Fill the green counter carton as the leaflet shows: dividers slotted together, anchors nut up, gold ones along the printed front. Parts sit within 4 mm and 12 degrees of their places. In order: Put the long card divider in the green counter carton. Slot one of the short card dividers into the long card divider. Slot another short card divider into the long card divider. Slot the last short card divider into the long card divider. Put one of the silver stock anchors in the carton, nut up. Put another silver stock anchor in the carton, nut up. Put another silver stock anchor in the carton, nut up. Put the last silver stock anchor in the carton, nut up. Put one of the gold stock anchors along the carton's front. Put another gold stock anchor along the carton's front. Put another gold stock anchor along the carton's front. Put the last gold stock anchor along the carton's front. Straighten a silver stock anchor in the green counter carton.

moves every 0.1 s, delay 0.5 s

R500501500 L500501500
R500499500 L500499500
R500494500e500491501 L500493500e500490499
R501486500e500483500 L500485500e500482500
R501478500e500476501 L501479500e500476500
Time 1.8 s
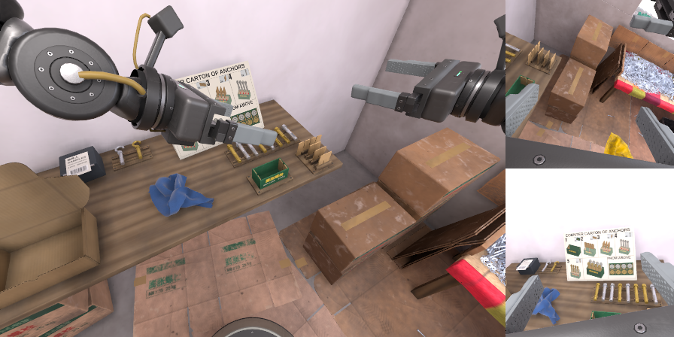C550 R554546349434519572573496568110e649568283 L500553324575553540557482420110e391521316

R500474499e499472503 L501475499e500473498
R500476500e499474503 L500475500e500474498
R500478500e500475502 L500477500e500475499
R500479500e500476501 L500479500e500477499
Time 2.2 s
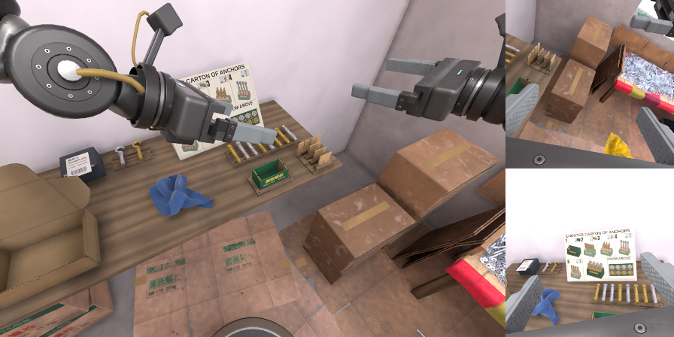C550 R554546349434520572573496568110e649568283 L500552324575553540557482420110e391521315

R500481500e500478501 L500481500e500478499
R501481500e500479501 L500481500e500479499
R501482500e500480501 L501482500e500479500
R501483500e500480500 L501483500e500480500
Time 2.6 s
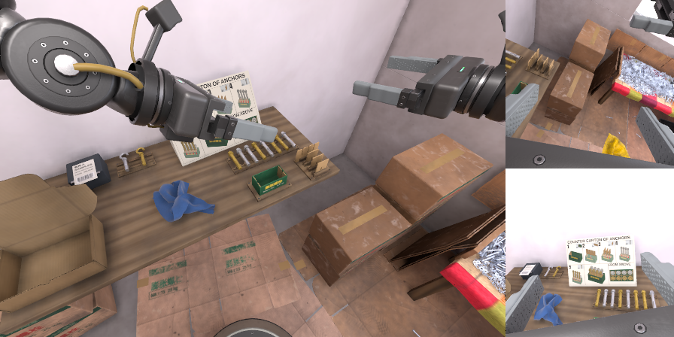C550 R554545349434520572573495568110e649568284 L500551324574553540557482420110e391521315

R500488500e501483498 L500488501e500483501
Re500490498
hold
L501502500
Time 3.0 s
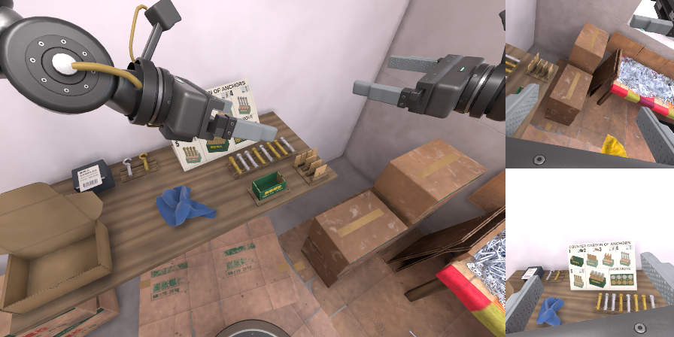C550 R554544349434519572573496568110e649567284 L500550324574553540557482420110e391521315

hold
hold
L500500500 B500500501
B503500508
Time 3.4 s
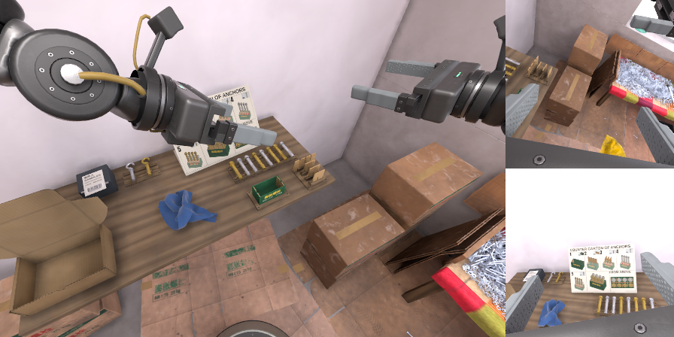C550 R554547349434520572573496568110e649568283 L500553324575553540557482420110e391521316

B508500522
R499502503 B514500538
R497502505 L497503504 B519501552
B522501562
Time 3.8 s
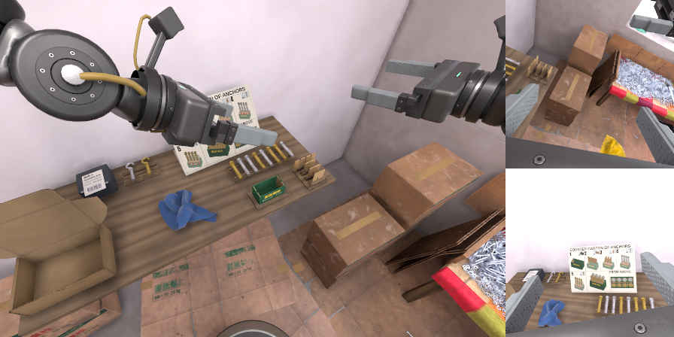C550 R554547349434519572573496568110e649568283 L500553324575553540557482420110e391521316

L497502503 B524502567
R498501500 B525502569
B525502568
B523501561
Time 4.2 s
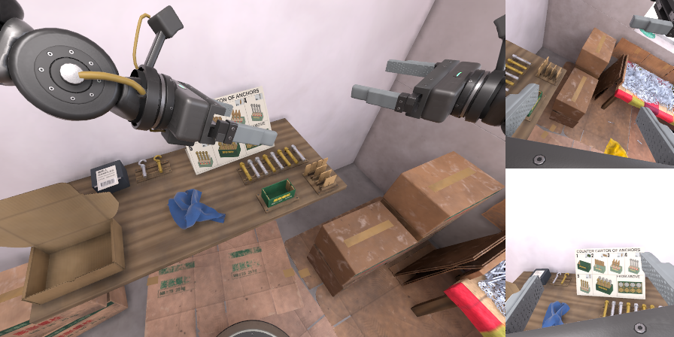C549 R554546350434519572573495568110e649568280 L500552324574553541557482420110e392521318

B519501552
B515501541
R502500497 B510501528
hold
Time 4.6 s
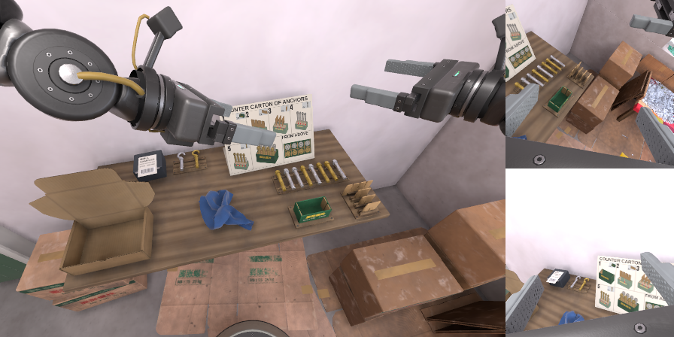C550 R554547350434520572573496568110e650568278 L499553324575553540557482420110e393521317

R508502496 L507500497
hold
hold
hold
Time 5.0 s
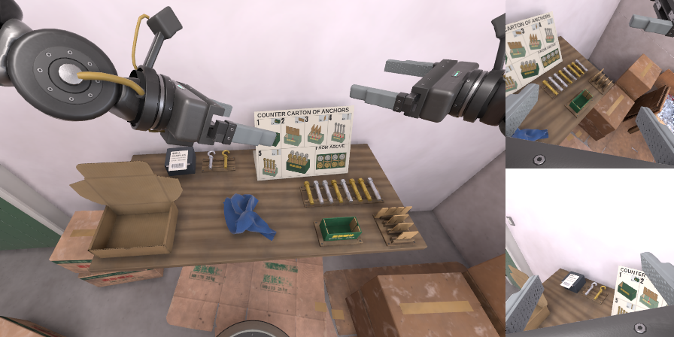C550 R554547349434520572573496568110e650568281 L500553324575553540557481420110e392521315

hold
hold
hold
hold
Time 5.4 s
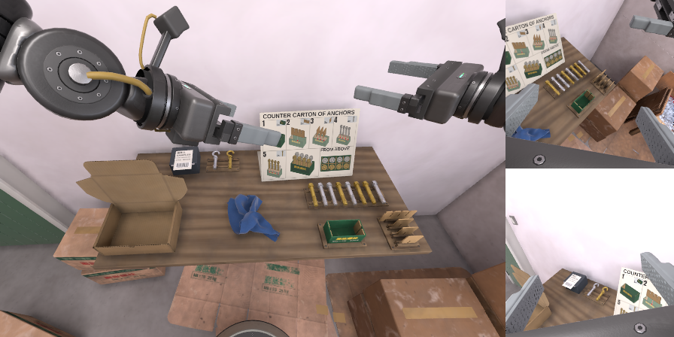C549 R556547349434520572573495568110e651568282 L501553324575553540557482420110e394521317

hold
hold
R518509503498505501460 L507500498
R527517508496510501460
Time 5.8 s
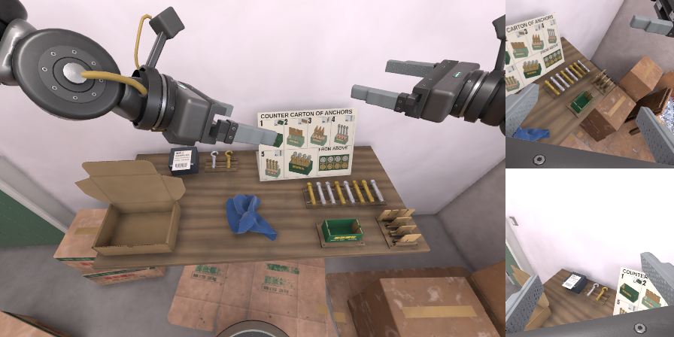C549 R554546350434519572573495568110e649568285 L500553325575553541557482420110e391522317

R530523511494514501460
R530525514493516501460
R529527515492517502460
R530528515492518502460
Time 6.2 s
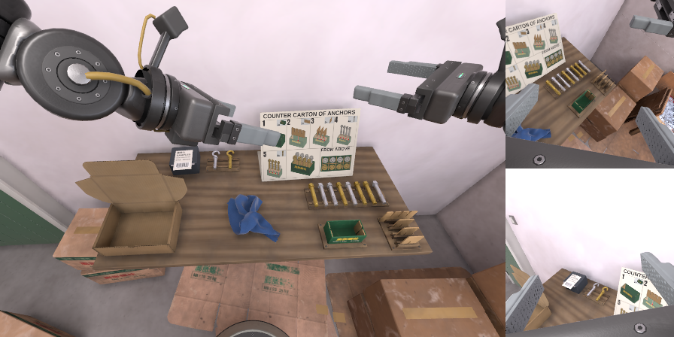C550 R556547349434520573574496568110e652568281 L501553324575553540556481420110e395521316

R532528513493518501469 L501502502
R533529510493517501500
R533530508493517502500
R533531508493517503500e495494510
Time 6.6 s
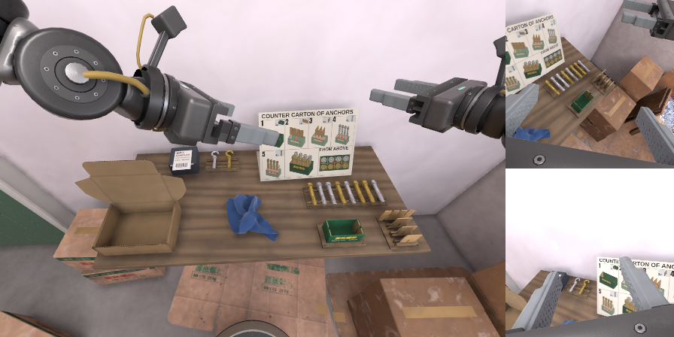C549 R567556355451526583586503551058e653568278 L501553324575553541557482420110e393521317

R531532508492517503500e497489511
R529533508492517502500e496485514
R528533507493517502500e493486517
R529534506493518502500e493487521
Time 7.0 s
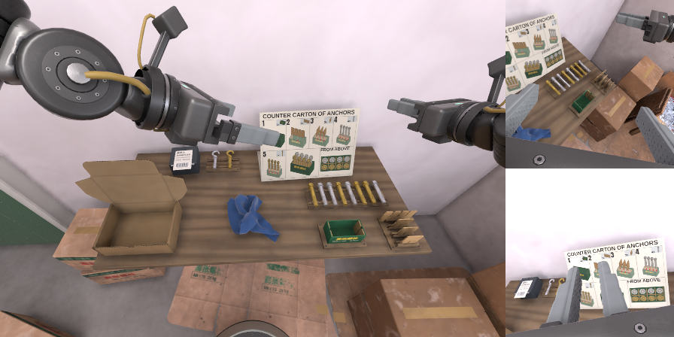C550 R580567359472535590596509526020e655568276 L501553324575553540557482420110e394521316

R530535504492518503500e491487523
R529535503492517503500e491487523
R527536502493517503500e488485525
R525537502493517503500e487478526
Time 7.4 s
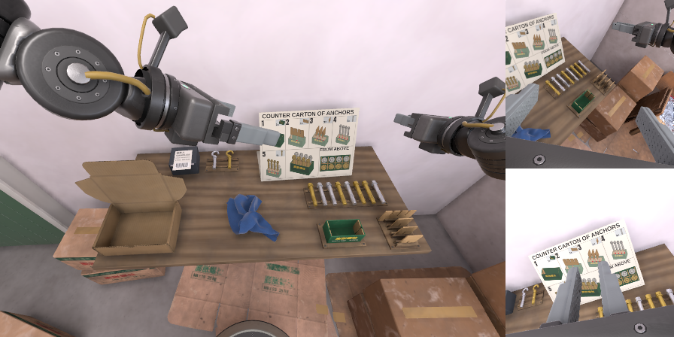C550 R592580362493544590599514501020e654564277 L501553324575553540557482420110e394521316

R524537501492517503500e485474527
R524537499492517503500e484477527
R524538497493517503500e483482526
R523538496493517504500e483487524
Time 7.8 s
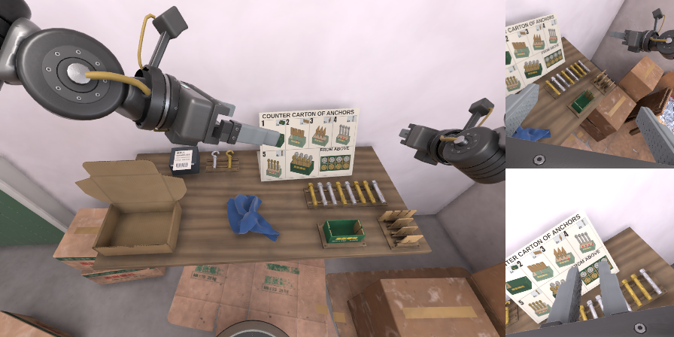C550 R603593364514553584595517474020e652560283 L501553324575553540557482420110e394521316

R522538496493517504500e482490524
R521539495492518504500e480492526
R520539495493518504500e480494524
R519539496493517504500e481496520
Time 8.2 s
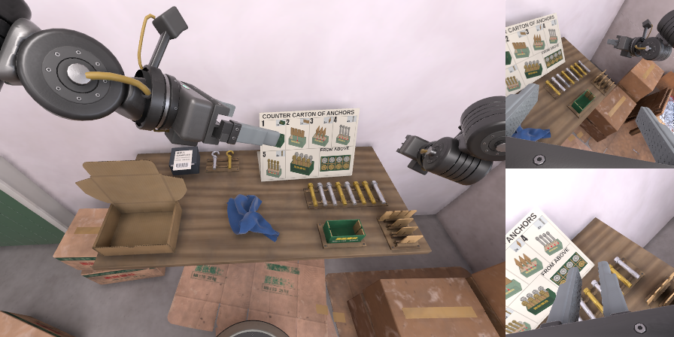C550 R613608363531562572584517449020e648552291 L501553324575553540557482420110e394521316

R518538496493517504500e484503519
R518538495493517505500e486510515
R517539495494516505500
R517539495494516505500
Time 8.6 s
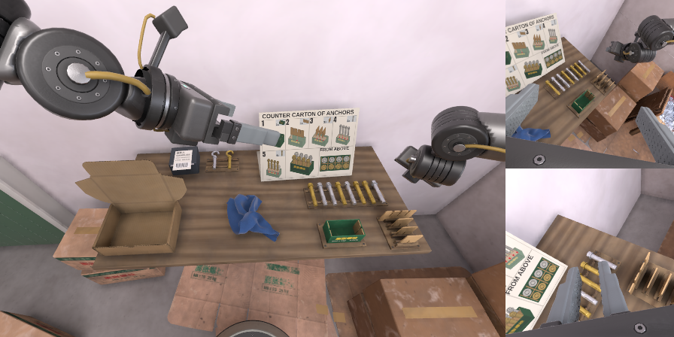C550 R621624362544571555567515427020e642548299 L501553324575553540557482420110e394521316

R515538497494517505500
R514540496494517505500
R512540497494517505500
R510540498494516505500
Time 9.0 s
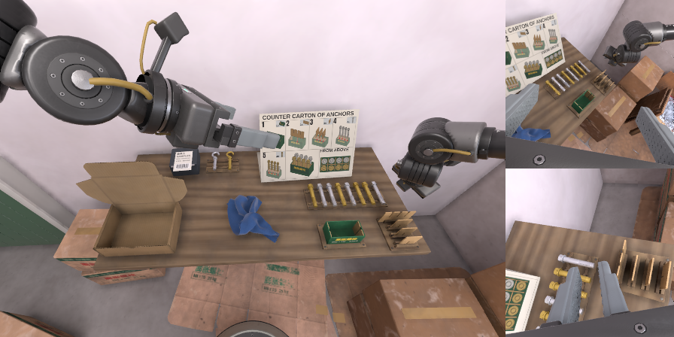C550 R629640360551578536546511412020e636551306 L501553324575553540557482420110e394520317

R507534499496512504500
R504526499498508502500
R502514500499503501500
R501506500
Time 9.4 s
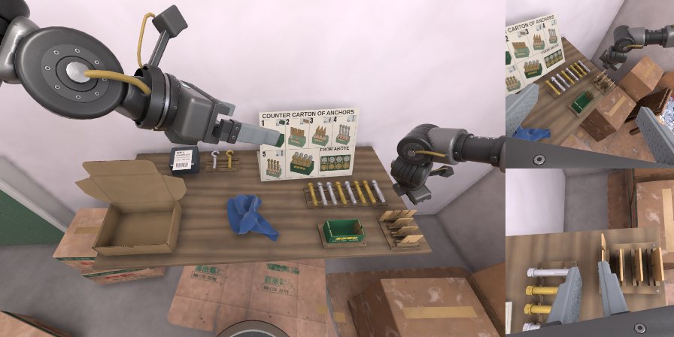C550 R635656358552584515521505402020e631560310 L501553324575553540557482420110e394520316

hold
hold
hold
hold
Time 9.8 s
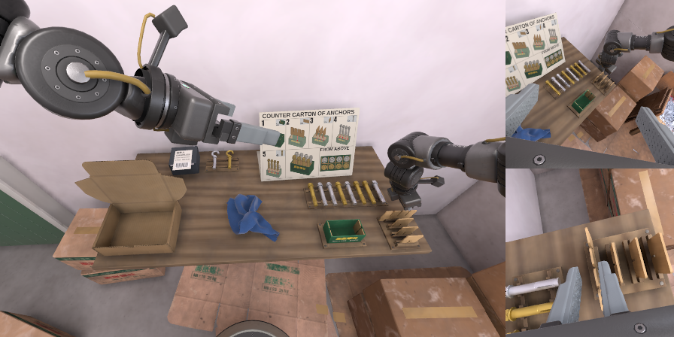C550 R637668357550587502505500400020e624570314 L501553324575553540557482420110e394520316

R502502501
R503503501
R502503501
hold
hold
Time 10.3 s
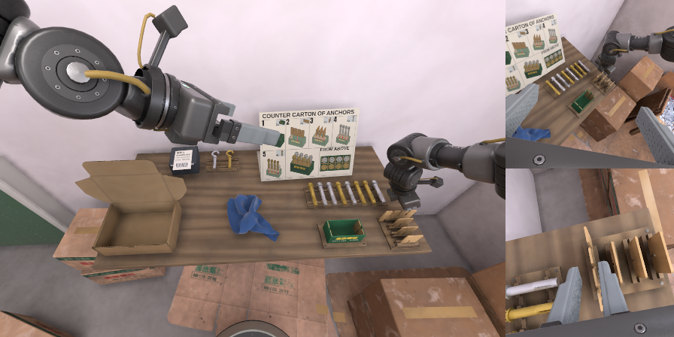C550 R637669357549587503505500400020e624570314 L501553324575553540557482420110e394521316

hold
R504510500
R507519499
R508526498e493510502
R506527499
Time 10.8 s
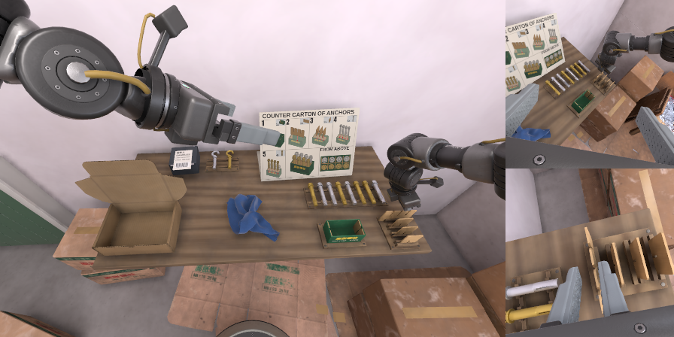C550 R637669357549587503505500400020e624571314 L501553324575553540557482420110e394521316

R503522500
R501516499
R501508500
R501504500
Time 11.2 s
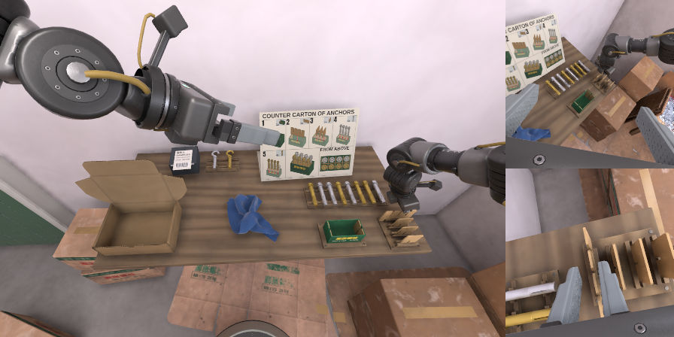C550 R639674357549587502505500400020e623573314 L501553324575553540557482420110e394521316

hold
R501502501500500500480
hold
hold
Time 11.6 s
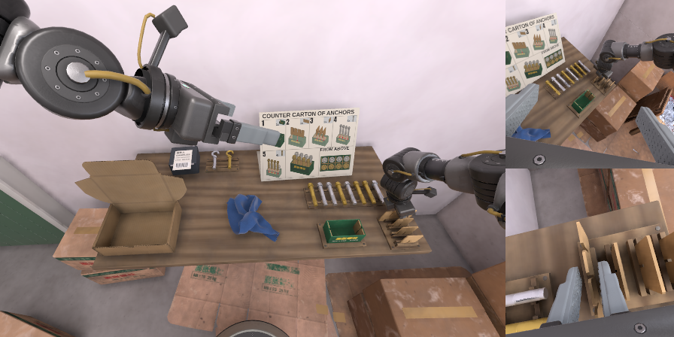C550 R640682357549587502505500400020e620578314 L501553324575553540557482420110e394521316

hold
hold
hold
R501500500
R501490500
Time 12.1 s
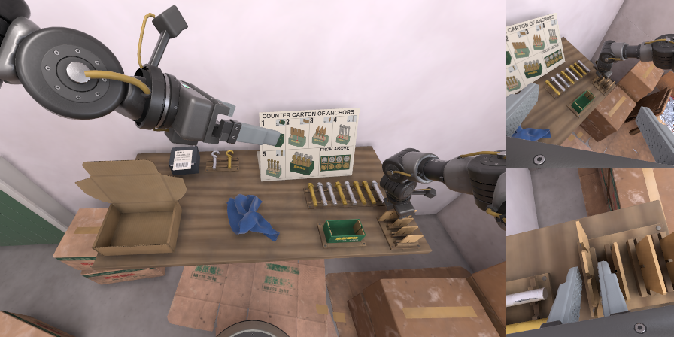C550 R640682357549587503505500400013e619579314 L501553324575553540557482420110e394521316

R500478500
R496466499
R490460498
R477466494500501501500
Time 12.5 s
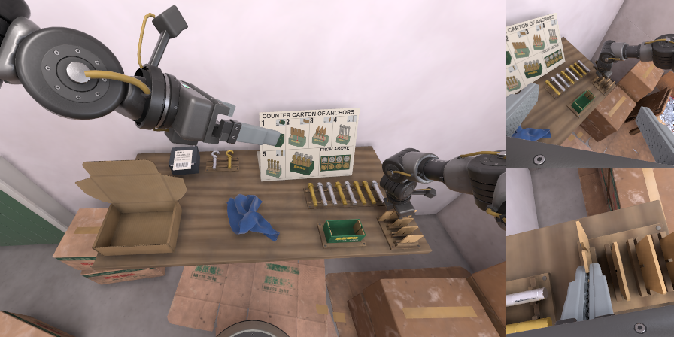C550 R640682357549587503505500400002e619579315 L501553324575553540557482420110e394521316

R465477491499501502500e496476508
R457488489499500502500e485480515
R453496488499500502500e480483517
R452501487499500503500e476488518
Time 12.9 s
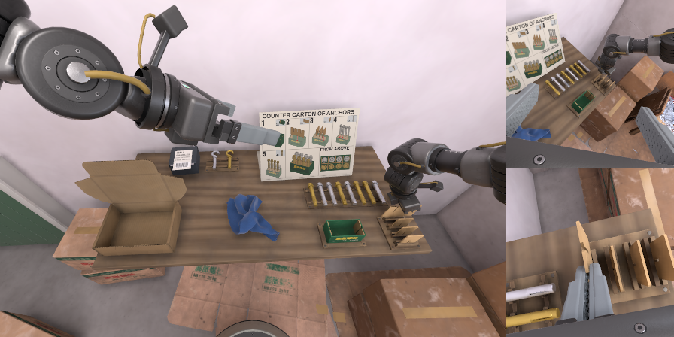C550 R638670356549587503506500400002e624572314 L501553324575553540557482420110e394521316

R452501487e472489519
R453502486499501502500e469491519
R453502487499501503500e466490519
R455502488499500503500e466492517
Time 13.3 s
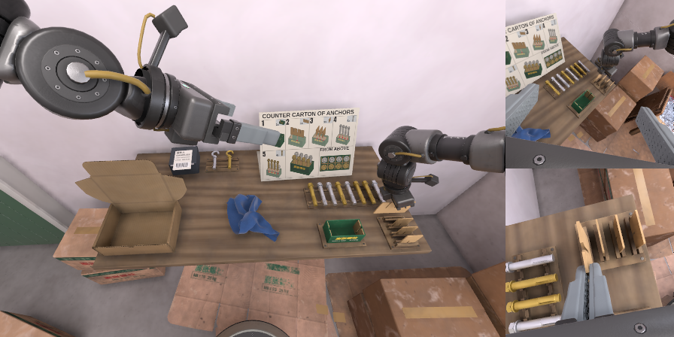C550 R623661352547588503505501400002e624563316 L501553324575553540557482420110e394521316

R458503489500500502500e466496515
R471508492e473497511
R486512496499500501500e481500507
R495510499e489500504
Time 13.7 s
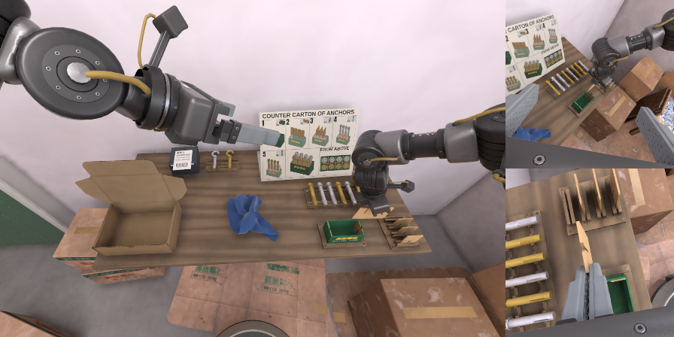C550 R602661346544590502505500400002e613560323 L501553324575553540557482420110e394521316

R500505500500500501500
hold
hold
hold
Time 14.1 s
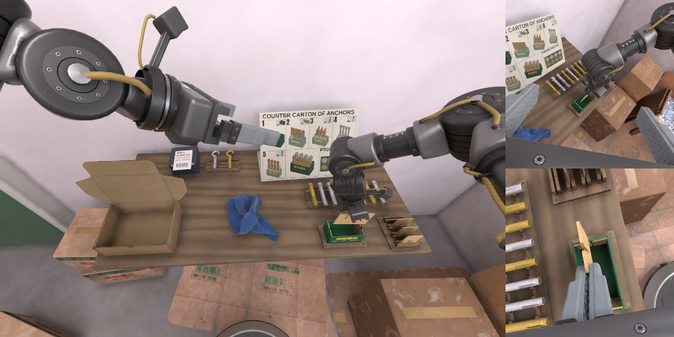C550 R587662342543590502505500400002e601558329 L501553324575553540557482420110e394521316

hold
R500502500
hold
hold
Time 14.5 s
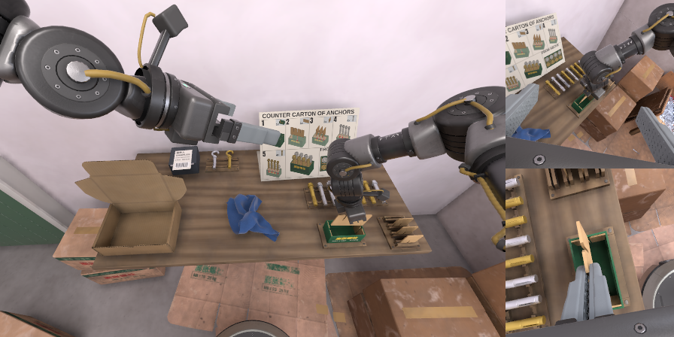C550 R586664342542591502505500400002e599559329 L501552324575553540557482420110e394520316

hold
R501501500
hold
R501501500
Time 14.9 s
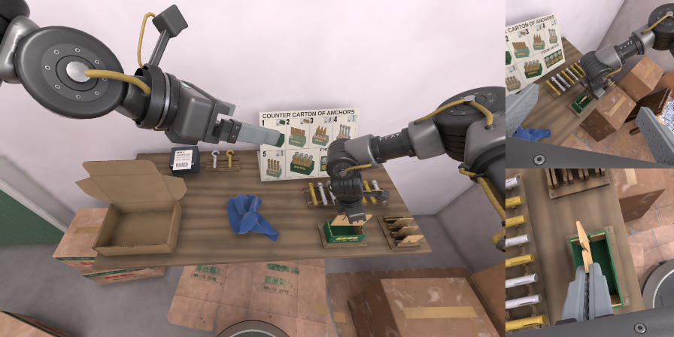C550 R586664342542591502505500400002e599559329 L501552324575553540557482420110e394520316

R502501499500499500500
R502504499
R502508500
R501511500
R501511500
R502509500
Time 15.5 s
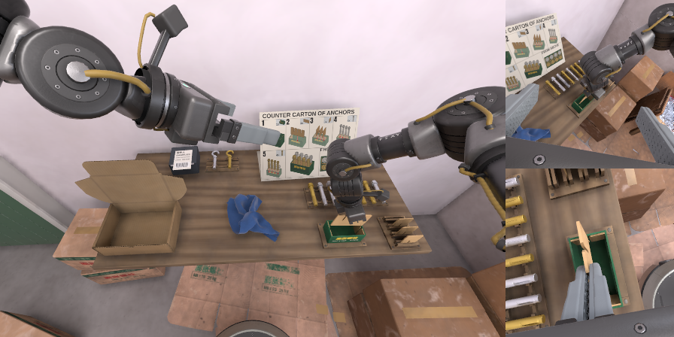C550 R586663342542591502505500400002e599559329 L501552324575553540557482420110e394520316

R504505501
R504503501500500499500
R501503500500500497500
R498505500501500495500
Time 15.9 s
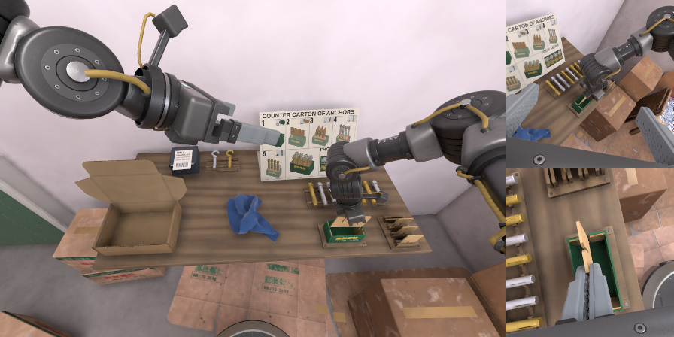C550 R586666342542591502506500400002e598560329 L501552324575553540557482420110e394520316

R498507500501500494500
R498509500500500495500
R499511500
R500515500
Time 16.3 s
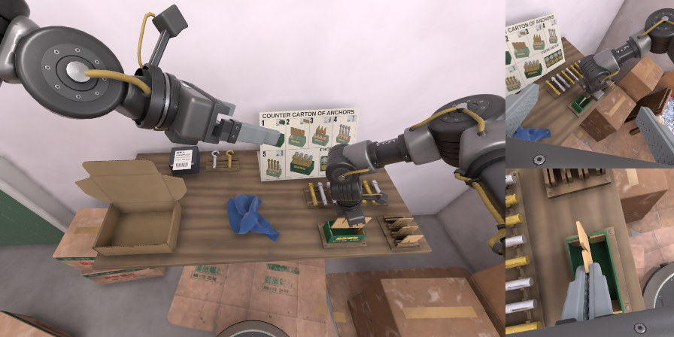C550 R587668342543590502506500400002e598562329 L501552324575553540557482420110e394520316

R501519500
R501521500
R501521500
R500518500
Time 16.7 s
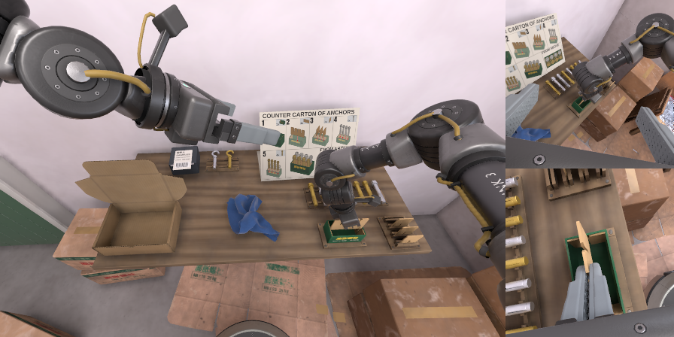C550 R586670342549587503506500400002e592566330 L501552324575553540557482420110e394520316

R500514500
R501509501
hold
hold
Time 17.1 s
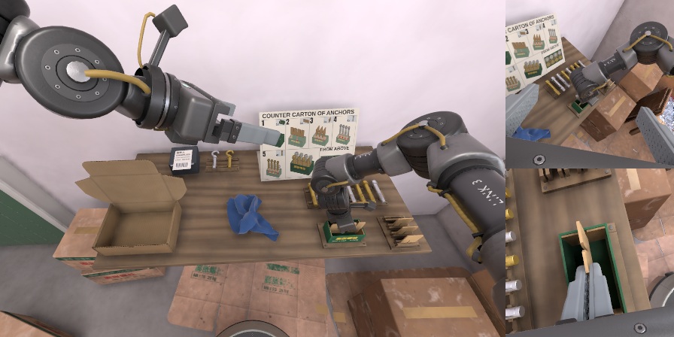C550 R586678342550587503505500400002e589571330 L501552324575553540557482420110e394520316

hold
hold
R501502500500500500511
hold
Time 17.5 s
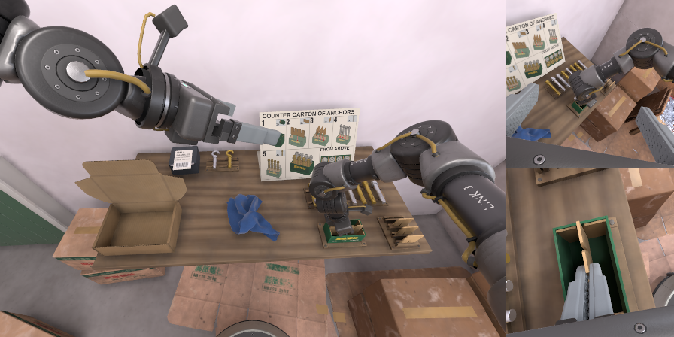C550 R586683342549587503506500400002e588576329 L501552324575553540557482420110e394520316

hold
R501501500
R500494500
R500482501e499481505
R506472501500500500507
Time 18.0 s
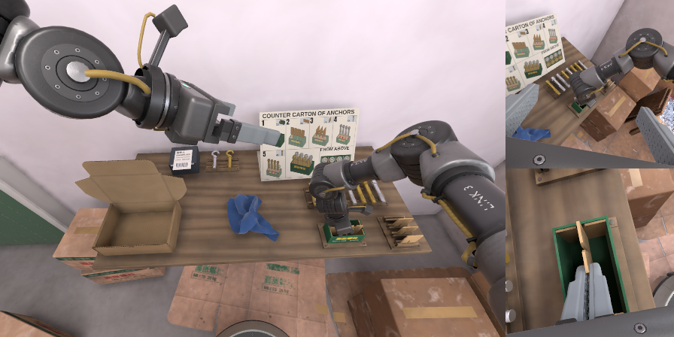C550 R586683342549587503506500400007e588576329 L501552324575553540557482420110e394520316

R516465502
R529470503
R542481505
R550492507
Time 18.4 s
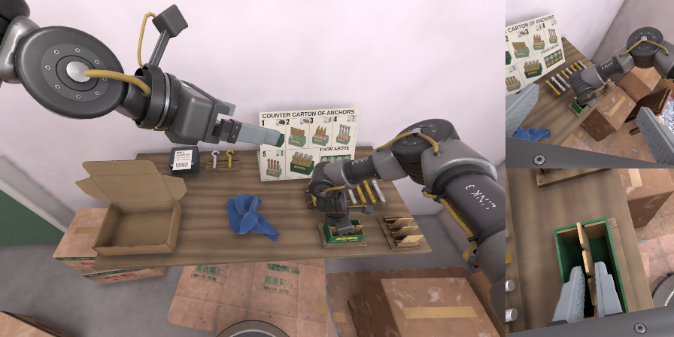C550 R586680342549587503506500400013e588575329 L501552324575553540557482420110e394520316

R552498508
R552501507e534496484
R551502507e534498482
R549504506e531504481
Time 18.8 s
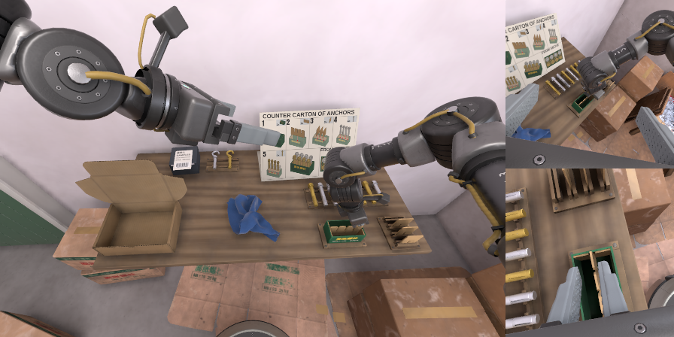C550 R594667343550587503506500400020e597564329 L501553324575553540557482420110e394521316

R547507506e530508479
R537512505e521513483
R521518503
R508516501
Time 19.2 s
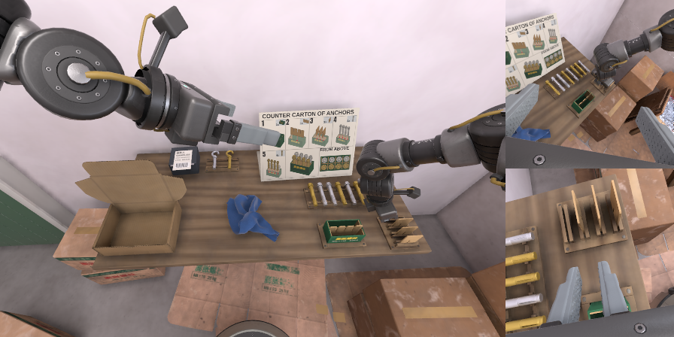C550 R616666346549587503505500400020e612560323 L501553324575553540557482420110e394521316

R501508501
hold
hold
hold
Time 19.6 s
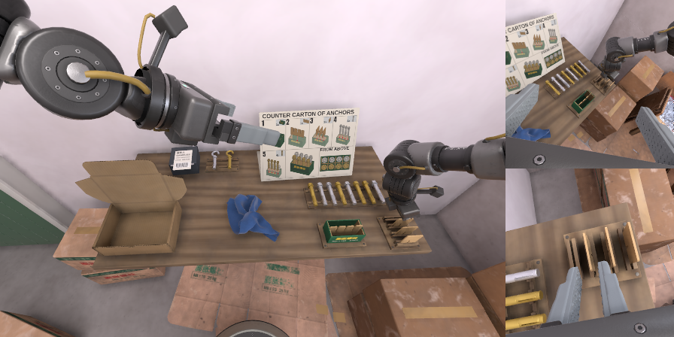C550 R633669348549587502505500400020e624564315 L501553324575553540557482420110e394521316

hold
hold
R501503501
hold
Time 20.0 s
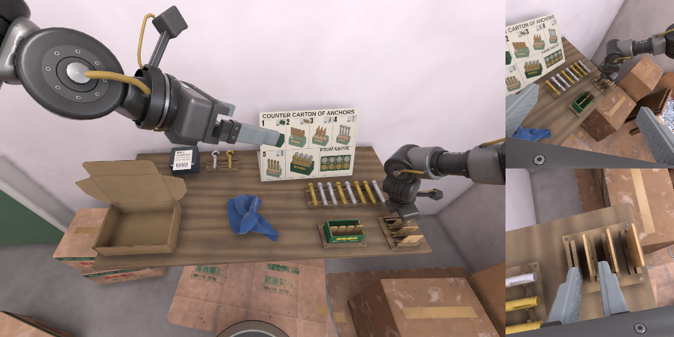C550 R634672348550587503506500400020e625567314 L501553324575553540557482420110e394521316

hold
hold
R502502500
R503503501
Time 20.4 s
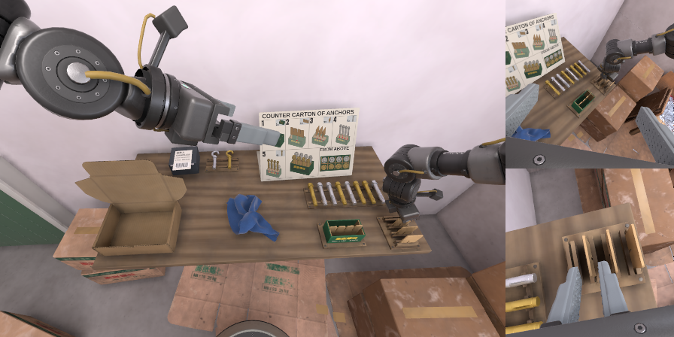C550 R634672348549587503506500400020e625567314 L501553324575553540557482420110e394521316

R505511501
R507520501e499515497
R506522500e498517497
R504519500
R501512501
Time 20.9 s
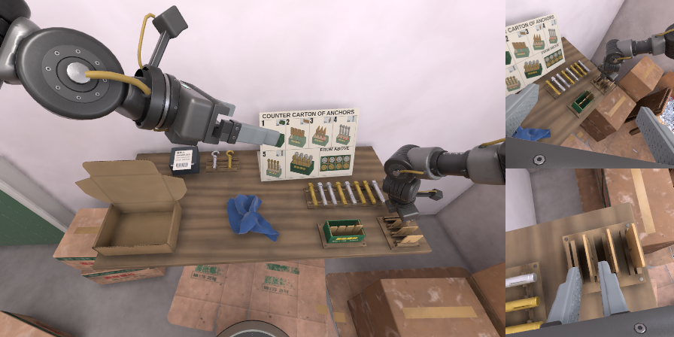C550 R634672348550587503506500400020e625567314 L501553324575553540557482420110e394521316

R501505500
hold
R501501500500500500480
hold
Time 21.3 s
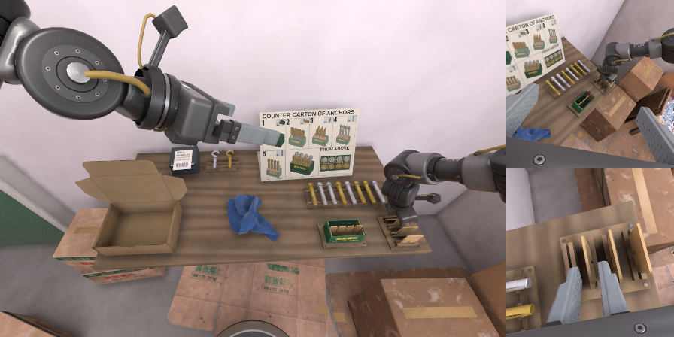C550 R636678348550587502505500400020e624573313 L501553324575553540557482420110e394521316

hold
hold
R501502501
hold
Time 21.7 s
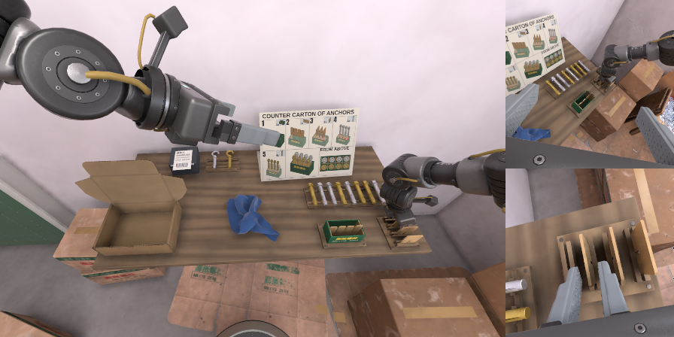C550 R636680348550587503506500400020e624575313 L501553324575553540557482420110e394521316

R501500500
R501488500
R501474501
R497464500500497501500
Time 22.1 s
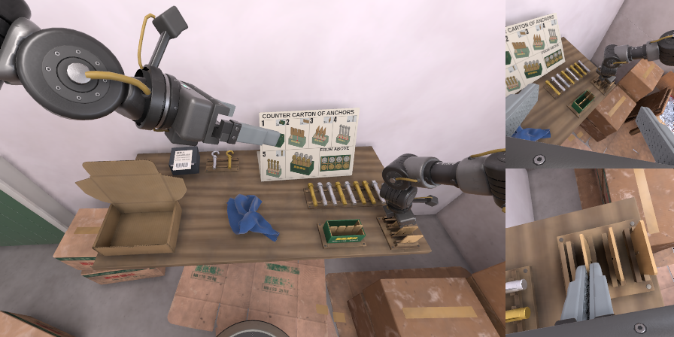C550 R636680348550587503506500400002e623575313 L501553324575553540557482420110e394521316

R492462498499493501500
R486469498499488501500
R482481498498484501500
R480490497498481501500
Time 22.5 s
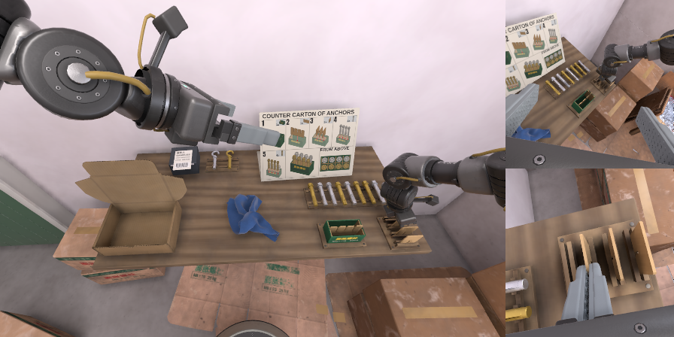C550 R636678348550587503506500400001e624573313 L501553324575553540557482420110e394521316

R478494497498481501500
R476498497498481502500e499490502
R476500497499481502500
R476501496499481501500
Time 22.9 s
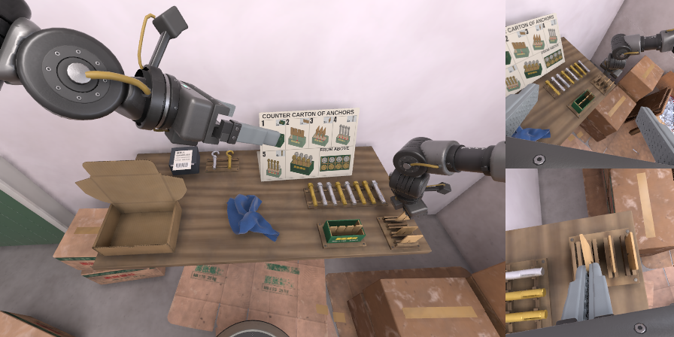C550 R632663348548587508516500401001e631562310 L501553324575553540557482420110e394521317

R476502496498481501500
R476502496498481502500
R476502496499481502500
R476502496499481502500
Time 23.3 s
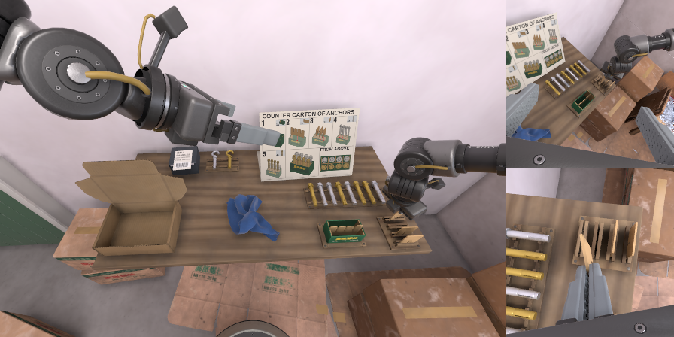C550 R622659346543588518543498410001e632559309 L501553324575553540557482420110e394521316

R477502497498481502500
R476502497498481502500
R476502497499482502500
R476502496499482502500e497497503
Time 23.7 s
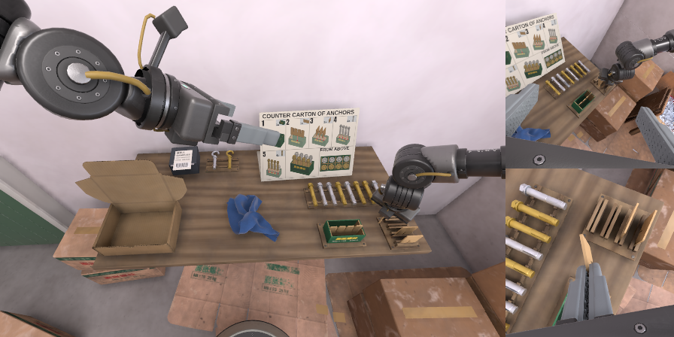C550 R613658345537589526564497423001e633558309 L501553324575553540557482420110e394521316

R476502496499481502500e498496503
R476502497499481502500
R476502496498481502500
R476502496498481502500
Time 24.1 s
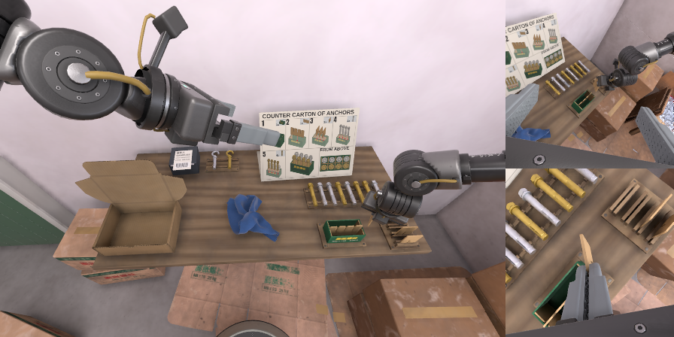C550 R601658343524591534585497447001e633559308 L501553324575553540557482420110e394521316

R477502497499482501500
R480505498499484501500
R485508498499488501500
R493507499500493501500
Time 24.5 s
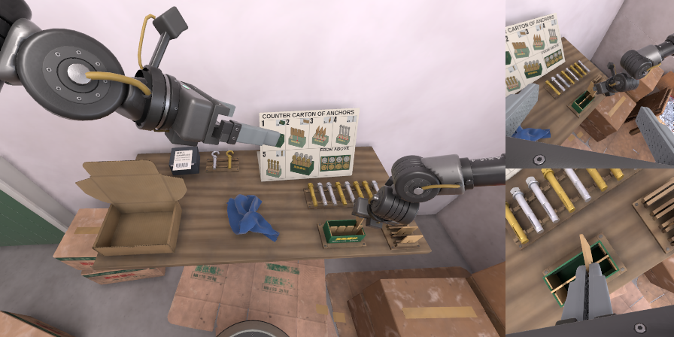C550 R591658341514592537595498469001e633559308 L501553324575553540557482420110e394521316

hold
R502502500500500501500
hold
hold
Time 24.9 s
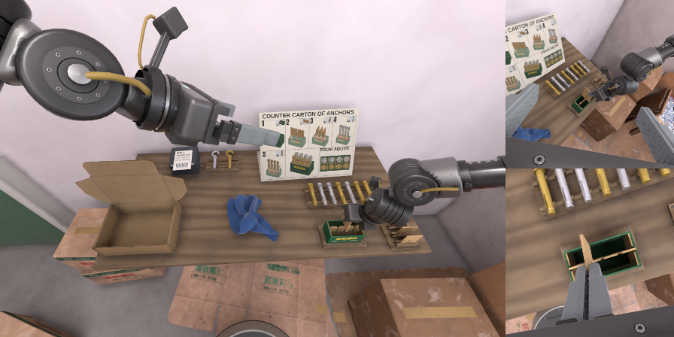C550 R579659340501593537600499499001e633560309 L501553324575553540557482420110e394521316

R500502501
R500503501499500500500
R501509500
R501516500
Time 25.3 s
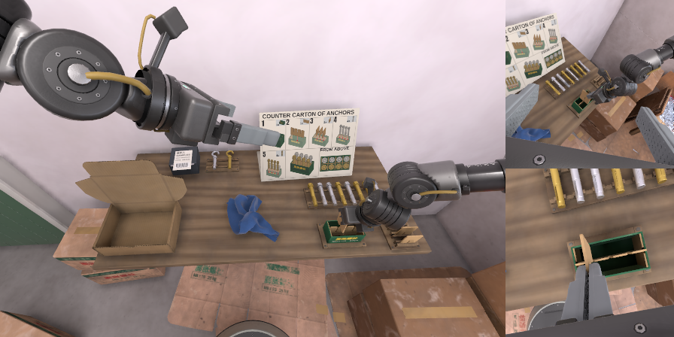C550 R577660339498593537600500505001e633562308 L501553324575553540557482420110e394521316

R501517500
R502512501
R501507502
R501504503501499500500
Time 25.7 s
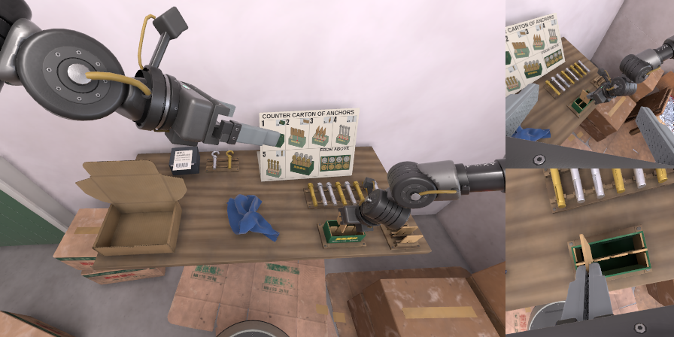C550 R577661339498593537600500505001e633562308 L501553324575553540557482420110e394521316

R500504501504499500500
R501505498507500501500e503504496
R501507495509500501500
R502508495509500501500
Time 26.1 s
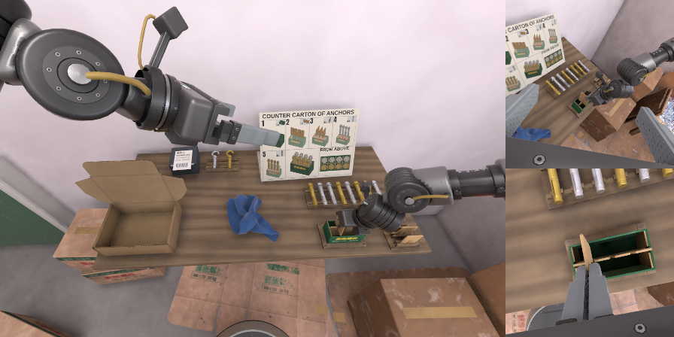C550 R577666339498593536600500505001e632565308 L501553324575553540557482420110e394521316

R503510496506500501500
R503513498
R501517499e498513497
R500520500500500500500e498518495
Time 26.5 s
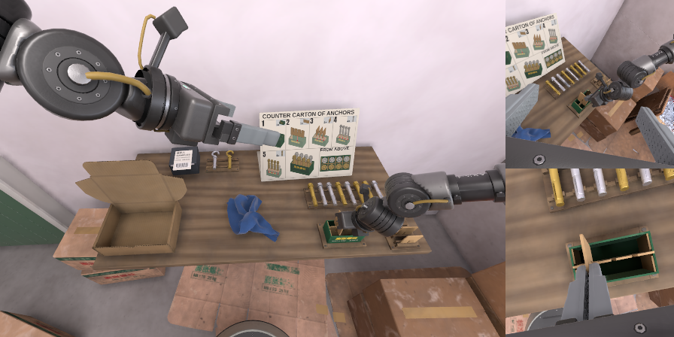C550 R577667340498591541600500506001e633567307 L501553324575553540557482420110e394521316

R501521500
R502520500
R501517499
R501512500
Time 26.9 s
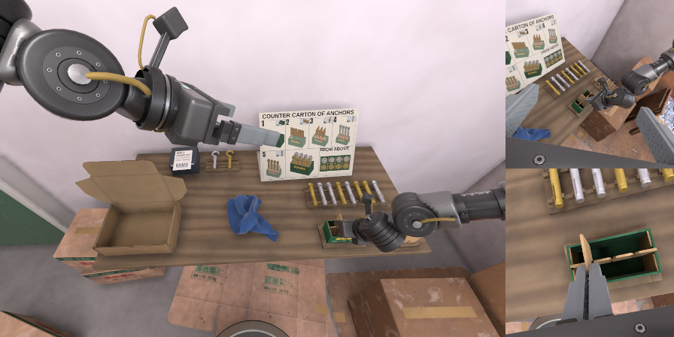C550 R577671338497587549600500506001e636573303 L501553324575553540557482420110e394521317

R501507500
hold
hold
hold
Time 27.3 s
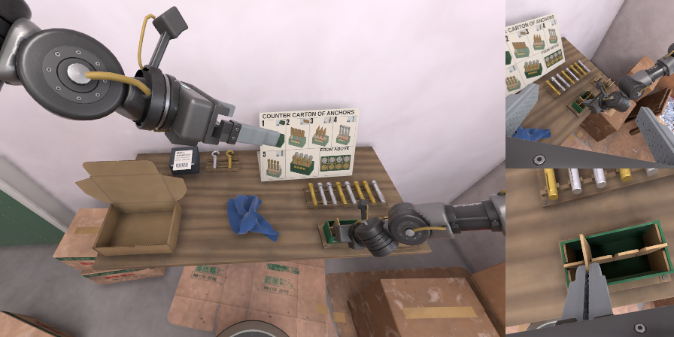C550 R577679338497587549600500506001e635579300 L501553324575553540557482420110e394521316

R502503500500500500511
hold
hold
R501502500
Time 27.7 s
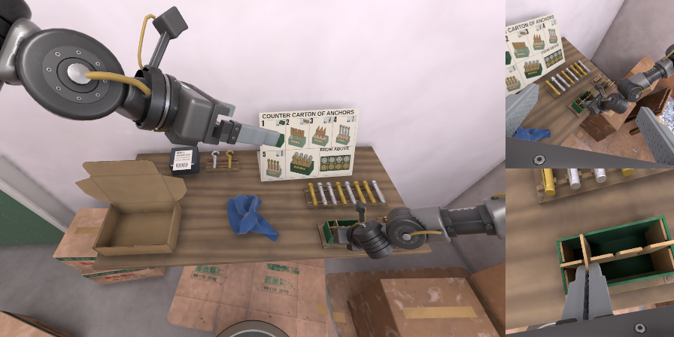C550 R577681338497587549600500506001e635581300 L501553324575553540557482420110e394521316

R500499500
R501488500
R503477500500501500507
R507474500499508500500
R513477500499514500500
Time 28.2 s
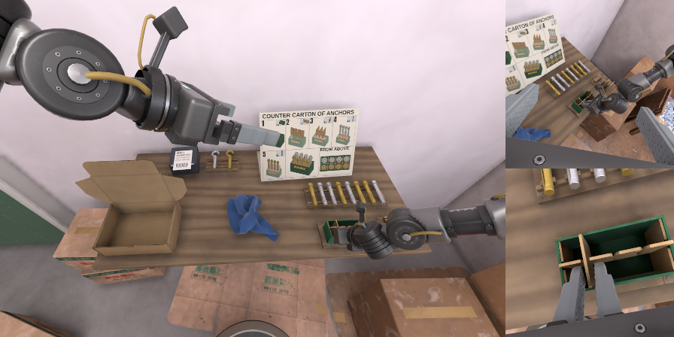C550 R577682338497587549600500506012e635581300 L501553324575553540557482420110e394521316

R519483501500518500500
R523489502500519500500
R525494502500519500500e491490513
R527497502500519499500
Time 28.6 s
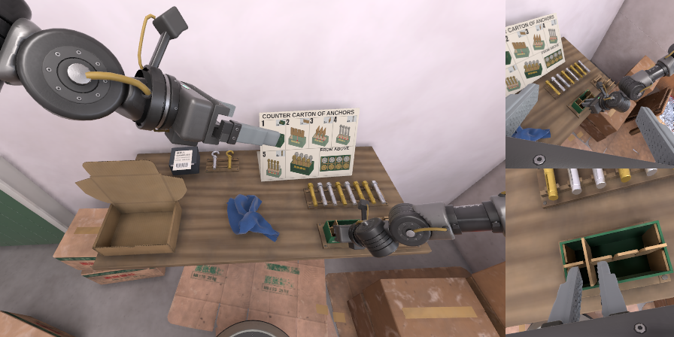C550 R577676338497587549600500505019e636578300 L501553324575553540557482420110e394521316

R528500502500519499500
R528502502500520500500
R528503501500519500500
R527503501500518499500
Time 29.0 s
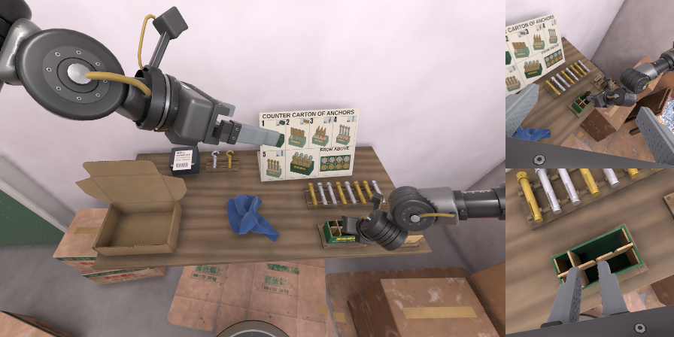C550 R584667338508587548598500482019e636573302 L501553324575553540557482420110e394521316

R527503501499519499500
R527502502499519500500
R526502502500519500500
R526502501500518500500
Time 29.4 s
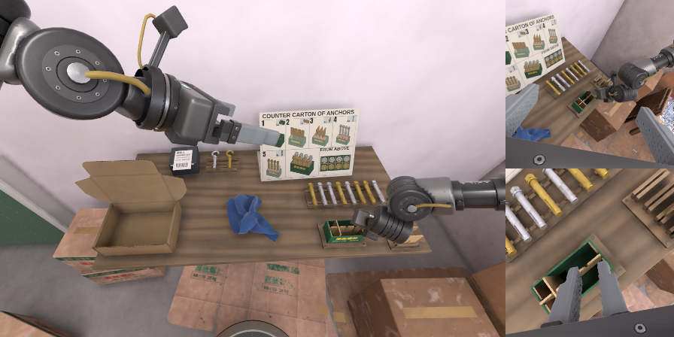C550 R595666339522587544589501455019e635571304 L501553324575553540557482420110e394521316

R526503501500518500500
R527502501500519500500e497495504
R526502501500518500500e496494505
R526502502500518500500e496492506
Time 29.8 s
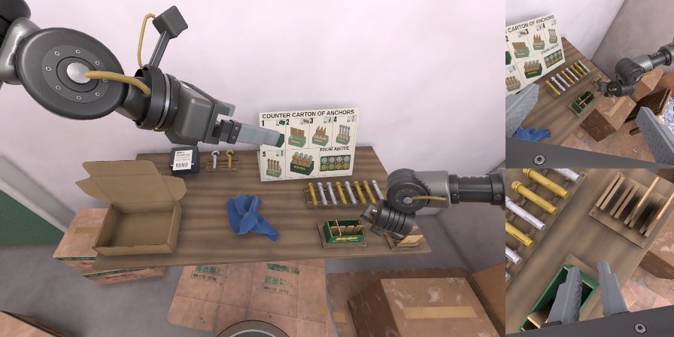C550 R606666339533587536574500432019e634571305 L501553324575553540557482420110e394521316

R526502501500518499500e495490508
R526502502500519500500e496492506
R525506501500519500500
R523510501500518500500
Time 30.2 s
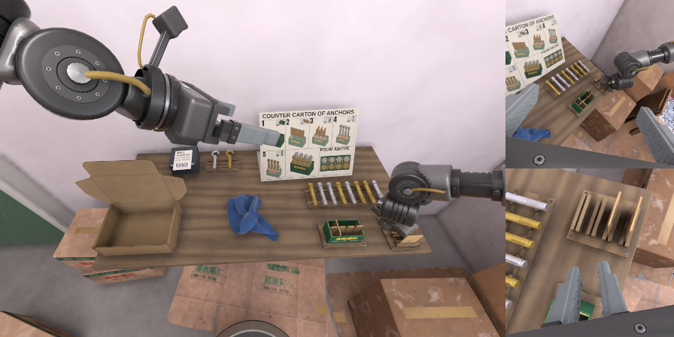C550 R616666339542587526552500415019e635570304 L501553324575553540557482420110e394521316

R516515501499514500500
R509518501499509500500
R504512501500504500500
R502505500
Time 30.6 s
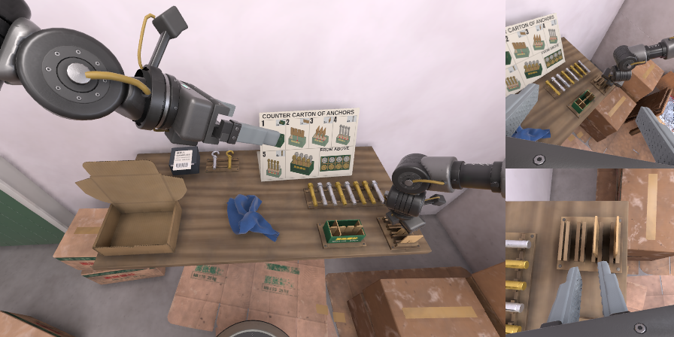C550 R627666340547587514527500404019e634567306 L501553324575553540557482420110e394521316

hold
R501502500
R502504500
R505512501
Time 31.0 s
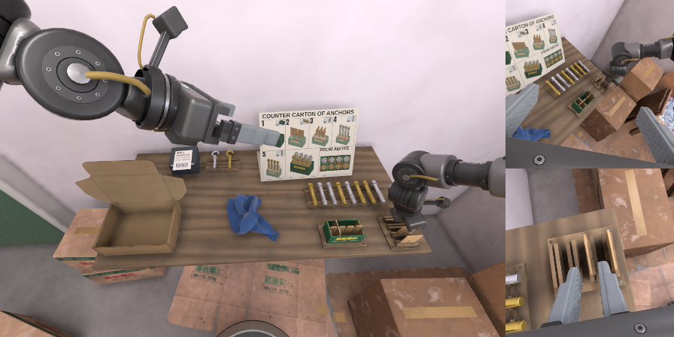C550 R634671340549587503506499400019e632571307 L501553324575553540557482420110e394521316

R508520502
R506522501
R503518501
R501511500
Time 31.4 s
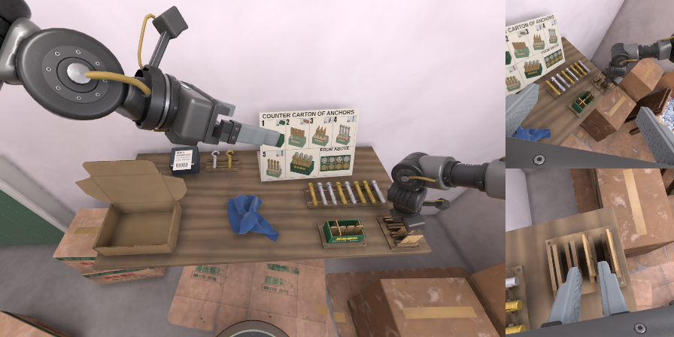C550 R634672340549587502505500400019e632571307 L501553324575553540557482420110e394521316

hold
hold
R501502500500500500480
hold
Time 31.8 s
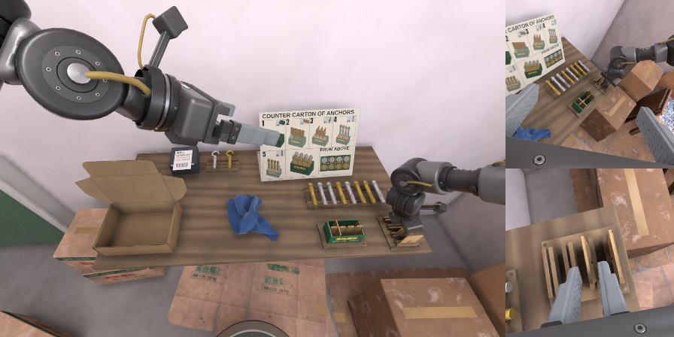C550 R636678340549587502505500400019e630575307 L501553324575553540557482420110e394521316

hold
hold
R501499500
R501488500
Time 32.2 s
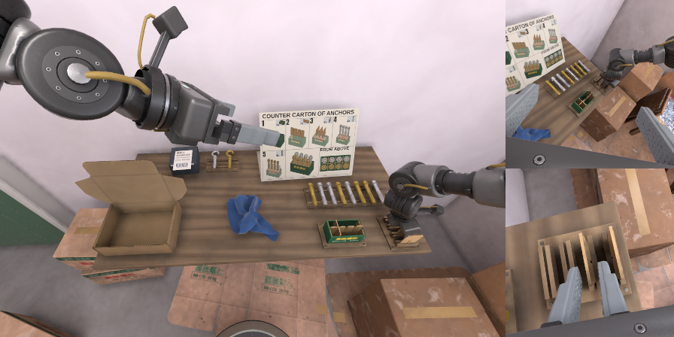C550 R636680340549587502506500400019e630577307 L501553324575553540557482420110e394521316

R501475500
R497465500500497500500
R492462500500493501500e510469499
R489471501499488501500e506469502
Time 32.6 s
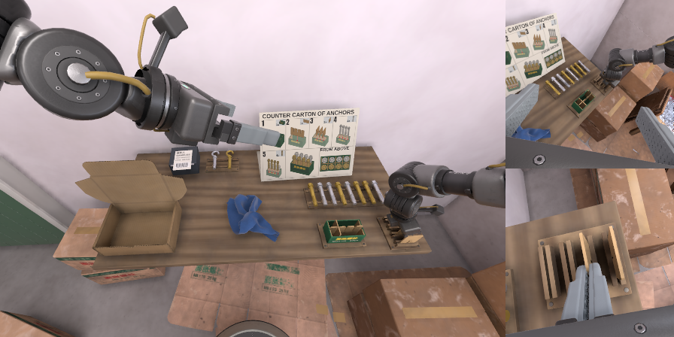C550 R636681340550587503506500400002e630577307 L501553324575553540557482420110e394521316

R486482500498484501500e501478503
R483490500498481501500e502484501
R481494500498481501500
R480497500498481502500
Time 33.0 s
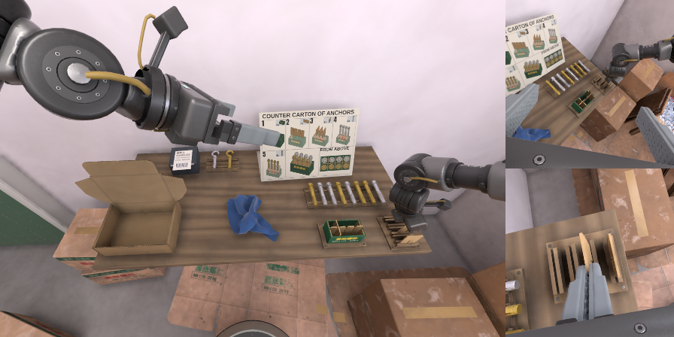C550 R635670340549587504507500400001e633571306 L501553324575553540557482420110e394521316

R479498500499481502500
R479500500499481502500
R479502500499481501500
R479502500498481501500
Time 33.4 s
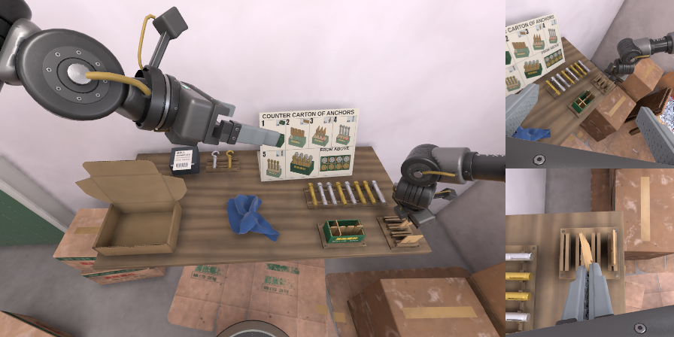C550 R629660340546588513530499404001e636561305 L501553324575553540557482420110e394521316

R479502500498481502500
R480502501499482502500
R480502500499482502500
R479502500499481502500
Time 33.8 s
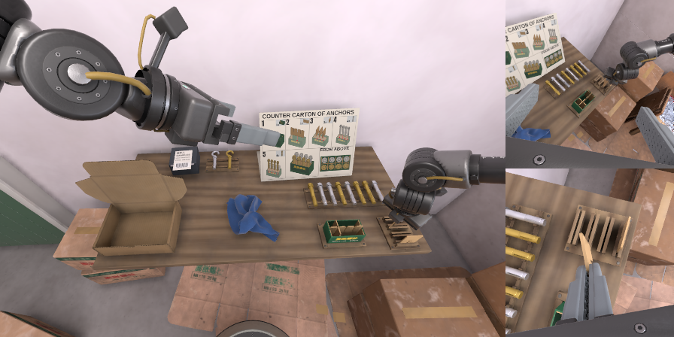C550 R619659340539589523555498417001e637560304 L501553324575553540557482420110e394521316

R479502500499481502500
R479502500498481502500
R479502500498481502500
R479502500499481502500
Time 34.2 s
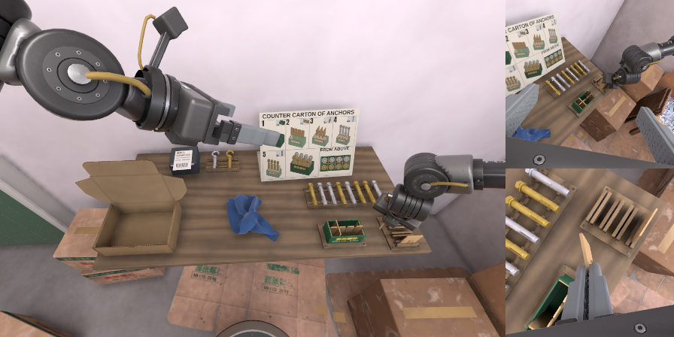C550 R610659340530590531576497435001e638560303 L501553324575553540557482420110e394521316

R478502500499481502500
R479502500499481502500
R480502500499481502500
R483505500499484501500
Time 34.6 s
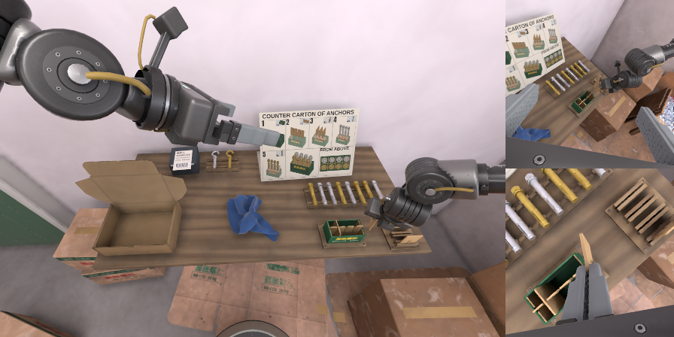C550 R601659340519591536591497459001e639561302 L501553324575553540557482420110e394521316

R486508500499487501500
R493507500499493501500
hold
hold
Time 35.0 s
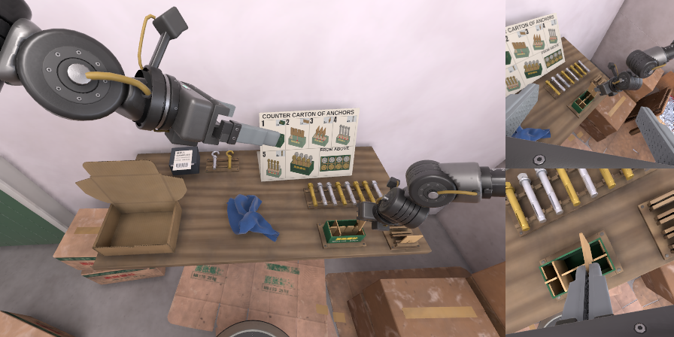C550 R591659340506592538599499486001e640562301 L501553324575553540557482420110e394521316

R501502500
R501503500
R501510501
R501516501501499500500
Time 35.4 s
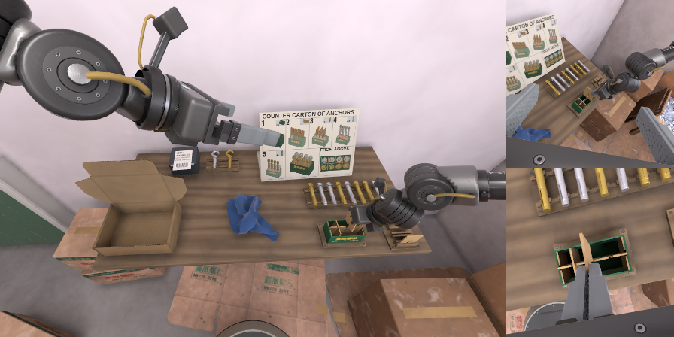C550 R585660339498593537600500505001e640563301 L501553324575553540557482420110e394521316

R501516500
R501512500
R501507502
R501504503
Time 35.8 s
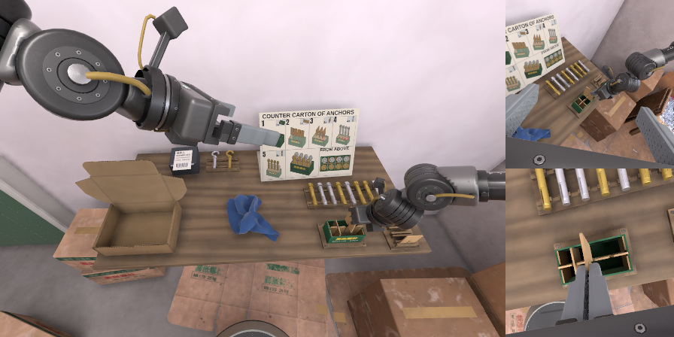C550 R585661339498593537600500505001e640564301 L501553324575553540557482420110e394521316

R501504501504500501500
R501505498507500501500
R501507495509500501500
R502508494509500501500
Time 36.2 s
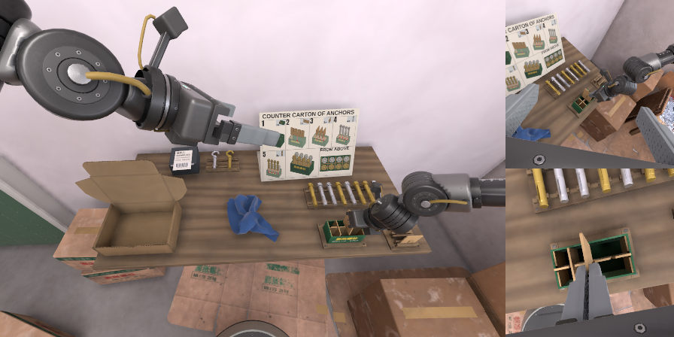C550 R584666340498593538600500506001e639567300 L501553324575553540557482420110e394521316

R503510496506500500500
R502513498
R501517499
R501520500e494508505
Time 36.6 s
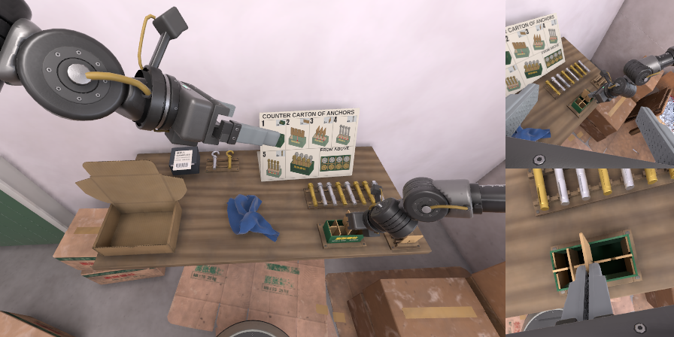C550 R584667340497591542600500506001e641569298 L501553324575553540557482420110e394521316

R501522500e493508506
R501521500
R501517500
R501512500
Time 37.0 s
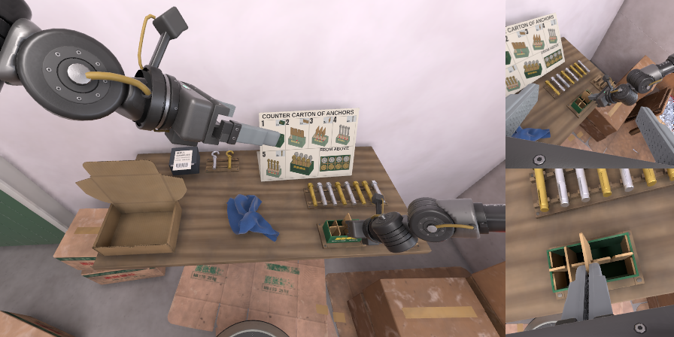C550 R584671338497587550600500506001e642574294 L501553324575553540557482420110e394521317

R501507500
hold
hold
hold
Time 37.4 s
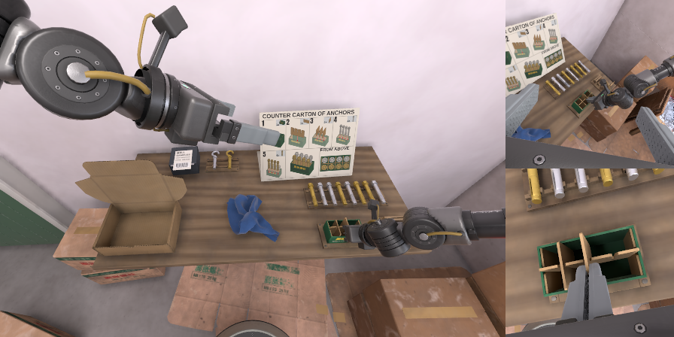C550 R585679338497587550600500506001e640578295 L501553324575553540557482420110e394521316

R501502500500500501511
hold
hold
R501502500
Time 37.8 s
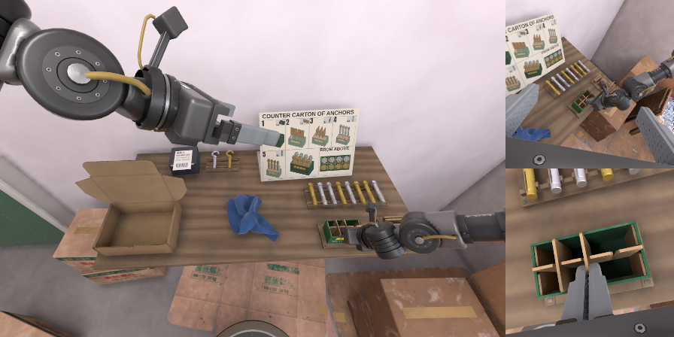C550 R585682338497587550600500506001e639580295 L501553324575553540557482420110e394521316

R501500500
R501489500
R502477500500502500507
R506474499499508500500
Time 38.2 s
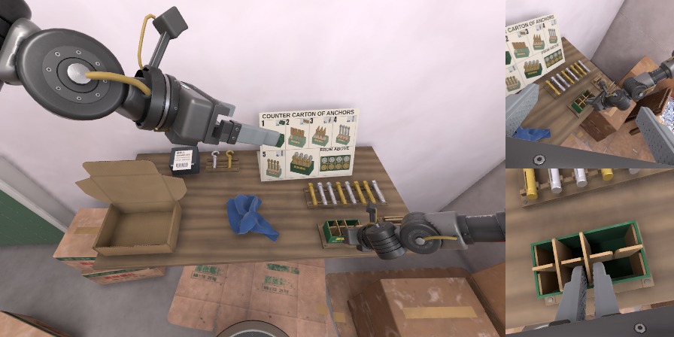C550 R585682338497587550600500506013e640580295 L501553324575553540557482420110e394521316

R511477499499514500500
R516483499500517500500
R519490499500518500500
R522494498500519500500
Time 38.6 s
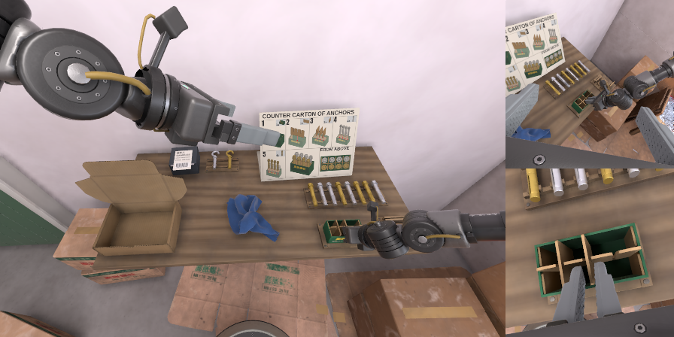C550 R584678338497587550600500506019e640579294 L501553324575553540557482420110e394521316

R524497498500519499500e491493515
R525499498500519499500
R524500499500519500500
R524502498499519500500
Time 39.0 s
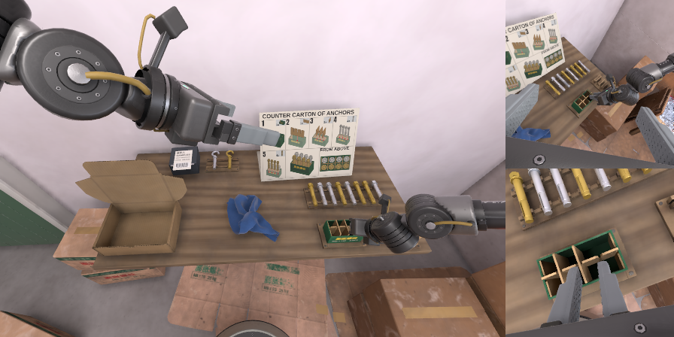C550 R589668337507587549599501486019e642573295 L501553324575553540557482420110e394521316

R525503498499519500500
R525503498500519499500
R525503498500519499500
R523502498500519500500
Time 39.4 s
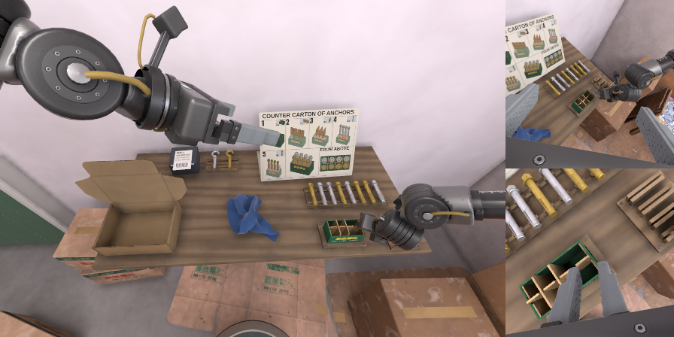C550 R598666336520587546591501459019e641571297 L501553324575553540557482420110e394521316

R524502498499519500500
R524503498499518500500
R523503498500518500500e495495507
R524503497500519500500e494491509
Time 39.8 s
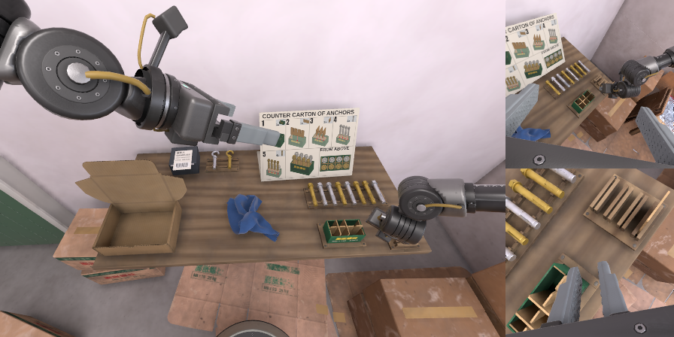C550 R608666335532587539576500436019e639571300 L501553324575553540557482420110e394521316

R524502497500518500500e494489509
R523502498499518500500
R523503498499519500500
R522506498500519500500
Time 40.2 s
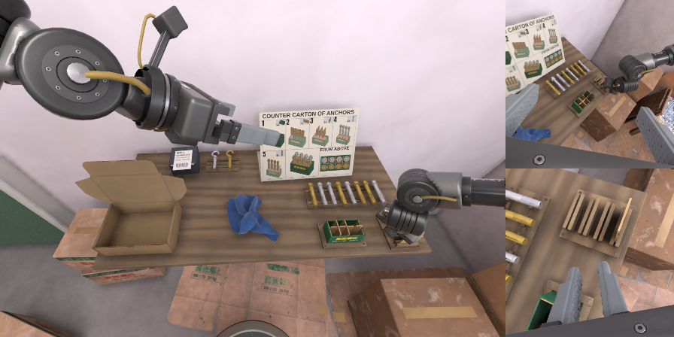C550 R618666334541587528556500417019e638571300 L501553324575553540557482420110e394521316

R520510498500518500500
R514515499500513500500
R508517500500509500500
R504512500500505500500
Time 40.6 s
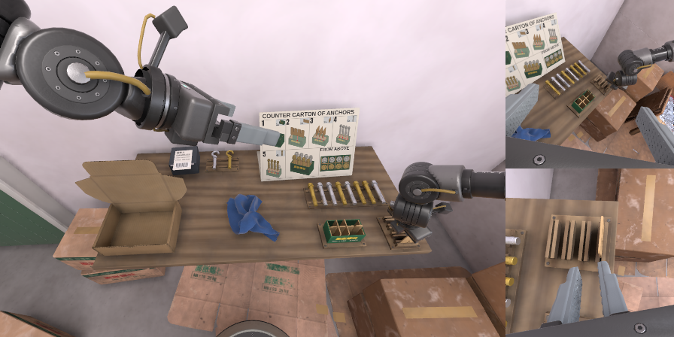C550 R627666333547587516531500405019e638567302 L501553324575553540557482420110e394521316

hold
R501502500
hold
R502504500
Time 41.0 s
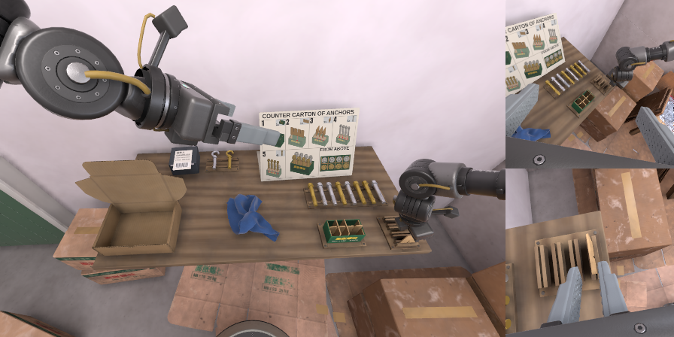C550 R634670332549587504509500400019e637570303 L501553324575553540557482420110e394521316

R506512500
R509520500
R507522501
R503518501
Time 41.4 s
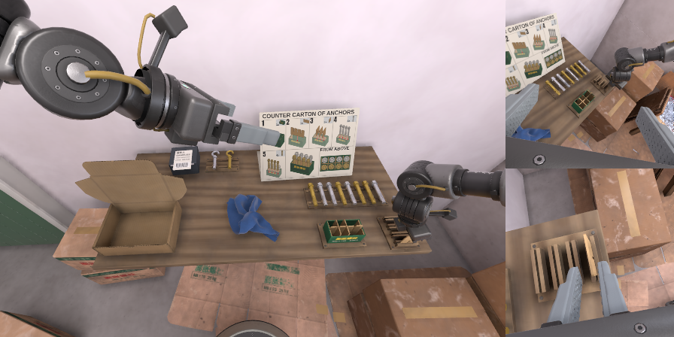C550 R634672333550587503505500400019e636571303 L501553324575553540557482420110e394521316

R501511501
hold
R500502500
R501502500500500500480
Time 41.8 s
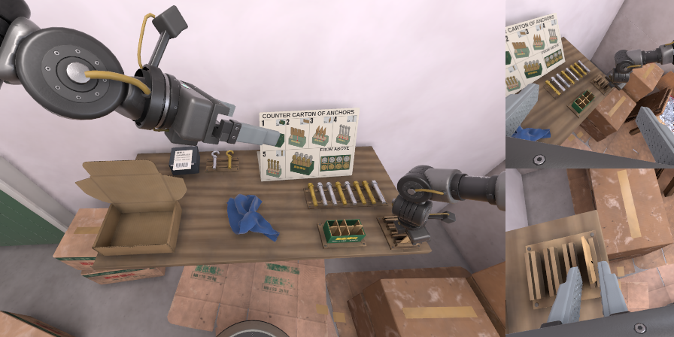C550 R637677332550587503505500400019e635574303 L501553324575553540557482420110e394521316

hold
hold
hold
hold
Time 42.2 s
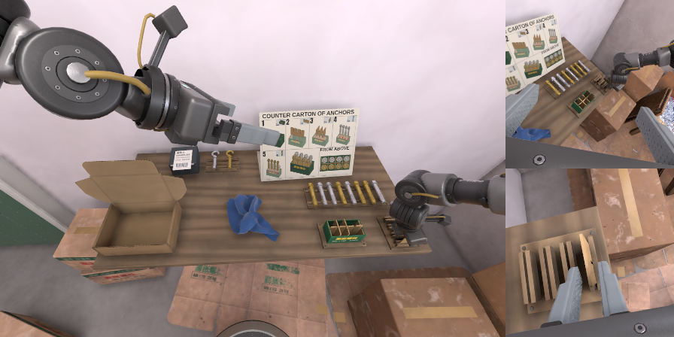C550 R637680332550587503506500400019e634576303 L501553324575553540557482420110e394521316

hold
R501499500
R501488500
R500475501e508478500
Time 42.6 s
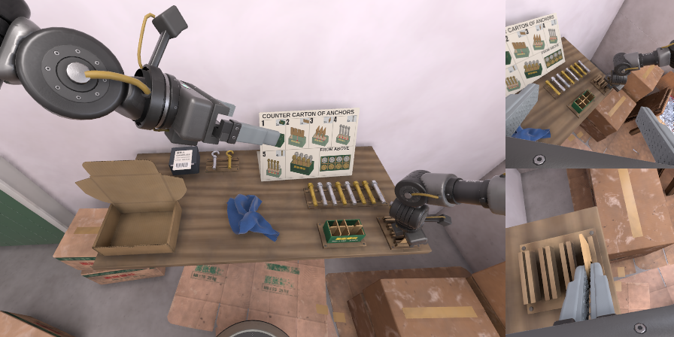C550 R637680332550587503506500400002e634576303 L501553324575553540557482420110e394521316

R497466501499497501500e508472501
R493463501499493501500e507470501
R490471502499488501500e504473502
R488483503498484501500e502481502
R487491503498481501500
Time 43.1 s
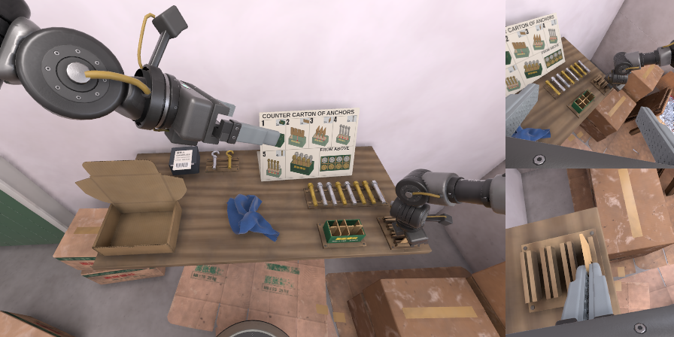C550 R637678332550587503506500400001e635575302 L501553324575553540557482420110e394521316

R485494503499481501500
R484496503499481501500
R483498503498481501500
R482500504498481502500
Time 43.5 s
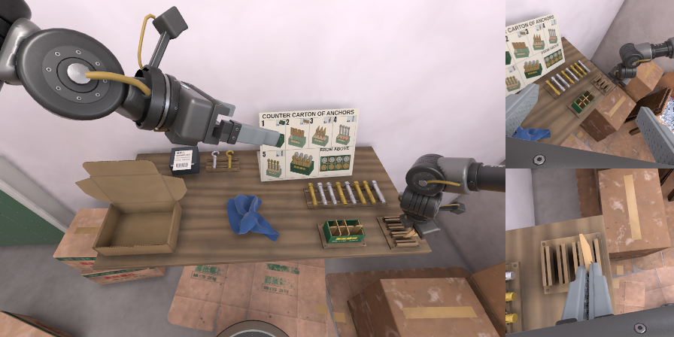C550 R634663333548587508516500401001e639564302 L501553324575553540557482420110e394521317

R481500504499481502500
R482501504499481502500
R483502504499481502500
R482502504499481502500
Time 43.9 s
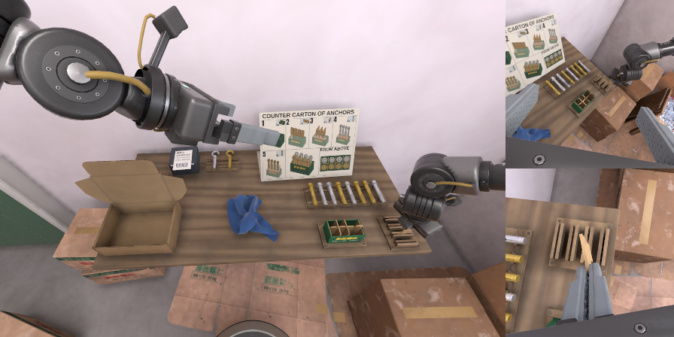C550 R626659334543588519543498410001e640561300 L501553324575553540557482420110e394521316

R482502503499481502500
R482502503498481501500
R482502503498482501500
R482502504499482502500
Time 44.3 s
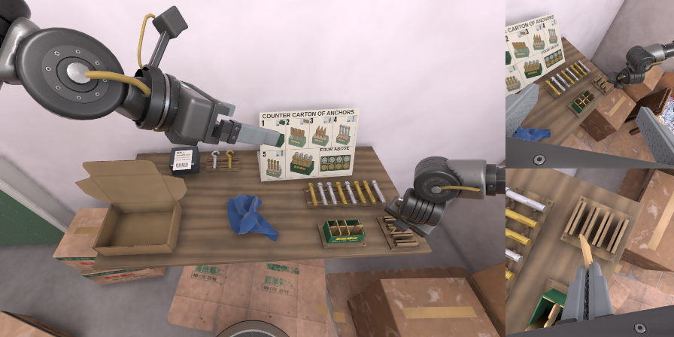C550 R618658335535589528566497425001e642561299 L501553324575553540557482420110e394521316

R483502504499481502500
R483502504499481502500
R482502503499481502500
R482502503499481502500
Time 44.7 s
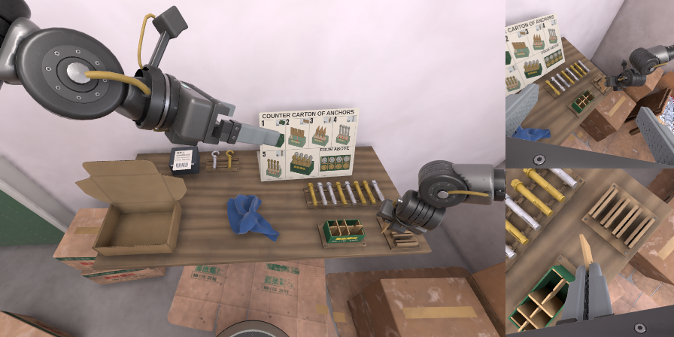C550 R610658337525591534585497447001e643561297 L501553324575553540557482420110e394521316

R482502504498481502500
R485506503498484502500
R488509502499487501500
R494507501
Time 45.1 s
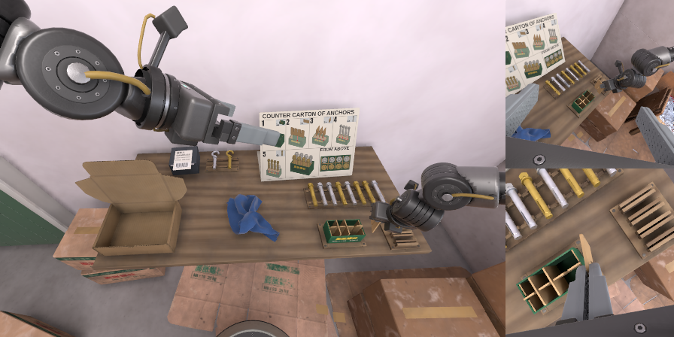C550 R602658338513592538596498473001e645561295 L501553324575553540557482420110e394521316

R499503501500498501500
hold
hold
R502502501500500500500
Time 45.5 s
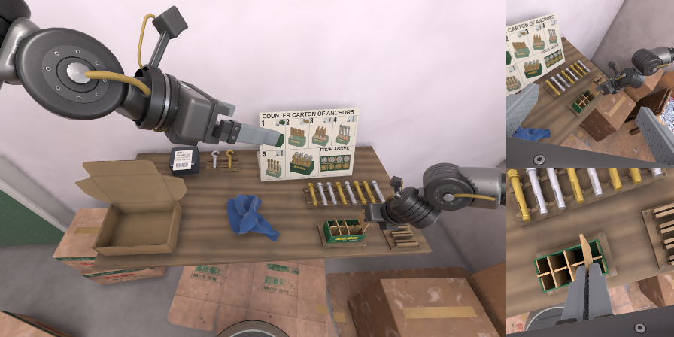C550 R594659340501593537600500499001e645562294 L501553324575553540557482420110e394521316

R501503502
R501509501
R501516500e494503507
R502516500e494504506
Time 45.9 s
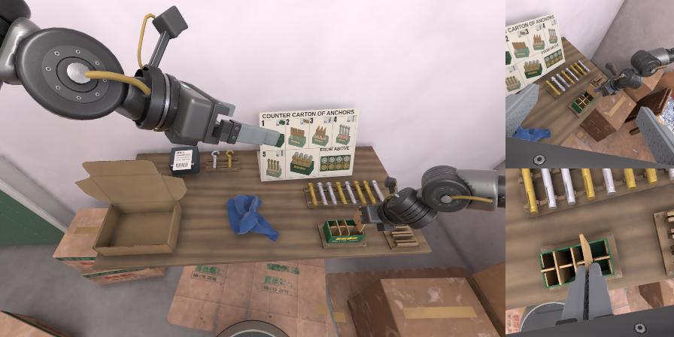C550 R592660340497593537600500506001e645563294 L501553324575553540557482420110e394521316

R502512501
R501507502500500500500
R500504503
R500504501504499500500
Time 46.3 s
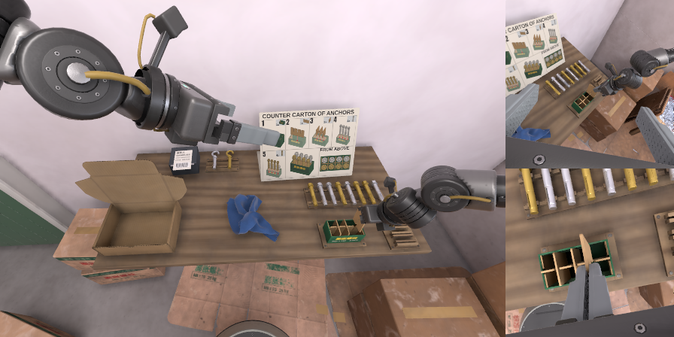C550 R592662340498593537600500506001e645564294 L501553324575553540557482420110e394521316

R501505498508500500500
R501507495509500501500
R502508494509500501500
R503510496
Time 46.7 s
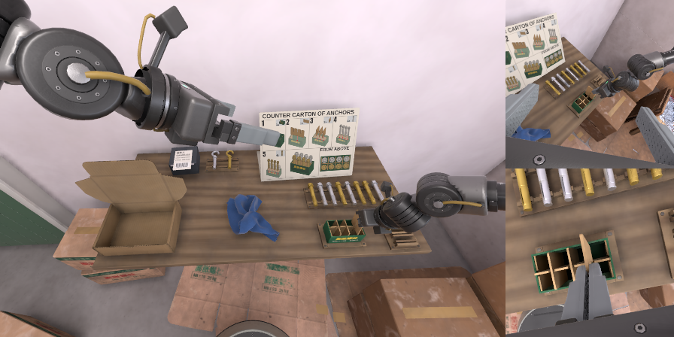C550 R592666341498593537600500506001e644566295 L501553324575553540557482420110e394521316

R502513498
R501517500
R501520500
R501521500
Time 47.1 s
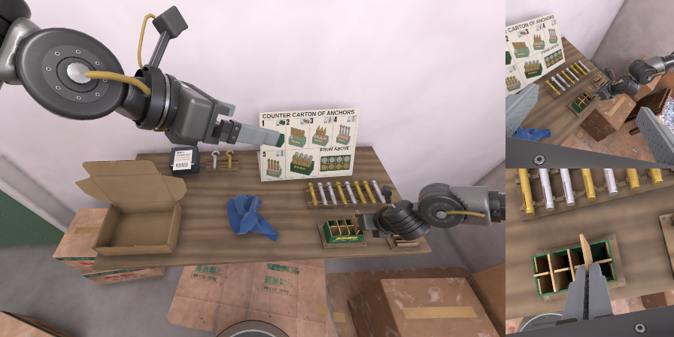C550 R592668340498589545600500506001e646569292 L501553324575553540557482420110e394521316

R501521500
R501517499
R501512499
R501507500
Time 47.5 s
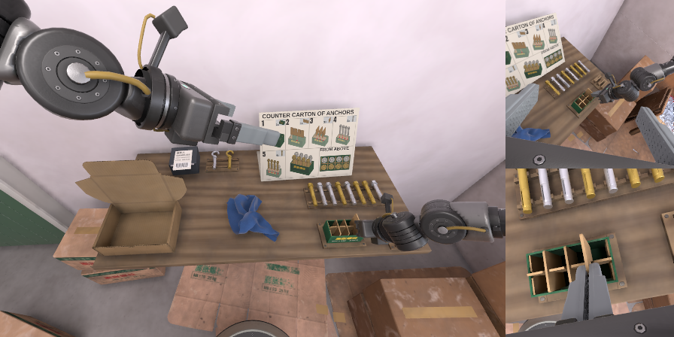C550 R592673339497587549600500506001e646573289 L501553324575553540557482420110e394521316

hold
hold
hold
R501502500500500500511
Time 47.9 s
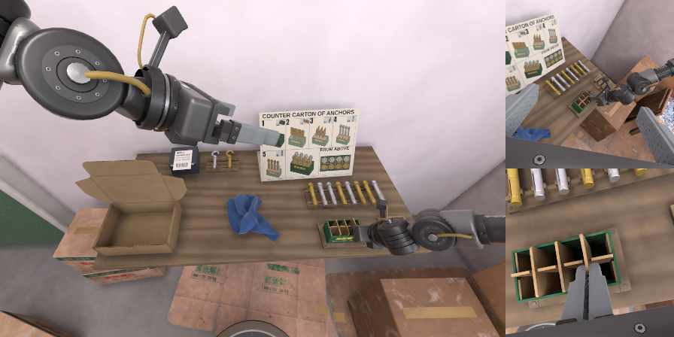C550 R592680339497587549600500506001e644578290 L501553324575553540557482420110e394521316

hold
hold
R501502500
R501500500
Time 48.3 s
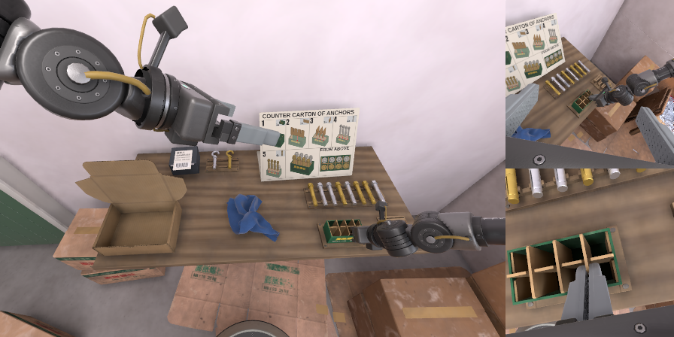C550 R592681339497587549600500506001e644579290 L501553324575553540557482420110e394521316

R501491500
R501479500500500500518e506483500
R501469501e508478499
R502466500e508477498
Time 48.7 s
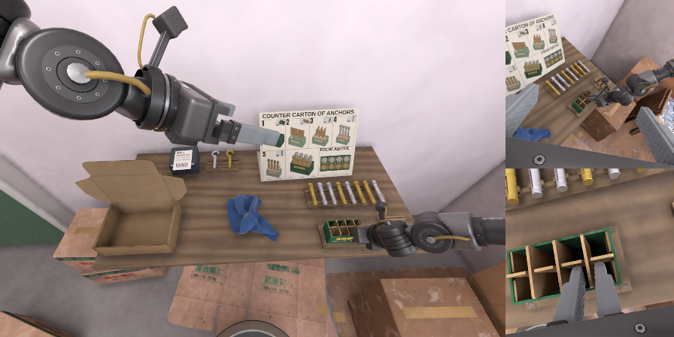C550 R592682339497587549600500506012e643579290 L501553324575553540557482420110e394521316

R502472500e505480500
R501481501e503485502
R501492501e500492503
hold
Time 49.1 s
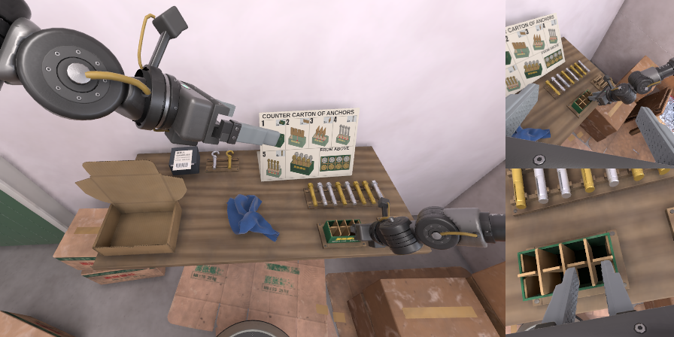C550 R592677339497587549600500506026e645576290 L501553324575553540557482420110e394521316

hold
hold
B501500500
B507500500
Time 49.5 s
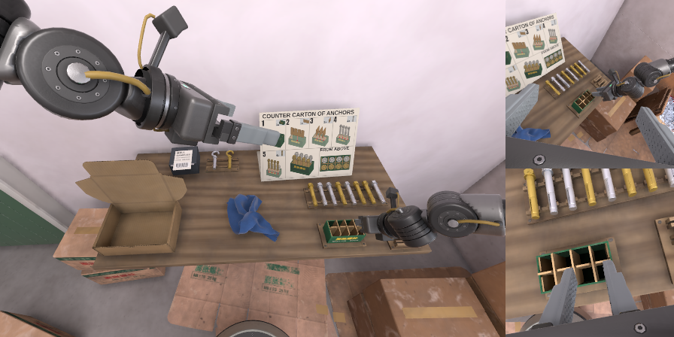C550 R592663339497587549600500506030e648568288 L501553324575553540557482420110e394521316

B519500498
B533500493
B545499487
B554498486
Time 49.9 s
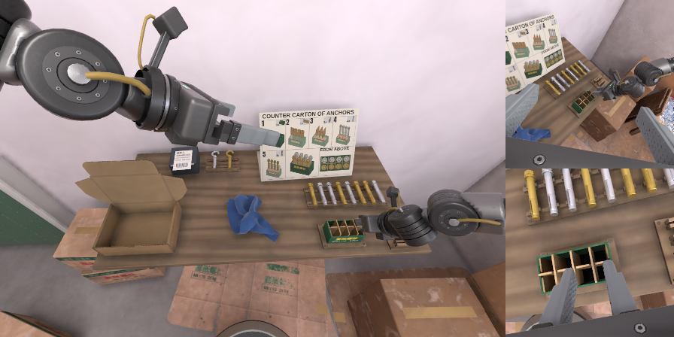C550 R592663339498587549600499506030e648568288 L501553324575553540557482420110e394521316

B559498488
B561498490
B559498491
B552498492
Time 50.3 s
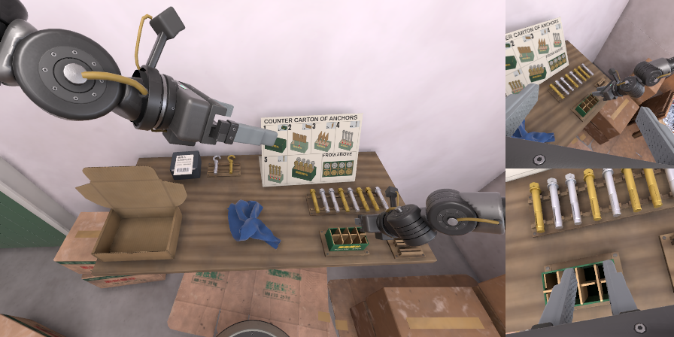C549 R591663341497587550600500506030e645568290 L500552325574553541557483419110e390522317

B544498495
B533498498
B519498500
hold
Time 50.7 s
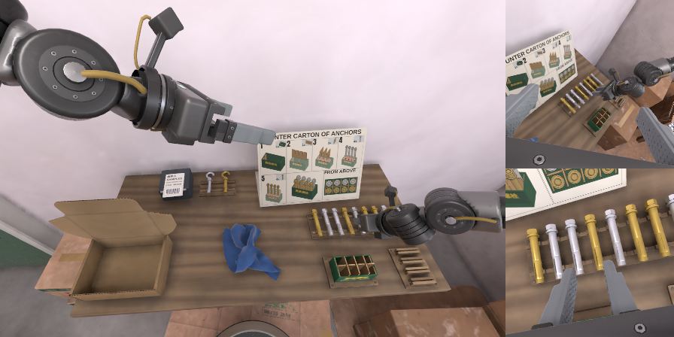C550 R591664340498587549600500506030e645568287 L500553325575553540557481420110e390522312

hold
hold
hold
hold
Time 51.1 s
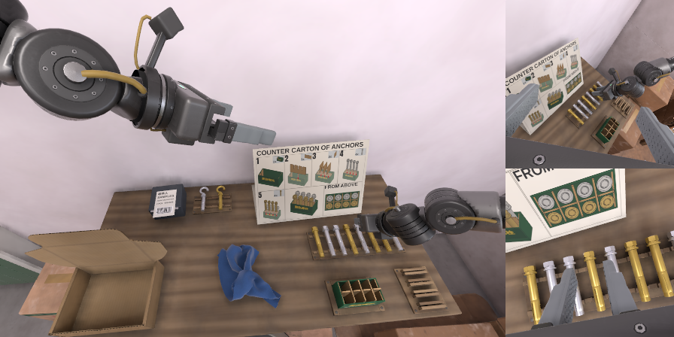C550 R590664339497587549600500506030e645568288 L500553325574553540557481420110e390522314

hold
hold
hold
R512501502495500500500 B500500500
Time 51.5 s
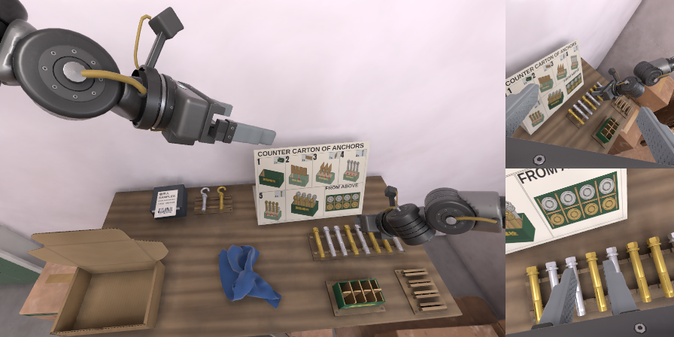C549 R591663341497587549600500506030e645568292 L500552325575553541557482420110e390522319

R525504508490500499500
R535506513486500499500
R541507514483499499500
R544508514481499499500
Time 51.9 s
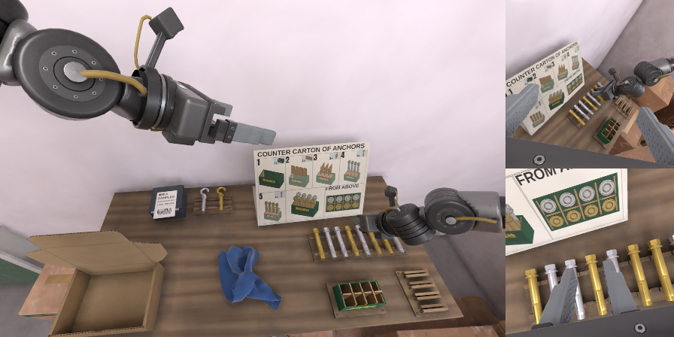C549 R591664340497587549600500506030e645568290 L500553325574553540557482420110e390522316

R542511512481500499500
R540516512481500498500
R538522512482500498500e475505532
R532529511482500498500
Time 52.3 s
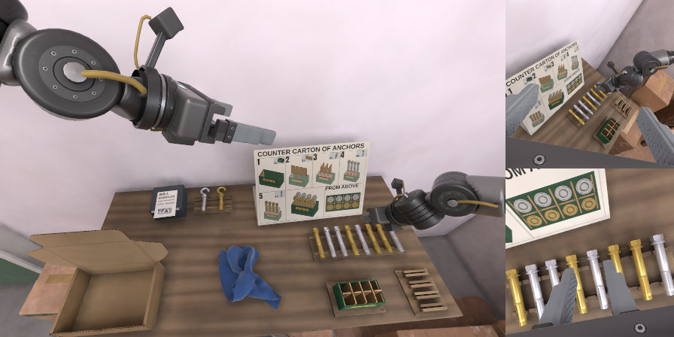C549 R602665343498594535600500506030e646564291 L500553325574553540557482420110e390522317

R525533510483499498500
R514530506488500499500
R506523503494500499500
R503514501
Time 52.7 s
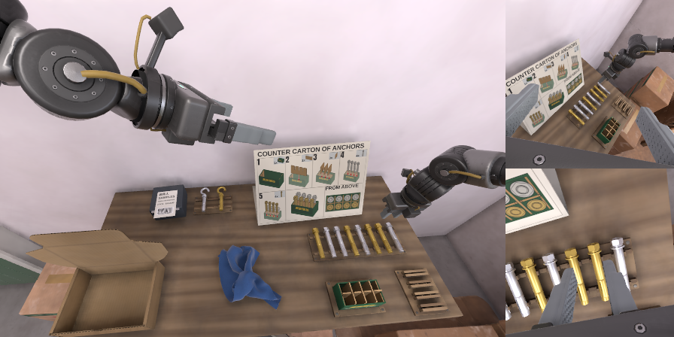C549 R619670348499600508600500507030e641563299 L499553325574553541557482420110e390522317

hold
hold
hold
R500502502
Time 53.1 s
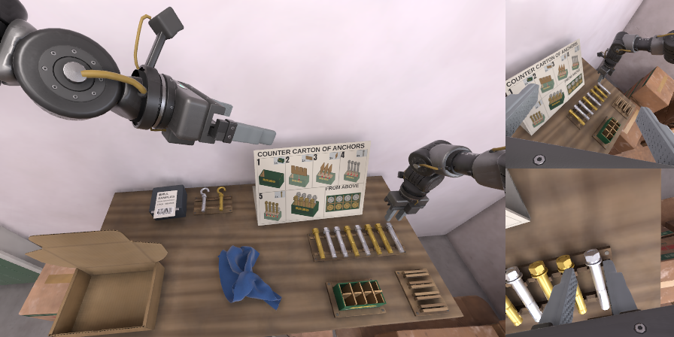C549 R628682351500599487600501507030e625572312 L500553325574553540557482420110e390522316

hold
R500507502
R501518504
R500524504499500500500
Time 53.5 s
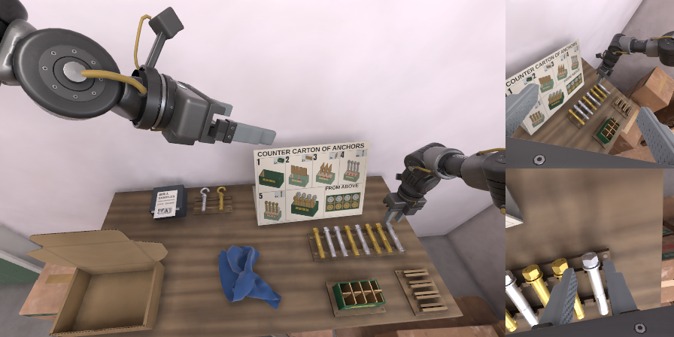C549 R629684351501599487600500508030e621575315 L500553325574553541557482420110e390522317

R500522503
R500516503
hold
hold
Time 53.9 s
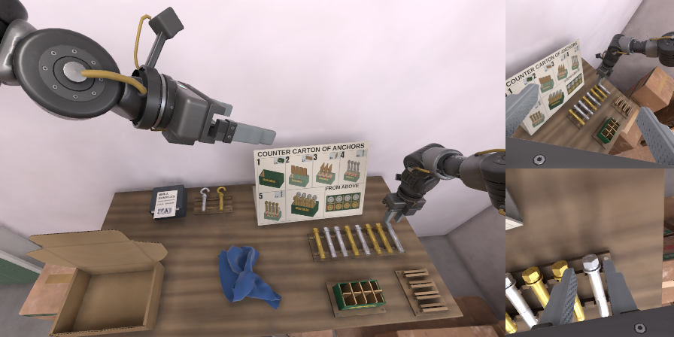C549 R629685351501599487600500508030e621576314 L500553325575553540557482420110e390522317

R501502501
R501502502500500500469
R500503502
hold
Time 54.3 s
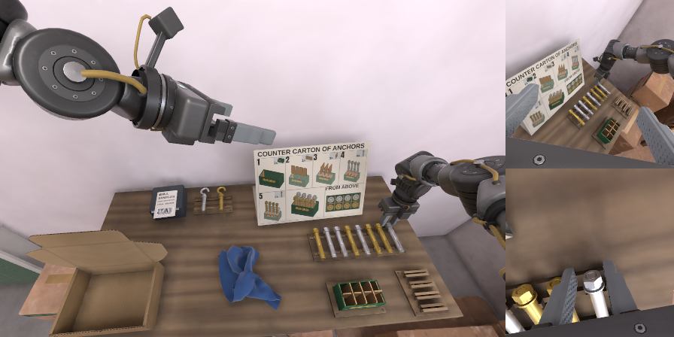C549 R629693352501599486600500508030e614584316 L500553325574553540557482420110e390522317

hold
R500495501
R500481501501499501500
R500470501505497504500
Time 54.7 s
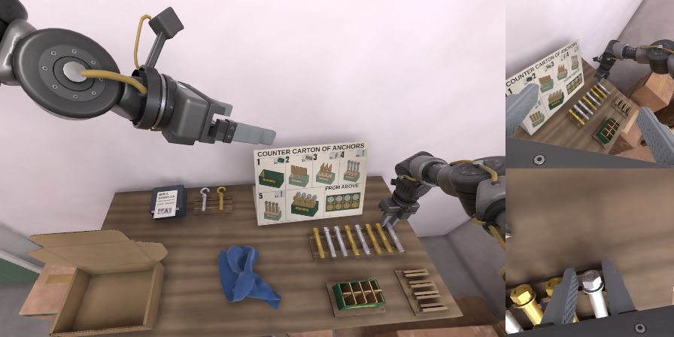C549 R629693352501599486600500508021e614584316 L500553325574553540557482420110e390522317

R498465499510494507500
R497463497513492509500
R495463495514492510500
R493466494513492511500
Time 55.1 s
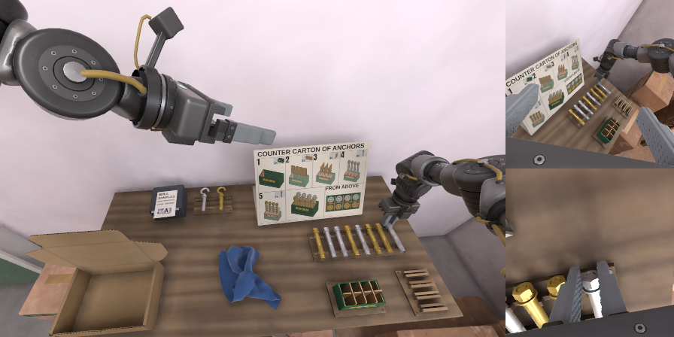C549 R628691352501599486600500508018e615583316 L500553325574553540557482420110e390522317

R490467493514492511500
R488468491514491510500
R486470488514491510500
R484473485514491510500
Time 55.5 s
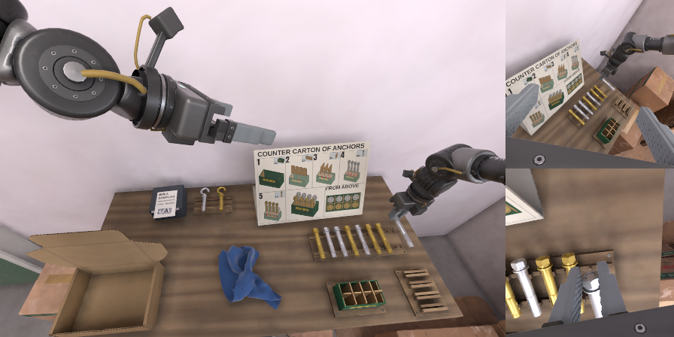C549 R627675351492600502598507518018e634568305 L500553325575553540557482420110e390522317

R482477483514492510500
R479481481514492510500
R477484480514491510500
R475488478514491510500
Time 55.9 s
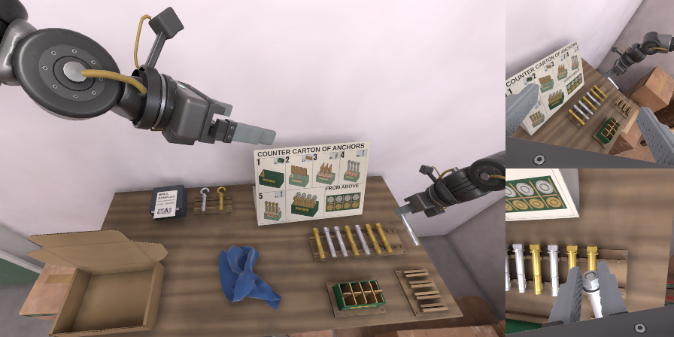C549 R623661347476595520593516533018e649560286 L500553325575553540557482420110e390522317

R475493477514491510500
R474496476514491510500
R474498476514492510500
R473500475514491511500
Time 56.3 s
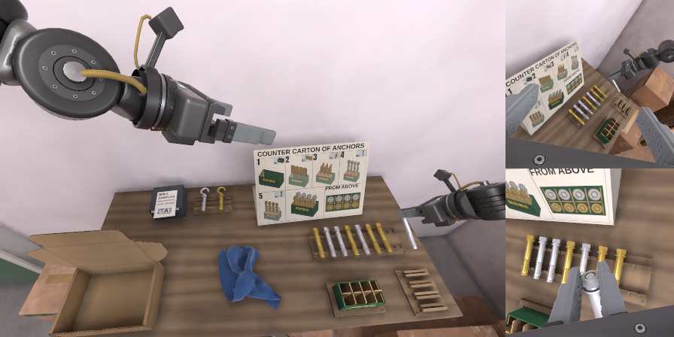C549 R615651339460584536586520547018e657557268 L499553325575553540557482420110e390522317

R474500475514491510500
R475499475514492510500
R474499475514492510500
R473499476514491510500
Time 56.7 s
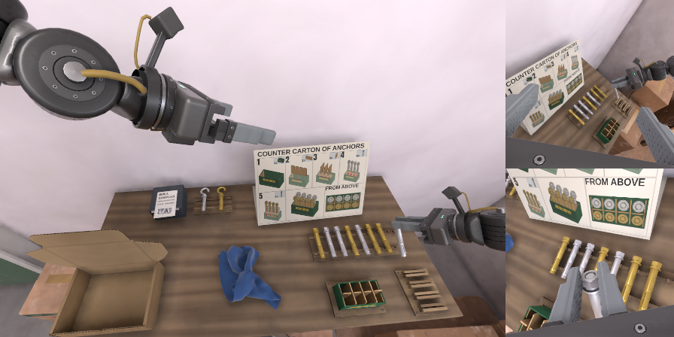C549 R605647330446571545577520561018e660557255 L500553325575553540557482420110e390522317

R473499476514491510500
R474499476514492510500e497518504
R474499476514492509500
R472500474512492508500
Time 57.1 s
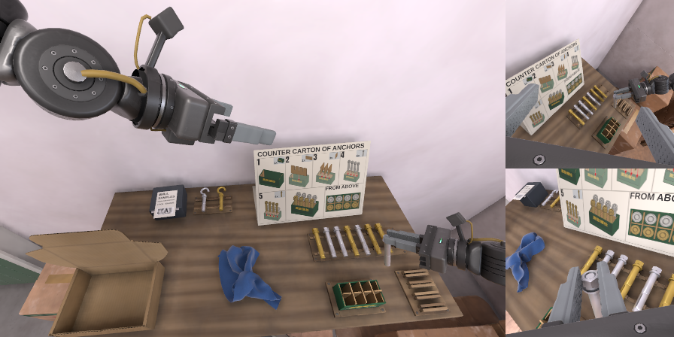C549 R593646318429549551565516575018e660559251 L500553325574553540557482420110e390522317

R469500472510494507500
R472505475506496505500
R482513484
R492515494
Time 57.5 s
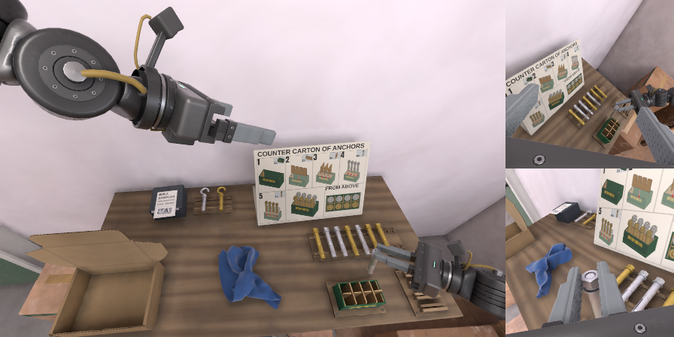C549 R581644307417527549553507585018e659566255 L500553325574553540557482420110e390522317

R498509499500500500500
hold
R500501501
hold
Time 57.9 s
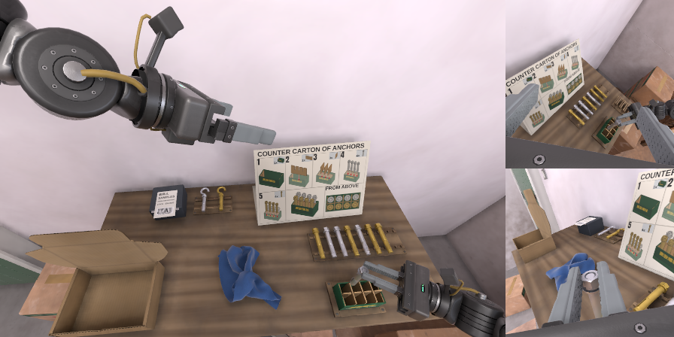C549 R570645296412514545546500589018e656576258 L500553325574553540557482420110e390522317

hold
hold
R499501502
hold
R499500501
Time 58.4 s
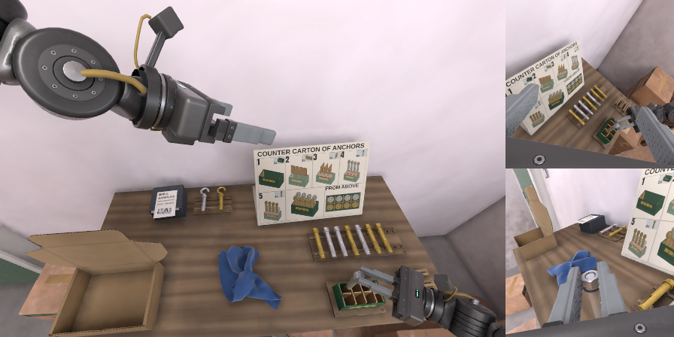C549 R568648295412514545546500589018e655580259 L499553325574553540557482420110e390522317

hold
hold
R501510500
R502518500
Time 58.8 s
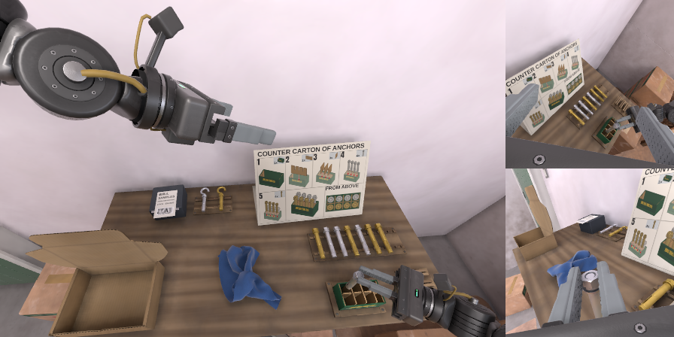C549 R568648295412514545546500589018e655580259 L500553325574553540557482420110e390522317

R501524500
R500527501501500500500
R500528501
R500526500
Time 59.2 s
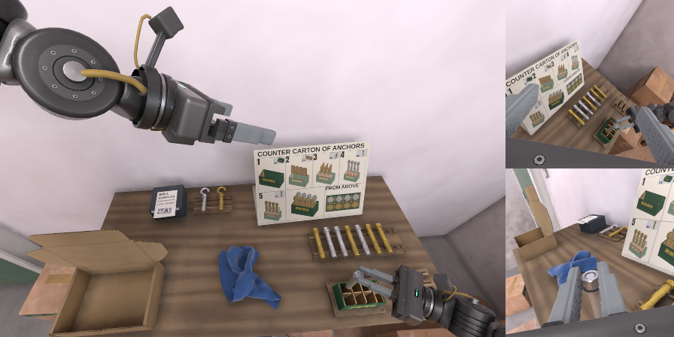C549 R568648295412514545546500589018e655580259 L500553325575553540557482420110e390522317

R500523501
R500520501
R500515501
R500511500
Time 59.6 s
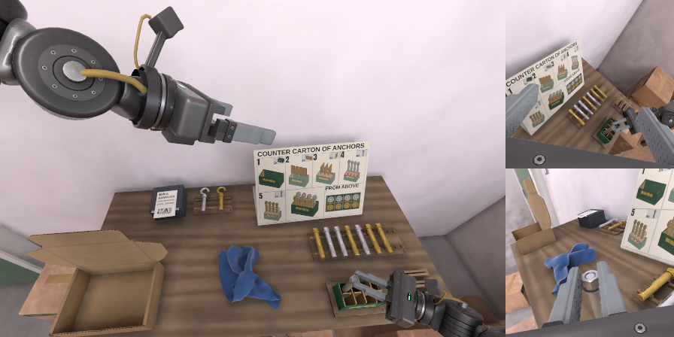C549 R568658295412513545545500589018e651587261 L499553325574553540557482420110e390522317

R500507501
hold
hold
hold
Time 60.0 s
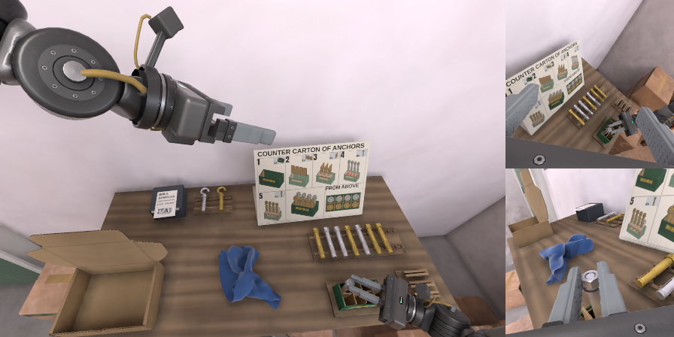C549 R568667295412513545546499589018e647596261 L500553325574553540557482420110e390522317

R500502501500500500510
R500502501500500500508
hold
hold
R500499501
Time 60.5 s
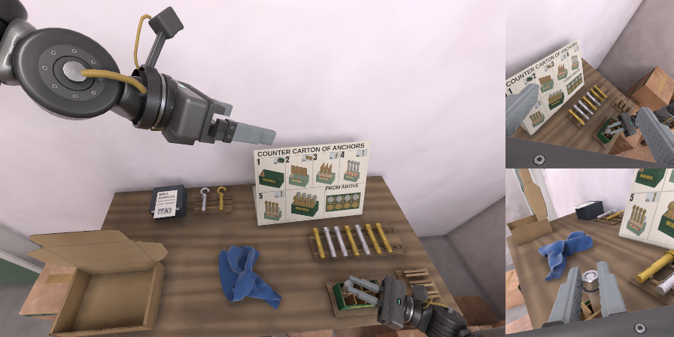C549 R569669295412513545546499589018e646598261 L500553325575553540557482420110e390522317

R500489502498501499500
R502479504496503498504e515471502
R505478510492505495500
R509484516488507492500
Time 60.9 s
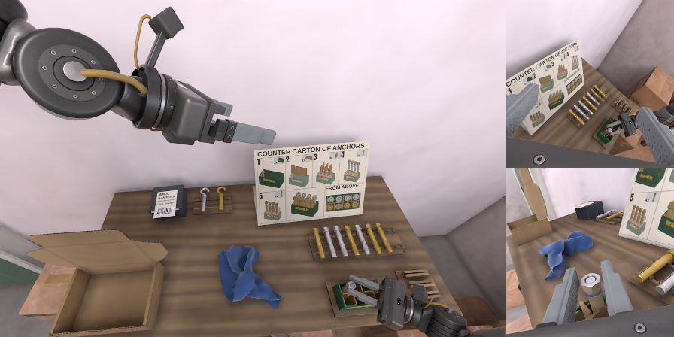C549 R568669294412513545546499589026e646598261 L500553325574553540557482420110e390522317

R511491520487508491500
R513497523486508491500
R514502525486508491500
R514504525486509491500
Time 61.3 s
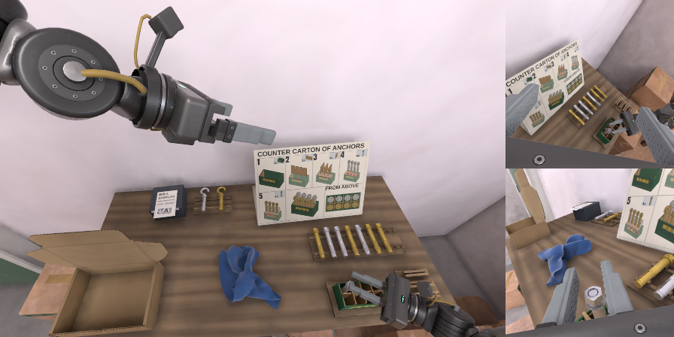C549 R569663296414517547548502587030e649593262 L500553325574553540557482420110e390522317

R513506525486509491500
R513506525487509491500
R513507524487508491500
R513507524486508491500
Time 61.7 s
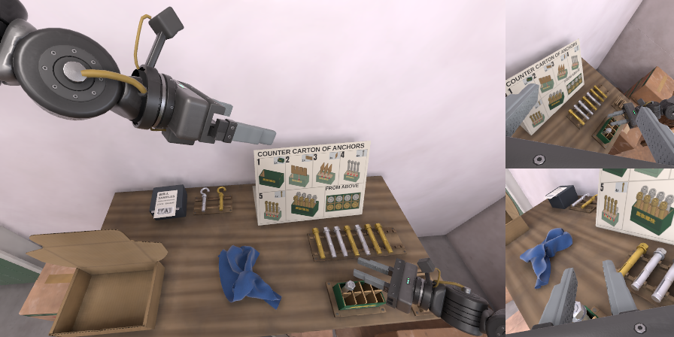C549 R574659304423538552559511580030e655579261 L500553325575553540557482420110e390522317

R513507524486509491500
R513507525486509490500
R513508525486509490500
R513508525486508491500e494492524
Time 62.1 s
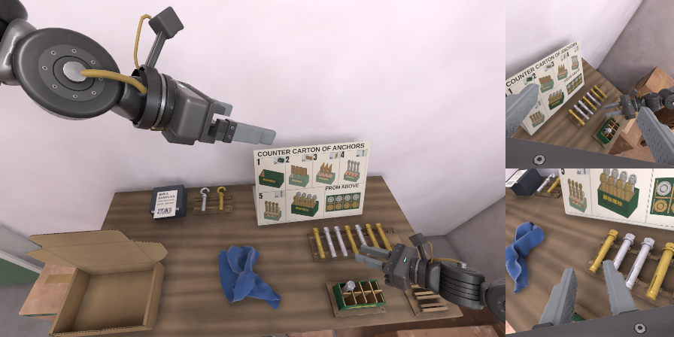C549 R579661314436557552571518568030e656572262 L500553325574553540557482420110e390522317

R513507524486508491500
R513507524486509491500
R513508524486509490500
R513508525486508490500
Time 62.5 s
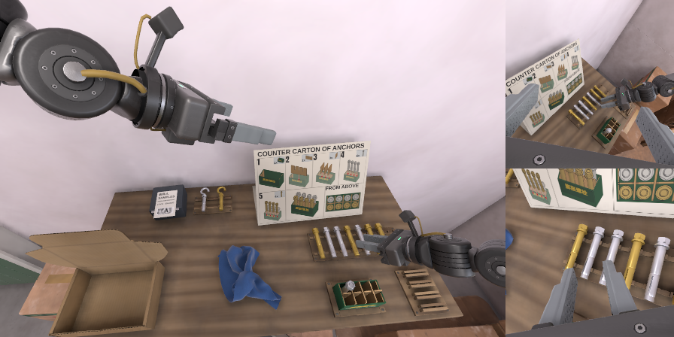C549 R585663324452575545582520554030e656569266 L500553325574553541557482420110e390522317

R512510524486508490500
R511514522486509491500
R510518520486509491500
R509521518486509490500
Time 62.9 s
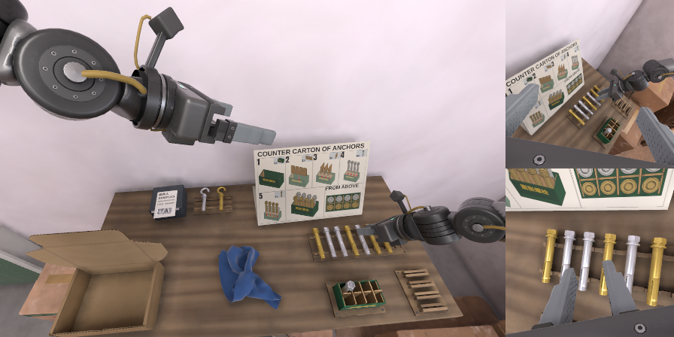C549 R591666334467588534590518539030e652567278 L500553325574553541557482420110e390522317

R506525513486509490500
R504527509486508491500
R502526505490506493500
R501522503494504495500
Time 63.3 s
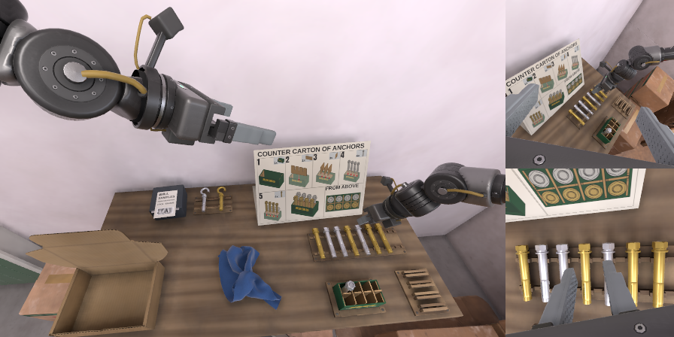C549 R596670344483597519596512524030e643567294 L500553325574553541557482420110e390522317

R501514501
hold
hold
hold
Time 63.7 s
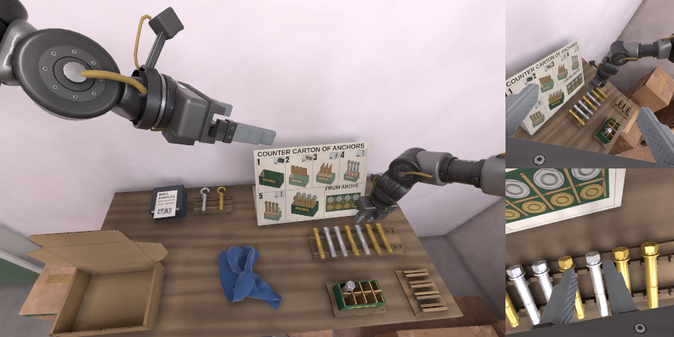C549 R599680349497600500599503510030e629571309 L500553325574553541557482420110e390522317

R499512502
R499521502e493508503
R500523501499500500500
R501518501
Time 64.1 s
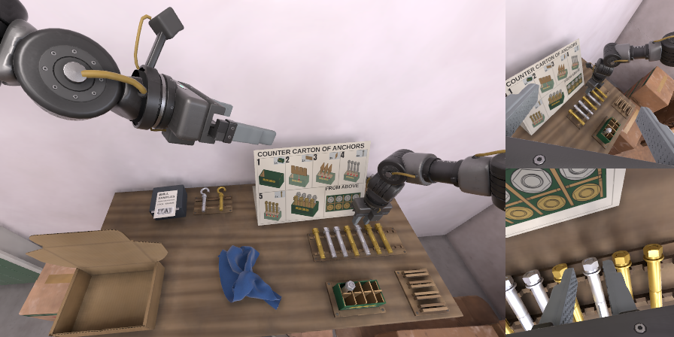C549 R599684349500600497600500508030e623575313 L500553325574553540557482420110e390522317

R500511501
hold
hold
R500501501500500500470
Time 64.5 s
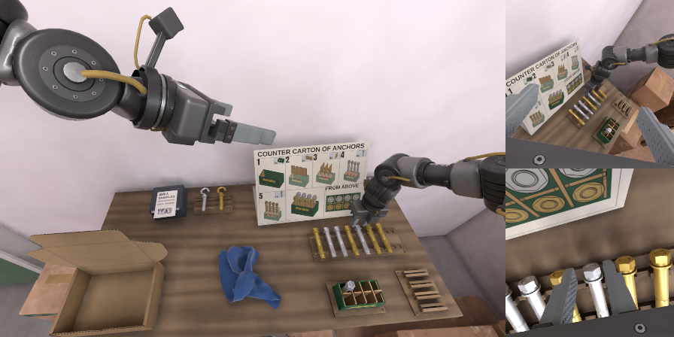C549 R599690349501600497600500508030e621578314 L500553325575553540557482420110e390522317

hold
hold
hold
R500500501
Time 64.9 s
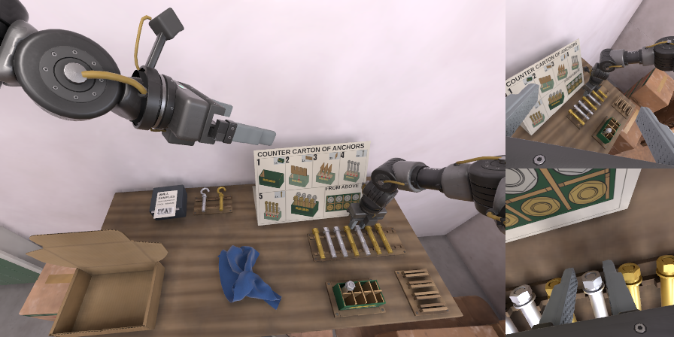C549 R599693349500600496600500508030e618581314 L500553325574553540557482420110e390522317

R500488501501499501500
R500476500503498502500
R500470499507496505500
R499470498511493508500
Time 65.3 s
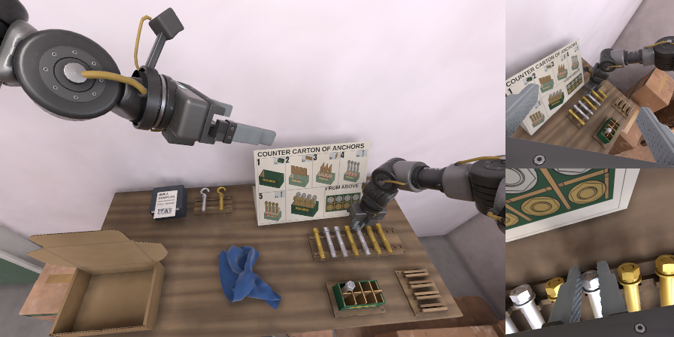C549 R599693349500600496600500508018e618581314 L500553325574553540557482420110e390522317

R499472497514492510500
R498474496514491510500
R497475496514491510500
R497475495514492510500
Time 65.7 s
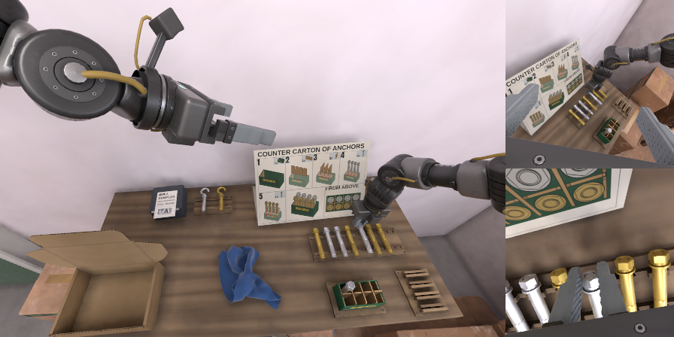C549 R599686349499600500599501510018e623577312 L500553325575553540557482420110e390522317

R497475493514492510500
R496476491514492510500
R495477489514491510500
R495478487514491510500
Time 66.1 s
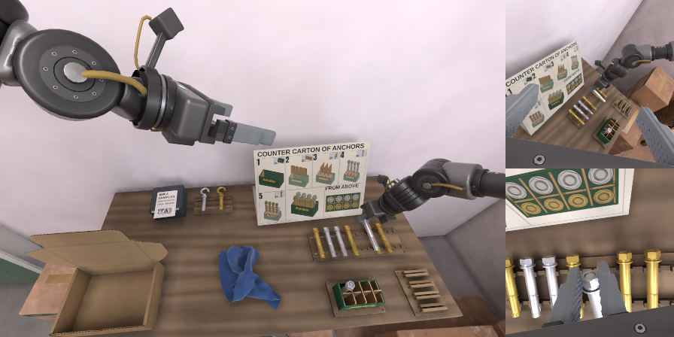C549 R598673347484597519596511524018e638569300 L499553325575553540557482420110e390522317

R493480486514491510500
R492482484514492510500
R492484482514492510500
R492486480514492510500
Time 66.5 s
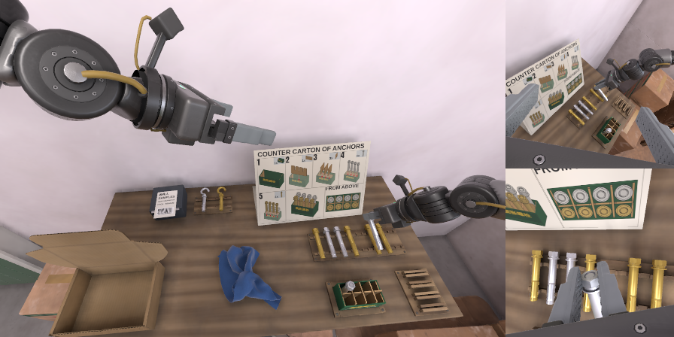C549 R596662344467587536591518538018e650565283 L500553325575553540557482420110e390522317

R491489479514491510500
R490491478514491510500
R489494477514492510500
R489496476514492510500
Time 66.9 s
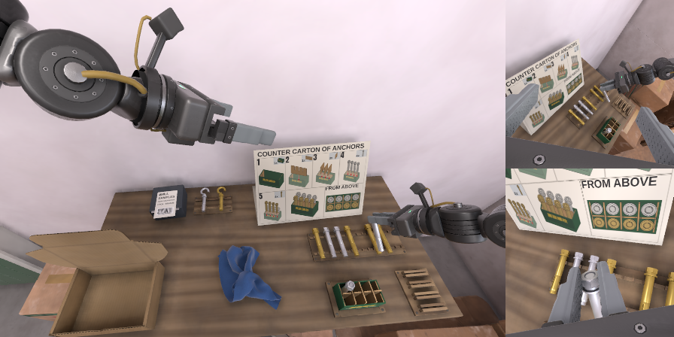C549 R593653337451572548582521553018e656563268 L500553325575553540557482420110e390522317

R489497476514491510500
R489498475514491510500
R489499476514492510500
R489499476514492509500e496515506
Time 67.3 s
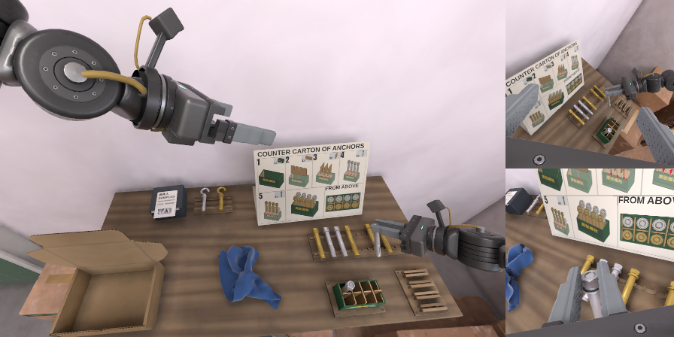C549 R589648327435553554571519568018e659563258 L499553325575553540557482420110e390522317

R489499476514492509500
R488498476514492509500
R486499470511493508500
R485501466508495506500e497515492
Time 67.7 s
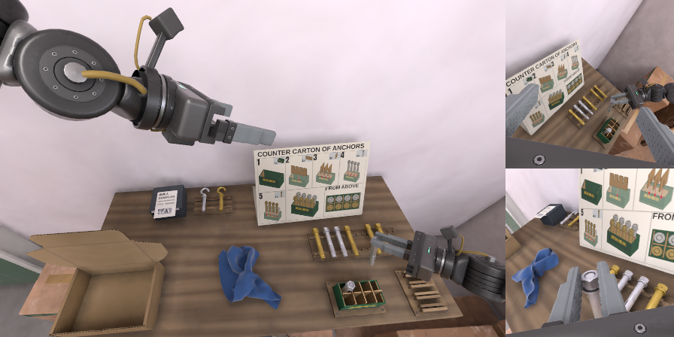C549 R585646316422531554560513579018e658567256 L500553325575553540557482420110e390522317

R488508474504497504500
R493515486
R497512496500500500500
hold
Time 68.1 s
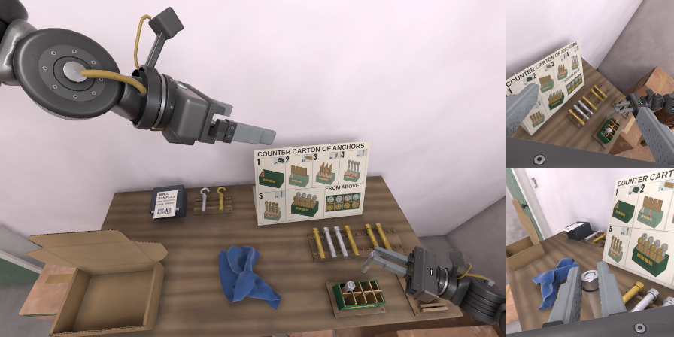C549 R580645305413510548549503587018e656575259 L500553325574553540557482420110e390522317

hold
hold
R500509500
R501518500
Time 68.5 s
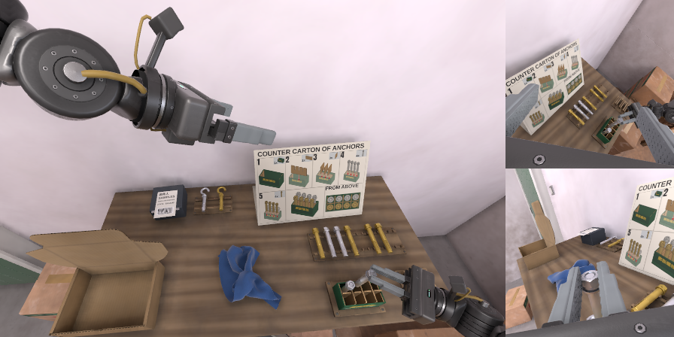C549 R576648295411503545545500589018e654583259 L500553325575553540557482420110e390522317

R501524501
R500527501
R499528501
R500526500
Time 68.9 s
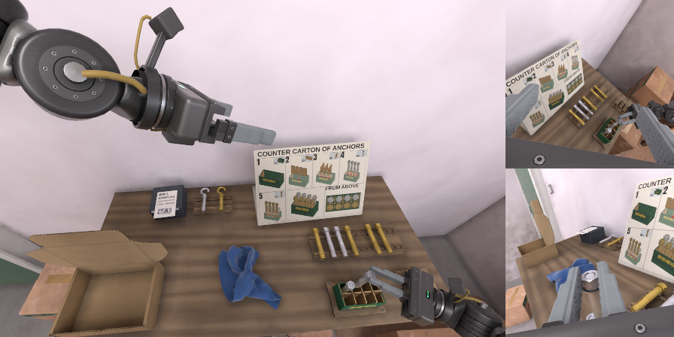C549 R576649295411504546546500589018e653584258 L500553325574553540557482420110e390522317

R500523501
R500520501
R500515501
R500511501
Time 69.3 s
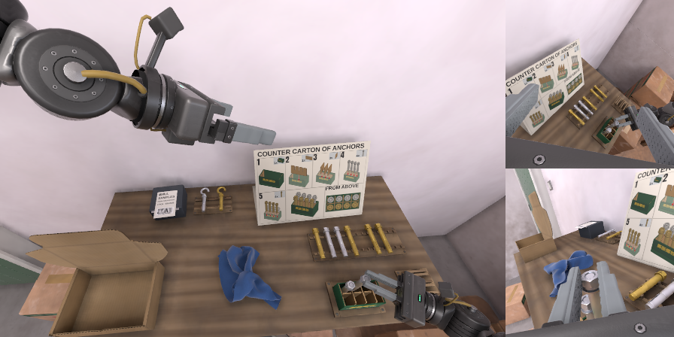C549 R576659295411503545546500589018e650592259 L499553325574553540557482420110e390522317

R500507501
hold
R500502501
hold
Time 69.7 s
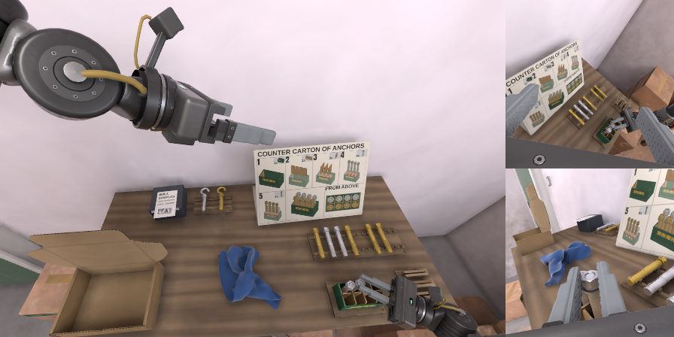C549 R576667295411504546546500589018e645601258 L500553325574553540557482420110e390522317

R500502501500500500510
R500502501500500500508
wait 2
R500500501
R501489502498501499500
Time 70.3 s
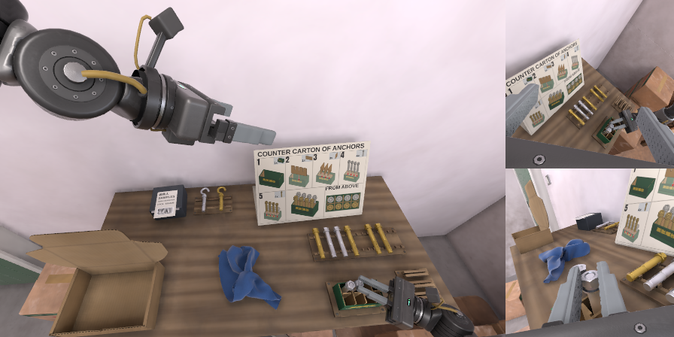C549 R576669295411504546546500589018e643604257 L500553325575553540557482420110e390522317

R501479504496502497504
R501478509491505495500
R501484515487507492500
R501491520486508491500
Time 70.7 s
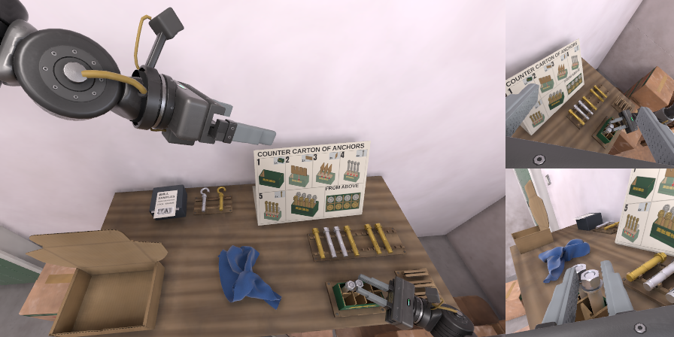C549 R576669295411504546546500589026e643604257 L500553325574553540557482420110e390522317

R501497523486508490500
R502501524485508490500
R503503524485508490500
R502505523486508491500e505480506
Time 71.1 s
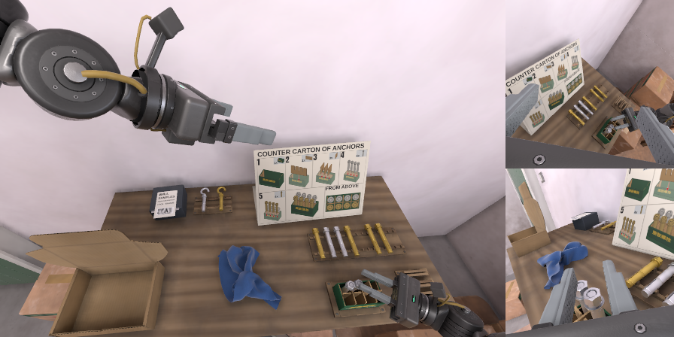C549 R576662297413510549550504587030e649593259 L500553325574553540557482420110e390522317

R501506524486508491500
R501507525485508490500
R502508524485508490500
R502507524485508490500
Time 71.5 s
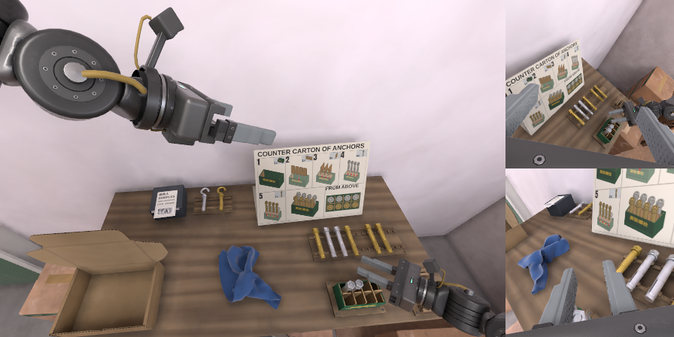C549 R576660306423533555561513578030e655580260 L500553325574553541557482420110e390522317

R501508523485508490500
R501507524485508490500
R502507524486508490500
R501507525486508490500
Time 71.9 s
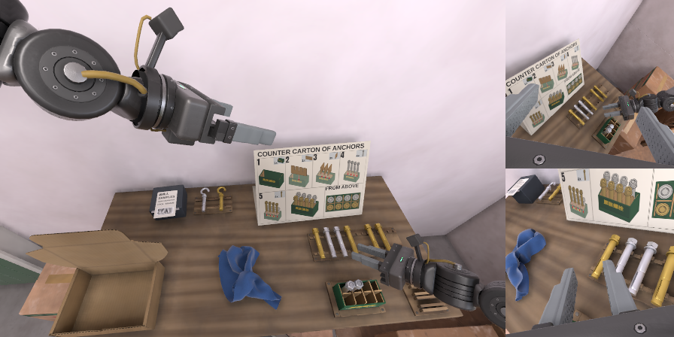C549 R577662316436554554572520567030e655574264 L500553325574553541557482420110e390522317

R501508524485508490500
R501509524485509490500
R501510523485509490500
R501512522485508490500e472492545
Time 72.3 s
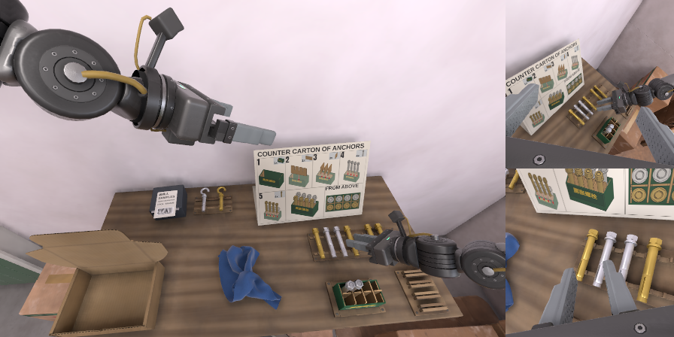C549 R577664324449571548581522554030e653572272 L500553325574553541557482420110e390522317

R501515521485508490500
R501518517485508490500
R500520515485509490500
R500523511485509490500
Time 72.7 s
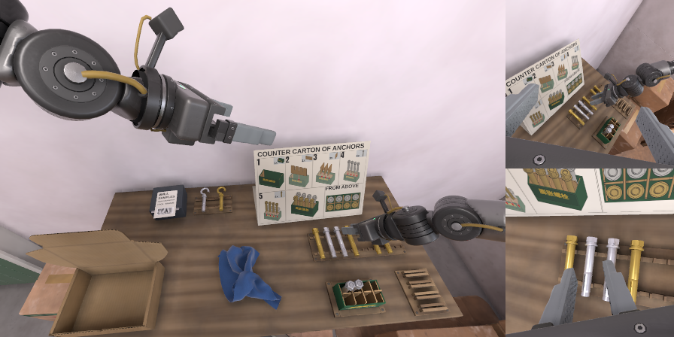C549 R578667335467588535591519538030e647570288 L500553325574553541557482420110e390522317

R500524508486508490500
R500523505489506492500
R500521503492504495500
R500513501
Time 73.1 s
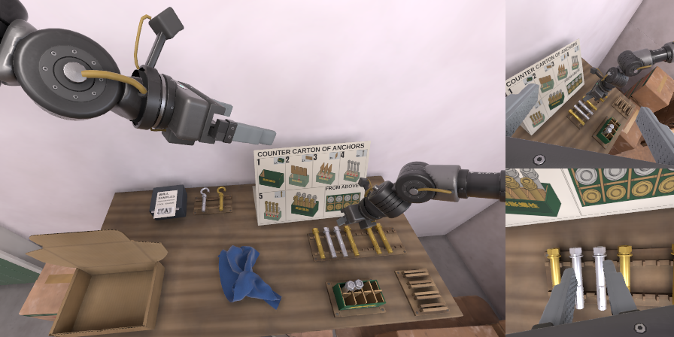C549 R579672344484597518597512523030e633569306 L500553325574553541557482420110e390522317

R500506500
hold
hold
R500512502
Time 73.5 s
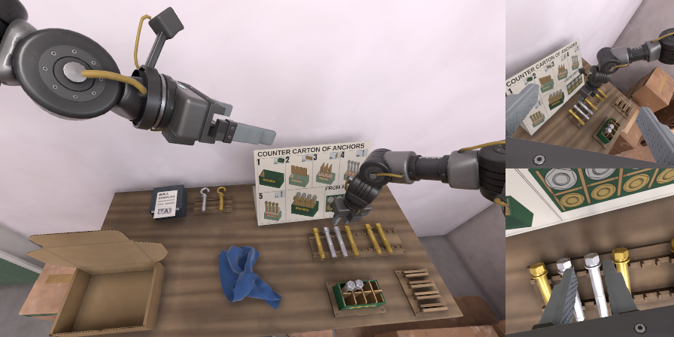C549 R579681347498600500600502510030e617574318 L500553325574553541557482420110e390522317

R501521502
R501523502
R500518502
R500510501
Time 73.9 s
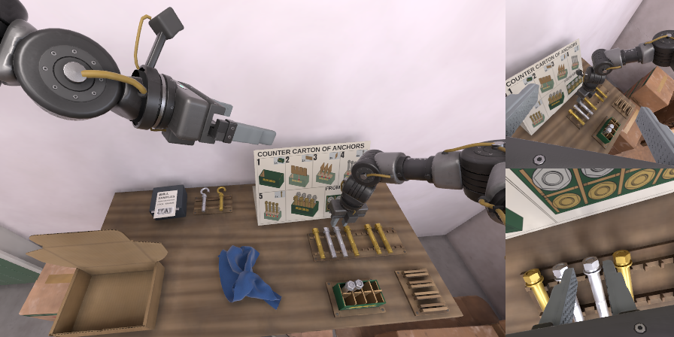C549 R579684347500600496600500508030e613576319 L500553325574553540557482420110e390522317

hold
R500502501
R500502501500500500470
hold
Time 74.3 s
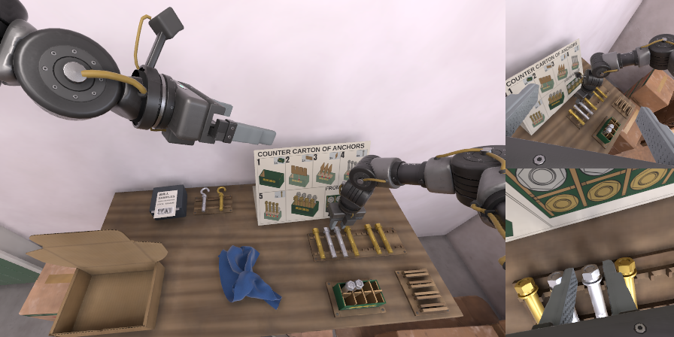C549 R579691347500600496600500508030e611581319 L500553325575553540557482420110e390522317

hold
hold
R500499502
R500488501501499500500
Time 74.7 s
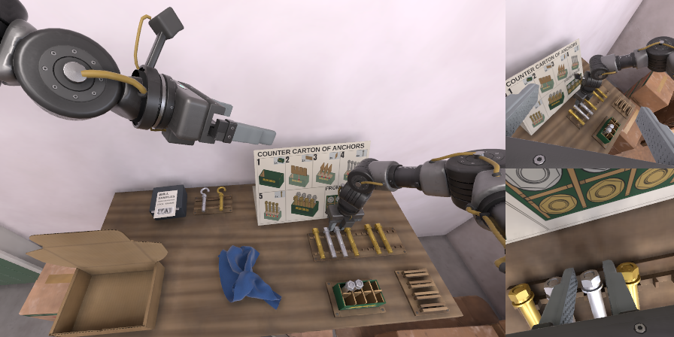C549 R579693347500600497600500508030e610582319 L500553325574553540557482420110e390522317

R500476501503498502500
R500472500507496505500
R500473498511493508500
R501475497514492510500e541481474
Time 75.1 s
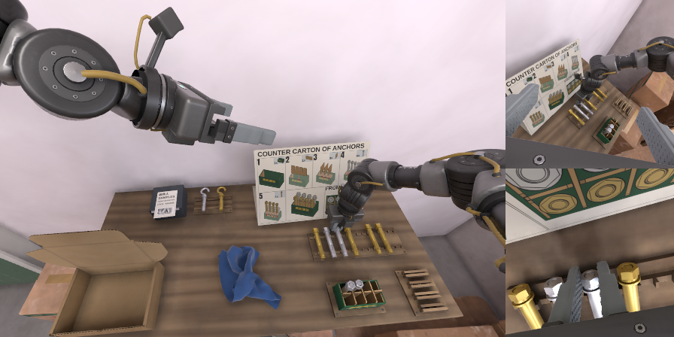C549 R579693347500600497600500508018e610582319 L500553325575553540557482420110e390522317

R501475497514492510500
R500476496514492510500
R500477496514491510500
R500478494513491510500
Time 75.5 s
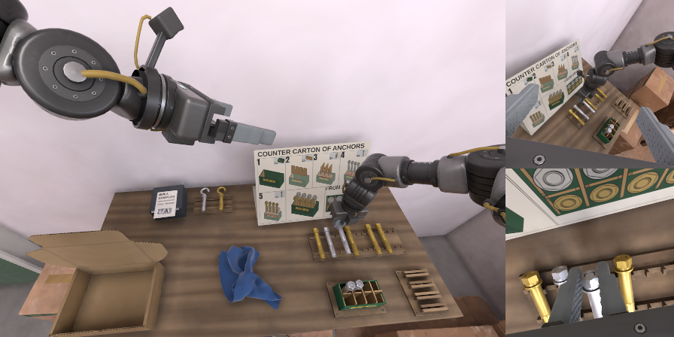C549 R579684347497600502599503512018e618576316 L500553325575553540557482420110e390522317

R501477493514492510500
R501478492514492510500
R501479490514491510500
R501480488514491510500
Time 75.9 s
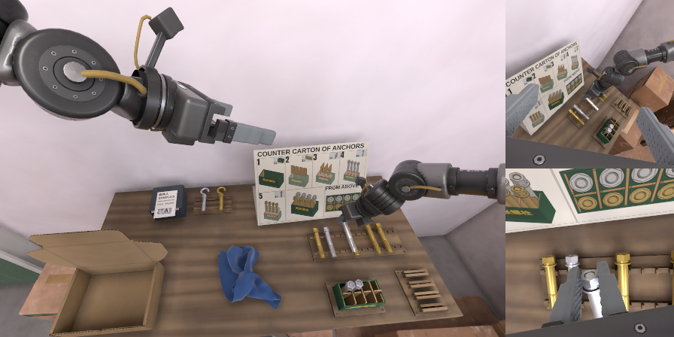C549 R579673346482596522596513525018e634570304 L499553325575553540557482420110e390522317

R502481486514492510500
R501483484514492510500
R501485483514492510500
R502487481514491510500
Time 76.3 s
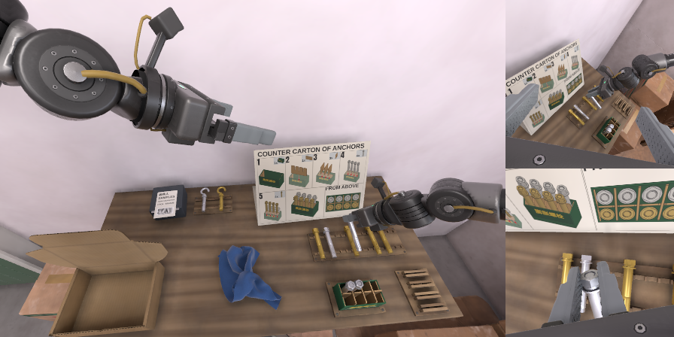C549 R579662342465586538589519540018e647568288 L500553325575553540557482420110e390522317

R503489479514491510500
R503491477515492510500
R502494476515492510500
R502496476514492509500
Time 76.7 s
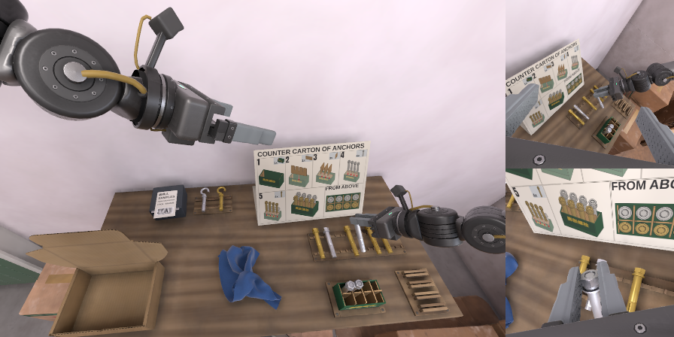C549 R580654336448570549581521555018e654567272 L500553325575553540557482420110e390522317

R502498476514491509500
R502499477514491510500
R501499477514492510500
R501499476514492510500e496515503
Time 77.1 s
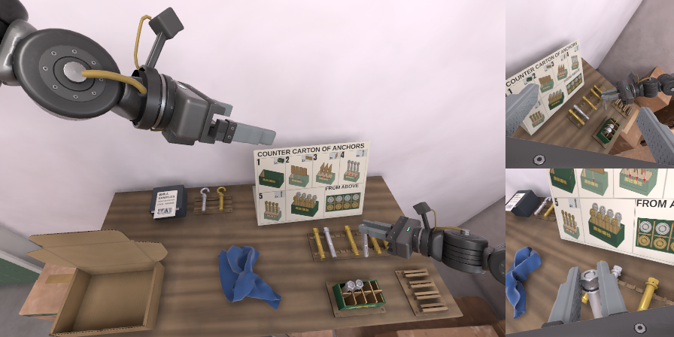C549 R581648327433550554570519569018e658566261 L500553325575553540557482420110e390522317

R502499475513492509500
R502499469511493508500
R502500465508495506500
R502508472
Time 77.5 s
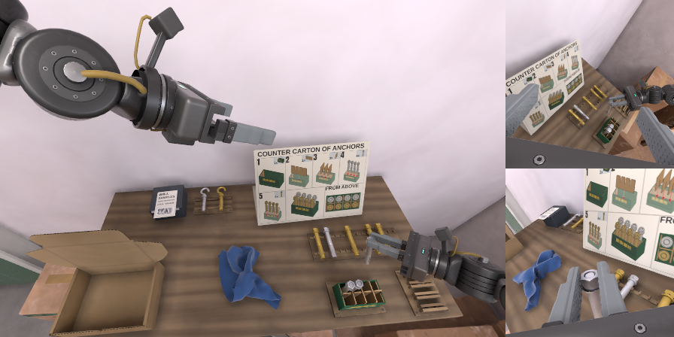C549 R582646316420529553558511581018e658570258 L500553325575553540557482420110e390522317

R501515485
R500512495
R500505501500500500500
hold
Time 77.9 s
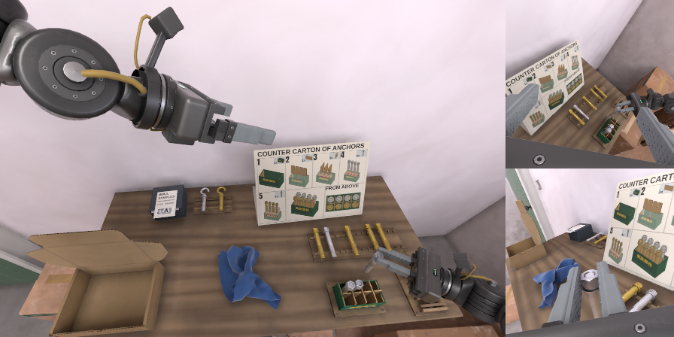C549 R583645306413510548548503587018e656577259 L499553325574553540557482420110e390522317

hold
R499509501
R500518501
R500524501
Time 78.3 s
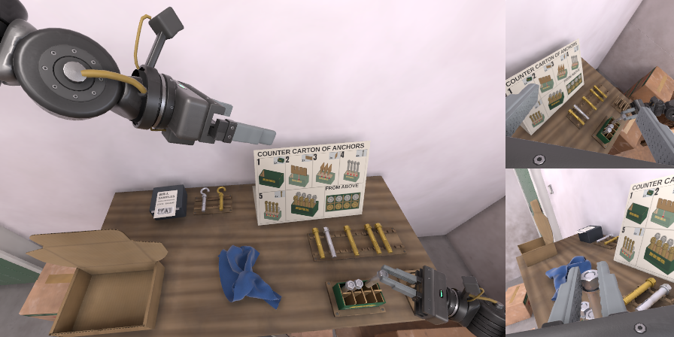C549 R583648296411504546546500589018e654582258 L500553325574553540557482420110e390522317

R500527501
R500527501
R500526501
R500523501
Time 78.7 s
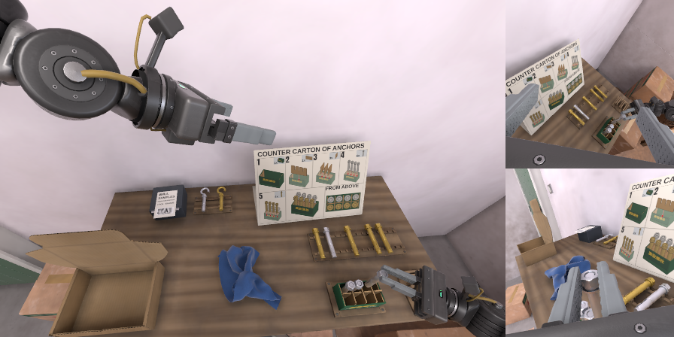C549 R583650296411504545546500589018e654583258 L500553325575553540557482420110e390522317

R500520501
R500516501
R500512501
R500507501
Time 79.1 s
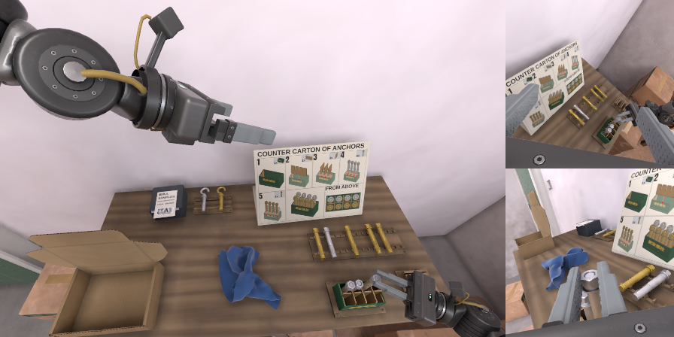C549 R583660296411504545545500589018e649594258 L499553325574553540557482420110e390522317

hold
hold
hold
hold
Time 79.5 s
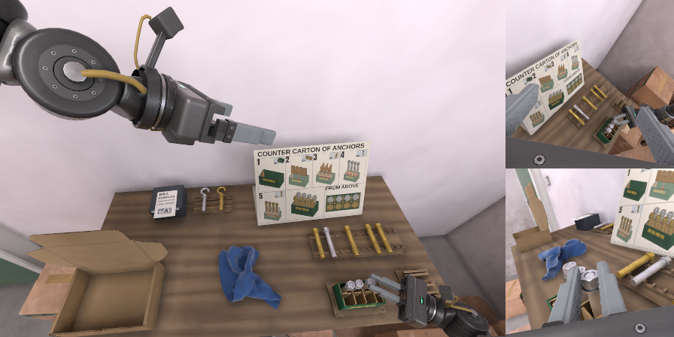C549 R583668296411504545546500589018e644603256 L500553325574553540557482420110e390522317

R500502501500500501510
R500502501500500500508
R500502501500500500500
hold
R500495501499501500500
R500483502498502498500
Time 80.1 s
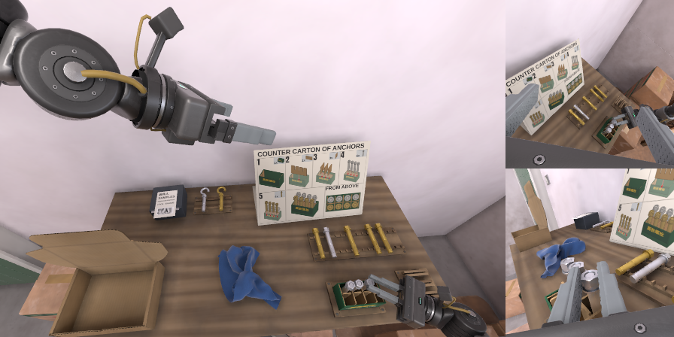C549 R583670296411504546546500589018e643604256 L500553325574553540557482420110e390522317

R500477506494503496504
R498481512489506493500
R495487517486508491500
R494494520485508490500
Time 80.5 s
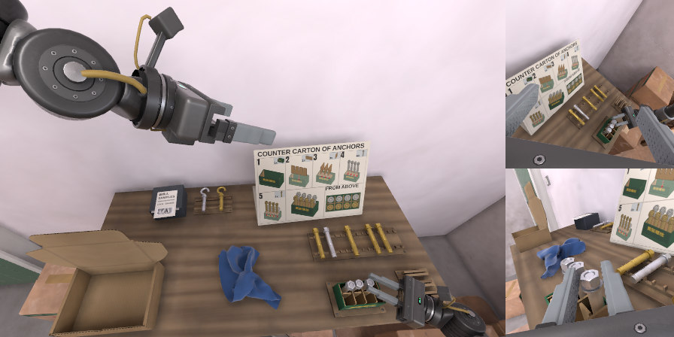C549 R583670296411503546546500589026e643604256 L500553325575553540557482420110e390522317

R494499522485507490500
R494502523485507491500
R494504523486508491500
R494506524486508490500
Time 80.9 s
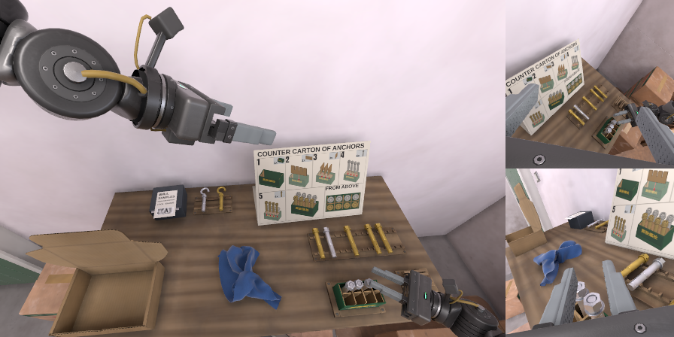C549 R583661299414513550551505586030e651590259 L500553325574553541557482420110e390522317

R494507523485508490500
R494507523485508490500
R494507524485508490500
R494507524485508490500
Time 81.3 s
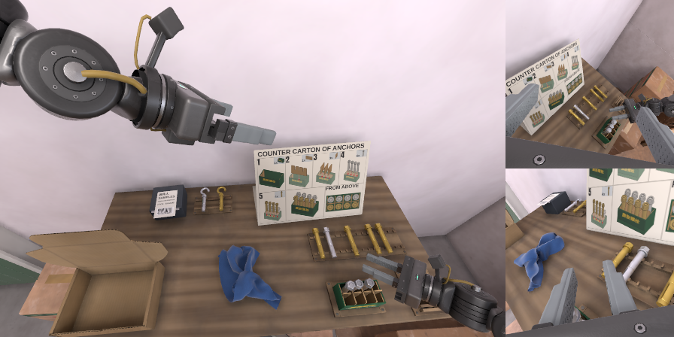C549 R580660307424536554562515577030e655577260 L500553325574553541557482420110e390522317

R494507523486509490500
R494508523486509490500
R493508523485508491500
R493507524485508490500
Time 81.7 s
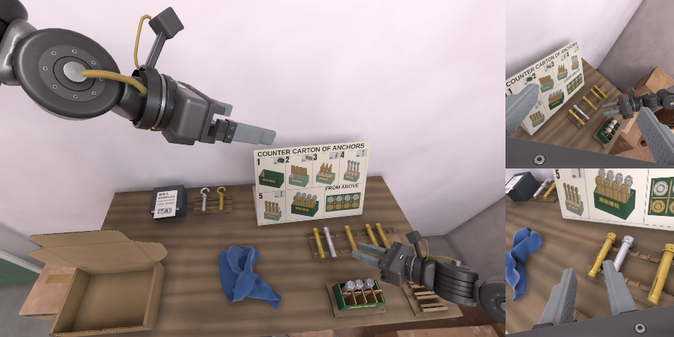C549 R577662317437557553573520565030e655573264 L500553325574553541557482420110e390522317

R494508523485508490500
R494509523485508490500
R494511522485508490500
R494513521485508490500
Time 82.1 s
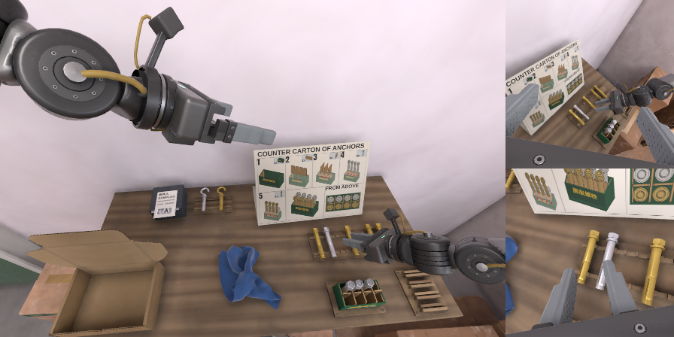C549 R575665326453575546584521551030e652573274 L500553325574553541557482420110e390522317

R495516519485509490500e459495546
R496519516485508490500
R496521513485508490500
R497524509485508490500
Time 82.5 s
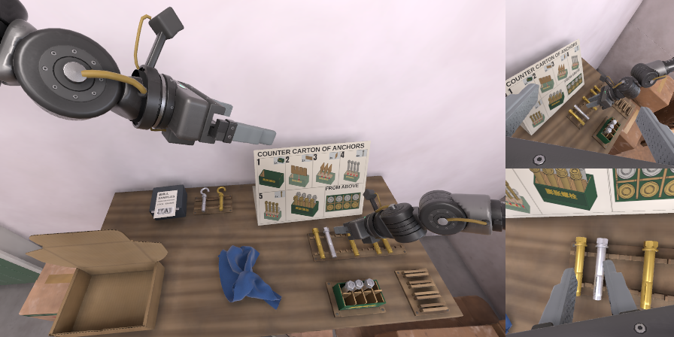C549 R572667336469589533592518536030e643572293 L500553325574553541557482420110e390522317

R498524506487507491500
R499523504491505493500
R499517502495503496500
R500510501
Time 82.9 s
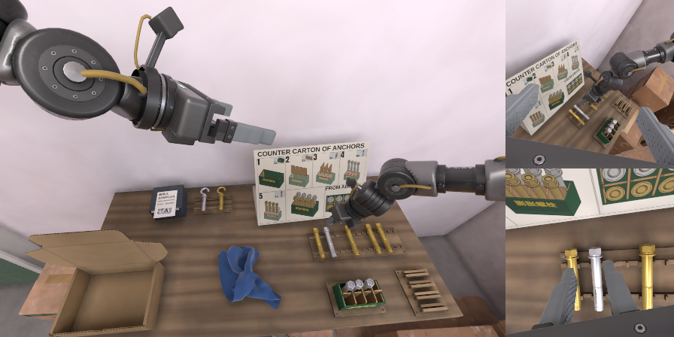C549 R570673344486598516597511521030e626571312 L500553325574553541557482420110e390522317

hold
R500502501500500500500
hold
R500507501
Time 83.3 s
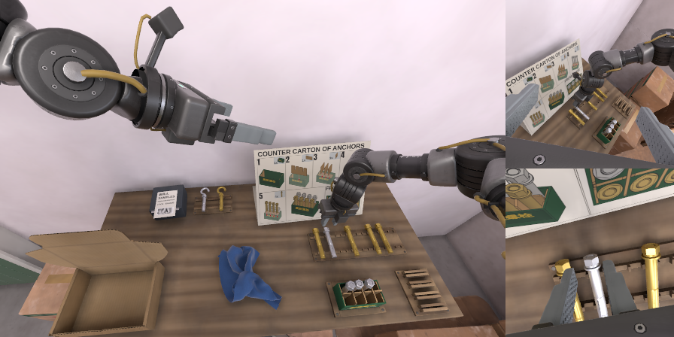C549 R569682346499600498600501510030e610576321 L500553325574553541557482420110e390522317

R500516501
R500522501
R500521501
R500514501
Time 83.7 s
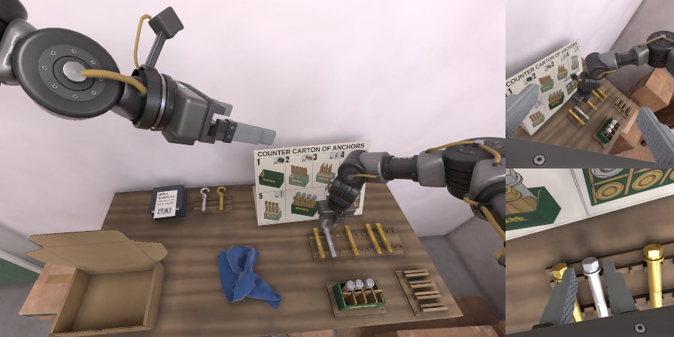C549 R569684347500600497600500508030e607578322 L500553325574553540557482420110e390522317

R500507501
hold
hold
R500502501500500500470
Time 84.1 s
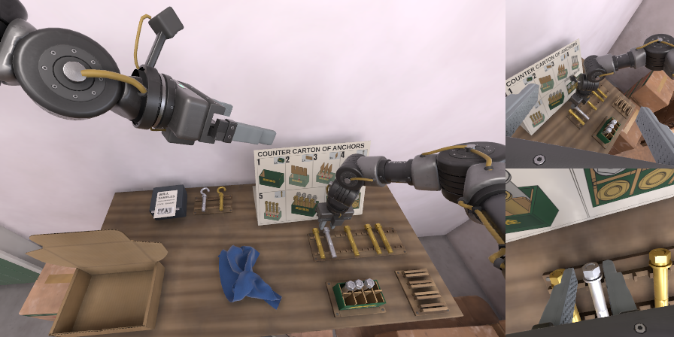C549 R569689346500600496600500508030e606581322 L500553325575553540557482420110e390522317

hold
hold
hold
hold
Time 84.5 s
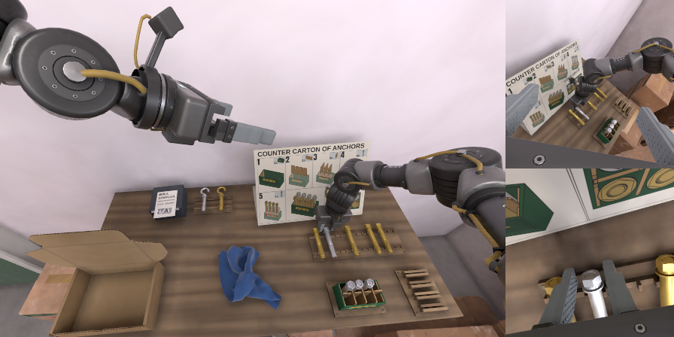C549 R569693346500600496600500508030e604583321 L500553325574553540557482420110e390522317

hold
R500494501
R500481501502499501500
R500472500505497504500
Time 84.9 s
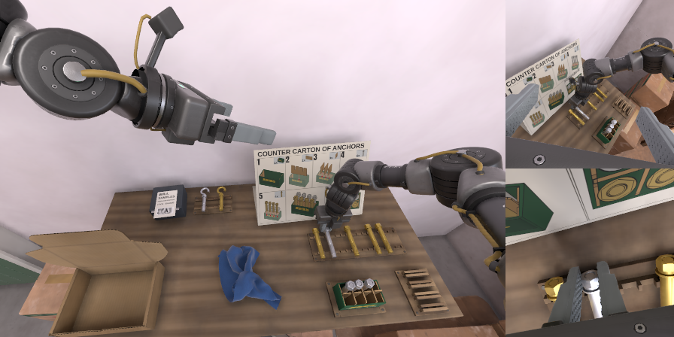C549 R569693346500600497600500508018e604583321 L500553325575553540557482420110e390522317

R501471499509494507500
R502473498512492509500
R502474497514492510500
R502475496514492510500
R502476496514492510500e539487468
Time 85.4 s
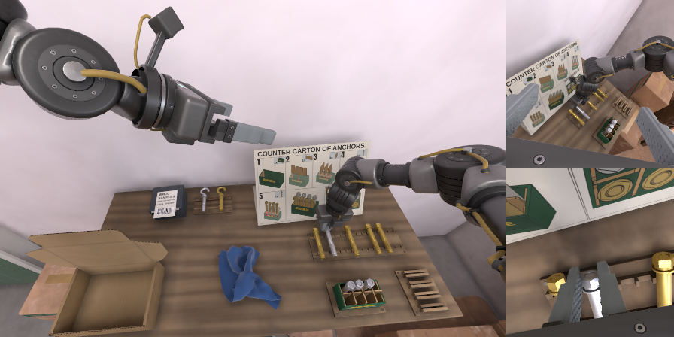C549 R569689346500600498600500509018e607581321 L500553325575553540557482420110e390522317

R502476495514492510500e536488466
R503477493514491510500
R504478491514491510500
R505479490513492510500
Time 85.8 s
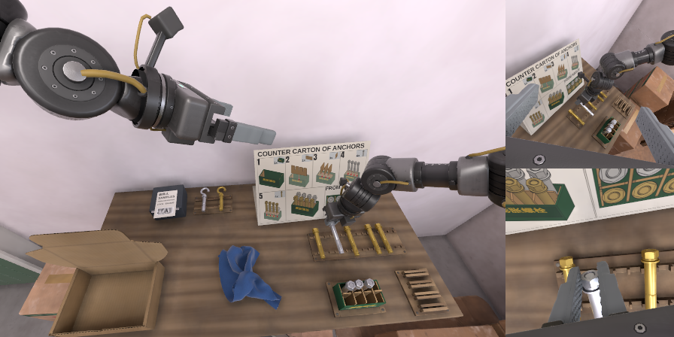C549 R569676345488598515597509520018e623574313 L500553325575553540557482420110e390522317

R505479489513492510500
R506480487514491510500
R507482485515491510500
R508484483514492510500
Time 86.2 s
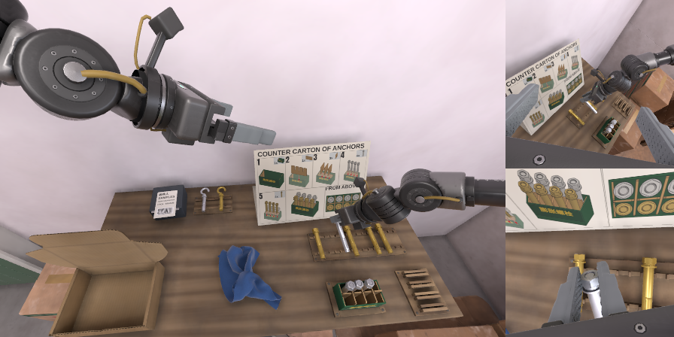C549 R571666343471590532592517535018e639570299 L500553325575553540557482420110e390522317

R508486481514492510500
R509489481514492510500
R510492479514491510500
R510494478515491510500
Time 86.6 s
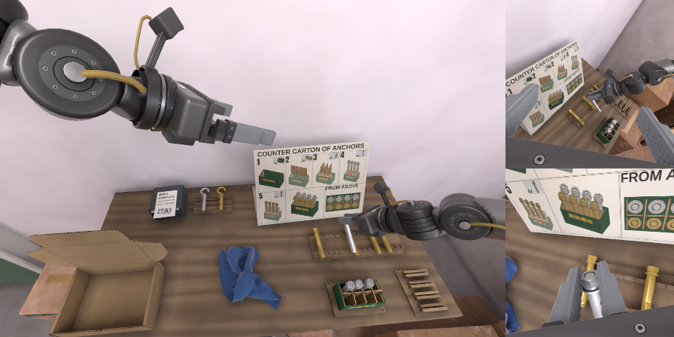C549 R573656337454577545584521550018e650568281 L499553325575553540557482420110e390522317

R510496478515492510500
R511498477514492510500
R510498477514492509500
R510498477514492509500
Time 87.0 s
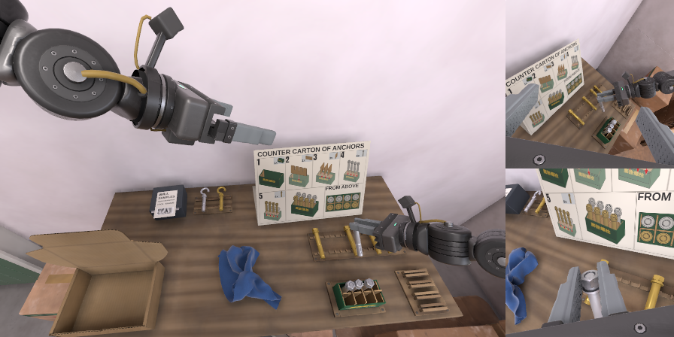C549 R576649329438558553574520564018e656567266 L500553325575553540557482420110e390522317

R510499477514492510500
R510499478514492510500
R511499473512492509500
R513499468509494507500
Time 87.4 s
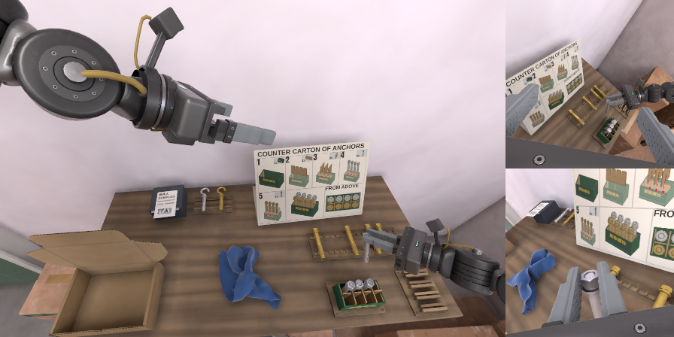C549 R581647319424537554562515577018e658568258 L500553325575553540557482420110e390522317

R512504470506496504500e498511495
R508513481503498502500
R503515492
hold
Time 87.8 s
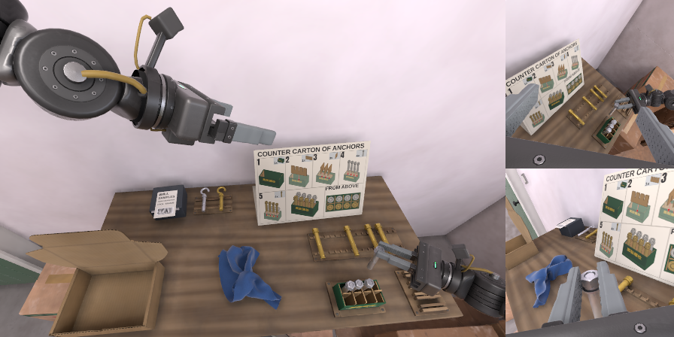C549 R586645309415514550551505586018e657574257 L500553325575553540557482420110e390522317

hold
hold
hold
R500509500
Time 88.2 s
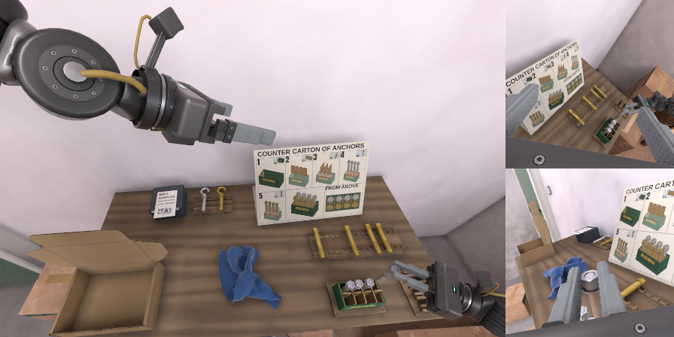C549 R590647297411504545545500589018e655580256 L499553325575553540557482420110e390522317

R501518501
R500524501
R500527501e490523494
R500527501500501500500e490524490
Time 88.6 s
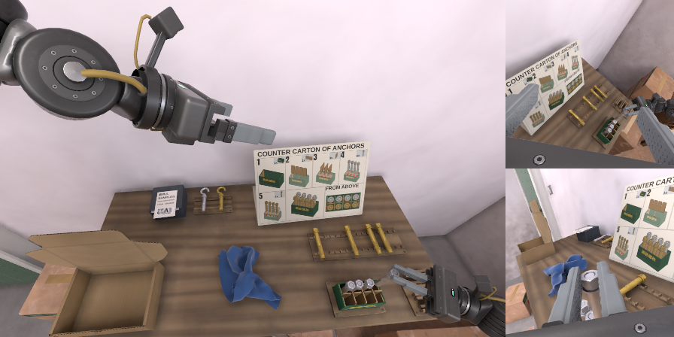C549 R591649296411504545545500589018e654582256 L500553325574553540557482420110e390522317

R500526500e490522489
R500523501e491520491
R500520501e492515492
R500516502e494511493
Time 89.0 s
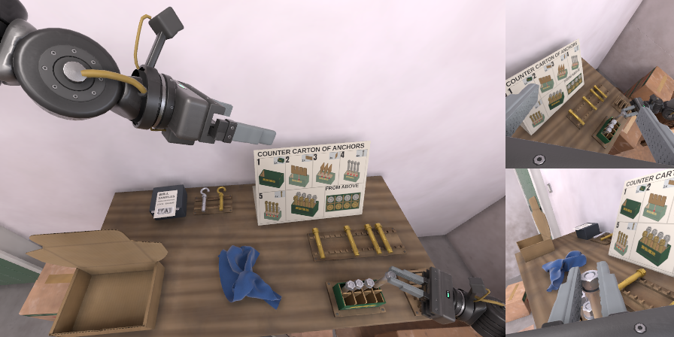C549 R591654296411504545545500589018e652589256 L500553325574553540557482420110e390522317

R500512501e496507494
hold
hold
hold
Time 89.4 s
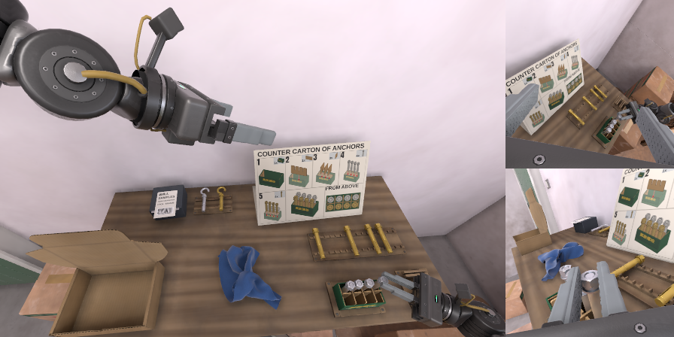C549 R591665296411503546546500589018e646600252 L500553325575553540557482420110e390522317

R500502501500500500510
R500502501500500500508
hold
hold
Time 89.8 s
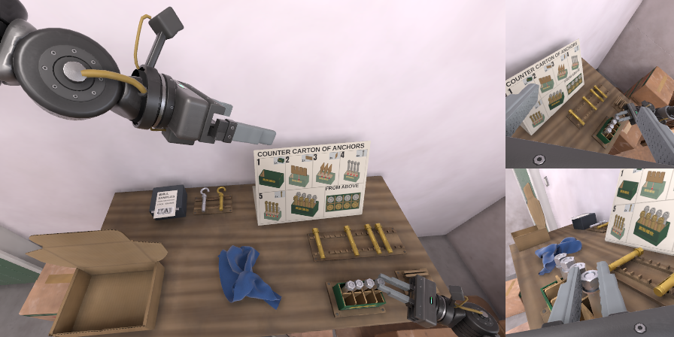C549 R591669296411504546546500589018e644604250 L500553325574553540557482420110e390522317

R501495502499500500500
R501483503497501498500
R504477507494504496504
R507480513489506493500
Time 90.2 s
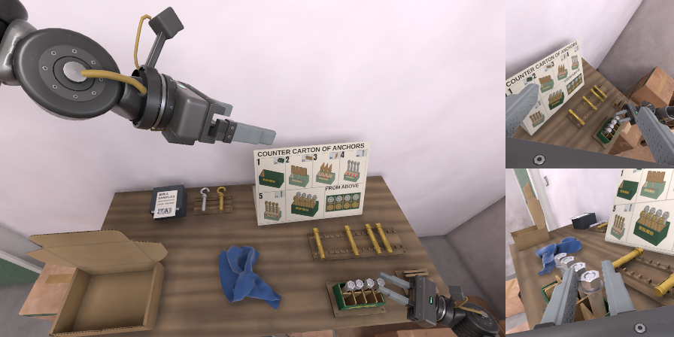C549 R591669296411504546546500589028e644604250 L500553325574553540557482420110e390522317

R510486518486507491500
R511493521486508490500
R512500523486508490500
R513503523485508490500
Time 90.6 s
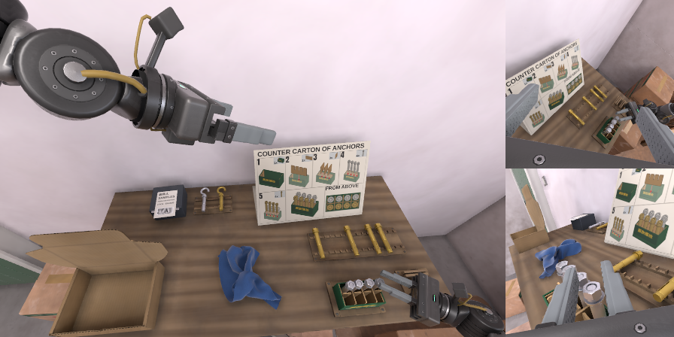C549 R591664297412507547547502588026e647599252 L500553325574553541557482420110e390522317

R514504524485508490500
R513506524486508490500
R512507525485508490500
R512507525485509491500
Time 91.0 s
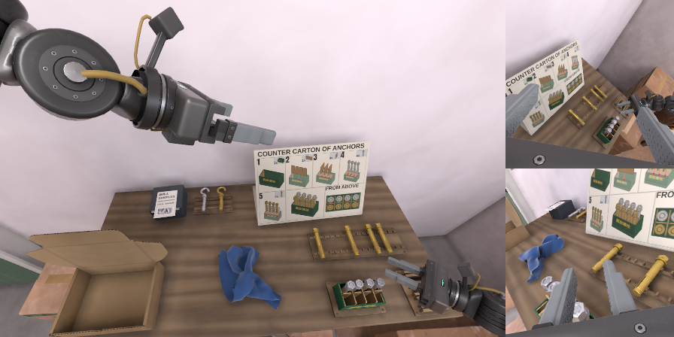C549 R595659305420527554558511581030e656579254 L500553325575553541557482420110e390522317

R513507525485509490500
R513507524485508490500
R512507524486508490500
R512508524486508490500
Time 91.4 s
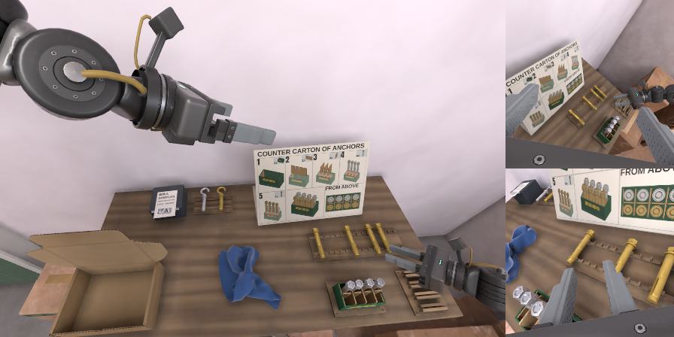C549 R600661315432549554569518570030e658569253 L500553325574553541557482420110e390522317

R512508524485508490500
R512507525485508490500
R512507525485509490500
R512508524485509490500
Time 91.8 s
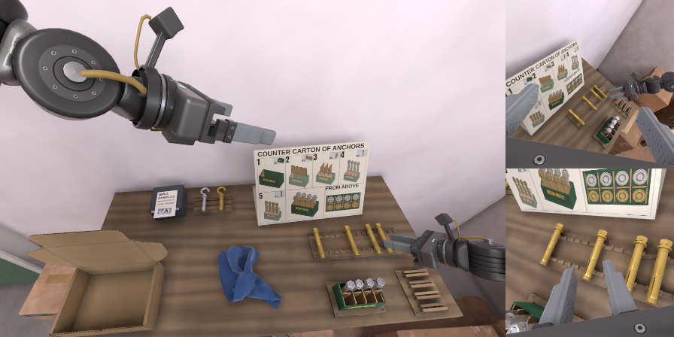C549 R606663325447569549580521556030e659566256 L500553325574553541557482420110e390522317

R512509524485508490500
R511512523485508490500
R510516521485508490500e479505542
R509519519485508490500e475506544
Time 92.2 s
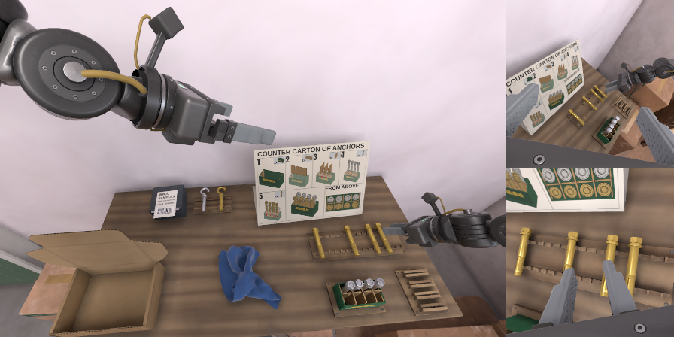C549 R611666335463585538589520541030e657567264 L500553325574553541557482420110e390522317

R507523515485508490500e471509542
R504526512485509490500e467512540
R502526508488507491500
R501525505491505493500
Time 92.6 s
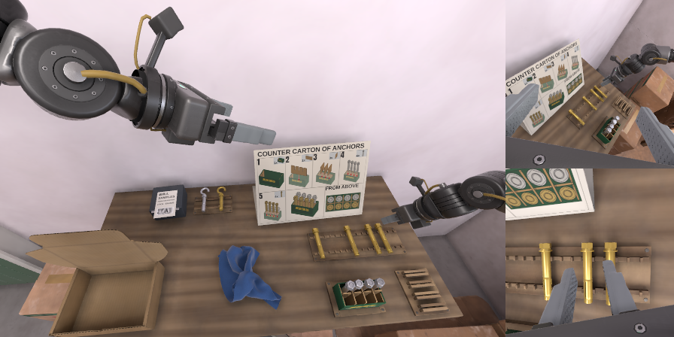C549 R616669344480595522596514526030e651570279 L500553325574553541557482420110e390522317

R501520502495503496500
hold
hold
hold
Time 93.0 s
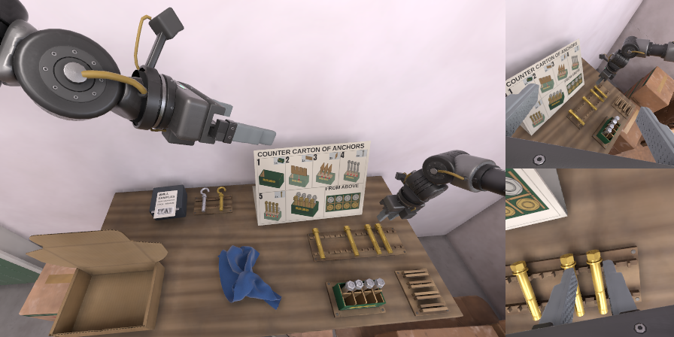C549 R619678350495600503599504512030e638575298 L500553325574553541557482420110e390522317

R500502501
hold
hold
R500503501499500500500
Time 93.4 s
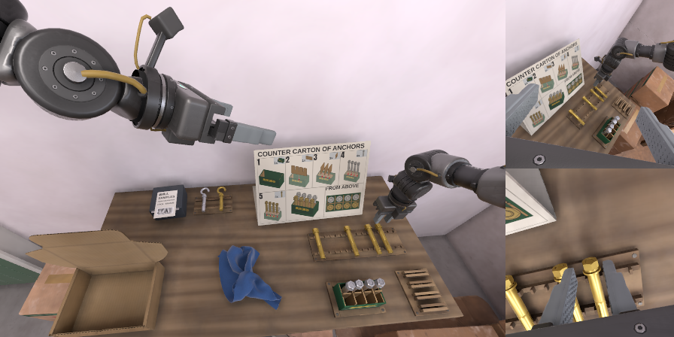C549 R619684350500600497600500508030e629580306 L500553325574553540557482420110e390522317

R501503501
hold
hold
hold
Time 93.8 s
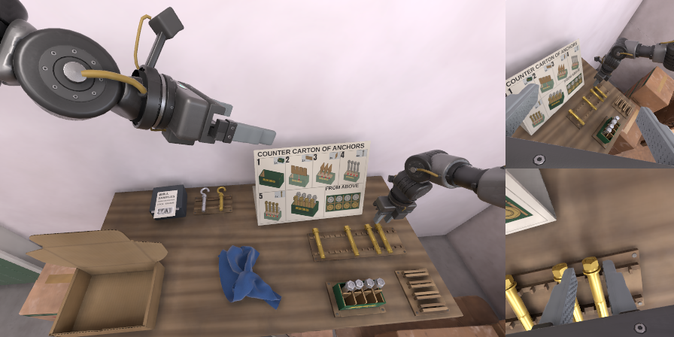C549 R619684351500600497600500508030e629580306 L500553325575553540557482420110e390522317

R499512502
R499521502
R499523501
R500517502
R500510502
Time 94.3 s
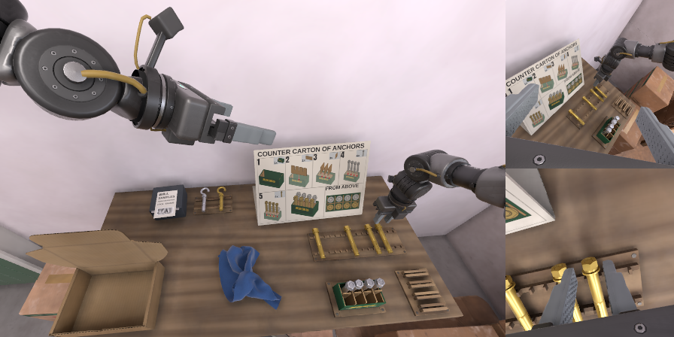C549 R619685351500600496600500508030e629580306 L500553325574553540557482420110e390522317

R500505501
hold
R500502501500500500470
hold
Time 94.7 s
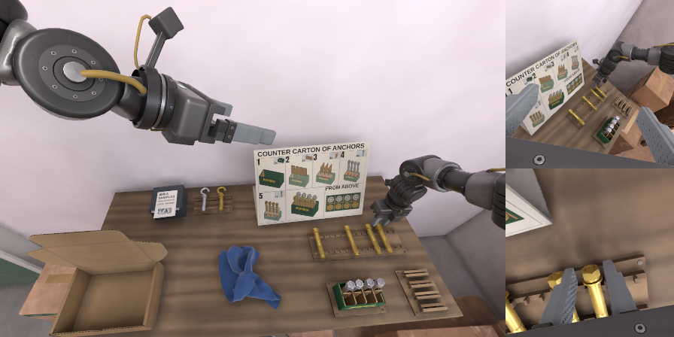C549 R619691351500600496600500508030e625584307 L500553325574553540557482420110e390522317

hold
hold
hold
hold
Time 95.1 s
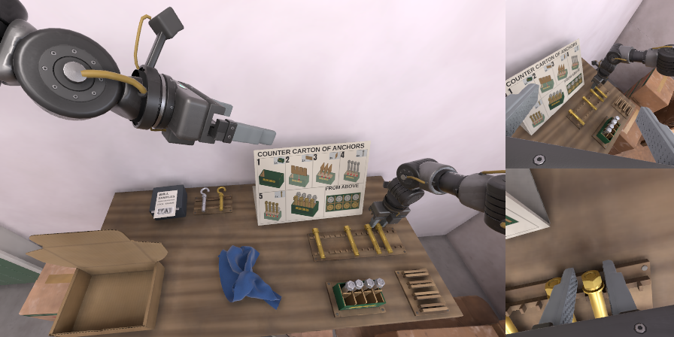C549 R619693351500600496600500508030e624586307 L500553325574553540557482420110e390522317

R500499501
R500488501501500501500
R500475501503499502500
R500466500507496504500
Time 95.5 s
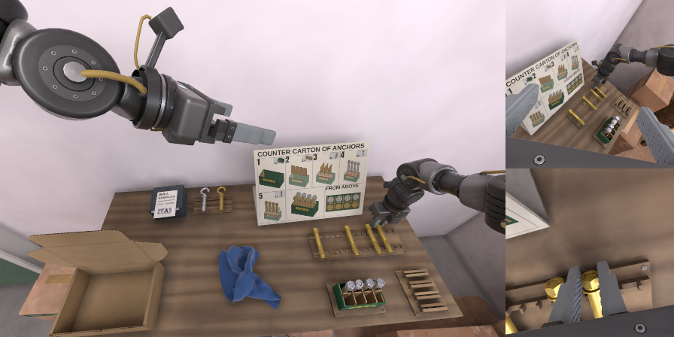C549 R619693351500600496600500508018e624586307 L500553325574553540557482420110e390522317

R499462498511493507500
R498463496514492509500
R497464496515492510500
R495465494514492510500
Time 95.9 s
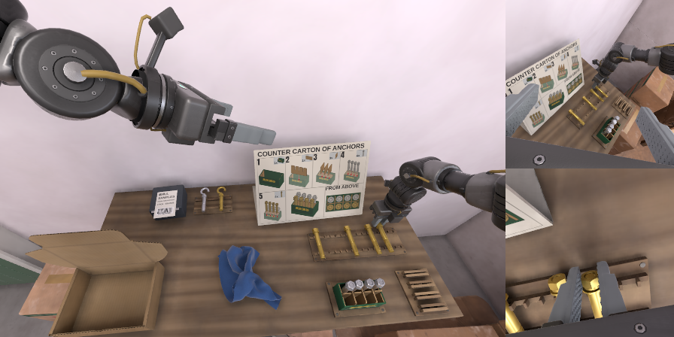C549 R618689351500600498600501508018e626584306 L500553325575553540557482420110e390522317

R493465493514492510500
R490467490514492510500
R489468487515492510500
R487472484515492510500
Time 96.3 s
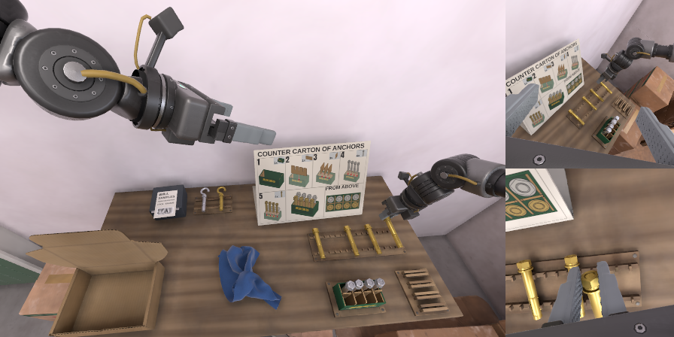C549 R618673349489598515598508519018e642574294 L500553325575553540557482420110e390522317

R485474482514492509500
R483479479514492509500
R481482477514492510500
R479486474515491510500
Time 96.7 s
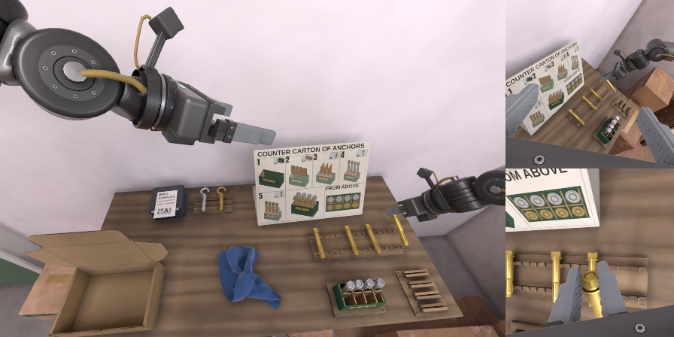C549 R614658345473591533593516533018e653566276 L500553325575553540557482420110e390522317

R478490474515491509500
R477495472515492510500
R477497472514492510500
R478499472514492509500
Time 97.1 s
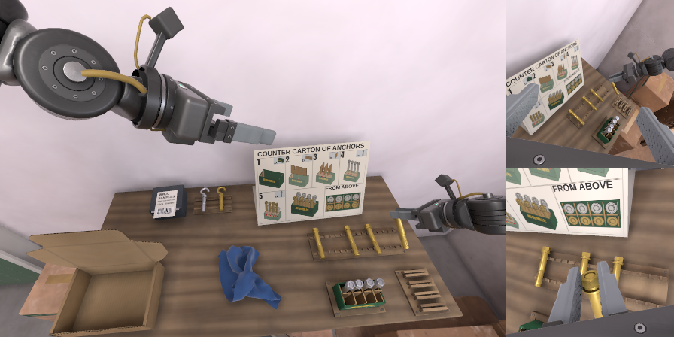C549 R608647337457577547586519547018e659560259 L499553325575553540557482420110e390522317

R477499471514492509500
R476499471515492510500
R477498472515492509500
R478499472515492509500
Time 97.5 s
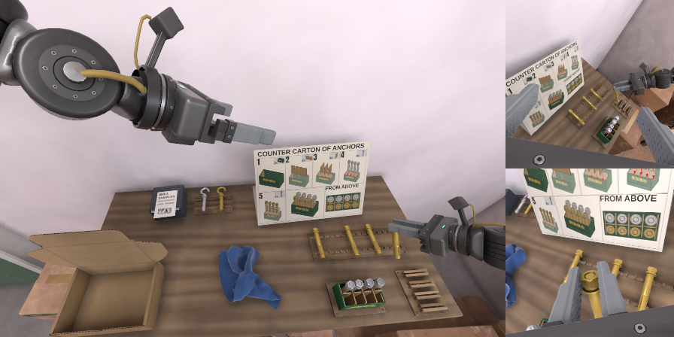C549 R598642325441559556577519561018e661557249 L500553325575553540557482420110e390522317

R477499471514492509500
R476499472514492510500e495523509
R476499472514493509500e494524511
R474500470512494507500e494523506
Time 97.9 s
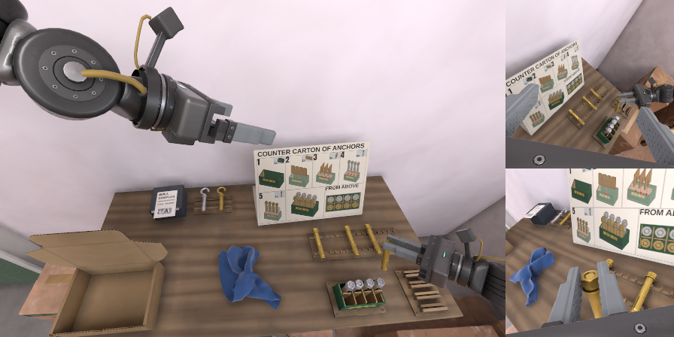C549 R589641313429540559568515572018e660560248 L500553325575553540557482420110e390522317

R473502468508495505500e494522501
R480509476504497503500
R490514487
R496512496
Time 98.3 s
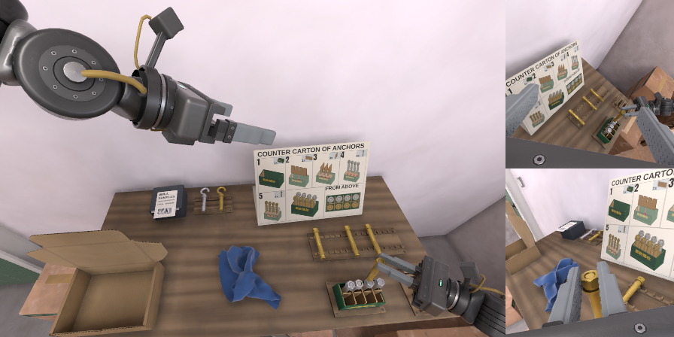C549 R579640299418514555556505582018e659570251 L500553325574553540557482420110e390522317

hold
hold
hold
hold
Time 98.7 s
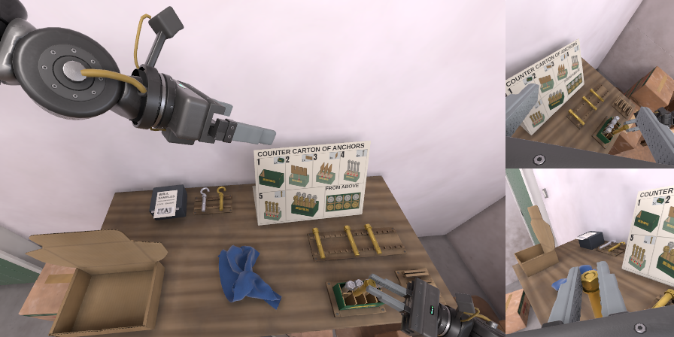C549 R569642288414503552552499586018e656580253 L500553325575553540557482420110e390522317

hold
hold
R501500501
hold
hold
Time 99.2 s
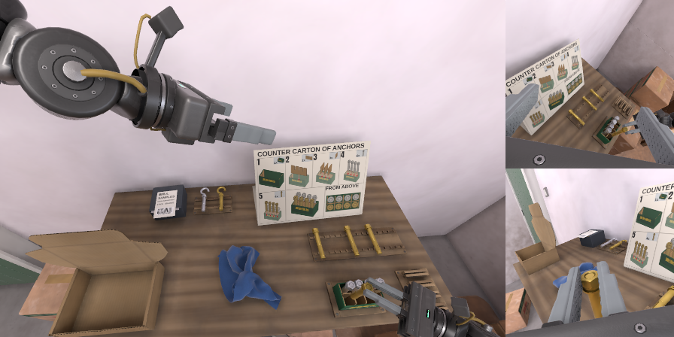C549 R569644287414504551551500586018e654583254 L500553325574553540557482420110e390522317

hold
R499511501
R499521501
R499528501
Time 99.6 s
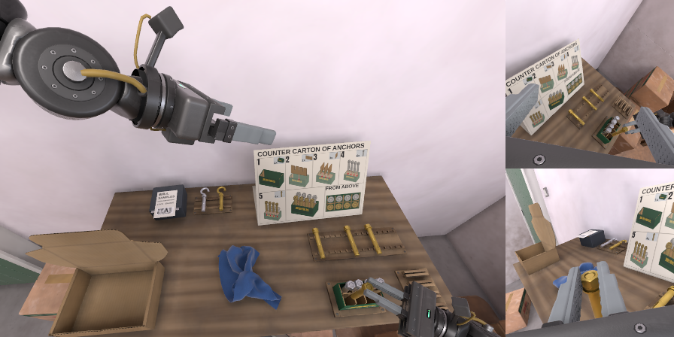C549 R569643287414504552552500586018e655582254 L500553325574553540557482420110e390522317

R500532501
R500534500
R500532500500501500500
R499529501
R499524501
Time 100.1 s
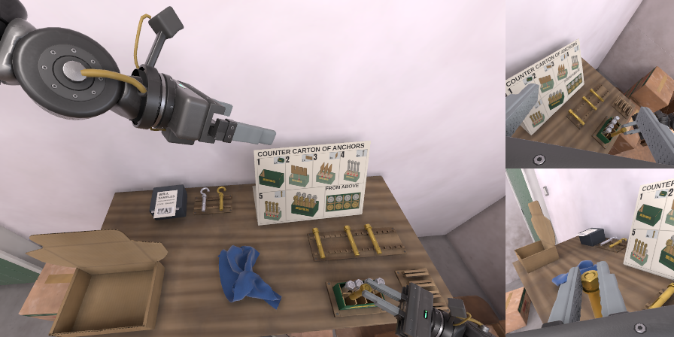C549 R569647287414504551551500586018e653586254 L500553325575553540557482420110e390522317

R500519501
R500514501
R500508501
hold
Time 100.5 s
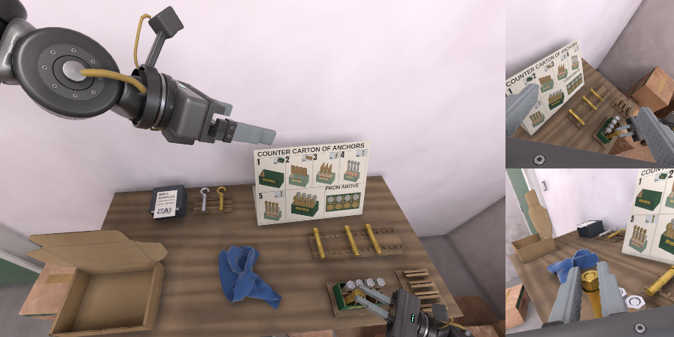C549 R569661287414503551551500586018e647598254 L499553325574553540557482420110e390522317

hold
R500501501500500500510
R500501501500500500508
hold
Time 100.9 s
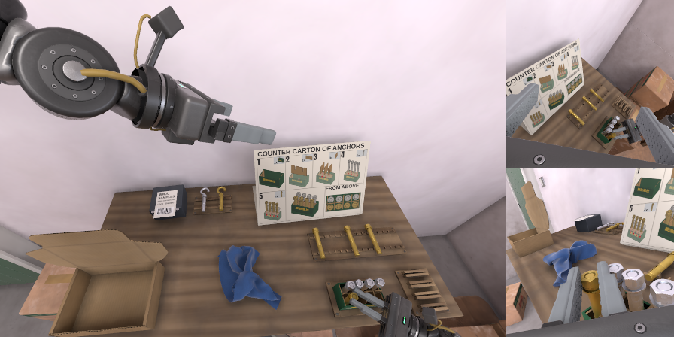C549 R569668287415503552552500585018e643605253 L500553325574553540557482420110e390522317

hold
R500500501
R501489502498501499500e510484506
R502478504496502498504
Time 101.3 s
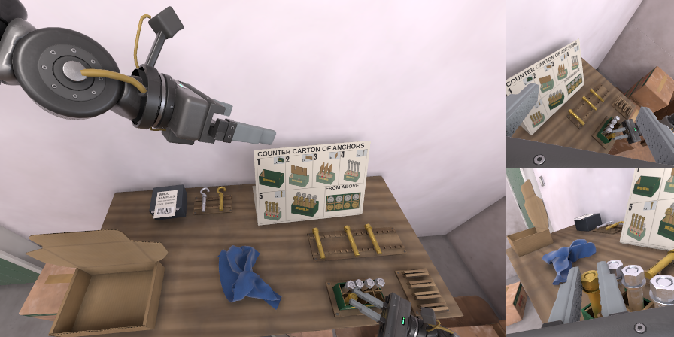C549 R569669287415503552552500585020e643605253 L500553325574553540557482420110e390522317

R507477511491504495500
R511482519487506493500
R515489524485507491500
R517497526485507491500
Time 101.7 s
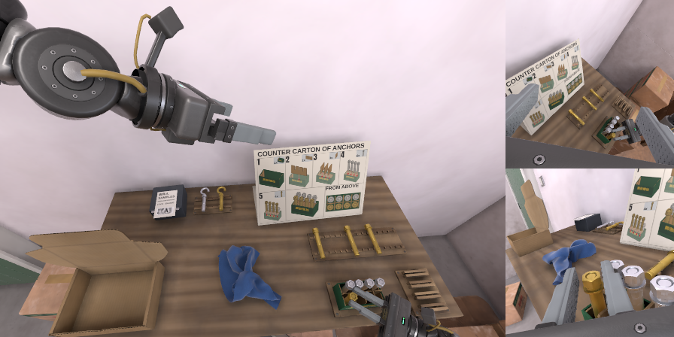C549 R569669287415503552552500585026e643605253 L500553325575553540557482420110e390522317

R518502527485508491500
R517505527485508491500
R517506528485508491500
R517507527485508491500
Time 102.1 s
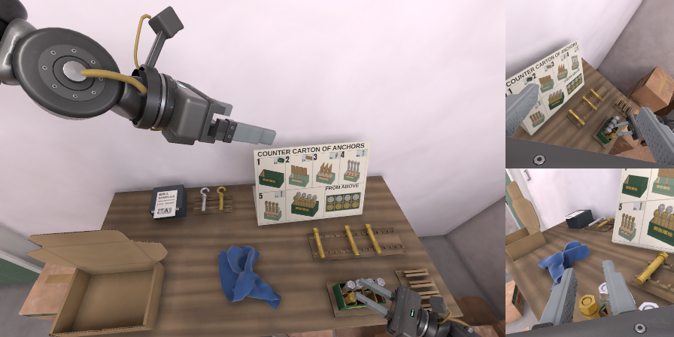C549 R571660291419516556558506582030e651591256 L500553325574553541557482420110e390522317

R517507527485508491500
R517507527485507491500
R517507528485507490500
R517507528485508490500
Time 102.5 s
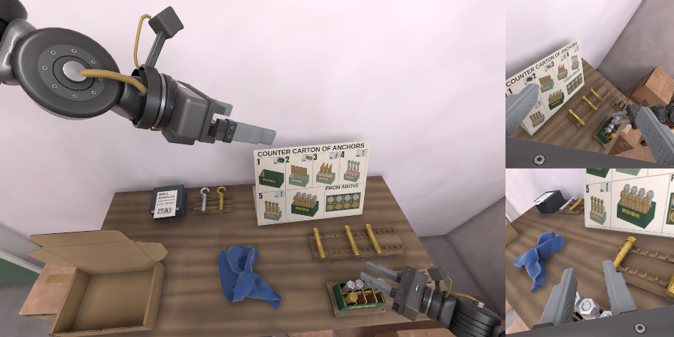C549 R578659302429539559568514572030e656577256 L500553325574553540557482420110e390522317

R517507527485508491500
R517508527485508491500
R517508527485507490500e495493525
R517507527485507490500e492495530
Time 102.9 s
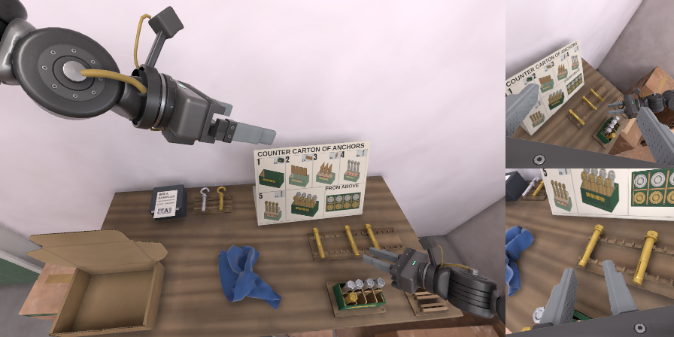C549 R586662313442560556578520560030e658570257 L500553325574553541557482420110e390522317

R517507528485508490500
R516508527484508491500
R516509528484508491500
R516511527485508490500
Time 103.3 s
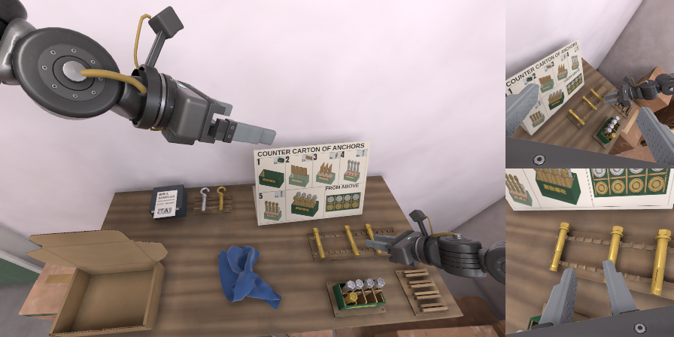C549 R593664325457578546587520546030e657568263 L500553325574553541557482420110e390522317

R514516524485507490500
R513521521485507491500
R510526517484508491500
R507530512485508491500
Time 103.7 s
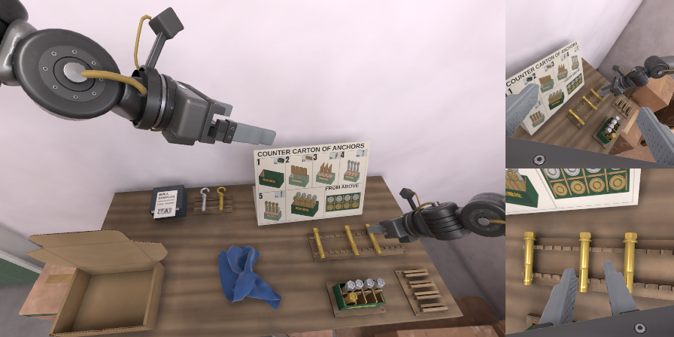C549 R600667336473591532593516532030e652567277 L500553325574553541557482420110e390522317

R503528507489505493500
R501525503493503495500
R500515501
hold
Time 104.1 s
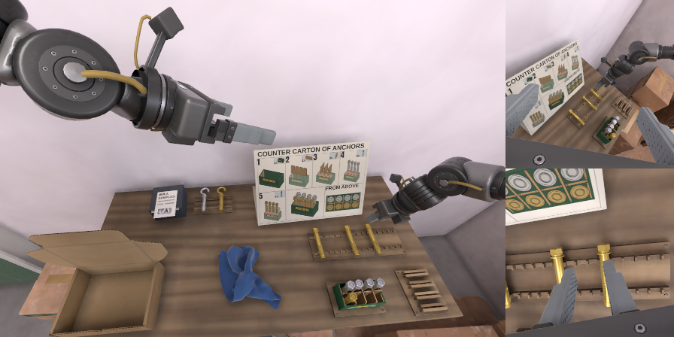C549 R607672346489598513598509518030e642570295 L500553325574553541557482420110e390522317

hold
R500502501
hold
hold
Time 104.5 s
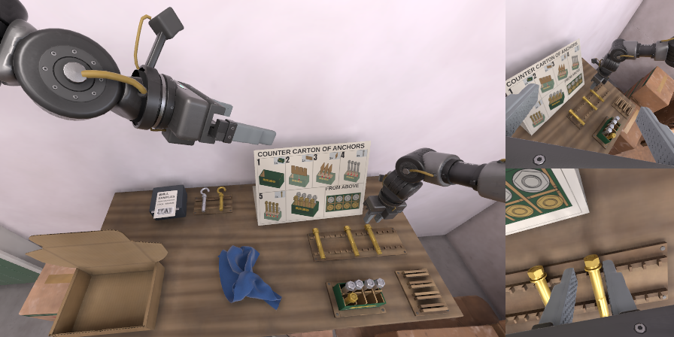C549 R609683350499600497600501509030e628577308 L500553325574553540557482420110e390522317

R500503502
R500503502
hold
hold
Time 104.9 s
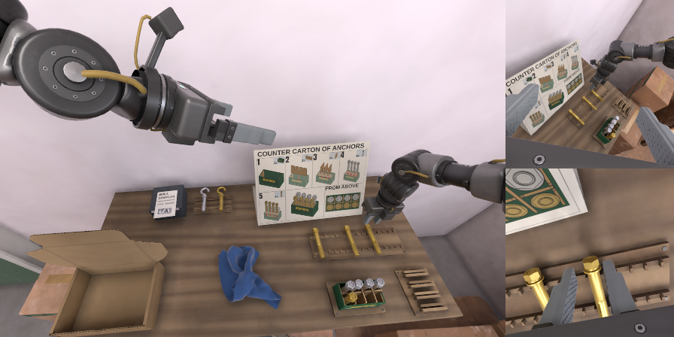C549 R609684350500600497600500508030e627577309 L500553325574553540557482420110e390522317

R500511501
R500521501
R500523501
R501517501
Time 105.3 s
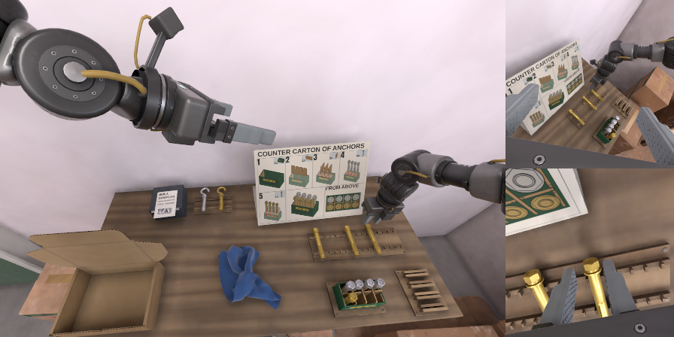C549 R609685350500600497600500508030e627578309 L500553325575553540557482420110e390522317

R500510502
hold
R500502501
R501502501499500499470
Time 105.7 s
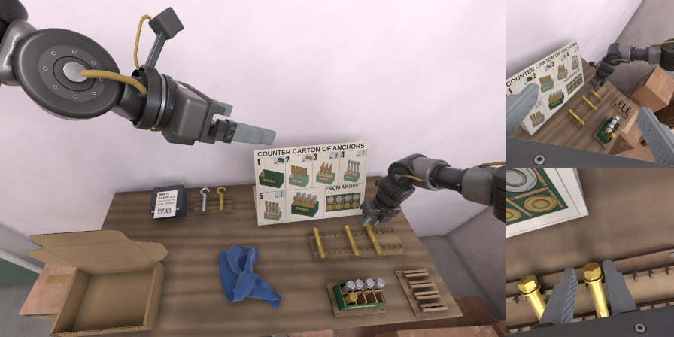C549 R609690350500600497600501508030e625580309 L500553325574553540557482420110e390522317

hold
R500501502500500500500
hold
R500499501
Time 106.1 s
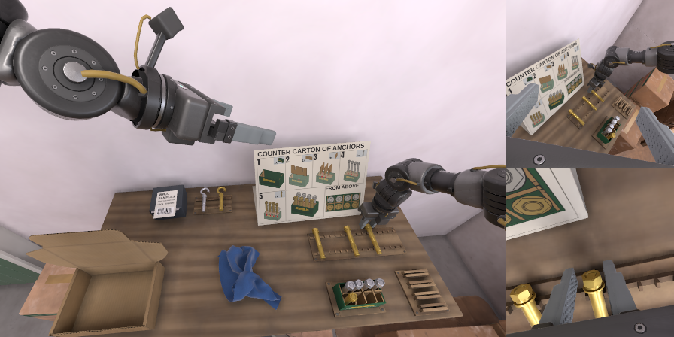C549 R609693350500600497600501509030e623583310 L500553325574553540557482420110e390522317

R499488501501500501500
R500475501503499502500
R500469499507496504500
R499466499511494507500
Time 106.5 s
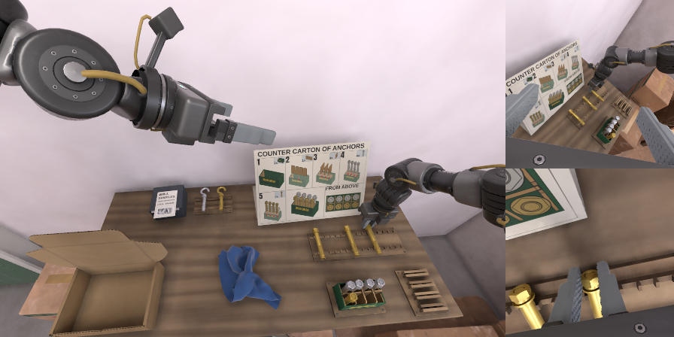C549 R609693350500600496600500509018e622583310 L500553325575553540557482420110e390522317

R498467497513492509500e540475463
R498467496514492510500e538476459
R497469494514492510500e533479459
R496469494514492510500
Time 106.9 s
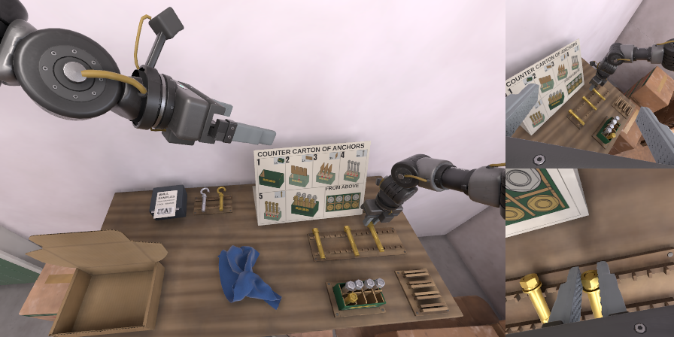C549 R609685350499600500599501510018e627579308 L500553325575553540557482420110e390522317

R494470492514492510500
R493471489515492509500
R493473486515492509500
R492474484514492510500
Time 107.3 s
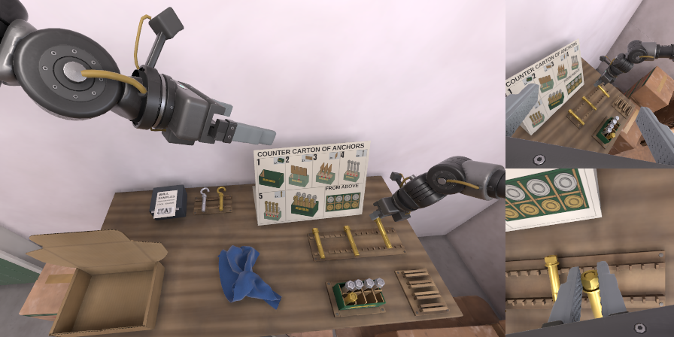C549 R608671348485597519597510522018e642570294 L499553325575553540557482420110e390522317

R490477482514492510500
R488479480515492510500
R487484477515492509500
R486487475514492509500
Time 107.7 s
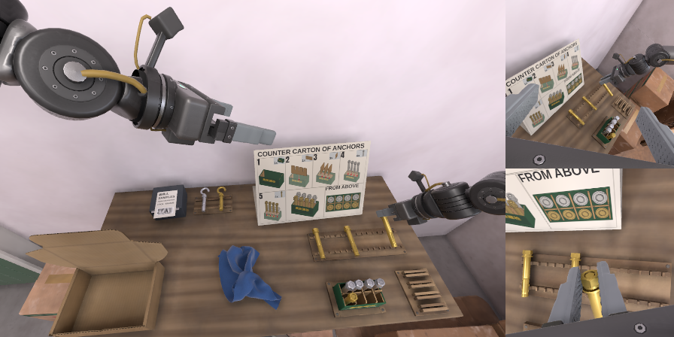C549 R605657343469588537592517536018e653564276 L500553325575553540557482420110e390522317

R486490473514492509500
R486493473514492510500
R485495472514492510500
R484497472514492509500
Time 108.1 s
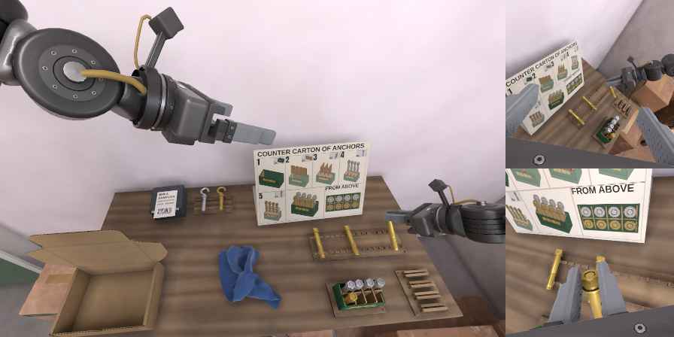C549 R601647335453572550584519551018e659560260 L500553325575553540557482420110e390522317

R484498472515492509500
R485499472515492509500
R485499472515492509500
R484499472514492509500
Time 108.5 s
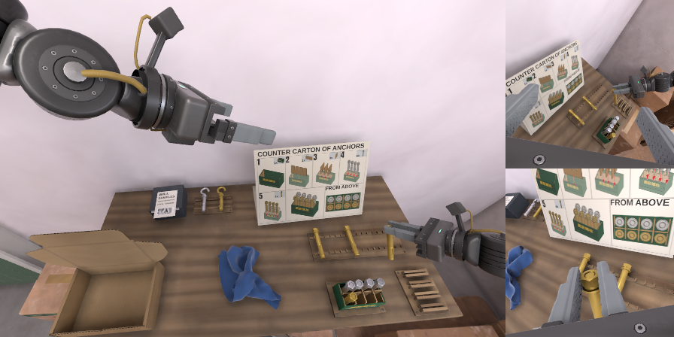C549 R595642323438554557575518564018e660558250 L500553325575553540557482420110e390522317

R484498471514492510500
R484498470514493509500
R482500468512494507500
R481502466508496505500
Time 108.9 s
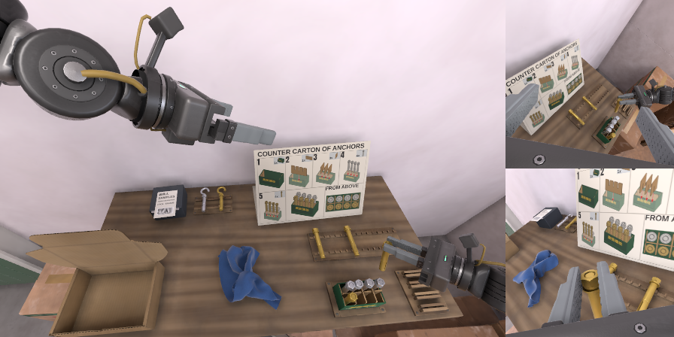C549 R588641311425532559564512576018e660561249 L500553325575553540557482420110e390522317

R485509475504498503500
R491515487
R496512496500499501500
hold
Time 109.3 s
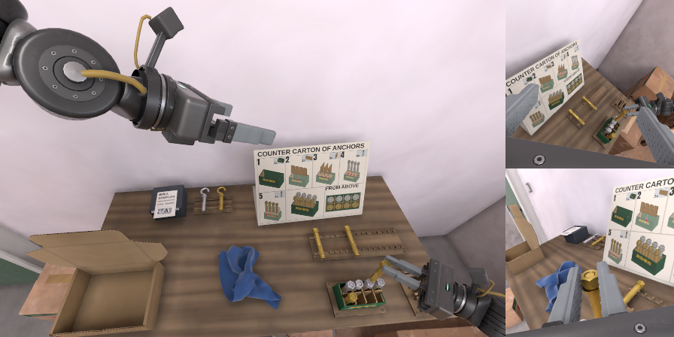C549 R581639297417510554555503584018e658570252 L499553325574553540557482420110e390522317

hold
hold
hold
hold
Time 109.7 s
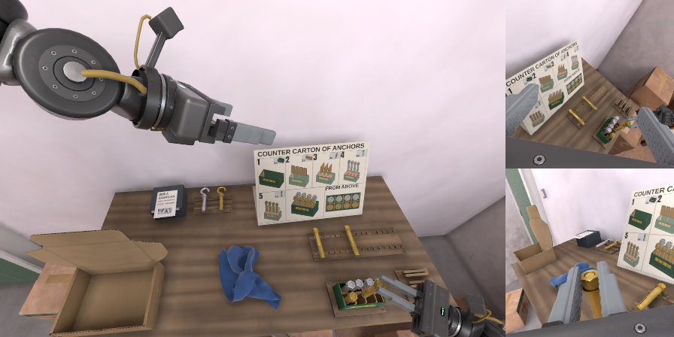C549 R576643288415503552552500585018e656579253 L500553325575553540557482420110e390522317

R501501501
R501500501
hold
hold
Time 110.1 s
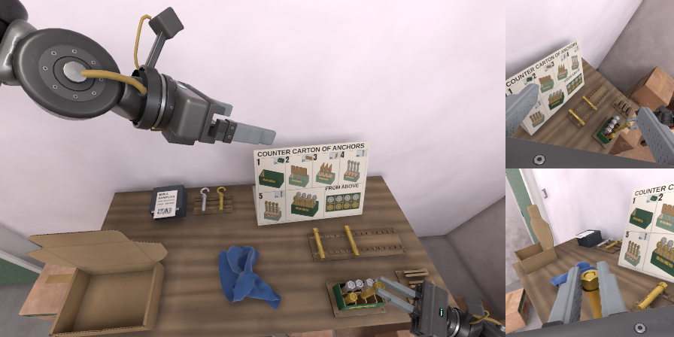C549 R576643288415503552552500585018e655580253 L500553325574553540557482420110e390522317

hold
R500509501
R500517501
R500523500
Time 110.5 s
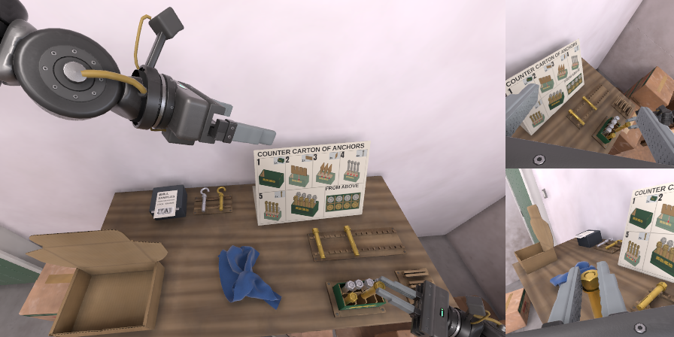C549 R576643288415503552552500585018e655580253 L500553325574553540557482420110e390522317

R501526501
R500528501
R499530500
R499528501
R500525501
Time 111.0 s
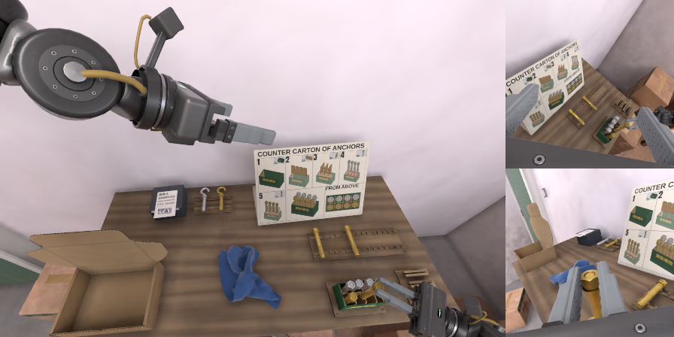C549 R576646288414503552552500586018e654583254 L500553325575553540557482420110e390522317

R500521501
R500518501
R500515501
R500511501
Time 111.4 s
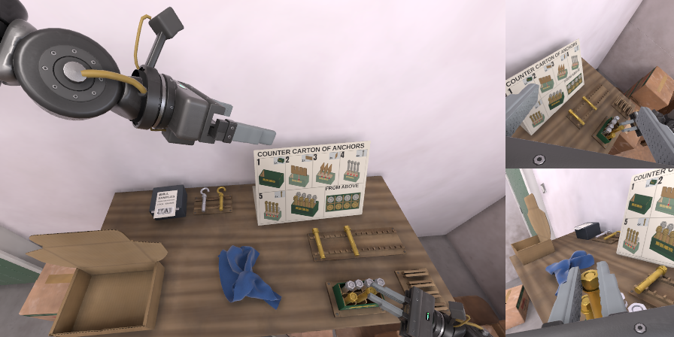C549 R576658287414503552552500586018e649594254 L499553325574553540557482420110e390522317

hold
hold
R500502501
hold
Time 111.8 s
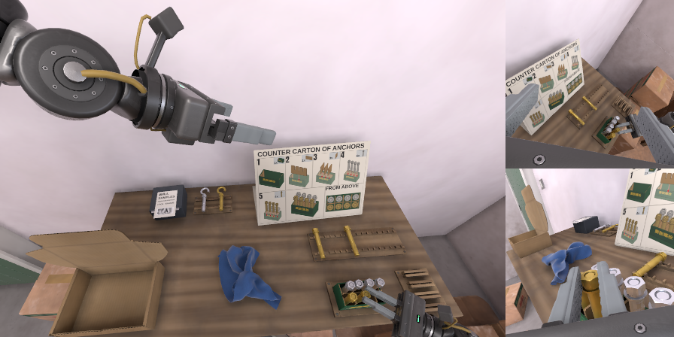C549 R576667287414503552552500586018e645602253 L499553325574553540557482420110e390522317

R500501501500500500510
R500501501500500500508
hold
hold
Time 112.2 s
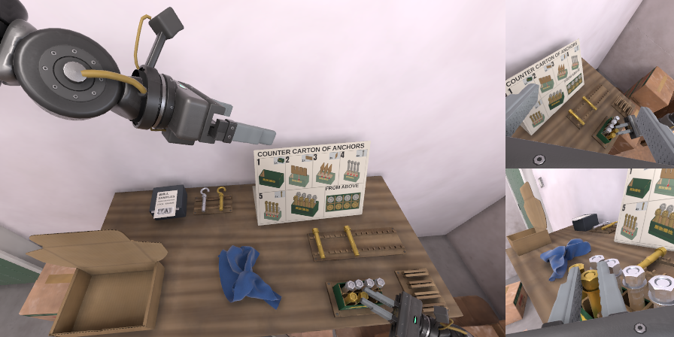C549 R576669287415503552552500585018e643605252 L500553325574553540557482420110e390522317

hold
hold
R501500501
R501489501498501499500
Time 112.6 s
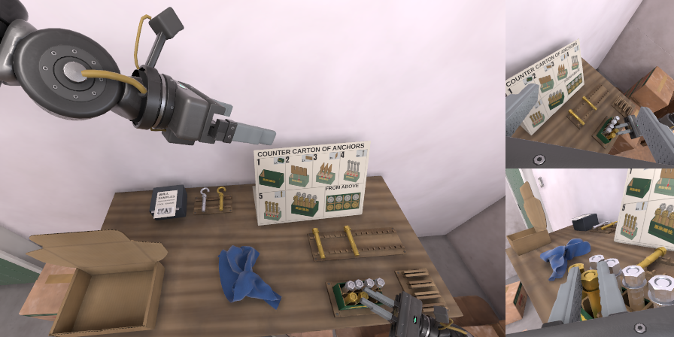C549 R576669287415503552552500585018e643605252 L500553325574553540557482420110e390522317

R501478503496502497504
R502478511491504494500
R503483518487506492500
R504490523486508492500
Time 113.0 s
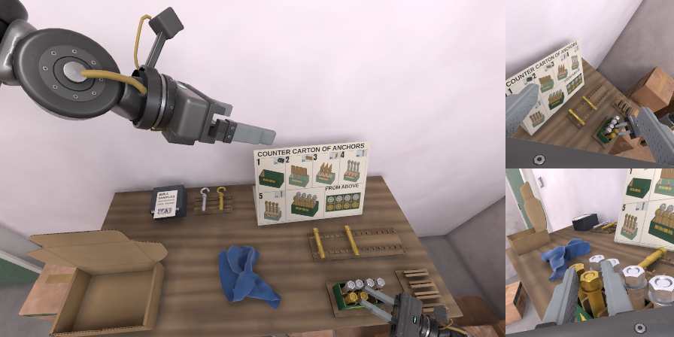C549 R576669288415503552552500585026e643605253 L500553325575553540557482420110e390522317

R506497525485508491500
R506501526485507491500
R506503527485507491500
R506506527485507491500
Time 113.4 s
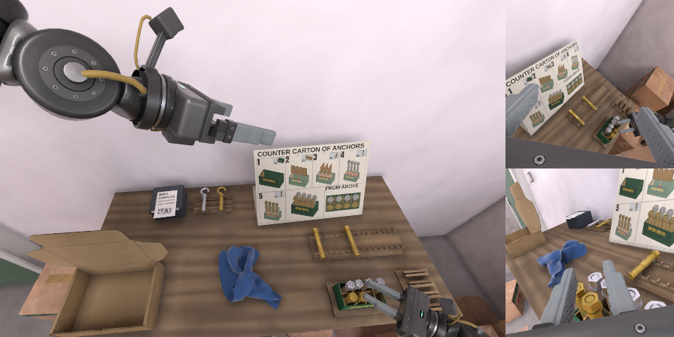C549 R577661291418514555556505583030e650593255 L500553325574553541557482420110e390522317

R506507527485508491500
R506507527485508491500
R505507527485508491500
R505507527485508490500
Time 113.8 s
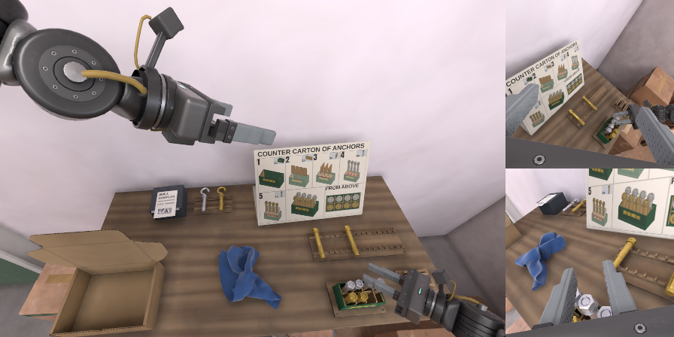C549 R579659301428536559566514574030e655579256 L500553325574553541557482420110e390522317

R506507527485507490500
R505507527485507491500
R505508527485508491500
R506508527485508491500
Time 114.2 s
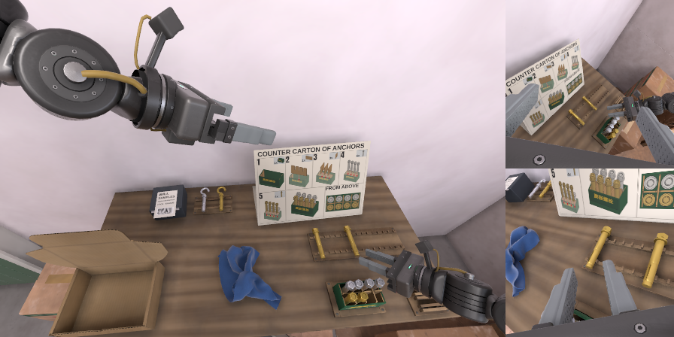C549 R581662312440557556576519562030e657573258 L500553325574553541557482420110e390522317

R506507527485507490500
R506507527485508490500
R506509527485508490500
R505511526485508491500
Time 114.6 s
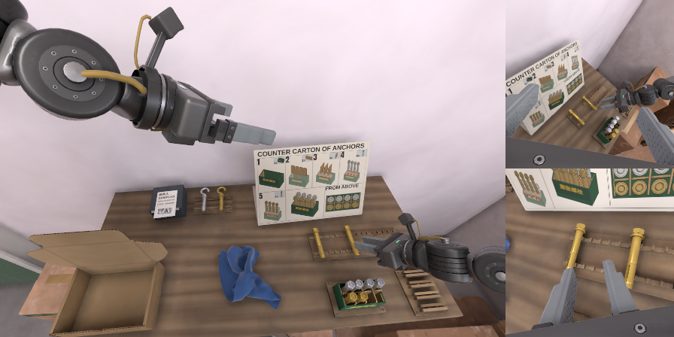C549 R584664323455576548585520548030e656571265 L500553325574553541557482420110e390522317

R504513525484508491500
R504517522484507490500e468499546
R503521518484507490500e464503544
R503525514485508490500e462506540
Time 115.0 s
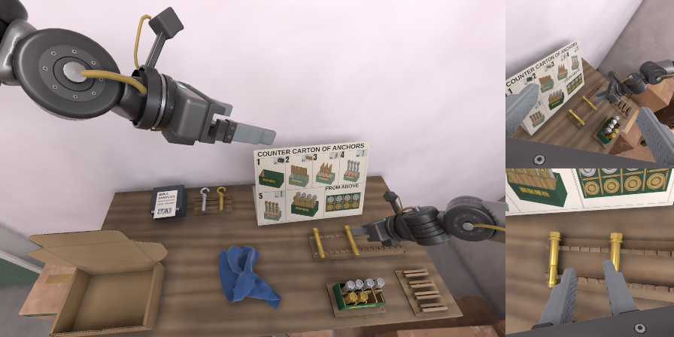C549 R586667334472590534593517533030e651571279 L500553325574553541557482420110e390522317

R502527510485508491500e462511533
R501526506489506493500e468512524
R500523503493503495500
R500514502
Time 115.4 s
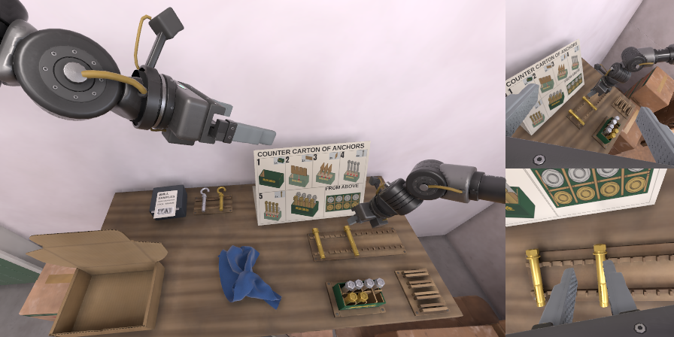C549 R588672344487598516598510520030e639572298 L500553325574553541557482420110e390522317

hold
R500502500500500500500
hold
hold
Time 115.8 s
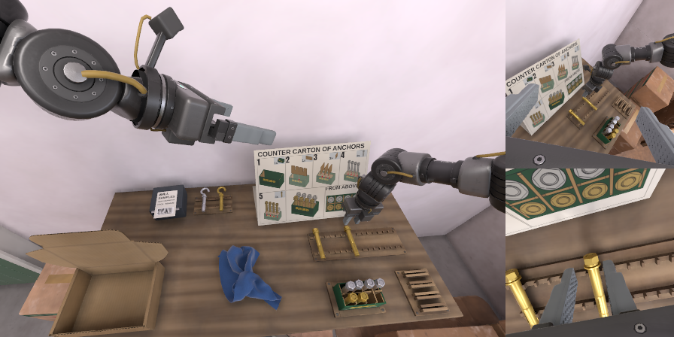C549 R589682347499600498600501509030e623576312 L500553325574553541557482420110e390522317

hold
R500502502
R500503502
hold
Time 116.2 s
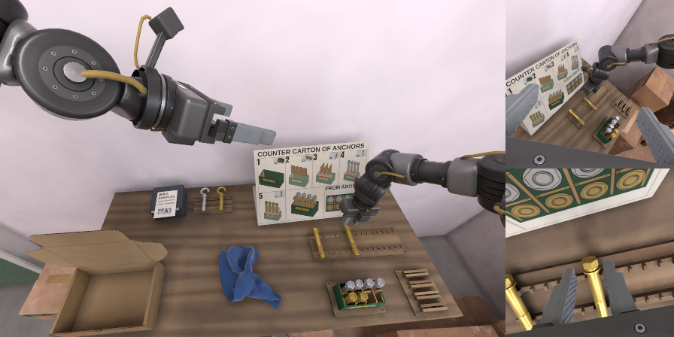C549 R589684348501600497600500508030e619578315 L500553325574553540557482420110e390522317

hold
hold
R500511501
R500521501
R500523501
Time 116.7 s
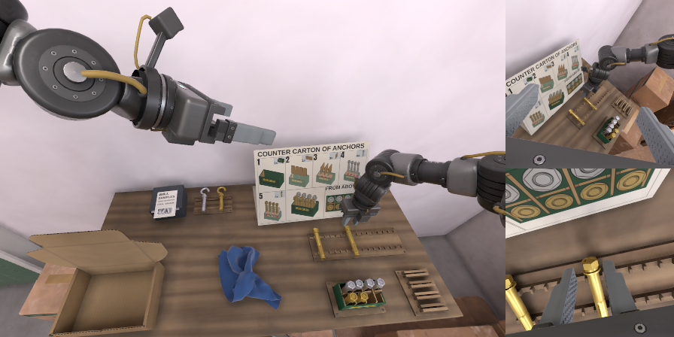C549 R589684348501600497600500509030e619578314 L500553325575553540557482420110e390522317

R500517502
R500511501
hold
hold
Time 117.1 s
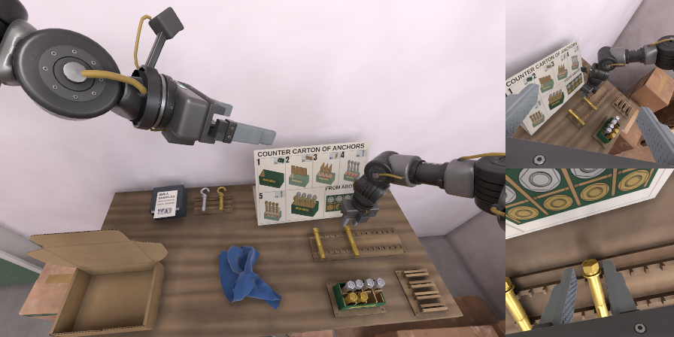C549 R589687348500600497600500508030e619579315 L500553325575553540557482420110e390522317

R500501501500500500470
hold
hold
hold
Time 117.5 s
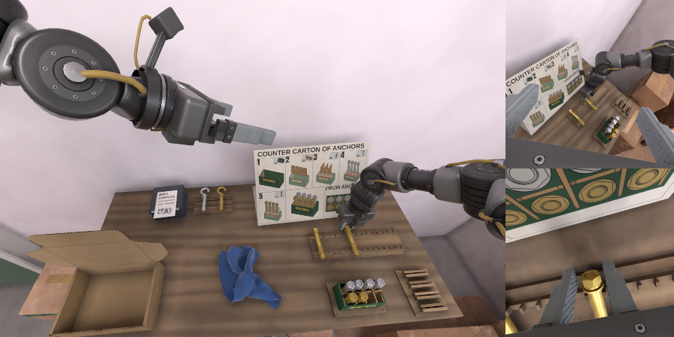C549 R589693348500600497600500508030e616584314 L500553325574553540557482420110e390522317

R500500501
R500489501500500501500
R500476501502499502500
R501469500507496505500
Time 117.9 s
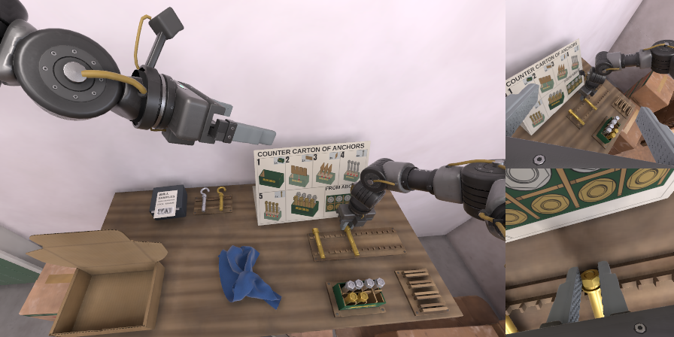C549 R589693348501600497600500508018e616584315 L500553325575553540557482420110e390522317

R500469498512494507500
R500470498514493509500
R500471497514492510500
R500472496514492510500
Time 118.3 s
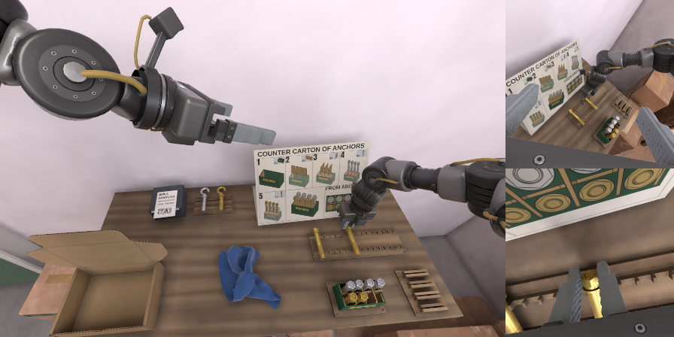C549 R589689348500600497600501509018e617583314 L500553325575553540557482420110e390522317

R499472495514492509500
R499472494515492509500
R499473491515492509500
R499474488514492510500
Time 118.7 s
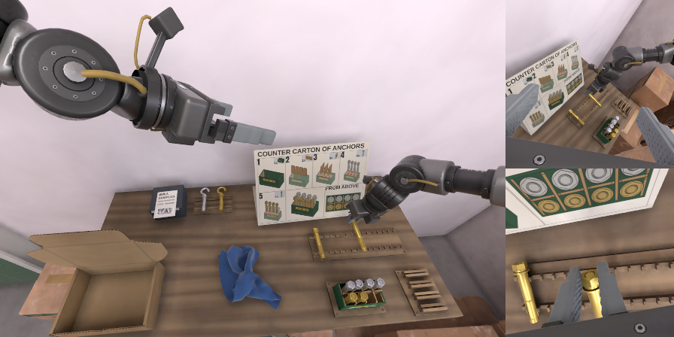C549 R589675347489598515598509519018e632574305 L500553325575553540557482420110e390522317

R499475487514492510500
R499477485514492510500
R498479483515492509500
R498481481515492509500
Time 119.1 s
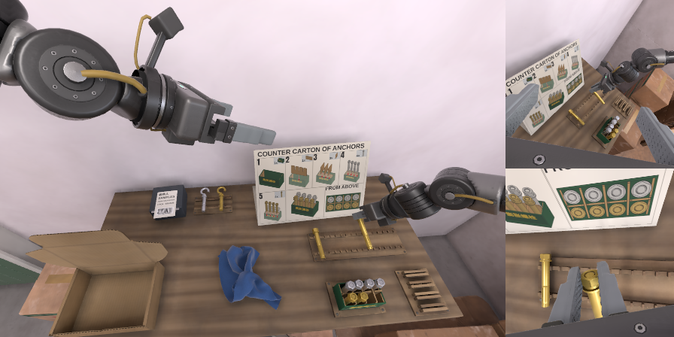C549 R589663344473590533593516533018e646569289 L500553325575553540557482420110e390522317

R498483478514492509500
R498486475514492510500
R497489474514492510500
R498492473515492509500
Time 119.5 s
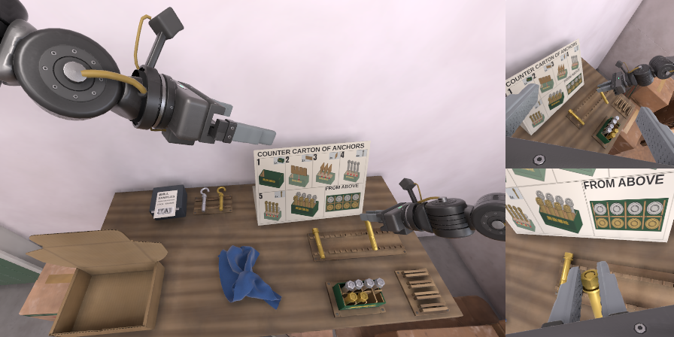C549 R588652338457577547586520547018e655565271 L499553325575553540557482420110e390522317

R498494473515492509500
R498497472515492509500
R497498472514492509500
R497498471514492509500
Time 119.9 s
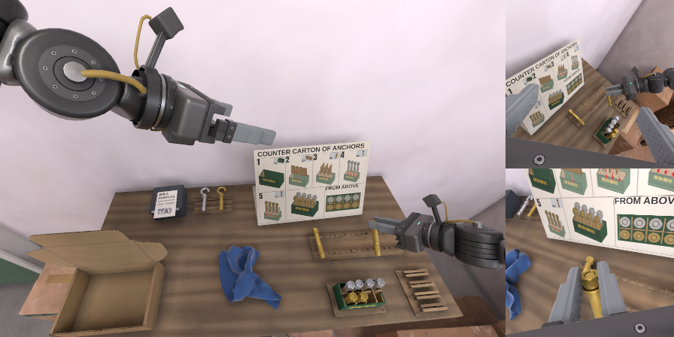C549 R587644328442559556577519561018e659562257 L500553325575553540557482420110e390522317

R497498472514492510500
R497499472515492510500
R497499471514493509500e496518506
R496500465511494507500
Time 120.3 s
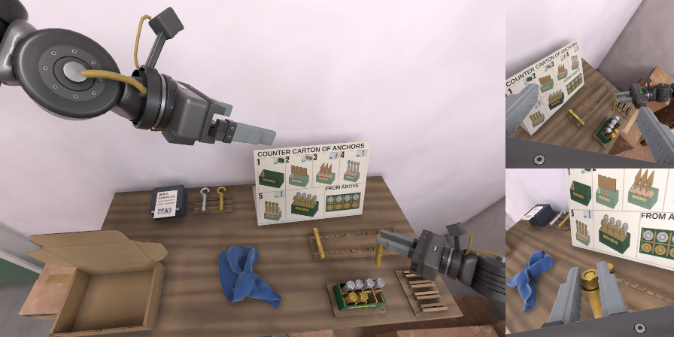C549 R586641315428537559567513573018e660562251 L500553325575553540557482420110e390522317

R496501463508496505500
R497508472504498503500
R497514485
R499512495
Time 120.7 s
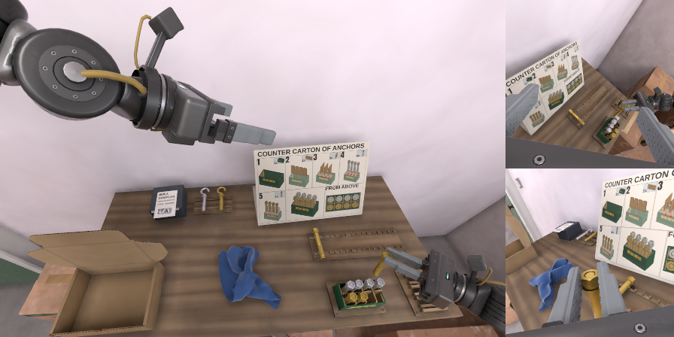C549 R585640302418514555556505582018e659568251 L500553325575553540557482420110e390522317

hold
R500502502500500500500
hold
R500502501
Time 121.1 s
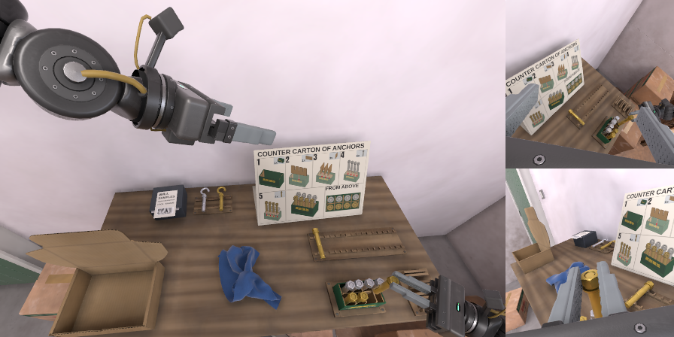C549 R584641289415504552552500585018e657575252 L500553325575553540557482420110e390522317

R500509501
R500517501
R500523501
R500525501
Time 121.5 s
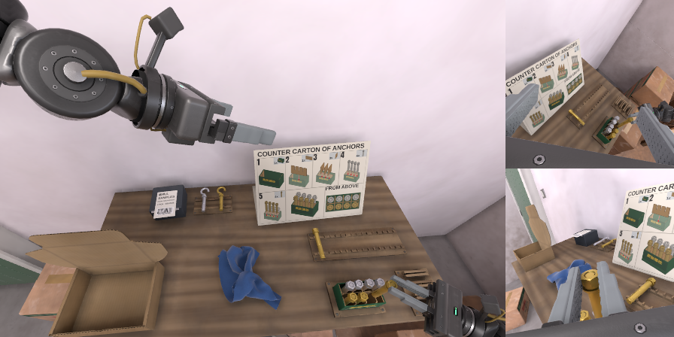C549 R584643288415504552552500585018e656578252 L499553325574553540557482420110e390522317

R500528501e491523496
R500530500e490525492
R500528500500500500500
R500525501
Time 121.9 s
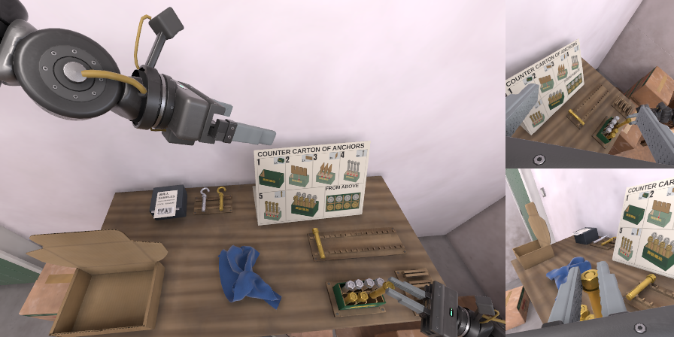C549 R584648288415504552552500585018e655582253 L500553325575553540557482420110e390522317

R500522501e492516490
R500519501
R500514501
R500510501
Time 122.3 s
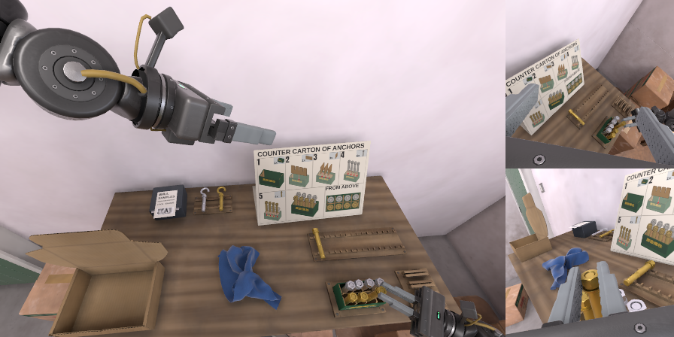C549 R584658288415503552552500586018e651593252 L500553325574553540557482420110e390522317

R500506501
R500503501
hold
hold
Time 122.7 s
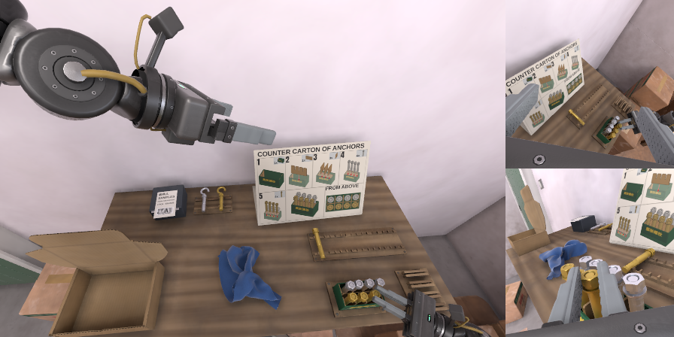C549 R584668288414503552552500586018e646601249 L500553325574553540557482420110e390522317

hold
hold
hold
hold
hold
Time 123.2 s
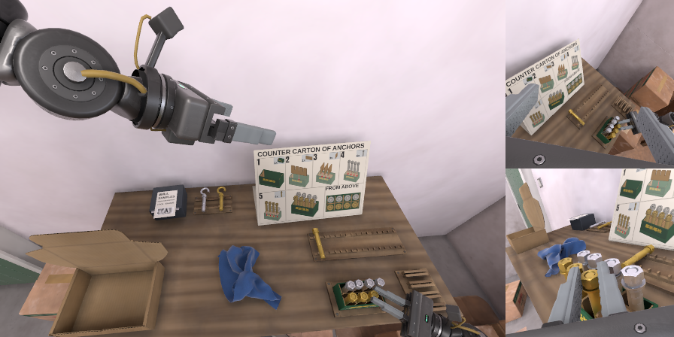C549 R584669288415503552552500586018e644604248 L500553325574553540557482420110e390522317

R501501500500500500510
R501501500500500500508
R500501501
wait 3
R500495501499501500500
R500483501498501498500
R499477506494503496504
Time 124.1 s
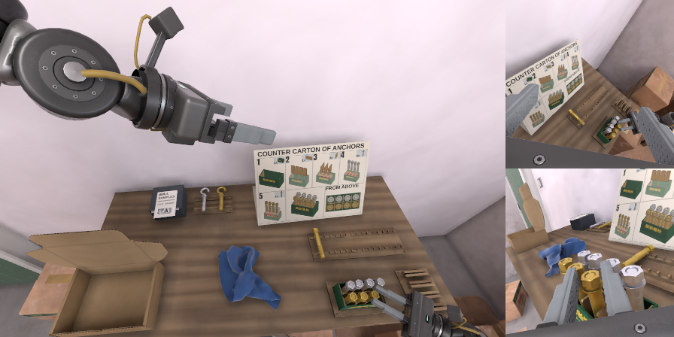C549 R584669288415503552552500586026e645604248 L500553325574553540557482420110e390522317

R495479514489506494500
R492486520486507492500
R490494523485507491500
R489499525485507491500
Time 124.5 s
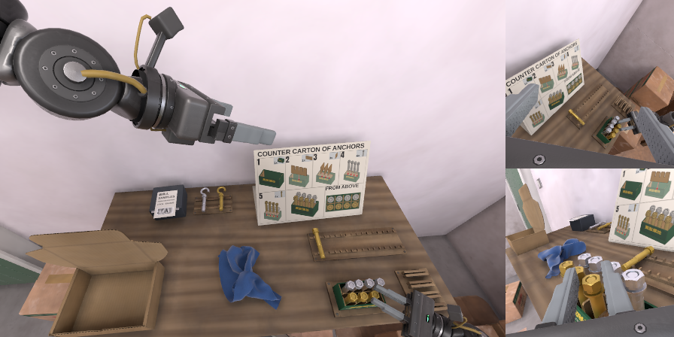C549 R584667288415504553553501585026e645602248 L500553325574553540557482420110e390522317

R490503525485507491500
R490505525485508490500
R490506526485508490500
R490506526485507491500
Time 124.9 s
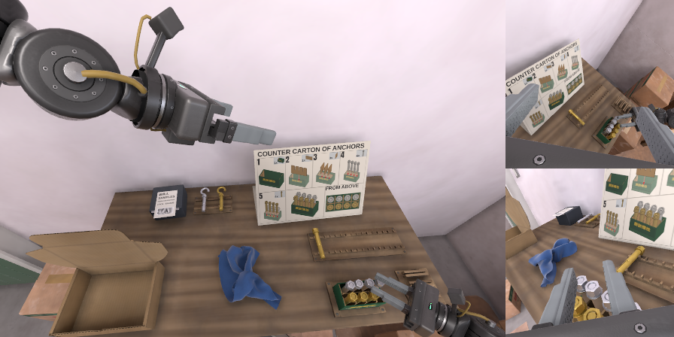C549 R581659294421521558560508579030e654586252 L500553325574553541557482420110e390522317

R489507526485507491500
R489507525485508491500
R489507525485508491500
R490507525485508491500
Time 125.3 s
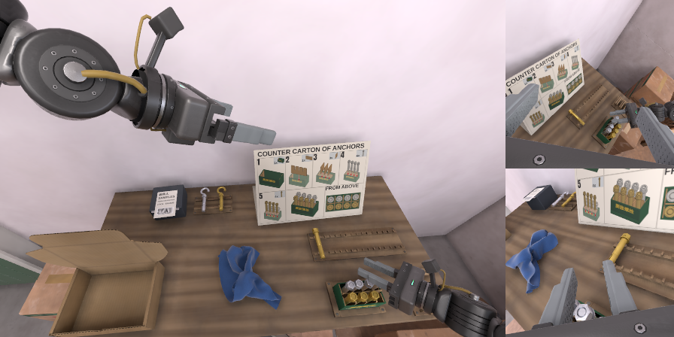C549 R577660305432544559571516569030e656578255 L500553325574553541557482420110e390522317

R490507526485507491500
R489507526485507491500
R489508526485508490500
R490508526485508490500
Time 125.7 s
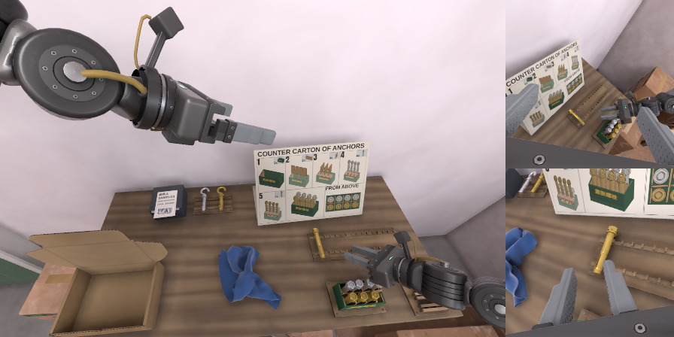C549 R572662315446565554580520556030e655577261 L500553325574553541557482420110e390522317

R490508526485508491500
R490509525484508491500e461491558
R490512523484507490500
R491515522484507490500
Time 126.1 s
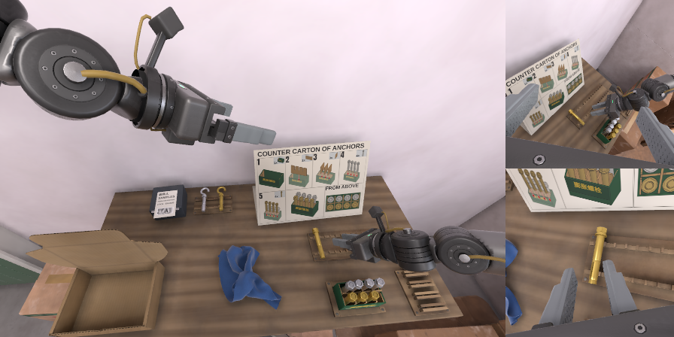C549 R567665326461581543588520543030e650579276 L500553325574553541557482420110e390522317

R492520519484508490500
R493523516484508490500
R494526512484508490500
R496526507487507492500
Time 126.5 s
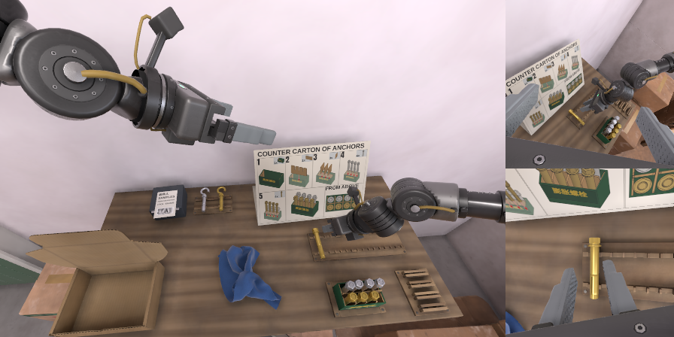C549 R563667335475592530594516530030e636578298 L500553325574553541557482420110e390522317

R498524504491505494500
R499518502495503497500
R500510501
hold
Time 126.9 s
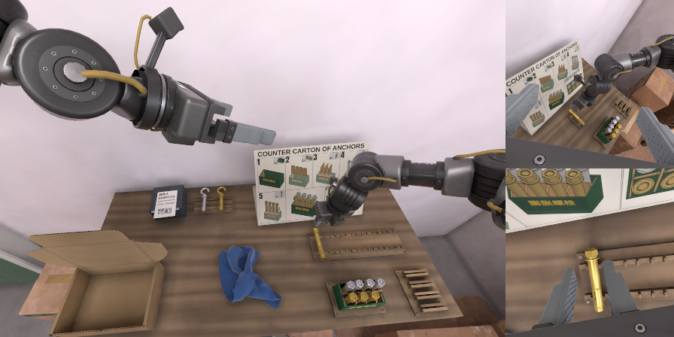C549 R560676344493599508599506515030e617579316 L500553325574553541557482420110e390522317

hold
hold
R500512502
R500522502
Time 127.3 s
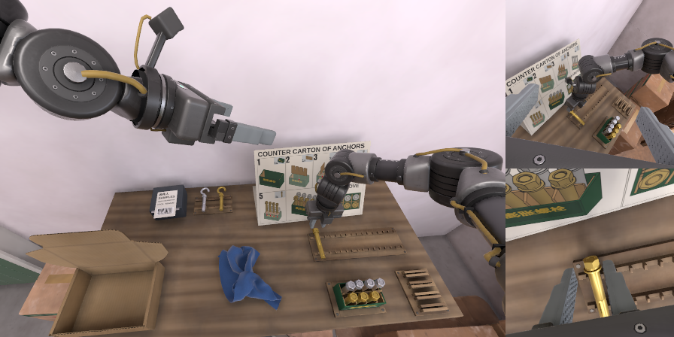C549 R559684345500600496600500508030e603584322 L500553325574553540557482420110e390522317

R500523501
R500518501
R500510501
hold
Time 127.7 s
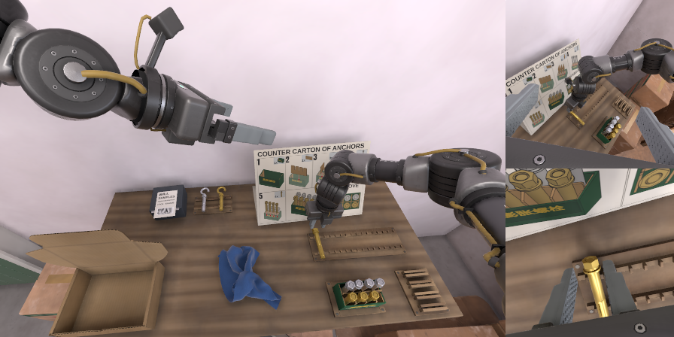C549 R559684346500600497600500508030e603584322 L500553325574553540557482420110e390522317

R500502501
R500502501500500500470
hold
hold
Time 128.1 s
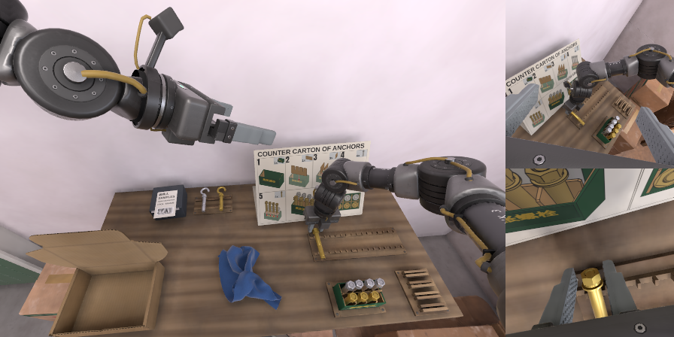C549 R559693345500600496600500508030e600589321 L500553325574553540557482420110e390522317

hold
R500494502501499500500
R500482501
R501472501505497503500
R501468500510495507500
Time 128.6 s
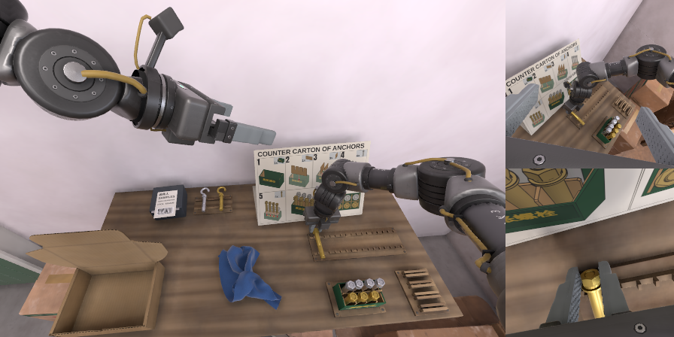C549 R559693345500600496600500508021e600589321 L500553325575553540557482420110e390522317

R502468498513493509500
R502469497513492509500
R502470496514492509500
R503471495514492509500
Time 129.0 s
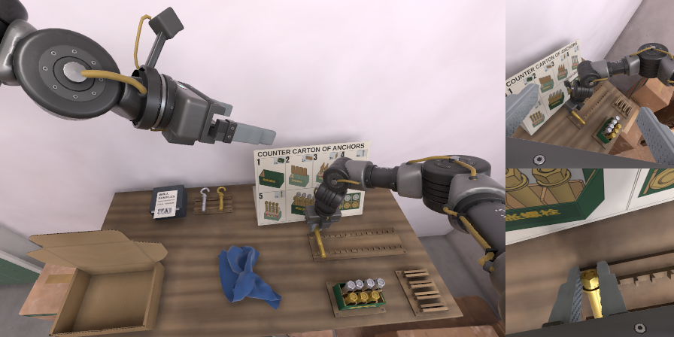C549 R559689345500600498600500509018e602587321 L500553325575553540557482420110e390522317

R504471493514492509500e541485468
R505472492514492510500
R506474490514492510500
R508474487514492510500
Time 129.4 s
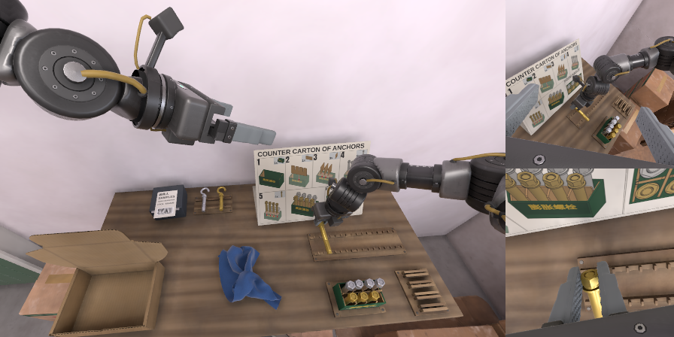C549 R560675345488598515598509519018e619580315 L500553325575553540557482420110e390522317

R509476485514492509500
R510478483514492509500
R511481481515492510500
R512483479515492510500
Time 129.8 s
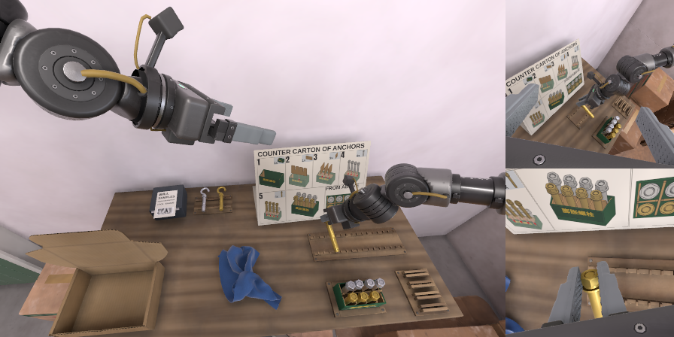C549 R561662341473590533593516533018e636575301 L500553325575553540557482420110e390522317

R514486477515492510500
R514489476514492509500
R515493475514492509500
R515495475515493509500
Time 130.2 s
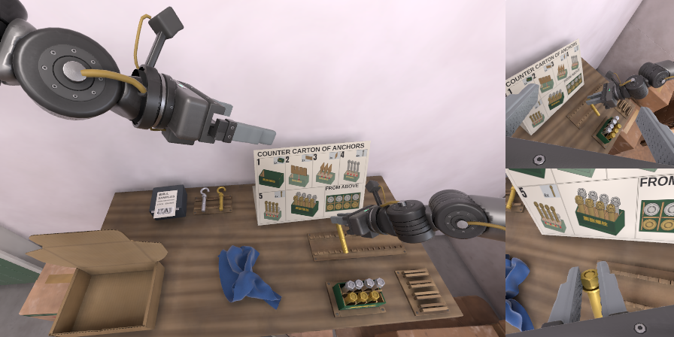C549 R565650335457577547586519548018e649572281 L499553325575553540557482420110e390522317

R516497474515493510500
R516498474514492509500
R515499474514492509500
R515499474515492509500
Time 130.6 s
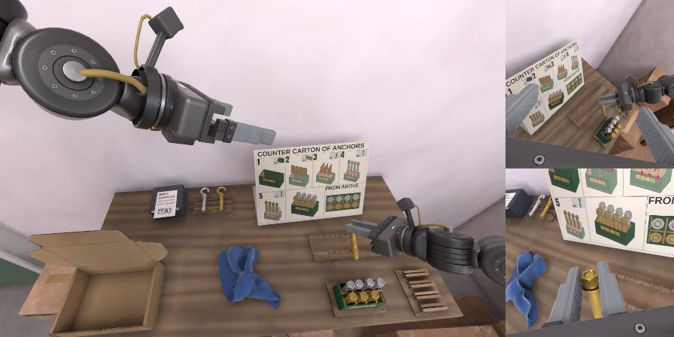C549 R571643325441559556577519561018e657568261 L499553325575553540557482420110e390522317

R515499474515492510500
R515499474515492509500
R516499471513493508500
R519500467509495506500
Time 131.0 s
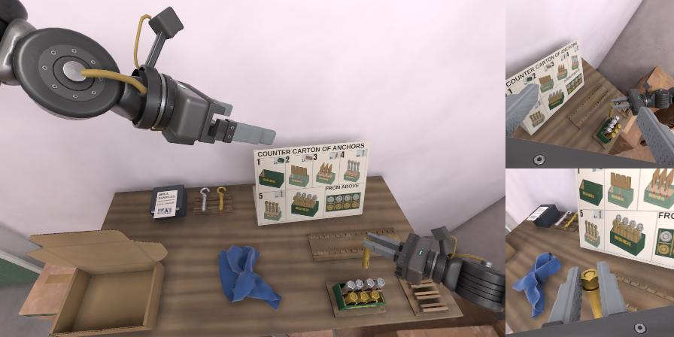C549 R578641313428537559567514573018e659566252 L500553325575553540557482420110e390522317

R517505470506497504500
R510513481
R503514492
R500508500499500501500
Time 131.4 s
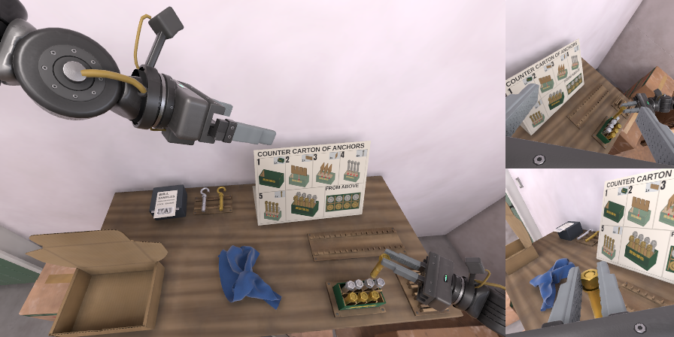C549 R584640302418514555557504582018e659569250 L499553325575553540557482420110e390522317

hold
R500502501
hold
hold
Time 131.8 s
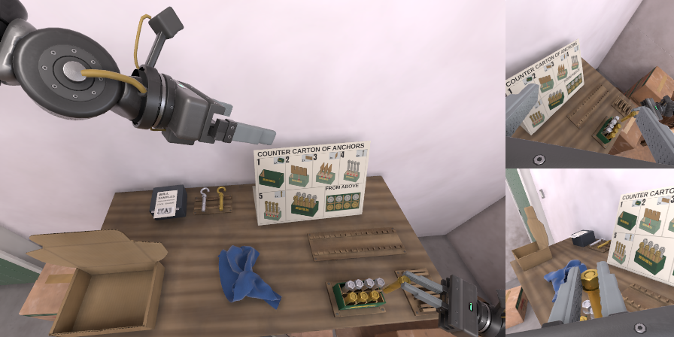C549 R591642289415504552552499585018e658575248 L499553325575553540557482420110e390522317

R500509501e498506504
R500517502
R500523502
R500526501500500500500
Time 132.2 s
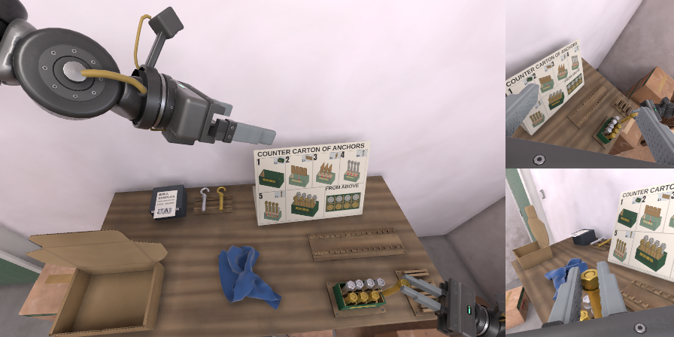C549 R591643289415504552552500585018e657577248 L500553325574553540557482420110e390522317

R500528501
R500530501e489526491
R500529500500500500500e489524486
R500526500e490520487
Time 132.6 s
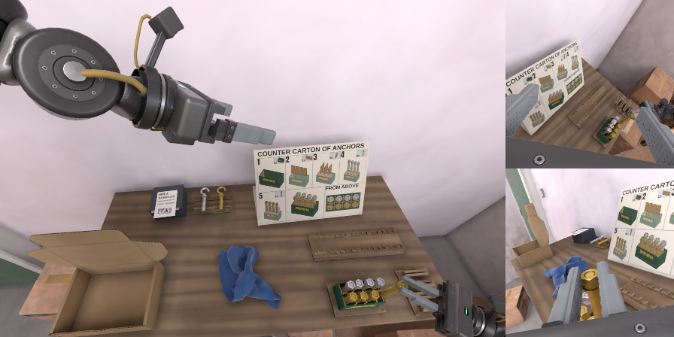C549 R591647289415503552552500585018e656580250 L500553325574553540557482420110e390522317

R500521501e492516490
R500518502e493513491
R500514502
R500511501
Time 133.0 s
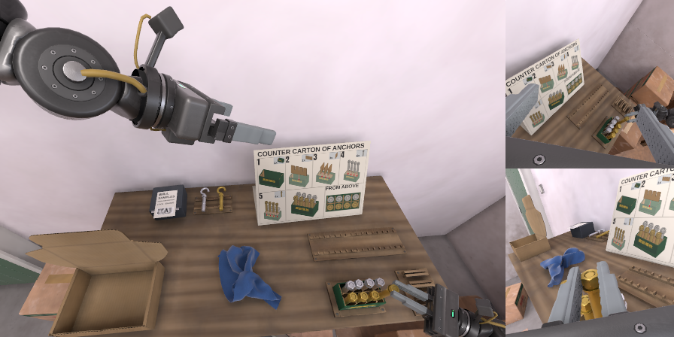C549 R592658289414503552552500586018e651592249 L499553325574553540557482420110e390522317

hold
R500503501
hold
hold
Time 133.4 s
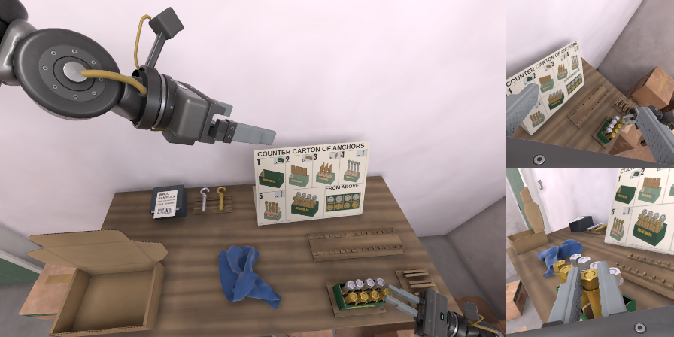C549 R592667289414503552552500586018e646601244 L500553325575553540557482420110e390522317

R500502501500500500510
R500502501500500500508
hold
hold
R500496501
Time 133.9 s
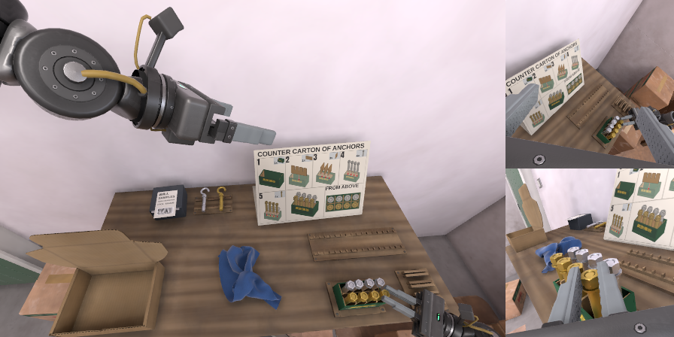C549 R592670289414503552552500586018e645604243 L500553325574553540557482420110e390522317

R500485501499501499500
R501480500497503496500
R502481499493506493500
R501484495491508490540
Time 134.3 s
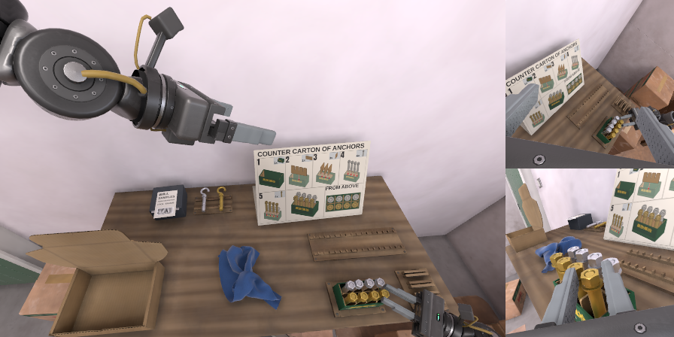C549 R592670289414503552552500586026e645604243 L500553325574553540557482420110e390522317

R501486491491509489540
R502488488490509489540
R503490487490509490540
R503492486490509489532
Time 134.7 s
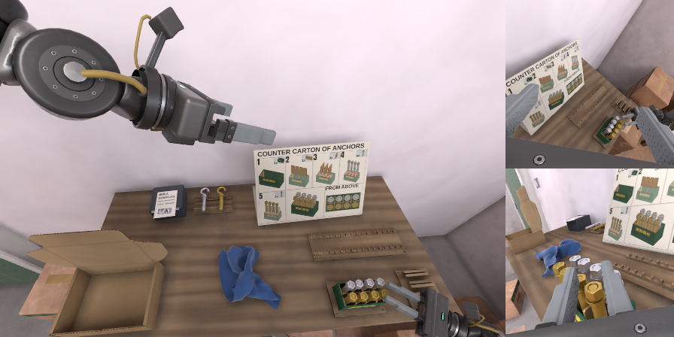C549 R592664289416506554554500584026e649596245 L500553325574553540557482420110e390522317

R503494484490508489500
R503496485491508490500
R503497487492508491500
R502499490494505494500
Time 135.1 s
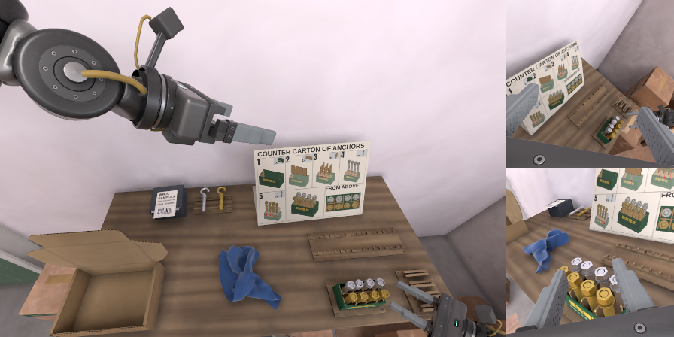C549 R592658285426527562564502576057e657577244 L500553325575553540557482420110e390522317

R501500496498502497500
hold
hold
R496503511496498497460
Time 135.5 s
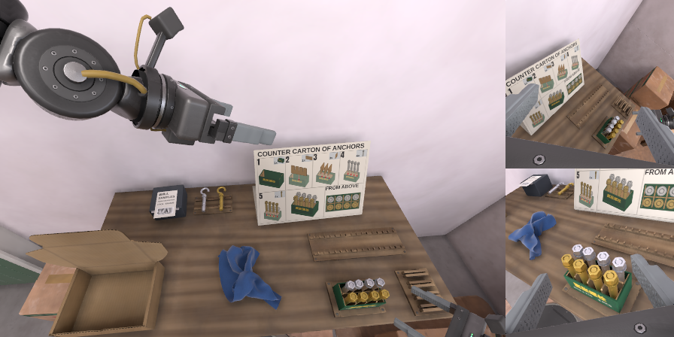C549 R594654279440546565574501567089e660566242 L500553325574553540557482420110e390522317

R492504520492497493460
R489504524490496490460
R487504525489495489460
R486504525488494488460
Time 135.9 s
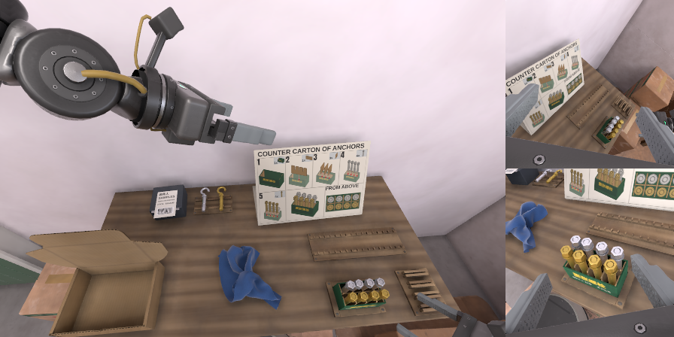C549 R594653276447553566577499563089e660564241 L500553325575553540557482420110e390522317

R486504523488494488472
R484504521488494488500
R481505518488495488500
R477506513488495488500
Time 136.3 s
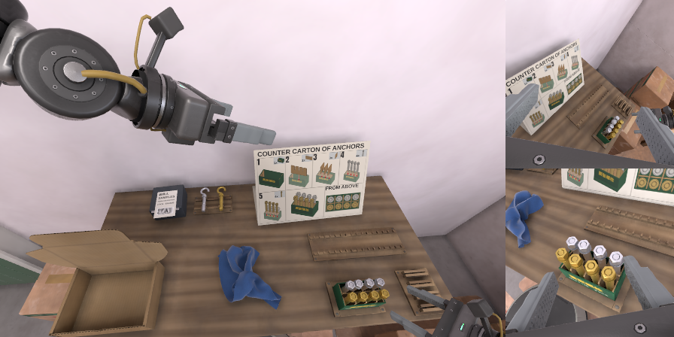C549 R591655282449563559575499566067e661560243 L500553325574553541557482420110e390522317

R474506507488495489500
R474508503488494488500
R476511501488494488500
R483514501491496490500
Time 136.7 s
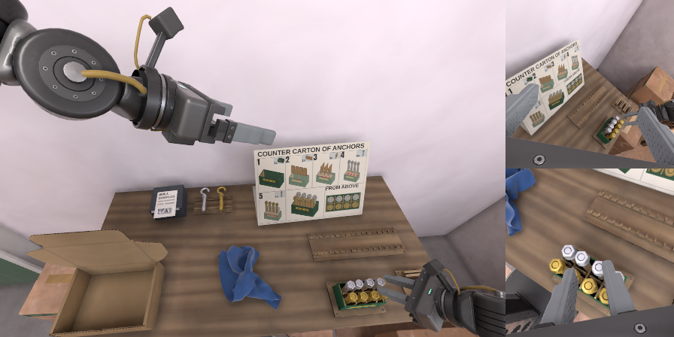C549 R585656292458580543569498573024e660561247 L500553325574553541557482420110e390522317

R491516500493497492500e477516543
R496512498
hold
hold
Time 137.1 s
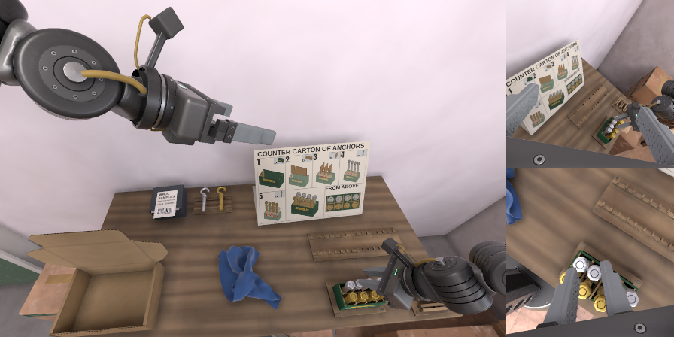C549 R574658295469592526563499578024e655576263 L500553325574553541557482420110e390522317

R500502500
hold
hold
hold
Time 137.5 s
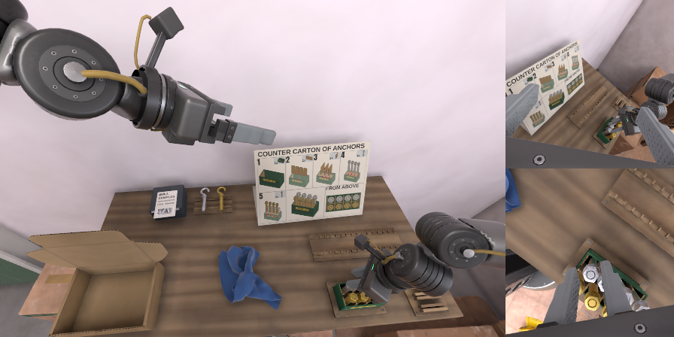C549 R569662295479596516559500581024e645584281 L500553325574553540557482420110e390522317

R500503500
R500503500
R500502501
hold
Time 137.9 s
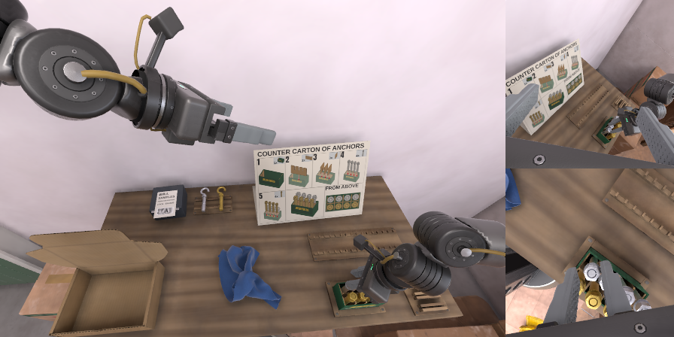C549 R569663295479597516559500581024e645585282 L500553325574553540557482420110e390522317

hold
R500512501
R500521501
R501522501
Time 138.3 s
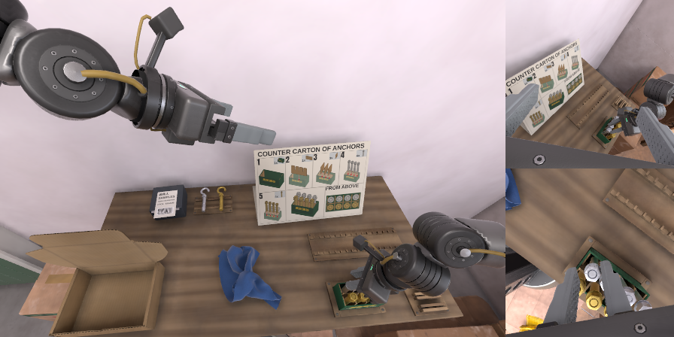C549 R569663295479597515559500581024e645585282 L500553325575553540557482420110e390522317

R501517501
R501510501
R500504500
hold
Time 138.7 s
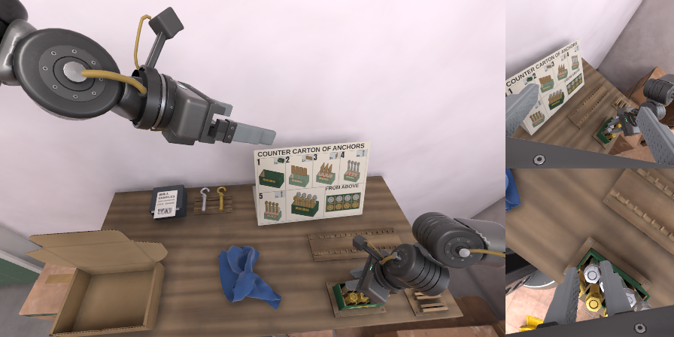C549 R569664295479597515559500581024e645586281 L500553325575553540557482420110e390522317

R500501501500500500475
hold
R500502501
hold
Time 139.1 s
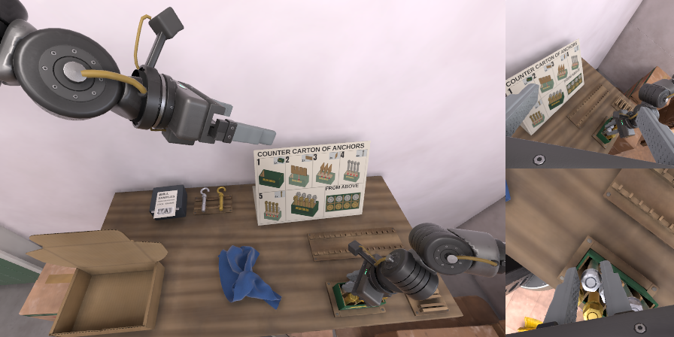C549 R569671295479597515559500581024e644589278 L499553325574553540557482420110e390522317

hold
R500500501
R500498501
R498499501
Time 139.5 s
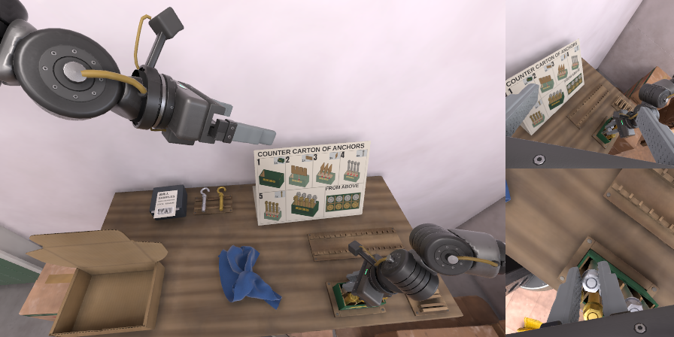C549 R569671295479597515559500581018e645589278 L500553325575553540557482420110e390522317

R496500501
R497502501
R500503501
R501504501
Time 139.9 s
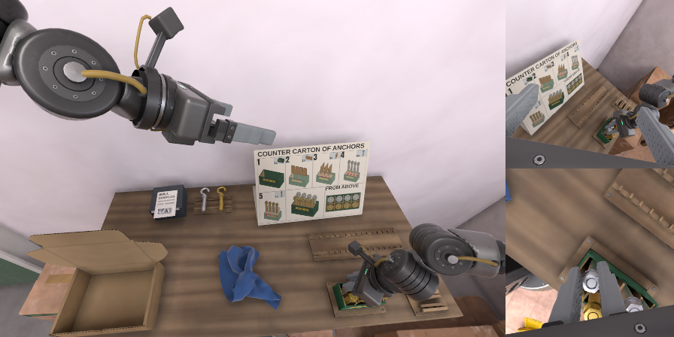C549 R569671295479597515559500581018e645589278 L500553325575553540557482420110e390522317

hold
R500502501
hold
hold
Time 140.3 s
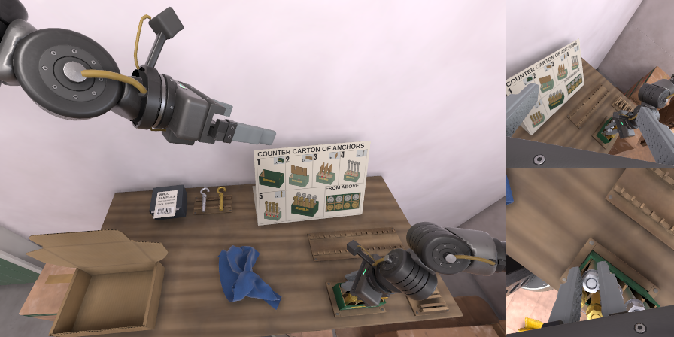C549 R568671295479597515559500581018e644590279 L500553325574553540557482420110e390522317

R500502501500500500510
R500502501500500500507
hold
hold
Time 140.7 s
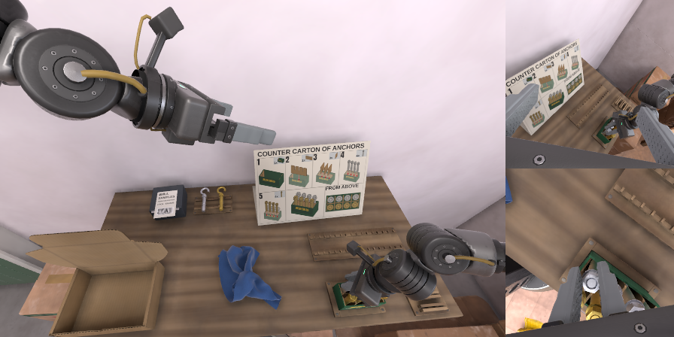C549 R568671295479597515559500581018e644590279 L500553325574553540557482420110e390522317

R500496501500501501500
R500484501501501502500
R503476498504502504540
R507476494508504509540
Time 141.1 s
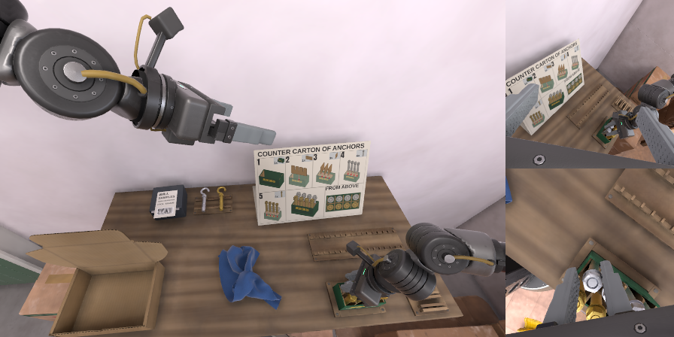C549 R568671295479597515559500581028e644590279 L500553325575553540557482420110e390522317

R512481490510505511540
R517486488511505511540
R520490488511505512540
R523492489512505512535
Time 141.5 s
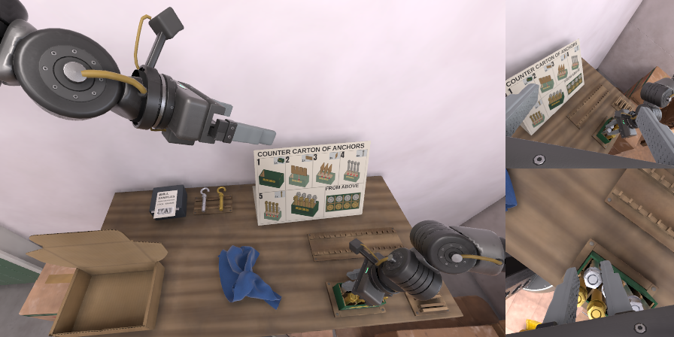C549 R568666295477596517560500580025e645588279 L500553325575553540557482420110e390522317

R524494489513506512500
R525496488513506512500
R526497486513506512500
R526497484513506512500
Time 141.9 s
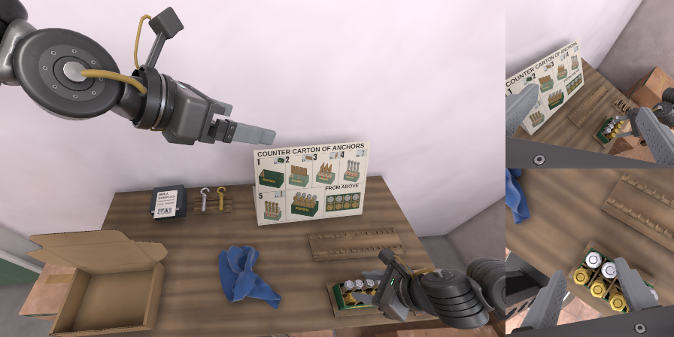C549 R573659290465588531566499575062e656577258 L499553325575553540557482420110e390522317

R524497484512506511500
R520498487510505509500
R514499491507503507500
R507500496504502504500
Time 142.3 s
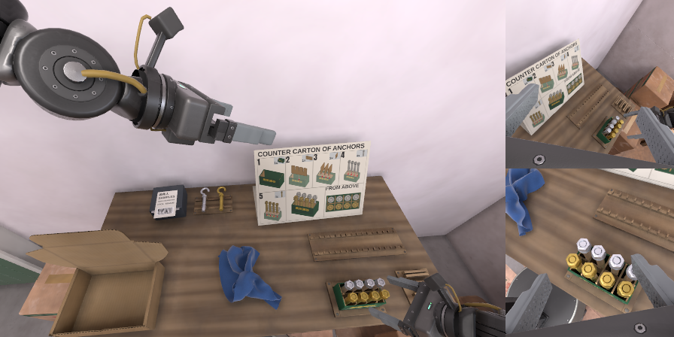C549 R583656284454574549572499569090e661563244 L500553325575553540557482420110e390522317

hold
hold
hold
hold
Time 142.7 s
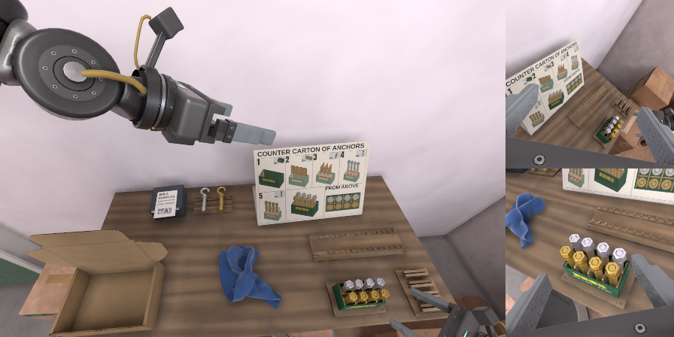C549 R592654278448558563577500564090e660561241 L499553325575553540557482420110e390522317

hold
R500501501
hold
hold
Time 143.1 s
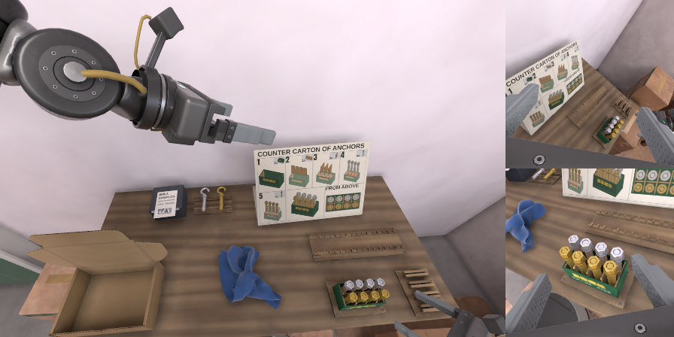C549 R593653277448556565578500563090e660562240 L500553325575553540557482420110e390522317

hold
hold
hold
hold
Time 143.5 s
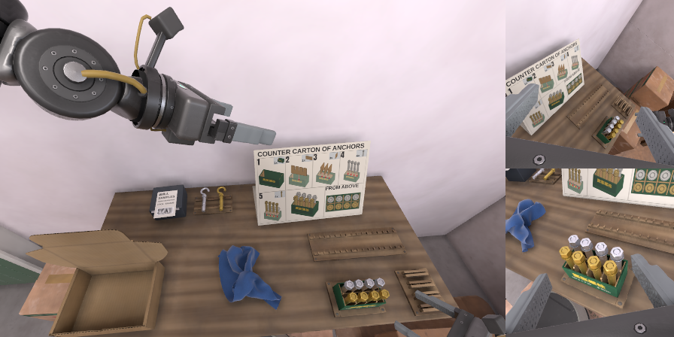C549 R593653277448556565578500563090e660562240 L500553325574553540557482420110e390522317

R500501501
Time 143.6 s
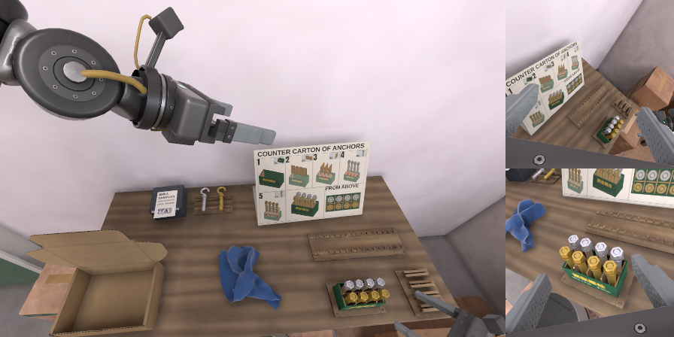C549 R593653277448556565578500563090e660562240 L500553325574553540557482420110e390522317

done
